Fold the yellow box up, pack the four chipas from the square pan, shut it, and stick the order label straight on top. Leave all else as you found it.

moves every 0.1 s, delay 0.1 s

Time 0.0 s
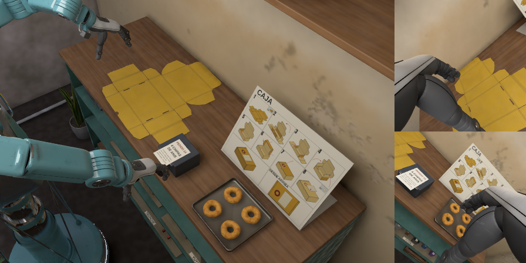C550 R464718377500600500577500563096t515488623i521606624m504606625e403619333 L427696497500600500423500437096t515512623i521394624m504394625e349666522

hold
R501500500
R503500498502501499500
R507501496505503498500
R511503494507504496500
R515505492510506495500
R518509492512507494500
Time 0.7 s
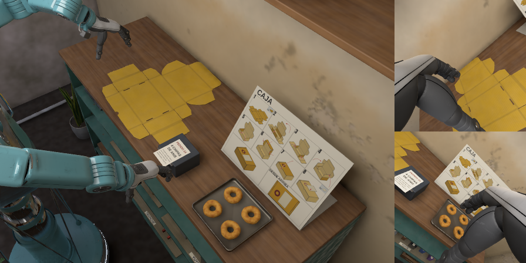C550 R468718375504600508580492559096t515488623i521606624m504606625e403626325 L427696497500600500423500437096t515512623i521394624m504394625e349666522

R520513493513507494500
R520519497513507494500
R521524504513507494500
R521529512513506495500e515555482
R520532521511504496500e519559488
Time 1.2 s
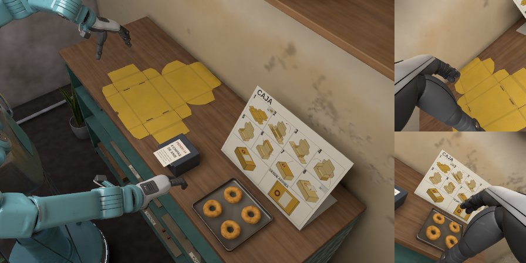C550 R478726374515595528585473546096t515488623i521606624m504606625e405644314 L427696497500600500423500437096t515512623i521394624m504394625e349666522

R518533531509502496500e524556498
R516531541507501495500e529551508
R514528548504499495500e532545516
R512522552502496495500e532536524
R510517552500495494500
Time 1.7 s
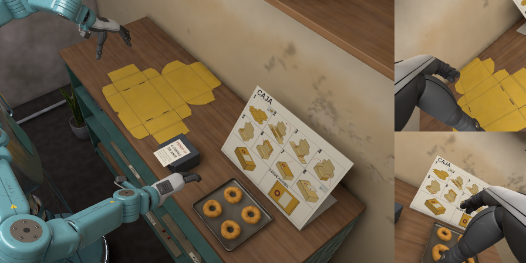C550 R487742393523588542583460538096t515488623i521606624m504606625e419672315 L427696497500600500423500437096t515512623i521394624m504394625e349666522

R508509550498495493500e529521527
R507505545497495493500e525514528
R507500539497495493500e522508527
R504500531497496495500e517503522
R504498522497497495500
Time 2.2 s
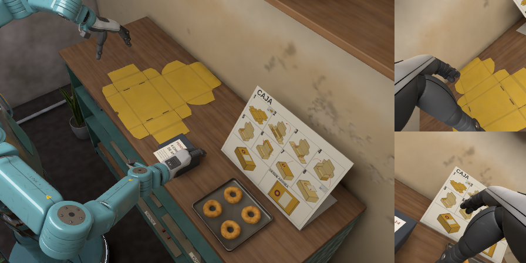C550 R492747419530586541573452548096t515488623i521606624m504606625e434683331 L427696498500600500423500437096t515512623i521394624m504394625e349667522

R502498513
R500499505
hold
R500500500
hold
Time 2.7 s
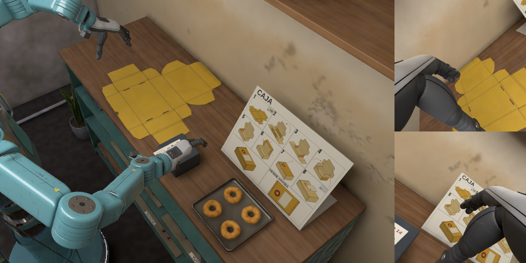C550 R493747424532586540571450550096t515488623i521606624m504606625e436683334 L427696497500600500423500437096t515512623i521394624m504394625e349667522

hold
R500500500500499500500t500504501i500496501m500496500 L500512503505511500500t500496501i500504501m500504500
Rt500510501i500490501m500490500 L499524506510521501500t500490501i500510501m500510500
Rt500511501i500488501m500488500 L499531508511526501500t500489501i500512501m500512500
R500500500t500512500i500488500m500488500 L499530508511526501500t500488500i500512500m500512500
Rt500512500i500489500m500488500 L499530508512526501500t500488500i500511500m500512500
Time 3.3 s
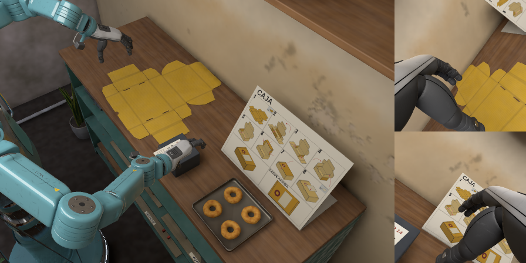C550 R493747424532586541570450551079t515500624i521593626m504594625e436683334 L427707501501599515406506467079t515500624i521407626m504406625e344673528

Rt500512500i500489500m500488500 L499530508512526501500t500488500i500511500m500512500
Rt500513500i500488500m500488500 L499530508511526501500t500492500i500504500m500503500e484510511
Rt500512500i500489500m500488500 L498530508511526501500t500498500m500501500
Rt500511500i500488500m500488500 L498529508512526501500t500498500i500502500m500501500
Rt500510500i500488500m500488500 L498530508512526501500t500489499i500509499m500506499
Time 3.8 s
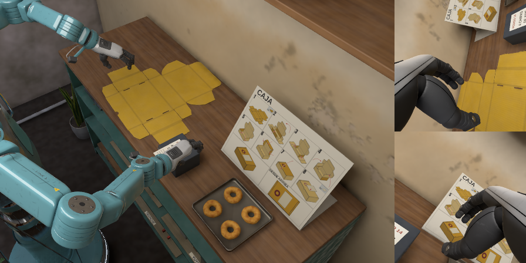C550 R493747424532586541570450551043t515517624i521575626m504576625e436683334 L427723506511594534401506515060t515490624i521415626m504414625e336679533

Rt500509500i500487500m500488500 L498530509512526501500t500499500i500502500m500502500
Rt500510500i500487500m500488500 L498531509511526501500t500495500i500503500m500502500
Rt500510500i500494500m500489500 L498530509511526501500t500505500i500497500
Rt500511500i500493500m500494500 L497530509512526501500i500498500
Rt500504500m500496500 L498530509512526501500e494500503
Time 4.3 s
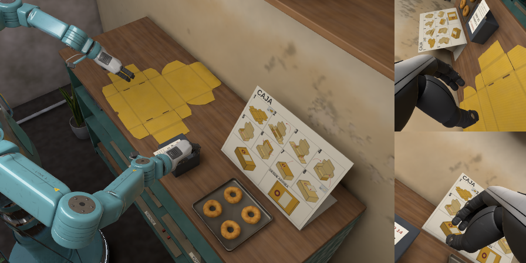C550 R493747424532586541570450551015t515530625i521561626m504560626e436683334 L426737510526586543417498556053t515486624i521419625m504418625e331683535

Rt500504500 L498527509511524501500
Rt500503499i500497499m500497499 L499516506507515500500
Rt500507498i500495498m500497499 L500506502
Rt500502500i500501500m500499500
Ri500502500m500501500
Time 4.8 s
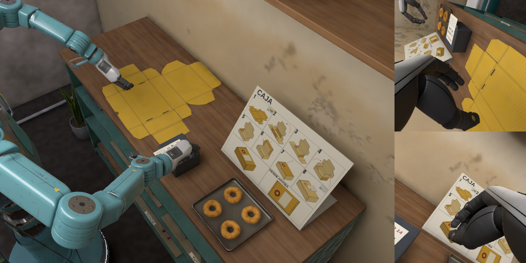C550 R493747424532586541570450551002t515538623i521554625m504556625e436683334 L426746513538581545435489575056t515489624i521418625m504418625e330684536

Rt500498501
Rm500501500 B501502500
B505510499
B510520498
L499501503 B515531498
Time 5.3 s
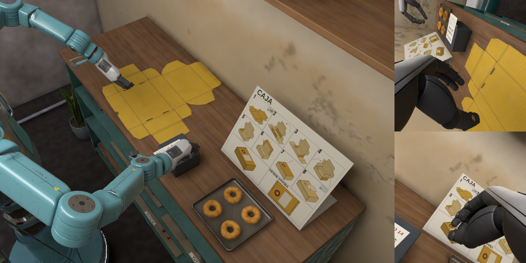C550 R492747428532586541570450551006t515537624i521557625m504557625e435683338 L426745517538581545435488575056t515489624i521418625m504418625e329684541

B519540497
B522547496
B525552496
B527555496
B528557496
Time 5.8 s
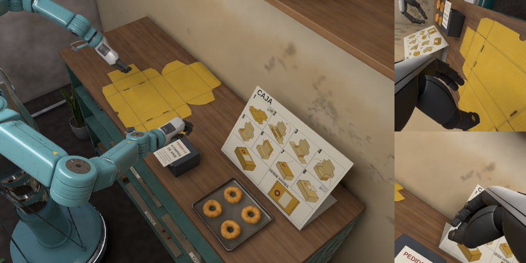C550 R486747451532586540571450550006t515536624i521557625m504557625e429683358 L421746541539581544436489576056t515489624i521418625m504418625e325684562

B527557495
B526554495
B524549496
B521543497
B517536497
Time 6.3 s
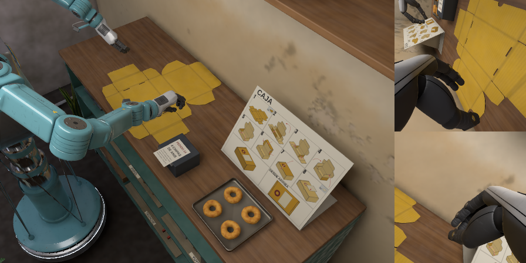C550 R479747481533586539572450549006t515536624i521557625m504557625e420683390 L415746573539581543438489577056t515489624i521418625m504418625e320684595

B513527498
B508516499
B503506500
hold
hold
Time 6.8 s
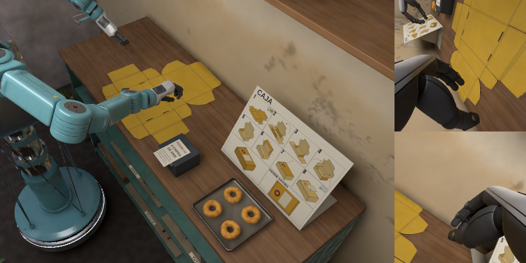C550 R477747492533586539572450548006t515536624i521557625m504557625e417683403 L413746583540581543438489578056t515489624i521418625m504418625e318684609

hold
hold
hold
hold
R500501500
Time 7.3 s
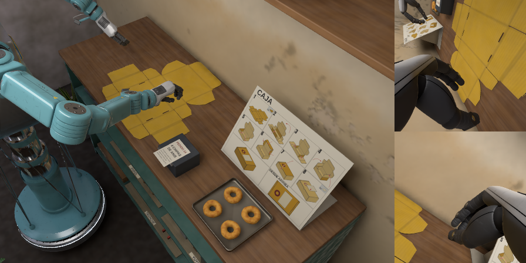C550 R477747491533586539572450548006t515536624i521557625m504557625e417683403 L413746583539581543438489578056t515489624i521418625m504418625e318684609

R500506501e497514497 L500506500e497518500
R500514501e494529494 L500515500e495538500
R500523499e493537494 L500523501e495549500
R500524500e494538495 L501524500e496549499
R500522500e494536496 L500522501e497546498
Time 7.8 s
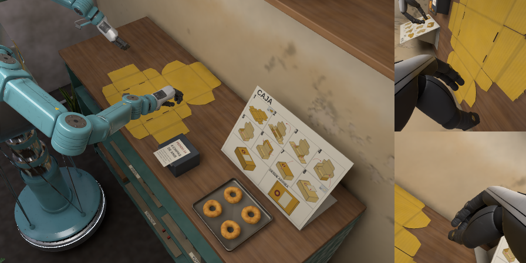C550 R477755492533586539572450549006t515536624i521557625m504557625e414697401 L413754583539581543438489578056t515489624i521418625m504418625e316702609

R500515500e494532495 L500516500e497541498
Re494523496 Le498530498
hold
hold
hold
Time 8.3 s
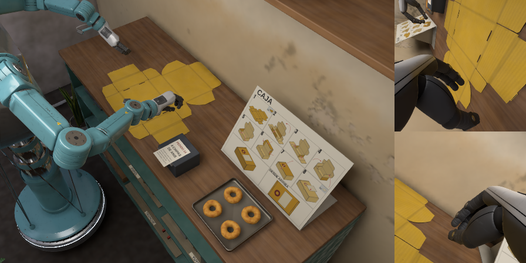C550 R477759491533586539572450548006t515536624i521557625m504557625e412706399 L413758583540581543438489578056t515489624i521418625m504418625e315714608

hold
hold
R512519509 L512519509
R524538518 L524538517
R529547524 L529547520
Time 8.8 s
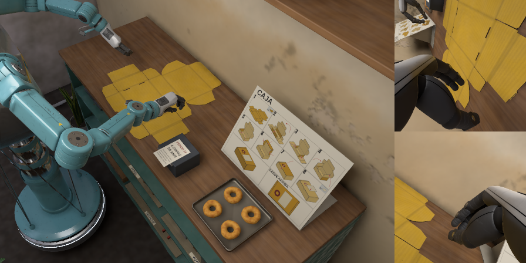C550 R481766495533586539572450548006t515536624i521557625m504557625e414714405 L418766586539581543438489578056t515489624i521418625m504418625e318717606

R526544522 L527545519500501500500
R517539516500501499500 L519540513
R509533510 L512533506
R504525504 L506525501
R501516501 L502516500
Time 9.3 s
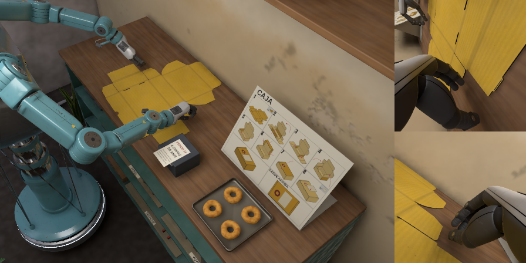C550 R490785503533586539572450548006t515536624i521557625m504557625e413730420 L427785592539581543439489578056t515489624i521418625m504418625e327723596

R500508500 L500508500
hold
Rt499496501
Rt499495501
R500503500 Li502497500
R497503501t499493501 L499504498
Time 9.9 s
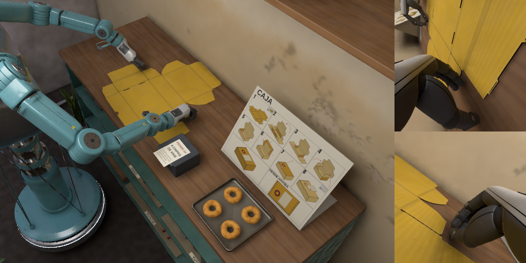C550 R490787502534586539572450548002t516540623i521557625m504557625e412732421 L427786591541581542439490578055t515489624i520419625m504418625e327724596

R492502502t499493502 L498503493i502497501
R485500504t499491502 L492502491
R479500506500499500500t500491503 L484502494i503496501
R475501508t500491502 L476503500500499501500i503496500
R472502509t500492502 L471503505
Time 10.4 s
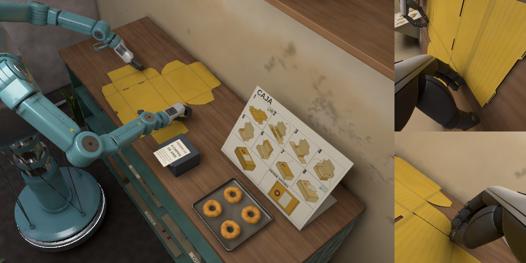C550 R482786505534585539572449548004t514538624i521557625m504557625e410733418 L422785589541581543438490578057t515489624i521416626m504418625e321725599

R470502510500499501500t501492502 L468503508500499502500i502500500
R469503511500498501500e494502494 L467503509501499502500
R470503511t502492502 L466503509i502503500
R469503511 L466503509501499501500
R469503511500499501500t502491502 L467504509i501504500
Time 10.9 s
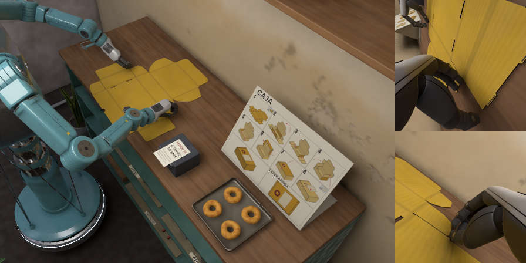C550 R467786510533585540571449549005t514537624i521557625m504557625e406735415 L406785593540581544437490577058t515489624i522415625m504418625e306725606

R469503510t502491503 L467503509500499502500
R469503510 L467503509500499502500i501504500
R469503511499498500500 L467503509
R469503511t502491502 L466503509
R469504510t502491502 L466503509501499501500
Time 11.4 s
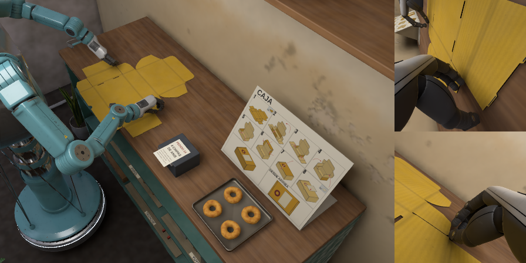C550 R452786515533585540570449551005t515537625i521557625m504557625e402739414 L389785597539581544436490576056t515489624i521418625m504418625e290723611

R468504510500499501500 L467503509
R468504511t502490502e492508503 L467503509500498502500
R468504511500499501500 L467503509i501502501
R468504511500498501500 L467503509
R474504508 L473503507
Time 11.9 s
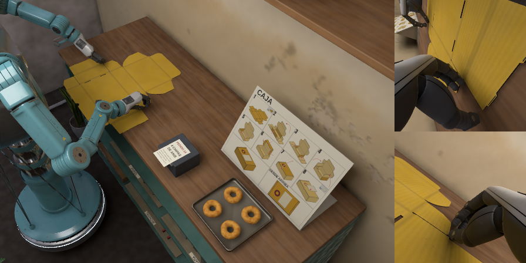C550 R437786520532585541569449552005t515538625i521557625m504557625e397743416 L373785601538581545434490575056t515489624i521418626m504418625e275719612

Rt502489501 L485503504i501501500
R495504502
Rt502489501
hold
R498501500t502485502i500504500m500504500 L498501501
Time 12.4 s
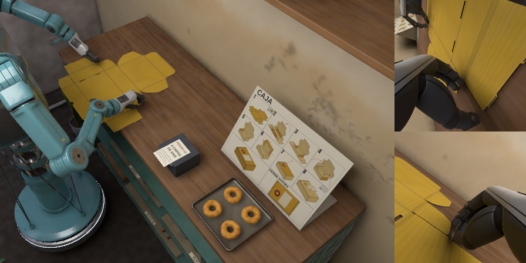C550 R434786521532585541569449552006t516536624i521557625m504557625e396744416 L370785602538581545434490575056t515489624i521418626m504418625e272717613

R498489500t501478501i500510500m500510500 L498492501
R501476502t501471500i500515500m500513500 L500481500t500502500i501498500m500498500
R516472512t500475498i500516500m500513500 L510474496
R532477522t499495499m500511500 L519475492
R541482528t498506500i500505500e526493528 L527478488500499500500i499498499
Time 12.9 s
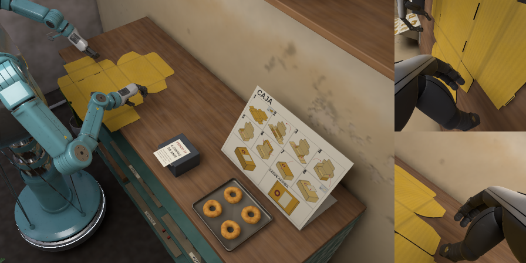C550 R440776525531586541569450552052t517507624i521575625m504573625e402742420 L373776600537581545434489575059t515490624i522417626m504416625e274715614

R539484528t499510501e525491528 L528481488
R524489517t499507500e515494518 L519487492i499499500
R508495506 L507495497
hold
hold
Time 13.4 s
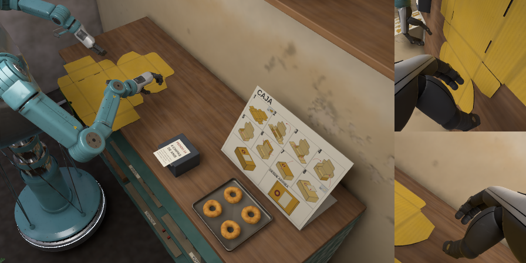C550 R451772533531586541569450552044t515517624i521576625m504577625e409739428 L381771597537581545434489574060t515491624i521415625m504416625e281717614

hold
hold
B499500500
B490499500
B476498500
B463498500
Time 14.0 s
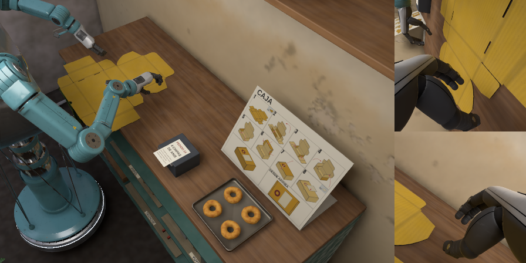C550 R449772532531586541569450552044t515517624i521576625m504577625e405739425 L379772595536582545434489574060t515491624i521415625m504416625e278717611

B459498499
B466498499
R502501501 B481499500
hold
hold
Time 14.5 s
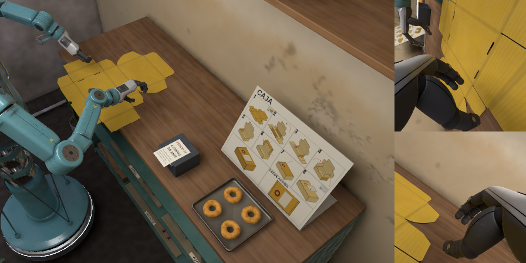C550 R436771520532585541569449552044t515517624i521576625m504577625e394739415 L366771584537581545434489574060t515491624i521415625m504416625e267717601

hold
hold
hold
hold
R501500501501501502500 L501501496m500499500
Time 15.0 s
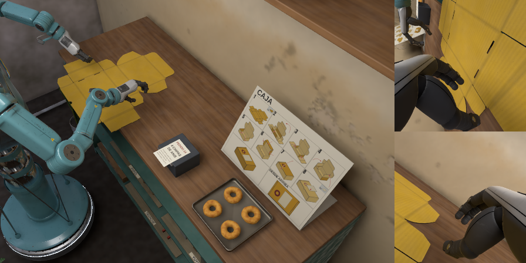C550 R437772521531586541569450552044t515517624i521576625m504577625e394739416 L367771585537581545434489574060t515491624i521415625m504416625e267717602

R505501502506503513500 L502506474496502501500t500505500i500495500m500495500
R509502503511506524500 L505511451492504501500
R511503504513507530500 L507514439491505502500i500496500m500496500
R511503505513507531500 L506514437491506502500
R511503504513507531500 L506514438490506502500
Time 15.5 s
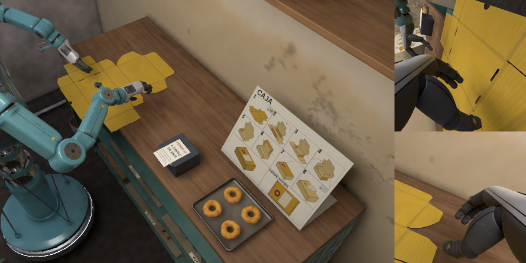C550 R439773522509586551585466541044t515517624i521576625m504577625e396738417 L369775567537585536437494578069t515495624i521411626m504412625e273723599

R511504504514508531500 L506515441491505501500
R510505504514508532500e510490505 L506520455494503501500
R509506505514507532500 L505523472
R510505504513507531500 L503518488
R509506504513508531500 L501511497
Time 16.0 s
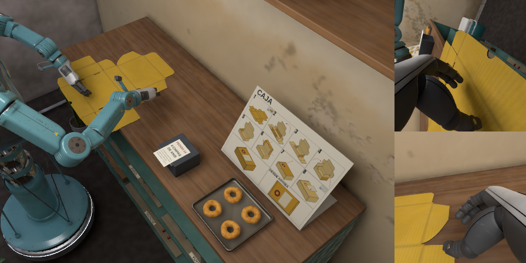C550 R443774526473565571596512526044t515517624i521576625m504577625e401733419 L372785541537590523443503582070t515495624i521411626m504411625e282735590

R509505505514508531500 L499507500
R508506506514508532500 L499508501
R508506506514508532500
R505507507513507529500
R495504516508504518500 L500501501t502500501
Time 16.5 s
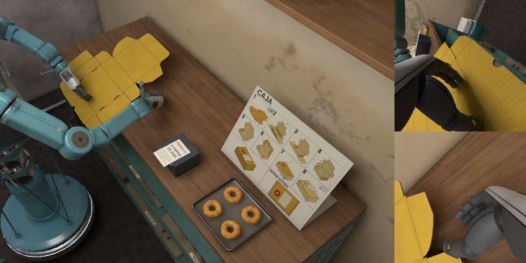C550 R447776529458520589576561522044t515517624i521576625m504577625e400737430 L372788540537590523443503582070t514496624i521411626m504411625e282737588

R483501526503502507500
R477500532 Lt503499501
R477500533
R477500533
R478500530t500499500i500498500m500498500 L500500502t503503500i500496500m500496500
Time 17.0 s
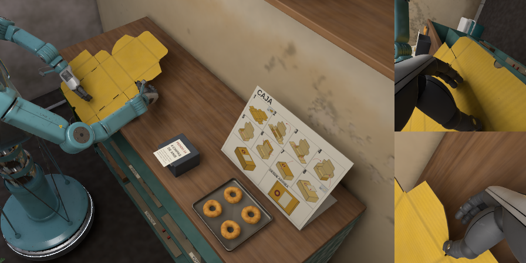C550 R438776543459511590569568523044t515517624i521576625m504577625e398739438 L372788540537590523443502582070t514496625i521411626m504411625e282737588

R486501518i500496500m500495500 L503492503t504504500
R495502506500499499500i500496500 L508484505501500498500t504505500m500496500
R500503500i500501500m500495500 L519480510506500491500t501504500
R500504499501499499500i500501500m500501500 L528483514511500484500t498501500
R499504499501500498500t501507500i500497500m500499500 L533492516511500484500
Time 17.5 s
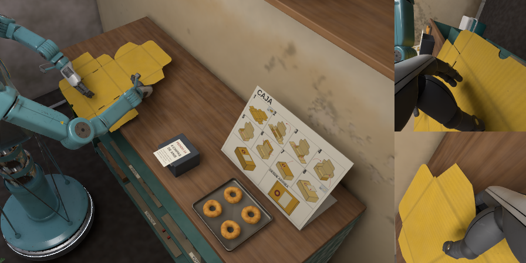C550 R433777550458511590570568524041t515516624i521573625m504572625e398740441 L376783542542587526443502582078t518500625i521407626m504407625e284735589

R499503499t501517498i500489499m500497499 L533501515508500488500
R500502499500500499500t502526494i499484496m500492497 L523510510505500493500
Rt502523494i499486496 L510517504
Rt501518494i500487496m500491498 L502521501
Rt500506499i500492499m500494500 L500521500
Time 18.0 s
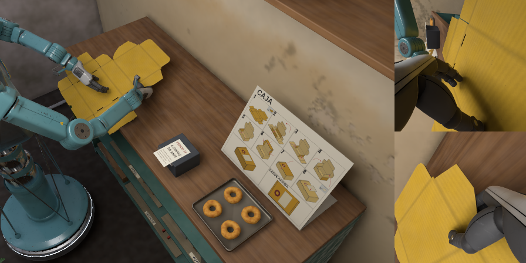C550 R433779549458511590571566525006t517541619i520561622m504565622e397741440 L390785548557574536444503583079t515501625i520407626m504407625e288739585

Rt498481506i501510503m500505503 L499517501t501495500i501502500m500502500
Rt498476507i501512504 Lt502491501i502505501m500503500
Ri501513503m500507502 Lt503489501i503505501
Rt499493501i501506501 Lt503491501i504504501
Rt500502499 Lt504496500i504502500
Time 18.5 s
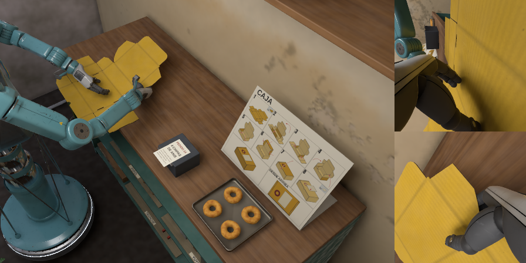C550 R433778549458511590571566525033t515522625i521573626m504568625e397741441 L390787548558573536444504583074t511497625i517409625m504409625e287740584

Ri500499500 Lt504498500i504501500m500499500
Lt504500500i504500500
R496493498502497493500i500496499 Lt504501500m500498500
R487479493506492482500i500496499
R479471487510488473500i500495499 Li504499500
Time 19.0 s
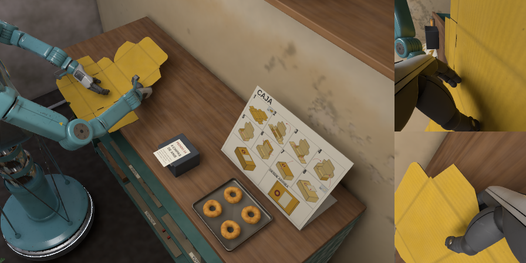C550 R431776549456512589575560528031t515525624i522574626m504568625e396741437 L390787548558573536444504583074t511497624i517409625m504408625e287740584

R475473482511487469500i499494499 Lt504502500
R472481479511488469500i499494499
R469489477510488469500i499493499
R466496476511487470500
R465499476512486471500i500494499m500499500
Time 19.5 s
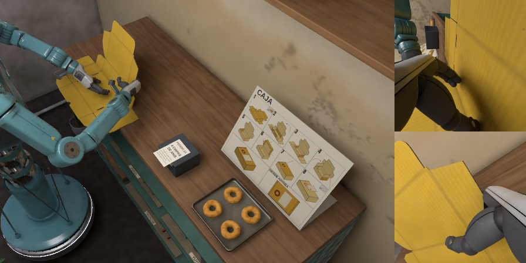C550 R419766539448521582585513551029t515525624i521570626m504569625e389746424 L390787548558573536444504583074t511497624i518409625m504408625e287740584

R466508478513485472500
R471521480514484472500
R485517489510491483500
R505498504499502503500
R521487513491509519500i500499500m500498500
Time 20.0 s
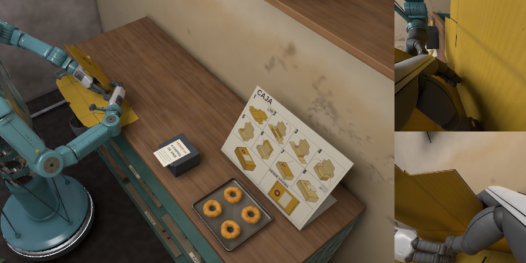C550 R404770529442530576567464565027t515525624i521566625m504569625e372756423 L390787548558573536444504583074t511497624i518408625m504407625e287740584

R529488515488511524500m500499500e535481493
R532495514488512525500e538477496
R535500512489512526500i500500499m500501500e538475500
R539504505490512526500
R544508497490510525500i500501500
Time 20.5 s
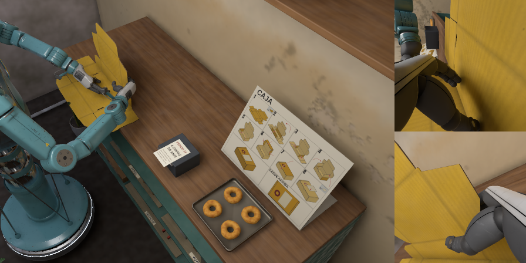C550 R419766536446521582584510553027t515525624i521566625m504568625e390745422 L390787548558573536444504583074t511497624i518408625m504407625e287740584

R544511486492506515500t500504500i500502501m500495500
R540515475495500497500i500503501
R535518467498495481500t500504500m500495500
R532520464499492472500t500504500i500501500m500494500
R524516471500492475500t500504500m500495500
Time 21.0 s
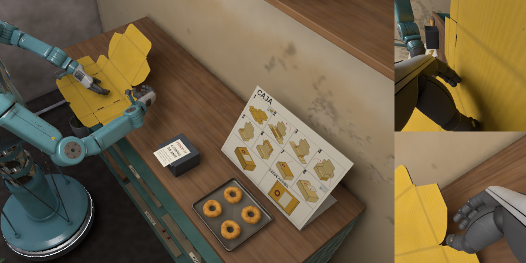C550 R440773524449529581586515549022t515529624i521569626m504563625e393743425 L390787548558573536444504583074t511497624i518408625m504407625e287740584

R512508486m500494500
R504502497500499496500t500503500m500494500
Rt500503500m500494500
Rt500503500m500494500
Rt500503500
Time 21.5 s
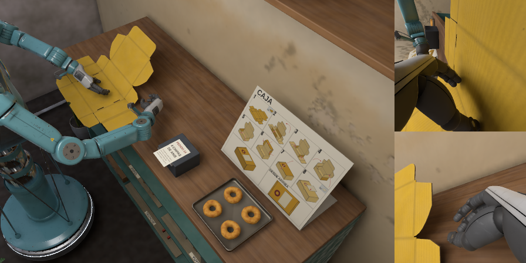C550 R445776518450537578584500554014t515534624i521569625m504555626e393744426 L390787548558573536444504583074t511497624i518408625m504407625e287740584

Rt500504500
R501501501
R502502501t500504500m500499500
Rt500504500
hold
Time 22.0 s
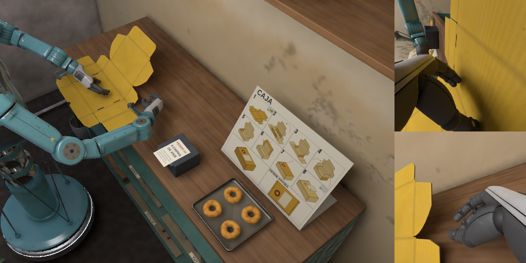C550 R445777518450537578584500554006t515539624i521569625m504551626e393744427 L390787548558573536444504583074t511497624i518408625m504407625e287740584

Rt500504500
Rt500505498i500495499m500498498
R500502501500500499500t500502500i500497500m500500499
R496509500503500490500i500495500
R490517500505501482500i500497501
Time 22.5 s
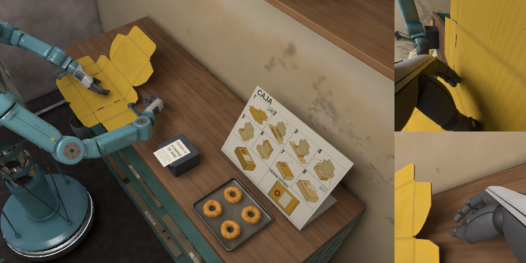C550 R445777518450538578584499554000t516543624i521566625m504550625e393744427 L390787548558573536444504583074t511497624i518408625m504407625e287740584

R484519504505501482500i500495500
R482515510504501487500i500495500
R482509516502501493500i500494500
R483503519500500499500i500494500
R483493513499499507500i500494500e501498490
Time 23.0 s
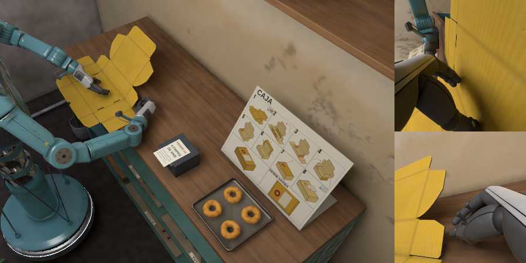C550 R436784523462543582582474551000t516543624i521559626m504551625e382752430 L390787548558573536444504583074t511497624i518408625m504407625e287740584

R482484504497499514500i500494499
R479480501494499516500i500494500
R475480505491499515500t500503499i500497499m500499500
R473484510492500509500t501506498i500496498m500498499
R473490514494500503500t502514495i499492496m500495498
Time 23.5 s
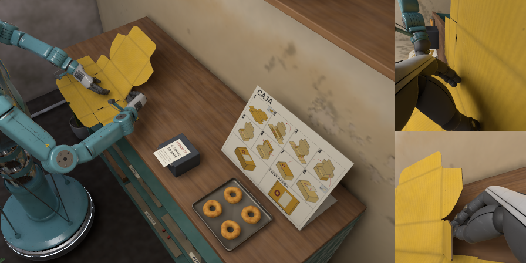C550 R426777526452541578584496554000t515543624i521553626m504551625e388746418 L390787548558573536444504583074t511497624i518408625m504407625e287740584

R474496519496500499500t501508498i499495498m500497499
R476501523496500498500t500503499i499498499m500499500
R480507526496500498500
R486511528496500498500t501502499i500498499
R494516527495500497500
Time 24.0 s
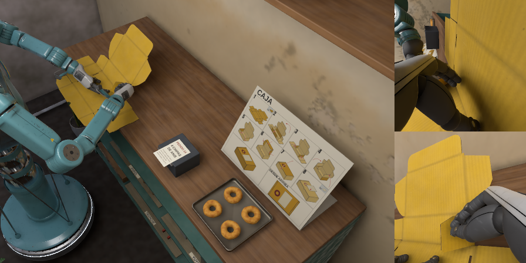C550 R413775536453548574584500554000t515544624i521554625m504550625e392743419 L390787548558573536444504583074t511497624i518408625m504407625e287740584

R501515520495501497500
R506499493500504500500
R511483464505506503500t500503499
R517482447506506504500
R517489446504505503500
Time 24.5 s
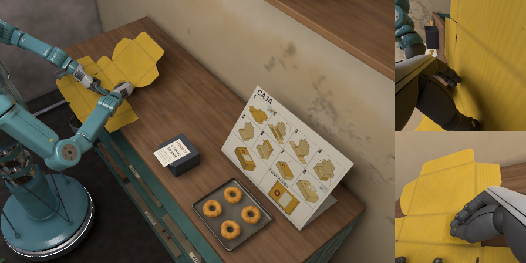C550 R413776536457550575587500550000t515544624i521554625m504550625e388746420 L390787548558573536444504583074t511497624i518408625m504407625e287740584

R498497453500504500500
R471502461496504498500 L498510502500499504500
R448507469493505497500 L499509502498499507500
R438509475492507497500i500497499 L500509503496500509500
R433511478497510498500 L500509503495500511500
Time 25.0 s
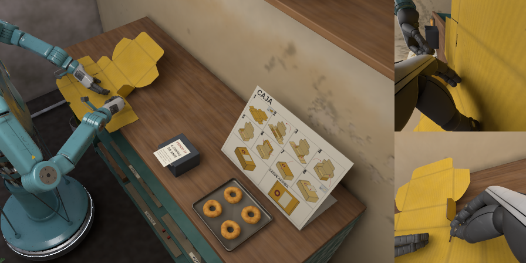C550 R406774513464552578591500542000t515544624i521554625m504550625e375745398 L390787548557575535444504583074t511497624i518409625m504407625e288739584

R432512481503512500500 L500509503495499511500
R430513483509513503500 L500509503495500511500
R432516488514513504500 L500510503495500511500
R440527498521511505500 L500510503495500511500
R451536508525508506500 L499511503495500511500
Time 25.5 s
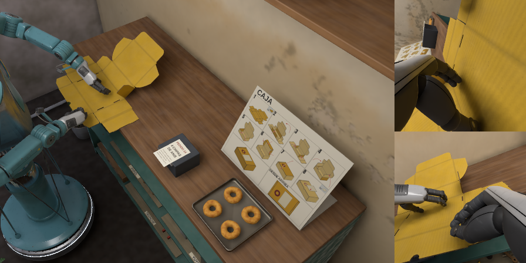C550 R367782503482541589598499520000t515544624i521554625m504550625e316746396 L391787548544586526443504582075t511498624i518409625m504407625e296732588

R472526507518504504500 L499514502497500509500
R490509503 L498517502500500506500
L497518502502500504500
R502500501 L497518502
hold
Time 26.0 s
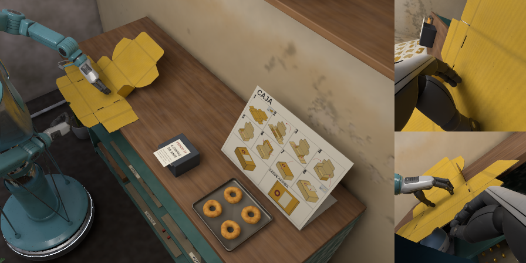C550 R357789505486521597599500514000t515544624i521554625m504550625e314747399 L391787548538590523443503582075t511498624i518409624m504407625e298730588

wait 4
R502500501
hold
hold
hold
R499517507502500501500
R499531515503500501500
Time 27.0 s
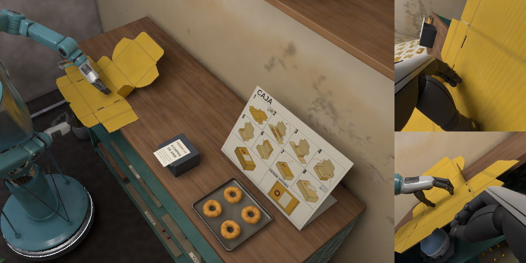C550 R357790506486521597599500515000t515544624i521554625m504550625e316748400 L391787548538590523443503582075t511499624i518410624m504407625e298730588

R507528524503500500500
R517515529
R520499526
R516485519499500501500
R508475508498501501500
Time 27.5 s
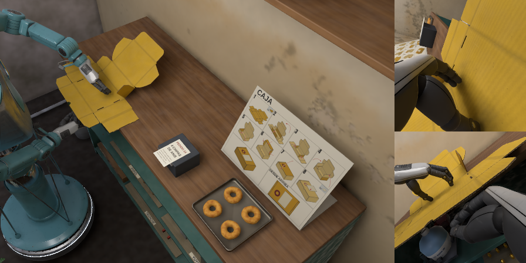C550 R362797518486517597599500515000t515544624i521554625m504550625e321756411 L391787548538590523443503582075t511499624i518410624m504407625e298730588

R502469501496503500500
R503467502493502499500
R508467505490501498500
R514470510487500497500
R519474513486499497500t501504499e492502519
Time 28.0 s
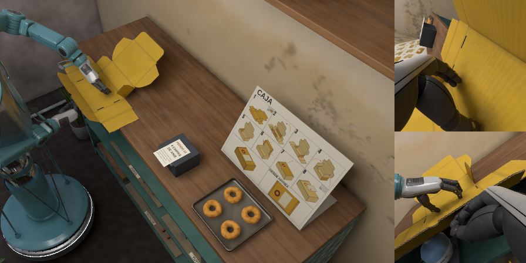C550 R365782520488528595599500512000t515544624i521553625m504550625e309752413 L391787548538590523443503582075t511499624i518410624m504407625e298730588

R524480514485498498500e509510519
R529485513485497498500e526517516
R532491512485495498500e545521510
R534497510485493497500e563520504
R535504507485492497500e572515499
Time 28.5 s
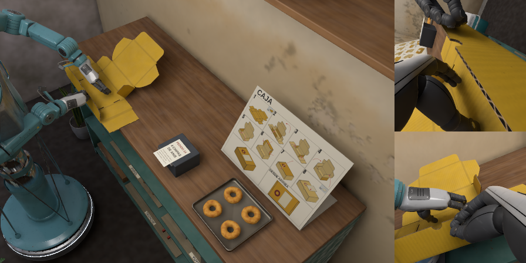C550 R375774525486550585599500516000t515544624i521554625m504549625e318757420 L391787548538590523443503582075t511498624i518409624m504407625e298730588

R534510504486491497500
R527511501490492498500
R516509496494494499500
R500501478499499500500
R487496460503503501500
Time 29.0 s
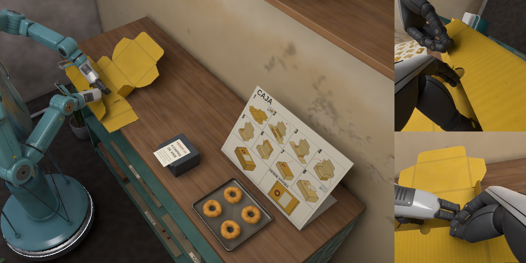C550 R388776526478566572596500529000t516543624i521554625m504546624e345761419 L391787548538590523443503582075t511498624i518409624m504407625e298730588

R481498448504504502500t500503498i500498499
R483504447504504502500t500503499
R491505466t500503499
R497504487
hold
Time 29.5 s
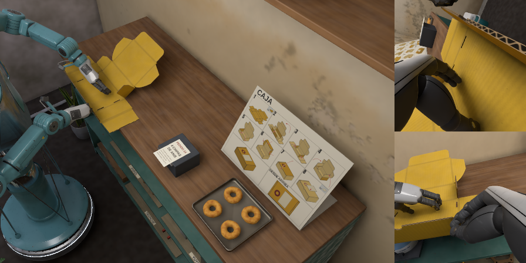C550 R380775503481561577597500524000t515544624i522554625m504549625e332751396 L391787548538590523443503582075t511499624i518410624m504407625e298730588

hold
hold
hold
R502502501
R502503501
hold
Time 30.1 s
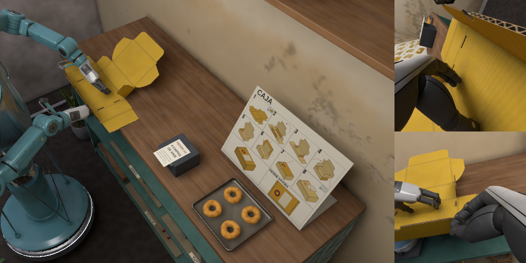C550 R380776503481561577597500524000t515544624i522554625m504549625e332751396 L391787548538590523443503582075t511499624i518410624m504407625e298730588

hold
hold
R516509489
R530515481499500500500
R536509493498497500500
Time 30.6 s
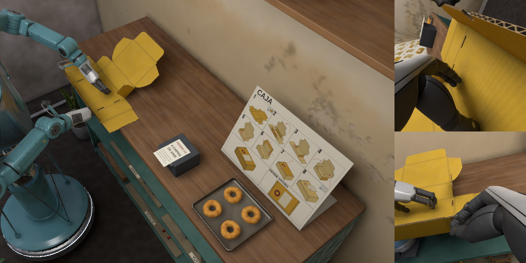C550 R386779499481562576597500524000t515544624i522554625m504550625e337749392 L391787548538590523443503582075t511499624i518409624m504407625e298730588

R534498514497492499500
R526494531497486499500
R517495538498481500500
R506498540498476500500
R495501540498472498500
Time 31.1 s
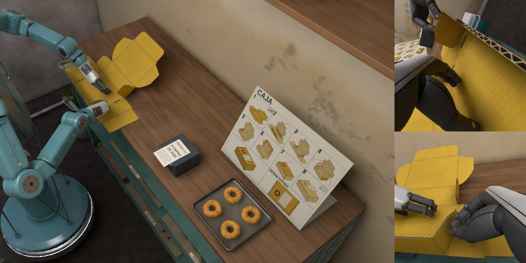C550 R396778511465565568589500545000t515544624i522553625m504550625e364749397 L391787548538590523443503582075t511499624i518410624m504407625e298730588

R485505536497469497500
R478507529496469497500t501507498i499496499m500498499
R475508518497472497500t502517493i499489496m501495497
R478507508499479498500t503526487i498482492m501492495
R501500497501501501500
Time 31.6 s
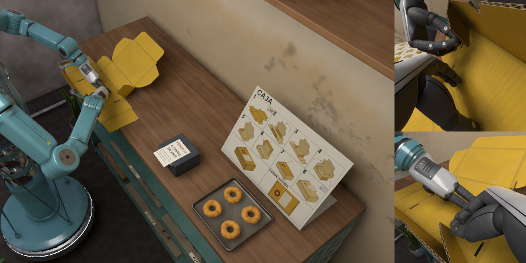C550 R384781524440570538553500585000t515547623i522553625m504549624e392740413 L391787548538590523443503582075t511499624i518410624m504407625e298730588

R524494489502522504500t503523488
R532493478505532506500t504522489
R530495471508534507500t503519490i500485493m500494497
R528502462512533508500t502511495i501490496m500497499
R527509458514529508500t501502498i501496499m499500500
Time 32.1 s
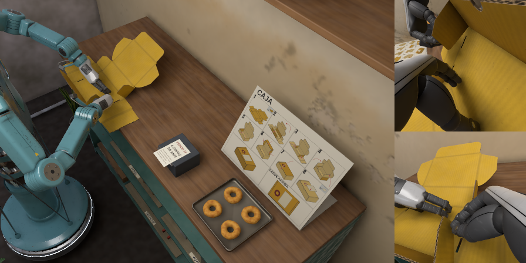C550 R396778515457561567584500554000t514548623i522553625m504548624e381743401 L391787548538590523443503582075t511499624i518410624m504407625e298730588

R518509470510518505500t500497500i499500500m500501501
R508505488i499500500m500501501
R503502499501502501500
hold
hold
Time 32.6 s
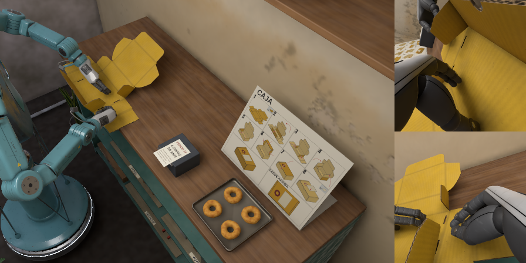C550 R402780505470550581594500535000t515545623i522554626m503549625e366745392 L391787548538590523443503582075t511499624i518410624m504407625e298730588

hold
R489503491506511501500
R478506481513523502500
R472509473515529502500
R474511474514529501500
R478522480516525500500
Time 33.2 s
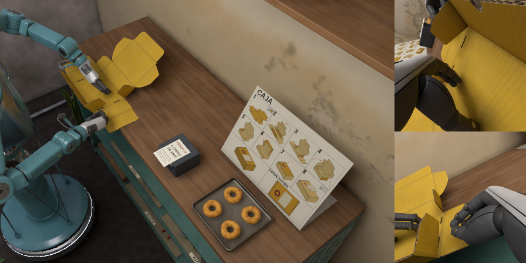C550 R394781497496535594600499505000t515545623i522554626m503549625e324750398 L391787548538590523443503582075t511499624i518409624m504407625e298730588

R481535487518521499500
R490543495513513499500
R501542504507506500500
R518528515
R529510522i500498500
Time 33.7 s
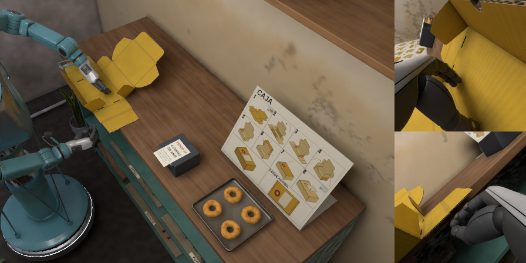C550 R390798494521514597598500479000t515544623i522554626m503549625e319755411 L391787548538590523443503582075t511499624i518409624m504407625e298730588

R527492518
R517483510i500498499
R508486504t499501500
R503495501499500500500
hold
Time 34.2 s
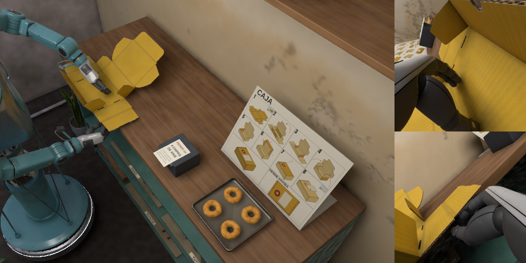C550 R399794500521514597598500479000t515544623i522554625m503549625e321757414 L391787548538590523443503582075t511499624i518409624m504407625e298730588

hold
R502487499498498501500i499498500
R502473499495494501500
R503467504492486501500
R503468512490480501500i500498499
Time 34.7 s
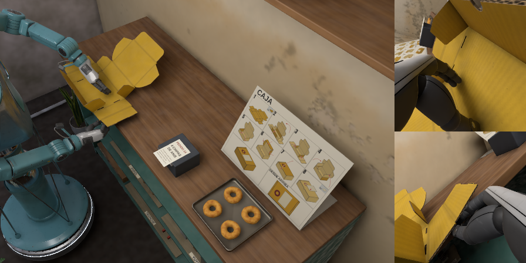C550 R399787500515519597599500485000t514544623i521554626m503549625e323755408 L391787548538590523443503582075t511499624i518409624m504407625e298730588

R502471520487475500500
R500476525486474499500
R495483527488475498500
R491490523491479498500
R490499495495491499500t500505498i499496498m501498499
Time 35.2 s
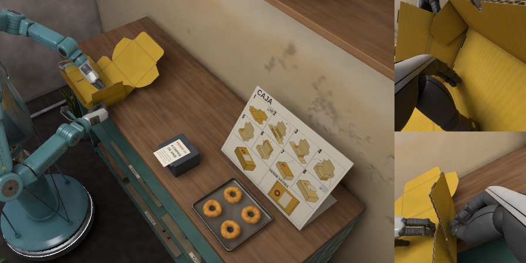C550 R396775511475540588596500528000t514545623i522554625m503549625e354752397 L391787548538590523443503582075t511499624i518410624m504407625e298730588

R490505466497502500500t501510496i499493497m501497498
R478502457497501499500t500497500i500503500m500508501
R470493465496493496500t500474504i501522503m499524503
R480481480494486489500t499458502i500535501m499542501
R497473492493481482500t501464501i499529500m500534499
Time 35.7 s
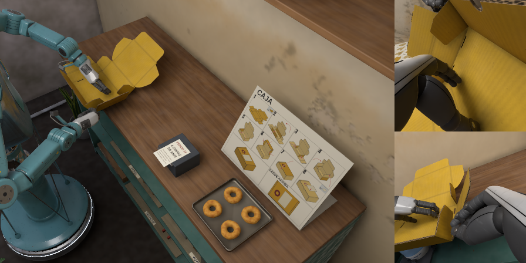C550 R386774497470547583594499534002t515541624i522559626m504557626e349742383 L391787548538590523443503582075t511499624i518409624m504407625e298730588

R508469499493479478500t501474498i499521498m501521498
R512471502494479478500m501509498
R515479507495481480500
R519487511495482482500m500502500
R522492512495484483500
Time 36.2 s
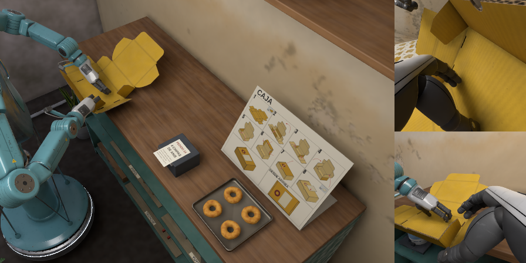C550 R388761495465568565571474566077t515501624i521592626m504593625e377722378 L391787548538590523443503582075t511499624i518409624m504407625e298730588

R523493511495485484500e537474517
R521493511496486484500e527482516
R521494512495485483500e523487517
R521495514494483481500e520494519
R521495517495480480500e517504522
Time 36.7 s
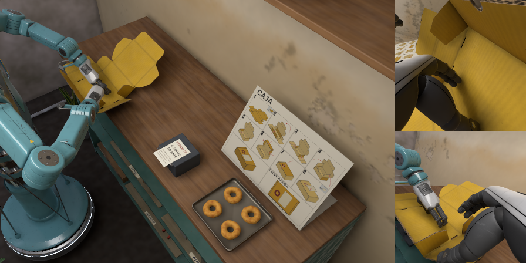C550 R399758501474584547536463586078t515500624i521593626m504593625e398709389 L391787548538590523443503582075t511499624i518409624m504407625e298730588

R520498518495479479500e515510525
R519500519494479478500 L497511502
R519501519493479477500 L497498502
R516502519494479477500 L495482505t504494501i503505501m500506500
R509503518494479477500 L490465512t502484501i502513501m500509500e494479517
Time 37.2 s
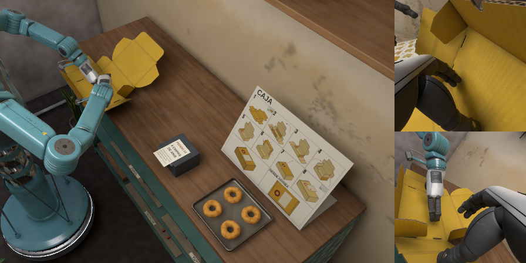C550 R409757508492594532492467594078t515500624i521593626m504593625e404714400 L391786549536590523443502582076t514499624i519407625m504407625e298729589

R502505517494480477500 L481461524t501474499i500519500m500512499
R499507518494480477500 L469468538t500501500i500501500m500501500
R493508523494482480500 L461474549t500503500i500501500m500503501
R483509531496488487500 L458475553t500503500i500503500m500504501
R476511538498494493500 L466481547495496503500t500498500i500505500m500505500
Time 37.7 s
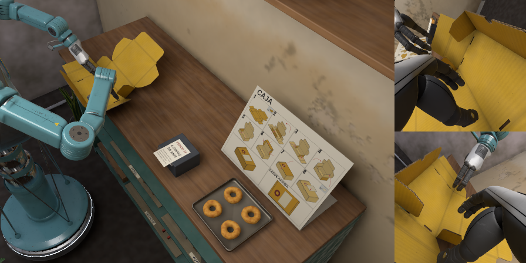C550 R411760518520595524449489585078t515500624i521593626m504593625e410718417 L379770564535590524443500582055t515487625i521418625m504416625e284717600

R473512540499496495500 L484491534485488507500t500496500i500505500m500506500
R474516539499496496500 L498500523478481510500t500495500i500505500m500506500
R476522537 L503504519475478512500i500505500
R477528533 L503504519474478512500t500495500i500505500m500506500
R479532529 L502504519474478511500t500495500i500505500m500506500
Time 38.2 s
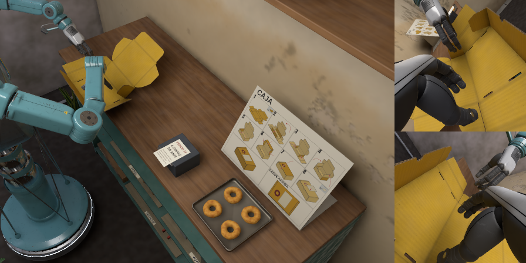C550 R397769540527594523441497581078t515500624i521593626m504593625e407727442 L370766581517599500422513561040t515481625i521428625m504426626e274713603

R483533522e487514522 L502505520475478511500t500495500i500505500m500506500
R489533514 L501506520475478512500t500495500i500505500m500506500
R494531507 L501506519475478512500t500495500i500505500m500506500
R497528502 L500506519475478511500t499494500i500505500m500506500e505504499
R499520500 L500506520475478511500t499494500i500506500m500506500
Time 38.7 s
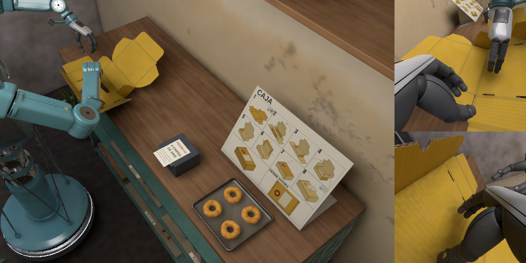C550 R391786549527594523441497581078t515500624i521593626m504593625e401734449 L370768590505591458402513517025t516474625i521435626m504435626e276716602

R501514498 L501507520475478511500t500494500i500506500m500506500
R502514498499500500500t502503501 L504511522475478507500t500494500i500506500m500506500
Rt503504501 L507518526476476500500t500494500i500506500m500506500
Ri502501500 L509522529478474495500t500494500i500506500m500506500
Rt504506502 L510524530479473493500t500494500i500506500m500506500
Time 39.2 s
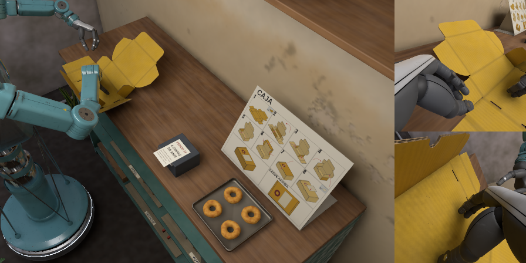C550 R390787549528593524441496581080t513497624i520592626m504593625e401734449 L372771599518568428403501477009t515466625i521443626m504443626e278721599

Ri502502500 L509520525482478494500t500494499i500505499m500505499
Rt504507502 L505513513491488497500t500494499
Rt504504501 L502505504498496499500t501489496i500508497m500504498
Rt503507501i501497500m500498500 L501501501t502480492i499514495m500507497
Rt502513501i501493501m500496500 Lt503477490i498517493m501507496
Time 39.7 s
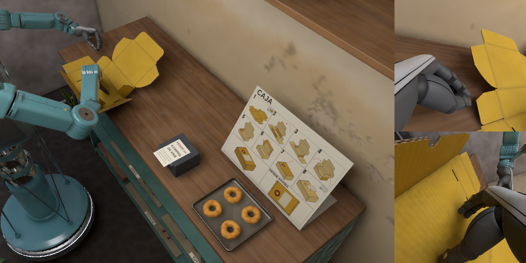C550 R390786549528593524441497581080t513498625i520592626m504593625e401734449 L375778608545547424414500449000t515458624i521449625m504450625e280731593

Rt502519501i501489501m500494500 Lt502486494i498511495m500504498
Rt502518501i501490501 Lt501495498i498504498m500501500
Rt503515501i501492501m500499500 L502501501t500500499i499501500m500499501
Rt504507501i501496501m500502500 L503502502m500499501
Rt505505500i501497500m500503500 Lt500499499i500502499
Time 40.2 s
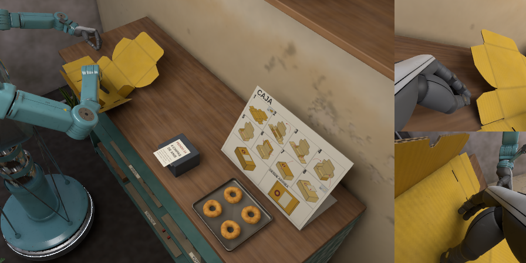C550 R390787549528593525441496581072t511502625i520591626m504588625e401735449 L375778608545547424414500449000t514458623i522449626m504451625e281730593

Rt505503500i501498500m500503500
Rt505501500i501499500m500503500
Ri501500500
Rt504501501 L501502501t501497499
Ri501501500 L504509499503496493500
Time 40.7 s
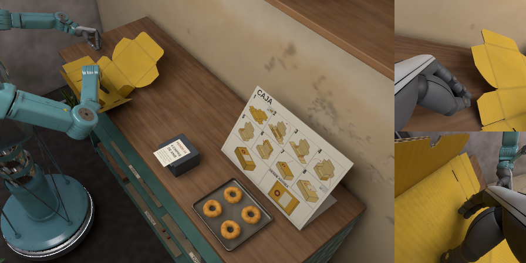C550 R390787549528593525441496580075t511502624i520591625m504592625e401735449 L376778608545547424414500449000t514460623i521452625m504451625e281731593

Rt505500501m500501500 L508517496507492485500t501497499e497530477
L510521491508491483500e499536469
L511520486507492487500e501530470
L513513481504494492500i501498500e501519478
L515505478t501497499e499511487
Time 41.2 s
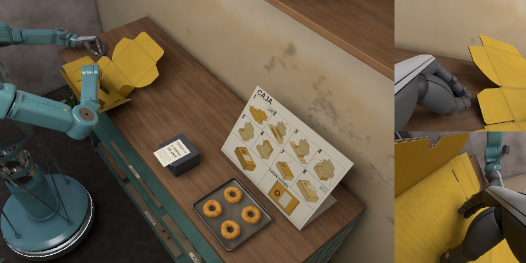C550 R390787549528593525441496581075t511502624i520591625m504593625e401735449 L381786603565543437424525440000t514460624i521452625m504451625e281744581

L510493478495500504500
L503481478488502510500
L501473476487501513500t501495498i500500499m500501499
L503475471490500513500t502485494i499507496m501504497
L508483466495500510500t504475489i498513493m501507496
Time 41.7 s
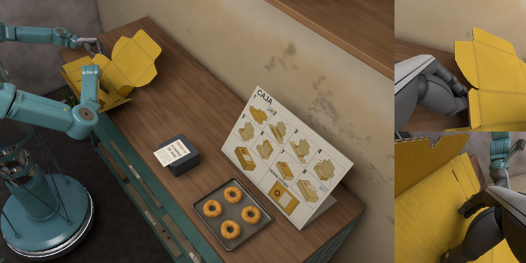C550 R390787549528593525441496580076t511501624i520591625m504593625e401735449 L383777589558542430422504438000t513460623i522453624m504451624e271737589

Rt505500500 L513491463500500507500t504474489i498513493m501507496
L518501463503500505500t505475489
L521510467504500504500i500513493
L521517475505501504500t506478490i501513493m500507496
L517519486505500504500t504486494i501508496m499504498
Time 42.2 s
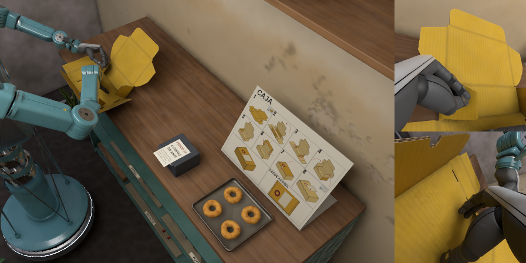C550 R390787549528593525441496580076t511501624i520591625m504593625e401735449 L391777573554549432422500438000t512456622i520452625m505450625e279726596

L499505505501497501500t503495498i501502499m499502499
L478485524496494497500t502502500i503499501m499499501
L463480536494494496500i501499501
L457487539496496497500
L450495526499497500500
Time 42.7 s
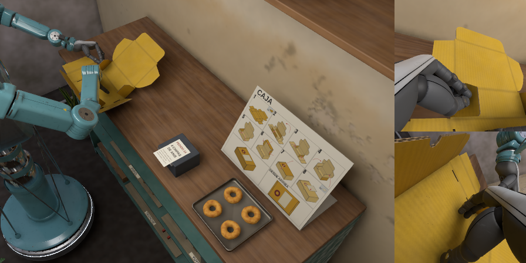C550 R390787549528593525441496580076t511501624i520591625m504593625e401735449 L381773583560546435427500432000t514459623i522449626m504449626e267727597

L443498507502498502500
L439499487504498504500t501492497i499505497m500503498e452465507
L437501475505498505500t503483492i499512494m500507496e458458507
L439503471506494506500t502485494i499509495m500506497e463462502
L443505468505489506500t501495498i499503499m501502499
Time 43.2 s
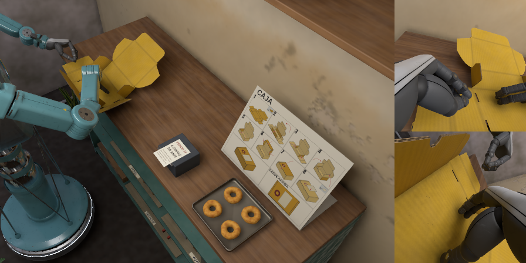C550 R390787549528593525441496580076t511501624i520591625m504593625e401735449 L351773578560554441430501428000t514455621i524452624m503451625e246714598

L458513465504487506500t500504502i498496502m501499501
L477521462502488505500m501500500
L498521472501492503500
L513515484t500501500
L518508493500500500500i500501499m499496502
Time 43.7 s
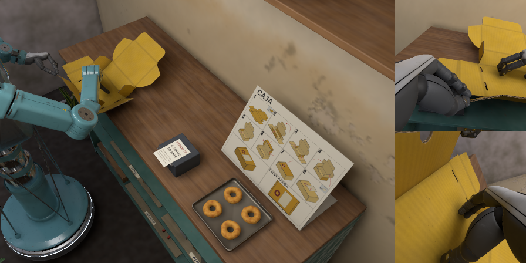C550 R390787549528593526441496580077t509500624i518590625m504593625e401734449 L337781563566562458446500416000t515460623i522449626m505456621e240715596

L513504497t500496499i500503499m499494504
Lt500494499i499504499m499495504
hold
hold
L521495509501504500500t501493498
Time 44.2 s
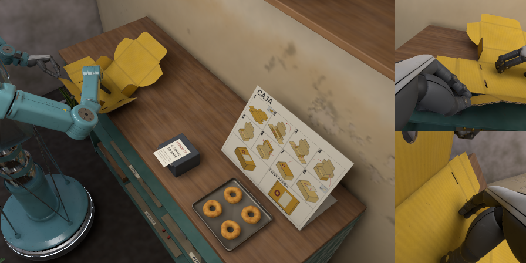C550 R391787549528593526441496581078t509498623i518590625m504593625e401735449 L338781562565563457445500416000t514460624i522451625m504456622e242716596

L534489515501508501500i499503498
L544488511501514501500t501493497
L547491501501519500500t501491498m500495503
L548495488501524500500e548496514
L541499480502528500500t501492499i499504499e557486516
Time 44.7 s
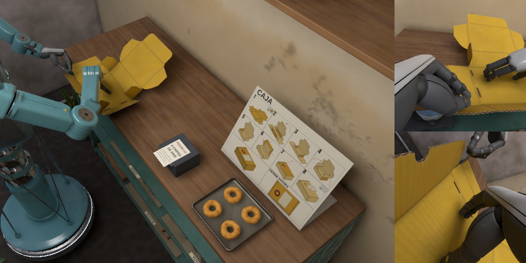C550 R391787549528593525441496581079t509497623i517590625m504593625e401735449 L356777563549565442424499435000t515459624i521450625m504452624e256713602

R499512497 L529502475504530501500t501492498i499506498m501500500e558479513
L519507471505531502500t501491497m500501499e555482506
L509511472504528502500t502490496i500508497
L501511479502520502500t502489496m500502499
L496502502499500501500t502489496i499509497
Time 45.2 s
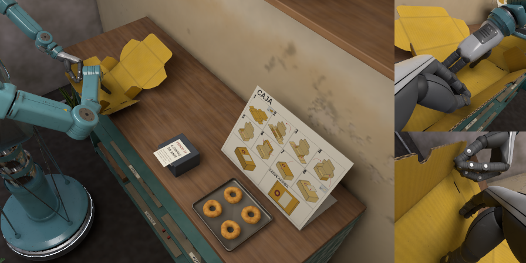C550 R391787549528593525441496581079t509497623i517591625m504593625e401734449 L364780550517570431403500476000t515457624i522449626m504452624e277707605

L495492523497481499500t501497499i499505498m500500501e477494504
L491489533495471497500t501495498e464497503
L486491534493469496500t501494498i499505498m500501500e458506498
L481501537490470494500t501494498i499502499m500499500e453516492
L480508538489474491500t501492498i499502499m500500499e457520488
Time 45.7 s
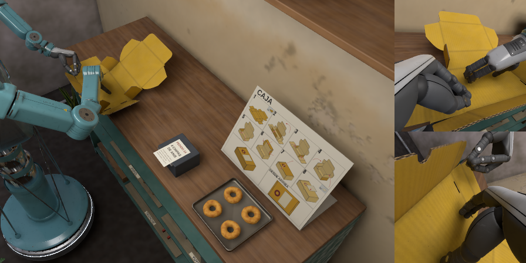C550 R391787549528593525441496581079t509497623i517591625m504593625e401735449 L358777564549561438422500438000t514459624i521452625m504452624e261709604

L489506530490486489500t502491497i499503498e470520488
L501501521491497489500t502488496i500505497m500501499e485517491
L507500516492503490500t502494498i500501499m500499500e499512495
L512497512493507490500t501497499i501500500m500499501e513505501
L516493507494511489500t501498499i500499500
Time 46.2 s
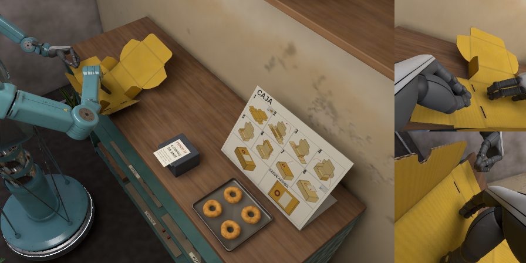C550 R391787549528593525441496581079t509497623i517590625m504593625e401735449 L358777576563541434427504432000t514459624i521452625m504451624e255716600

L519492505494513490500t501497499
L522490505494516489500i500499500
L527487507493520486500
L525488506493519487500
L514494503495511493500
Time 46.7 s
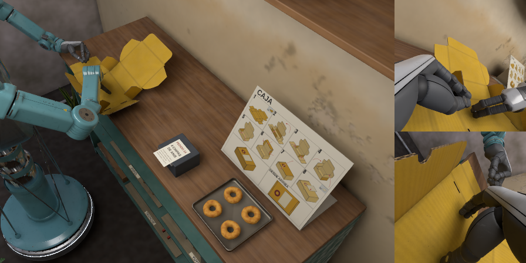C550 R391787549528593525441496581079t509497623i517590625m504593625e401735449 L369770577549521415413515453000t514460624i521452625m504451625e272716602

Li501498500
hold
Lt501497499
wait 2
Li500498500
L500500501i500498500
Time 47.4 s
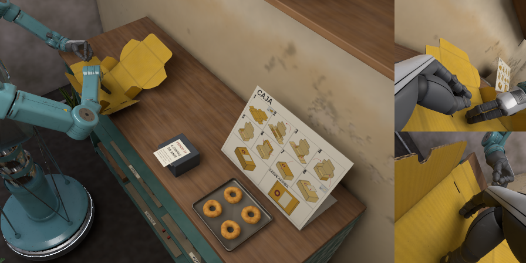C550 R391787549528593525441496581079t509497623i517590625m504593625e401735449 L370769578545517412411517458000t514460624i522452625m504451625e280717601

hold
Lt500497498
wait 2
L485504492502491505500
L469507482504483509500
L462507478504481511500
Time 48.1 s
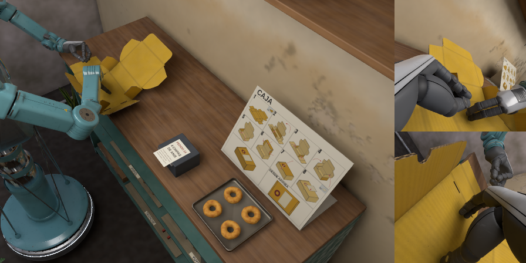C550 R391787549528593525441496581079t509497623i517591625m504593625e401735449 L367770575552521417414514450000t513461623i522452625m504451625e275717602

L466506479504483511500
L469505479504484510500e455501490
L469505478504484510500
L469505478504483510500
L468507479504483511500
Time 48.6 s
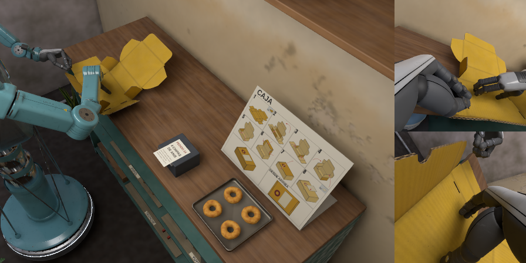C550 R391787549528593525441496581079t509497623i517590625m504593625e401735449 L349773564569537438432503426000t513461623i522452625m504451625e248717598

L483513475503487509500
L508519467502494505500
L527522462
L532522462
L528512474
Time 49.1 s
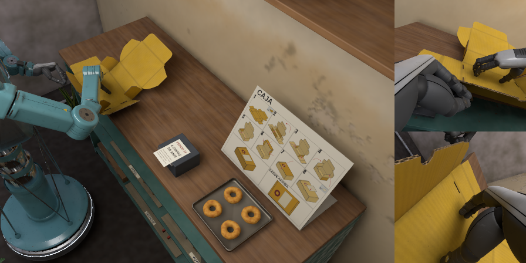C550 R391787549528593525441496581079t509497623i517590625m504593625e401735449 L350782548573547451444500417000t513461623i522452625m504451625e250727594

L521496494
L517485508
L515482512e510489510
L506492505e505494505
L491510495
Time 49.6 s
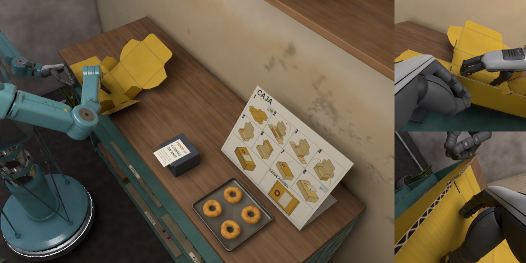C550 R391787549528593525441496581079t509497623i517591625m504593625e401735449 L359778546573547451444500417000t513461623i522452625m504451625e260731593

L480514500
L476504518
L475491536
L475484547
L491483543499504497500
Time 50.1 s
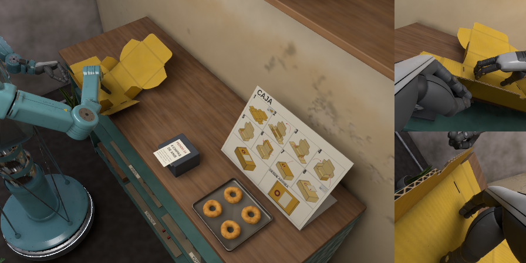C550 R391787549528593525441496581079t509497623i517591625m504593625e401735449 L347778558573547451444500417000t513461623i522452625m504451625e247722596

L515488531497511493500
L531492522496515491500
L534495519496516492500e525504506
L533497516496514492500e533502508
L533497514496514492500
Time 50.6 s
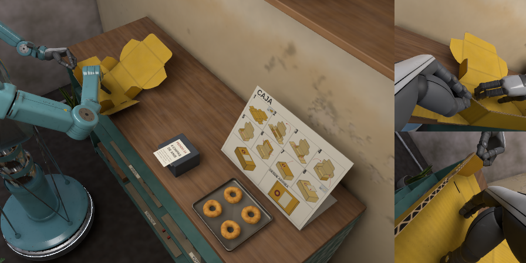C550 R391787549528593525441496581079t509497623i517591625m504593625e401735449 L359773569565534432426505432000t513461623i521452625m504451625e254719599

L533496513496515492500
L535495514496516491500
L538496515496517490500
L538496515496517491500
L525497510497512495500
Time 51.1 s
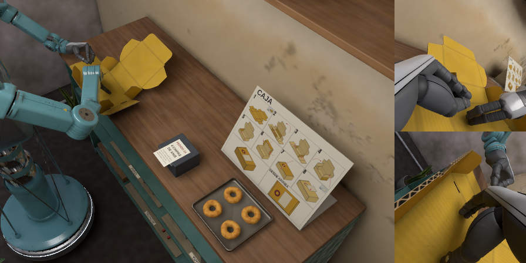C550 R391787549528593525441496581079t509497623i517591625m504593625e401734449 L377770576546519413411516456000t513461623i522452625m504451625e283719599

L510499505
hold
hold
hold
R499503499 L492499503502496503500
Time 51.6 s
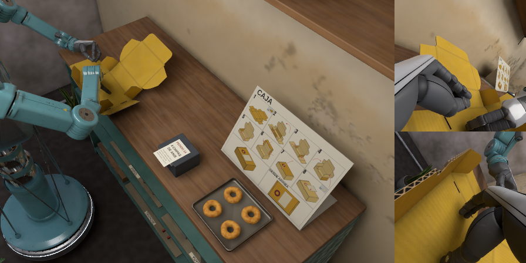C550 R391787549528593525441496581079t509497623i517591625m504593625e401734449 L380769577543517411410516460000t513461623i522452625m504451625e287720598

R498496498497500502500 L483497505505492507500
R492494487494502507500 L477495507506491509500
R487495474492505512500 L477495505506491509500
R484498469492506513500t500499500i501501500 L478497500506491508500
R484499472493505511500t500499500 L479500497505492507500
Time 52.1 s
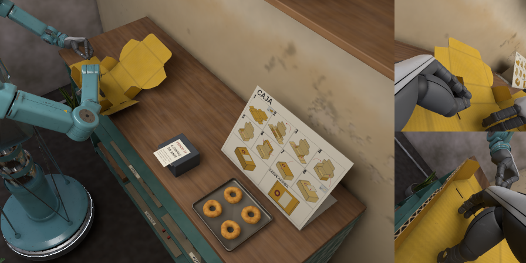C550 R386785540516598514446496584077t515501624i521592625m504593625e402734444 L370768579552532421415508447000t513461623i522452625m504451625e269712603

R484499480495502507500 L478503495504492507500
R486500487 L479504493504492507500
R489501491500499500500 L480504491504492506500e467507492
R492500493500498500500 L481504492504493506500e468510489
R495500494500497500500 L483503493504494505500e474508490
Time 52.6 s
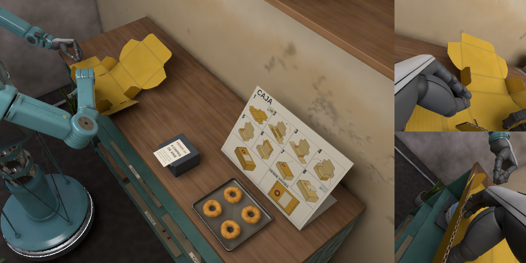C550 R379785533510599510447497585078t515500624i521593625m504593625e402735439 L359770576558545432423503436000t513461623i522452625m504451625e251715600

R496500495 L487502494503496504500e482503493
R497501496500498500500 L490501494503497503500e492496499
R498501497 L490502495503497503500
R506500504500499500500 L487503495503495504500
R516499513501499498500 L483504493503493506500
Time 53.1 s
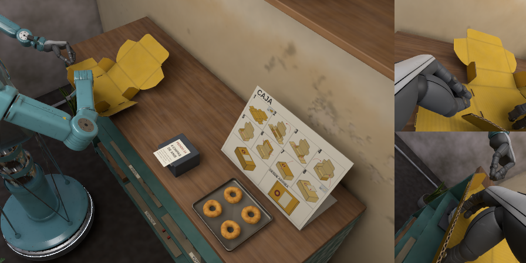C550 R378785531510599511445497583078t515500624i521593625m504593625e402735437 L353771573560551438427501431000t513461623i522452625m504451625e246713599

R526498521504498494500 L481505491503492506500
R531499523507497490500 L480505489503492504500
R531502522508496489500 L481505488503492503500t501496499
R527504520508497489500 L481505487502492502500
R518510513505498493500 L482504487502492502500
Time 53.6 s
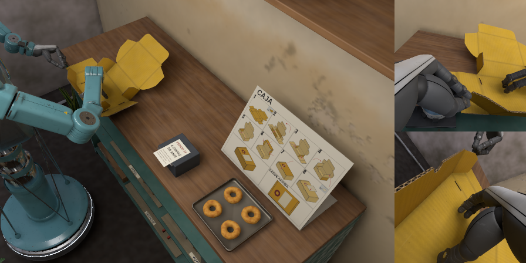C550 R392785542522595521440497580078t515500624i521593625m504593625e403733443 L343774568563559450438500421000t513461623i522452625m504451625e243708599

R507515505502499497500 L482504487502493502500
R501514500 L488503491501495502500
Rt501503501 L496502497
hold
Rt502504501
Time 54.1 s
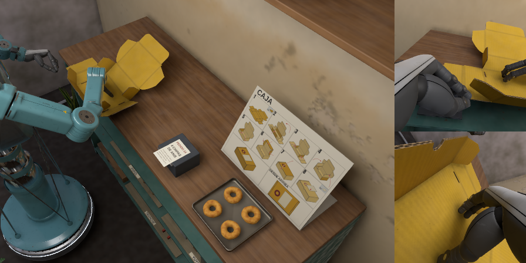C550 R395786545527593525439497579080t514497624i521592625m504593625e403733445 L337775564566562457446500416000t513460623i522452625m504451625e241710598

Rt502505501
Rt503506501i501501500
hold
Rt503506501 L503500501
Rt503507501i501501501
hold
Rt504508500i501501500
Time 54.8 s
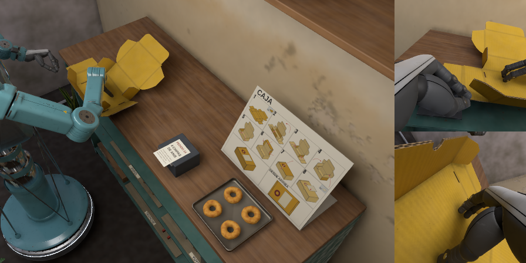C550 R395786545527593525439497579080t514498624i521593626m504593625e403733445 L337775564566562457446500416000t513460623i522452625m504451625e241710598

hold
R502514499
Rt504508501i501501500 L507504499
Rt504508501i501500500 L522511494500500501500
L535513493501501502500
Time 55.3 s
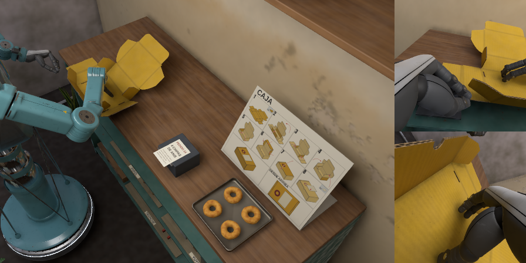C550 R395786545527593524439497579080t514499624i521594625m504593625e403733445 L339776563566562457446500416000t513460623i522452625m504451625e242711598

L537506497501505502500
Rt504509502 L534499502501509501500
Ri500499501 L532495503501511501500
L531494501501513501500
Rt504510501 L530495496500516501500e530487509
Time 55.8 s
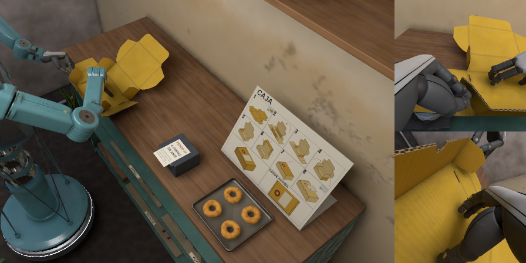C550 R395786545527593524439497579079t515499624i521594626m504593625e403733445 L358777562557564449433500426000t513460623i522452625m504451625e259716601

L529497490501519501500e537484509
Rt505510501 L527500484502522502500e543481508
Ri500499500 L522504480503524502500e545481505
Rt505511501 L517507477504524502500t502489497i500503498m500503499e543484501
L511510475504524503500t503479492i499510495m500506497e538490497
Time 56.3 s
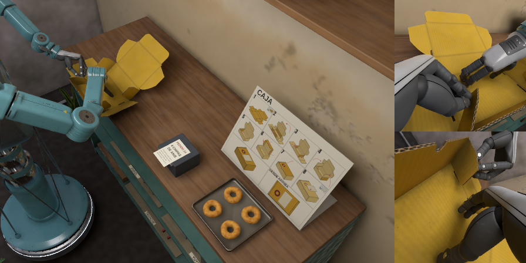C550 R395786545527593524439497579079t515499624i521594626m504593625e403733445 L369777552531568434409501458000t513459623i522452625m504450625e280707604

L504511475503523502500t504474488i498514492m501508495e529498495
Ri500498500 L499508486501514501500e513501497
Rt505511501 L497499509498494500500t505477489
Rt505512501 L495491528496477499500i499514493m500509495
R501514499500500501500 L490491535494470497500t505484493i501511495m499508496
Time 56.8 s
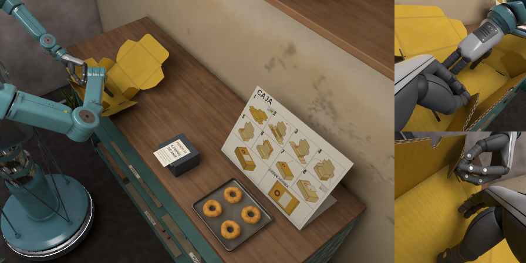C550 R395786545528593524439498579079t515499624i521594625m504593625e403733445 L369779548523569431405500468000t512454622i519452624m505449625e286706604

Rt505512500 L484496535492469495500t504492497i501506498m499505498
Ri501497500 L479504537490471493500t502500500i500499500m500502499
L482507536489477491500t501504501i498496502m500501500
Rt504512501 L493504528490489489500m500501500e470521490
Rt504513501 L504500521491499488500t501502500e484518491
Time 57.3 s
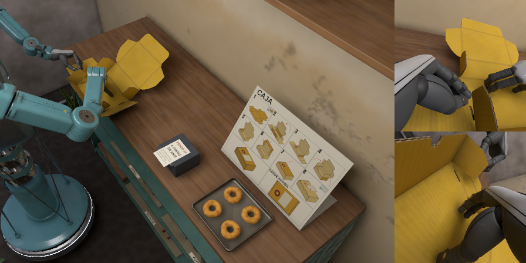C550 R396786545528593524439498579079t516499624i521594625m504593625e403733445 L362777568563551441431501428000t513456622i522450625m503449626e261715602

Ri501496501 L510498514492506489500i500499500
L513497510494509491500
L516495507495510492500
L517494505496510492500t501500500
Ri501495501 L519493505495512491500
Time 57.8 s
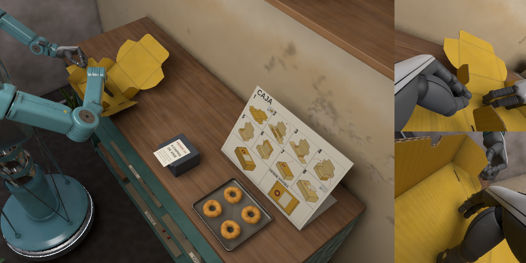C550 R396786545528593524439498579079t516499624i521594625m504593625e403733445 L368774572560533427422507438000t512458622i522452625m503449626e266718601

Rt504514502 L525489507493517487500i501497501
L527488507492520486500
L517492504495514492500
R500514498 L506498502t501500500
Rt503515501
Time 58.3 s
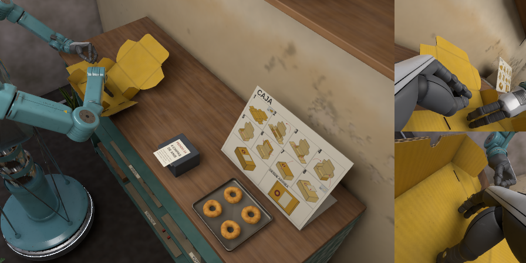C550 R396786545528593524439498580079t516500625i521594625m504593625e403733445 L376769574545517412411517458000t513457622i522451625m503449626e284718600

Ri501495501
hold
Lm501501499
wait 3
Li501495501
Rt503515500i502494500 Lt499509503i503482504m499494502
Lt498537504i504457503m499467504
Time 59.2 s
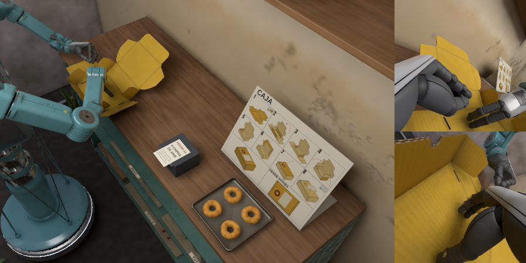C550 R396786545528593524439498580079t515500625i521594626m504593625e403733445 L376769574546517413411516457000t513457622i523451625m504449625e284718600

Rt503516500 Lt500565494i501434491m499440495
Lt501564486i498437482m500431484
L501502502t500546482i498458481m501446479
Ri501494501 Lt500524485i497479487m501472484
Rt504514501 Lt502511491i498489490m500490491
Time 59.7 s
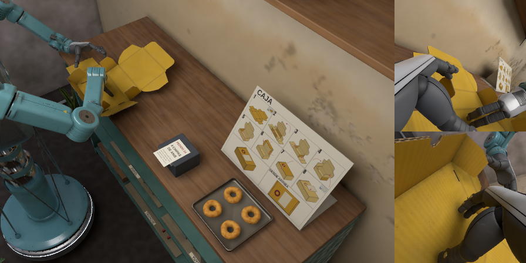C550 R396786545528593524440497580077t514501624i521594625m504593625e403733445 L376769574546517413411516457096t512530612i524377616m504374613e284718600

Lm500498497
Rt505512501i501494501 Lt501501498m500500499
Lt500500499i500498496
Rt506508501 L506502498498501501500t501499500i500500499
Rt507507501 L521508492494504505500
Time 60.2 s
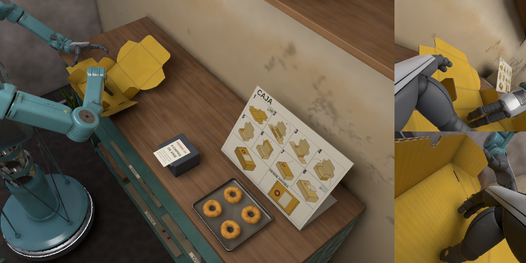C550 R396786545528593525439497579072t513505625i521593625m504593625e403733445 L376769574545517413411516457096t514537606i522369607m504369608e285718600

Rt507506501i501495501 L530513486491506508500t501500500
Rt508505501 L521512483492505506500
Rt508504501 L504509483496503503500
Rt508503501 L490506486501502499500
Rt508502501 L484504487504501495500
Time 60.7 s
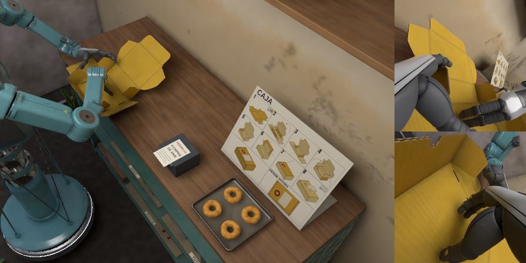C550 R396786545528593525439497579072t514505625i521592626m504593625e403733445 L384774567538511408407504463096t515536606i522370607m504369608e295722595

Rt509502500i501497501 L482505487507500492500m499501501
Rt509501500 L481508486509499491500
Rt509500500i501498500 L482511486510499490500
Rt509499500 L483514487510498491500m496503503
L484516487509498493500m496504503
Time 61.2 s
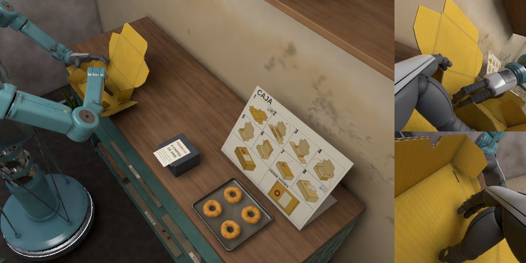C550 R395786546528593525439497579073t514504625i521591626m504593625e403733445 L374777559540519411410526465096t515536606i522370607m507368607e285726595

Rt510498500i501499500 L486516489507497496500m495504503
Rt510497500 L494511491504495499500
Ri501500500 L501507493500492501500m494503502
Rt510496500 L504505494499491502500
Rt511496500 L504504494497491503500m494503501
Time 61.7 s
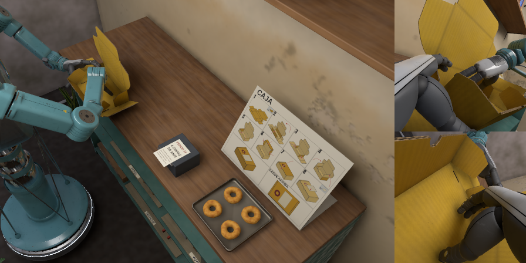C550 R395786546528593525439497579073t514504625i521591626m504593625e403733446 L371781554550524417416536460096t515536606i522370607m506369608e278731594

Rt511495500i501501500 L504500494493492505500e493504498
Rt511494500 L505498494490493506500m494503501
Ri501502500 L506497494488493506500
Rt511494499 L507496495487493506500m493503501
Rt511493499i501503500 L507496497487493506500
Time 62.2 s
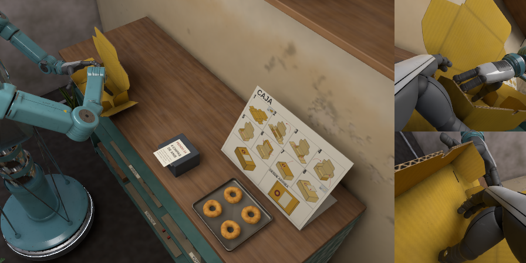C550 R395786546528593525438497579074t514503625i521591626m504593625e403733446 L373778552560518422421526445096t515537606i522370607m505370608e274733592

Ri500504500 L507497499489495506500
Rt512492499 L506499500491499505500t502500500
Ri501505499 L506500501493501504500m492501501
Rt512492499 L506502503495502503500m492500501
Rt512491499 L505503503496503503500t503500500
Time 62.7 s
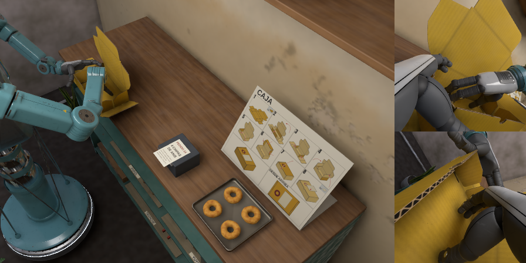C550 R395786546528593525438497579076t514502624i521593626m504593625e403733446 L375775552563511423422517439096t514536606i522370607m505372609e274733592

L503504503497502503500m492500500
Rt511498500
Rt510501500i501499501 Lm492500499
Rt509503501i501498501 Lt500499501m491500499
Rt508505501 Lm491500499
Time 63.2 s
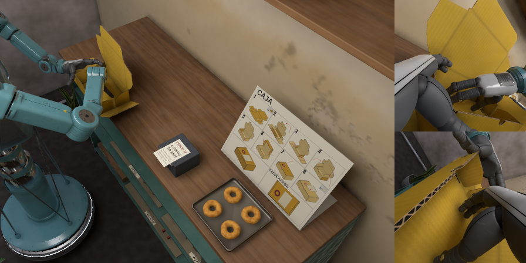C550 R396786545528593524439498579087t518493623i521596625m504593625e403733446 L376774552561511421421517441096t517537606i522370607m505370609e275732593

Rt507507501i501497501 Lt499499501
Rt506508501i501497501 Lm492500500
Rt506510501i501496500 Lm492500500
R500501497t506511501
R500484497t505512502i501494501
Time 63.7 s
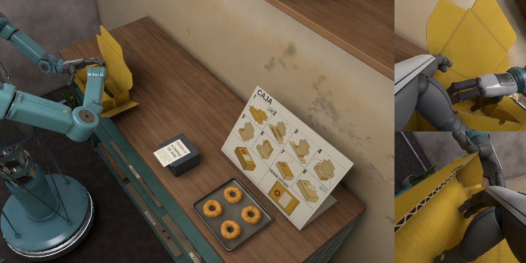C550 R396786545528593524439498579085t517494624i521596625m504593625e403733445 L376774552561511421421517441096t516536606i522370607m504369608e275732593

R507468490503500501500t504510501i501496501
R518461477506500498500t496501500i499500500 Lt499499500
R525462469508500497500t494497500i499502500e514478458
R527463468508500497500t494495500
R528467464508499497500i500501500
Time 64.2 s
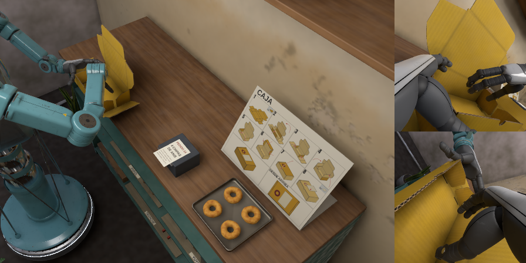C550 R403769535530590532439493579075t518503625i521593626m504593625e409724429 L376774552561511421421517441096t515536606i522370607m504369608e275732593

R531473458509497497500
R534480452510496497500 Lm493502500
R536485449510496497500 Lt500500501
R537492448510496496500
R538500448510495496500
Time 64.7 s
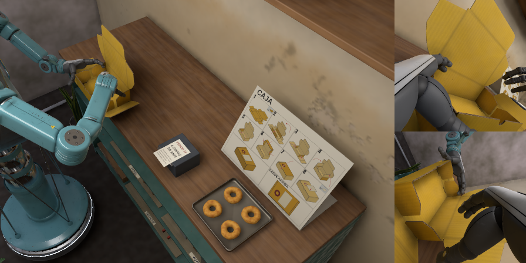C550 R420757512533581548434483573078t516500625i521593626m504593625e405712401 L376774552561511421421517441096t515536606i522370607m504370608e275732593

R538508450511495496500
R537513454511495496500
R534526464510495495500 Lm493501501
R531541475509496495500
R520549489506497496500
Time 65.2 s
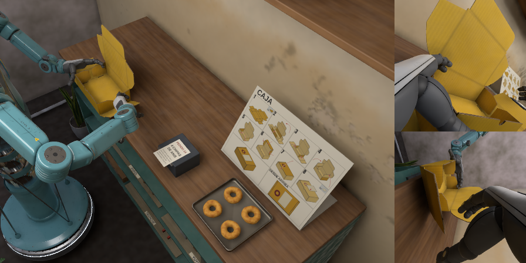C550 R439764489534568565427476563078t516500625i521593626m504593625e398718394 L376774552561511421421517441096t515536607i522370607m504370608e275732593

R506549501503499497500e492537521
R499535506e493527515 Lt500500499
Re496512507
R500503501
Lt500499500
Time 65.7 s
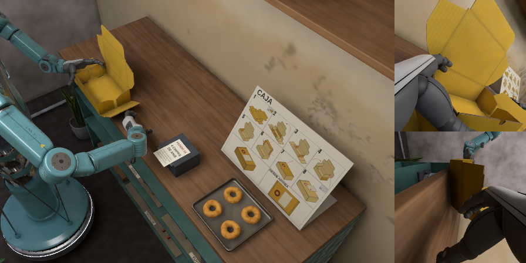C550 R442780488535563569425475561078t516500625i521593626m504593625e395729400 L376774552561511421421517441096t515537605i522370607m504370608e275732593

R500501501
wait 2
Lt500499501
R500499501
hold
Lt500499501m492500500
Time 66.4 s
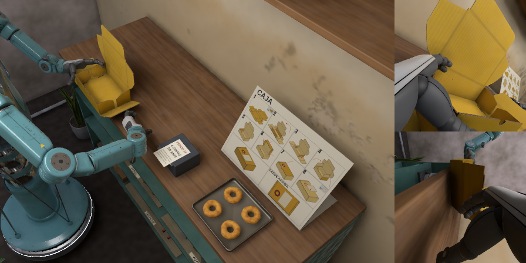C550 R442780488535564569425476561078t516500625i521593626m504593625e395729400 L376774552561511421421517441096t515536606i522370607m504370608e275732593

R501501500
hold
hold
hold
Lm492501500
Lt500500501
Lm492502500
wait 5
Lt500500499
hold
hold
hold
Lm492500500
hold
hold
hold
Lt499499501
hold
hold
Lm492501500
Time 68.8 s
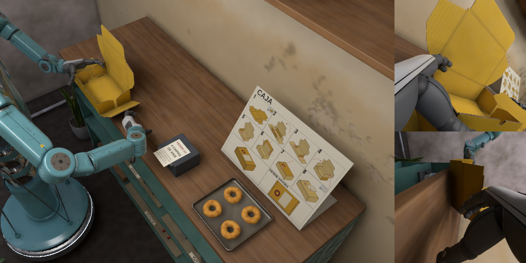C550 R442780488535564569425476561078t516500625i521593626m504593625e395729400 L376774552561511421421517441096t515536606i522370607m504370608e275732593

hold
hold
hold
hold
Lm492502500
hold
hold
hold
hold
Lm492500500
hold
hold
hold
hold
hold
Lt501500500m492501501
hold
hold
hold
Lt499500500
hold
hold
hold
hold
Lm492502500
Lt500499500
hold
hold
hold
hold
hold
Lm492500500
hold
hold
hold
hold
Lt499500501
Lt499500500
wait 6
Lm492501500
Rt499497500i500504500m500504500
hold
Rt499500500i500499500m500498500
Rt500507500i500491500m500490500
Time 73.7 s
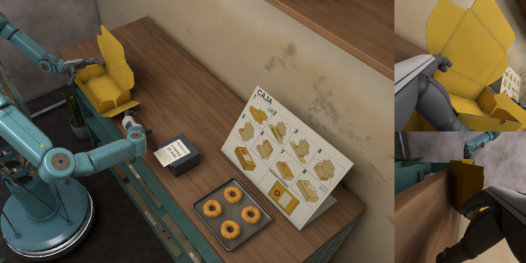C550 R442780488535564569425476561084t515497625i521597626m504596626e395729400 L376774552561511421421517441096t515537605i522370607m504369608e275732593

Rt500509500i500489500m500488500
Rt500509500i500490500m500488500
Rt500508500i500491500m500495500 Lt500501500
Rt500508500i500496500m500495500
Ri500496500 Lm492502500
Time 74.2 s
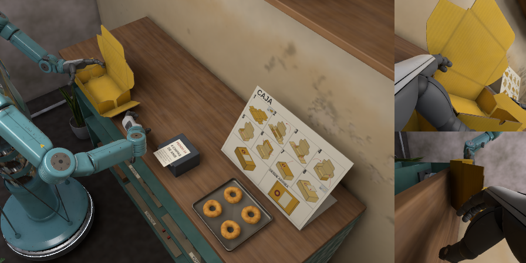C550 R442780488535564569425476561058t515509625i521582626m504582626e395729400 L376774552561511421421517441096t515537605i522370607m504369608e275732593

Rt500502499i500497499m500496499 Lt498500500
Rt500498500i500498500m500499500 Lt499500500
Rt500500499i500498500m500499500 Lt500500499
Rt500502500i500501500m500501500 Lt500500499m492500500
Lt499499499
Ri500501500 Lt500499499
hold
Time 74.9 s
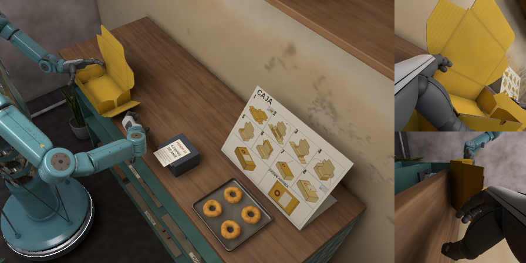C550 R442780488535564569425476561050t515514625i521579625m504579625e395729400 L376774552561511421421517441096t514537605i522370607m504370608e275732593

hold
R498493513500498500500 Lt501501499
R495485525500496501500
R491476529501496501500 Lt501501498
R486470526
R481468527e507488497 Lt501501499
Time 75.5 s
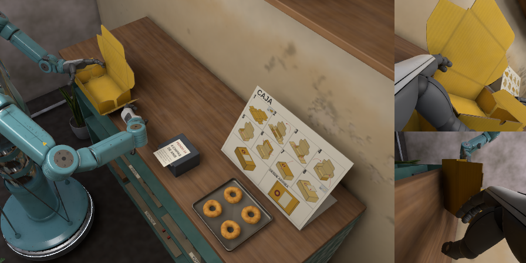C550 R439773497532563571422474558050t515514625i521580626m504580625e398727402 L376774552561511421421517441096t514537605i522370607m504369608e275732593

R477472531e508489500
R471478538496503499500
R466484542493507498500 Lt501501499
R469492537494508497500
R475500530495508497500e514488515
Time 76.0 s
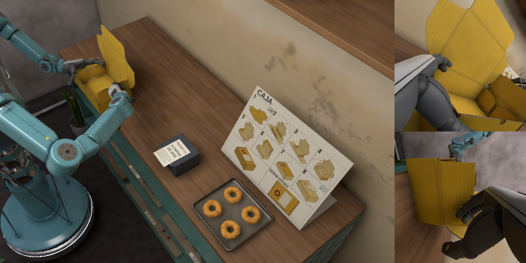C550 R426761513536566565425480563050t515514625i521580626m504579625e402722404 L376774552561511421421517441096t515537605i522370607m504369608e275732593

R479506525494507496500 Lm492502501
R481510520494507496500
R484514517493509495500
R491512511495508496500i501505500
R498507505i501506500
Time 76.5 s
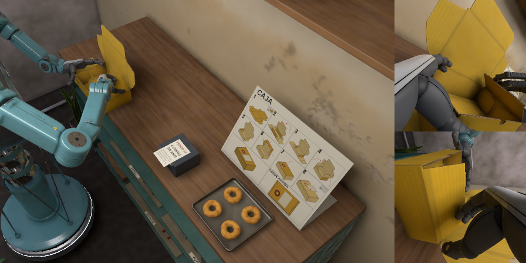C550 R415764525550569553433492574048t515514625i521575625m504579625e406723412 L376774552561511421421517441096t515537605i522370607m504370608e275732593

Ri501506500
hold
Ri501505501
R501501500499500500500
hold
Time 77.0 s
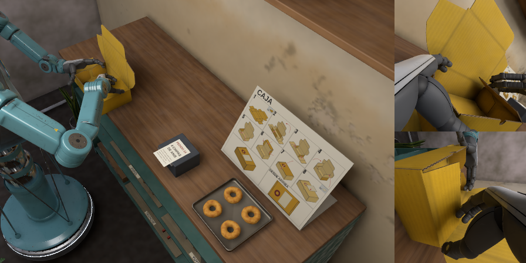C550 R415765526553569549436495576050t515514625i521580625m504580625e405725414 L376774552561511421421517441096t515537605i522370607m504370608e275732593

Lm492501500
R500502501i500501500
R498510505498502499500
R495520508496505498500
R497524507496504498500i500501500 Lt500500499
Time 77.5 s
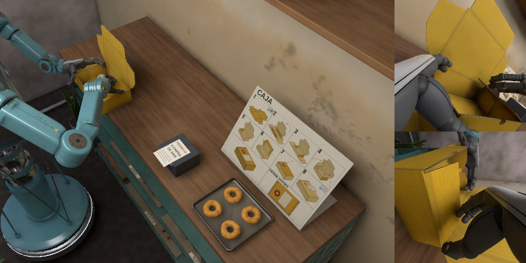C550 R414768527555569547437497578051t515514625i521581626m504580625e403729416 L376774552561511421421517441096t515537605i522370607m504370608e275732593

R500524502498502499500
R502521500i501500500
R501519499t500502500i501499500m500498501
R501515499498501500500t500505500i500495500m500495500
R502513499495503501500i500500499
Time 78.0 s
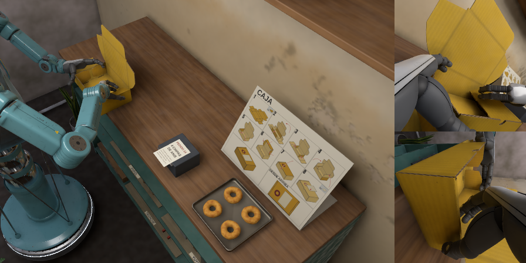C550 R414778528557570544439499580051t515515625i521581626m504579625e401733418 L376774552561511421421517441096t514537605i522370607m504370608e275732593

R502511500494504501500t500505500i500501500m500494500 Lt501501498
R503510501494504501500t500504500m500495500
R503508500495502501500t500504500m500495500 Lt501502498
R503504500496501501500t500504500m501500500
R503503500496501502500t500503499i500497500m500499500
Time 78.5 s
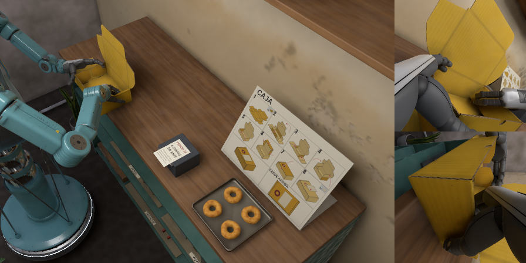C550 R414783527558574535444505582041t516521625i521582626m504572625e400735421 L376774552561511421421517441096t514537605i522370607m504370608e275732593

R503502500496501502500t500505499i500496500m500498500 Lm492501501
R504502500496500502500m500497499
R504502500497500501500t500505499i500496499m500496499
R503502500498500501500t500505499i500496499m500495499
Rt500505499i500496499m500495499 Lt500500501
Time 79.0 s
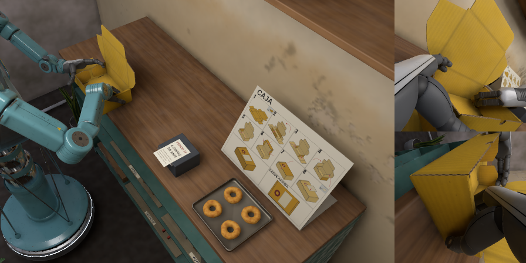C550 R415784526556578529444509582033t515526624i521577625m504571625e402734423 L376774552561511421421517441096t515537605i522370607m504369608e275732593

R501500500t501506499i500496500m500495499 Lt500499501
R501500500t501507499i500496500m500495499
R501500500t501508499i500496500m500494499 Lt500499501m492502500
R501500500t501509498i500495500m500494499
R501500500t501510497i500494499m501493498
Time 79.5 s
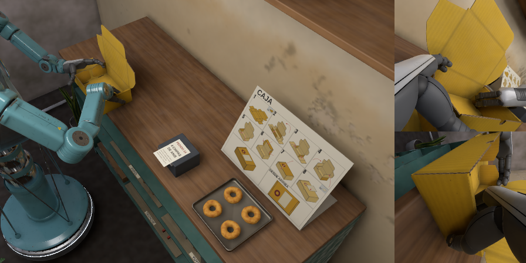C550 R416784526555578529444510582026t515529624i521573625m504568625e402733423 L376774552561511421421517441096t515537606i522370607m504370608e275732593

R501500500t501511497i500494499m501493498
Rt501512497i500494499
R501501500t501513497m500492498
Rt501514496i500494499
R501501499t501516495i500493498m500491497
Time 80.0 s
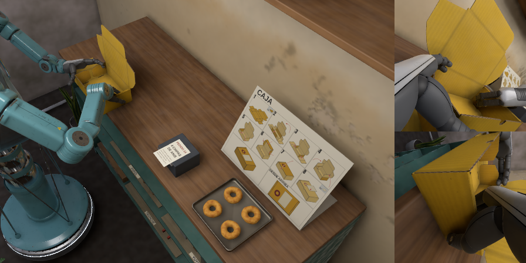C550 R416784526555578529444509582022t516531623i521570625m504566625e402733423 L376774552561511421421517441096t515536606i522370607m504370608e275732593

R501500499502500502500t501516495i500492498m500491497
R502500499505500504500
R503499498506501505500
R503499498506501505500
R502499498506500504500t503517494i499491498m501489496 Lm492501500
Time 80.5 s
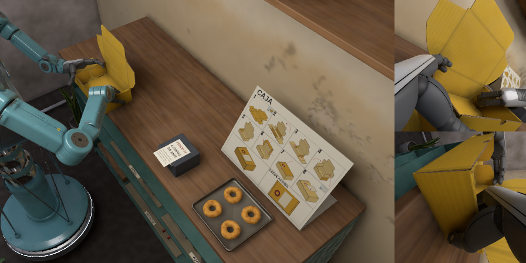C550 R416783525551579534444501583020t515533623i521569625m504566626e402732420 L376774552561511421421517441096t515536606i522370607m504370608e275732593

R502500498505500503500t503519493i499489497m501487495
R502500498505500503500t504520493i499488497
R503500499504500503500t504521492m500486494
R503499499504500503500i500488497m500485494 Lm492501500
R502499499505501503500m500485494
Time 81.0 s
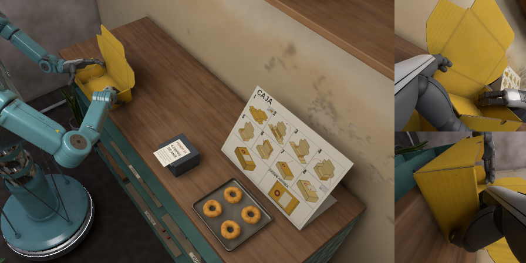C550 R417783525546579540444491582016t515535623i521567624m505566626e402731417 L376774552561511421421517441096t515536606i522370607m504370608e275732593

R501500499505501504500
R501500499504500504500
R501499500503500502500t504518493i499493498m500486494
hold
Rt504516494m500487494
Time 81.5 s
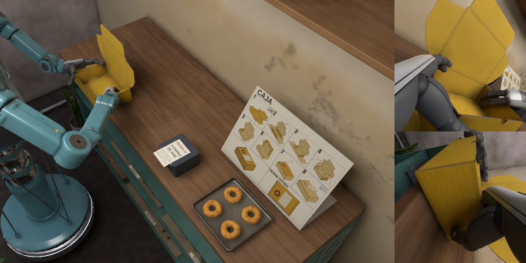C550 R417783524543578546445482582005t515540621i521559623m504561625e403729415 L376774552561511421421517441096t515536606i522370607m504369608e275732593

Ri500493498m501488495
Rm501487495
R499501501501500499500t504513495i500495498m501488495
R499502501501500494500t504511497i500497499m501489496
R499503500501501490500t504510497i500498499m501490495 Lm492501501
R499503500501502489500m500491496
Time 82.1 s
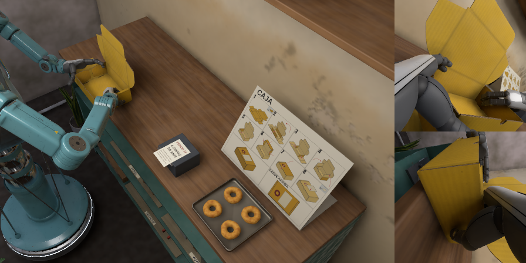C550 R417783524549574547444486581005t516539622i521559623m505560625e400732414 L376774552561511421421517441096t515536606i522370607m504369608e275732593

R499504500501501488500t503509497i500499499 Lt501500500
R499505500500500485500t502508498i500499500
R499506500499501485500t502509498i500498500m500490496
R500510500499501491500m501491496
R501513500
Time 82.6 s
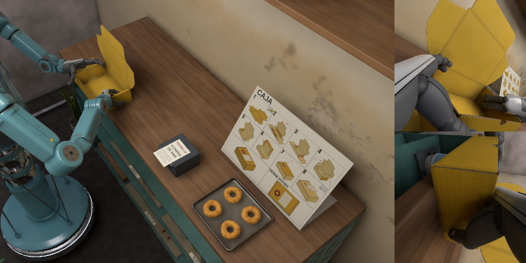C550 R417784524563563546443497582006t517538623i521559623m504559625e394739414 L376774552561511421421517441096t516537606i522370607m504369608e275732593

R501516499499500497500t500513496m501494498 Lm493502500
R502516499497500501500 Lt499500500
R503512500493500510500 Lm493502500
R504508501489501517500
R506502502488501520500
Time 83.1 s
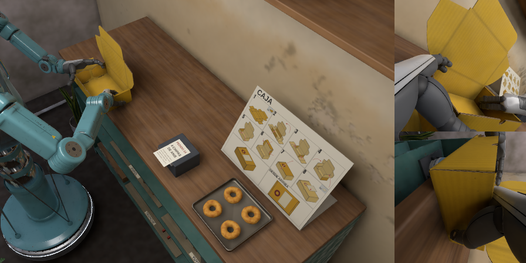C550 R417786524553576538444498583005t513539623i521559623m504559625e399735417 L376774552561511421421517441096t515537606i522370607m504371608e275732593

R504499501490500518500 Lm493500500
R503501501494500510500
hold
R501502500
Lm494500500
Rt502509497m500494498 L499504501
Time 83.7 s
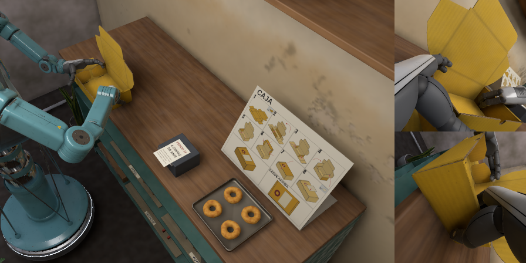C550 R417785524540586531444497583005t514539623i521559623m505559625e404730421 L376774552561511421421517441096t515537606i522370607m504370608e275732593

Rt501504499i500499500m500498499 L497497503
Rt500499500i500501500m500501500 L493487506t500498502i499505503m497502502
Rt500499500 L485481514t500492507i499510508m501508507
Rt500498500i500502500m500502500 L476480522t500488510i500514511m504512510
Rt500498500i500503500m500502500 L468483530t500489508i500512509m503512509
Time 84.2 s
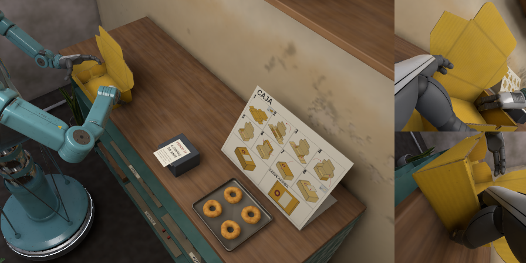C550 R417785524540586531444497583008t513537624i521560623m504561626e404730421 L371769556561511421421514441096t515533610i521376612m502374612e270728596

R500499500500500501500t500493500i500506501m500506500 L465487534500500499500t500492506i500514509m502513509
R496483500498500503500t501486500i500513501m500510499 L467492531509499497500t500494503i500511506m501512507
R492464500497500504500t501481501i500519502m500514500 L470498523519498496500t500496502i500507503m500507504
R489454504497500504500t501480501i500521501m500517500 L473502518526497494500t500496502i500505502m500505503
R487457508497499504500t501480500i500521500m500516500 L474505515529497493500t500495503m500503502
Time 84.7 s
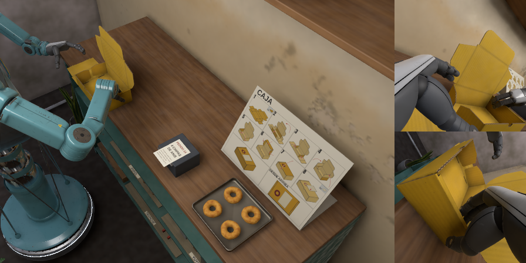C550 R414773525536589528444497583044t514519625i521580626m504576626e407726422 L353765572564526427423531444096t515520619i521393623m504391624e253716600

R482472521496496505500t501483500i500516500m500515500 L474506515531497493500t500492504e480488499
R478489531495493507500i500508500m500510500 L475505514529497494500t500496501i500504501m500504500
R483499525496494506500i500501500 L484503509519498496500t501500500i500499500m500501500
R493500511i500497500 Lt500497501m500501500
Ri500497500 Lt500497502i500498500m500499500
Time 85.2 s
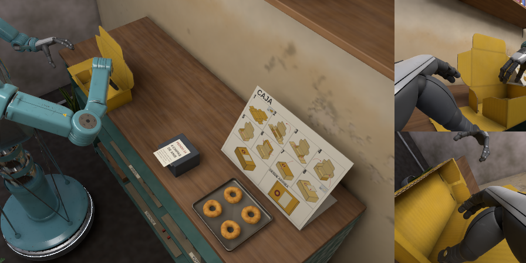C550 R406766535527593524439497579075t515502625i521594625m504591626e409725434 L343768578570546444429557458096t515515621i521395624m504395625e245711599

R500500499500500500500 L501500500500500500500m500499500
Lt500499501
hold
hold
L500500499
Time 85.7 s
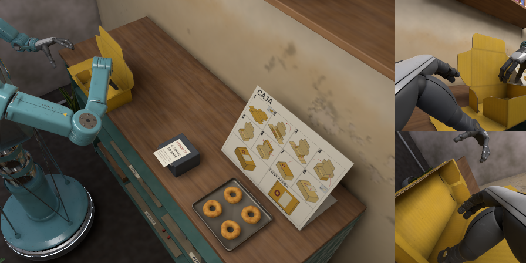C550 R406766534526593524439497579074t515502625i521592625m504591626e409725434 L344768578570546445429557459096t515512623i521394624m504394625e245711599

R500501499 L499500498
hold
hold
hold
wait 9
R496518506 L495505498513498497500t500496501i500504501m500504500
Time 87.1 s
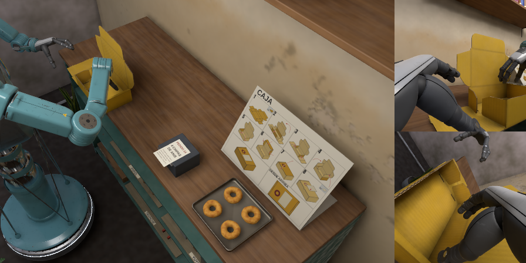C550 R406766534526593524439497579074t515502625i521592625m504591626e409725434 L343768578570546445429557458096t515512623i521394624m504394625e245711599

R493535511 L491510497526497494500t500490501i500510501m500510500
R494543509 L488513497532496493500t500489501i500512501m500512500
R498541503 L488514497533496493500t500487500i500513500m500512500
R500535500500501500500 L488514496533496493500t500488500i500512500m500512500
R501526499 L489514496533497493500t500488500i500512500m500512500
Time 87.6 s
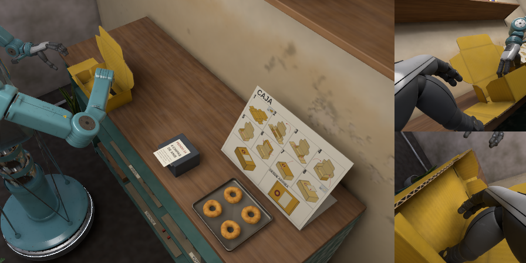C550 R404786537526593524439497579074t515502625i521592625m504591626e404733438 L338775577579558478439579492071t515496624i521411625m504409625e241714597

R500515500 L489515496532497493500t500494500i500506500m500511500
Rt501502500 L490517497532496493500t500495500i500505500m500505500
Rt502503500 L491517497533496493500t500496500i500504500m500504500
Rt503504501 L491520498531497493500e504515494
Rt503505501 L492534499524500494500t500497500e513525492
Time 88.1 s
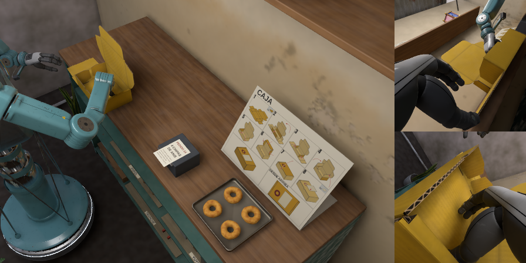C550 R404787538527593525439497580076t513500624i520591625m504591626e403733438 L332783577586549516449578536053t515487624i521420625m504420625e240720593

Rt504505501i502500500 L496548500516502495500t500490499i500507499m500505499
L501552502509503497500t500499500i500501500m500501500
Rt505506501 L507545505504502499500i500499500
L516530512
Rt505507501 L523515518m500499500
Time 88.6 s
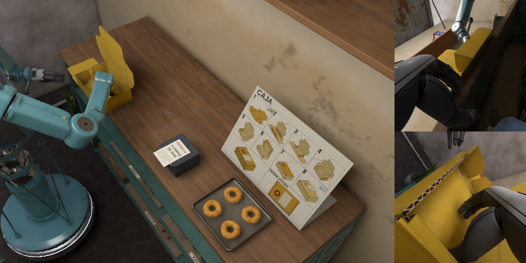C550 R404786538527593524440497580076t514500624i521592625m504591626e403733438 L334805578589540520455574550048t515485624i521422625m504422625e253738586

L523500518m500499500
Rt505507501 L517489514501500501500
Rt505508501i502499501 L510476510503502502500
L504467506506505505500e485466523
L505458506512508508500e482455527
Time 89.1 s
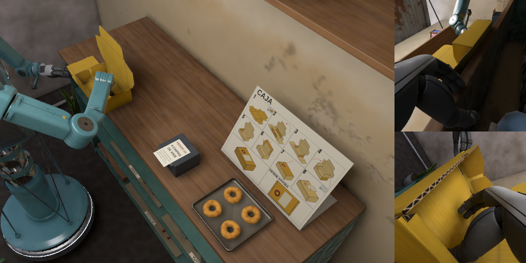C550 R404786538527593524439497580076t514500624i521592625m504591626e403733438 L341799584589542519455572553049t515485624i521421625m505423625e255735588

Rt506509501 L509455505516511510500m499497501
L516454503519515512500
L525453502520516513500t498500500
Rt506510501 L537454503520516512500t492498500m499498500
Ri501498500 L541461499517514512500t497499500
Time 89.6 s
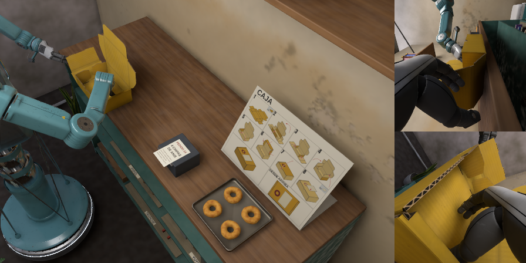C550 R404786538527593525440497580076t515501624i521592626m504591626e403733438 L348776585583554515459541581050t516486624i521421625m504421625e247712600

L545466497514511510500
Rt506510501 L548471494510508509500
Rt506511501 L551477488504500508500
L551483481499492506500m500501500
Ri501497501 L542494470500489506500
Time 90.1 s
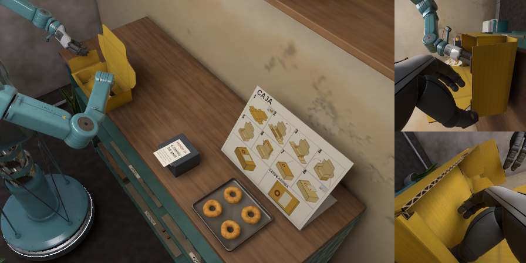C550 R404786538528593524440497580076t515501624i521592625m504591626e403733438 L372761581574565516464519591050t515486624i521422625m504420625e266698607

Rt506511501 L532503465505489506500
L522512468508488506500
Rt506512501 L514516476508489506500
Ri501496500 L507512488505493504500
hold
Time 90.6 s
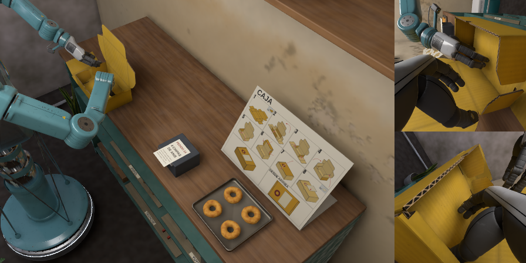C550 R404786538528593524439497580075t515501624i521593626m504591626e403733438 L384765566562569537445505583050t515486624i521421625m504421625e287701604

Ri500495500
Rt507512501
L502501501
L503506499501498501500
Rt507513501i501494501 L505516496503496503500
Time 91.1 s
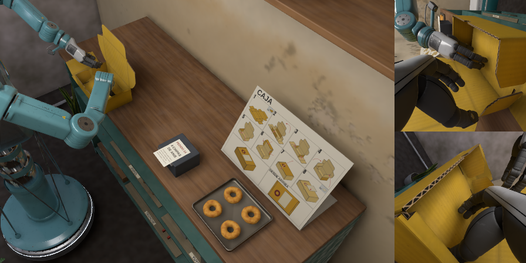C550 R404786538528593524439498579076t515501624i521592625m504591626e403733438 L384765566562569538444505583050t515486624i521421625m504421625e287702604

L505523495503496503500
L503525498
L501522501
Rt507513501 L500521503t503499500
Ri501493501 L503522505500499502500t507494501i500505500m500505500
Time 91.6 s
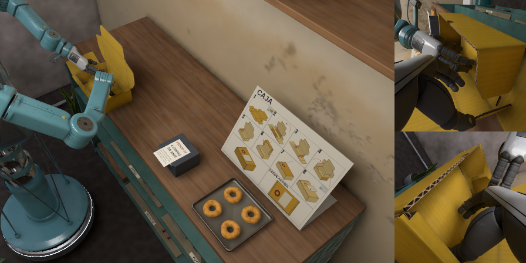C550 R404786537528593524439497580075t515501624i521593625m504591626e403733438 L384774564558569543440500580054t507489623i521421625m504421625e291708602

Rt505508501i501496501 L504522506499498504500t510494501
Rt502507501m500498500 L504522505498498506500t513493502m500505500
Rt501510500i500494500m500497499 L505523505497498507500t516494503i500505500m500505500
Rt502515500i501491500m500495499 L505522505496498507500t518494503i500505500m500505500
Rt502516500 L505520505495500506500t521500503m500505500
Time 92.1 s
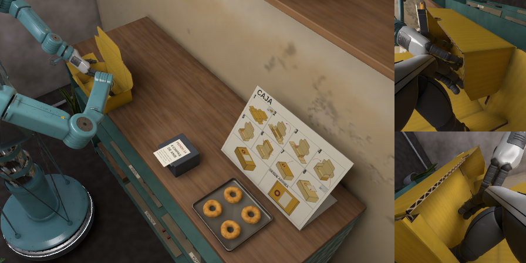C550 R404787537528593525440497580073t512502624i519591625m504588625e403733438 L384779566549571550435491576056t492500620i521428625m504428625e295709600

R502512499499499501500t503514500m500499500 L505518504494501505500t523500504i500505500m500505500
Rt504508501i501495501m500501501 L504517504493501505500t524500504i500505500m500505500
Rt504503501i502496501m500502501 L503517504493501505500t524500505m500505500
Rt504500500i502497500m500503500 L502514503493501504500t523499505i500505500m500505500
Rt504498500i501499500 L503503503496501502500i500505500m500505500
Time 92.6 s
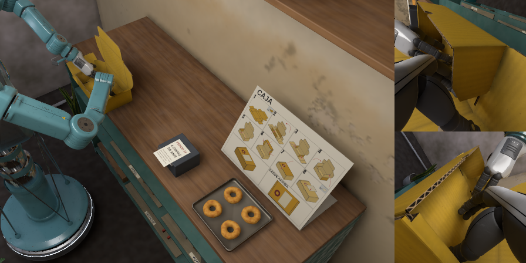C550 R404786538527593525439496579066t511508624i520590626m504589625e403734438 L385784567543577547436489576053t513503624i521435625m504436625e299707599

Ri501499500 Li500505500m500505500
Rt504497500i501499500m500501500 L501500501i500505500m500505500
Ri501500500 L500501502i500505500m500505500
Li500505500m500505500
Rt504496501m500501500 L500500501i500505500m500505500
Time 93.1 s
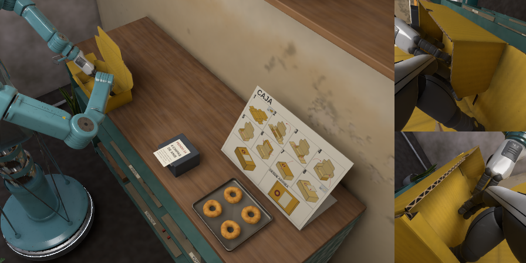C550 R404787538527593525439496579068t511507624i520590625m504590625e403733438 L385784568543578546436490576048t515505625i521442625m504443625e299706600

Li500505500m500506500
L501501502i500505500
Lt500496501i500503499m500501499
L500501501t500486502i500507497m501503498
L500501501t500496500i500502500m500501500
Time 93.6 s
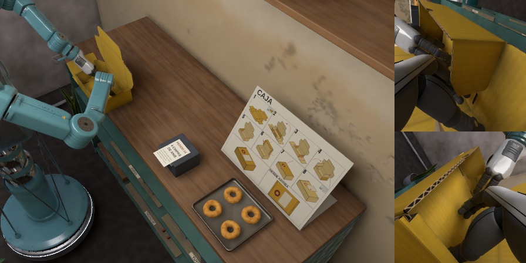C550 R404787538527593525439497579068t511507624i520590625m504591625e403733438 L384784568543578546436490576040t515503625i521449625m504449625e299706600

Lt500500499
L501501501498500499500t500504498
L500500502495500497500t500500499
L499500503494500496500t500497500
L499500503494500495500t500494500
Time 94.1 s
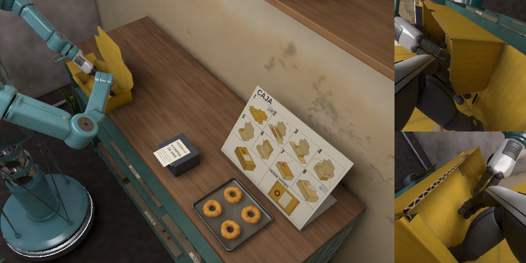C550 R404787538527593525439497579068t511507624i520590625m504591625e403733438 L384783568546579542436496577034t515499624i521450626m504450625e295707601

L500500503494500495500t500494500
L500500503494500496500t500493500
L501500502495500497500t500490500
L501501501496500497500t500487500
L500501502496500497500t500487500
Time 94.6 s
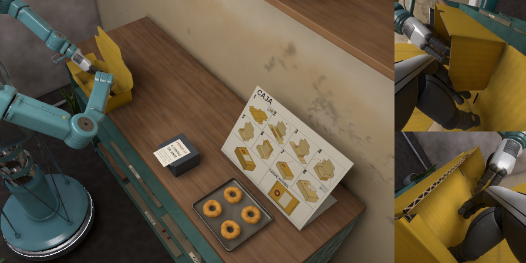C550 R404787538527593525439497579068t511507624i520590625m504591625e403733438 L384783569551579535436508577024t515489625i521450626m504450625e290711601

L500501502496500497500t500489500
L500500502496500497500t500490500
L500500502496500497500t500491500
L500501502496500498500t500492500
Lt500492500
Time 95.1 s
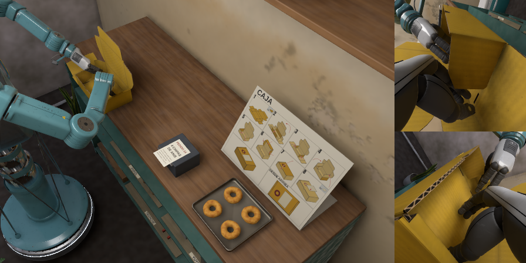C550 R404787538527593525439497579068t511507624i520590625m504591625e403733438 L383783569555578529437517576008t515473625i521450626m504450625e285715601

Lt500493500
Lt500493500
Lt500493500
Lt500493500
Lt500494500
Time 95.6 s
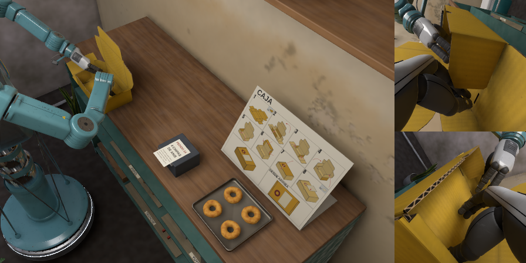C550 R404787538527593525439497579068t511507624i520590625m504591625e403733438 L383783570556578528437518575000t515463625i521450626m504450625e284715601

L502501501t501491497i500505498m501503499
Lt501487495i499509496m501504498
L502502501t501493497i500505498m500502499
Lt500497499i500502499m500499500
Li500503499m500499500
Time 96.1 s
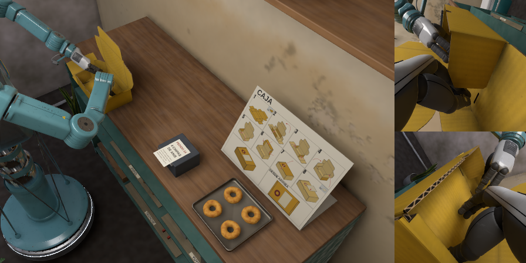C550 R404787538527593525439497579068t511507624i520590625m504591625e403733438 L383783570556578528437518575000t515459624i521449626m504451625e284715601

hold
L501501500501500499500m500501500
L501502500504500498500
L501503499508499497500
L501504498510499496500
L501504498511499496500i500503499
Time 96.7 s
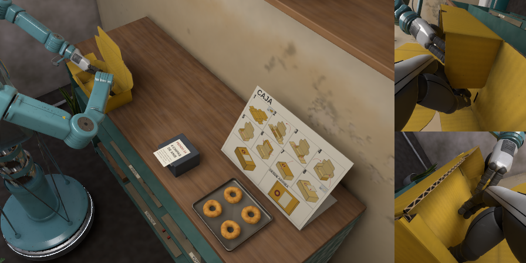C550 R404787538527593525439497579068t511507624i520590625m504591625e403733438 L383784569558574534437514576000t515459624i521449626m504451625e282720599

L501505499514500496500
L501506499515500496500
L501507499511500498500
L501508500
L501509500
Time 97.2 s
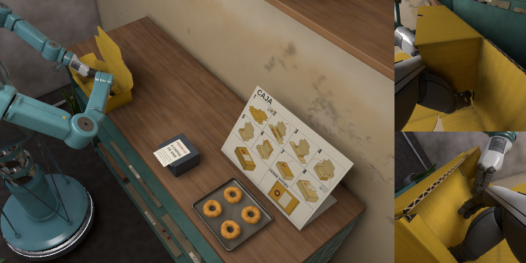C550 R404787538527593525439497579068t511507624i520590625m504591625e403733438 L384785569562562549437501578000t515459624i522449626m504451625e282725596

L500511500500500502500i499503499
L500508501494500508500t501494498i499507497m500503499
L501504502486499515500t502488496i499507497m500503498
L501501502482499519500t502484494i499509496m500504498
L500499502483499519500i499509496
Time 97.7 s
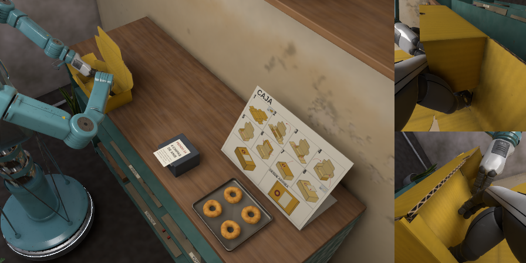C550 R404787538527593525439497579068t511507624i520590625m504591625e403733438 L384786569555572543437502578000t514459624i521451625m504452625e287719599

L501499503489499512500
L501500503495499505500
hold
hold
L502500501
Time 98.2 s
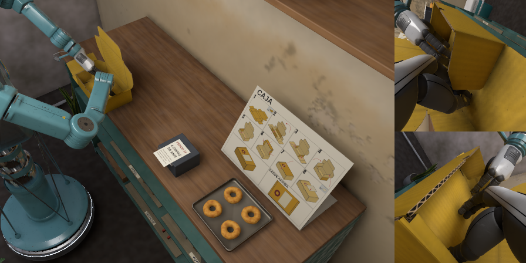C550 R404787538527593525439497579068t511507624i520590625m504591625e403733438 L383786569540587530436503576000t514458624i521451625m504452625e296704601

L502500500500500499500t503489496i500507497m500501499
L502501499500500497500t502501498i501493501m500492501
L501501499501500495500t501515500i501483501m499481501
L501501499501500495500t500520501i501480501m499480501
L501501499501500495500i501484500m500486500
L502501499501500495500i499491500m501493500
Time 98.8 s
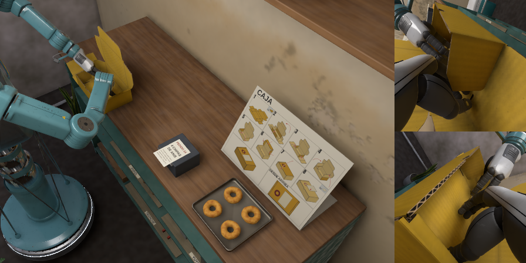C550 R404787538527593525439497579068t511507624i520590625m504591625e403733438 L384785568546583531436507577023t515472624i522434626m503434625e292711601

L501501499501500495500
L501500499501500495500t501500500i499500500
L502500498503500498500
L503499498507500503500e511493500
L504498497510500507500
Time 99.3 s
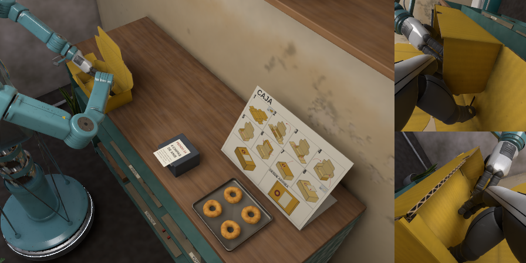C550 R404787538527593525439497579068t511507624i520590625m504591625e403733438 L384785568551579533436509577032t515477624i521429626m504430625e288715600

L505498497511500508500
L503499498509500507500
L502500500
hold
hold
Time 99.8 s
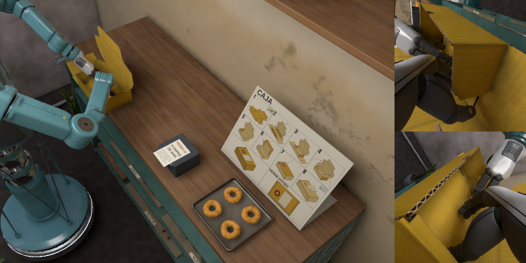C550 R404787538527593525439497579068t511507624i520590625m504591625e403734438 L385784567543578545437491577032t515476624i521430626m504430625e297709599

Lt500495500i500507500m500505500
L501501501
Lt500495500i500507500m500505500
Lt500495500i500507500m500505500
Lt500496500i500507500m500505500
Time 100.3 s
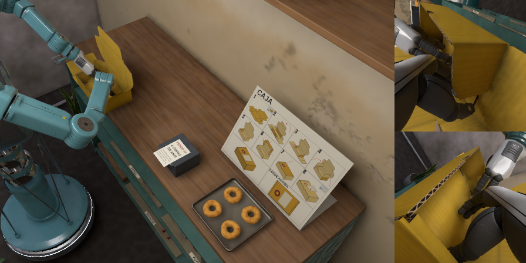C550 R404787538527593525439497579068t511507624i520590625m504591625e403734438 L385784567543578545437491577021t515472624i521437626m504435625e297709599

Lt500496500i500507500m500505500
Lt500496500i500507499m500506500
Lt500495500i500507499m500505500
Lt500495500m500506500
Lt500495500m500506500
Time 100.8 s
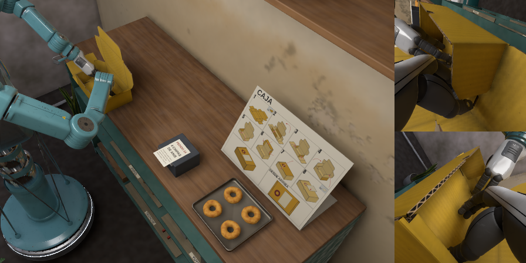C550 R404787538527593525439497579068t511507624i520590625m504591625e403734438 L385784567543578545437491577005t516465625i521447625m504443626e297709599

Lt500495500m500506500
Lt499495500i500501500
Li499500500m500501499
L501501501t500492497i499506498m500503498
Lt502483493i499512495m500505497
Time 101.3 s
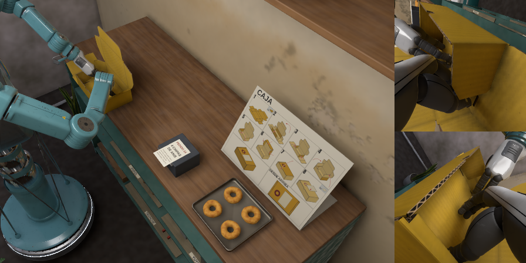C550 R404787538527593525439497579068t511507624i520590625m504591625e403734438 L385784567543578545436491577000t515460625i521448626m504449625e297709599

L500501501t502482492i499513494m500506497
Lt501491497i499507497m500502499
L501500502t501499500i499502500m500500501
L501500502
Lt501499499
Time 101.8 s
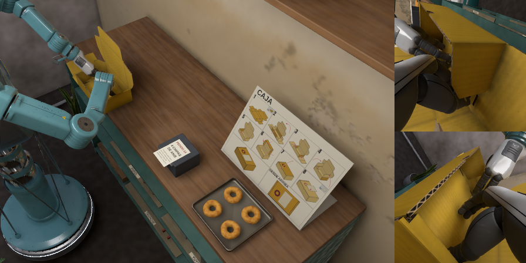C550 R404787538527593525439497579068t511507624i520590625m504591625e403734438 L385784568543578545436491577000t514458624i521449626m504451625e297709600

Li500502499
L501501501
L500501501t501496499
hold
L501501501t501496499
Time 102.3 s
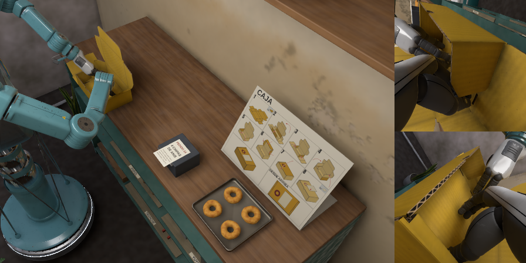C550 R404787538527593525439497579068t511507624i520590625m504591625e403734438 L384784568543578545436491577000t514460624i521452625m504451625e296709600

L501501501
L501501502499500499500t501497499i500499500
L500500502496500497500
L499500502494500496500
L499500503493500495500
L500499503494500496500
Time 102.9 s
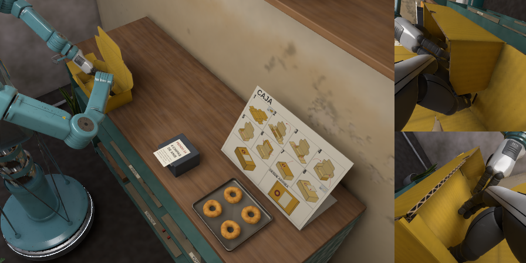C550 R404787538527593525439497579068t511507624i520590625m504591625e403734438 L384784568547579541436498577000t514461624i521452625m504451625e292711601

L500500503495500497500i501498500
L500500502496500497500
L500501502496500496500
L500501502495500496500
L500501502495500497500
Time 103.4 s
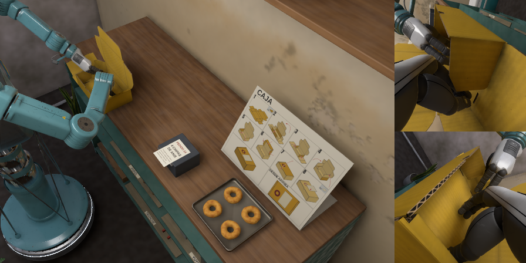C550 R404787538527593525439497579068t511507624i520590625m504591625e403734438 L383783569552579534436508577000t514461624i522452625m504451625e287714601

L501500502496500497500t500497498
L501500501496500497500
L501501501497500498500i500498500
L501501501498500499500
Lt501496499
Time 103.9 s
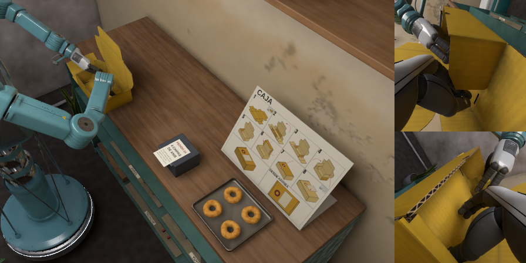C550 R404787538527593525439497579068t511507624i520590625m504591625e403734438 L383783569556578528437518576000t514461623i522452625m504451625e283717601

hold
hold
L501502499504500499500
L501504498508499497500
L502504497510499496500
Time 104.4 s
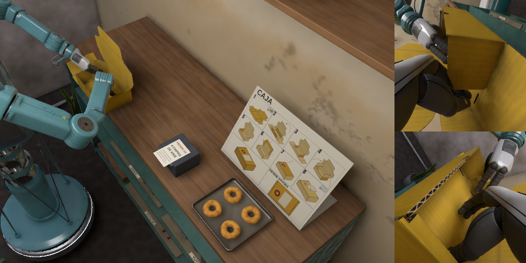C550 R404787538527593525439497579068t511507624i520590625m504591625e403734438 L383783569557575532437515576000t514461623i521452625m504451625e282720600

L502504498511499496500
L502505498514500496500
L501506498515500496500
L501507499511500497500
L501509500505500499500
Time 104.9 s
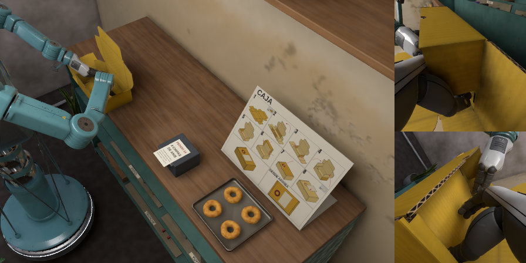C550 R404787538527593525439497579068t511507624i520590625m504591625e403734438 L384785568562563547437503578000t514461623i521452625m504451625e281726596

L501511500502500501500t501497499
L500512501500500502500i501499500m501501499
L500509502494500508500t501494498i500500499m501502499
L501505503486499515500t502487496i500503498m500502498
L501501503482499520500t503483494i499505497m500503498e532451514
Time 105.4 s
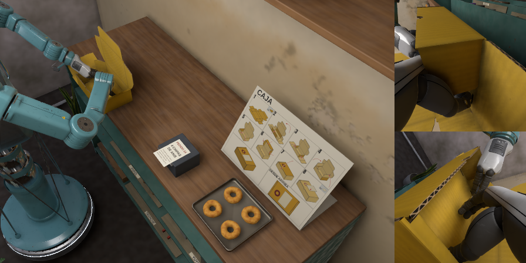C550 R404787538528593525439496579068t511507624i520590625m504591625e403734438 L384786568557569545438501578000t513461624i521454624m505452625e283725596

L500499503482499519500
L500499503489499512500t504484495
L501499503496499505500t504484495i499505497
hold
Li499506497
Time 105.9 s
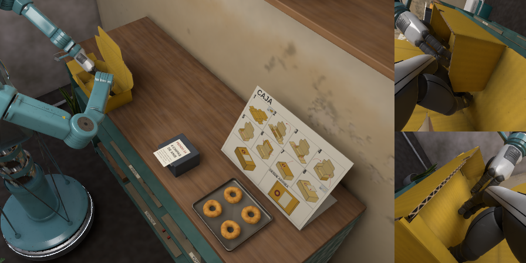C550 R404787538527593525439497579068t511507624i520590625m504591625e403733438 L384786569540587530436503577000t512459624i521454624m504451624e296706601

Li500505497
Lt504488496i500503498m500502499
Lt503496499i501497501m500499500
Lt502498499i501496501
hold
Li501496501
L501501500500500499500t501499500m500498501
L501501500500500497500t501508501i502488502m500492501
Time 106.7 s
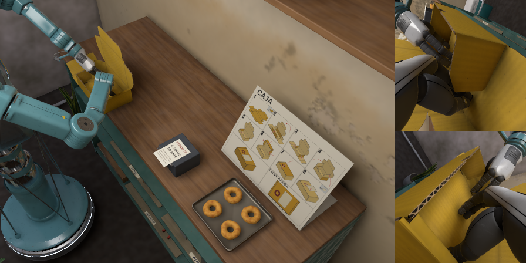C550 R404787538527593525439496579068t511507624i520590625m504591625e403733438 L384786569540586530436503577000t513460624i522452625m504450625e295706601

L501501500500500495500t501517501i501479502m500480503
L501500500501500494500t501518500m500485500
L501501499501500495500t501512500i500480499m500488499
L501501500501499495500i499487497
L501501500501499495500i499496499
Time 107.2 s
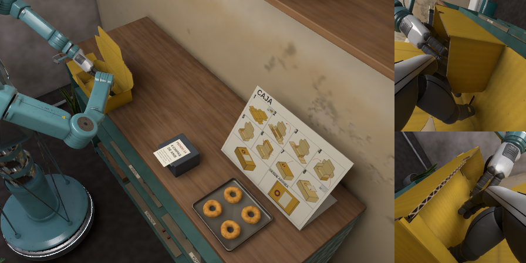C550 R404787538527593525439496579068t511507624i520590625m504591625e403733438 L384785568547583531436508577029t514476624i523432627m504433626e290712600

L501501499501500495500
L502500499503500498500t500499500i500503500m500499500
L503499498508500503500t501499500i499503500
L505498497511500507500e522485500
L505498497511500509500
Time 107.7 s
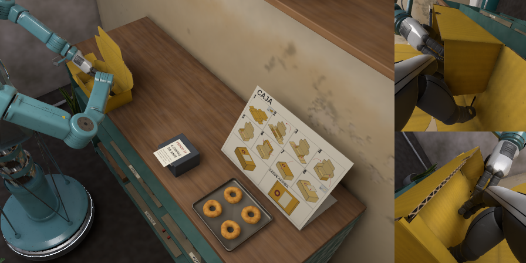C550 R404787538527593525439496579068t511507624i520590625m504591625e403733438 L384785568549578538436503577033t515477624i521429625m504430625e291715599

L503499499508500507500
L501500500504500504500
L501501500
Li500501500
Lt500495500i500505500m500505500
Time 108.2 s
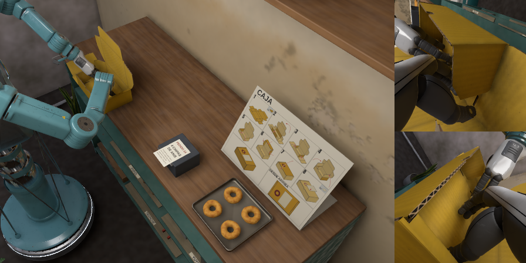C550 R404787538527593525439496579068t511507624i520590625m504591625e403733438 L385784567543578546436490577032t515477624i521430626m504430625e296711599

L501501501
Lt500495500i500506500
Lt500495500i500506500m500505500
L501501501t500496500i500506500m500505500
Lt500496500i500506500m500505500
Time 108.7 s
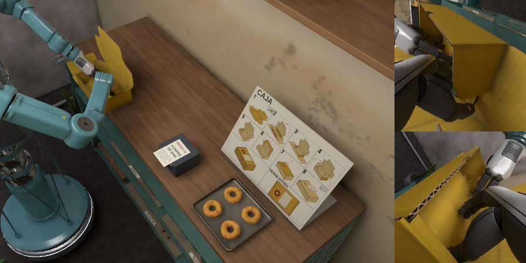C550 R404787538527593525439496579068t511507624i520590625m504591625e403733438 L385784567543578545436490577019t515471624i521438626m504436625e296711599

L501501501t500496500i500506500m500505500
Lt500496500i500506500m500505500
Lt500495500i500506500m500505500
Lt500495500i500506500m500505500
Lt499495500m500505500
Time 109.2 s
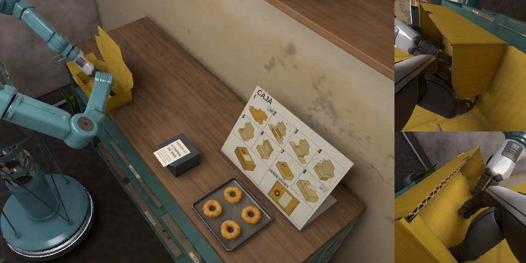C550 R404787538527593525439496579068t511507624i520590625m504591625e403733438 L385784567543578545436490577005t516465624i521446626m504443625e296711599

Lt499495500m500505500
Lt500495500m500504500
L501501501t500498499i500502499m500501499
Lt501491497i500507498m500503499
Lt502483493i499512495m501505497
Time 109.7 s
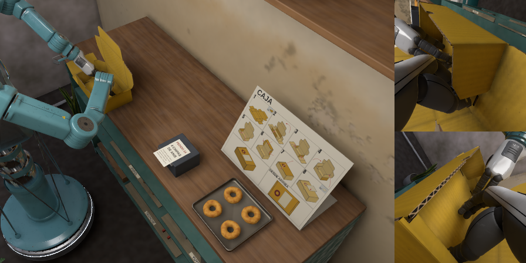C550 R404787538527593525439496579068t511507624i520590625m504591625e403733438 L385784567543578545436490577000t515460625i521449626m504449625e296711599

L500501501t501490497i499507497m500503499
Lt501497499i499502499m500500501
L501501502m500499500
L501500502t501498499
Li500503499
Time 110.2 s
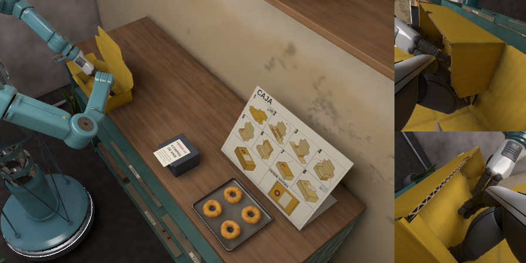C550 R404787538527593525439496579068t511507624i520590625m504591625e403733438 L385784568543578545436490577000t515458624i521449626m504450625e296711599

Lm500501500
L501501501
hold
L500501501
hold
L500501501498500499500
L500500502496500497500
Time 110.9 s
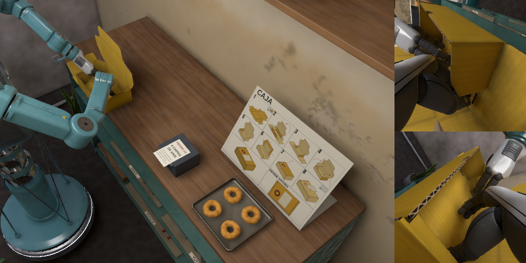C550 R404787538527593525439496579068t511507624i520590625m504591625e403733438 L384784568543578545436491577000t515459624i521449626m504450625e295711600

L500500503494500495500
L500500503493500495500
L500500503494500496500
L500500503495500496500
L500500502495500497500
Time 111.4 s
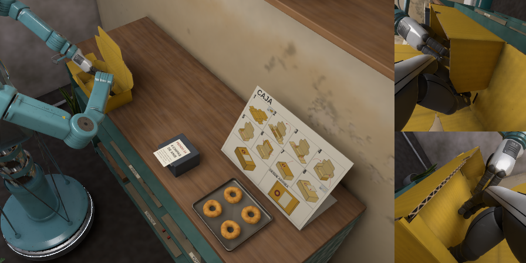C550 R404787538527593525439496579068t511507624i520590625m504591625e403733438 L384783569550579537436505577000t515459624i521449626m504450625e288714601

L500500502496500497500
L500500502496500497500
L500501502495500497500
L500501502495500497500
L500500502496500497500
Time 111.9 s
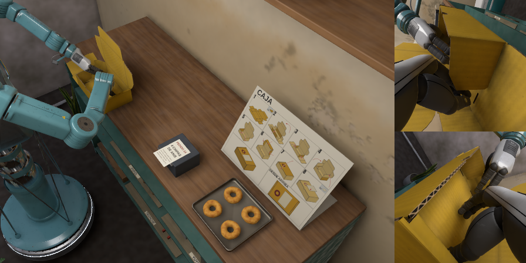C550 R404787538527593525439496579068t511507624i520590625m504591625e403733438 L383783569554579530437515576000t515459624i521449626m504450625e284716600

L500501501497500498500
L501501501
hold
hold
R500502498 L496497506
R497494499498500502500 L490493511499500500500
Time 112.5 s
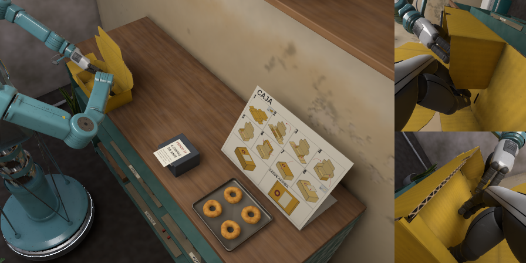C550 R404787538527593525439497579068t511507624i520590625m504591625e403733438 L383783570556578528437518576000t515459624i521449626m504450625e282717601

R485491500493501510500 L487490512496497500500
R474492500488503518500t502498500i501501500 L487490509493494501500
R469496499485503522500 L489493506486489503500
R470499499485503522500 L491495504481485504500
R474500497488503518500 L492496503478484504500
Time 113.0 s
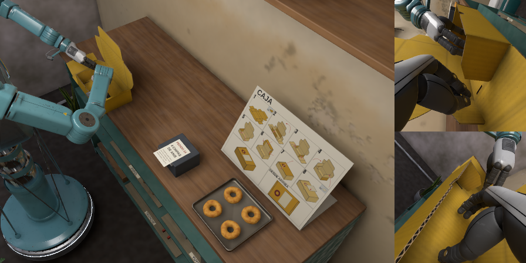C550 R392784537503600507443496582073t515503625i521591625m504591625e403733445 L377779574551583522428527564000t515459624i521449626m504450625e273715602

R477501494491502512500 L491495503478483503500
R481501491495501506500 L491495503478483503500
R486501491 L491496503478483504500
R490501492 L492497502478483504500
R492501494 L491499499478483504500
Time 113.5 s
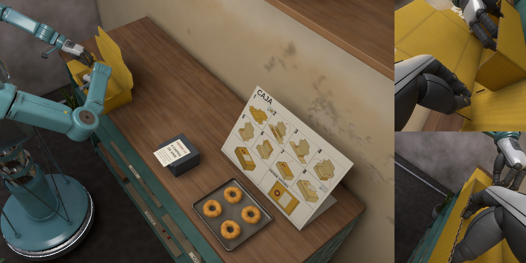C550 R381784533488599496446497584073t515503625i521591625m504591625e402734445 L372776575541591500412540525000t515459624i521449626m504450625e264719600

R492501494 L491500497478483504500
R495500496 L491501496478483504500
R508499504501500499500 L492502495478483504500
R522498512503499496500 L491502495478483504500
R533498511509498487500 L491502495478483504500
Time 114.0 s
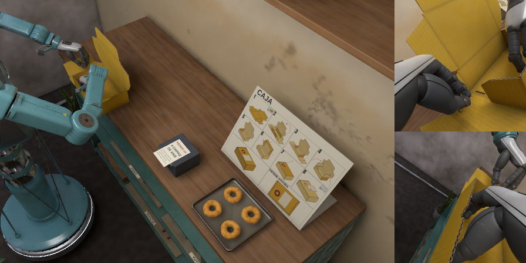C550 R380784531489599496446497584073t515503625i521591625m504591625e402734443 L367776572538590478408535485000t515459624i521449626m504450625e258725596

R538499504515497478500e507493483 L491503495478483504500
R539501499518496475500 L491502494478483503500
R535504500517496477500 L491502494479483504500e488509490
R521513500510498485500 L491503495478483504500i500502499
R508519500 L491503496479484504500t500498499
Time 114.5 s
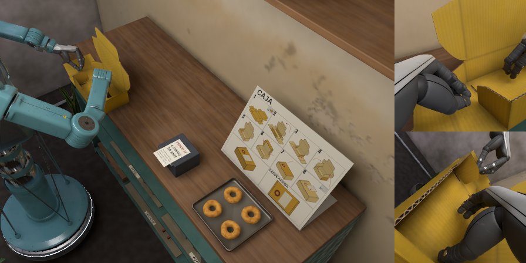C550 R400784535522595521440496580073t515503625i521591625m504591625e404732437 L362777569543579456417515446000t515459624i521449626m504450625e251731591

R501514500 L494502497487490502500
hold
R502512499
hold
Rt501502500
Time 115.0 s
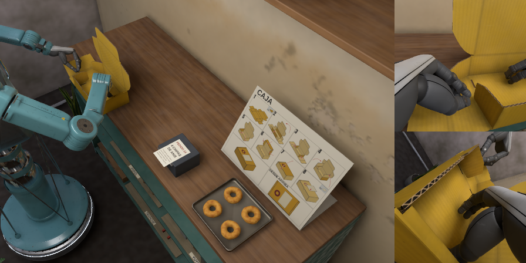C550 R402786536528593524439497580075t514501624i521591625m504591625e403733436 L360777567548571448426500433000t515459623i522449625m504450625e248734587

Rt502503500i500500501 L507501496499503502500
L518503488497508504500i499503499
L527504481495514507500
Rt502504501 L530503478494520510500t501497499
Rt503504501 L526501476495527510500
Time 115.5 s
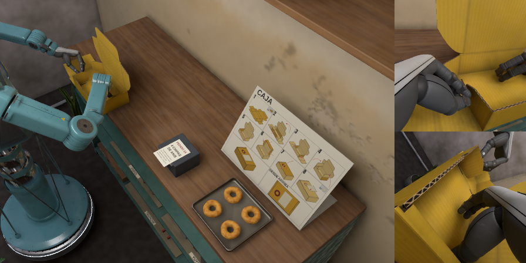C550 R402786536527593525439497579075t514501624i521591626m504591625e403733436 L366778562538571440419494442000t514459623i521449625m504450625e257733591

Ri501500500 L520500473497531507500
L511499472497527503500
Rt503505501 L502499473496519500500
L497500489497504499500
Rt503505501 L498500516500486500500
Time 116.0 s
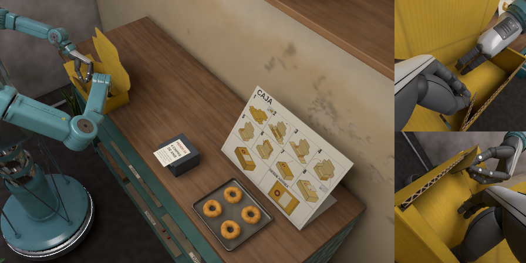C550 R402786536527593524439497579075t515501624i521592626m504591625e403733436 L372778546500568427403483484000t514459623i521449625m504450625e278729595

Rt503505501 L495501534503474500500i500502499
L487501536505470497500
Rt503506501 L482498537506475496500
Ri500499500 L482495541508484499500
L486494547508491504500
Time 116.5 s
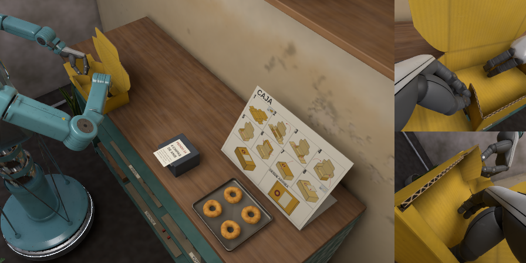C550 R402786536528593524439497579075t515501624i521592625m504591625e403733436 L366778563530573439417489445000t515459623i521449625m504450625e260727596

L491493551506497507500
L504494551504500508500
Rt504506500 L522498546503501508500
L536503534502501506500
Rt504507500 L541506521502501504500
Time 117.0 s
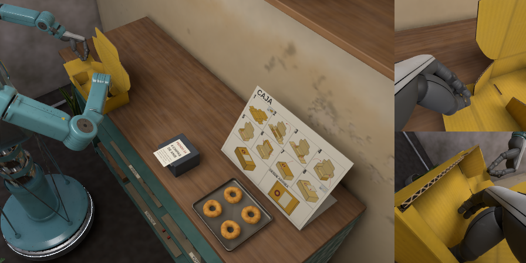C550 R402786536528593524439497579075t515501624i521592625m504591625e403733436 L368775588524581447421484441000t515459623i521449625m504450625e268720600

R501512499500500501500t504507501 L533506511
L517503504501500501500
Ri500498500
Rt504507501 L501501501
hold
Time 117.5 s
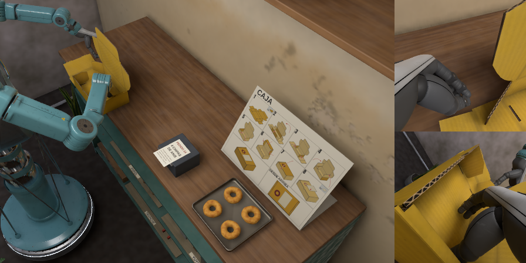C550 R402786536528593525439497579075t515502624i521592625m504591625e403733436 L379777592521583448421483441000t515459623i521449625m504450625e277722599

Rt504508501i500497501 L503502499
L510503491
L514504482
L501504478502499496500
L485503476504496491500
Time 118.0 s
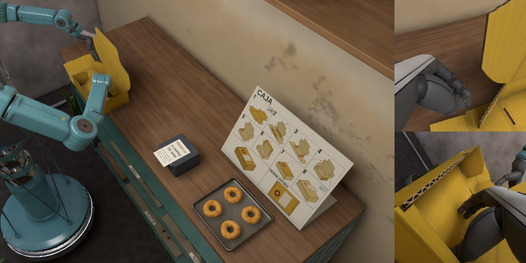C550 R402786536528593525439497579075t515502624i521592626m504591625e403733436 L382778587522583448421484441000t515459623i521449625m504450625e279724597

Rt505508501 L480503472502490487500
L486502466499485485500
Rt504509501 L497502464498479488500
L506501466497473493500
Ri501497500 L511501471498470497500
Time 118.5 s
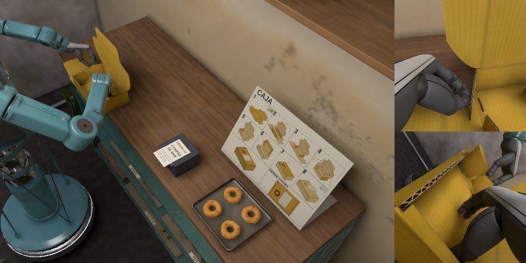C550 R402786536528593525439497579075t515502624i521591626m504591625e403733436 L376778572547577457433500426000t515459623i521449625m504450625e265737589

L514501474500470499500e525541448
L519501478499470497500e532534446
L524502481498471494500e535527445
L528502488499476493500e535517453
Rt504510500 L526502494500483494500e530507468
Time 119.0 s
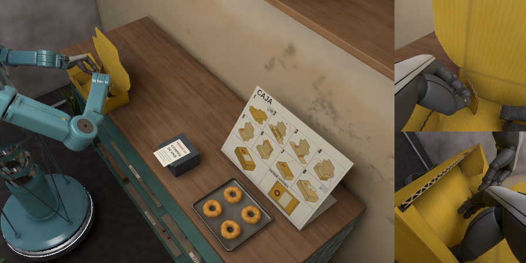C550 R402786536528593524439498580075t515502625i521592625m504591625e403733436 L386778560570570489485500401000t515459623i521449625m504450625e281758557

L506502503501500500500
L483501510501518506500
L473501517501527507500
Rt504509501 L476501520501529505500
Ri501496501 L482501522500529502500e466465556
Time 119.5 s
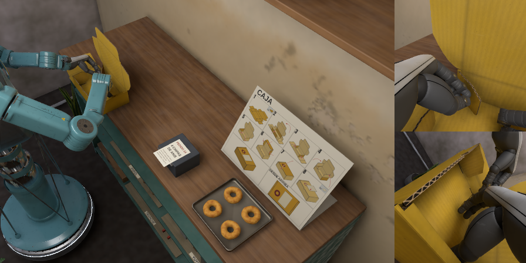C550 R402786536528593525439497579074t515502624i521592625m504591625e403733436 L383778562567572482473501404000t515459623i521449625m504450625e275755566

L485500525498529498500
L483499525494529494500
L481497523492526491500t500498500m500499500
L479494519491519490500t500505501i500495501m500493501
L478493513492514489500t500518502i501483502m500480503
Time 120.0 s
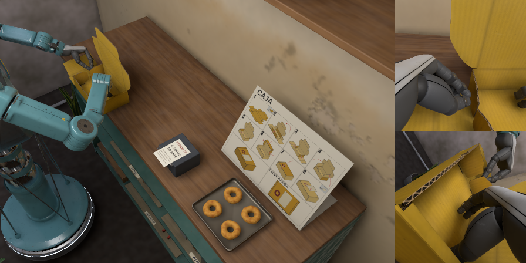C550 R402786536528593525439497579074t515502624i521591626m504591625e403733436 L373777572553567447429500429000t515459623i521449625m504450625e259734591

L477493509493511489500t501523501i501475501m500478501
L477493510493509490500t501522500i500475500m500478500
L476493508499509490500i499486498m500486498
L474495503514507488500i499494499m500492499
Rt503510501i500496500 L474498497526504487500
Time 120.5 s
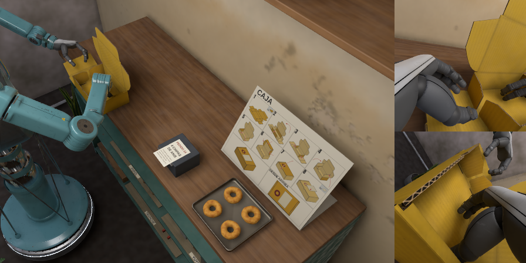C550 R402786536528593525439497579074t515502624i521591626m504591625e403733436 L359772577552551432417513446047t515484625i521422626m504422625e252715600

L475499497531502488500
L477499497532502488500
L477500497534502487500
L476502496536502486500
L476507496536502486500e474510477
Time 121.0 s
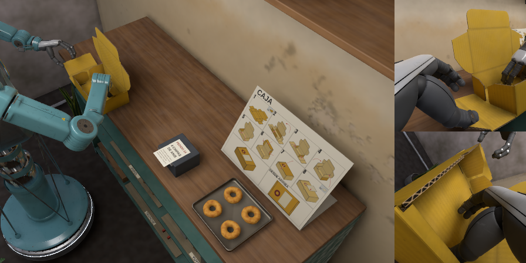C550 R402786536528593524439498580074t515502624i521591625m504591625e403733436 L346772576564568465423557470050t515486624i521421626m504421625e233720590

Ri501496500 L478513496536502486500
L478517497536501486500
Rt504511501 L479517497536501486500
L479517496536502486500
L481517496533502488500
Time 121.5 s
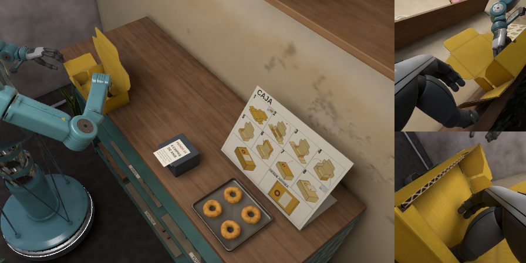C550 R402786536529593524440498580074t515502624i521592625m504591625e403733436 L334778575581558507442579519050t515486624i521421626m504421625e225726579

L488512498521501492500
Ri501495501
hold
hold
hold
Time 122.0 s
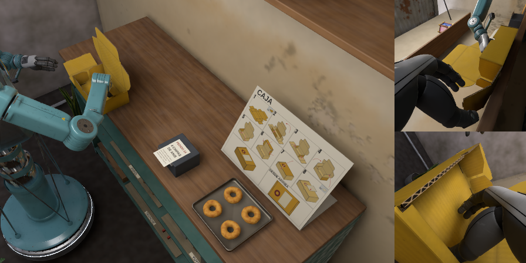C550 R402786536528593524440498580074t515502625i521592625m504591625e403733436 L330781575586546519450577540050t515486624i521421626m504421625e224729576

L502519494504501499500
L505536487508503497500
Rt503511500 L509542484507503497500
L513540485505502498500
L518537484503501499500
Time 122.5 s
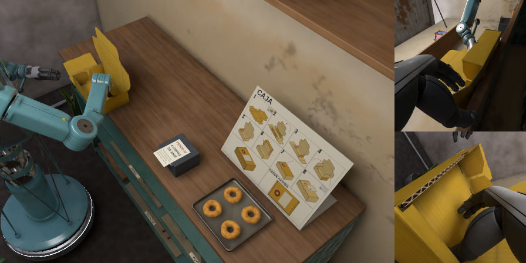C550 R402786536528593524440498580074t515502624i521592625m504591625e403733436 L332794570589541521454575548050t515486624i521421626m504421625e230738571

L523531486501501500500
L527519497
L528508508
Rt503511501 L529502514
L527499514
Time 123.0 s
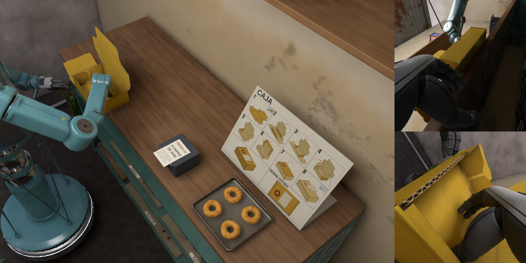C550 R402786536528593525440497580074t515502624i521592625m504591625e403733436 L346805568589540520456574550050t515486624i521421626m504421625e246751566

Ri500494501 L518490509500500501500
L507481504
L501479503502501501500
L500481503505503502500
L500481505508505504500
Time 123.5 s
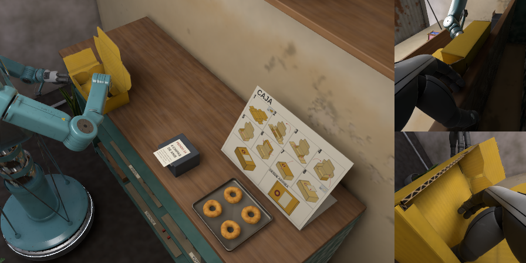C550 R402786536528593525439497580074t515502624i521591626m504591625e403733436 L350798571589541520455572552049t515486624i521421626m505422625e245749569

Ri501495500 L499478508510507506500
L498473512512509508500m499498500
L499470513514510508500
Rt503512501 L505467512514510508500
L511466510513510508500t498500500
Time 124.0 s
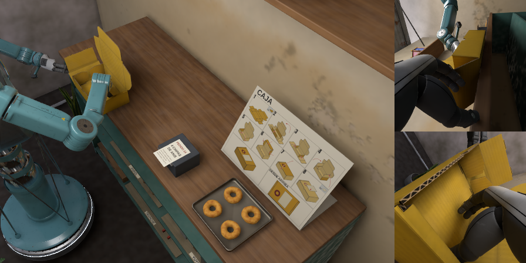C550 R402786536528593525440497580074t515502624i521591625m504591625e403733436 L349785575586548517456553573050t519486624i521421626m504421625e240735582

L515467508512510508500
L517470505511509508500m500498500
L522475502510508508500
L526479499508508508500
L529482498507507508500m500498501
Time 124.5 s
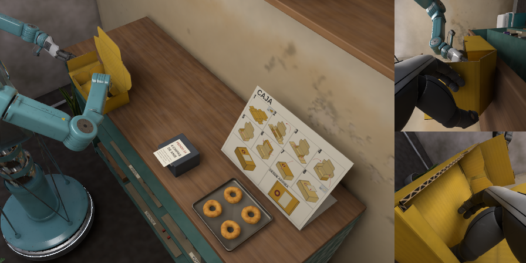C550 R402786536528593524440498580074t515502624i521591625m504591625e403733436 L359768577581558514464529589050t515486624i521421626m504420625e250715599

L531483497507505508500
L535485494505500508500
L542489488502493508500
L541495481501489507500m500501500
L532501474505488507500i500498500m500502499
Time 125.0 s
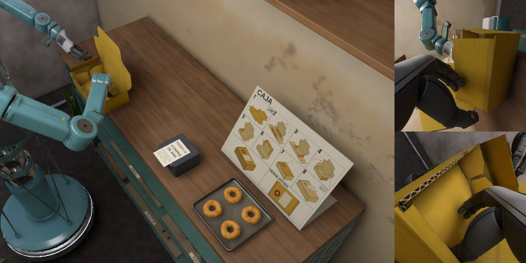C550 R402786536528593524440498580074t515502624i521591625m504591625e403733436 L375762573573566520459518590050t515486624i521422626m504419626e268703606

Ri502494500 L519507476507488507500
L511510484507490506500
Ri502495501 L506510492505494504500i500498500
L503506498
L501503500501499501500
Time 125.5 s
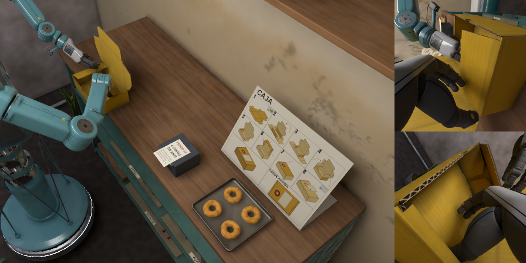C550 R402786536528593525440497580073t515503625i522590625m504591625e403733436 L382765565562569537445505583050t515486624i521421625m504421625e294689604

Rt504510500i501496501 L501502501
Rt504508500
R500513498t505506500i500498500 L502503500
Rt505504500 L503511497502498502500
Rt505501500 L504521494504496503500
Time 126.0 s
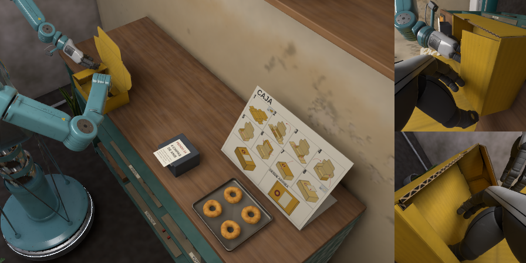C550 R402786536528593526439496579066t514509624i522589626m504591625e403733436 L382766564561569538444504583050t515486624i521421625m504421625e295689603

Rt506499500i501500500 L503525496503496502500
Rt506498500 L501524499501498501500i501498500
Rt506496501i501500500 L500521502
Rt507495501i500501500 L500518502t500497500i501502500m500502500
Rt507494501 L501515502500499503500t500495500i500505500m500505500
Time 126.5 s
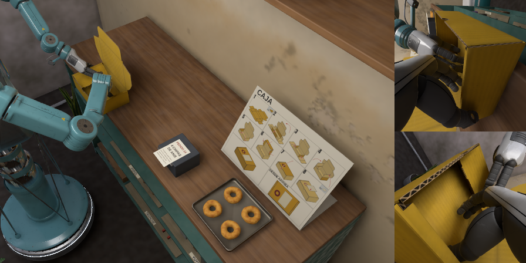C550 R402786536528593526439496579065t514509624i521588626m504591625e403733436 L383777563558569543440500580051t515486624i521419625m504421625e300696601

Rt507492500i500502500 L501512502500497505500i501500500
Rt508491500i500503500 L502511503501496506500t500496500i500498500m500505500
Rt508490500i501504500 L501510503501497506500t500496500m500505500
Rt508489500 L501507503500498506500t500496500e506498497
Rt509488499i501503499 L501504503500499505500t500496500m500499500e502499499
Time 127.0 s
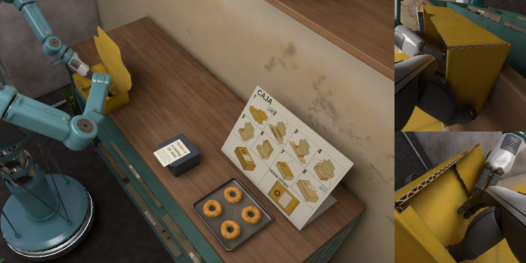C550 R402786536528593525439497579068t514508625i521590626m504591625e403733436 L382782564550574546437495577042t515480624i521419625m504427625e304697599

Ri501503500 L502503503500499504500t500496500e503497499
Rt509488499i500502500 L502502503499499503500t500496500
Rt509487499 L502502502499499504500t500496500
L502502503t500496500
Rt509489499 L502502502500500502500t500499500e500500500
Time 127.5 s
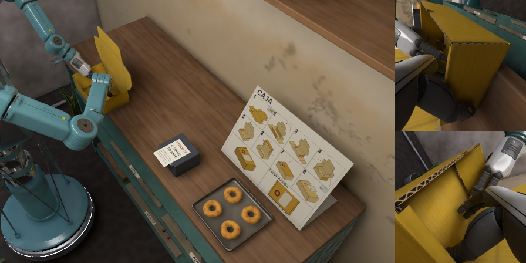C550 R402786536528593525439497579073t515503624i521592625m504591625e403733436 L382783565544577546436491577038t515475625i521418625m504425625e306695598

L501502502t500492498i500507500m501503500e496503502
L500501502500500501500t501482494i500514498m501507498e498502501
Lt502475491i500519497m501510497
Rt508497500i501499500 Li500515497
Rt508500500 L501500498t502478492i500512498m500507499
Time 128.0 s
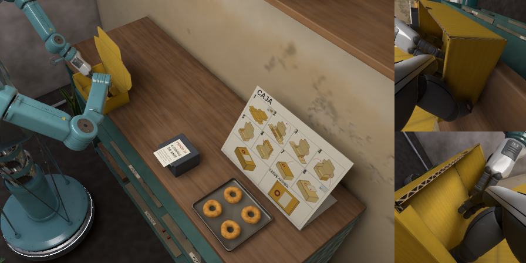C550 R402786536528593525439497579082t517495623i521593625m504591625e403733436 L382784566543578546436490576023t516467623i521428624m505431624e305696599

Rt507502501 L501500499
Rt506504501 Lt502478492i500512498m500507499
Rt506506501i501497500 Lt502477491i499512497m500507498
Rt505507501 L501500499m500508498
Rt505509501
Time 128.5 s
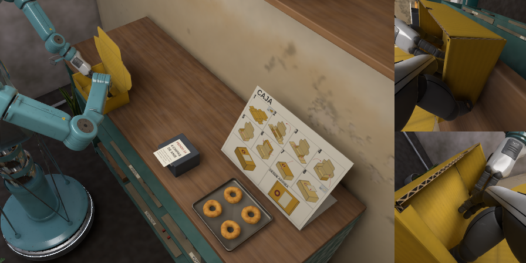C550 R402786536528593525439497579083t517495624i521594625m504591625e403733436 L382784567543578546436490576021t516466623i521429625m504432624e305696599

Rt505510501 L501500499i500512497
Rt504511501i500495501 L501500500497500498500
Rt504512501i500494501 L500499500494500496500
Rt504513501i500493501 L500498500493500495500
Rt504514501i501492501 L500498500493501495500t503479492i500511497m500509497
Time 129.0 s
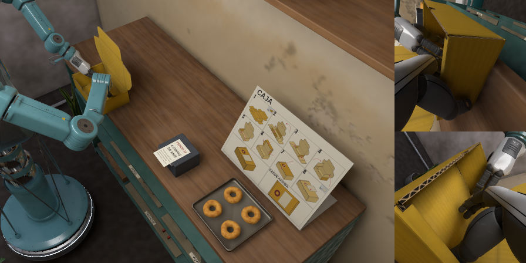C550 R402786536529593524439498579082t516496624i521595625m504591625e403733436 L381784567546579541436498577016t515463622i521432624m504433624e299699601

Rt504515501i501491501 L501498500494501496500
Rt504516501 L501498500495500496500m500509497
Rt503516501i501490501 L501498499495500496500t503480493i499510498m500509497
Rt503516501 L501498499495500496500m500509497
Rt504516501i501491501 L501497499495500496500t503480492m500510496
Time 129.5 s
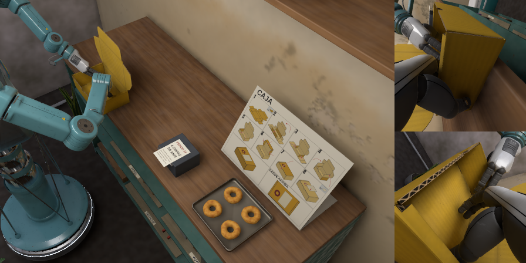C550 R402786536528593525439497579077t515500624i521593625m504591625e403733436 L381784568551579534436508576010t515461622i521436624m504436624e293704602

L501497499495501496500t503480491i500508497m500511496
Ri501492501 L502497499496501496500
L502497499496500496500t502481492i500506498m501510496
Li500507498
Rt506507501
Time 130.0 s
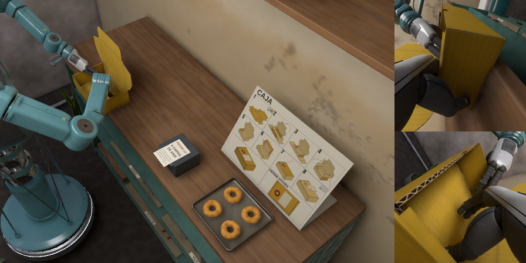C550 R402786536528593525439497579068t514508625i521590626m504591625e403733436 L380784568555578529437517575005t515458622i521439623m505438624e286711602

Rt506505501 Li500508497m500510496
Rt506504501 Lt502481492m500511496
Rt506503500i501495500
Rt507502500 L502499499501500498500t502484494i499506498m500510496
Rt507501500i501496500 L501500499506500497500t502486495i499504499m500509496
Rt507500500 L500501498509500496500t502487495i500503499m500508496
Rt507499500i501497500 L500502499510499496500t501488496i500503499
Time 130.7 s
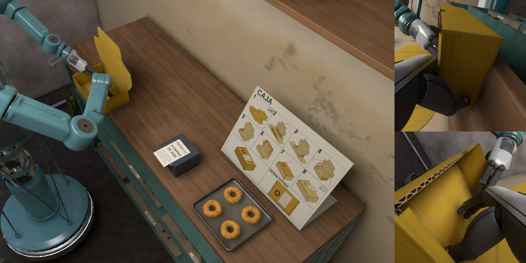C550 R402786536528593525439497579068t514507625i521589626m504591625e403733436 L380784568558574534437514577005t516459623i520440623m505438625e286712602

L500504499512499496500t501489496
Rt507498500i501498500 L500506498515499495500t501490496i500503499m500508496
Rt508497501i501499501 L500507499513500496500
Rt508496501 L500510499508500499500t500491497i500502500m500507497
Rt508495501i501500501 L500514500505500500500t499490496i500503499
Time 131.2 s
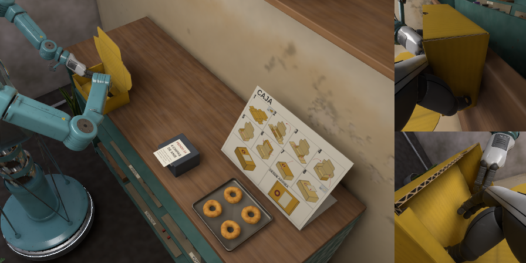C550 R402786536528592525439497579068t514507624i521589626m504591625e403733436 L380783568561563547437503578005t517459623i521439623m504439624e287714601

L499517500t500487495i500502499m500504499
Rt508494500i501501500 L500516501500500503500t501487495e504503498
Rt509493499i501502499 L500512502492500510500e512487501
Rt509492499i501503499 L502507503487500514500i500502500e518475502
Rt509492499i501504499 L504502504484500516500
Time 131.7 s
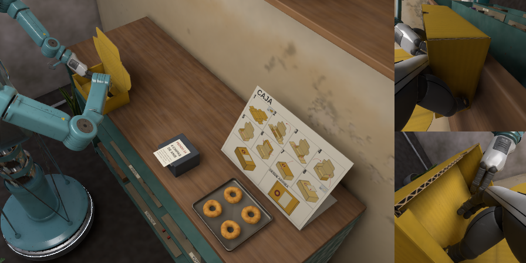C550 R402786536528592525439497579068t514506625i521588626m504591625e403733436 L380786568551577540436502577005t512459623i521439623m504439625e294706602

Rt509491499 L504499503487500514500
Rt509490499i501505500 L503500502493499508500t504489496
Rt510490499
Rt510489499i501504500
hold
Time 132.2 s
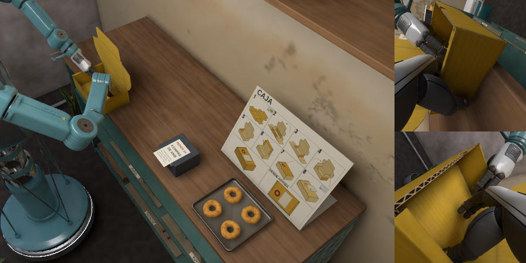C550 R402786537528592525439497579072t515504624i521592625m504591625e403733436 L380785568540586530436503577005t513459623i521439624m504438625e299698601

R501510495t510490499
R501496496
R500479496t508497500i500499500
R499464498t502501501i500498500
R499461496t493506501i499496500m500497500
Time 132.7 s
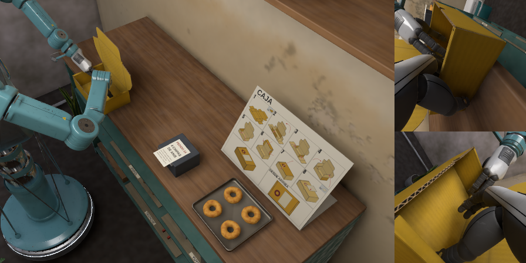C550 R402779535527593524439497579083t524495624i522593625m504591625e405731435 L381785568540586530436503577005t513458623i521439624m504438625e299698601

R505465488500501500500t492513501i499491500m500491500
R512471479501503499500t493514500i499487500m500488500
R519484468502506498500t497513500i500488500m500495500 Li499504498m500506498
R521496465502507497500t499510500i500494500m500495500
R514501476t500504500i500497500
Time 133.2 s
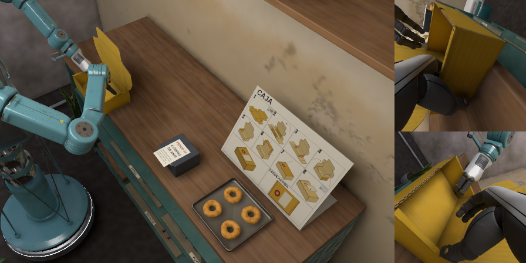C550 R409767523532592524445497583054t515512624i521579625m504581625e408724421 L381785568540586530436503577005t513458623i521438623m504438625e299698601

Rt500503500
R501501500500500500500t500502500i500497500m500499500
Rt500509499i500493499m500497499 Lt502490496i500504499
Rt500501500i500499500m500499500
R504507500t500508499i500496500m500496500
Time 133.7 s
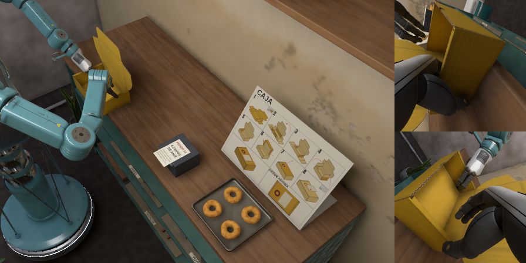C550 R411767520533591524446497584043t515518624i521575625m504578625e407723419 L381785568540587530436503577005t513458623i520438623m504438625e299698601

R511519501500499500500t500502501i500497501m500496501
R513528502501498499500t500504500
R508531502502499497500t500503500i500496500m500495500
R504531502504500495500t500504500i500495500m500495500
R502530502505500494500i500494500m500495500
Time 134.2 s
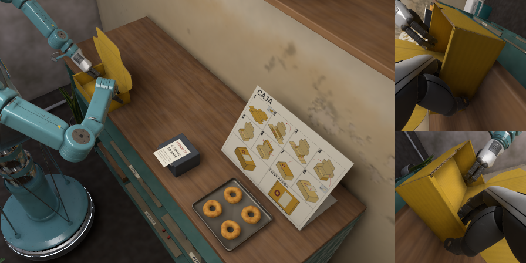C550 R415778521535590527444497583034t515522624i521570625m505572625e406726420 L381785568540587530436503577005t513458622i521438623m504438625e299698601

R502523501504500495500t500503500i500495500m500495500
Rt500504500i500495500m500495500
R500503500500500499500t500504500i500494500m500495500
R500500500t499504500i500495500m500495500
Rt499504500i500494500m500495500
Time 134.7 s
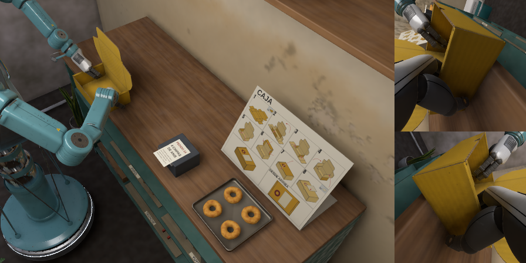C550 R415786522540587530444496583019t516528624i521561626m505564625e403731419 L381785568540587530436503577005t513458622i521438623m504438625e299698601

Rt500504500i500494500m500495500 Lt502491497
Rt500504500i500494500m500495500
Rt500504500i500500499m500494500
Rt500504500i500501499m500499499
Rt500505500
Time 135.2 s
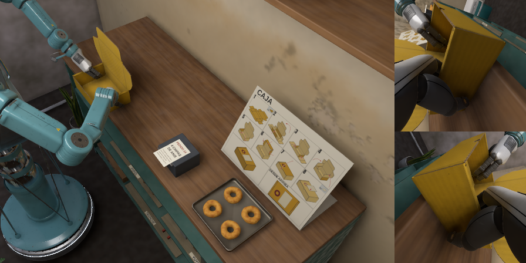C550 R415785522539587531444496583009t515534624i521558625m505558626e403731419 L381785568540587530436503577005t513458623i521438623m504438625e299698601

Rt500505500
Rt500505500
Rt500502499i500498499
Rt501512496i500491497m500495498
Rt502521491i499485494m500491496
R500500501t503525488i499483493m500490495
R500500502t503524489m500491496
Rt503524489m500491496
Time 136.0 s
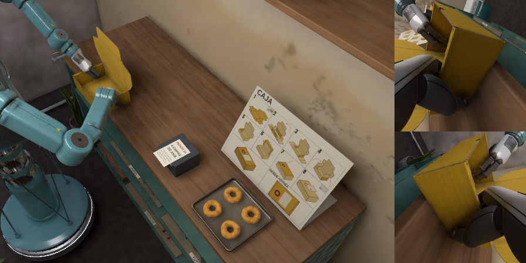C550 R416786522540587530444496583004t515539624i521557625m504559625e403731419 L381785568540587530436503577005t512458623i521438623m504438625e299698601

hold
L500501501
hold
R500499500 L500500501t501488496i500506498m500507498
R500495500 L501496501t502481492i500511496m500509497
R500491501 L500492502t502483493i500509497m500508497
R493492504 L494491504t502487495i500506498
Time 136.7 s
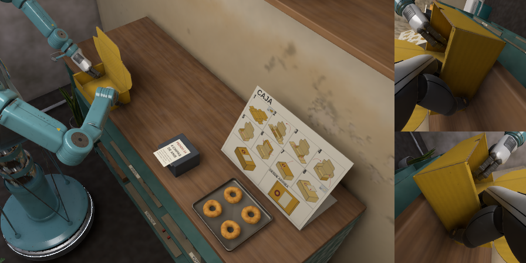C550 R415785522539587531444496583004t515539624i522557625m504559625e403730419 L381785568540587530436503576005t512458623i521439623m504438625e299697601

R485495507 L486494507m501507497
R481496508 L482496509
R482496508 L482497508
R489498505 L489498505500500500500
L496499502
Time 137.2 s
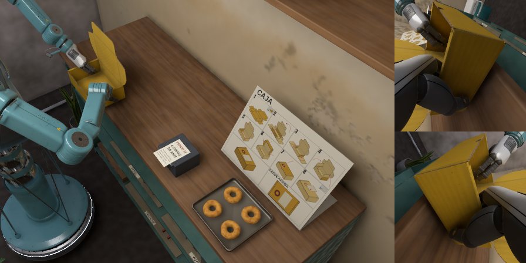C550 R409782525540587530444496583004t515539624i522557625m504559625e402732421 L374782571540587530436503576005t512458623i521439623m505438625e292694604

hold
R500500500
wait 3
R499500499 L499499500
hold
hold
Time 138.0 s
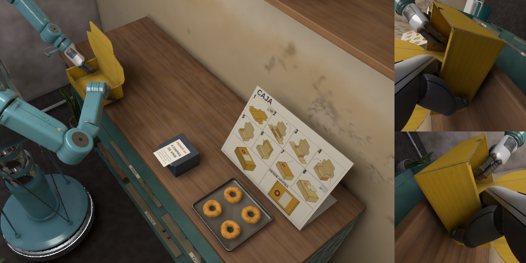C550 R408781526539587530444496583004t515539624i522557625m504559625e402733421 L373781572540586530436503577005t512458623i521439623m505438625e291694604

hold
hold
R500495500e501493500 L500494500e496498500
R500486500e499485500 L500485500e492493499
R500477500e498479500 L499478500e491487498
R500476500e497478500 L499477500e492485498
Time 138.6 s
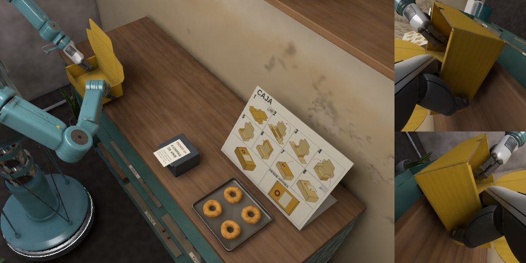C550 R407776526539587530444496583004t515539624i522557625m504559625e402727421 L373775572540586530436503577005t512458623i521439623m505438625e289691604

R500479500e497479500 L500480500500500500500e493486498
R500486500e497483500 L500486501e494491498
Re497492500 Le495499499
hold
L500500500
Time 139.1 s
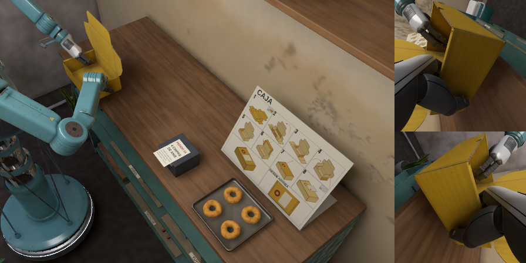C550 R407770526539587530444496583004t515539624i522557625m504559625e401721422 L373770572540586530436503577005t512458623i521439623m505438625e286687603

hold
hold
hold
B501497501
B502490503
B503481506
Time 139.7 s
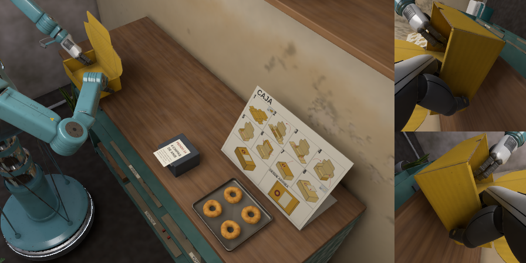C550 R408770526539587530444496583004t515539624i522557625m504559625e402721421 L373770572540586530436503576005t512458623i521439623m505438625e287687602

R502500498 B505471508
B506462511
B508454513
B509448515
B510443517
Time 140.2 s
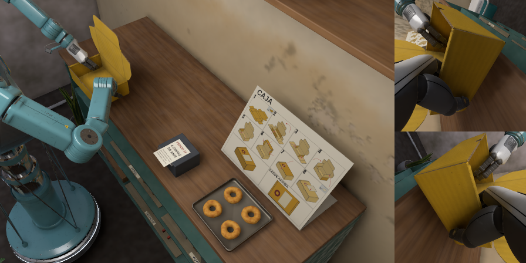C550 R419770518538587532441496581004t515539624i522557625m504559625e416721413 L382769562539586531433503574005t512458623i521439623m505438625e294687591

B511439518
B512436519
B512434519
B512434519
Li500508498m500508497 B511436519
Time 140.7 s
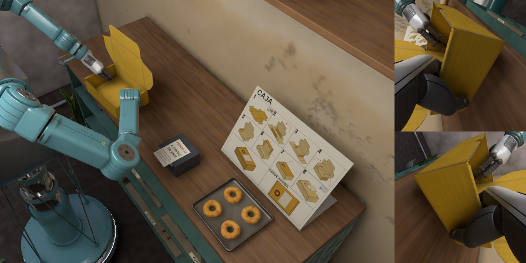C550 R445770501536587535435496576004t515539624i522557625m504559625e453721395 L405770543537586534428503569005t512458623i521439623m505438625e317687562

Lt502484494i500509497m500509497 B511439518
Lt502481492i499511496m500510496 B510443517
B509449515
Lt502484493i499510496 B508455513
Lt502487495i500508497m500509497 B506463511
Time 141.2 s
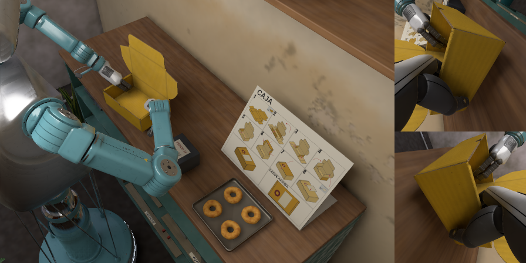C550 R465770490533587537431496572004t515539624i522557625m504559625e476721386 L423769529534586537423503564004t512458623i521439624m504438625e332687545

Lt502484493i500510496m500510496 B505471509
Lt503481492i500511496m500511496 B503480506
Rt504524489i498484493m501490495 Lt503480491i499512495 B502490503
hold
Lm501511495
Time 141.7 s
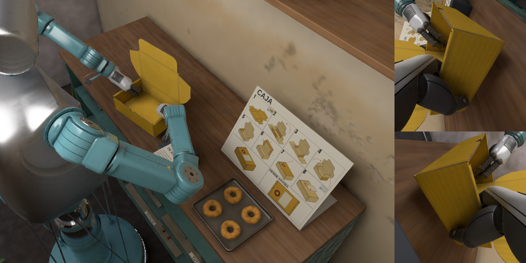C550 R475770485532587538429496570004t515539624i520557625m504559625e489721382 L432769523533586538422503562004t512458623i521439623m504438625e340687536

hold
hold
hold
R499512500 L499512500
R498524500 L498524500
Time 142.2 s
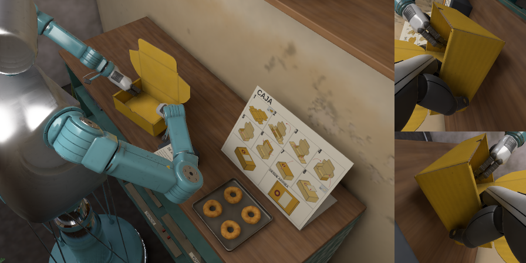C550 R475770485532587538428496570004t515539624i519557625m504559625e489721382 L432769523533586538422503562004t512458623i521439623m504439625e340687537

R498530500 L497530499
R498528500500501500500 L498528499
R499521500 L499521499
R499513500 L499513500
R500509500 L500509500t502487495i500507498m500508497
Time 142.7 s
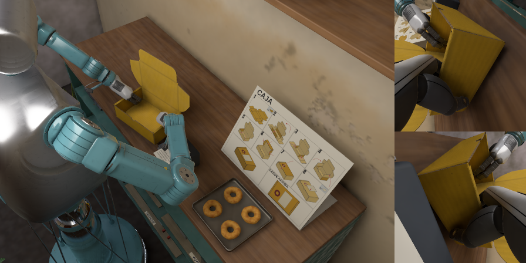C550 R474783485533587537429497570004t515539624i519557624m504559625e486725383 L431782523533586538422503562004t512458623i521440623m504439625e340698534

R500508500t503518493i501488496m500493497 L500508500t501491497i500505499m500506498
R500505500t501506498i500496499m500497499 Lt500497499i500502499m500502499
Rt500499500i500501500m500501500 Lt500500499i500500499m500499500
Rt500499500 Lt500501500i500499500
Rt500499500i499502500m500502500 Lt500501500i500498500m500498500
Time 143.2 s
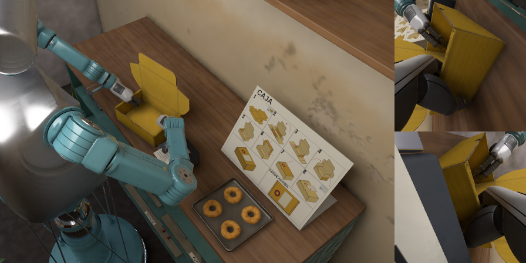C550 R474786485533587537429496570006t514537624i520558625m504559625e485726383 L431785523534586538422503562006t512459623i521439623m504438625e341700533

Rt500498500i499502500m500503500 Lt500502500i500498500m500498500
Rt500493500i500506500m500506500 Lt501508500i500493500m500494499
Rt501486500i501513500m500510500 Lt502515501i500489501m500492500
Rt501489500i502512500m500508500 Lt502514501i500490502
Ri502506500 Lt502510501m500498501
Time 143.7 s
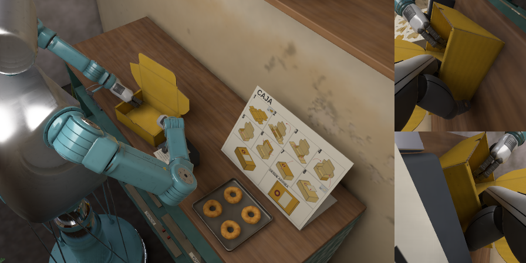C550 R474786485533587537429496570025t515528624i519567625m504568625e485726383 L430786523533586538422503562025t513470624i521429624m504430625e341700533

Rm500501500 Li500499500
Li500502500m500501500
Li500503500
Li500503501
hold
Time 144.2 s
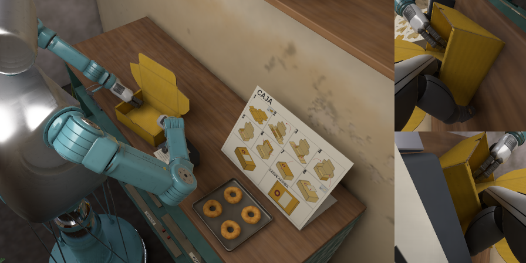C550 R474786485533587537429496570032t515524624i521571625m504570625e485726383 L431785523533586538422503562033t514476624i521428625m504430625e341700533

hold
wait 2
Re498503499
Re493508497
Re488512496
Re486513497
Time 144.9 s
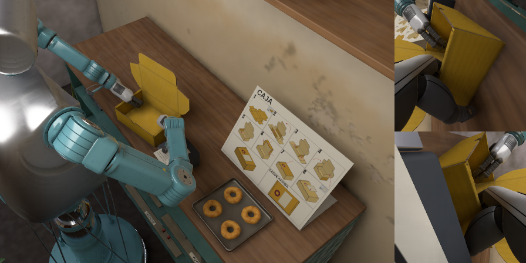C550 R474786485533587537429496570032t515524624i521571625m504570625e484728383 L431785523533586538422503562032t514476624i521429626m504430625e341701533

hold
hold
hold
hold
R496483495t500496500i500504500m500504500 L496483494t501504500i500497499m500497500
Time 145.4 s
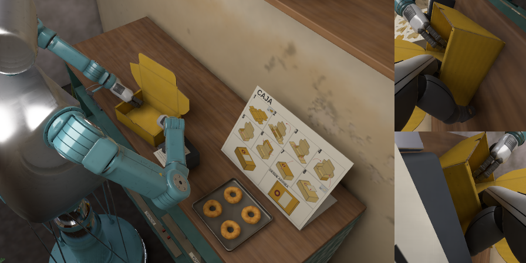C550 R474786485533587537429496570032t515524624i521571625m504570625e480731382 L431785523533586538422503562032t514476624i521429626m504430625e341700533

R491466489 L491465489i500496499m500496500
R489457484 L486456486
R489459484 L486458485i500498500
R493474490 L491474490e485488502
L497491497e489505498
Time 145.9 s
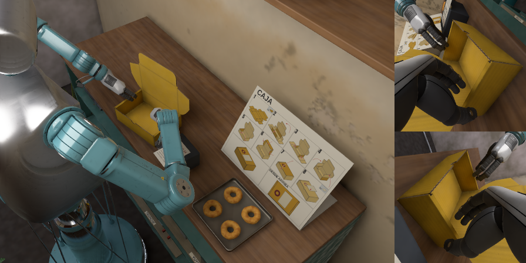C550 R469768479533587537429496571039t515520624i521575625m504574625e484727375 L425767517534586538422503562040t515480624i521425625m504426625e332690536

R500500500 Le489516496
Le489519494
L500500500e489520493
Le489520492
Le490520492
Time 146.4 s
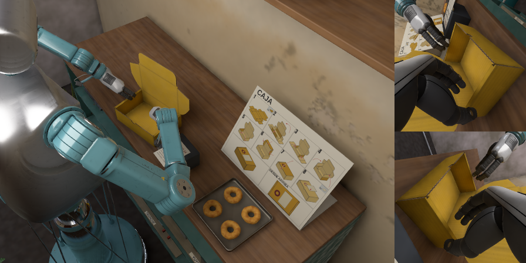C550 R469768479533587537429496570039t515520624i521575625m504574625e484727375 L425767517533586538422503562040t515480624i521425625m504426625e327699533

Le491521491
Le491522489
Le492523488
Le493523487
R500500500 Le494524485
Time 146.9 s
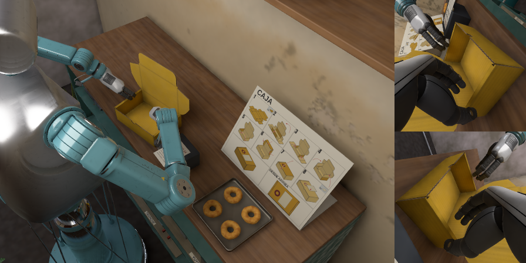C550 R469768479533587537429496570039t515520624i521575625m504574625e484727375 L425767517533587538422503562040t515480624i521425625m504426625e323708528

R501498499t500497500i500502500m500503500 L499498500500501500500t500498500i500502500m500502500e494522485
R502490487501505501500t500491500i500508500m500508500 L490489498501507502500t500497500i500501500m500501500e490503495
R504480472501512502500t500486500i500513500m500513500e497497471 L481477496501514503500t500490498i500505499m500503499e487481508
R511483463501521504500t500483500i500517500m500516500 L476475501502522506500t500499500i500499500m500501500e489470514
R521492462502528506500t500485500i500514500m500514500 L475482507502529508500t500494499i500504500m500503500
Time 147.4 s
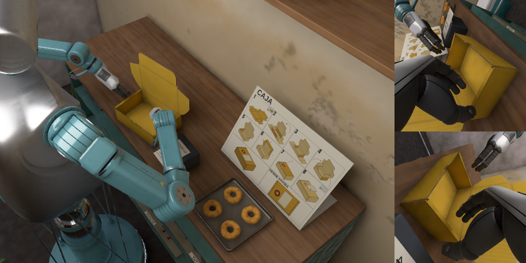C550 R472762469536587533442494581064t515508624i521587625m504586625e483726365 L418760516536588533435498576031t515474623i521429625m504428625e317709526

R532498465502532506500 L476485511502532509500t500504501i500499501m500501501
R538499469502532506500 L476485512502533509500i500501500
R541499471502532506500 L475485511502534509500
R543499471502533506500 L476486511502534509500
R543500468502533506500 L476486511502533509500
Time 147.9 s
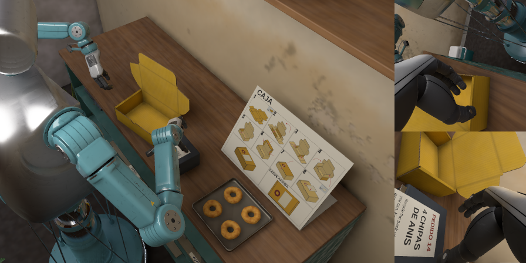C550 R489761453539591516491486599082t515498624i521595625m504595625e477724351 L407753520537592516484489598034t515477624i521429625m504429626e318701530

R542500465502533506500 L477487511502531509500
R539499461502533506500e483504485 L485491507501521506500
R536499459502533506500e482505487 L494497503
R532500456502533507500
R528500454501533507500 L500500501
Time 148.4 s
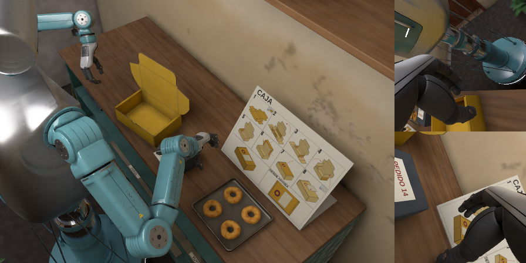C550 R511761430531595497555485582082t515498624i521595625m504595625e468725340 L399748523532595505521488597034t515478624i521429625m504429626e323698532

R524500451501533506500
R520500450502533506500
R515500450502533506500
R511500450501532507500
R509504449501531507500
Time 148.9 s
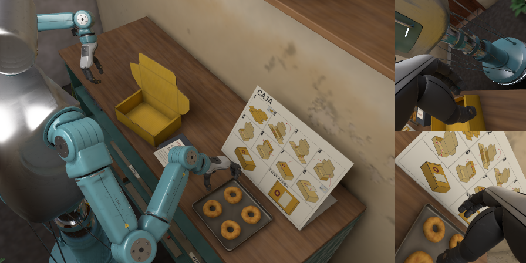C550 R521760403514598487593492537082t515498624i521595625m504595625e459728336 L399748523532595505521488597034t515478624i521429625m504429626e324698532

R509510448501529506500
R511520446501526505500
R513526447501522505500
R509520465500514503500
R504509486
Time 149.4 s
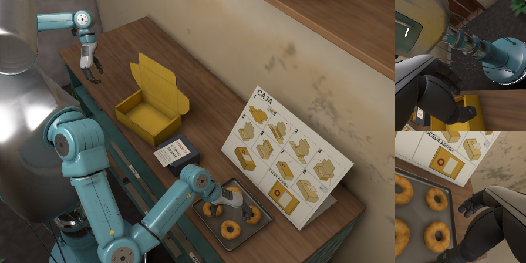C550 R526768378500599486600500496082t515498624i521595625m504595625e451730334 L399748523532595505521488597034t515478624i521429625m504429626e324698533

hold
hold
R499500501
hold
hold
R499500501
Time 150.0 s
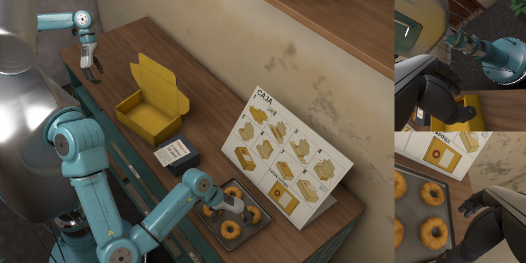C550 R526769377499599486600500494082t515498624i521595625m504595625e449730334 L399748523532595505521488597034t515478624i521429625m504429626e324698533

hold
R500500501
hold
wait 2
R504518500e500501502
R508536501e499505506
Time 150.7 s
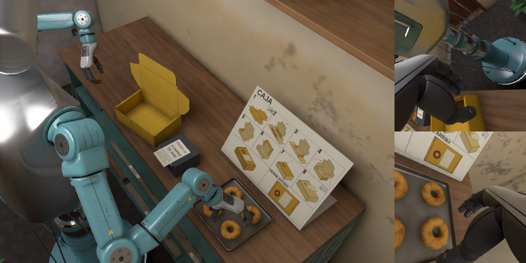C550 R526770378500599486600500495082t515498624i521595625m504595625e450731335 L399748523532595505521488597034t515478624i521429625m504429626e324698532

R506540501
R502532501501500500500
R499518500
hold
hold
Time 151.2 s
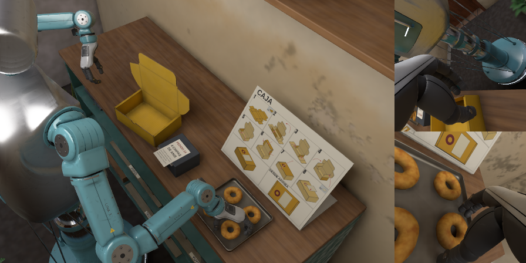C550 R528785378499599486600500494082t515498624i521595625m504595625e448733338 L399748523532595505521488597034t515478624i521429625m504429626e324698532

Rt500504500i500496500m500497500
R500500500t500506500i500494500m500495500
Rt500506500i500494500m500495500
Rt500506500i500494500m500495500
Rt500506500i500494500m500495500
Rt500506500i500494500m500495500
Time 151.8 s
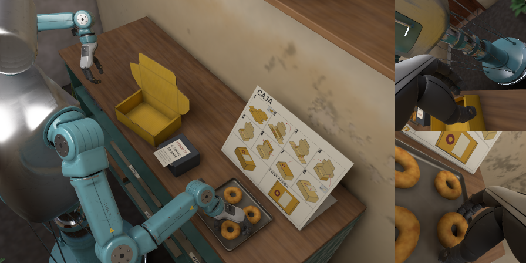C550 R528785378499599486600500495069t515505624i521588625m504589625e448733338 L399748523532595505521488597034t515478624i521429625m504429626e324698532

Rt500505500i500494500m500495500
Rt500505500i500495500m500495500
Rt501500500i500499500m500495500
Rm500495500
Rt500504500i500498500m499500500
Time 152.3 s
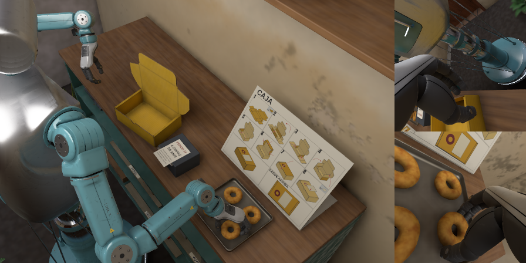C550 R528785378499599486600500495060t515508624i521583625m504583625e448733338 L399748523532595505521488597034t515478624i521429625m504429626e324698532

Rt500510500i500495500m500500499
Rt500513500i500493500m500499500
Rt500510500
Rt500510500i500493500m500496500
hold
hold
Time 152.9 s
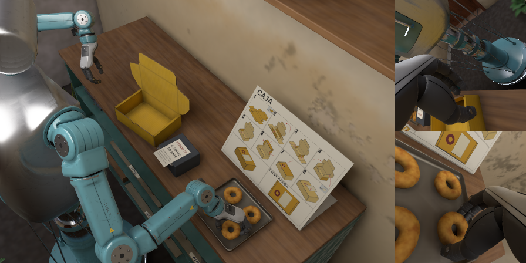C550 R528785378499599486600500495056t515511625i521582625m504583625e448733338 L399748523532595505521488597034t515478624i521429625m504429626e324698532

hold
R500498500
R500488500
R500476500
R500470500
R500471500
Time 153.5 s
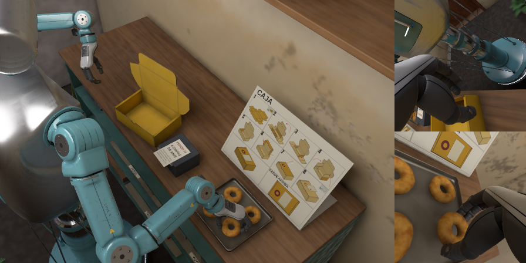C550 R528777378499599486600500494056t515511625i522582626m504582625e449732336 L399748523532595505521488597034t515478624i521429625m504429626e324698532

R500482500
R500493500
hold
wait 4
R501500499
hold
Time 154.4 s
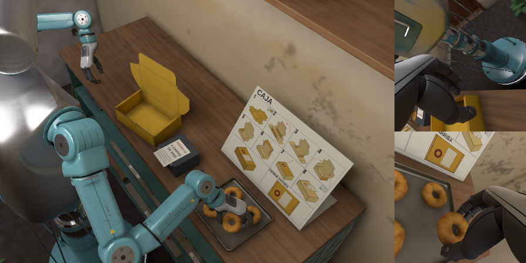C550 R528772378499599486600500494056t515511625i522582626m504582625e450731335 L399748523532595505521488597034t515478624i521429625m504429626e324698532

hold
hold
R492482514500494500500
R484466529500487500500e512491495
R481467541499480500500
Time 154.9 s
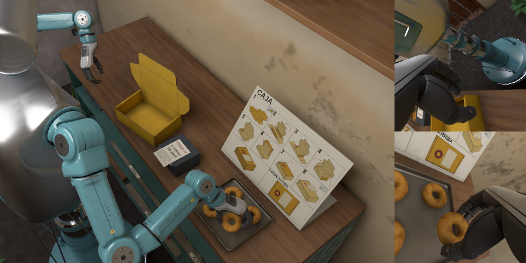C550 R527770380500599486600500497056t515511625i522582626m504582625e451730335 L399748523532595505521488597034t515478624i521429625m504429626e324698532

R481480548499475500500
R483490554500471500500
R483497558501469501500
R479499560501468501500
R475500560501468500500
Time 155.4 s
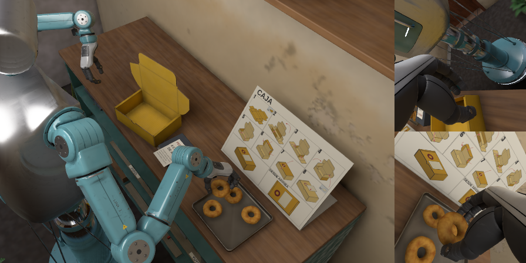C550 R516760408507599487588500547056t515511625i522582626m504582625e464727339 L399748523532595505521488597034t515478624i521429625m504429626e324698533

R470500558501467500500
R465500556500467501500
R461500553500467501500
R458500551501468500500
R457500549501468500500
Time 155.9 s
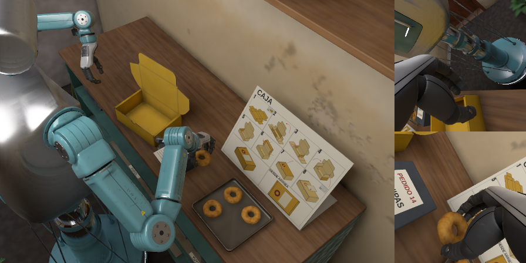C550 R501760435512599492552501585056t515511625i522582626m504582625e472727348 L399748523532595505521488597034t515478624i521429625m504429626e324698533

R458499549501467501500t500509499i499493499m501497499
R462499551501467501500
R466500554501467501500
R469500555501467501500
R469499555501467501500
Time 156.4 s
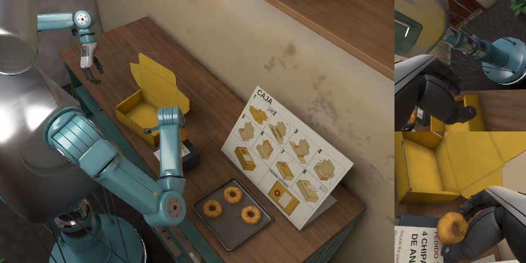C550 R479760464514599501490501599056t515511624i521581625m504582625e479732374 L399748523532595505521488597034t515478624i521429625m504429626e324698533

R468500552501468500500
R466501548500469500500
R465503547500477501500
R464506548501486501500
R462508549501494500500
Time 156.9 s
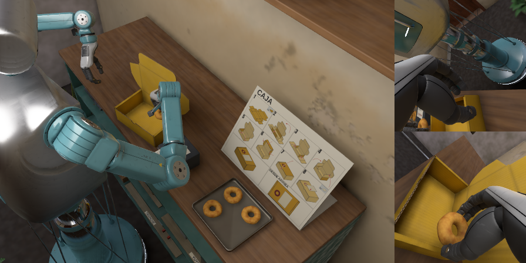C550 R463760488512599507445501583056t514511624i521581625m504582625e479730398 L399748523532595505521488597034t515478624i521429625m504429626e324698533

R462511547
R469519538
R479529527
R489535514
R496537505
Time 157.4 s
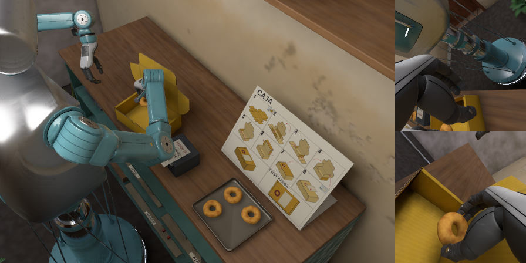C550 R446769510511599508440501580056t514511624i521581625m504582625e466730419 L399748524532595505521488597034t515478624i521429625m504429626e324698533

R499535501
R500530500
R500518499
hold
Rt501510499m500499500
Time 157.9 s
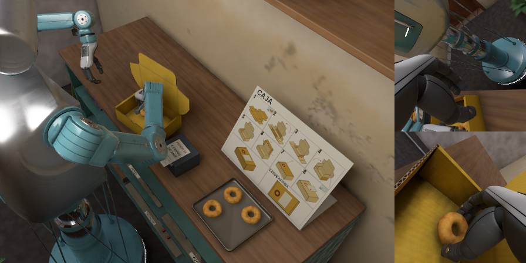C550 R445785511511599508440500580056t514511624i521581625m504582625e461733419 L399748523532595505521488597034t515478624i521429625m504429626e324698533

R500500500
hold
Rt501505500i499497500
Rt500499500i500499500m500499500
Ri500501500m500501500
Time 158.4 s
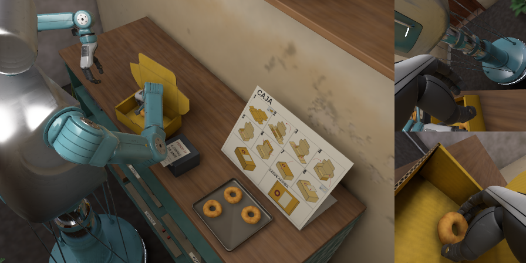C550 R445785511511599508440500580056t515511624i521581625m504582625e461734419 L399748523532595505521488597034t515478624i521429625m504429626e324698533

Rt500498500i500501500m500502500
Rt500498500i500502500m500503500
Rt500497500i500503500m500503500
Rt500496500i500504500m500503500
Rt500498500i500504500m500503500
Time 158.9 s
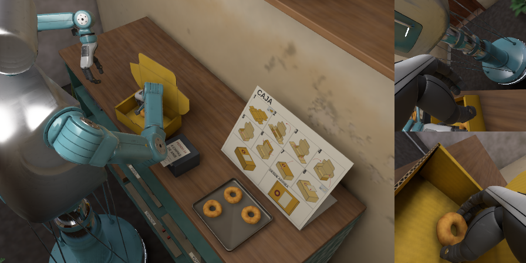C550 R445785511511599508440500580062t515508624i521584625m504585625e461734419 L399748523532595505521488597034t515478624i521429625m504429626e324698533

hold
hold
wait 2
R500489500
R500469500
R502454497t500495500i500505500m500505500
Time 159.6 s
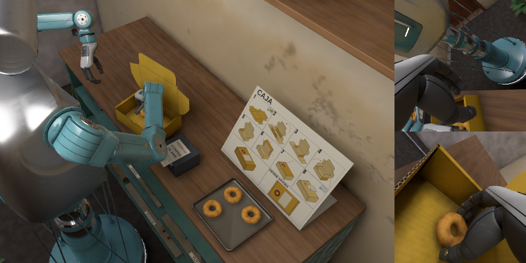C550 R445782511511599508440500580067t515505624i521588625m504588625e463733419 L399748523532595505521488597034t515478624i521429625m504429626e324698533

R504449490t500493500i500508500m500508500
R514458477500504500500
R530475461500510500500e520505464
R541489450499514501500
R544494447499515501500
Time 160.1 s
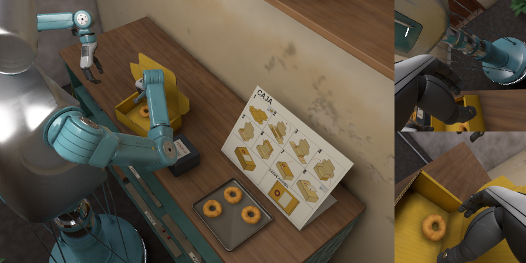C550 R451762502512599508446500584081t515499624i521595625m504595625e471732411 L399748524532595505521488597034t515478624i521429625m504429626e324698533

R544494447499515500500
R544495448499516500500
R542496451499521500500
R540499454500527500500
R538501456500531500500
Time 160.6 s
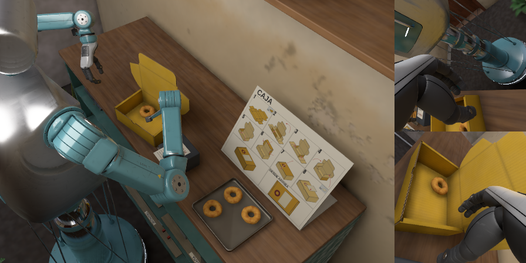C550 R474759475513599504474500597082t515499624i521595625m504595625e479732382 L399748523532595505521488597034t515478624i521429625m504429626e324698532

R538501457499532500500e492499460
R538501457499533500500
R538502457499533500500
R539502457499533499500
R539501458500532499500
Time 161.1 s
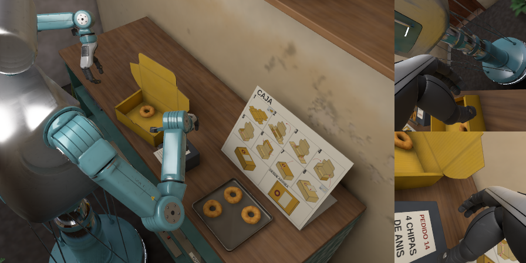C550 R497759449512599495537500593082t515498624i521595625m504595625e475730358 L399748523532595505521488597034t515478624i521429625m504429626e324698532

R538501457500532500500
R538501457499533500500
R538502457499533500500
R538502457499532500500
R539502456499532500500
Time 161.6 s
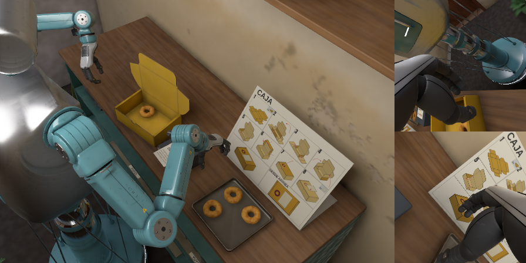C550 R517760426507599489583500556082t515498624i521595625m504595625e471728349 L399748523532595505521488597034t515478624i521429625m504429626e324698532

R539502456499533500500
R538505457499532500500
R538509457500529500500
R538517457500526500500
R538524457499523500500
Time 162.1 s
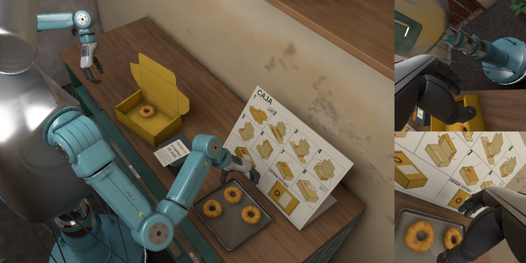C550 R535761405501599487600500508082t515499624i521595625m504595625e471729350 L399748523532595505521488597034t515478624i521429625m504429626e324698532

R530523467499516500500
R515513484
R503504496500502499500
hold
hold
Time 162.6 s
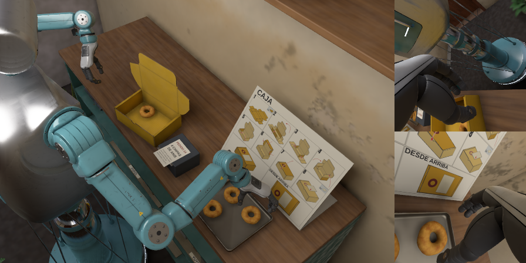C550 R547769391498599487599500484082t515498624i521595625m504595625e471730351 L399748523532595505521488597034t515478624i521429625m504429626e324698532

R500501501
hold
R500501501
hold
hold
R500500501
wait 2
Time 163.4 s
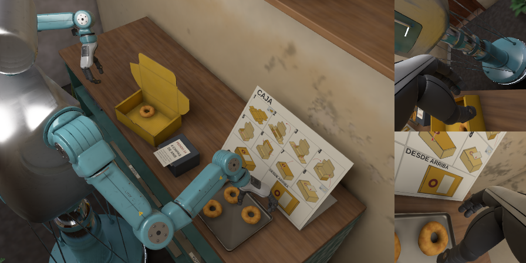C550 R547770392498599486599500484082t515498624i521595625m504595625e471730352 L399748523532595505521488597034t515478624i521429625m504429626e324698532

R499519500500495500500
R497537499500491500500e491504494
R497540499500493501500
R499531499500497500500
R500518500
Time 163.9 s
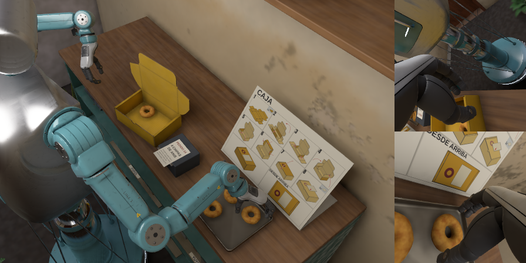C550 R546784392499599486600500493082t515498624i521595625m504595625e468732351 L399748523532595505521488597034t515478624i521429625m504429626e324698532

hold
hold
Rt500503500i500497500m500497500
Rt500505500i500495500m500495500
Rt500505500i500495500m500495500
Rt500505500i500495500m500495500
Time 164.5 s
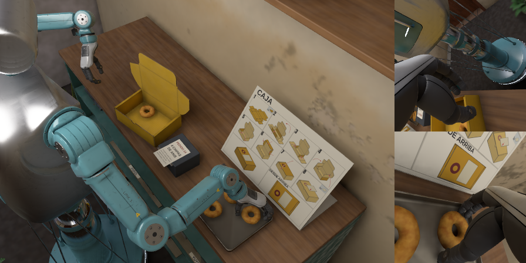C550 R546786392499599486600500493074t515502624i521591625m504591625e467733351 L399748523532595505521488597034t515478624i521429625m504429626e324698533

Rt500505500i500494500m500495500
Rt500505500i500494500m500495500
Rt500505500i500495500m500495500
Rt500505500i500495500m500495500
Rt500505500i500495500m500495500
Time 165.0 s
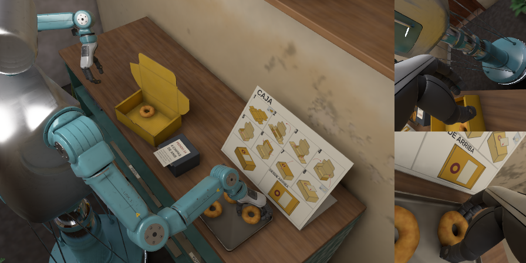C550 R546785392499599486600500493060t515509624i521584625m504585625e467733351 L399748523532595505521488597034t515478624i521429625m504429626e324698533

Rt500499500i500495500m500500501
Rt500504500i500498500m500499500
Rt501508500i500497500m500499500
Rt501512500i500496500m500497499
Rt501510500
Rt500510499i500494499m500496499
Ri500493499
hold
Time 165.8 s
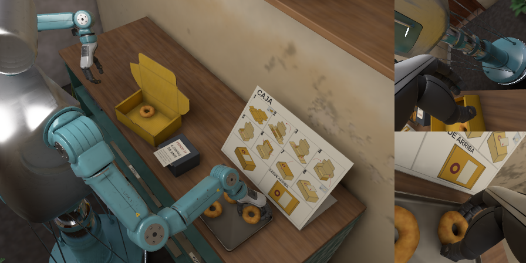C550 R546785392499599486600500493057t515511625i521582625m504583625e467733351 L399748523532595505521488597034t515478624i521429625m504429626e324698533

hold
R500498500
R500488500
R500476500
R500470500
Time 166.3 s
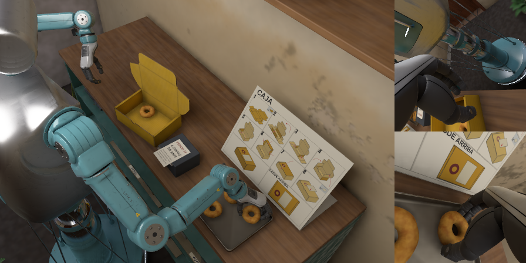C550 R546784392499599486600500493056t515511624i521581625m504583625e467732351 L399748523532595505521488597034t515478624i521429625m504429626e324698533

R500471500
R500481500
hold
hold
hold
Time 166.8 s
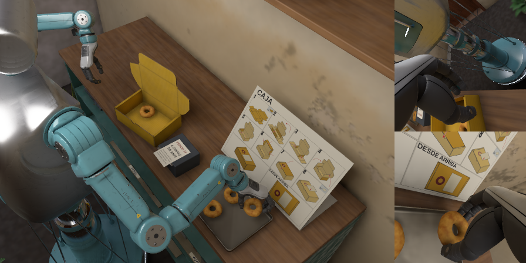C550 R546773392499599486600500493056t515511624i521581625m504583625e469730349 L399748523532595505521488597034t515478624i521429625m504429626e324698533

hold
hold
R501499499
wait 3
R489482512500494500500
R478466525500487500500
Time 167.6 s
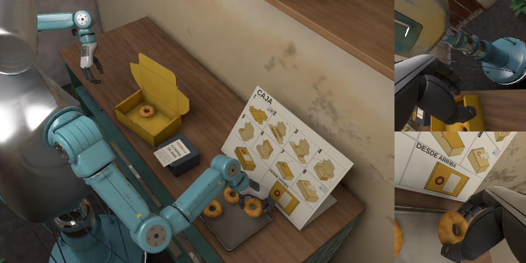C550 R546772392499599486600500493056t515511624i521581625m504583625e470729348 L399748523532595505521488597034t515478624i521429625m504429626e324698533

R470467534500481500500e504491492
R466479539500476500500
R462490542500472501500
R460497545500469501500
R459500546500468501500
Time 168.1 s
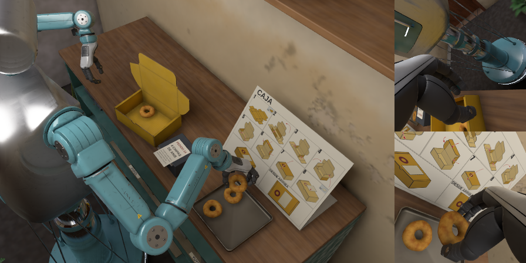C550 R529760411505599487594500534056t515511624i521581625m504583625e470727346 L399748523532595505521488597034t515478624i521429625m504429626e324698532

R459500546500468500500
R460500546500468500500
R460500546501468501500
R460500547501468501500
R460500547500468501500
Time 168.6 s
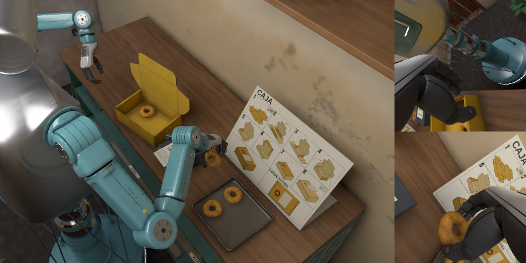C550 R510760433511599490565500576056t515511624i521581625m504583625e473727350 L399748523532595505521488597034t515478624i521429625m504429626e324698532

R460499546500468501500
R460499546501468501500
R460500546501468500500
R460500546501468500500
R460500547501468501500
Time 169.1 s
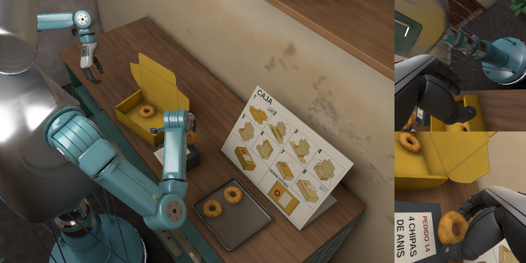C550 R487760460514599499507501600056t515511624i521581625m504583625e479730369 L399748523532595505521488597034t515478624i521429625m504429626e324698532

R461499546500468501500
R463500545500468500500
R465501544501469500500
R469505546501474501500
R474512546500480501500
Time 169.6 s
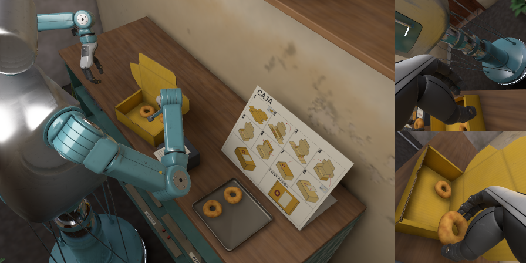C550 R469760481513599506456501590056t515511624i521581625m504583625e480730390 L399748523532595505521488597034t515478624i521429625m504429626e324698532

R482524537500489500500
R489534526
R495539513
R497538504
R499534500
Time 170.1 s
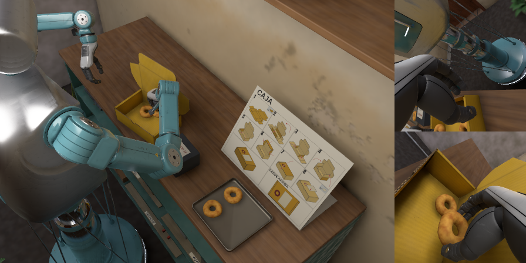C550 R460773498511599508440501580056t515511624i521581625m504583625e473732407 L399748523532595505521488597034t515478624i521429625m504429626e324698533

R500529500
R501517499
R500506499
hold
Rt502509500i499494500m500497500
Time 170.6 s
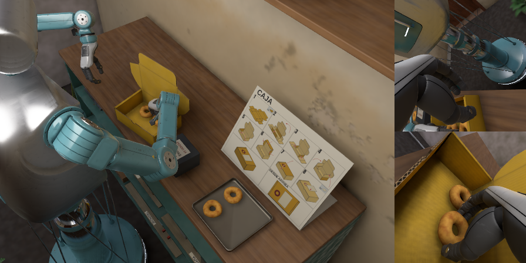C550 R460785498511599508440500580056t515511624i521581625m504583625e470734406 L399748523532595505521488597034t515478624i521429625m504429626e324698532

hold
Rt501504500i500497500m500498500
Rt499500500i501500500m500500499
Rt499499500i501501500m500501500
Rt499499500i500502500m500502500
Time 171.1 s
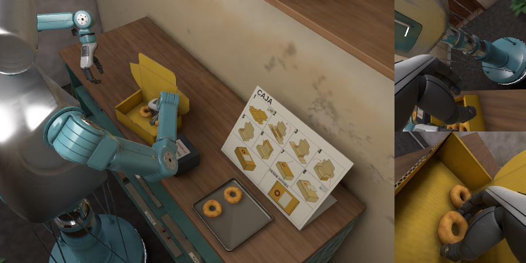C550 R460785498511599508440500580058t516510624i521582625m504583625e470734406 L399748523532595505521488597034t515478624i521429625m504429626e324698532

Rt499498500i500502500m500503500
Rt500498500i500503500m500503500
Rt500496500i500504500m500503500
Ri500504500
Rt500498500
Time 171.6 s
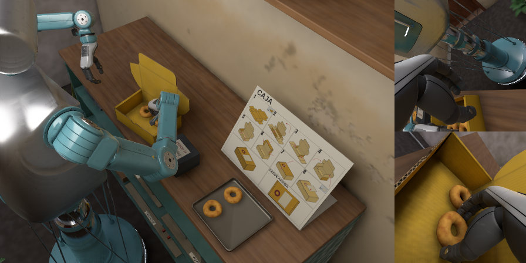C550 R460785498511599508440500580066t515506625i522587625m504587625e470734406 L399748523532595505521488597034t515478624i521429625m504429626e324698532

hold
hold
hold
R500489500
R500469501
R501453496500501500500t500495500i499506500m500506500
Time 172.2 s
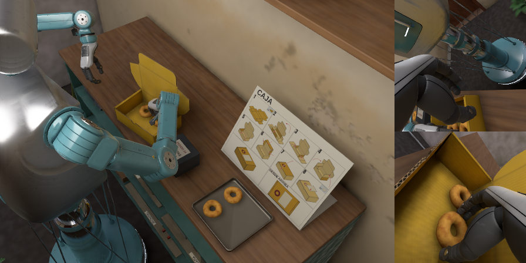C550 R460782498511599508440500580067t515505625i522588625m504588625e471733406 L399748523532595505521488597034t515478624i521429625m504429626e324698532

R503448488500502500500t500493500i499508500m500508500
R511456474500509500500
R524472458500521500500i500503500e511503458
R533486450500530501500
R535492450499533501500
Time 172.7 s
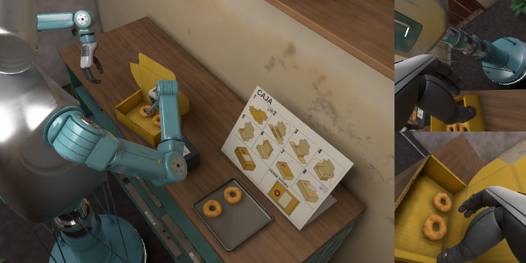C550 R465761488513599507453500588081t515499625i521595625m504595625e478731396 L399748524532595505521488597034t515478624i521429625m504429626e324698532

R534496455499533500500
R533499461499533500500
R532501464500533500500
R532501466500533500500
R532502465499533500500
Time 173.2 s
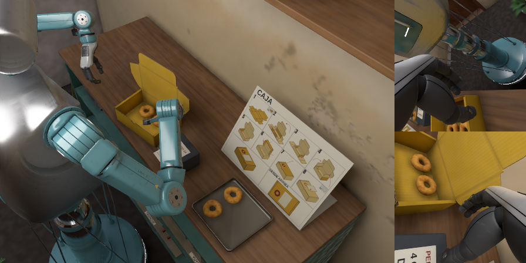C550 R484759463513599498517500599082t515498624i521596625m504595625e476733370 L399748523532595505521488597034t515478624i521429625m504429626e324698532

R533502466499533500500
R533501466499533499500
R532501465500533500500
R532502465500533500500
R532502465499533500500
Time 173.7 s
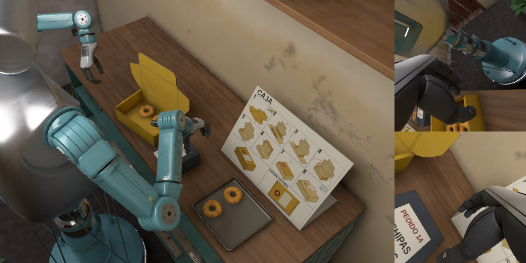C550 R502760445509599491570500571082t515498624i521596625m504595625e472734362 L399748523532595505521488597034t515478624i521429625m504429626e324698532

R532501466499533500500
R532501466499533500500
R533504465499533500500
R534509463499531500500
R536517461499529500500
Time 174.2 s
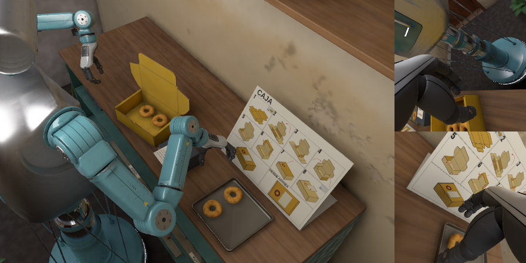C550 R519761426502599487598501519082t515498624i521596625m504595625e470735362 L399748523532595505521488597034t515478624i521429625m504429626e324698532

R538524459500527499500
R530522467500520499500
R515512483499510499500
R504504496
hold
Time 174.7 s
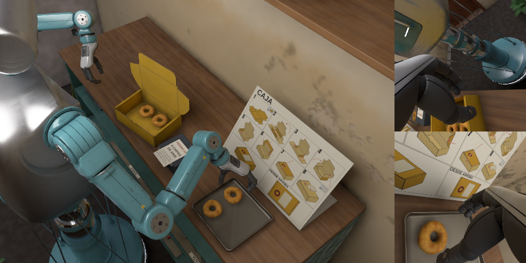C550 R532769410498599486599500484082t515498625i521596625m504595625e469736361 L399748523532595505521488597034t515478624i521429625m504429626e324698532

R500500501500499500500
hold
hold
R499519500
R498537499
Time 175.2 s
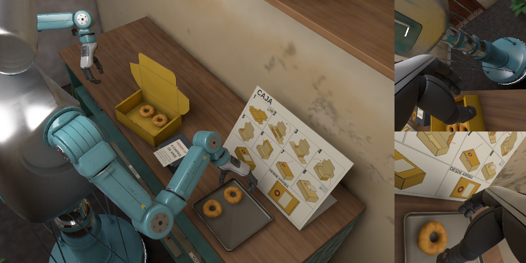C550 R532772411498599486599500485082t515498625i521596625m504595625e468736361 L399748523532595505521488597034t515478624i521429625m504429626e324698532

R498540499
R499531500
R499518501
R500506500
hold
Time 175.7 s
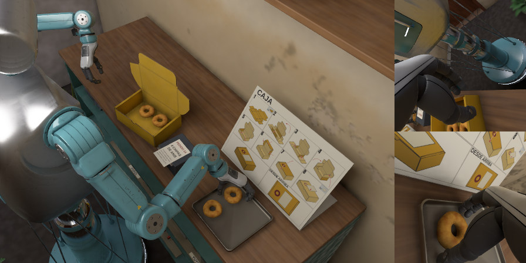C550 R532785411498599486599500485082t515498625i521596625m504595625e464739362 L399748523532595505521488597034t515478624i521429625m504429626e324698532

Rt500502500i500497500m500497500
Rt500504500i500495500m500495500
Rt500504500i500495500m500495500
Rt500504500i500495500m500495500
Rt500504500i500495500m500495500
Rt500504500i500495500m500495500
Rt500504500i500495500m500495500
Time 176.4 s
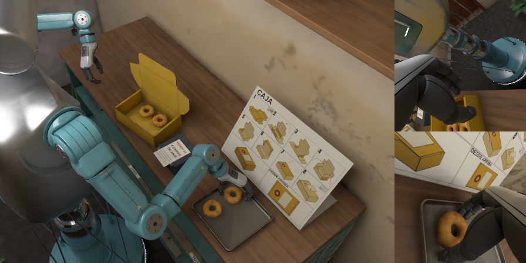C550 R532785411498599486599500485070t515504625i521588625m504589625e464739362 L399748523532595505521488597034t515478624i521429625m504429626e324698532

Rt500504500i500495500m500495500
Rt500504500i500495500m500495500
Rt500504500i500495500m500495500
Rt500499500i501500500m500495500
Rt500501500i500499500m501500500
Rt500506500i500497500
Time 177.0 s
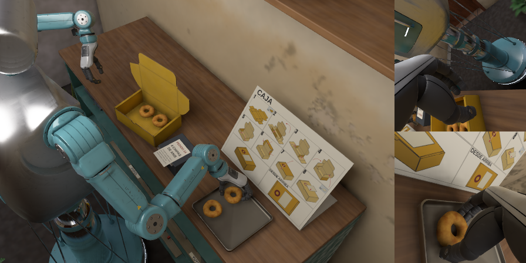C550 R532785411498599486599500485060t515507624i521582625m504581625e464739362 L399748523532595505521488597034t515478624i521429625m504429626e324698532

Rt500512500i500494500m500499500
Rt500510500
Rt501509499i500493499m499496499
hold
Rt501509499m500496499
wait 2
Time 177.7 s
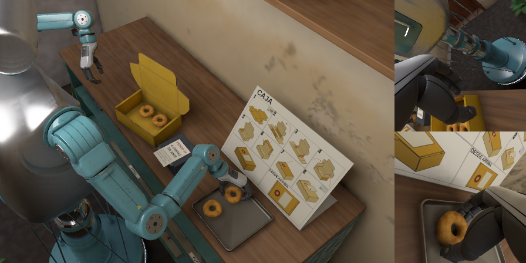C550 R532785411498599486599500485056t515509624i521581625m504580625e464739362 L399748523532595505521488597034t515478624i521429625m504429626e324698532

R500498500
R500488500
R500476500
R500470500
R500471500e510493497
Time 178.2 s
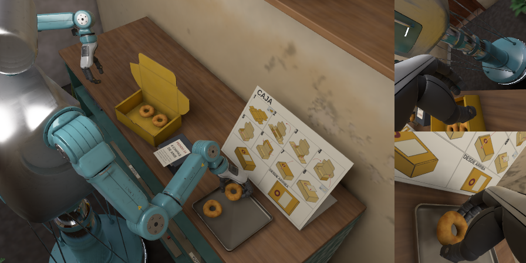C550 R532779411498599486599500485056t515510624i521581625m504580625e465738361 L399748523532595505521488597034t515478624i521429625m504429626e324698532

R500481500
hold
hold
hold
R490482512500492500500
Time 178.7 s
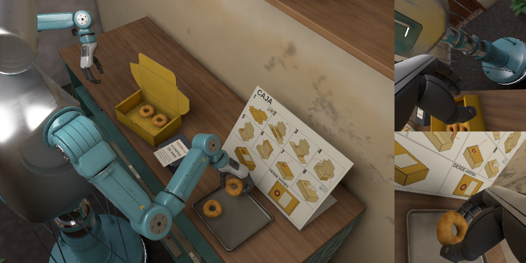C550 R532772411498599486599500485056t515510624i521581625m504580625e468736361 L399748523532595505521488597034t515478624i521429625m504429626e324698532

R479466524500483500500
R472467531500477500500
R469480533500474501500
R469490534500471501500
R468496535500469500500
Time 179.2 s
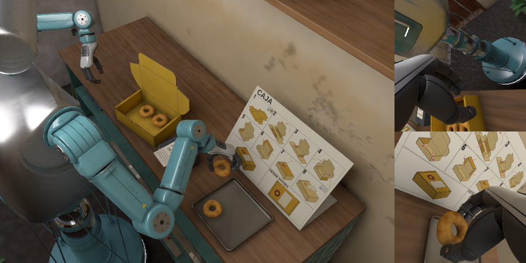C550 R518760426504599486597500526056t515510624i521581625m504580625e470735360 L399748523532595505521488597034t515478624i521429625m504429626e324698532

R467500535500468500500
R467500535500468501500
R468500536501468501500e508496503
R469500536501469500500
R468500535500469500500
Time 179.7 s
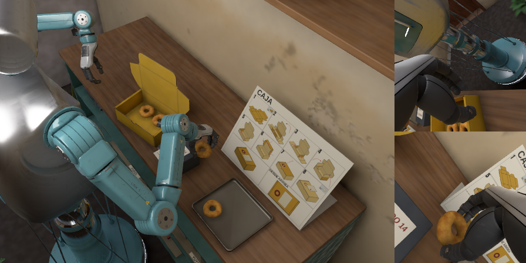C550 R503760443510599490571500571056t515510624i521581625m504580625e472734361 L399748523532595505521488597034t515478624i521429625m504429626e324698533

R468500535500468501500
R468500535500468501500
R468500535501468501500
R468499535501468501500
R469499535501469501500
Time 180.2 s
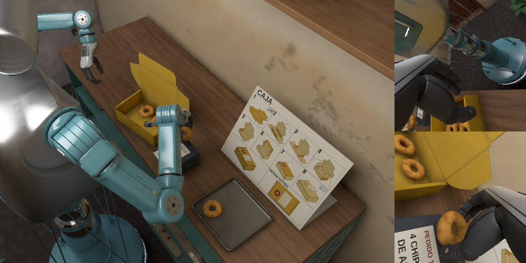C550 R484760463514599498514500599056t515510624i521581625m504580625e477733372 L399748523532595505521488597034t515478624i521429625m504429626e324698533

R469500535500469500500
R468500533500468500500
R463500526500468501500
R458501518500469501500
R455503517501473500500
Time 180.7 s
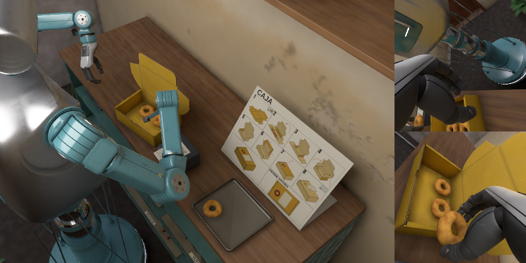C550 R468760478513599504463501593056t515510624i521581625m504580625e479732385 L399748523532595505521488597034t515478624i521429625m504429626e324698533

R455504521501478500500
R455508530500487501500t499509500i499494500
R456512535
R464521530
R475530521
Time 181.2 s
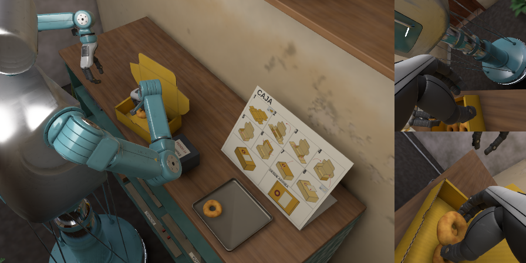C550 R442766493511599508439500580056t514510624i521581625m504580625e470735405 L399748524532595505521488597034t515478624i521429625m504429626e324698533

R488536511
R496537504
R499534501
R500529499
R500517499
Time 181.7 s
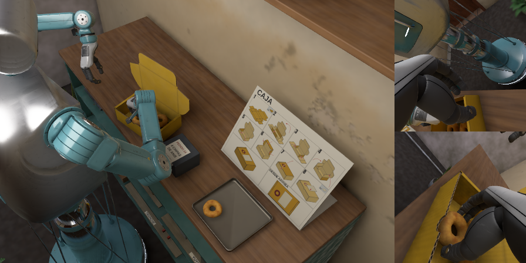C550 R439783496511599508440500580056t514510624i521581625m504580625e464739405 L399748523532595505521488597034t515478624i521429625m504429626e324698533

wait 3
Rt501505500i500497500m500499500
Rt500499500i500499500m500499500
Ri500501500m500501500
Rt500498500i500502500m500502500
Rt500499500i500503500m500503500
Rt500498500i500503500m500503500
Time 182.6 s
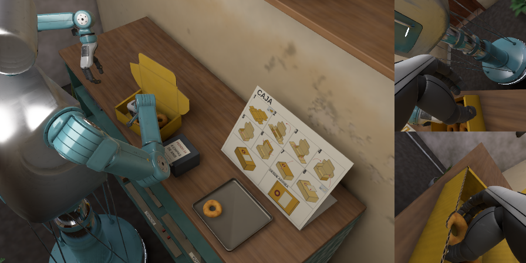C550 R439785496511599508440500580059t514507624i521582625m504581625e464739405 L399748523532595505521488597034t515478624i521429625m504429626e324698533

Rt500497500i500505500m500506500
R500501500t501498500
hold
Rt501500500
hold
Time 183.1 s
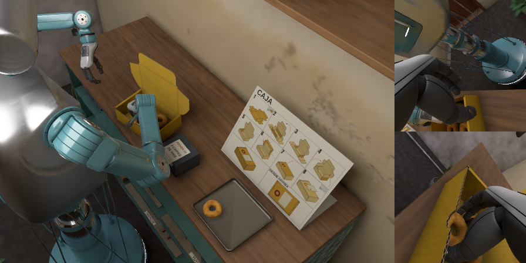C550 R439785496511599508440500580067t515505624i521587625m504588625e464739405 L399748523532595505521488597034t515478624i521429625m504429626e324698533

hold
R500488500
R500469500
R503454499t500495500i500506500m500506501
R508448495500501500500t500493500i500508500m500508501
R522457486500506500500
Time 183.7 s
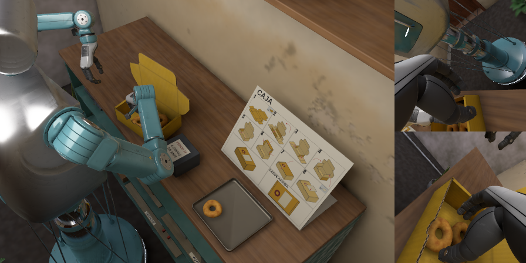C550 R440771496511599508440500580072t515503625i521590626m504590625e467737406 L399748523532595505521488597034t515478624i521429625m504429626e324698533

R541475475500513500500e517496473
R555488468500518500500
R559492465499520500500
R554494464499522500500
R546495463500525500500
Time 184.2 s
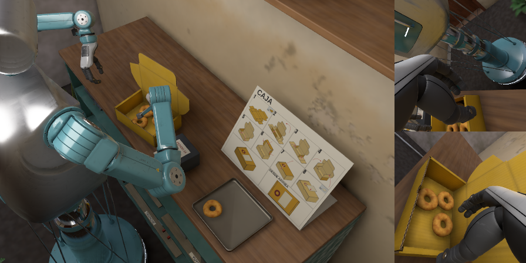C550 R464760481512599505464500593082t515498624i521595626m504595626e476733392 L399748523532595505521488597034t515478624i521429625m504429626e324698532

R537497461500528499500
R529500459499530499500
R525501459499531500500
R524501460500532500500
R527501462500533500500e487503473
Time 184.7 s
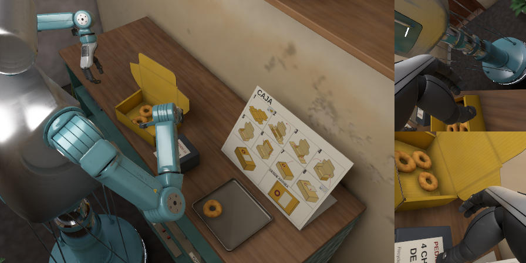C550 R483759458513599497522500597082t515498624i521595626m504595626e476732366 L399748523532595505521488597034t515478624i521429625m504429626e324698532

R532502466499533500500
R534502468499532500500
R534502467499532499500
R532501463499532499500
R530501460499533500500
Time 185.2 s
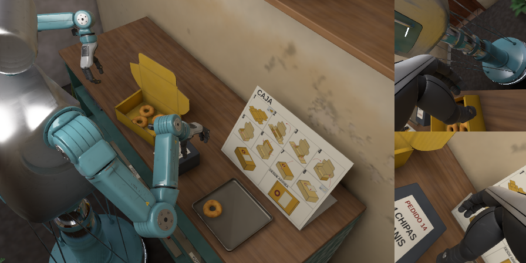C550 R500760439509599490573500568082t515498624i521595626m504595626e471733358 L399748523532595505521488597034t515478624i521429625m504429626e324698533

R527502458500533500500
R523502455500533500500
R519505452499531500500
R515511449499529500500
R512518446499527500500
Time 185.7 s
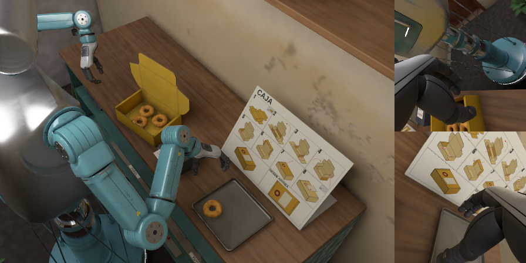C550 R511762414502599487599500517082t515498624i521595626m504595626e463734350 L399748523532595505521488597034t515478624i521429625m504429626e324698532

R510524444499525500500
R507521456499518500500
R503511478
R500503495500502500500
hold
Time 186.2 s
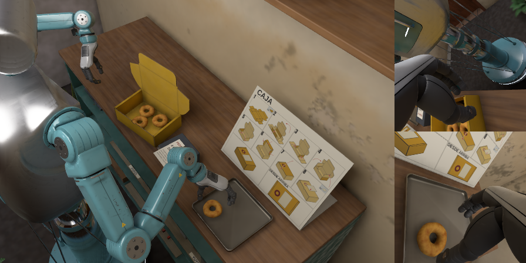C550 R514769397499599486600500491082t515498624i521595626m504595626e455734342 L399748523532595505521488597034t515478624i521429625m504429626e324698532

hold
R499519499
R498537499e490504499
R497540500e490504500
R499531500
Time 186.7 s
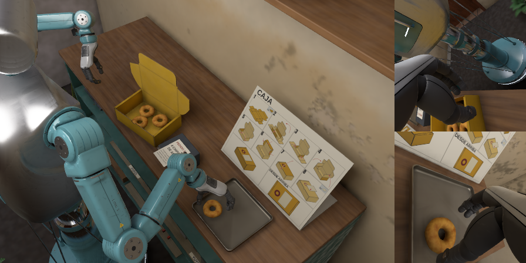C550 R514781397498599486600500491082t515498624i521595626m504595626e452735342 L399748523532595505521488597034t515478624i521429625m504429626e324698533

R499518500
hold
R500501500
Rt500503500i500498500m500498500
Rt500505500i500495500m500496500
Rt500505500
Rt500505500i500496500m500496500
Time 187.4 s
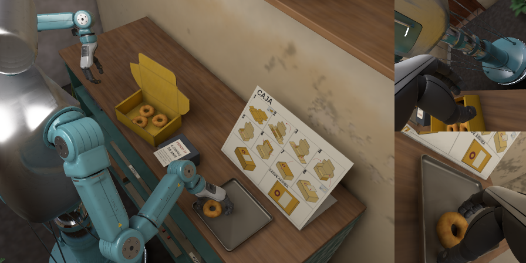C550 R513785397499599486600500491076t515502624i521592625m504593626e450736343 L399748523532595505521488597034t515478624i521429625m504429626e324698532

Rt500505500i500495500m500496500
Rt500505500m500495500
Rt500505500i500495500m500495500
Rt500504500i500495500m500495500
Rt500504500i500495500m500495500
Rt500499500i500501500m500495500
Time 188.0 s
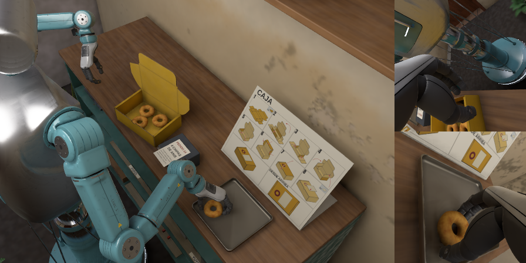C550 R513785397499599486600500491062t515508624i521585625m504585626e450736343 L399748523532595505521488597034t515478624i521429625m504429626e324698532

Ri500501500m500494500
Rm500498499
Rt500505500i500497500
Rt500511500i500494500
Rt500512500i500493500m500498500
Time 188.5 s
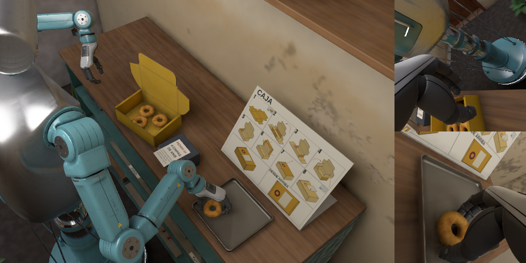C550 R513785397499599486600500491060t515508624i521584625m504582625e450736343 L399748523532595505521488597034t515478624i521429625m504429626e324698532

Rm501496500
Ri500494500
Rm500495499
hold
hold
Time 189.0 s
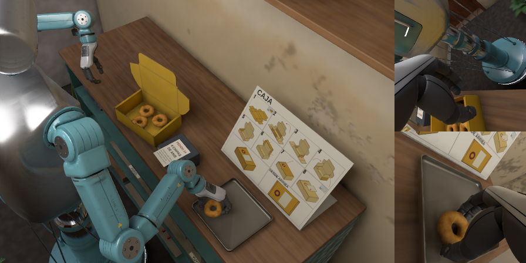C550 R513785397499599486600500491057t515510625i521583626m504581625e450736343 L399748523532595505521488597034t515478624i521429625m504429626e324698532

R500498500
R500487500
R500476500
R500470500
R500471500
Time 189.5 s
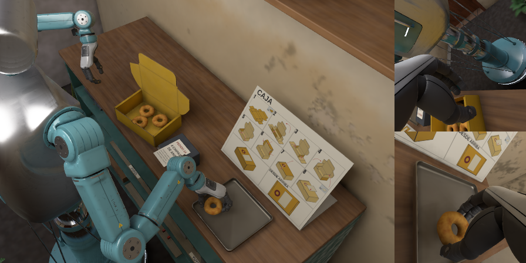C550 R513777397499599486600500491057t515510625i521583626m504581625e452735342 L399748523532595505521488597034t515478624i521429625m504429626e324698532

R500481500
hold
hold
hold
R493481515500492500500
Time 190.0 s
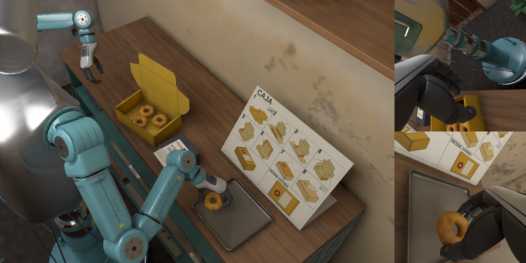C550 R513772397499599486600500491057t515510625i521583626m504581625e453734342 L399748523532595505521488597034t515478624i521429625m504429626e324698532

R487464532500483500500e522494506
R491467546500476500500
R498481554499472500500
R496491557500469500500
R487497555500467501500
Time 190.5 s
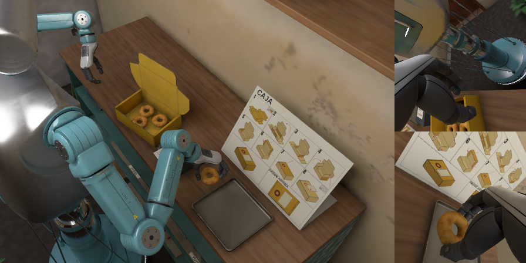C550 R510760417504599486596500528057t515510625i521583626m504581625e464733348 L399748523532595505521488597034t515478624i521429625m504429626e324698533

R478500551500466501500
R472500548501466500500
R468500544501467500500
R465500540501467501500
R463500537501466501500m501497500
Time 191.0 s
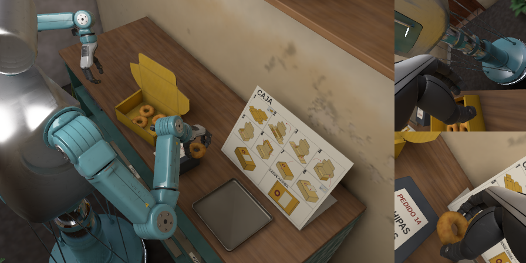C550 R495759444512599491558500581057t515510625i521583626m504581625e472733359 L399748523532595505521488597034t515478624i521429625m504429626e324698533

R463501536501466501500
R466501538501466501500
R469500541500466501500
R473500544500466501500
R475500545501466501500
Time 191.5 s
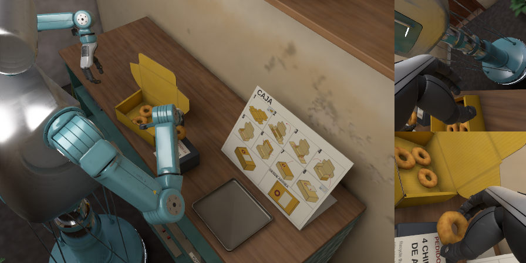C550 R478759465514599499501501600057t515510625i521583626m504581626e478732373 L399748523532595505521488597034t515478624i521429625m504429626e324698533

R472500538501466501500
R467501528501467500500
R462502518501468500500
R461506513500471501500
R467521514500482501500
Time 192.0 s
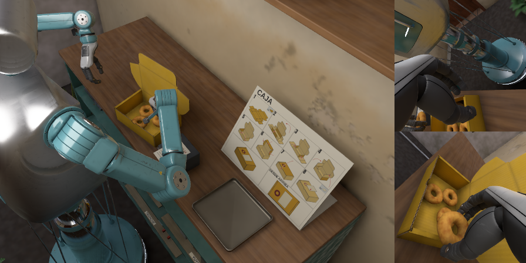C550 R463760478513599507449500586057t515510625i521583626m504581626e480731386 L399748523532595505521488597034t515478624i521429625m504429626e324698533

R475536516500493500500t501509499i499495499
R485542511
R494540505
R499536501
R500530500
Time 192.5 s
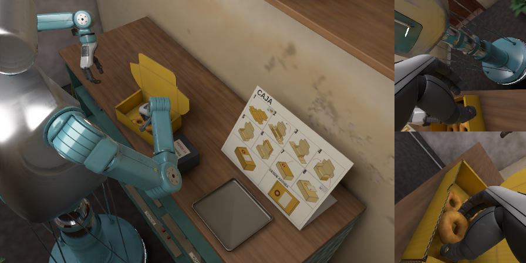C550 R453779484511599508440501580057t516510624i521583625m504581626e473736392 L399748523532595505521488597034t515478624i521429625m504429626e324698533

R500518500
hold
hold
R500500500
hold
Rt500504500i500497500m500498500
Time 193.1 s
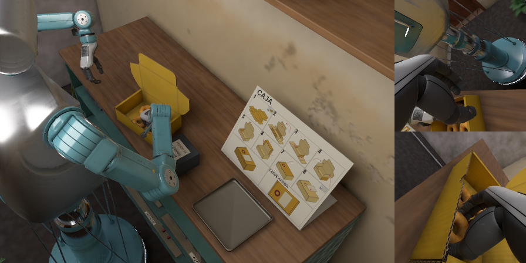C550 R453785484511599508440500580056t516510624i521583625m504581626e471737391 L399748523532595505521488597034t515478624i521429625m504429626e324698533

Rt499500500i500500501m500499500
Rt500499500i500501500m500501500
Rt500499500i500502500m500502500
Rt500498500i500502499m500503500
Rt500497500i500503500m500503500
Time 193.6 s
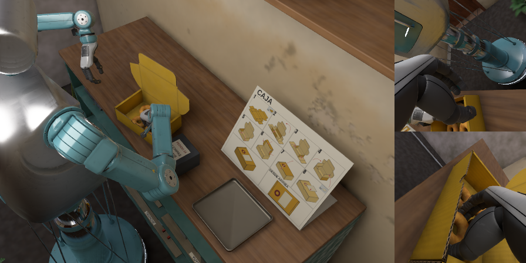C550 R453785484511599508440500580060t516509624i521585625m504583626e471737391 L399748523532595505521488597034t515478624i521429625m504429626e324698533

Rt500496500i500504500m500504500
hold
hold
hold
hold
hold
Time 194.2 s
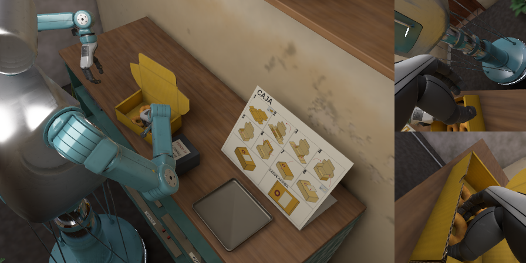C550 R453785484511599508440500580067t516506625i521589625m504587626e471737392 L399748523532595505521488597034t515478624i521429625m504429626e324698533

R500489500t500498500 L505498500
R500470500 L512494499501500500500
R502455498t499506500i500494500m500494500 L518491499
R505448496t499512500i500488500m500489500 L520490499
R509454493501492499500i500487500m500488500 L521490499
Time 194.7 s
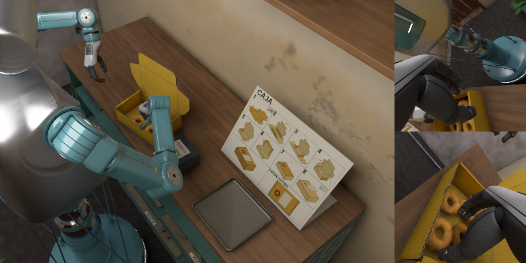C550 R454769483512599508440500580058t515509625i521583625m504582626e476734392 L405745523531595506521487597034t515478624i521429625m504429626e330698533

R515466492502480498500t500511500i500488500m500489500 L521490499
R519476491502471496500t500508500i500495500m500494500e520480503 L521490499501500499500
R520478491503467495500t500503500i500496500e517480505 L521489499
R519478490503467495500t500503500e516480507 L519490500
R520478490503467495500i500498500m500498500 L518491501
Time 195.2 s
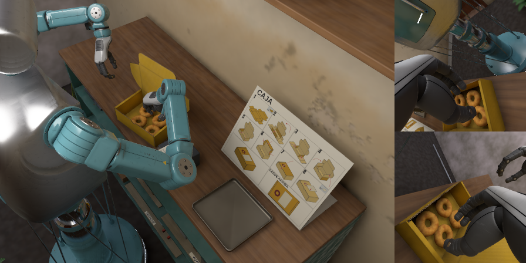C550 R463754479512597519409503542037t515520625i521572625m504572626e486723394 L416740523532594507521486597034t515478624i521429625m504429626e341697534

R520478491503467495500t500506499i500496499m500497499 L516493504
R520478491503467495500t500501500i500499500m500500499 L514494509
R520479491503467495500i500501500m500501500 L512496512
R520479491503467495500 L511497513
R521480497503472496500e509477515 L511497513
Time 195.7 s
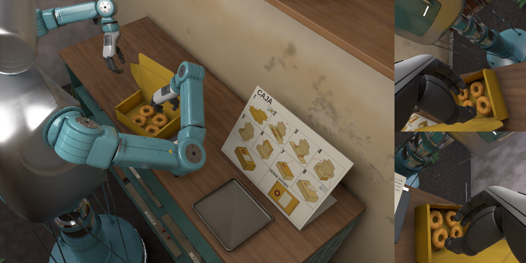C550 R473743475506595530401510490033t515523624i521571625m504571625e491715399 L423737527532594507521486597034t515478624i521429625m504429626e347696534

R523484508502481497500e508474519 L511497513
R526488520501490498500e503475526 L511497513
R528490529 L512497513
R522493525 L509497510
R511497513 L504498505
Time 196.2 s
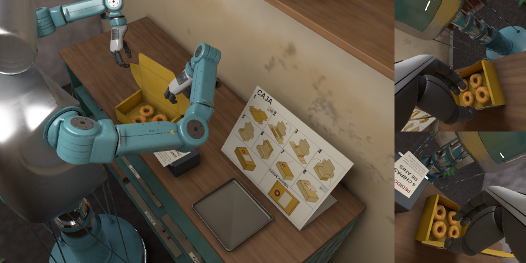C550 R485736483501594533407513466034t515522625i521572625m504572625e493702411 L429735534532594506521486597034t515478624i521429625m504429626e355693533

hold
R500500499500500499500
hold
R500502501 L501502500
R500510504500501500500 L504510501
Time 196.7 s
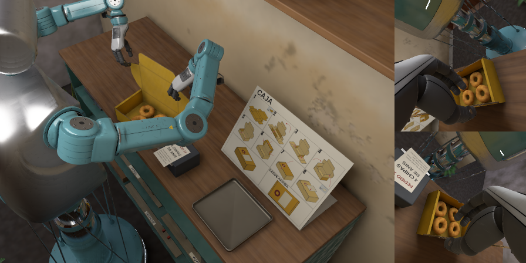C550 R487736484502594533407514466034t515522625i521572625m504572625e492700414 L429735534532594507521486597034t515478624i521429625m504429626e357693533

R501519506500502500500 L507519502500499500500
R501523508500502500500 L509523502e508505496
R501522508500502500500 L509522502500499500500
R500514505 L505513501500499500500
L501505500
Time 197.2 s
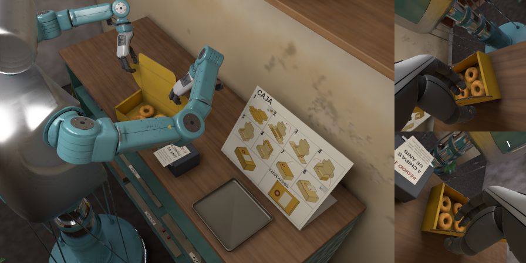C550 R487745488503594533406514469034t515522625i521572625m504572625e490703416 L433745535532594507519486597034t515478624i521429625m504429626e360695531

L500500500
Rt500504500i500498500m500497500 L500500500t500497500i500502500m500504499
Rt500506500i500496500m500495500 Lt500495500i500504500m500506499
Rm500495500 Lt500495500
Rt500505500i500496500m500495500 Lt500495500i500504500m500505500
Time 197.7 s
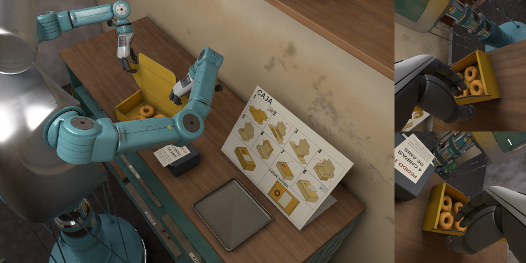C550 R487745488503594533406514469028t515526625i521569625m504568626e490703417 L433745535532594507519486597028t515475624i521431625m504433625e361696531

Rt500505500i500496500m500495500 Lt500496500i500504500m500504500
Ri500496500m500495500 Lt500496500m500504500
Rt500504500i500496500m500494500 Lt500496500i500504500m500505500
Rt500505500i500496500m500494500 Lt500496500i500504500m500504500
Rt500505500i500496500m500494500 Lt499496500i500504500m500505500
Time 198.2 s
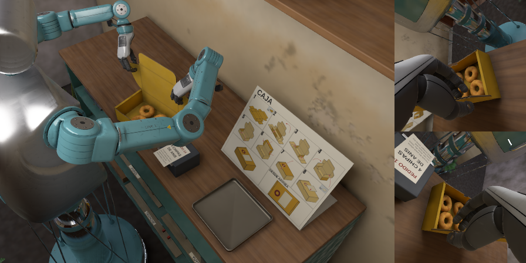C550 R487745488503594533406514469013t515533625i521563625m504560626e490703417 L433745535532594507519486597015t516468624i521437625m504440625e361696531

Rt500505500i500496501m500494500 Lt499495500i500504500m500499500
Rt500500499i500496500m500499499 Lt500495500i500504500
Ri500495500 Lt500500499i500504500m500498500
Rt500500499i500493499 Lt500501500i500504500
Li500504500
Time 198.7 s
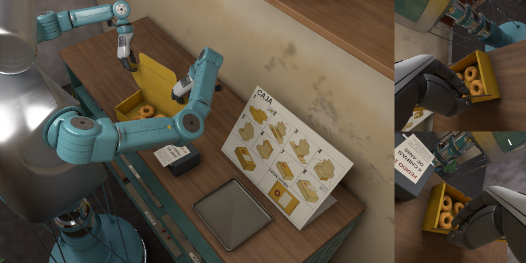C550 R487745488503594533406514469009t515533624i521556626m504558625e490703417 L433745535532594507519486597009t515465624i521443625m504439625e361696531

Ri500495500 Li500504500
Rt500505499i500498499m500498499 Li500505500
Rt501515495i499492496m500495498 Lt500498500i500501500m500501500
Rt503524490i499487493m500491496 Lt501488496i499506497m500505498
Rt503525489i499488493m500490495 Lt500497500i500502500m500503500
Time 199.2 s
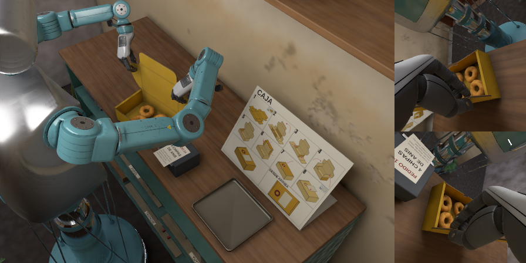C550 R487746488503594533406514469002t515537623i521550623m504558625e490703417 L433745535532594507519486597005t515464624i521448625m504440625e361696531

Rt503523490i499488494m501489495 Lt500499500i500500501m500501500
Rt503522491 Lt501490497i500506498m500503499
Lt503479492i499512494m500506497
Lt504473488i499516491m501508496
Lt504475489m501508496
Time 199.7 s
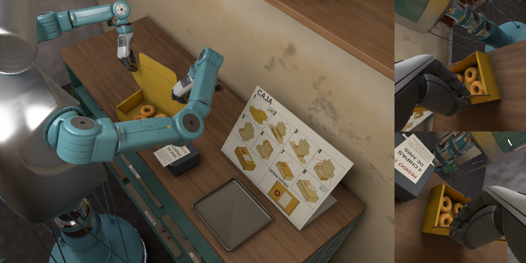C550 R487745488503594533406514469000t515538623i522549623m505557625e490703417 L433745535532594507519486597001t514461624i520450625m504441625e361696531

Li499516492m501509496
hold
Lm500507497
Lt506476489
hold
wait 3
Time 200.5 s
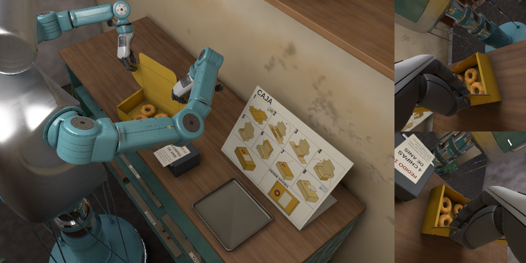C550 R487745488503594533406514469000t515538623i522549623m505557625e490703417 L433745535532594507519486597000t514460624i522450624m505443624e361696531

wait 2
R495500498496520507500 L499500494494481503500
R489500496492540514500 L498500489487463505500
R486500496493545517500 L497500486484457504500
R487500497496541518500 L498500486483460502500e464513503
R488500498498537518500e501520465 L500500486482463500500
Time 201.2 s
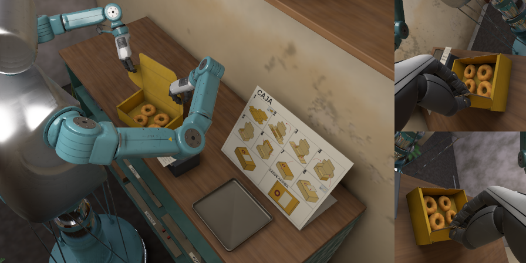C550 R483746486499597524402495518000t515538623i522549623m505556625e491709409 L432745531524597504472503596000t514460623i522450624m505443624e352700532

R488500499500535517500 L501500487482464498500t507476489
R488501500503534516500 L502501487483464495500
R487502501505534516500t504521491 L502501487484464493500
R488502503507535515500 L504502488486464491500
R489502504507534513500 L505502490488465491500
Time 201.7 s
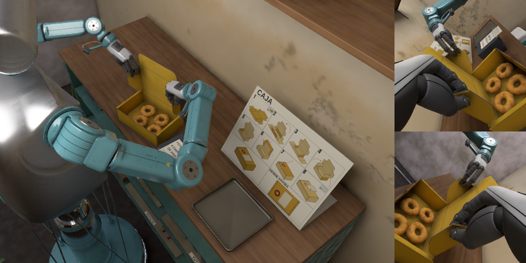C550 R476746487487593534443465574000t515539623i522550624m505557625e488723385 L433746523535593493419534548000t514459623i522449625m505442625e328708530

R491501504506529509500m499489494 L505501491492470493500
R492501504504523504500 L506501492496476495500t507478490i497518491m500509496
R493500505502521502500t505519492 L507500492498479497500e496523487
R492502501504518499500 L503502491501482495500e494538476
R488507492512512493500 L494507487508487489500
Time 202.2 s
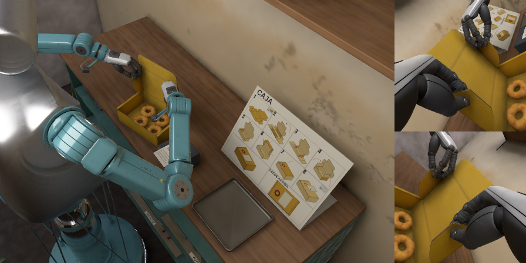C550 R472746489498589545481456588000t515540623i522550624m503557625e480731377 L436746519545589504411545508000t514459623i522449625m505441625e321716523

R483512483518506486500i497486493 L486512483515493484500
R482517479520501482500 L482517481520498482500
R484520480519497480500 L482520483522502483500
R487522482517493479500 L483522486523506486500
R490523484515491478500 L485523489524509489500t508479491m500510495
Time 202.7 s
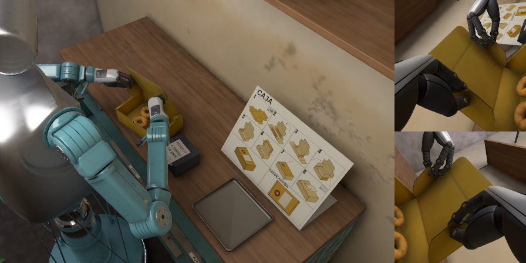C550 R464753480521566572464437569000t515540623i526549624m503557625e467736358 L429753511568566531427563526000t514459623i522449625m505441625e307732502

R492522486513490477500t505519492i494486492 L487523491525510491500
R494522488511490476500 L489524493525510492500
R495522490510491476500 L491524495526509493500
R497518493509493479500 L493521496522506494500t505487495i498512495m500506497
R498509497505496488500 L497513498513503497500t501498499i499502499m500501499
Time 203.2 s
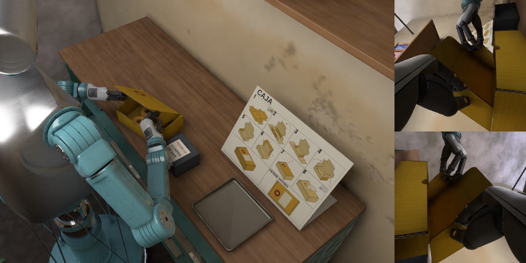C550 R461763475530542586432446550000t514540623i520551624m503555624e471732354 L424762507581541542442554561000t515459623i522449625m505441625e303734495

Lt500501500i500499500m500499500
Lt500502500i500499500m500498500
Lt500502500i500499500m500498500
Lt501502500i500498500m500497500
Lt501508501i500489500m500493500
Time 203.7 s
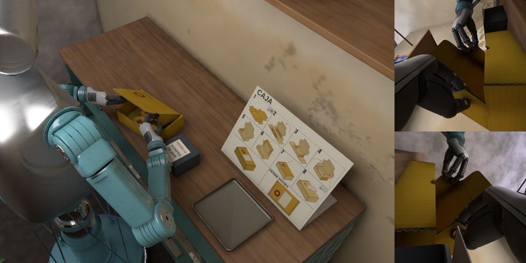C550 R461764475531537587427450547000t514540623i519551624m503554624e471732354 L423764507583537543444550566005t513462623i523447625m505439625e303735492

Lt502511501i499488500m499495500
Lt502512501m499498500
Lt501505501
hold
Lt500498500
L496498498t500501500i500498500m500498500
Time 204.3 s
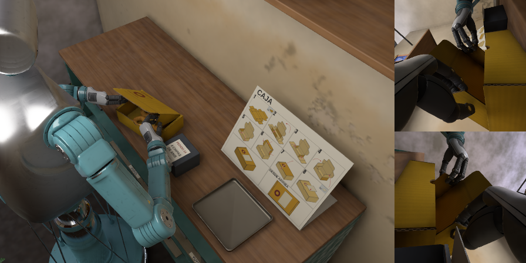C550 R461764475531537587428450547000t514540622i519551624m503554624e471732354 L424764507583537543444550565023t515473625i522435625m504435625e303736492

L485494492t500501500
L476490487499500500500
L472488487498501500500
L474488495493505501500
L477489511484510504500
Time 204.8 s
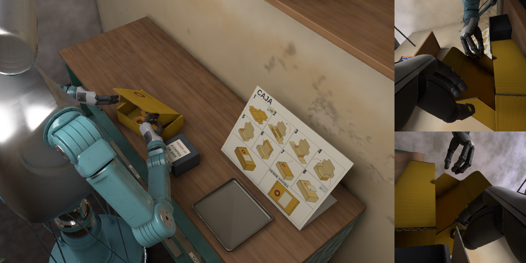C550 R461764474531537587428450547000t514540622i519551624m503555624e471732354 L414759502583538541444552565026t515473624i522433625m504433625e295731490

L482488522477515506500t500502500i499498500m500499500
L490487521474516506500
L496486516474516506500m500499500
L501485511473517507500
L504485510473517507500
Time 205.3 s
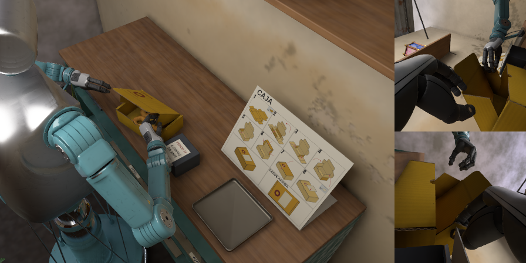C550 R461764474531537587428450547000t514540622i519551624m503555624e471732354 L407753509584555498454572552029t515475624i521431625m504432625e294713510

L506486509473517507500
L508486506473517507500
L512486503474516507500
L515486501474516507500
Rt507518493 L516486500473517506500
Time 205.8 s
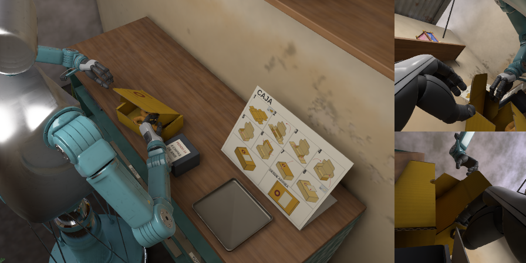C550 R461764474531538587428450547000t514540622i519551624m503555624e471732354 L411746510568551448456586527029t515475624i521431625m504432626e308713521

L514488500477514505500
L508493499487508503500
L502498499
R500501500
hold
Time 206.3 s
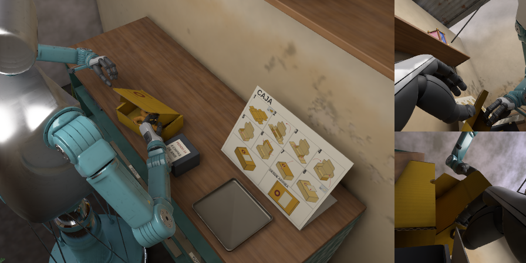C550 R461764474531537587428450547000t514539623i519551624m503555624e471732354 L415741509555538426454588511029t515475624i521431625m504431626e322717523

hold
R500500500 L506503493501499500500
L513506484
L518507478501499499500
Rt505516494i500486493m501493496 L518507478501498499500t500498500i500502500m500502500
Rt502507498i500494498m501497499 L512505485503500496500t500494500i500505500m500505500
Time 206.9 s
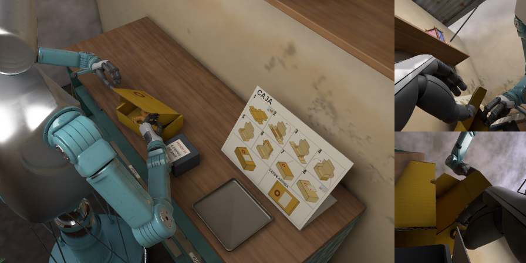C550 R461764474531538587428450547000t514539623i519551624m503555624e471732354 L420743504556538427455588512029t515475624i521431625m504431626e324719522

Rt500499500i500501500m500501500 L504502495506503493500m500505500
Ri500501500 L501500500508505491500i500505500m500504500
R500500500t501500500i500499500m500499500 L500500501508505491500t500495499i500504499m500502499
R496496490t501500500i500500499m500500499 L500500500505503493500t501488496i500508497m500504498
R491491478t501499500i500501500m500501500 Lt501486495i500509497m500505498
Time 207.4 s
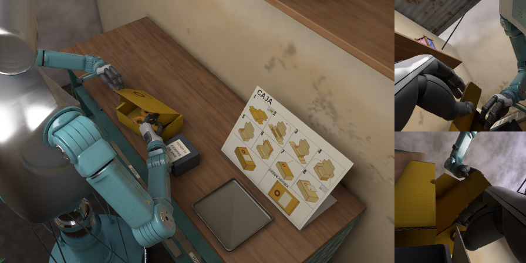C550 R461764474531537587428450547002t513537623i519553625m503556625e471731353 L423744500557539428468592524016t515468624i521437625m504437625e329722521

R491488470t501492500i500511500m500509499 Lt501490497i500507498m500503499
R496488467499499500500t501496500i501508501m500504500 Lt500496499i500505499
R512489465496499501500t501492501i501510501m501509500 Li500506498
R529490464492499502500t501490501i501512501m501510499 L500501501t499499500i500506499
R531491476490499502500t501485501i501518500m501516498 Lt498501500i500504499
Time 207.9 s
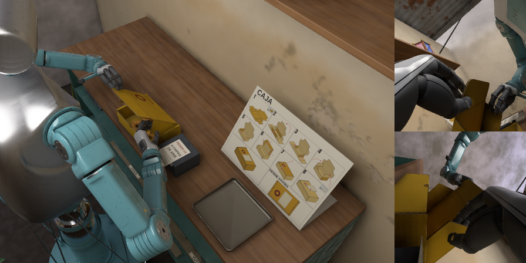C550 R460759459530540587427451548018t514531623i520561625m503566626e471722341 L423744500558538428469592524007t517461622i521439625m504441624e329722521

R523493495490499502500t500482500i501517500m501517498 Lt499509503i500495502m500497502
R518494506490499503500t500481500i501521499m501519498
R512497506493499502500t500481500i501523498m501522498
R506500502t500481500i500525497m500522497
Rt500485500i500513500m500515500 Lt500501500
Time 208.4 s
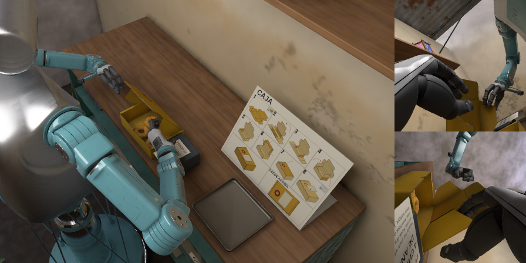C550 R472756455526555579428456554078t515504625i522595624m505598623e483707341 L423744500558538428469592524015t515468625i521438625m504438625e329722521

R500500500i499501502m499503502
Ri500497502m499496503
R501500501499500500500i500497501m499494502
R503499505497499501500
R506497510494499502500
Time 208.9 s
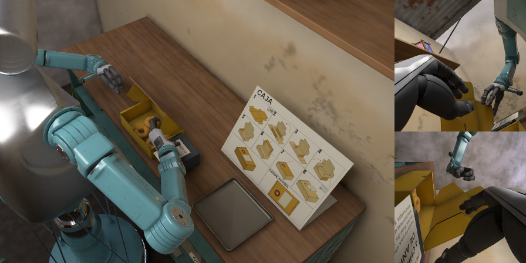C550 R472756455526556579428457554096t515492624i521602625m504604625e484707341 L423744500558538428469592524016t515469624i521438625m504438626e329722521

R509496512492499502500
R510496512491499502500
R510497512491499502500
R510497512491499502500
R509496512492499502500
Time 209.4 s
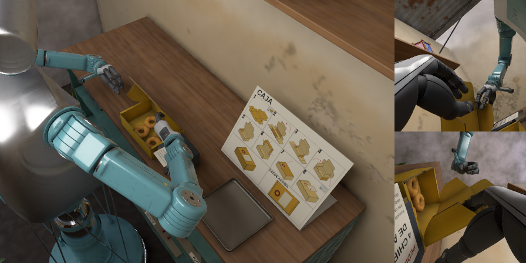C550 R476755461522567571428462559096t515492624i521602625m504603625e492699350 L423744500558538428469592524016t515469624i521438625m504438626e329722521

R510496513492499502500 L499500501
R510496513491499502500
R510496513491499502500
R510497512491499501500e511474527
R510497512491499501500e509475527
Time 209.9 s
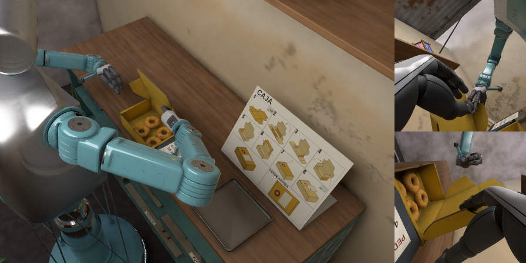C550 R481753467518578560429468563096t515492624i521602625m504603625e501686363 L422744500558538428469592524016t515469624i521438625m504438626e329722521

R511497522487499503500e509465545
R514497538480498505500e505455574
R517496551476498505500
R502500557477498505500
R480504559481499504500e473487587 Le500501500
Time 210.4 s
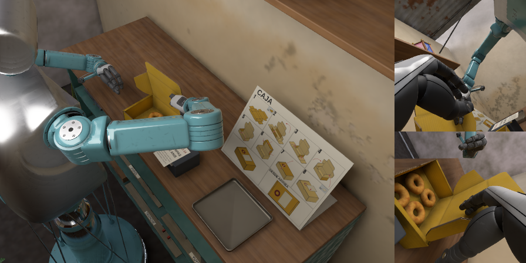C550 R487753481512592536427483567096t515492624i521602625m504602625e503668393 L423744500558538428469592524016t515469624i521438625m504438626e329722521

R463509558485499503500e468505575
R457511557488499503500e465518566
R458515553490499502500e463527556
R461520548492500502500t501501500e462537546
R467530534495500501500e468543532 L501501500507504493500
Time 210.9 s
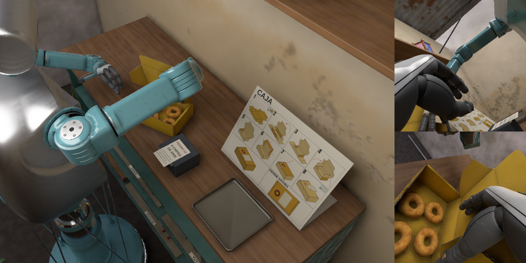C550 R471757510506599510426497567096t515491624i521602625m504602625e486671431 L423744500558538428469592524016t515469624i521438625m504438626e329722521

R475537519e478545517 L502501499515507484500
R483534507500500500500e488536504 L503500499520509479500
R488525500e494524500 L502500498521509477500
R493513498e498511498 L499502498523507478500
L497506496524503479500
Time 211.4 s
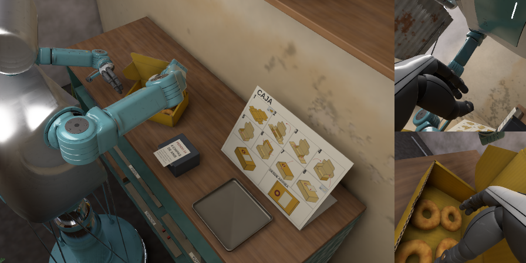C550 R458773519504600505426500567095t516492624i521602625m504602625e475690440 L423745500561540431498587550016t515469624i521438625m504438626e336722522

L496507496525501480500
R500500500 L496508495525500480500
L497508496525500479500
L497509497524500479500
L497509498524500480500
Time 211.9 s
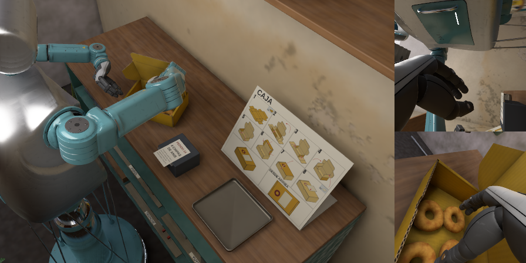C550 R457774518504600505426500567095t516492624i521602625m504602625e475691440 L422749498577541451529546584016t515469624i521438625m504438626e330720523

L498509498525500480500
L499509499525500479500
L500509500524500480500
L500506500516500486500
L500503500507500494500
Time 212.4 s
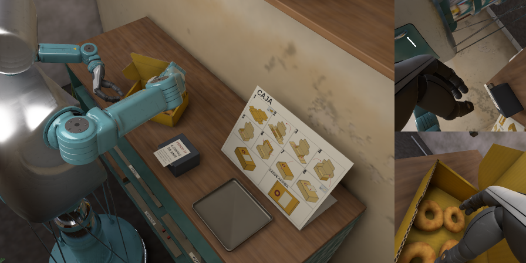C550 R457774518504600505426500567095t516492624i521602625m504602625e475691440 L422753498590529467537494593016t515469624i521438625m504438626e322719521

hold
hold
hold
R496502494502495499500t499502500i500498500m500498500 L489494505497493506500t500504500i500496500m500496500
R491503489504490499500 L477490509495487512500t500509500i500491500m500491500
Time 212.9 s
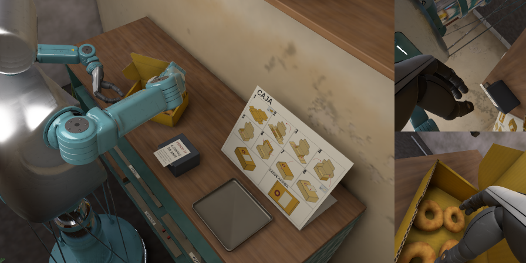C550 R457774518505600506424499565095t516492624i521602625m504602625e476691439 L421753499591530470533492594017t515469625i521437625m504437626e320718522

R489503486504488499500 L471488510495485514500m500491500
R488503486504488498500 L472488509495485513500
R490504486504488498500 L473488510494485513500
R490504486504488499500 L475488510494485513500
R491503486503491499500 L482487509494484513500
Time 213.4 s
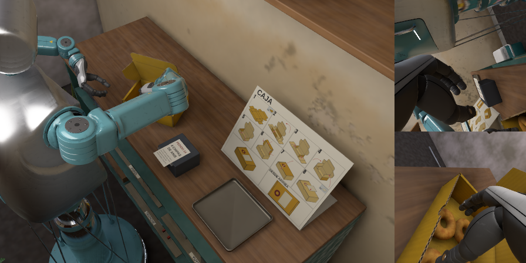C550 R452776511505599514413498549091t515494624i521600625m504600625e480691436 L407748505587548490509506599034t515477624i521429625m504429626e304707522

R491502485 L490487508495484514500
R491501484501501500500 L497486508495485514500
R491500484500505500500 L500486507494485513500
R490500484500507500500 L501486507494485513500
R488500484500508500500t502499501 L501486507495484514500
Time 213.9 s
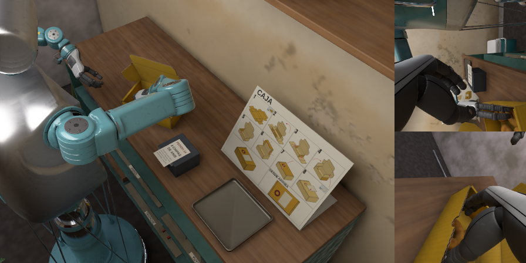C550 R447777503506598517413497549091t514494624i521600625m504600625e485686432 L403741510571570508475514596034t515478624i521429625m504429626e297694522

R488500484500508500500 L501486507495484514500
R488500484499508501500 L501486507494484513500
R489500485499508501500 L501486507494484513500
R488500485500508500500t503501500 L501487507494485513500
R489500485500508500500 L501492504496491509500
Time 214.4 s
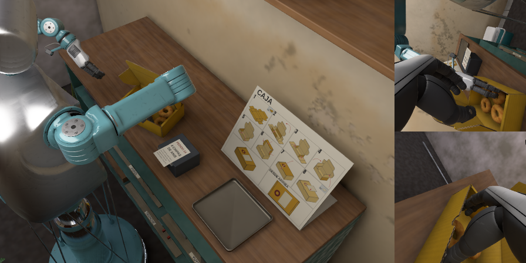C550 R441776495508598516421497561093t514493624i521600625m504600625e483675435 L403734514548586518445513583034t515478624i521429625m504429626e298689525

R489500485500508500500t503501500
R489500485500508500500e493490506 L500500500500499500500
R491500487500508500500e500497500
R498498494e502498498
R504496502500502500500t502499500e502498498
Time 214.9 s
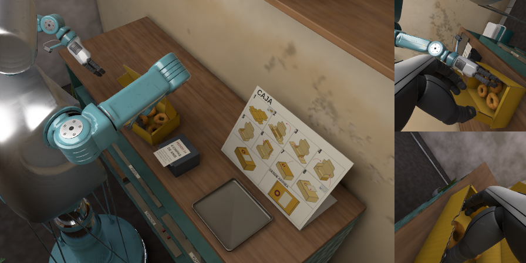C550 R436776488510598514429497571091t515494624i521600625m504600625e480671437 L403734515545587519442512581034t515478624i521429625m504428626e299689525

R504496505e502499498
Rt499499500
hold
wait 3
L500500499
hold
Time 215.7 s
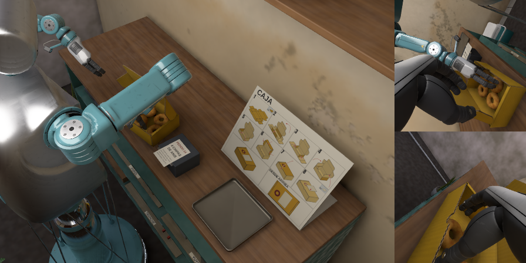C550 R437775489510598514430497571093t516493624i521600625m504600625e481670437 L403733515545587519442512581034t515478624i521429625m504428626e299689525

hold
hold
hold
L501499499499501499500
L503496497499502497500
L506492495498502495500
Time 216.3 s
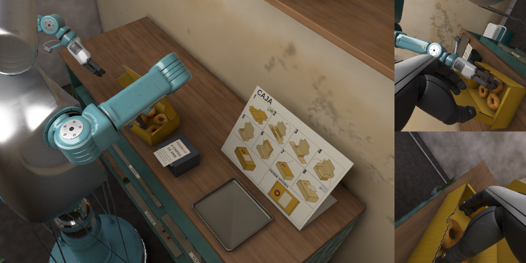C550 R437775489510598514430497571093t516493624i521600625m504600625e481670437 L403733514546587517443514581034t515478624i521429625m504428626e299689525

L509489493497503492500
L511485492497503489500e500499500
L513482492497503487500e502497501
L515478493496503485500
L517475495496501483500
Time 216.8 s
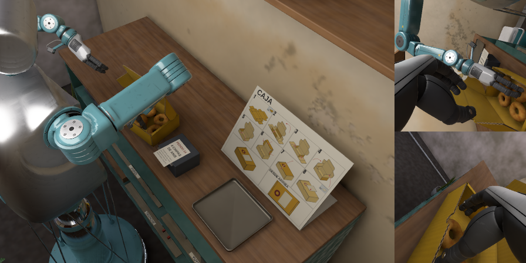C550 R437775489510598514430497571093t516493624i521600625m504600625e481670437 L410724510564576510453529583034t515478624i521429625m504428626e299689525

L518472499496499482500e500503500
L518470502496497481500e502500501
L518470508497494481500e501500501
L517471514498491482500e501503500
L516473519499488484500e501504500
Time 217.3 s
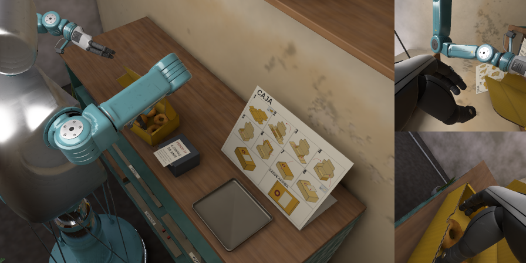C550 R437775489510598514430497571092t516493624i521600625m504600625e481670437 L419709512583554511459547578034t515478624i521429625m504428626e300690526

L514477525499485486500e501504500
L511483529500483489500e501503500
L508491533501481494500e501503500
L505499534501481499500
L501507532501482504500
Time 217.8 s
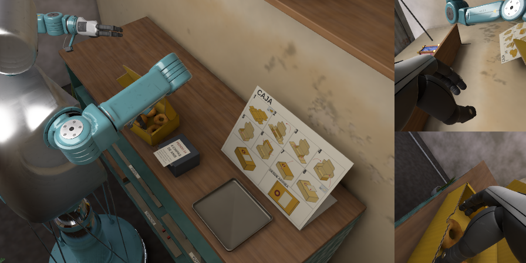C550 R437775489510598514430497571092t516493624i521600625m504600625e481670437 L425700529584539539445555563034t515478624i521429625m504428626e301692526

L498515529501484508500e501505499
L495522524501486512500e501506499
L492529517501490516500e502506499
L490531510501495519500e502503500
L488533502501499520500e502502500
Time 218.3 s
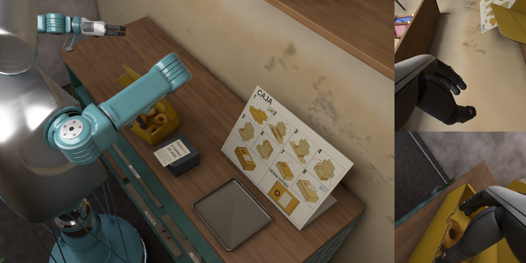C550 R437775489510598514430497571092t516493624i521600625m504600625e481670437 L422713541562556555422538550034t515478624i521429625m504428626e301694525

L487532494500503520500e502502500
L486530488499507520500e502503500
L486527483498511518500e502503500
L486524479497514516500e502503500
L487519476497515514500e502502501
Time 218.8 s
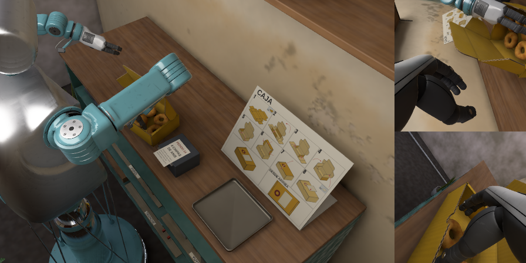C550 R437775489510598514430497571092t516493624i521600625m504600625e481670437 L414728535548573548420514559034t515478624i521429625m504428626e302695525

L487514475497516511500e502503500
L488510476496516509500
L489507477496515507500
L491505480497513505500
L493503483497511503500
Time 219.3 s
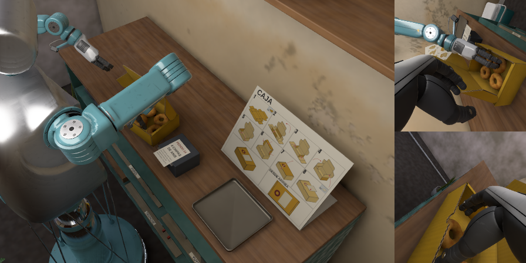C550 R437775489510598514430497571092t516493624i521600625m504600625e481670437 L408734522546584531438505578034t515478624i521429625m504428626e302696525

L494502487497509502500
L495501490498507502500
L497501494499504501500
hold
L500500500
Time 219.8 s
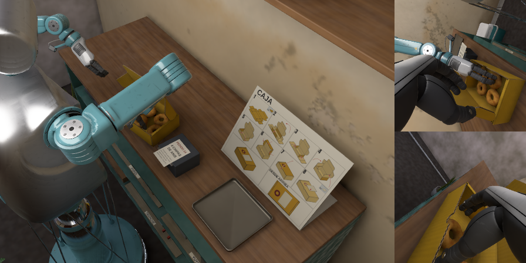C550 R437775489510598514430497571092t516493624i521600625m504600625e481670437 L406735516547586522448506585034t515478624i521429625m504428626e302696525

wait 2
R500488498t499505500i500495500m500495500
R501475496t499511500i500489500m500489500e505480492
R503470491502499499500t499511500i500488500m500488500e512479485
R505472485503498499500t500510500i500489500m500488500e516482478 Le499499500
R510475479505496498500t500510500i500488500m500488500e519484472
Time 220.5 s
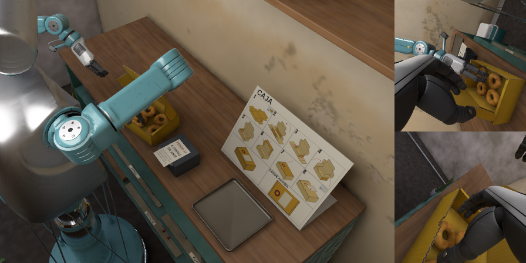C550 R438767488511598516429496571074t515502625i521591625m504591625e483664433 L406735516547586522448506585034t515478624i521429625m504428626e302696525

R512477474507495498500t500511500i500488500m500488500e521487467
R514478471508495498500t500510500i500488500m500488500
R514478471508495498500t500510500i500495500m500495500
R518480475508494497500t500509500i500495500m500495500
R523480479509494497500t500501500m500498500
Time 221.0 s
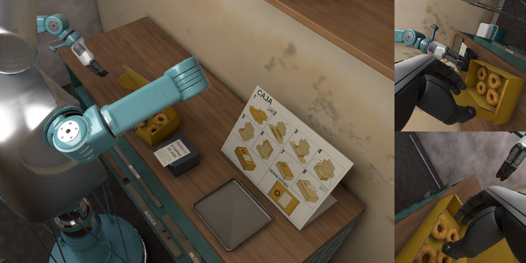C550 R444754475512595529424491564043t515516625i521574626m504575625e494657415 L406735516546586522448506585034t515478624i521429625m504428626e302696525

R527481482509494497500t501509498i500490498m500494499
R529482482509494497500t500501500i500499500m500499500 L501500500
R529481483509494497500t501510498i500495499m500497499 L507504501
R528483486509494498500t500499501i500504501m500501501 L514508503
R522490500 L518510503
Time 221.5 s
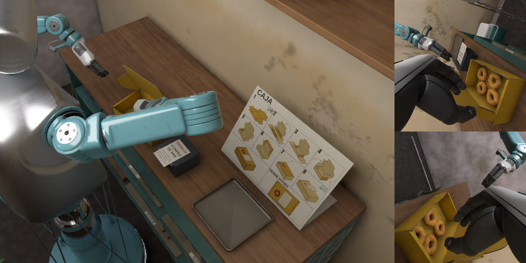C550 R458744465513588546417485553031t515524624i521569625m504571625e502658386 L407736516547586522448506585034t515478624i521429625m504428626e303696526

R516499515502499499500 L519510503500501500500
R511502524t500498500 L518510505
R509502524 L516510505
R506501515 L510506502
hold
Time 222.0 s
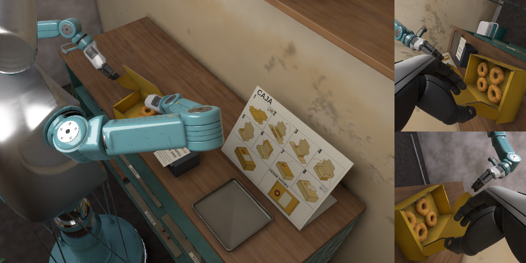C550 R467742473513585551415484549034t515523625i521571625m504572626e503663383 L417741519547586521449507586034t515478624i521429625m504428626e314704528

hold
hold
L500500500
R501505503499499499500 L503505501
R503513507499497497500 L507513503
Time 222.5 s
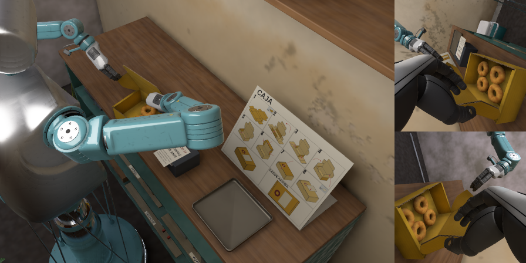C550 R467742473513585551415484549034t515522624i521571625m504572626e503663383 L417741519547586521449506586034t515478624i521429625m504428626e314704527

R505519511498495496500 L510519505
R506521512498495496500 L511521505
R504516510498496497500 L509517504
R501508504499498498500 L504508502500499501500
R500501501
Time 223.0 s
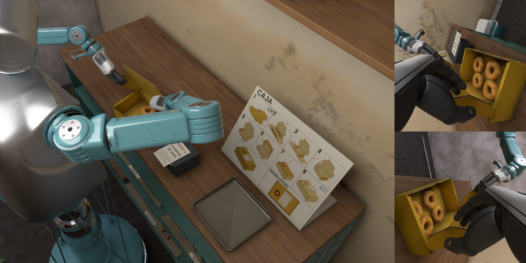C550 R469751478515586549410491543034t515522624i521571625m504572626e503668392 L422750521546586521449506586034t515478624i521429625m504428626e319709527

L500499500500500500500
Rt500505500i500495500m500494500 L500500500t500494500i500505500m500506500
hold
Rt500505500i500494500m500494500 Lt500494500i500505500m500506500
Rt500505500i500494500m500494500 Lt500495500i500505500m500506500
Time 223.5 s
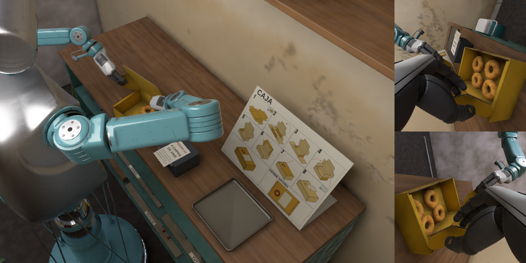C550 R469750478515586549410491543027t515525624i521568626m504567626e503667392 L422750521546586521449506586027t515474625i521432625m504433626e319709527

Rt500504500i500494500m500494500 Lt500496500i500505500m500506500
Rt500504500i500494500m500494500 Lt500496500i500505500m500506500
Rt500504500i500494500m500494500 Lt500495500i500505500m500506500
Rt500504500i500494500m500494500 Lt500495500i500505500m500506500
Rt500505500i500494500m500494500 Lt500495500i500505500m500506500
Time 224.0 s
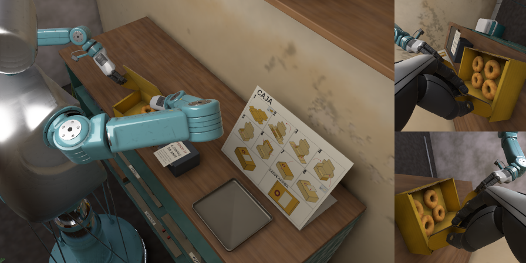C550 R469750478515586549410491543011t516532624i521559626m504558626e503667392 L422750521546586521449506586011t515467625i521440625m504442626e319709527

Rt499505500i500494500m500496499 Lt500499500i500505500m500501499
Rt500501500i500497500 Li500506500
Rt501510496i499494497m500495497 Li500506500
Rt502520492i499489494m501491496 Lt501492498i500503499m500505499
Rt503526488i499486492m501489494 Lt502482494i499508495m500509497
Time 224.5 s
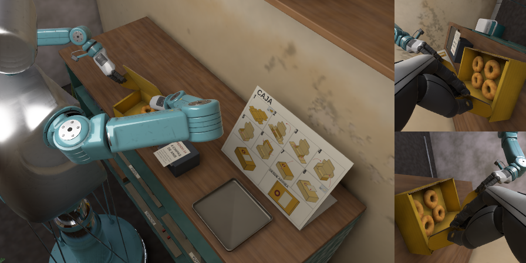C550 R469750478515586549410491543002t515536624i521550624m504556626e503667392 L422750521546586521449506586006t515466625i521448626m504442626e319709527

Rt503523490m501488494 Lt503474489i499513492m501512495
Ri498487494m500488494 Lt503474489i499513493m501513494
Ri497488495 Lt504476490
Rm500488494
hold
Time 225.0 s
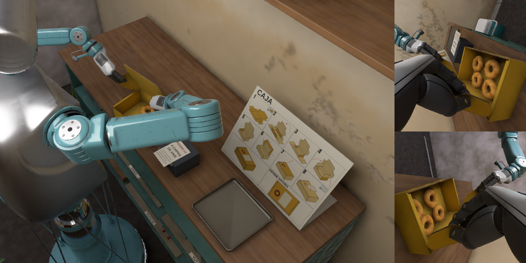C550 R469750478515586549410491543000t515538623i525548624m504555626e503667392 L422750521546586521449506586000t514460624i520450624m504443626e319709527

hold
hold
Rt505523490i494490494m502487494
hold
Ri494489493
hold
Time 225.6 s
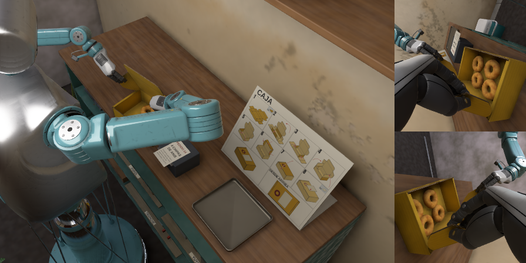C550 R469750478515586549410491543000t515538623i524548623m506555626e503667392 L422750521546586521449506586000t514460624i520449624m504443626e319709527

Lm501514493
Rt508522490i501488494m499489494
hold
hold
Ri495488494m500488494
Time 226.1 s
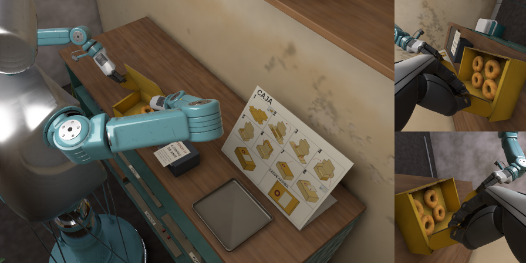C550 R469751478515586549410491543000t513539623i526547623m505555626e503667392 L422750521546586521449506586000t514460624i520449624m505444626e319709527

R501498502499504506500 L502498500494495500500
R501495506498512516500t509522490m500488493 L506495500482486500500
R501493509498517521500t511522490i500489494 L510494500476480499500
R501493509499519521500t513523490i502490495 L510495500477479498500
R500494509500519519500 L509495500480480498500
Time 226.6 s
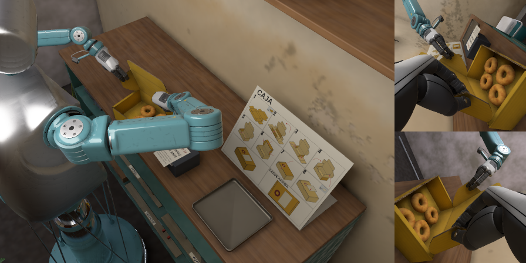C550 R469749481504589545423474558000t511538623i517549623m503554626e504672390 L425749520544590509433526569000t514460624i520449624m505444626e319710526

R500495509501519518500 L509496501482481497500
R500496509501520516500 L509497500485480497500
R499496509501521513500i500488494 L509497500488479498500t506478490
R497497508502521510500 L508498499490479498500
R496498507502522507500 L508498497493479498500
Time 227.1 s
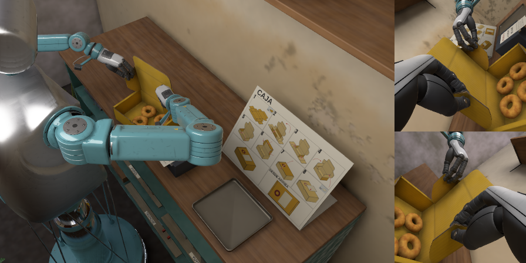C550 R468747486495588546462455581000t513539623i524548623m503555626e504683385 L430747520546589500415544528000t513460623i520449624m506442627e316713524

R494500504503521503500t512522490i495486493m502487493 L505500494497480496500m499516491
R492503500507517498500 L501503491502482493500
R489508493512511493500e493534489 L495507489508488489500
R487513486516505487500 L488512487514495486500
R486516483518500484500t513522491m500485492 L485516486519500484500
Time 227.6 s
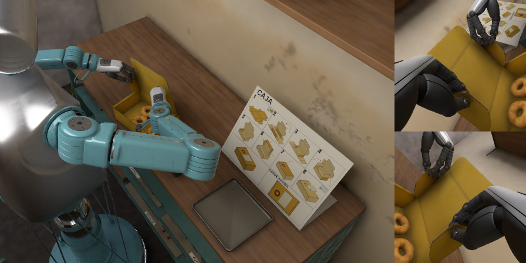C550 R464749485513580559478444580000t513539623i523548624m505556626e501697381 L430749515557580519418556511000t513460623i520449624m502443626e310727510

R487519483518496482500 L484518486521502484500t508478491m502515492
R490520484516494481500 L485519488521505486500
R493520485513492479500t515523490i497487493m504487493e490518489 L486520491522508490500
R495521487511491478500e494511495 L488520494523509492500
R496521489510491477500m504485492 L490520495523509493500
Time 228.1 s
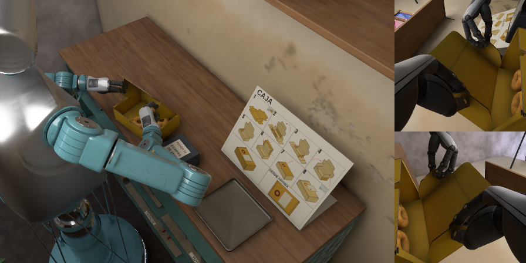C550 R459758478528553580449438559000t513539623i520549624m503556626e495710373 L423758510576554537435562544000t513460623i520449624m502442627e301731498

R495521490510492477500t515522490i499487493 L491521495524508493500
R495521492510493477500i500488494 L493521495524506493500
R495517494507494482500 L495517496519504494500t504489496i500507497m502508496
R498509497503497491500i497485492 L498508499509502497500t499500500i500501500m500499500
Ri496483491 Lt499501500i500499500m500498500
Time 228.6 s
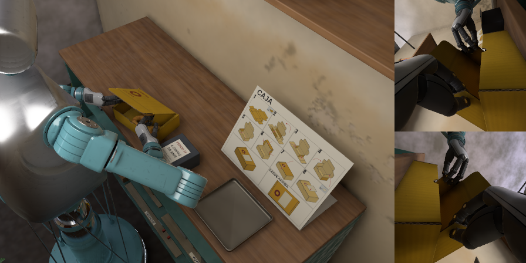C550 R457765475532532589424452544000t515539623i523550624m504554626e492715375 L420765508584532543446548569000t514460623i521448625m503443626e301733494

L500499500500500500500t499502500i500499500m499498500
Rt513522490i499485492m501487492 Lt500502500i500498500m500498500
Lt501502500i500497500m500497500
R500500500i500486493 Lt502509500i500490500m501492499
Lt502510500i500490501
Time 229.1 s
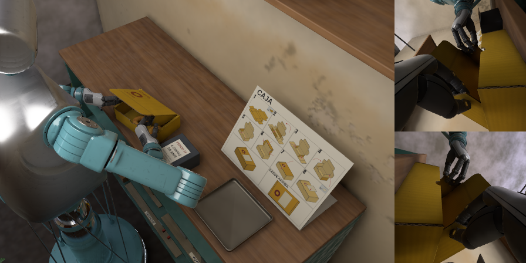C550 R457765475533532589424453545000t515539623i519551624m502553625e492715374 L420765508584532543446548569009t513465624i520444625m502438626e301733494

Lt502509500m502496499
Ri499484492 Lt501503501i501496501
hold
hold
L494498497t500501500i500497500m500499500
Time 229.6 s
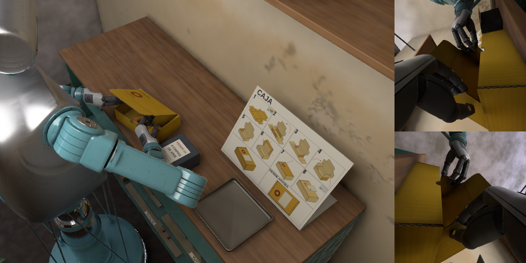C550 R457765475533532589424453545000t515539623i519551624m502553625e492715374 L420765508584532543446548569023t515473625i521436626m504434626e301733494

Ri501485493 L482494491
L474491487499501500500
Rt512521491 L472489489497502501500
Ri503486494 L474489500490506503500
L477489514481512505500
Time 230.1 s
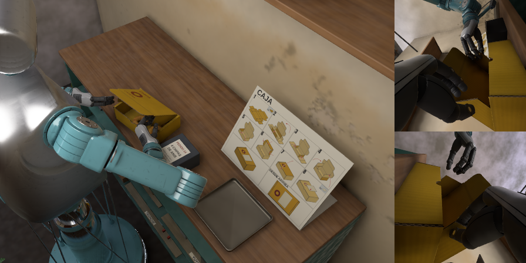C550 R457765475533532589424453545000t515539623i517551624m502553625e492715374 L409761503585535540447550568026t515474625i521433626m504433626e292728492

Rt511521491i501484492 L484487522475515506500t500501500i500498500m500498500
Rt508521491i494480489 L492486520473516508500
L499485513472517508500
Rt507520491i499483491 L503484509472517508500
L505485508472517509500
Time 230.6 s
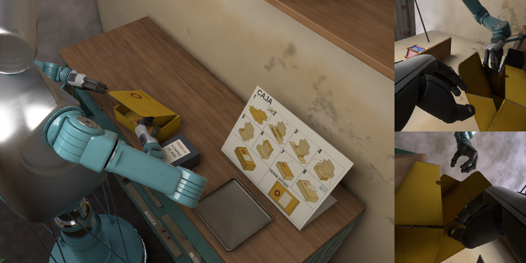C550 R457765475533532589424453545000t518539623i522551625m502552625e492715374 L404754510583554490457575551029t515475625i521431626m504431626e296710514

Ri498482490 L506485508472516509500
L509485506472516508500
L513485503472517508500
Rt506521491i499483491 L515486500472517508500
L516486499473516508500
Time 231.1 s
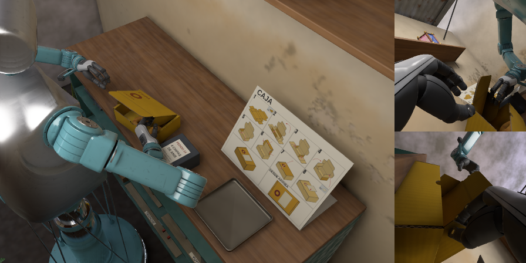C550 R457765475533532589424453545000t518539623i520551624m502552625e492715374 L408746510564547440456587522029t515475625i521431626m504431626e312713522

L513489499479513507500
L507494500489506504500
Rt505520492
hold
hold
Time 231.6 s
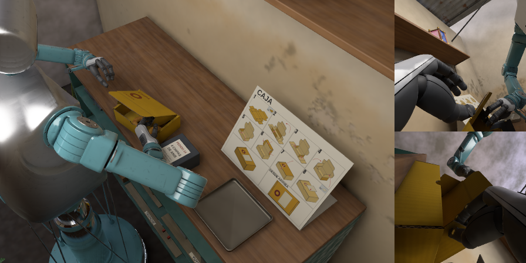C550 R457765475533532589424453545000t517539623i520551624m502552625e492715374 L411743510554538425452587510029t515475625i521431626m504431626e320716523

hold
hold
L499504494492492497500
L498508488484484495500
Rt504520491 L497511485480481495500
L500510485482481495500
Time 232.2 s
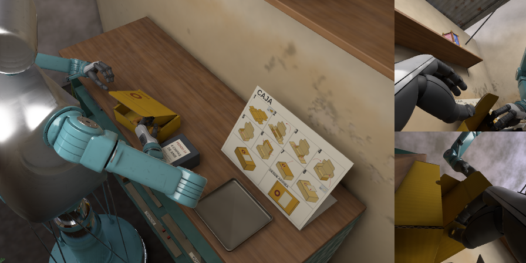C550 R457765475533532589424453545000t517539623i520551624m502552625e492715374 L411745506569521430458589486029t515475625i521431626m504431626e314721517

L507508485487487497500
L513505484493493498500
L517503484
Rt503520492m503488492 L518503485t500496500i500504500m500503500
L512502491t500494500i500506500m500506500
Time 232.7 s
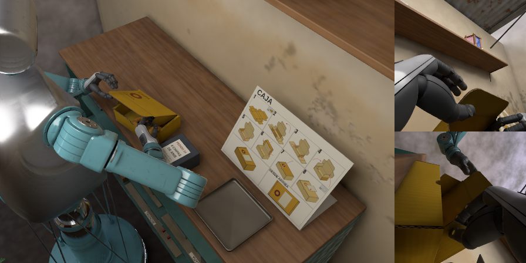C550 R457765475533532589424452545000t517539623i520551624m501552625e492715374 L418747498578510438464588469028t515474625i521431626m504431626e315729510

Li500506500
L500500500t500495500i500507500m500506500
Lt500495500i500506500m500506500
Lt500495500i500507500m500506500
Lt500495500i500507500m500506500
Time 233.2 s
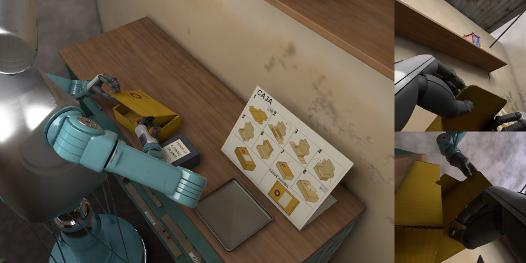C550 R457765475533532589424452545000t516539623i520551624m501552624e492715374 L419747497578510438464588469010t515466625i521441626m504441626e316730509

Rt503520492m504487492 Lt500495500i500507500m500506500
Lt500495500i500506500m500506500
Lt500495500i500502499m500505500
Lt500495499i499507498m500502499
Lt501485494i499513495m500504497
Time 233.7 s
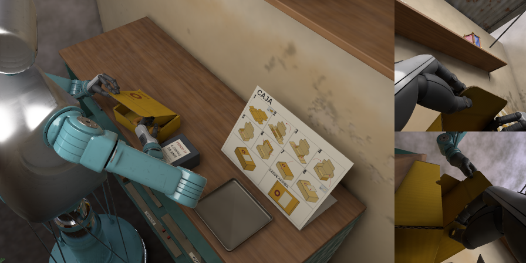C550 R457765475533532589424452545000t516539623i520551624m502552624e492715374 L419747497578510438464588469000t515462625i521447626m504448626e316730509

Rt502520492i499482491m503488493 Lt503475488i498518492m501507495
Lt503472487i498519491m501507496
Lt503472487i497520491m501508497
Rt501520492i498481490m500491495 Lm500507497
hold
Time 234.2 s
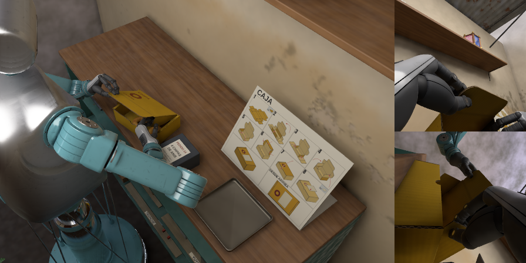C550 R457765475533532589424452545000t516538623i521550624m505552625e492715374 L419747497578510438464588469000t515461624i521448626m504449625e316730509

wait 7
Rt501510497i499491496m500495498
Rt500501500i500499500m500499500
Rt500499500i500501500m500501500
Rt500499500i500501500m500502500
Rt500498499i500502499m500502499
Rt500498499i500503499m500503499
Rt500491500i500512500m500510500
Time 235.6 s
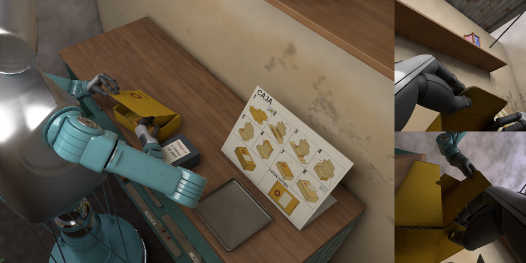C550 R457765475533532589424452545003t515535623i521553624m504555625e492715374 L419747497578510438464588469000t515461624i521448626m504449625e316730509

Rt500488501i500512501m500511501
Rt500488501i500510501
Rt500492501
hold
hold
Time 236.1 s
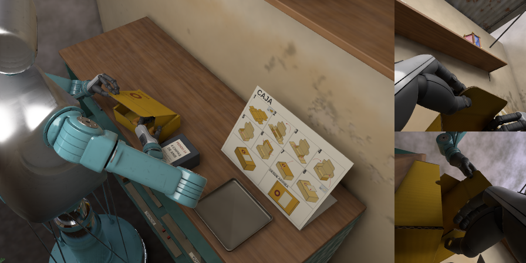C550 R457765475532532589424452545030t515521624i521565625m504566626e492715374 L419747497578510438464588469000t515461624i521448626m504449625e316730509

Rt501500500
Rt501502500
R498498494t501501500i500503501m500502500
R494495484t501501500
R490492476t501502500i500502500
R489492474t500503500
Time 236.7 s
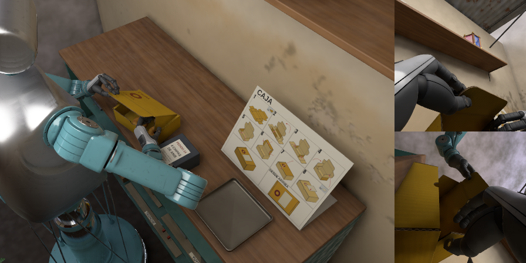C550 R456764471532532589424452545032t515521625i521568626m504568626e493713370 L419747497578510438464588469000t515461624i521448626m504449625e316730509

R497492472499500500500t499500500i500504500m500504500
R511492470496500501500t500499500
R523492471492499502500t500496500i500506500m500506500
R528491477489499503500t500491500i500510500m500510500 Lt503472487m501506497
R529490488483499505500t500487500i500514500m500514500
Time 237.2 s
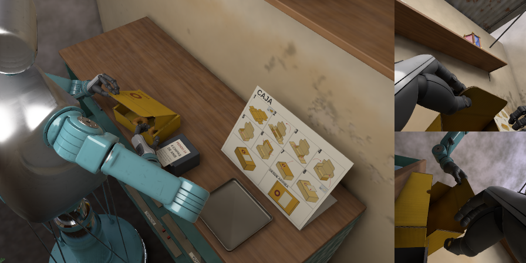C550 R460760456531540586425455548038t515520625i521573625m504573626e494701356 L419747497578510438464588469000t515461624i521448626m504449625e316730509

R528487502477499507500t500483500i500517500m500517500
R524487509477500507500t500482500i500518500m500518500
R517490508482500505500t500485500i500515500m500518499
R512493506486499504500t500489499i500509500e505487504
R510494506488499504500t500493499i500505499e508484510
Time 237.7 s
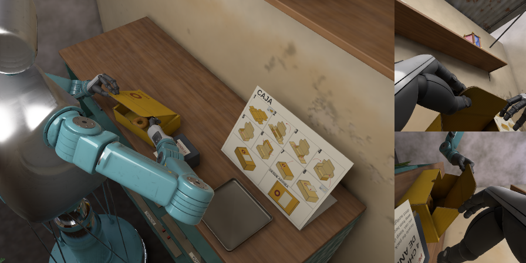C550 R471756456526568569428466561083t515498625i521597626m504596626e496691352 L419747497578510438464588469000t515461624i521448626m505449625e316730509

R510494507489500504500i500503500m500502500
R511494511488500504500
R515494518486499504500
R519493524486499503500
R520494535487500503500
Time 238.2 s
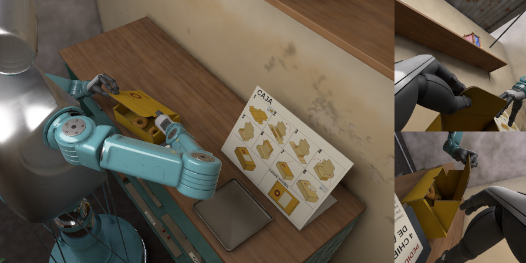C550 R477753460519583552430475566096t515491624i521603625m504603625e502678363 L419747497578510438464588469000t515461624i521448626m505449625e316730509

R520495546489500503500e506483555
R519496553490499503500e501491559
R515496554491499502500e497498557
R496501551490499503500e491497562
R476509547488499503500e485499566
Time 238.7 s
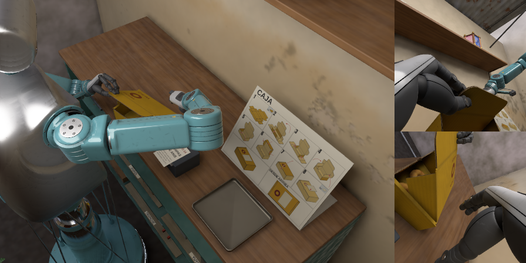C550 R486751483514593534429485569096t515491624i521602625m504603625e503671391 L419747498578510438464588469000t515461624i521448626m505449625e316729509

R466509548489498503500e478499566
R464512547489498503500
R464511547488498503500
R464512546489497503500e462522554
R469518537492498502500e465530541
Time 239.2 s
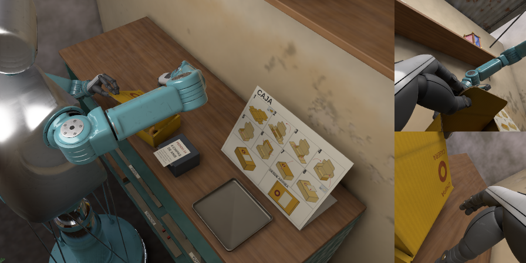C550 R468757510506599511427497568096t515491624i521602625m504603625e486676431 L419747497578510438464588469000t515461624i521448626m505449625e316730509

R478526525496500501500
R483530517
R486531512
R491521507 Lm500505498
R497509503
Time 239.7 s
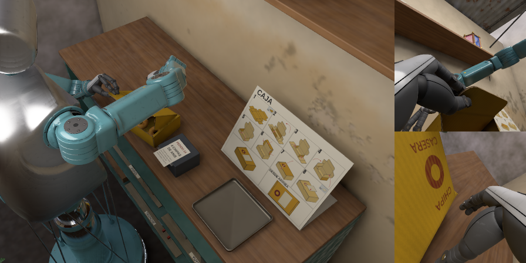C550 R457769520504600505427500568096t515491624i521602625m504603625e475688441 L419747497578510438464588469000t515461624i521448626m505449625e316730509

hold
hold
hold
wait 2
R501499500
hold
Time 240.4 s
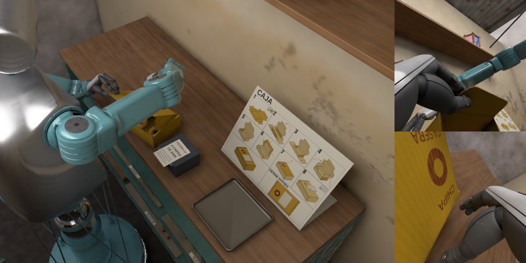C550 R457772521505600506427500568096t515491624i521602625m504603625e474690441 L419747497578510438464588469000t515461624i521448626m505449625e316730509

hold
hold
R500504498 L500500501505502499500t501484494i499511496m500503499
R499507496 L501499501511504498500t500498500i500501500m500501500
R497507495 L501498501513505497500t500501500i500499500m500499500
R495504495 L501499501513505497500t500501500i500498500m500498500
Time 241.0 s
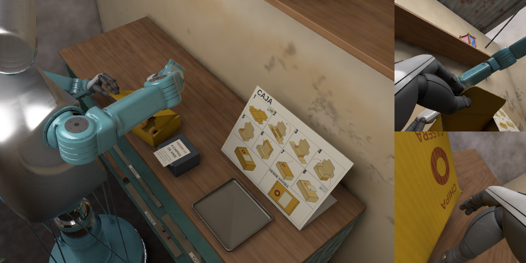C550 R457773520505600506427500568096t515491624i521602625m504603625e474691441 L419747498576514437465591477000t515461625i520447626m505449625e317729511

R497502496 L501499501515508497500t500501499i500495501m500497500
L501499501518511497500t500501499m500496500
R500500500 L501498502520513497500t499507499i500489499m500491500
L501498501520513496500t499508499i500488497
L501498501521513493500
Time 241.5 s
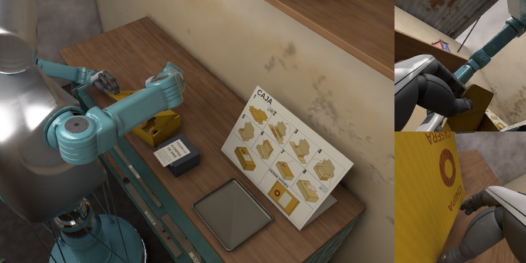C550 R455774519505600506427500568096t515491624i521602625m504603625e475690440 L419747498565531431470594514011t515467624i520441627m505442625e325723519

L501499500521512489500t500501500i501493497
L501499500522511484500t500498501i501499500
L500500500522510480500i501502501m499499500
L500501500523508478500t500498500i500505501
L499503498524506478500t499491498i500500499m500503499
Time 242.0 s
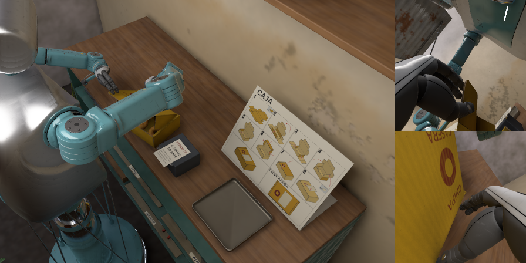C550 R455774519505600506427500568096t515491624i521602625m504603625e475690440 L419747498562542434501584554021t516471625i521433625m504438625e333720522

L498504497525503478500t499482494i500505498m500506498
L497506497526501478500t499478492i500509497m500507497
L497507497527500478500t498481493m500505498
L498508498527500479500t498484494i500513497
L499508499527500479500t497486495i500514497m500502500
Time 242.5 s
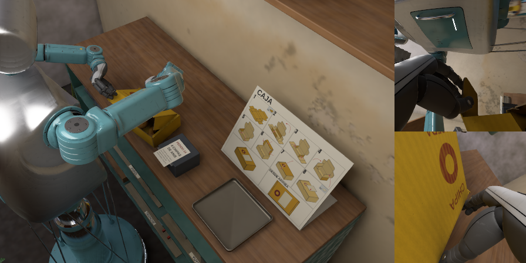C550 R455774519505600506427500568096t515491624i521602625m504603625e475690440 L419750497575541449528550582010t520462622i520429625m504444623e329719523

L499509500527500478500
L500509501527500478500
L500508501525500480500t497492497i501513497
L501505501516500487500t496495498i501511497
Lt496497499i501508498m500499501
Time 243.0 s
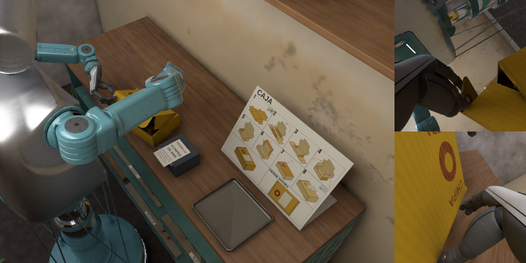C550 R455774518505600506427500568096t515491624i521602625m504603625e475690440 L419754498590528466538492592005t521458622i519431625m504446623e320718522

L501500501502499499500t495499500i501506499m500498501
Lt495500500i502505499m500497501
Lt495501500i502503500m500497501
Lt494502500i502502500
Rt501500500 Li501501500
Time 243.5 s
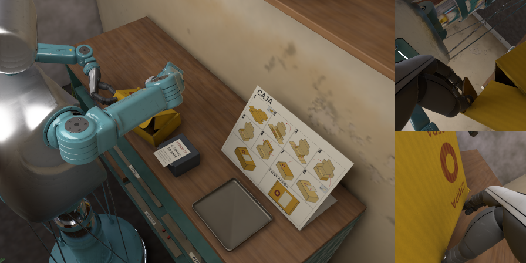C550 R455774519505600506427500568096t515491624i521602625m504603625e475690440 L419754498591526467537489592009t521461623i520431625m504444624e320718522

R499501500 Lt494502500
Rt501501500 Lt494501500
Ri501500500 L500500500t495500500i501502500
Rt502501500 Lt495498500i501503500
hold
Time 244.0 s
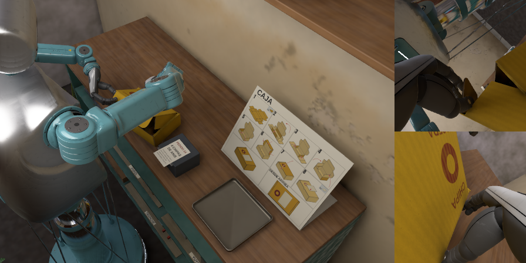C550 R455774519505600506427500568095t515492624i521602625m504603625e475691440 L419754498591526467537489592011t520463623i520431625m504443624e319717522

hold
R498500498t502501500i501501500 L499504500489491498500t495500500i501502500
R497500497t502503500 L497507500478481495500t495501500m500499501
L494508499477474491500t496503500m500497501
Rt503503501 L494508499482470488500t498505501i501504500m500495501
L495509500488468487500t499512501i501499500m500488501
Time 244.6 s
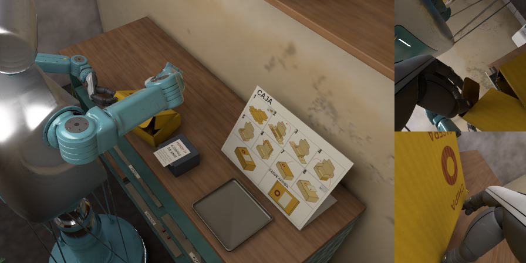C550 R455774518505600506427500568093t514494623i521603625m504603625e475690440 L418755498598514483516510598014t516464624i520430626m504442625e312723514

L495508501494469488500t499517500i501494499m500484500
Rt503501500 L497504501509478493500t500514500i500492499
L499501502524487499500t500512500
L501498502532492502500t500505500i501497500m500497500
L501498502534493502500
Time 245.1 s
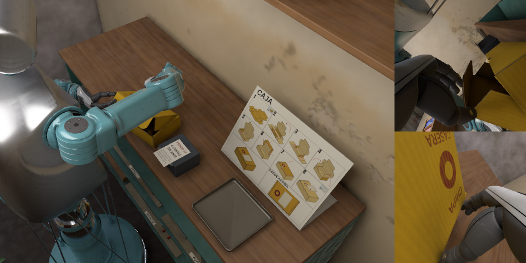C550 R455774518505600506427500568092t515496624i521602625m504603625e475690440 L416757500597495525475500597045t515482624i520421625m504424625e298728498

L501497502534493502500t500506500i502495500m500493500
Rt503500500 L502497503532494503500t500508500i502493500m500492500
L503498504524499505500i502494500m500493500
L504498506515504506500
L505498506510507507500
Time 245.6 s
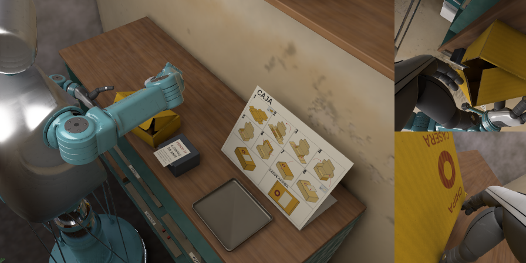C550 R455774518505600506427500568092t515495624i521602625m504603625e475690440 L416755501596487526471452583060t515490624i520413625m504417625e297722505

Rt504501501 L506497506509507508500i502500500
L505497507509507508500i502501500
Rt504500500 L505498507508508509500i502502500e517472531
L507500508501512512500i502504501e523477528
L510502510494516516500i502504501
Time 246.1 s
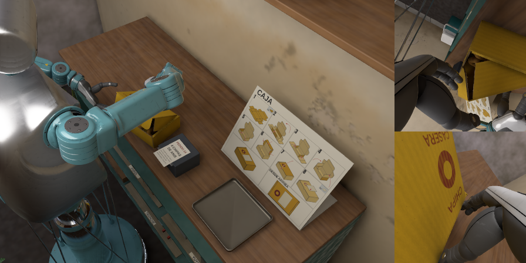C550 R455774518505600506427500568092t516495624i521602625m504603625e475690440 L419754502600499510492438578062t515491624i521411625m504416625e305709521

Rt502501500 L512504511489518519500i502505501
L512504511488518519500i502505500
L513503510489518519500
Rt501501501 L512503509490517518500i502505500
Rt501502501 L509502507494510512500
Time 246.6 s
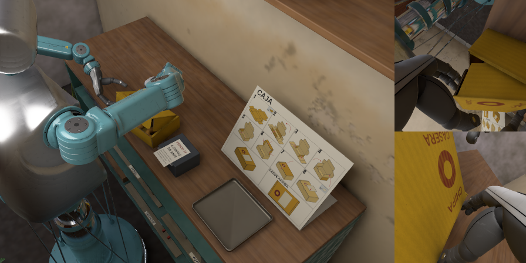C550 R455774518505600506427500568092t517496624i521602625m504603625e475690440 L424756505594526478532457585061t515491624i521414625m504416625e321708528

Rt501501500 Li502506500
Rt501500499
hold
R499500499t500500501i502499499 L501501501500500500500i500506500
Rt500500501
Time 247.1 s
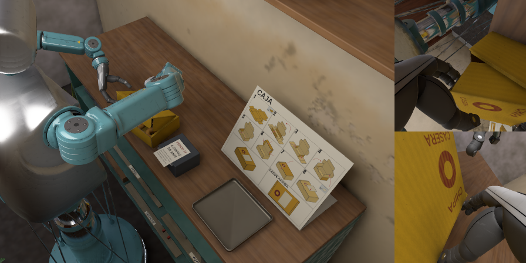C550 R455774518505600506427500568091t517497624i520602625m504603625e475690440 L426757506588534468543466583061t515491624i522414625m504416625e329708529

Li500507501
Ri502500500
Rt500500499
Ri502499501
hold
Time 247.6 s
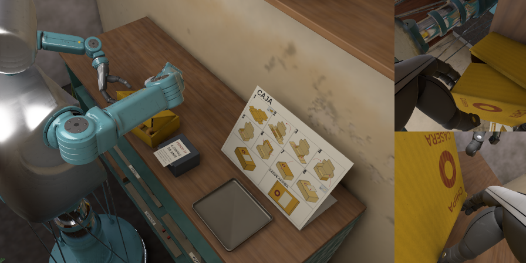C550 R455774518505600506427500568089t516497624i520600625m504603625e475690440 L425757506588534467544466583060t515491624i522416626m504416625e329708529

Ri503501500 Li500505499
Rt499497501i503502500
Rt499496501i503503500 Li500504499
Rt499496500i503503500
Lt500501500i501502500m500498500
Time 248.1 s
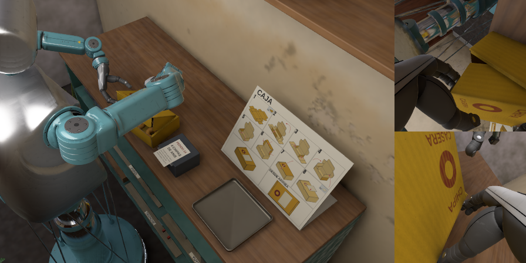C550 R455774518505600506427500569094t515493625i521602625m504603625e476690440 L426757506588534467544466583060t515491624i521417625m504416625e329708529

L502504505491502503500
Rt500499500 L503509508479504507500i501501500
L505512509474505508500
L505512508475504507500
Ri502500500 L502512504484503504500i501504501
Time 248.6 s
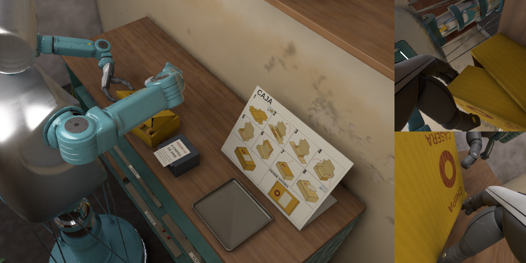C550 R455774518505600506427500569096t515491624i521603625m504603625e476690440 L426760508583530453550495586064t515492624i521413625m504413625e339713527

L500513501
L499513499501500500500i500505501m501502500
Ri502500500 L499514499m501504499
L499512498503499500500t504499500i500502500m501501499
L498511498t505495501m500502500
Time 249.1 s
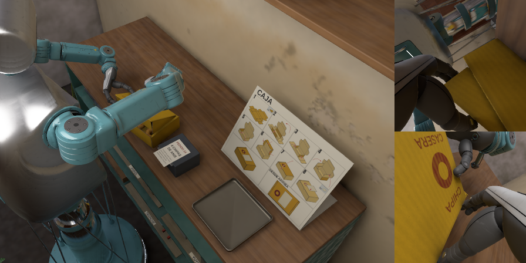C550 R455774518505600506427500569096t515491624i521602625m504603625e476690440 L426765508582527449552503585065t509492624i522414626m504411625e347717524

L498510497502500501500t507491501i499504500m500503500
L498510497502500501500t507488500i499506500m500505500
L496507495t509491501i499505500m500505500
L495505494499501501500t509499501i500501500m499502500
L494503493t509504501i500497500m499500500
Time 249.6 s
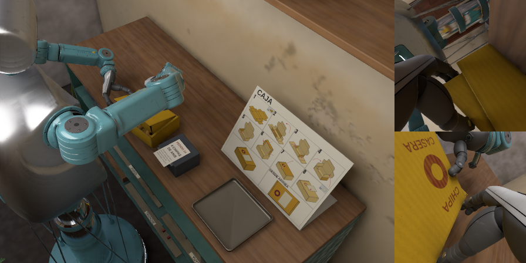C550 R455774518505600506427500568096t515491624i522602625m504603625e476690440 L425768507582528451552499586066t505493623i521413626m505410626e344718524

L494503493498502502500t509503501m499500500
L495503493498502502500t511506501i499493500m500494500
L495504494497502502500t513506501i499492499m500492499
Ri500501500 L495505494497502502500t514505501i499493499m500494499
L495505495497502502500t514503501i500498500m500498500
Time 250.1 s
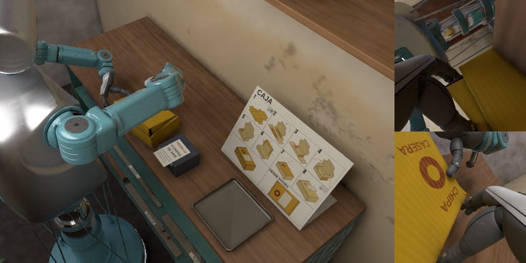C550 R454774518505600506427500568096t515491624i522603625m504603625e476690440 L423769504581528448554501584086t510504624i521403625m504403625e343719523

L496506497t513504500i500498500m500497500
Ri500499500 L497508498499501501500t512503501
L498509498500501501500m500498500
L498509499
hold
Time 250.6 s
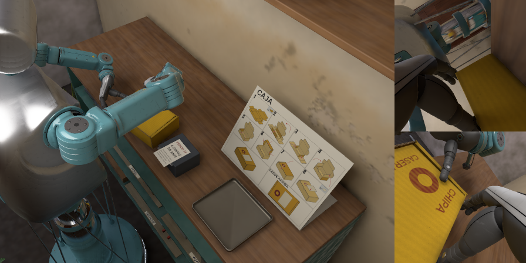C550 R454774518505600506427500568096t515491624i521602625m504603625e476690440 L422771503580527446555502583092t516508624i521401625m504401625e344720522

Lt508500500
Lt509499500
hold
L499504499t510499500
R501496501 L497498500t510498500
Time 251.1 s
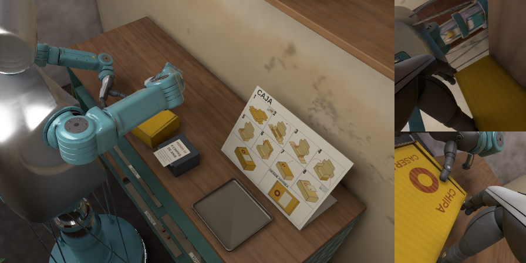C550 R454774518505600506427500568096t515491624i521602625m504603625e476690440 L422772503580528446555501583092t514507624i521401625m504401625e344720522

R502487502 L493485503
R503479503t500505500i500494501m500495500 L490473506499498503500t503494500i500506500m500505500
R504476502t500510500i499489500m500490500 L492470509498494505500t495490500i500511500m500511500
R506477497t500512500i499488500m500488500 L497473511497488509500t493486500i500513500m500512500
R510479491t500511500i500490500m500488500 L502477513496482513500t495486500i500513500m500512500
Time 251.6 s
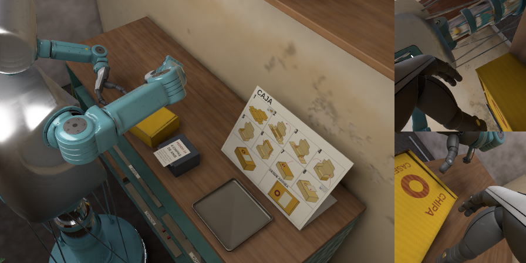C550 R456766518505600506427500568081t515499625i521594626m504596625e477684439 L418762506581532451550506587077t518500624i521409625m504408625e336716526

R513480485t500512500i500489500m500488500 L504480514496478515500t498487500i500513500m500512500e473481508
R514481483t500513500i500488500m500488500 L505482515496477516500t499488500i500513500m500512500
R514481483t500512500i500489500m500488500e518487480 L506482516495476516500t500489500i500512500m500512500
R514481483t500510500i500489500m500488500 L506481516495476517500t500490500i500505500m500510500
R513480483t500509500i500490500m500489500 L506483515496477517500t500497500i500504500m500505500
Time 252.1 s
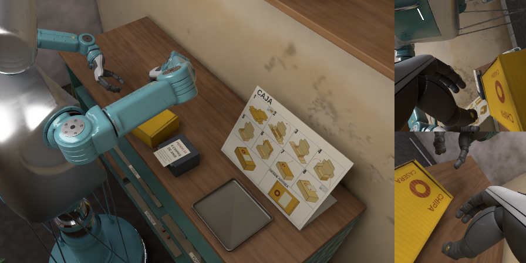C550 R463754510505600506427500568043t515517625i521576626m504576625e488674430 L421751516582556485503522597037t515480624i521429625m504427625e321704530

R513480484t500508500i500494500m500495500 L506488513496477516500t500498500m500503500
R514483483t500503500i500496500m500496500 L506493512496477515500t500501500i500501500m500501500
R515488480m500499500 L506496512496478515500t501492498i500505499m500503499
R516492478t500503499i500496499m500497500 L507497512496478515500t500497500i500501500m500501500
R516495477t500501500i500499500m500499500 L507497512496478516500t500494499i500504500m500502500
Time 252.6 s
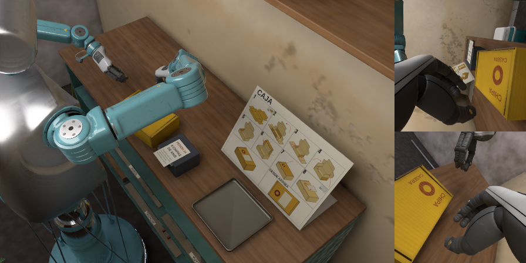C550 R470746501505600506427500568031t515523625i521569626m504569625e493668421 L424748523566575509461523589029t515475624i521432625m504431625e318696532

R516497477t500502500 L507497512496478516500t499502501i500498501m500499501
R517497477 L507497512496478515500
R518497477 L507497512496478515500t500502501m500499500
R517497476 L508497513495478516500
R514498480 L506497512496481514500e530460503
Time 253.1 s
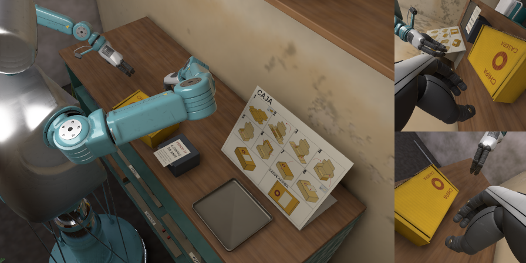C550 R479744489505600506427500568027t515525624i521568626m504568625e498665409 L426747530536590524425513565030t515476624i521431626m504431625e326680536

R508499489 L503498507498489508500
R502499497
hold
hold
hold
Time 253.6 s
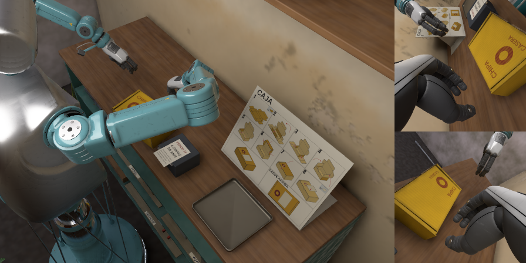C550 R482744485505600506427500568027t515526624i521568626m504568625e500665404 L427747533523594525416506554030t515475625i521431626m504431625e334669537

B494503493
B481509481
B467516467
L496498498 B458520458
B456521455
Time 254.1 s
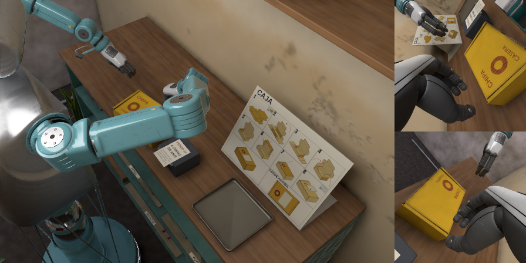C550 R475744470505600505433500574027t515526624i521568626m504568625e486665387 L424747522525594523421506562030t515475625i521431626m504431625e332669535

B460519460
B471514470
B486507485
hold
hold
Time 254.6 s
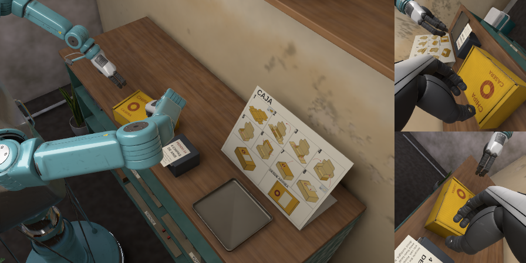C550 R465744455506600505440500580027t515526624i521568626m504568625e469665372 L420747512528594521427506569030t515475625i521431626m504431625e329669533

hold
hold
hold
hold
hold
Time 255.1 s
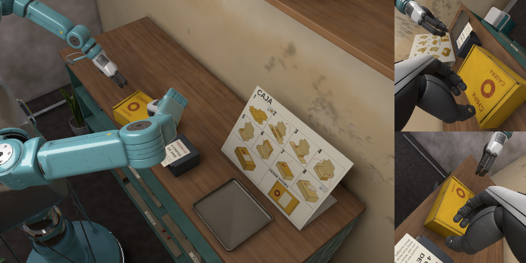C550 R466744455506600505440500580027t515526624i521568626m504568625e470665372 L421747512528594521427506568030t515475625i521431626m504431625e330669533

hold
hold
hold
R500501500501499500500
R498502501502498500500
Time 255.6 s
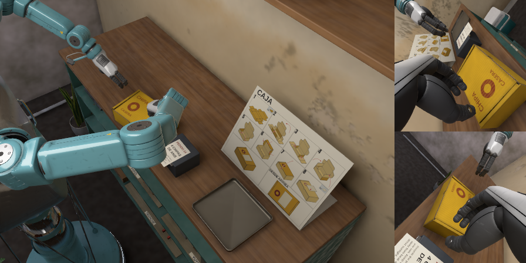C550 R466744455506600505440500580027t515526624i521568626m504568625e470665372 L421747512528594521427506568030t515475625i521431626m504431625e330669533

R496503502504497499500
R494504503506495498500
R492506504507493498500e501508496
R490507505509492497500e501508497
R489507506511491496500e501509495
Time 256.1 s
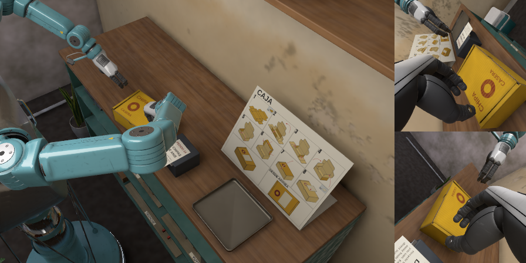C550 R463746457507599515433494574027t515526624i521568626m504568625e470668371 L421747512528594521427506568030t515475625i521431626m504431625e330669533

R488507506513490496500e501513492
R487507507515490495500e501515490
R487507507516490493500e501517490
R487507506517490491500e501519489
R488505506518491489500e500518487
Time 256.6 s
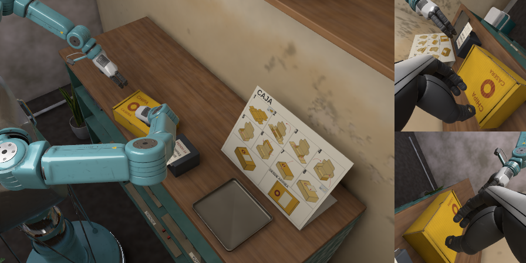C550 R456750462513589544419484556027t515526624i521568626m504568625e471677366 L421747512527594521427506568030t515475625i521431626m504431625e330669533

R489504506519492487500e499519487
R491502504519493486500e498520486
R493502502519494484500e497522484
R495502501518495481500e496521483
R497501499516497479500e495521483
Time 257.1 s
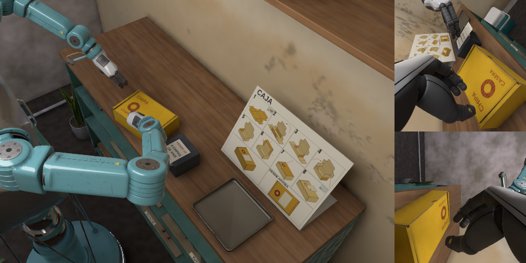C550 R452750465527563573409492541027t515526624i521568626m504568625e470687359 L421747512528594521427506568030t515475625i521431626m504431625e330669533

R498500496515498478500
R500500493513499477500
R502500490511500475500e493516481
R503500488508501474500e492516480
R505501484505501472500e491514479
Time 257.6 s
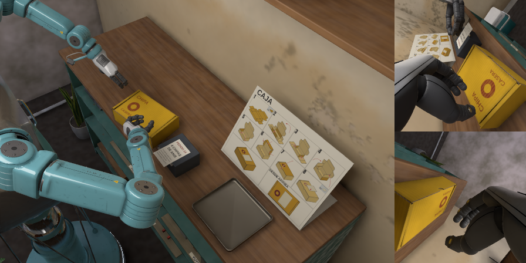C550 R453749461546530583412522541027t515526624i521568626m504568625e466696349 L421747512528594520427506568030t515475625i521431626m504431625e330669533

R505501482502501471500e490513480
R504502481500501472500e490512480
R503503480498500473500e490510481
R503502479495499473500e490508481
R502503478493499473500e490507482
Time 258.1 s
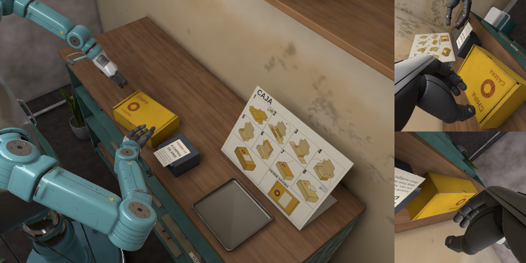C550 R456749452555507583430558542027t515526624i521568626m504568625e462701340 L421747512528594520427506568030t515475625i521431626m504431625e330669533

R501504477491498475500e490505483
R500504477490497476500e491503484
R498503479489496478500e492503485
R498503480489496480500e492502486
R497504481489495482500e492501488
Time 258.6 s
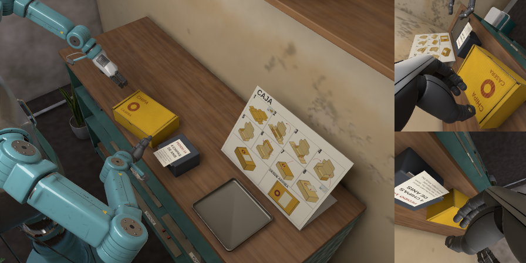C550 R456750441552498586461588526027t515526624i521568626m504568625e457703331 L421747512528594520427506568030t515475625i521431626m504431625e330669533

R496504482489495483500e493500489
R496503484489495485500e494500490
R497503486490495488500e495499491
R497503488491495490500e496499493
R497503490493496492500e497499494
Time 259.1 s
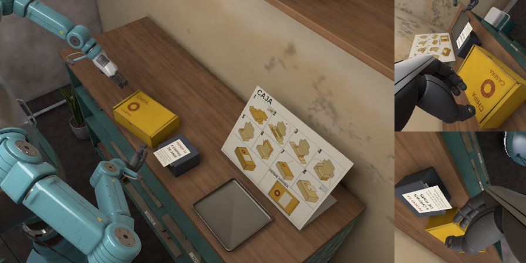C550 R453753431543503590487599503027t515526624i521568626m504568625e454703325 L421747512528594521427506568030t515475625i521431626m504431625e330669533

R497502492494496494500e497499495
R498501494496497495500
R499501496497498497500
hold
hold
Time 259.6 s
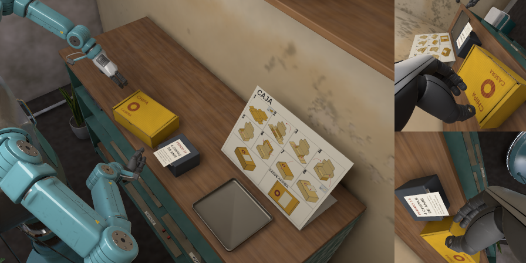C550 R452753429539506592494600496027t515526624i521568626m504568625e453703323 L421747512528594521427506568030t515475625i521431626m504431625e330669533

R499500500
Le496506501
Le492516502
Le490522502
Le491522501
L500500500e492522500
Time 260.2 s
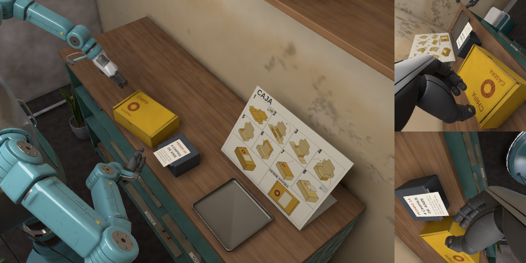C550 R452753429539506592494600496027t515526624i521568626m504568625e453703323 L421747512527594521427506568030t515475625i521431626m504431625e326677534

Le492523499
Le494524498
Le494522498
Le495521497
Le496518497
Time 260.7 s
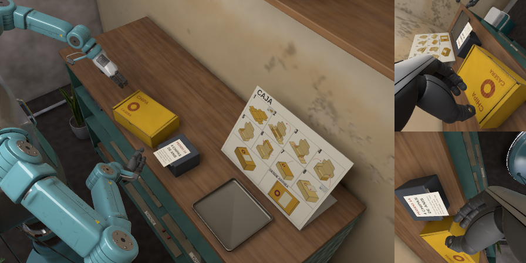C550 R452753429539506592494600496027t515526624i521568626m504568625e453703323 L421747512527594521427506568030t515475625i521431626m504431625e324686533

hold
hold
hold
hold
R505519502501501498500t500501500i500499500m500499500
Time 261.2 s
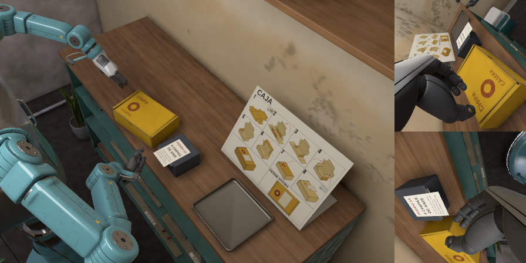C550 R452753429539506592494600496027t515526624i521568626m504568625e453703323 L421747512527594521427506568030t515475625i521431626m504431625e322691532

R510537504503501496500
R513542506503500496500
R514536508502500497500t500503500i500497500m500497500
R517524511t500503499i500497499m500499499
R519512513501500499500t500507498i500494498m500498499
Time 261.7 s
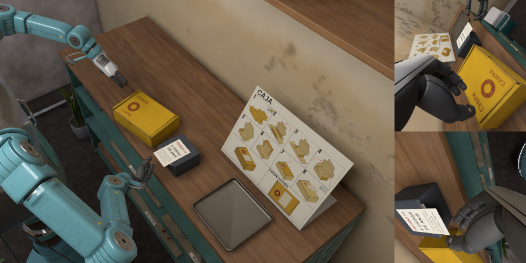C550 R459771432540500592500600500022t515528624i521565626m504566625e450713328 L421747512528594521427506568030t515475625i521431626m504431625e323691532

R520504513t500501500i500498500m500499500
R518502512t500503500i500497500
R511500508t500501501i500499501m500497501
Rt500503500i500496500m500496500
Rt500503500i500496500m500495500
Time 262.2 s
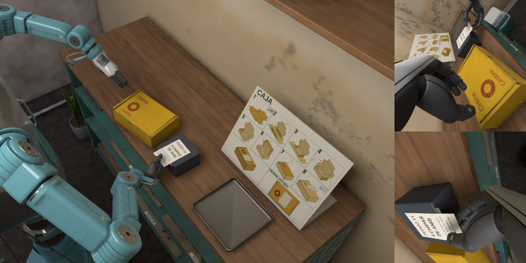C550 R466772437539499592500600501015t515532624i521561625m504563625e452714332 L421747512528594521427506568030t515475625i521431626m504431625e323691532

Rt500503500i500495500m500495500
Rt500503500i500496500m500495500
Rt500503500i500496500m500495500
Rt500503500i500495500m500495500
Rt500503500i500495500m500495500
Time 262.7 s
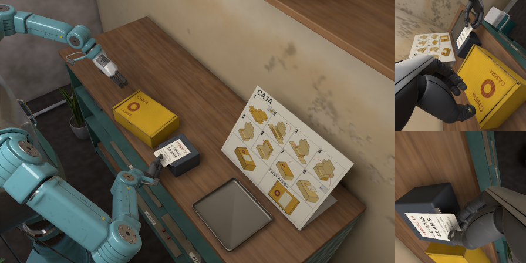C550 R466772437539500592500600500005t516536624i521555625m504556625e452714332 L421747512528594521427506568030t515475625i521431626m504431625e323691532

Rt500503500i500496500m500495500
Rt499503501
Rt500501500m500500499
Rt500505498i500496498m500500499
Rt501509496i499493497m500498498
Rt501509496
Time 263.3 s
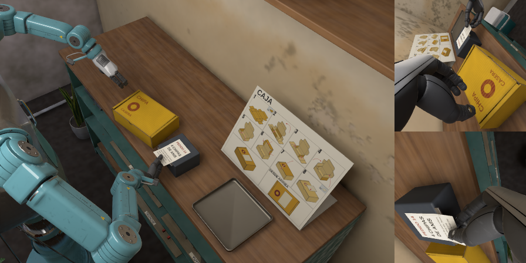C550 R466772437539500592500600501000t515538624i521552626m504552625e452714332 L421747512528594521427506568030t515475625i521431626m504431625e322691532

Rt501509497i499492497m500497499
R499500499
R495498496
R489494492
R483489488
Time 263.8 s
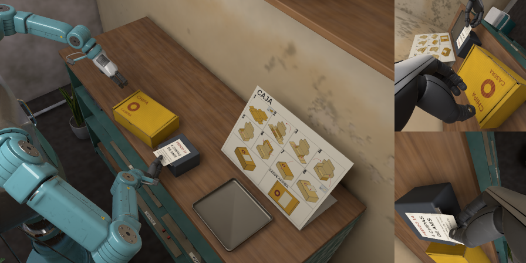C550 R465771436539500592500600500000t516539624i521550625m504551625e452713331 L421747512527594520427506568030t515475625i521431626m504431625e322691532

R481483487
R481477487499500501500
R481471489498500503500
R482468498497499504500 L505501499
R484470510497498505500 L510502498
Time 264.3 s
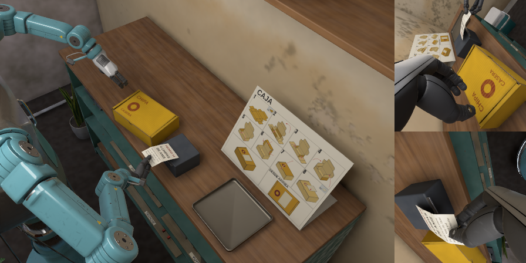C550 R456761430540502592498600499000t515539624i521550625m504551625e452708325 L421747512528594520427506568030t515475625i521431626m504431625e322691532

R486481530497495504500 L512503498
R488492549498493503500 L512503499
R488498558498492503500 L512502499500499500500
R488498559498492503500 L512502498
R488498558498493502500 L512502498
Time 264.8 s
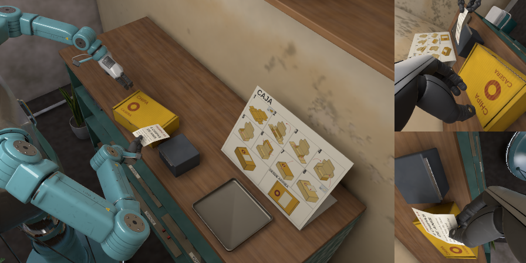C550 R448753451529510595491599493000t515539624i521550625m504551625e459712347 L427748511527594521427506568030t515475625i521431626m504431625e330692532

R488498559498493502500 L512502498
R488499559497492502500 L511502498
R489499554498492502500 L511502498500500499500
R493499534499495502500 L507502499
R497499512
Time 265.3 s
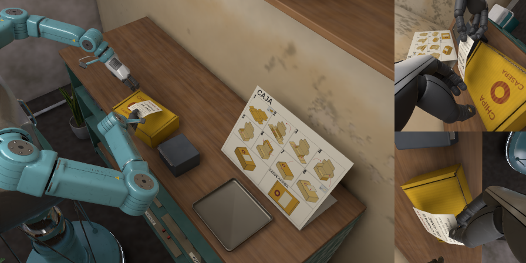C550 R441753479517514598489599488000t515539624i521550625m504551625e460713371 L433749510527594521427507568030t515475625i521431626m504431625e334694531

hold
hold
hold
hold
hold
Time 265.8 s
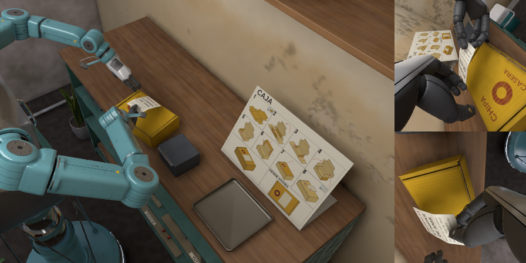C550 R441752482515514598488599487000t515539624i521550625m504551625e460713374 L434749510528594521427507568030t515475625i521431626m504431625e335694530

R501500500 L500500501
R501500500t500508497i500494498m500496498
hold
hold
R503512503496499503500 L513507495
R506524506491498507500 L526514491
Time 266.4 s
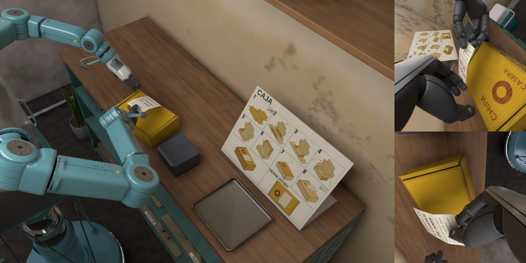C550 R441753482515515598488598487000t515539624i521550625m504550624e460713375 L434750511528594521427507568030t515475625i521431626m504431625e337695530

R506526506487498511500 L533518489
R505520504485499513500 L532518489
R502514503483500514500 L527518484
R502510502484500513500 L522518480
R501505501490500509500 L517518479
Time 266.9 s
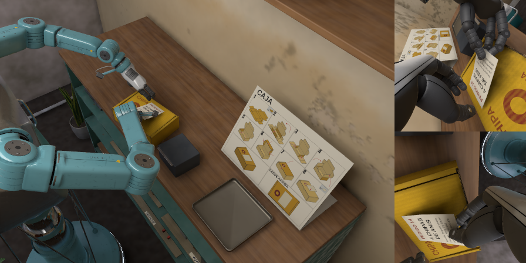C550 R443765484507541591469587463000t515539624i521550625m504550624e461707385 L449759503528594520427507568030t515475625i521431626m504431625e352701522

R500501500496500504500 L512518482
L506518489
L501517496
L500514499
L500511500
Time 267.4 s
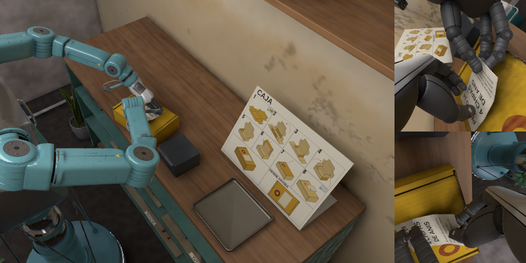C550 R443766484505547588464583457000t515539624i521550625m504550624e461706386 L454768497528594521427507568030t515475625i521431626m504431625e357706518

L500507500
hold
L499506501t501501500
Lt502501500
hold
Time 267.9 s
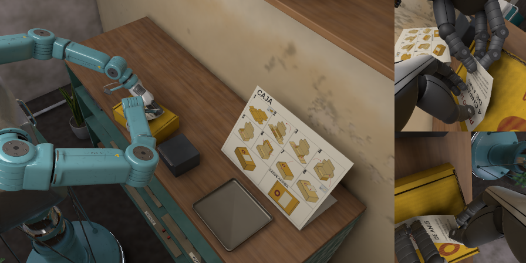C550 R443766484505547588464583457000t515539624i521550625m504550624e461706386 L454769497528594521427507568030t514475624i521431626m504431625e357706517

Rt500505499i500498499m500498499
Rt500499500i500499500m500499500 Lt503501501
Ri500501500m500501500
Rt500498500i500502500m500502500 Lt503502501
Rt500498500i500503500m500503500
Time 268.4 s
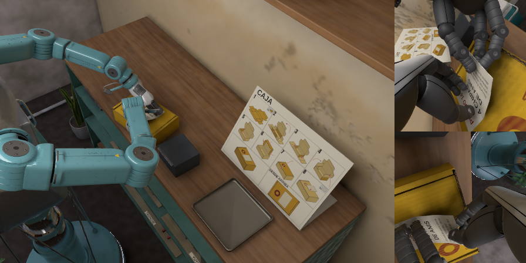C550 R443766484505547588464583458000t515537624i521550625m503552625e461706386 L454769497528594521427507568030t514475624i521431626m504431625e357706517

Rt500497500i500504500m500503500 Lt503502501
Rt500494500i500511500m500509500 Lt504502501
Ri500513499m500510500
Rt500498500i500512499m501510500
Ri500504500m501507499
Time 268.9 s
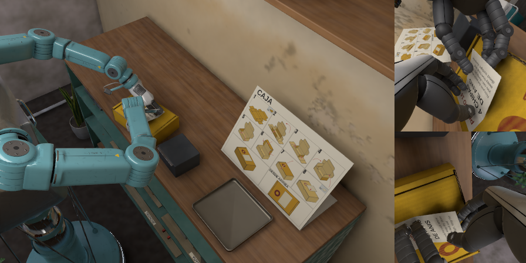C550 R443766484505547588464583458017t515531624i521564624m504563625e461706386 L454769497528594521427507568030t515475624i521431626m504431625e357706517

Ri500499501 Lt504502500
Rm501501500 Lt504503500
hold
Rt500499500m500498500
R499500496i500499500m499497500
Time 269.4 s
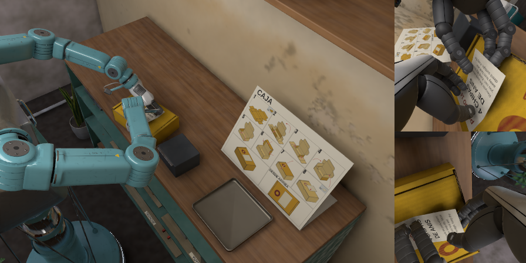C550 R443766484505547588464583458018t515532624i521563625m505566625e461706386 L454769497528594521427507568030t515475624i521431626m504431625e357706517

R497500490m499496500
R496500485 Lt504503501
R496500483
R495501481
R492503478500501500500
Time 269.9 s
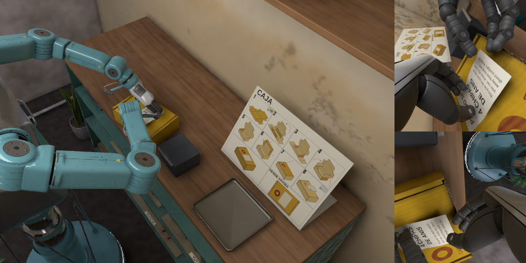C550 R441765476505547588464583458016t515531624i521562626m504562625e463707379 L454769497528594521427507568030t515476624i521431626m504431625e357706517

R490509480500502500500t500501500i500499500 L499501501t505503502
R490518487t500503499i500497499m500499500 L500491502e500492504
R491525496t500501500i500497500m500498500 L504486507
R493526504500501500500i500499500m500499500 L511490513t499499500
R495523509t500504499i500497499m500499499 L511500513t497498499
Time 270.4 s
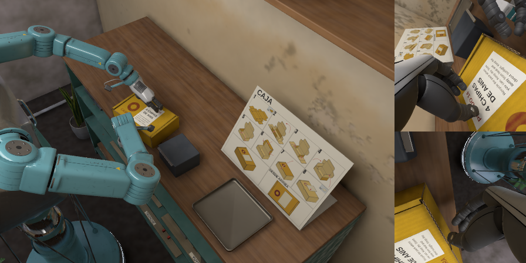C550 R436775471507547588463583459013t515532624i521560625m504561625e460712376 L456766500528594521427507568033t519478626i521431626m504431625e358703518

R498517513t500502500i500499500m500498500 L507507507t496497499
R499511511i500498500m500499500 L502511502
Rt500504499i499497499m500498500 L500511500
R500501502t501507498i499494498m500497499 L497509496
Rt501507498 L491507490
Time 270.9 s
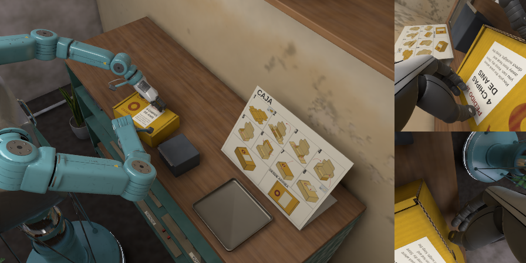C550 R435780475507547588463583459007t515536623i521557624m504559625e458715380 L458769502528594521427507568030t515476625i521431626m504431625e360705516

Ri500497499 L486506486
Rt499494502i501506502m500502501 L484505483t505500500
L484505483t506500500i501500500
L484505483t506501500
L484505483t507501500
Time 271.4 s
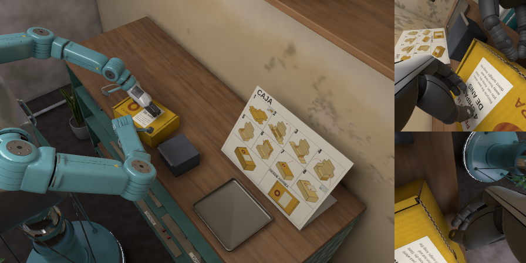C550 R435780475507547588463583459007t515537623i521559625m504559625e458714380 L451769494529593521427507568029t512475624i521431626m504431625e355706519

R501500500t500497501 L484505483
Rt500496501 L483505483t507501500
Rt501496502 L483505483
L487505487e490512499
Rt501495502 L493505493t506502501e494509498
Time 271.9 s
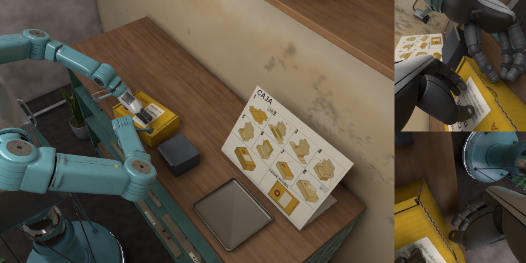C550 R435780475507547588463583459008t515536624i521559625m504559625e458715380 L444770486529593521427507568029t514475623i521431626m504431625e349709520

Le497505498
L498504499t507502501i500500499
Rt501494501 Lt507502501
Li499500500
Lt506502501
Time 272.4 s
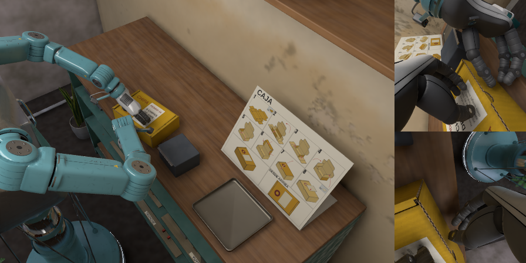C550 R435780475507547588463583458009t515536624i521559625m504559625e458714380 L443770485528594521427507568030t515475624i521431625m504431625e349710519

Rt501494501
hold
R500499501 L498504500t506505501i501497500m500497500
R495494494t502494501 L497494501t506512501i501492500m500492500e496503500
R489486487 L495481502t506516501i500490500m500491500e492500504
R490475486t500499500 L485473510t500512500i500493500m500493500
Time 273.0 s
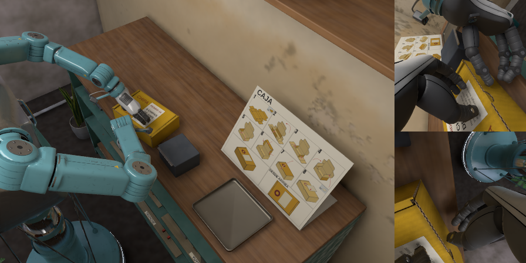C550 R433777472507547588463583459014t516530625i521559625m504559625e459714377 L442766485528594521427507568046t521485625i521424625m504424625e347710520

R496465490i500503500m500503500 L471475520t495502499
R501459493t499496499i500508500m500508500 L464478526
R505460492t499490499i500513500m500513500 L463479527t496497499
R515465487t499489499i500512500m500512500 L464479526t498498500e461479515
R525470482t500492500 L464479525e461477512
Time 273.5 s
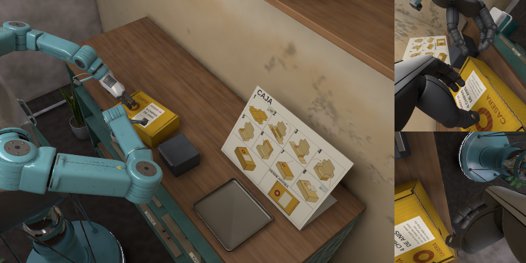C550 R435758467508547588463583459033t515523624i521571625m504571625e465704371 L425754498528594521427507568051t516486624i521421625m504421625e328702529

R530473480 L464479525e460477509
R530475480 L465480524
R520483487 L477487516
hold
L500500501
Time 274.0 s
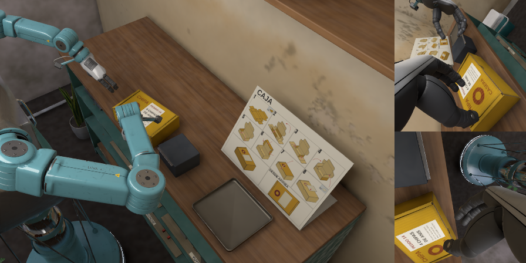C550 R446747459507547588463583459040t515519624i521574625m504574625e468696361 L411746507528594521427507568050t515486625i521421625m504421625e313694531

hold
hold
hold
L500500500
hold
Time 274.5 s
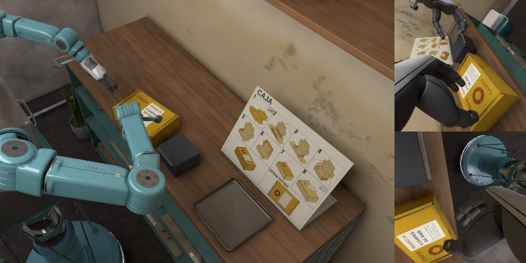C550 R446747459507547588463583459040t515519624i521574625m504574625e468696361 L411746507528594521427507568050t515486625i521421625m504421625e313694531

hold
hold
hold
hold
hold
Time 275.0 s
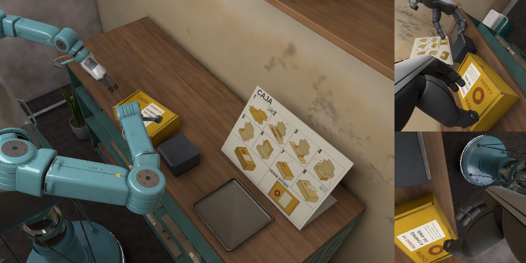C550 R446748459507547588463583459040t515519624i521574625m504574625e468696361 L411746507528594521427507568050t515486625i521421625m504421625e313694531

done
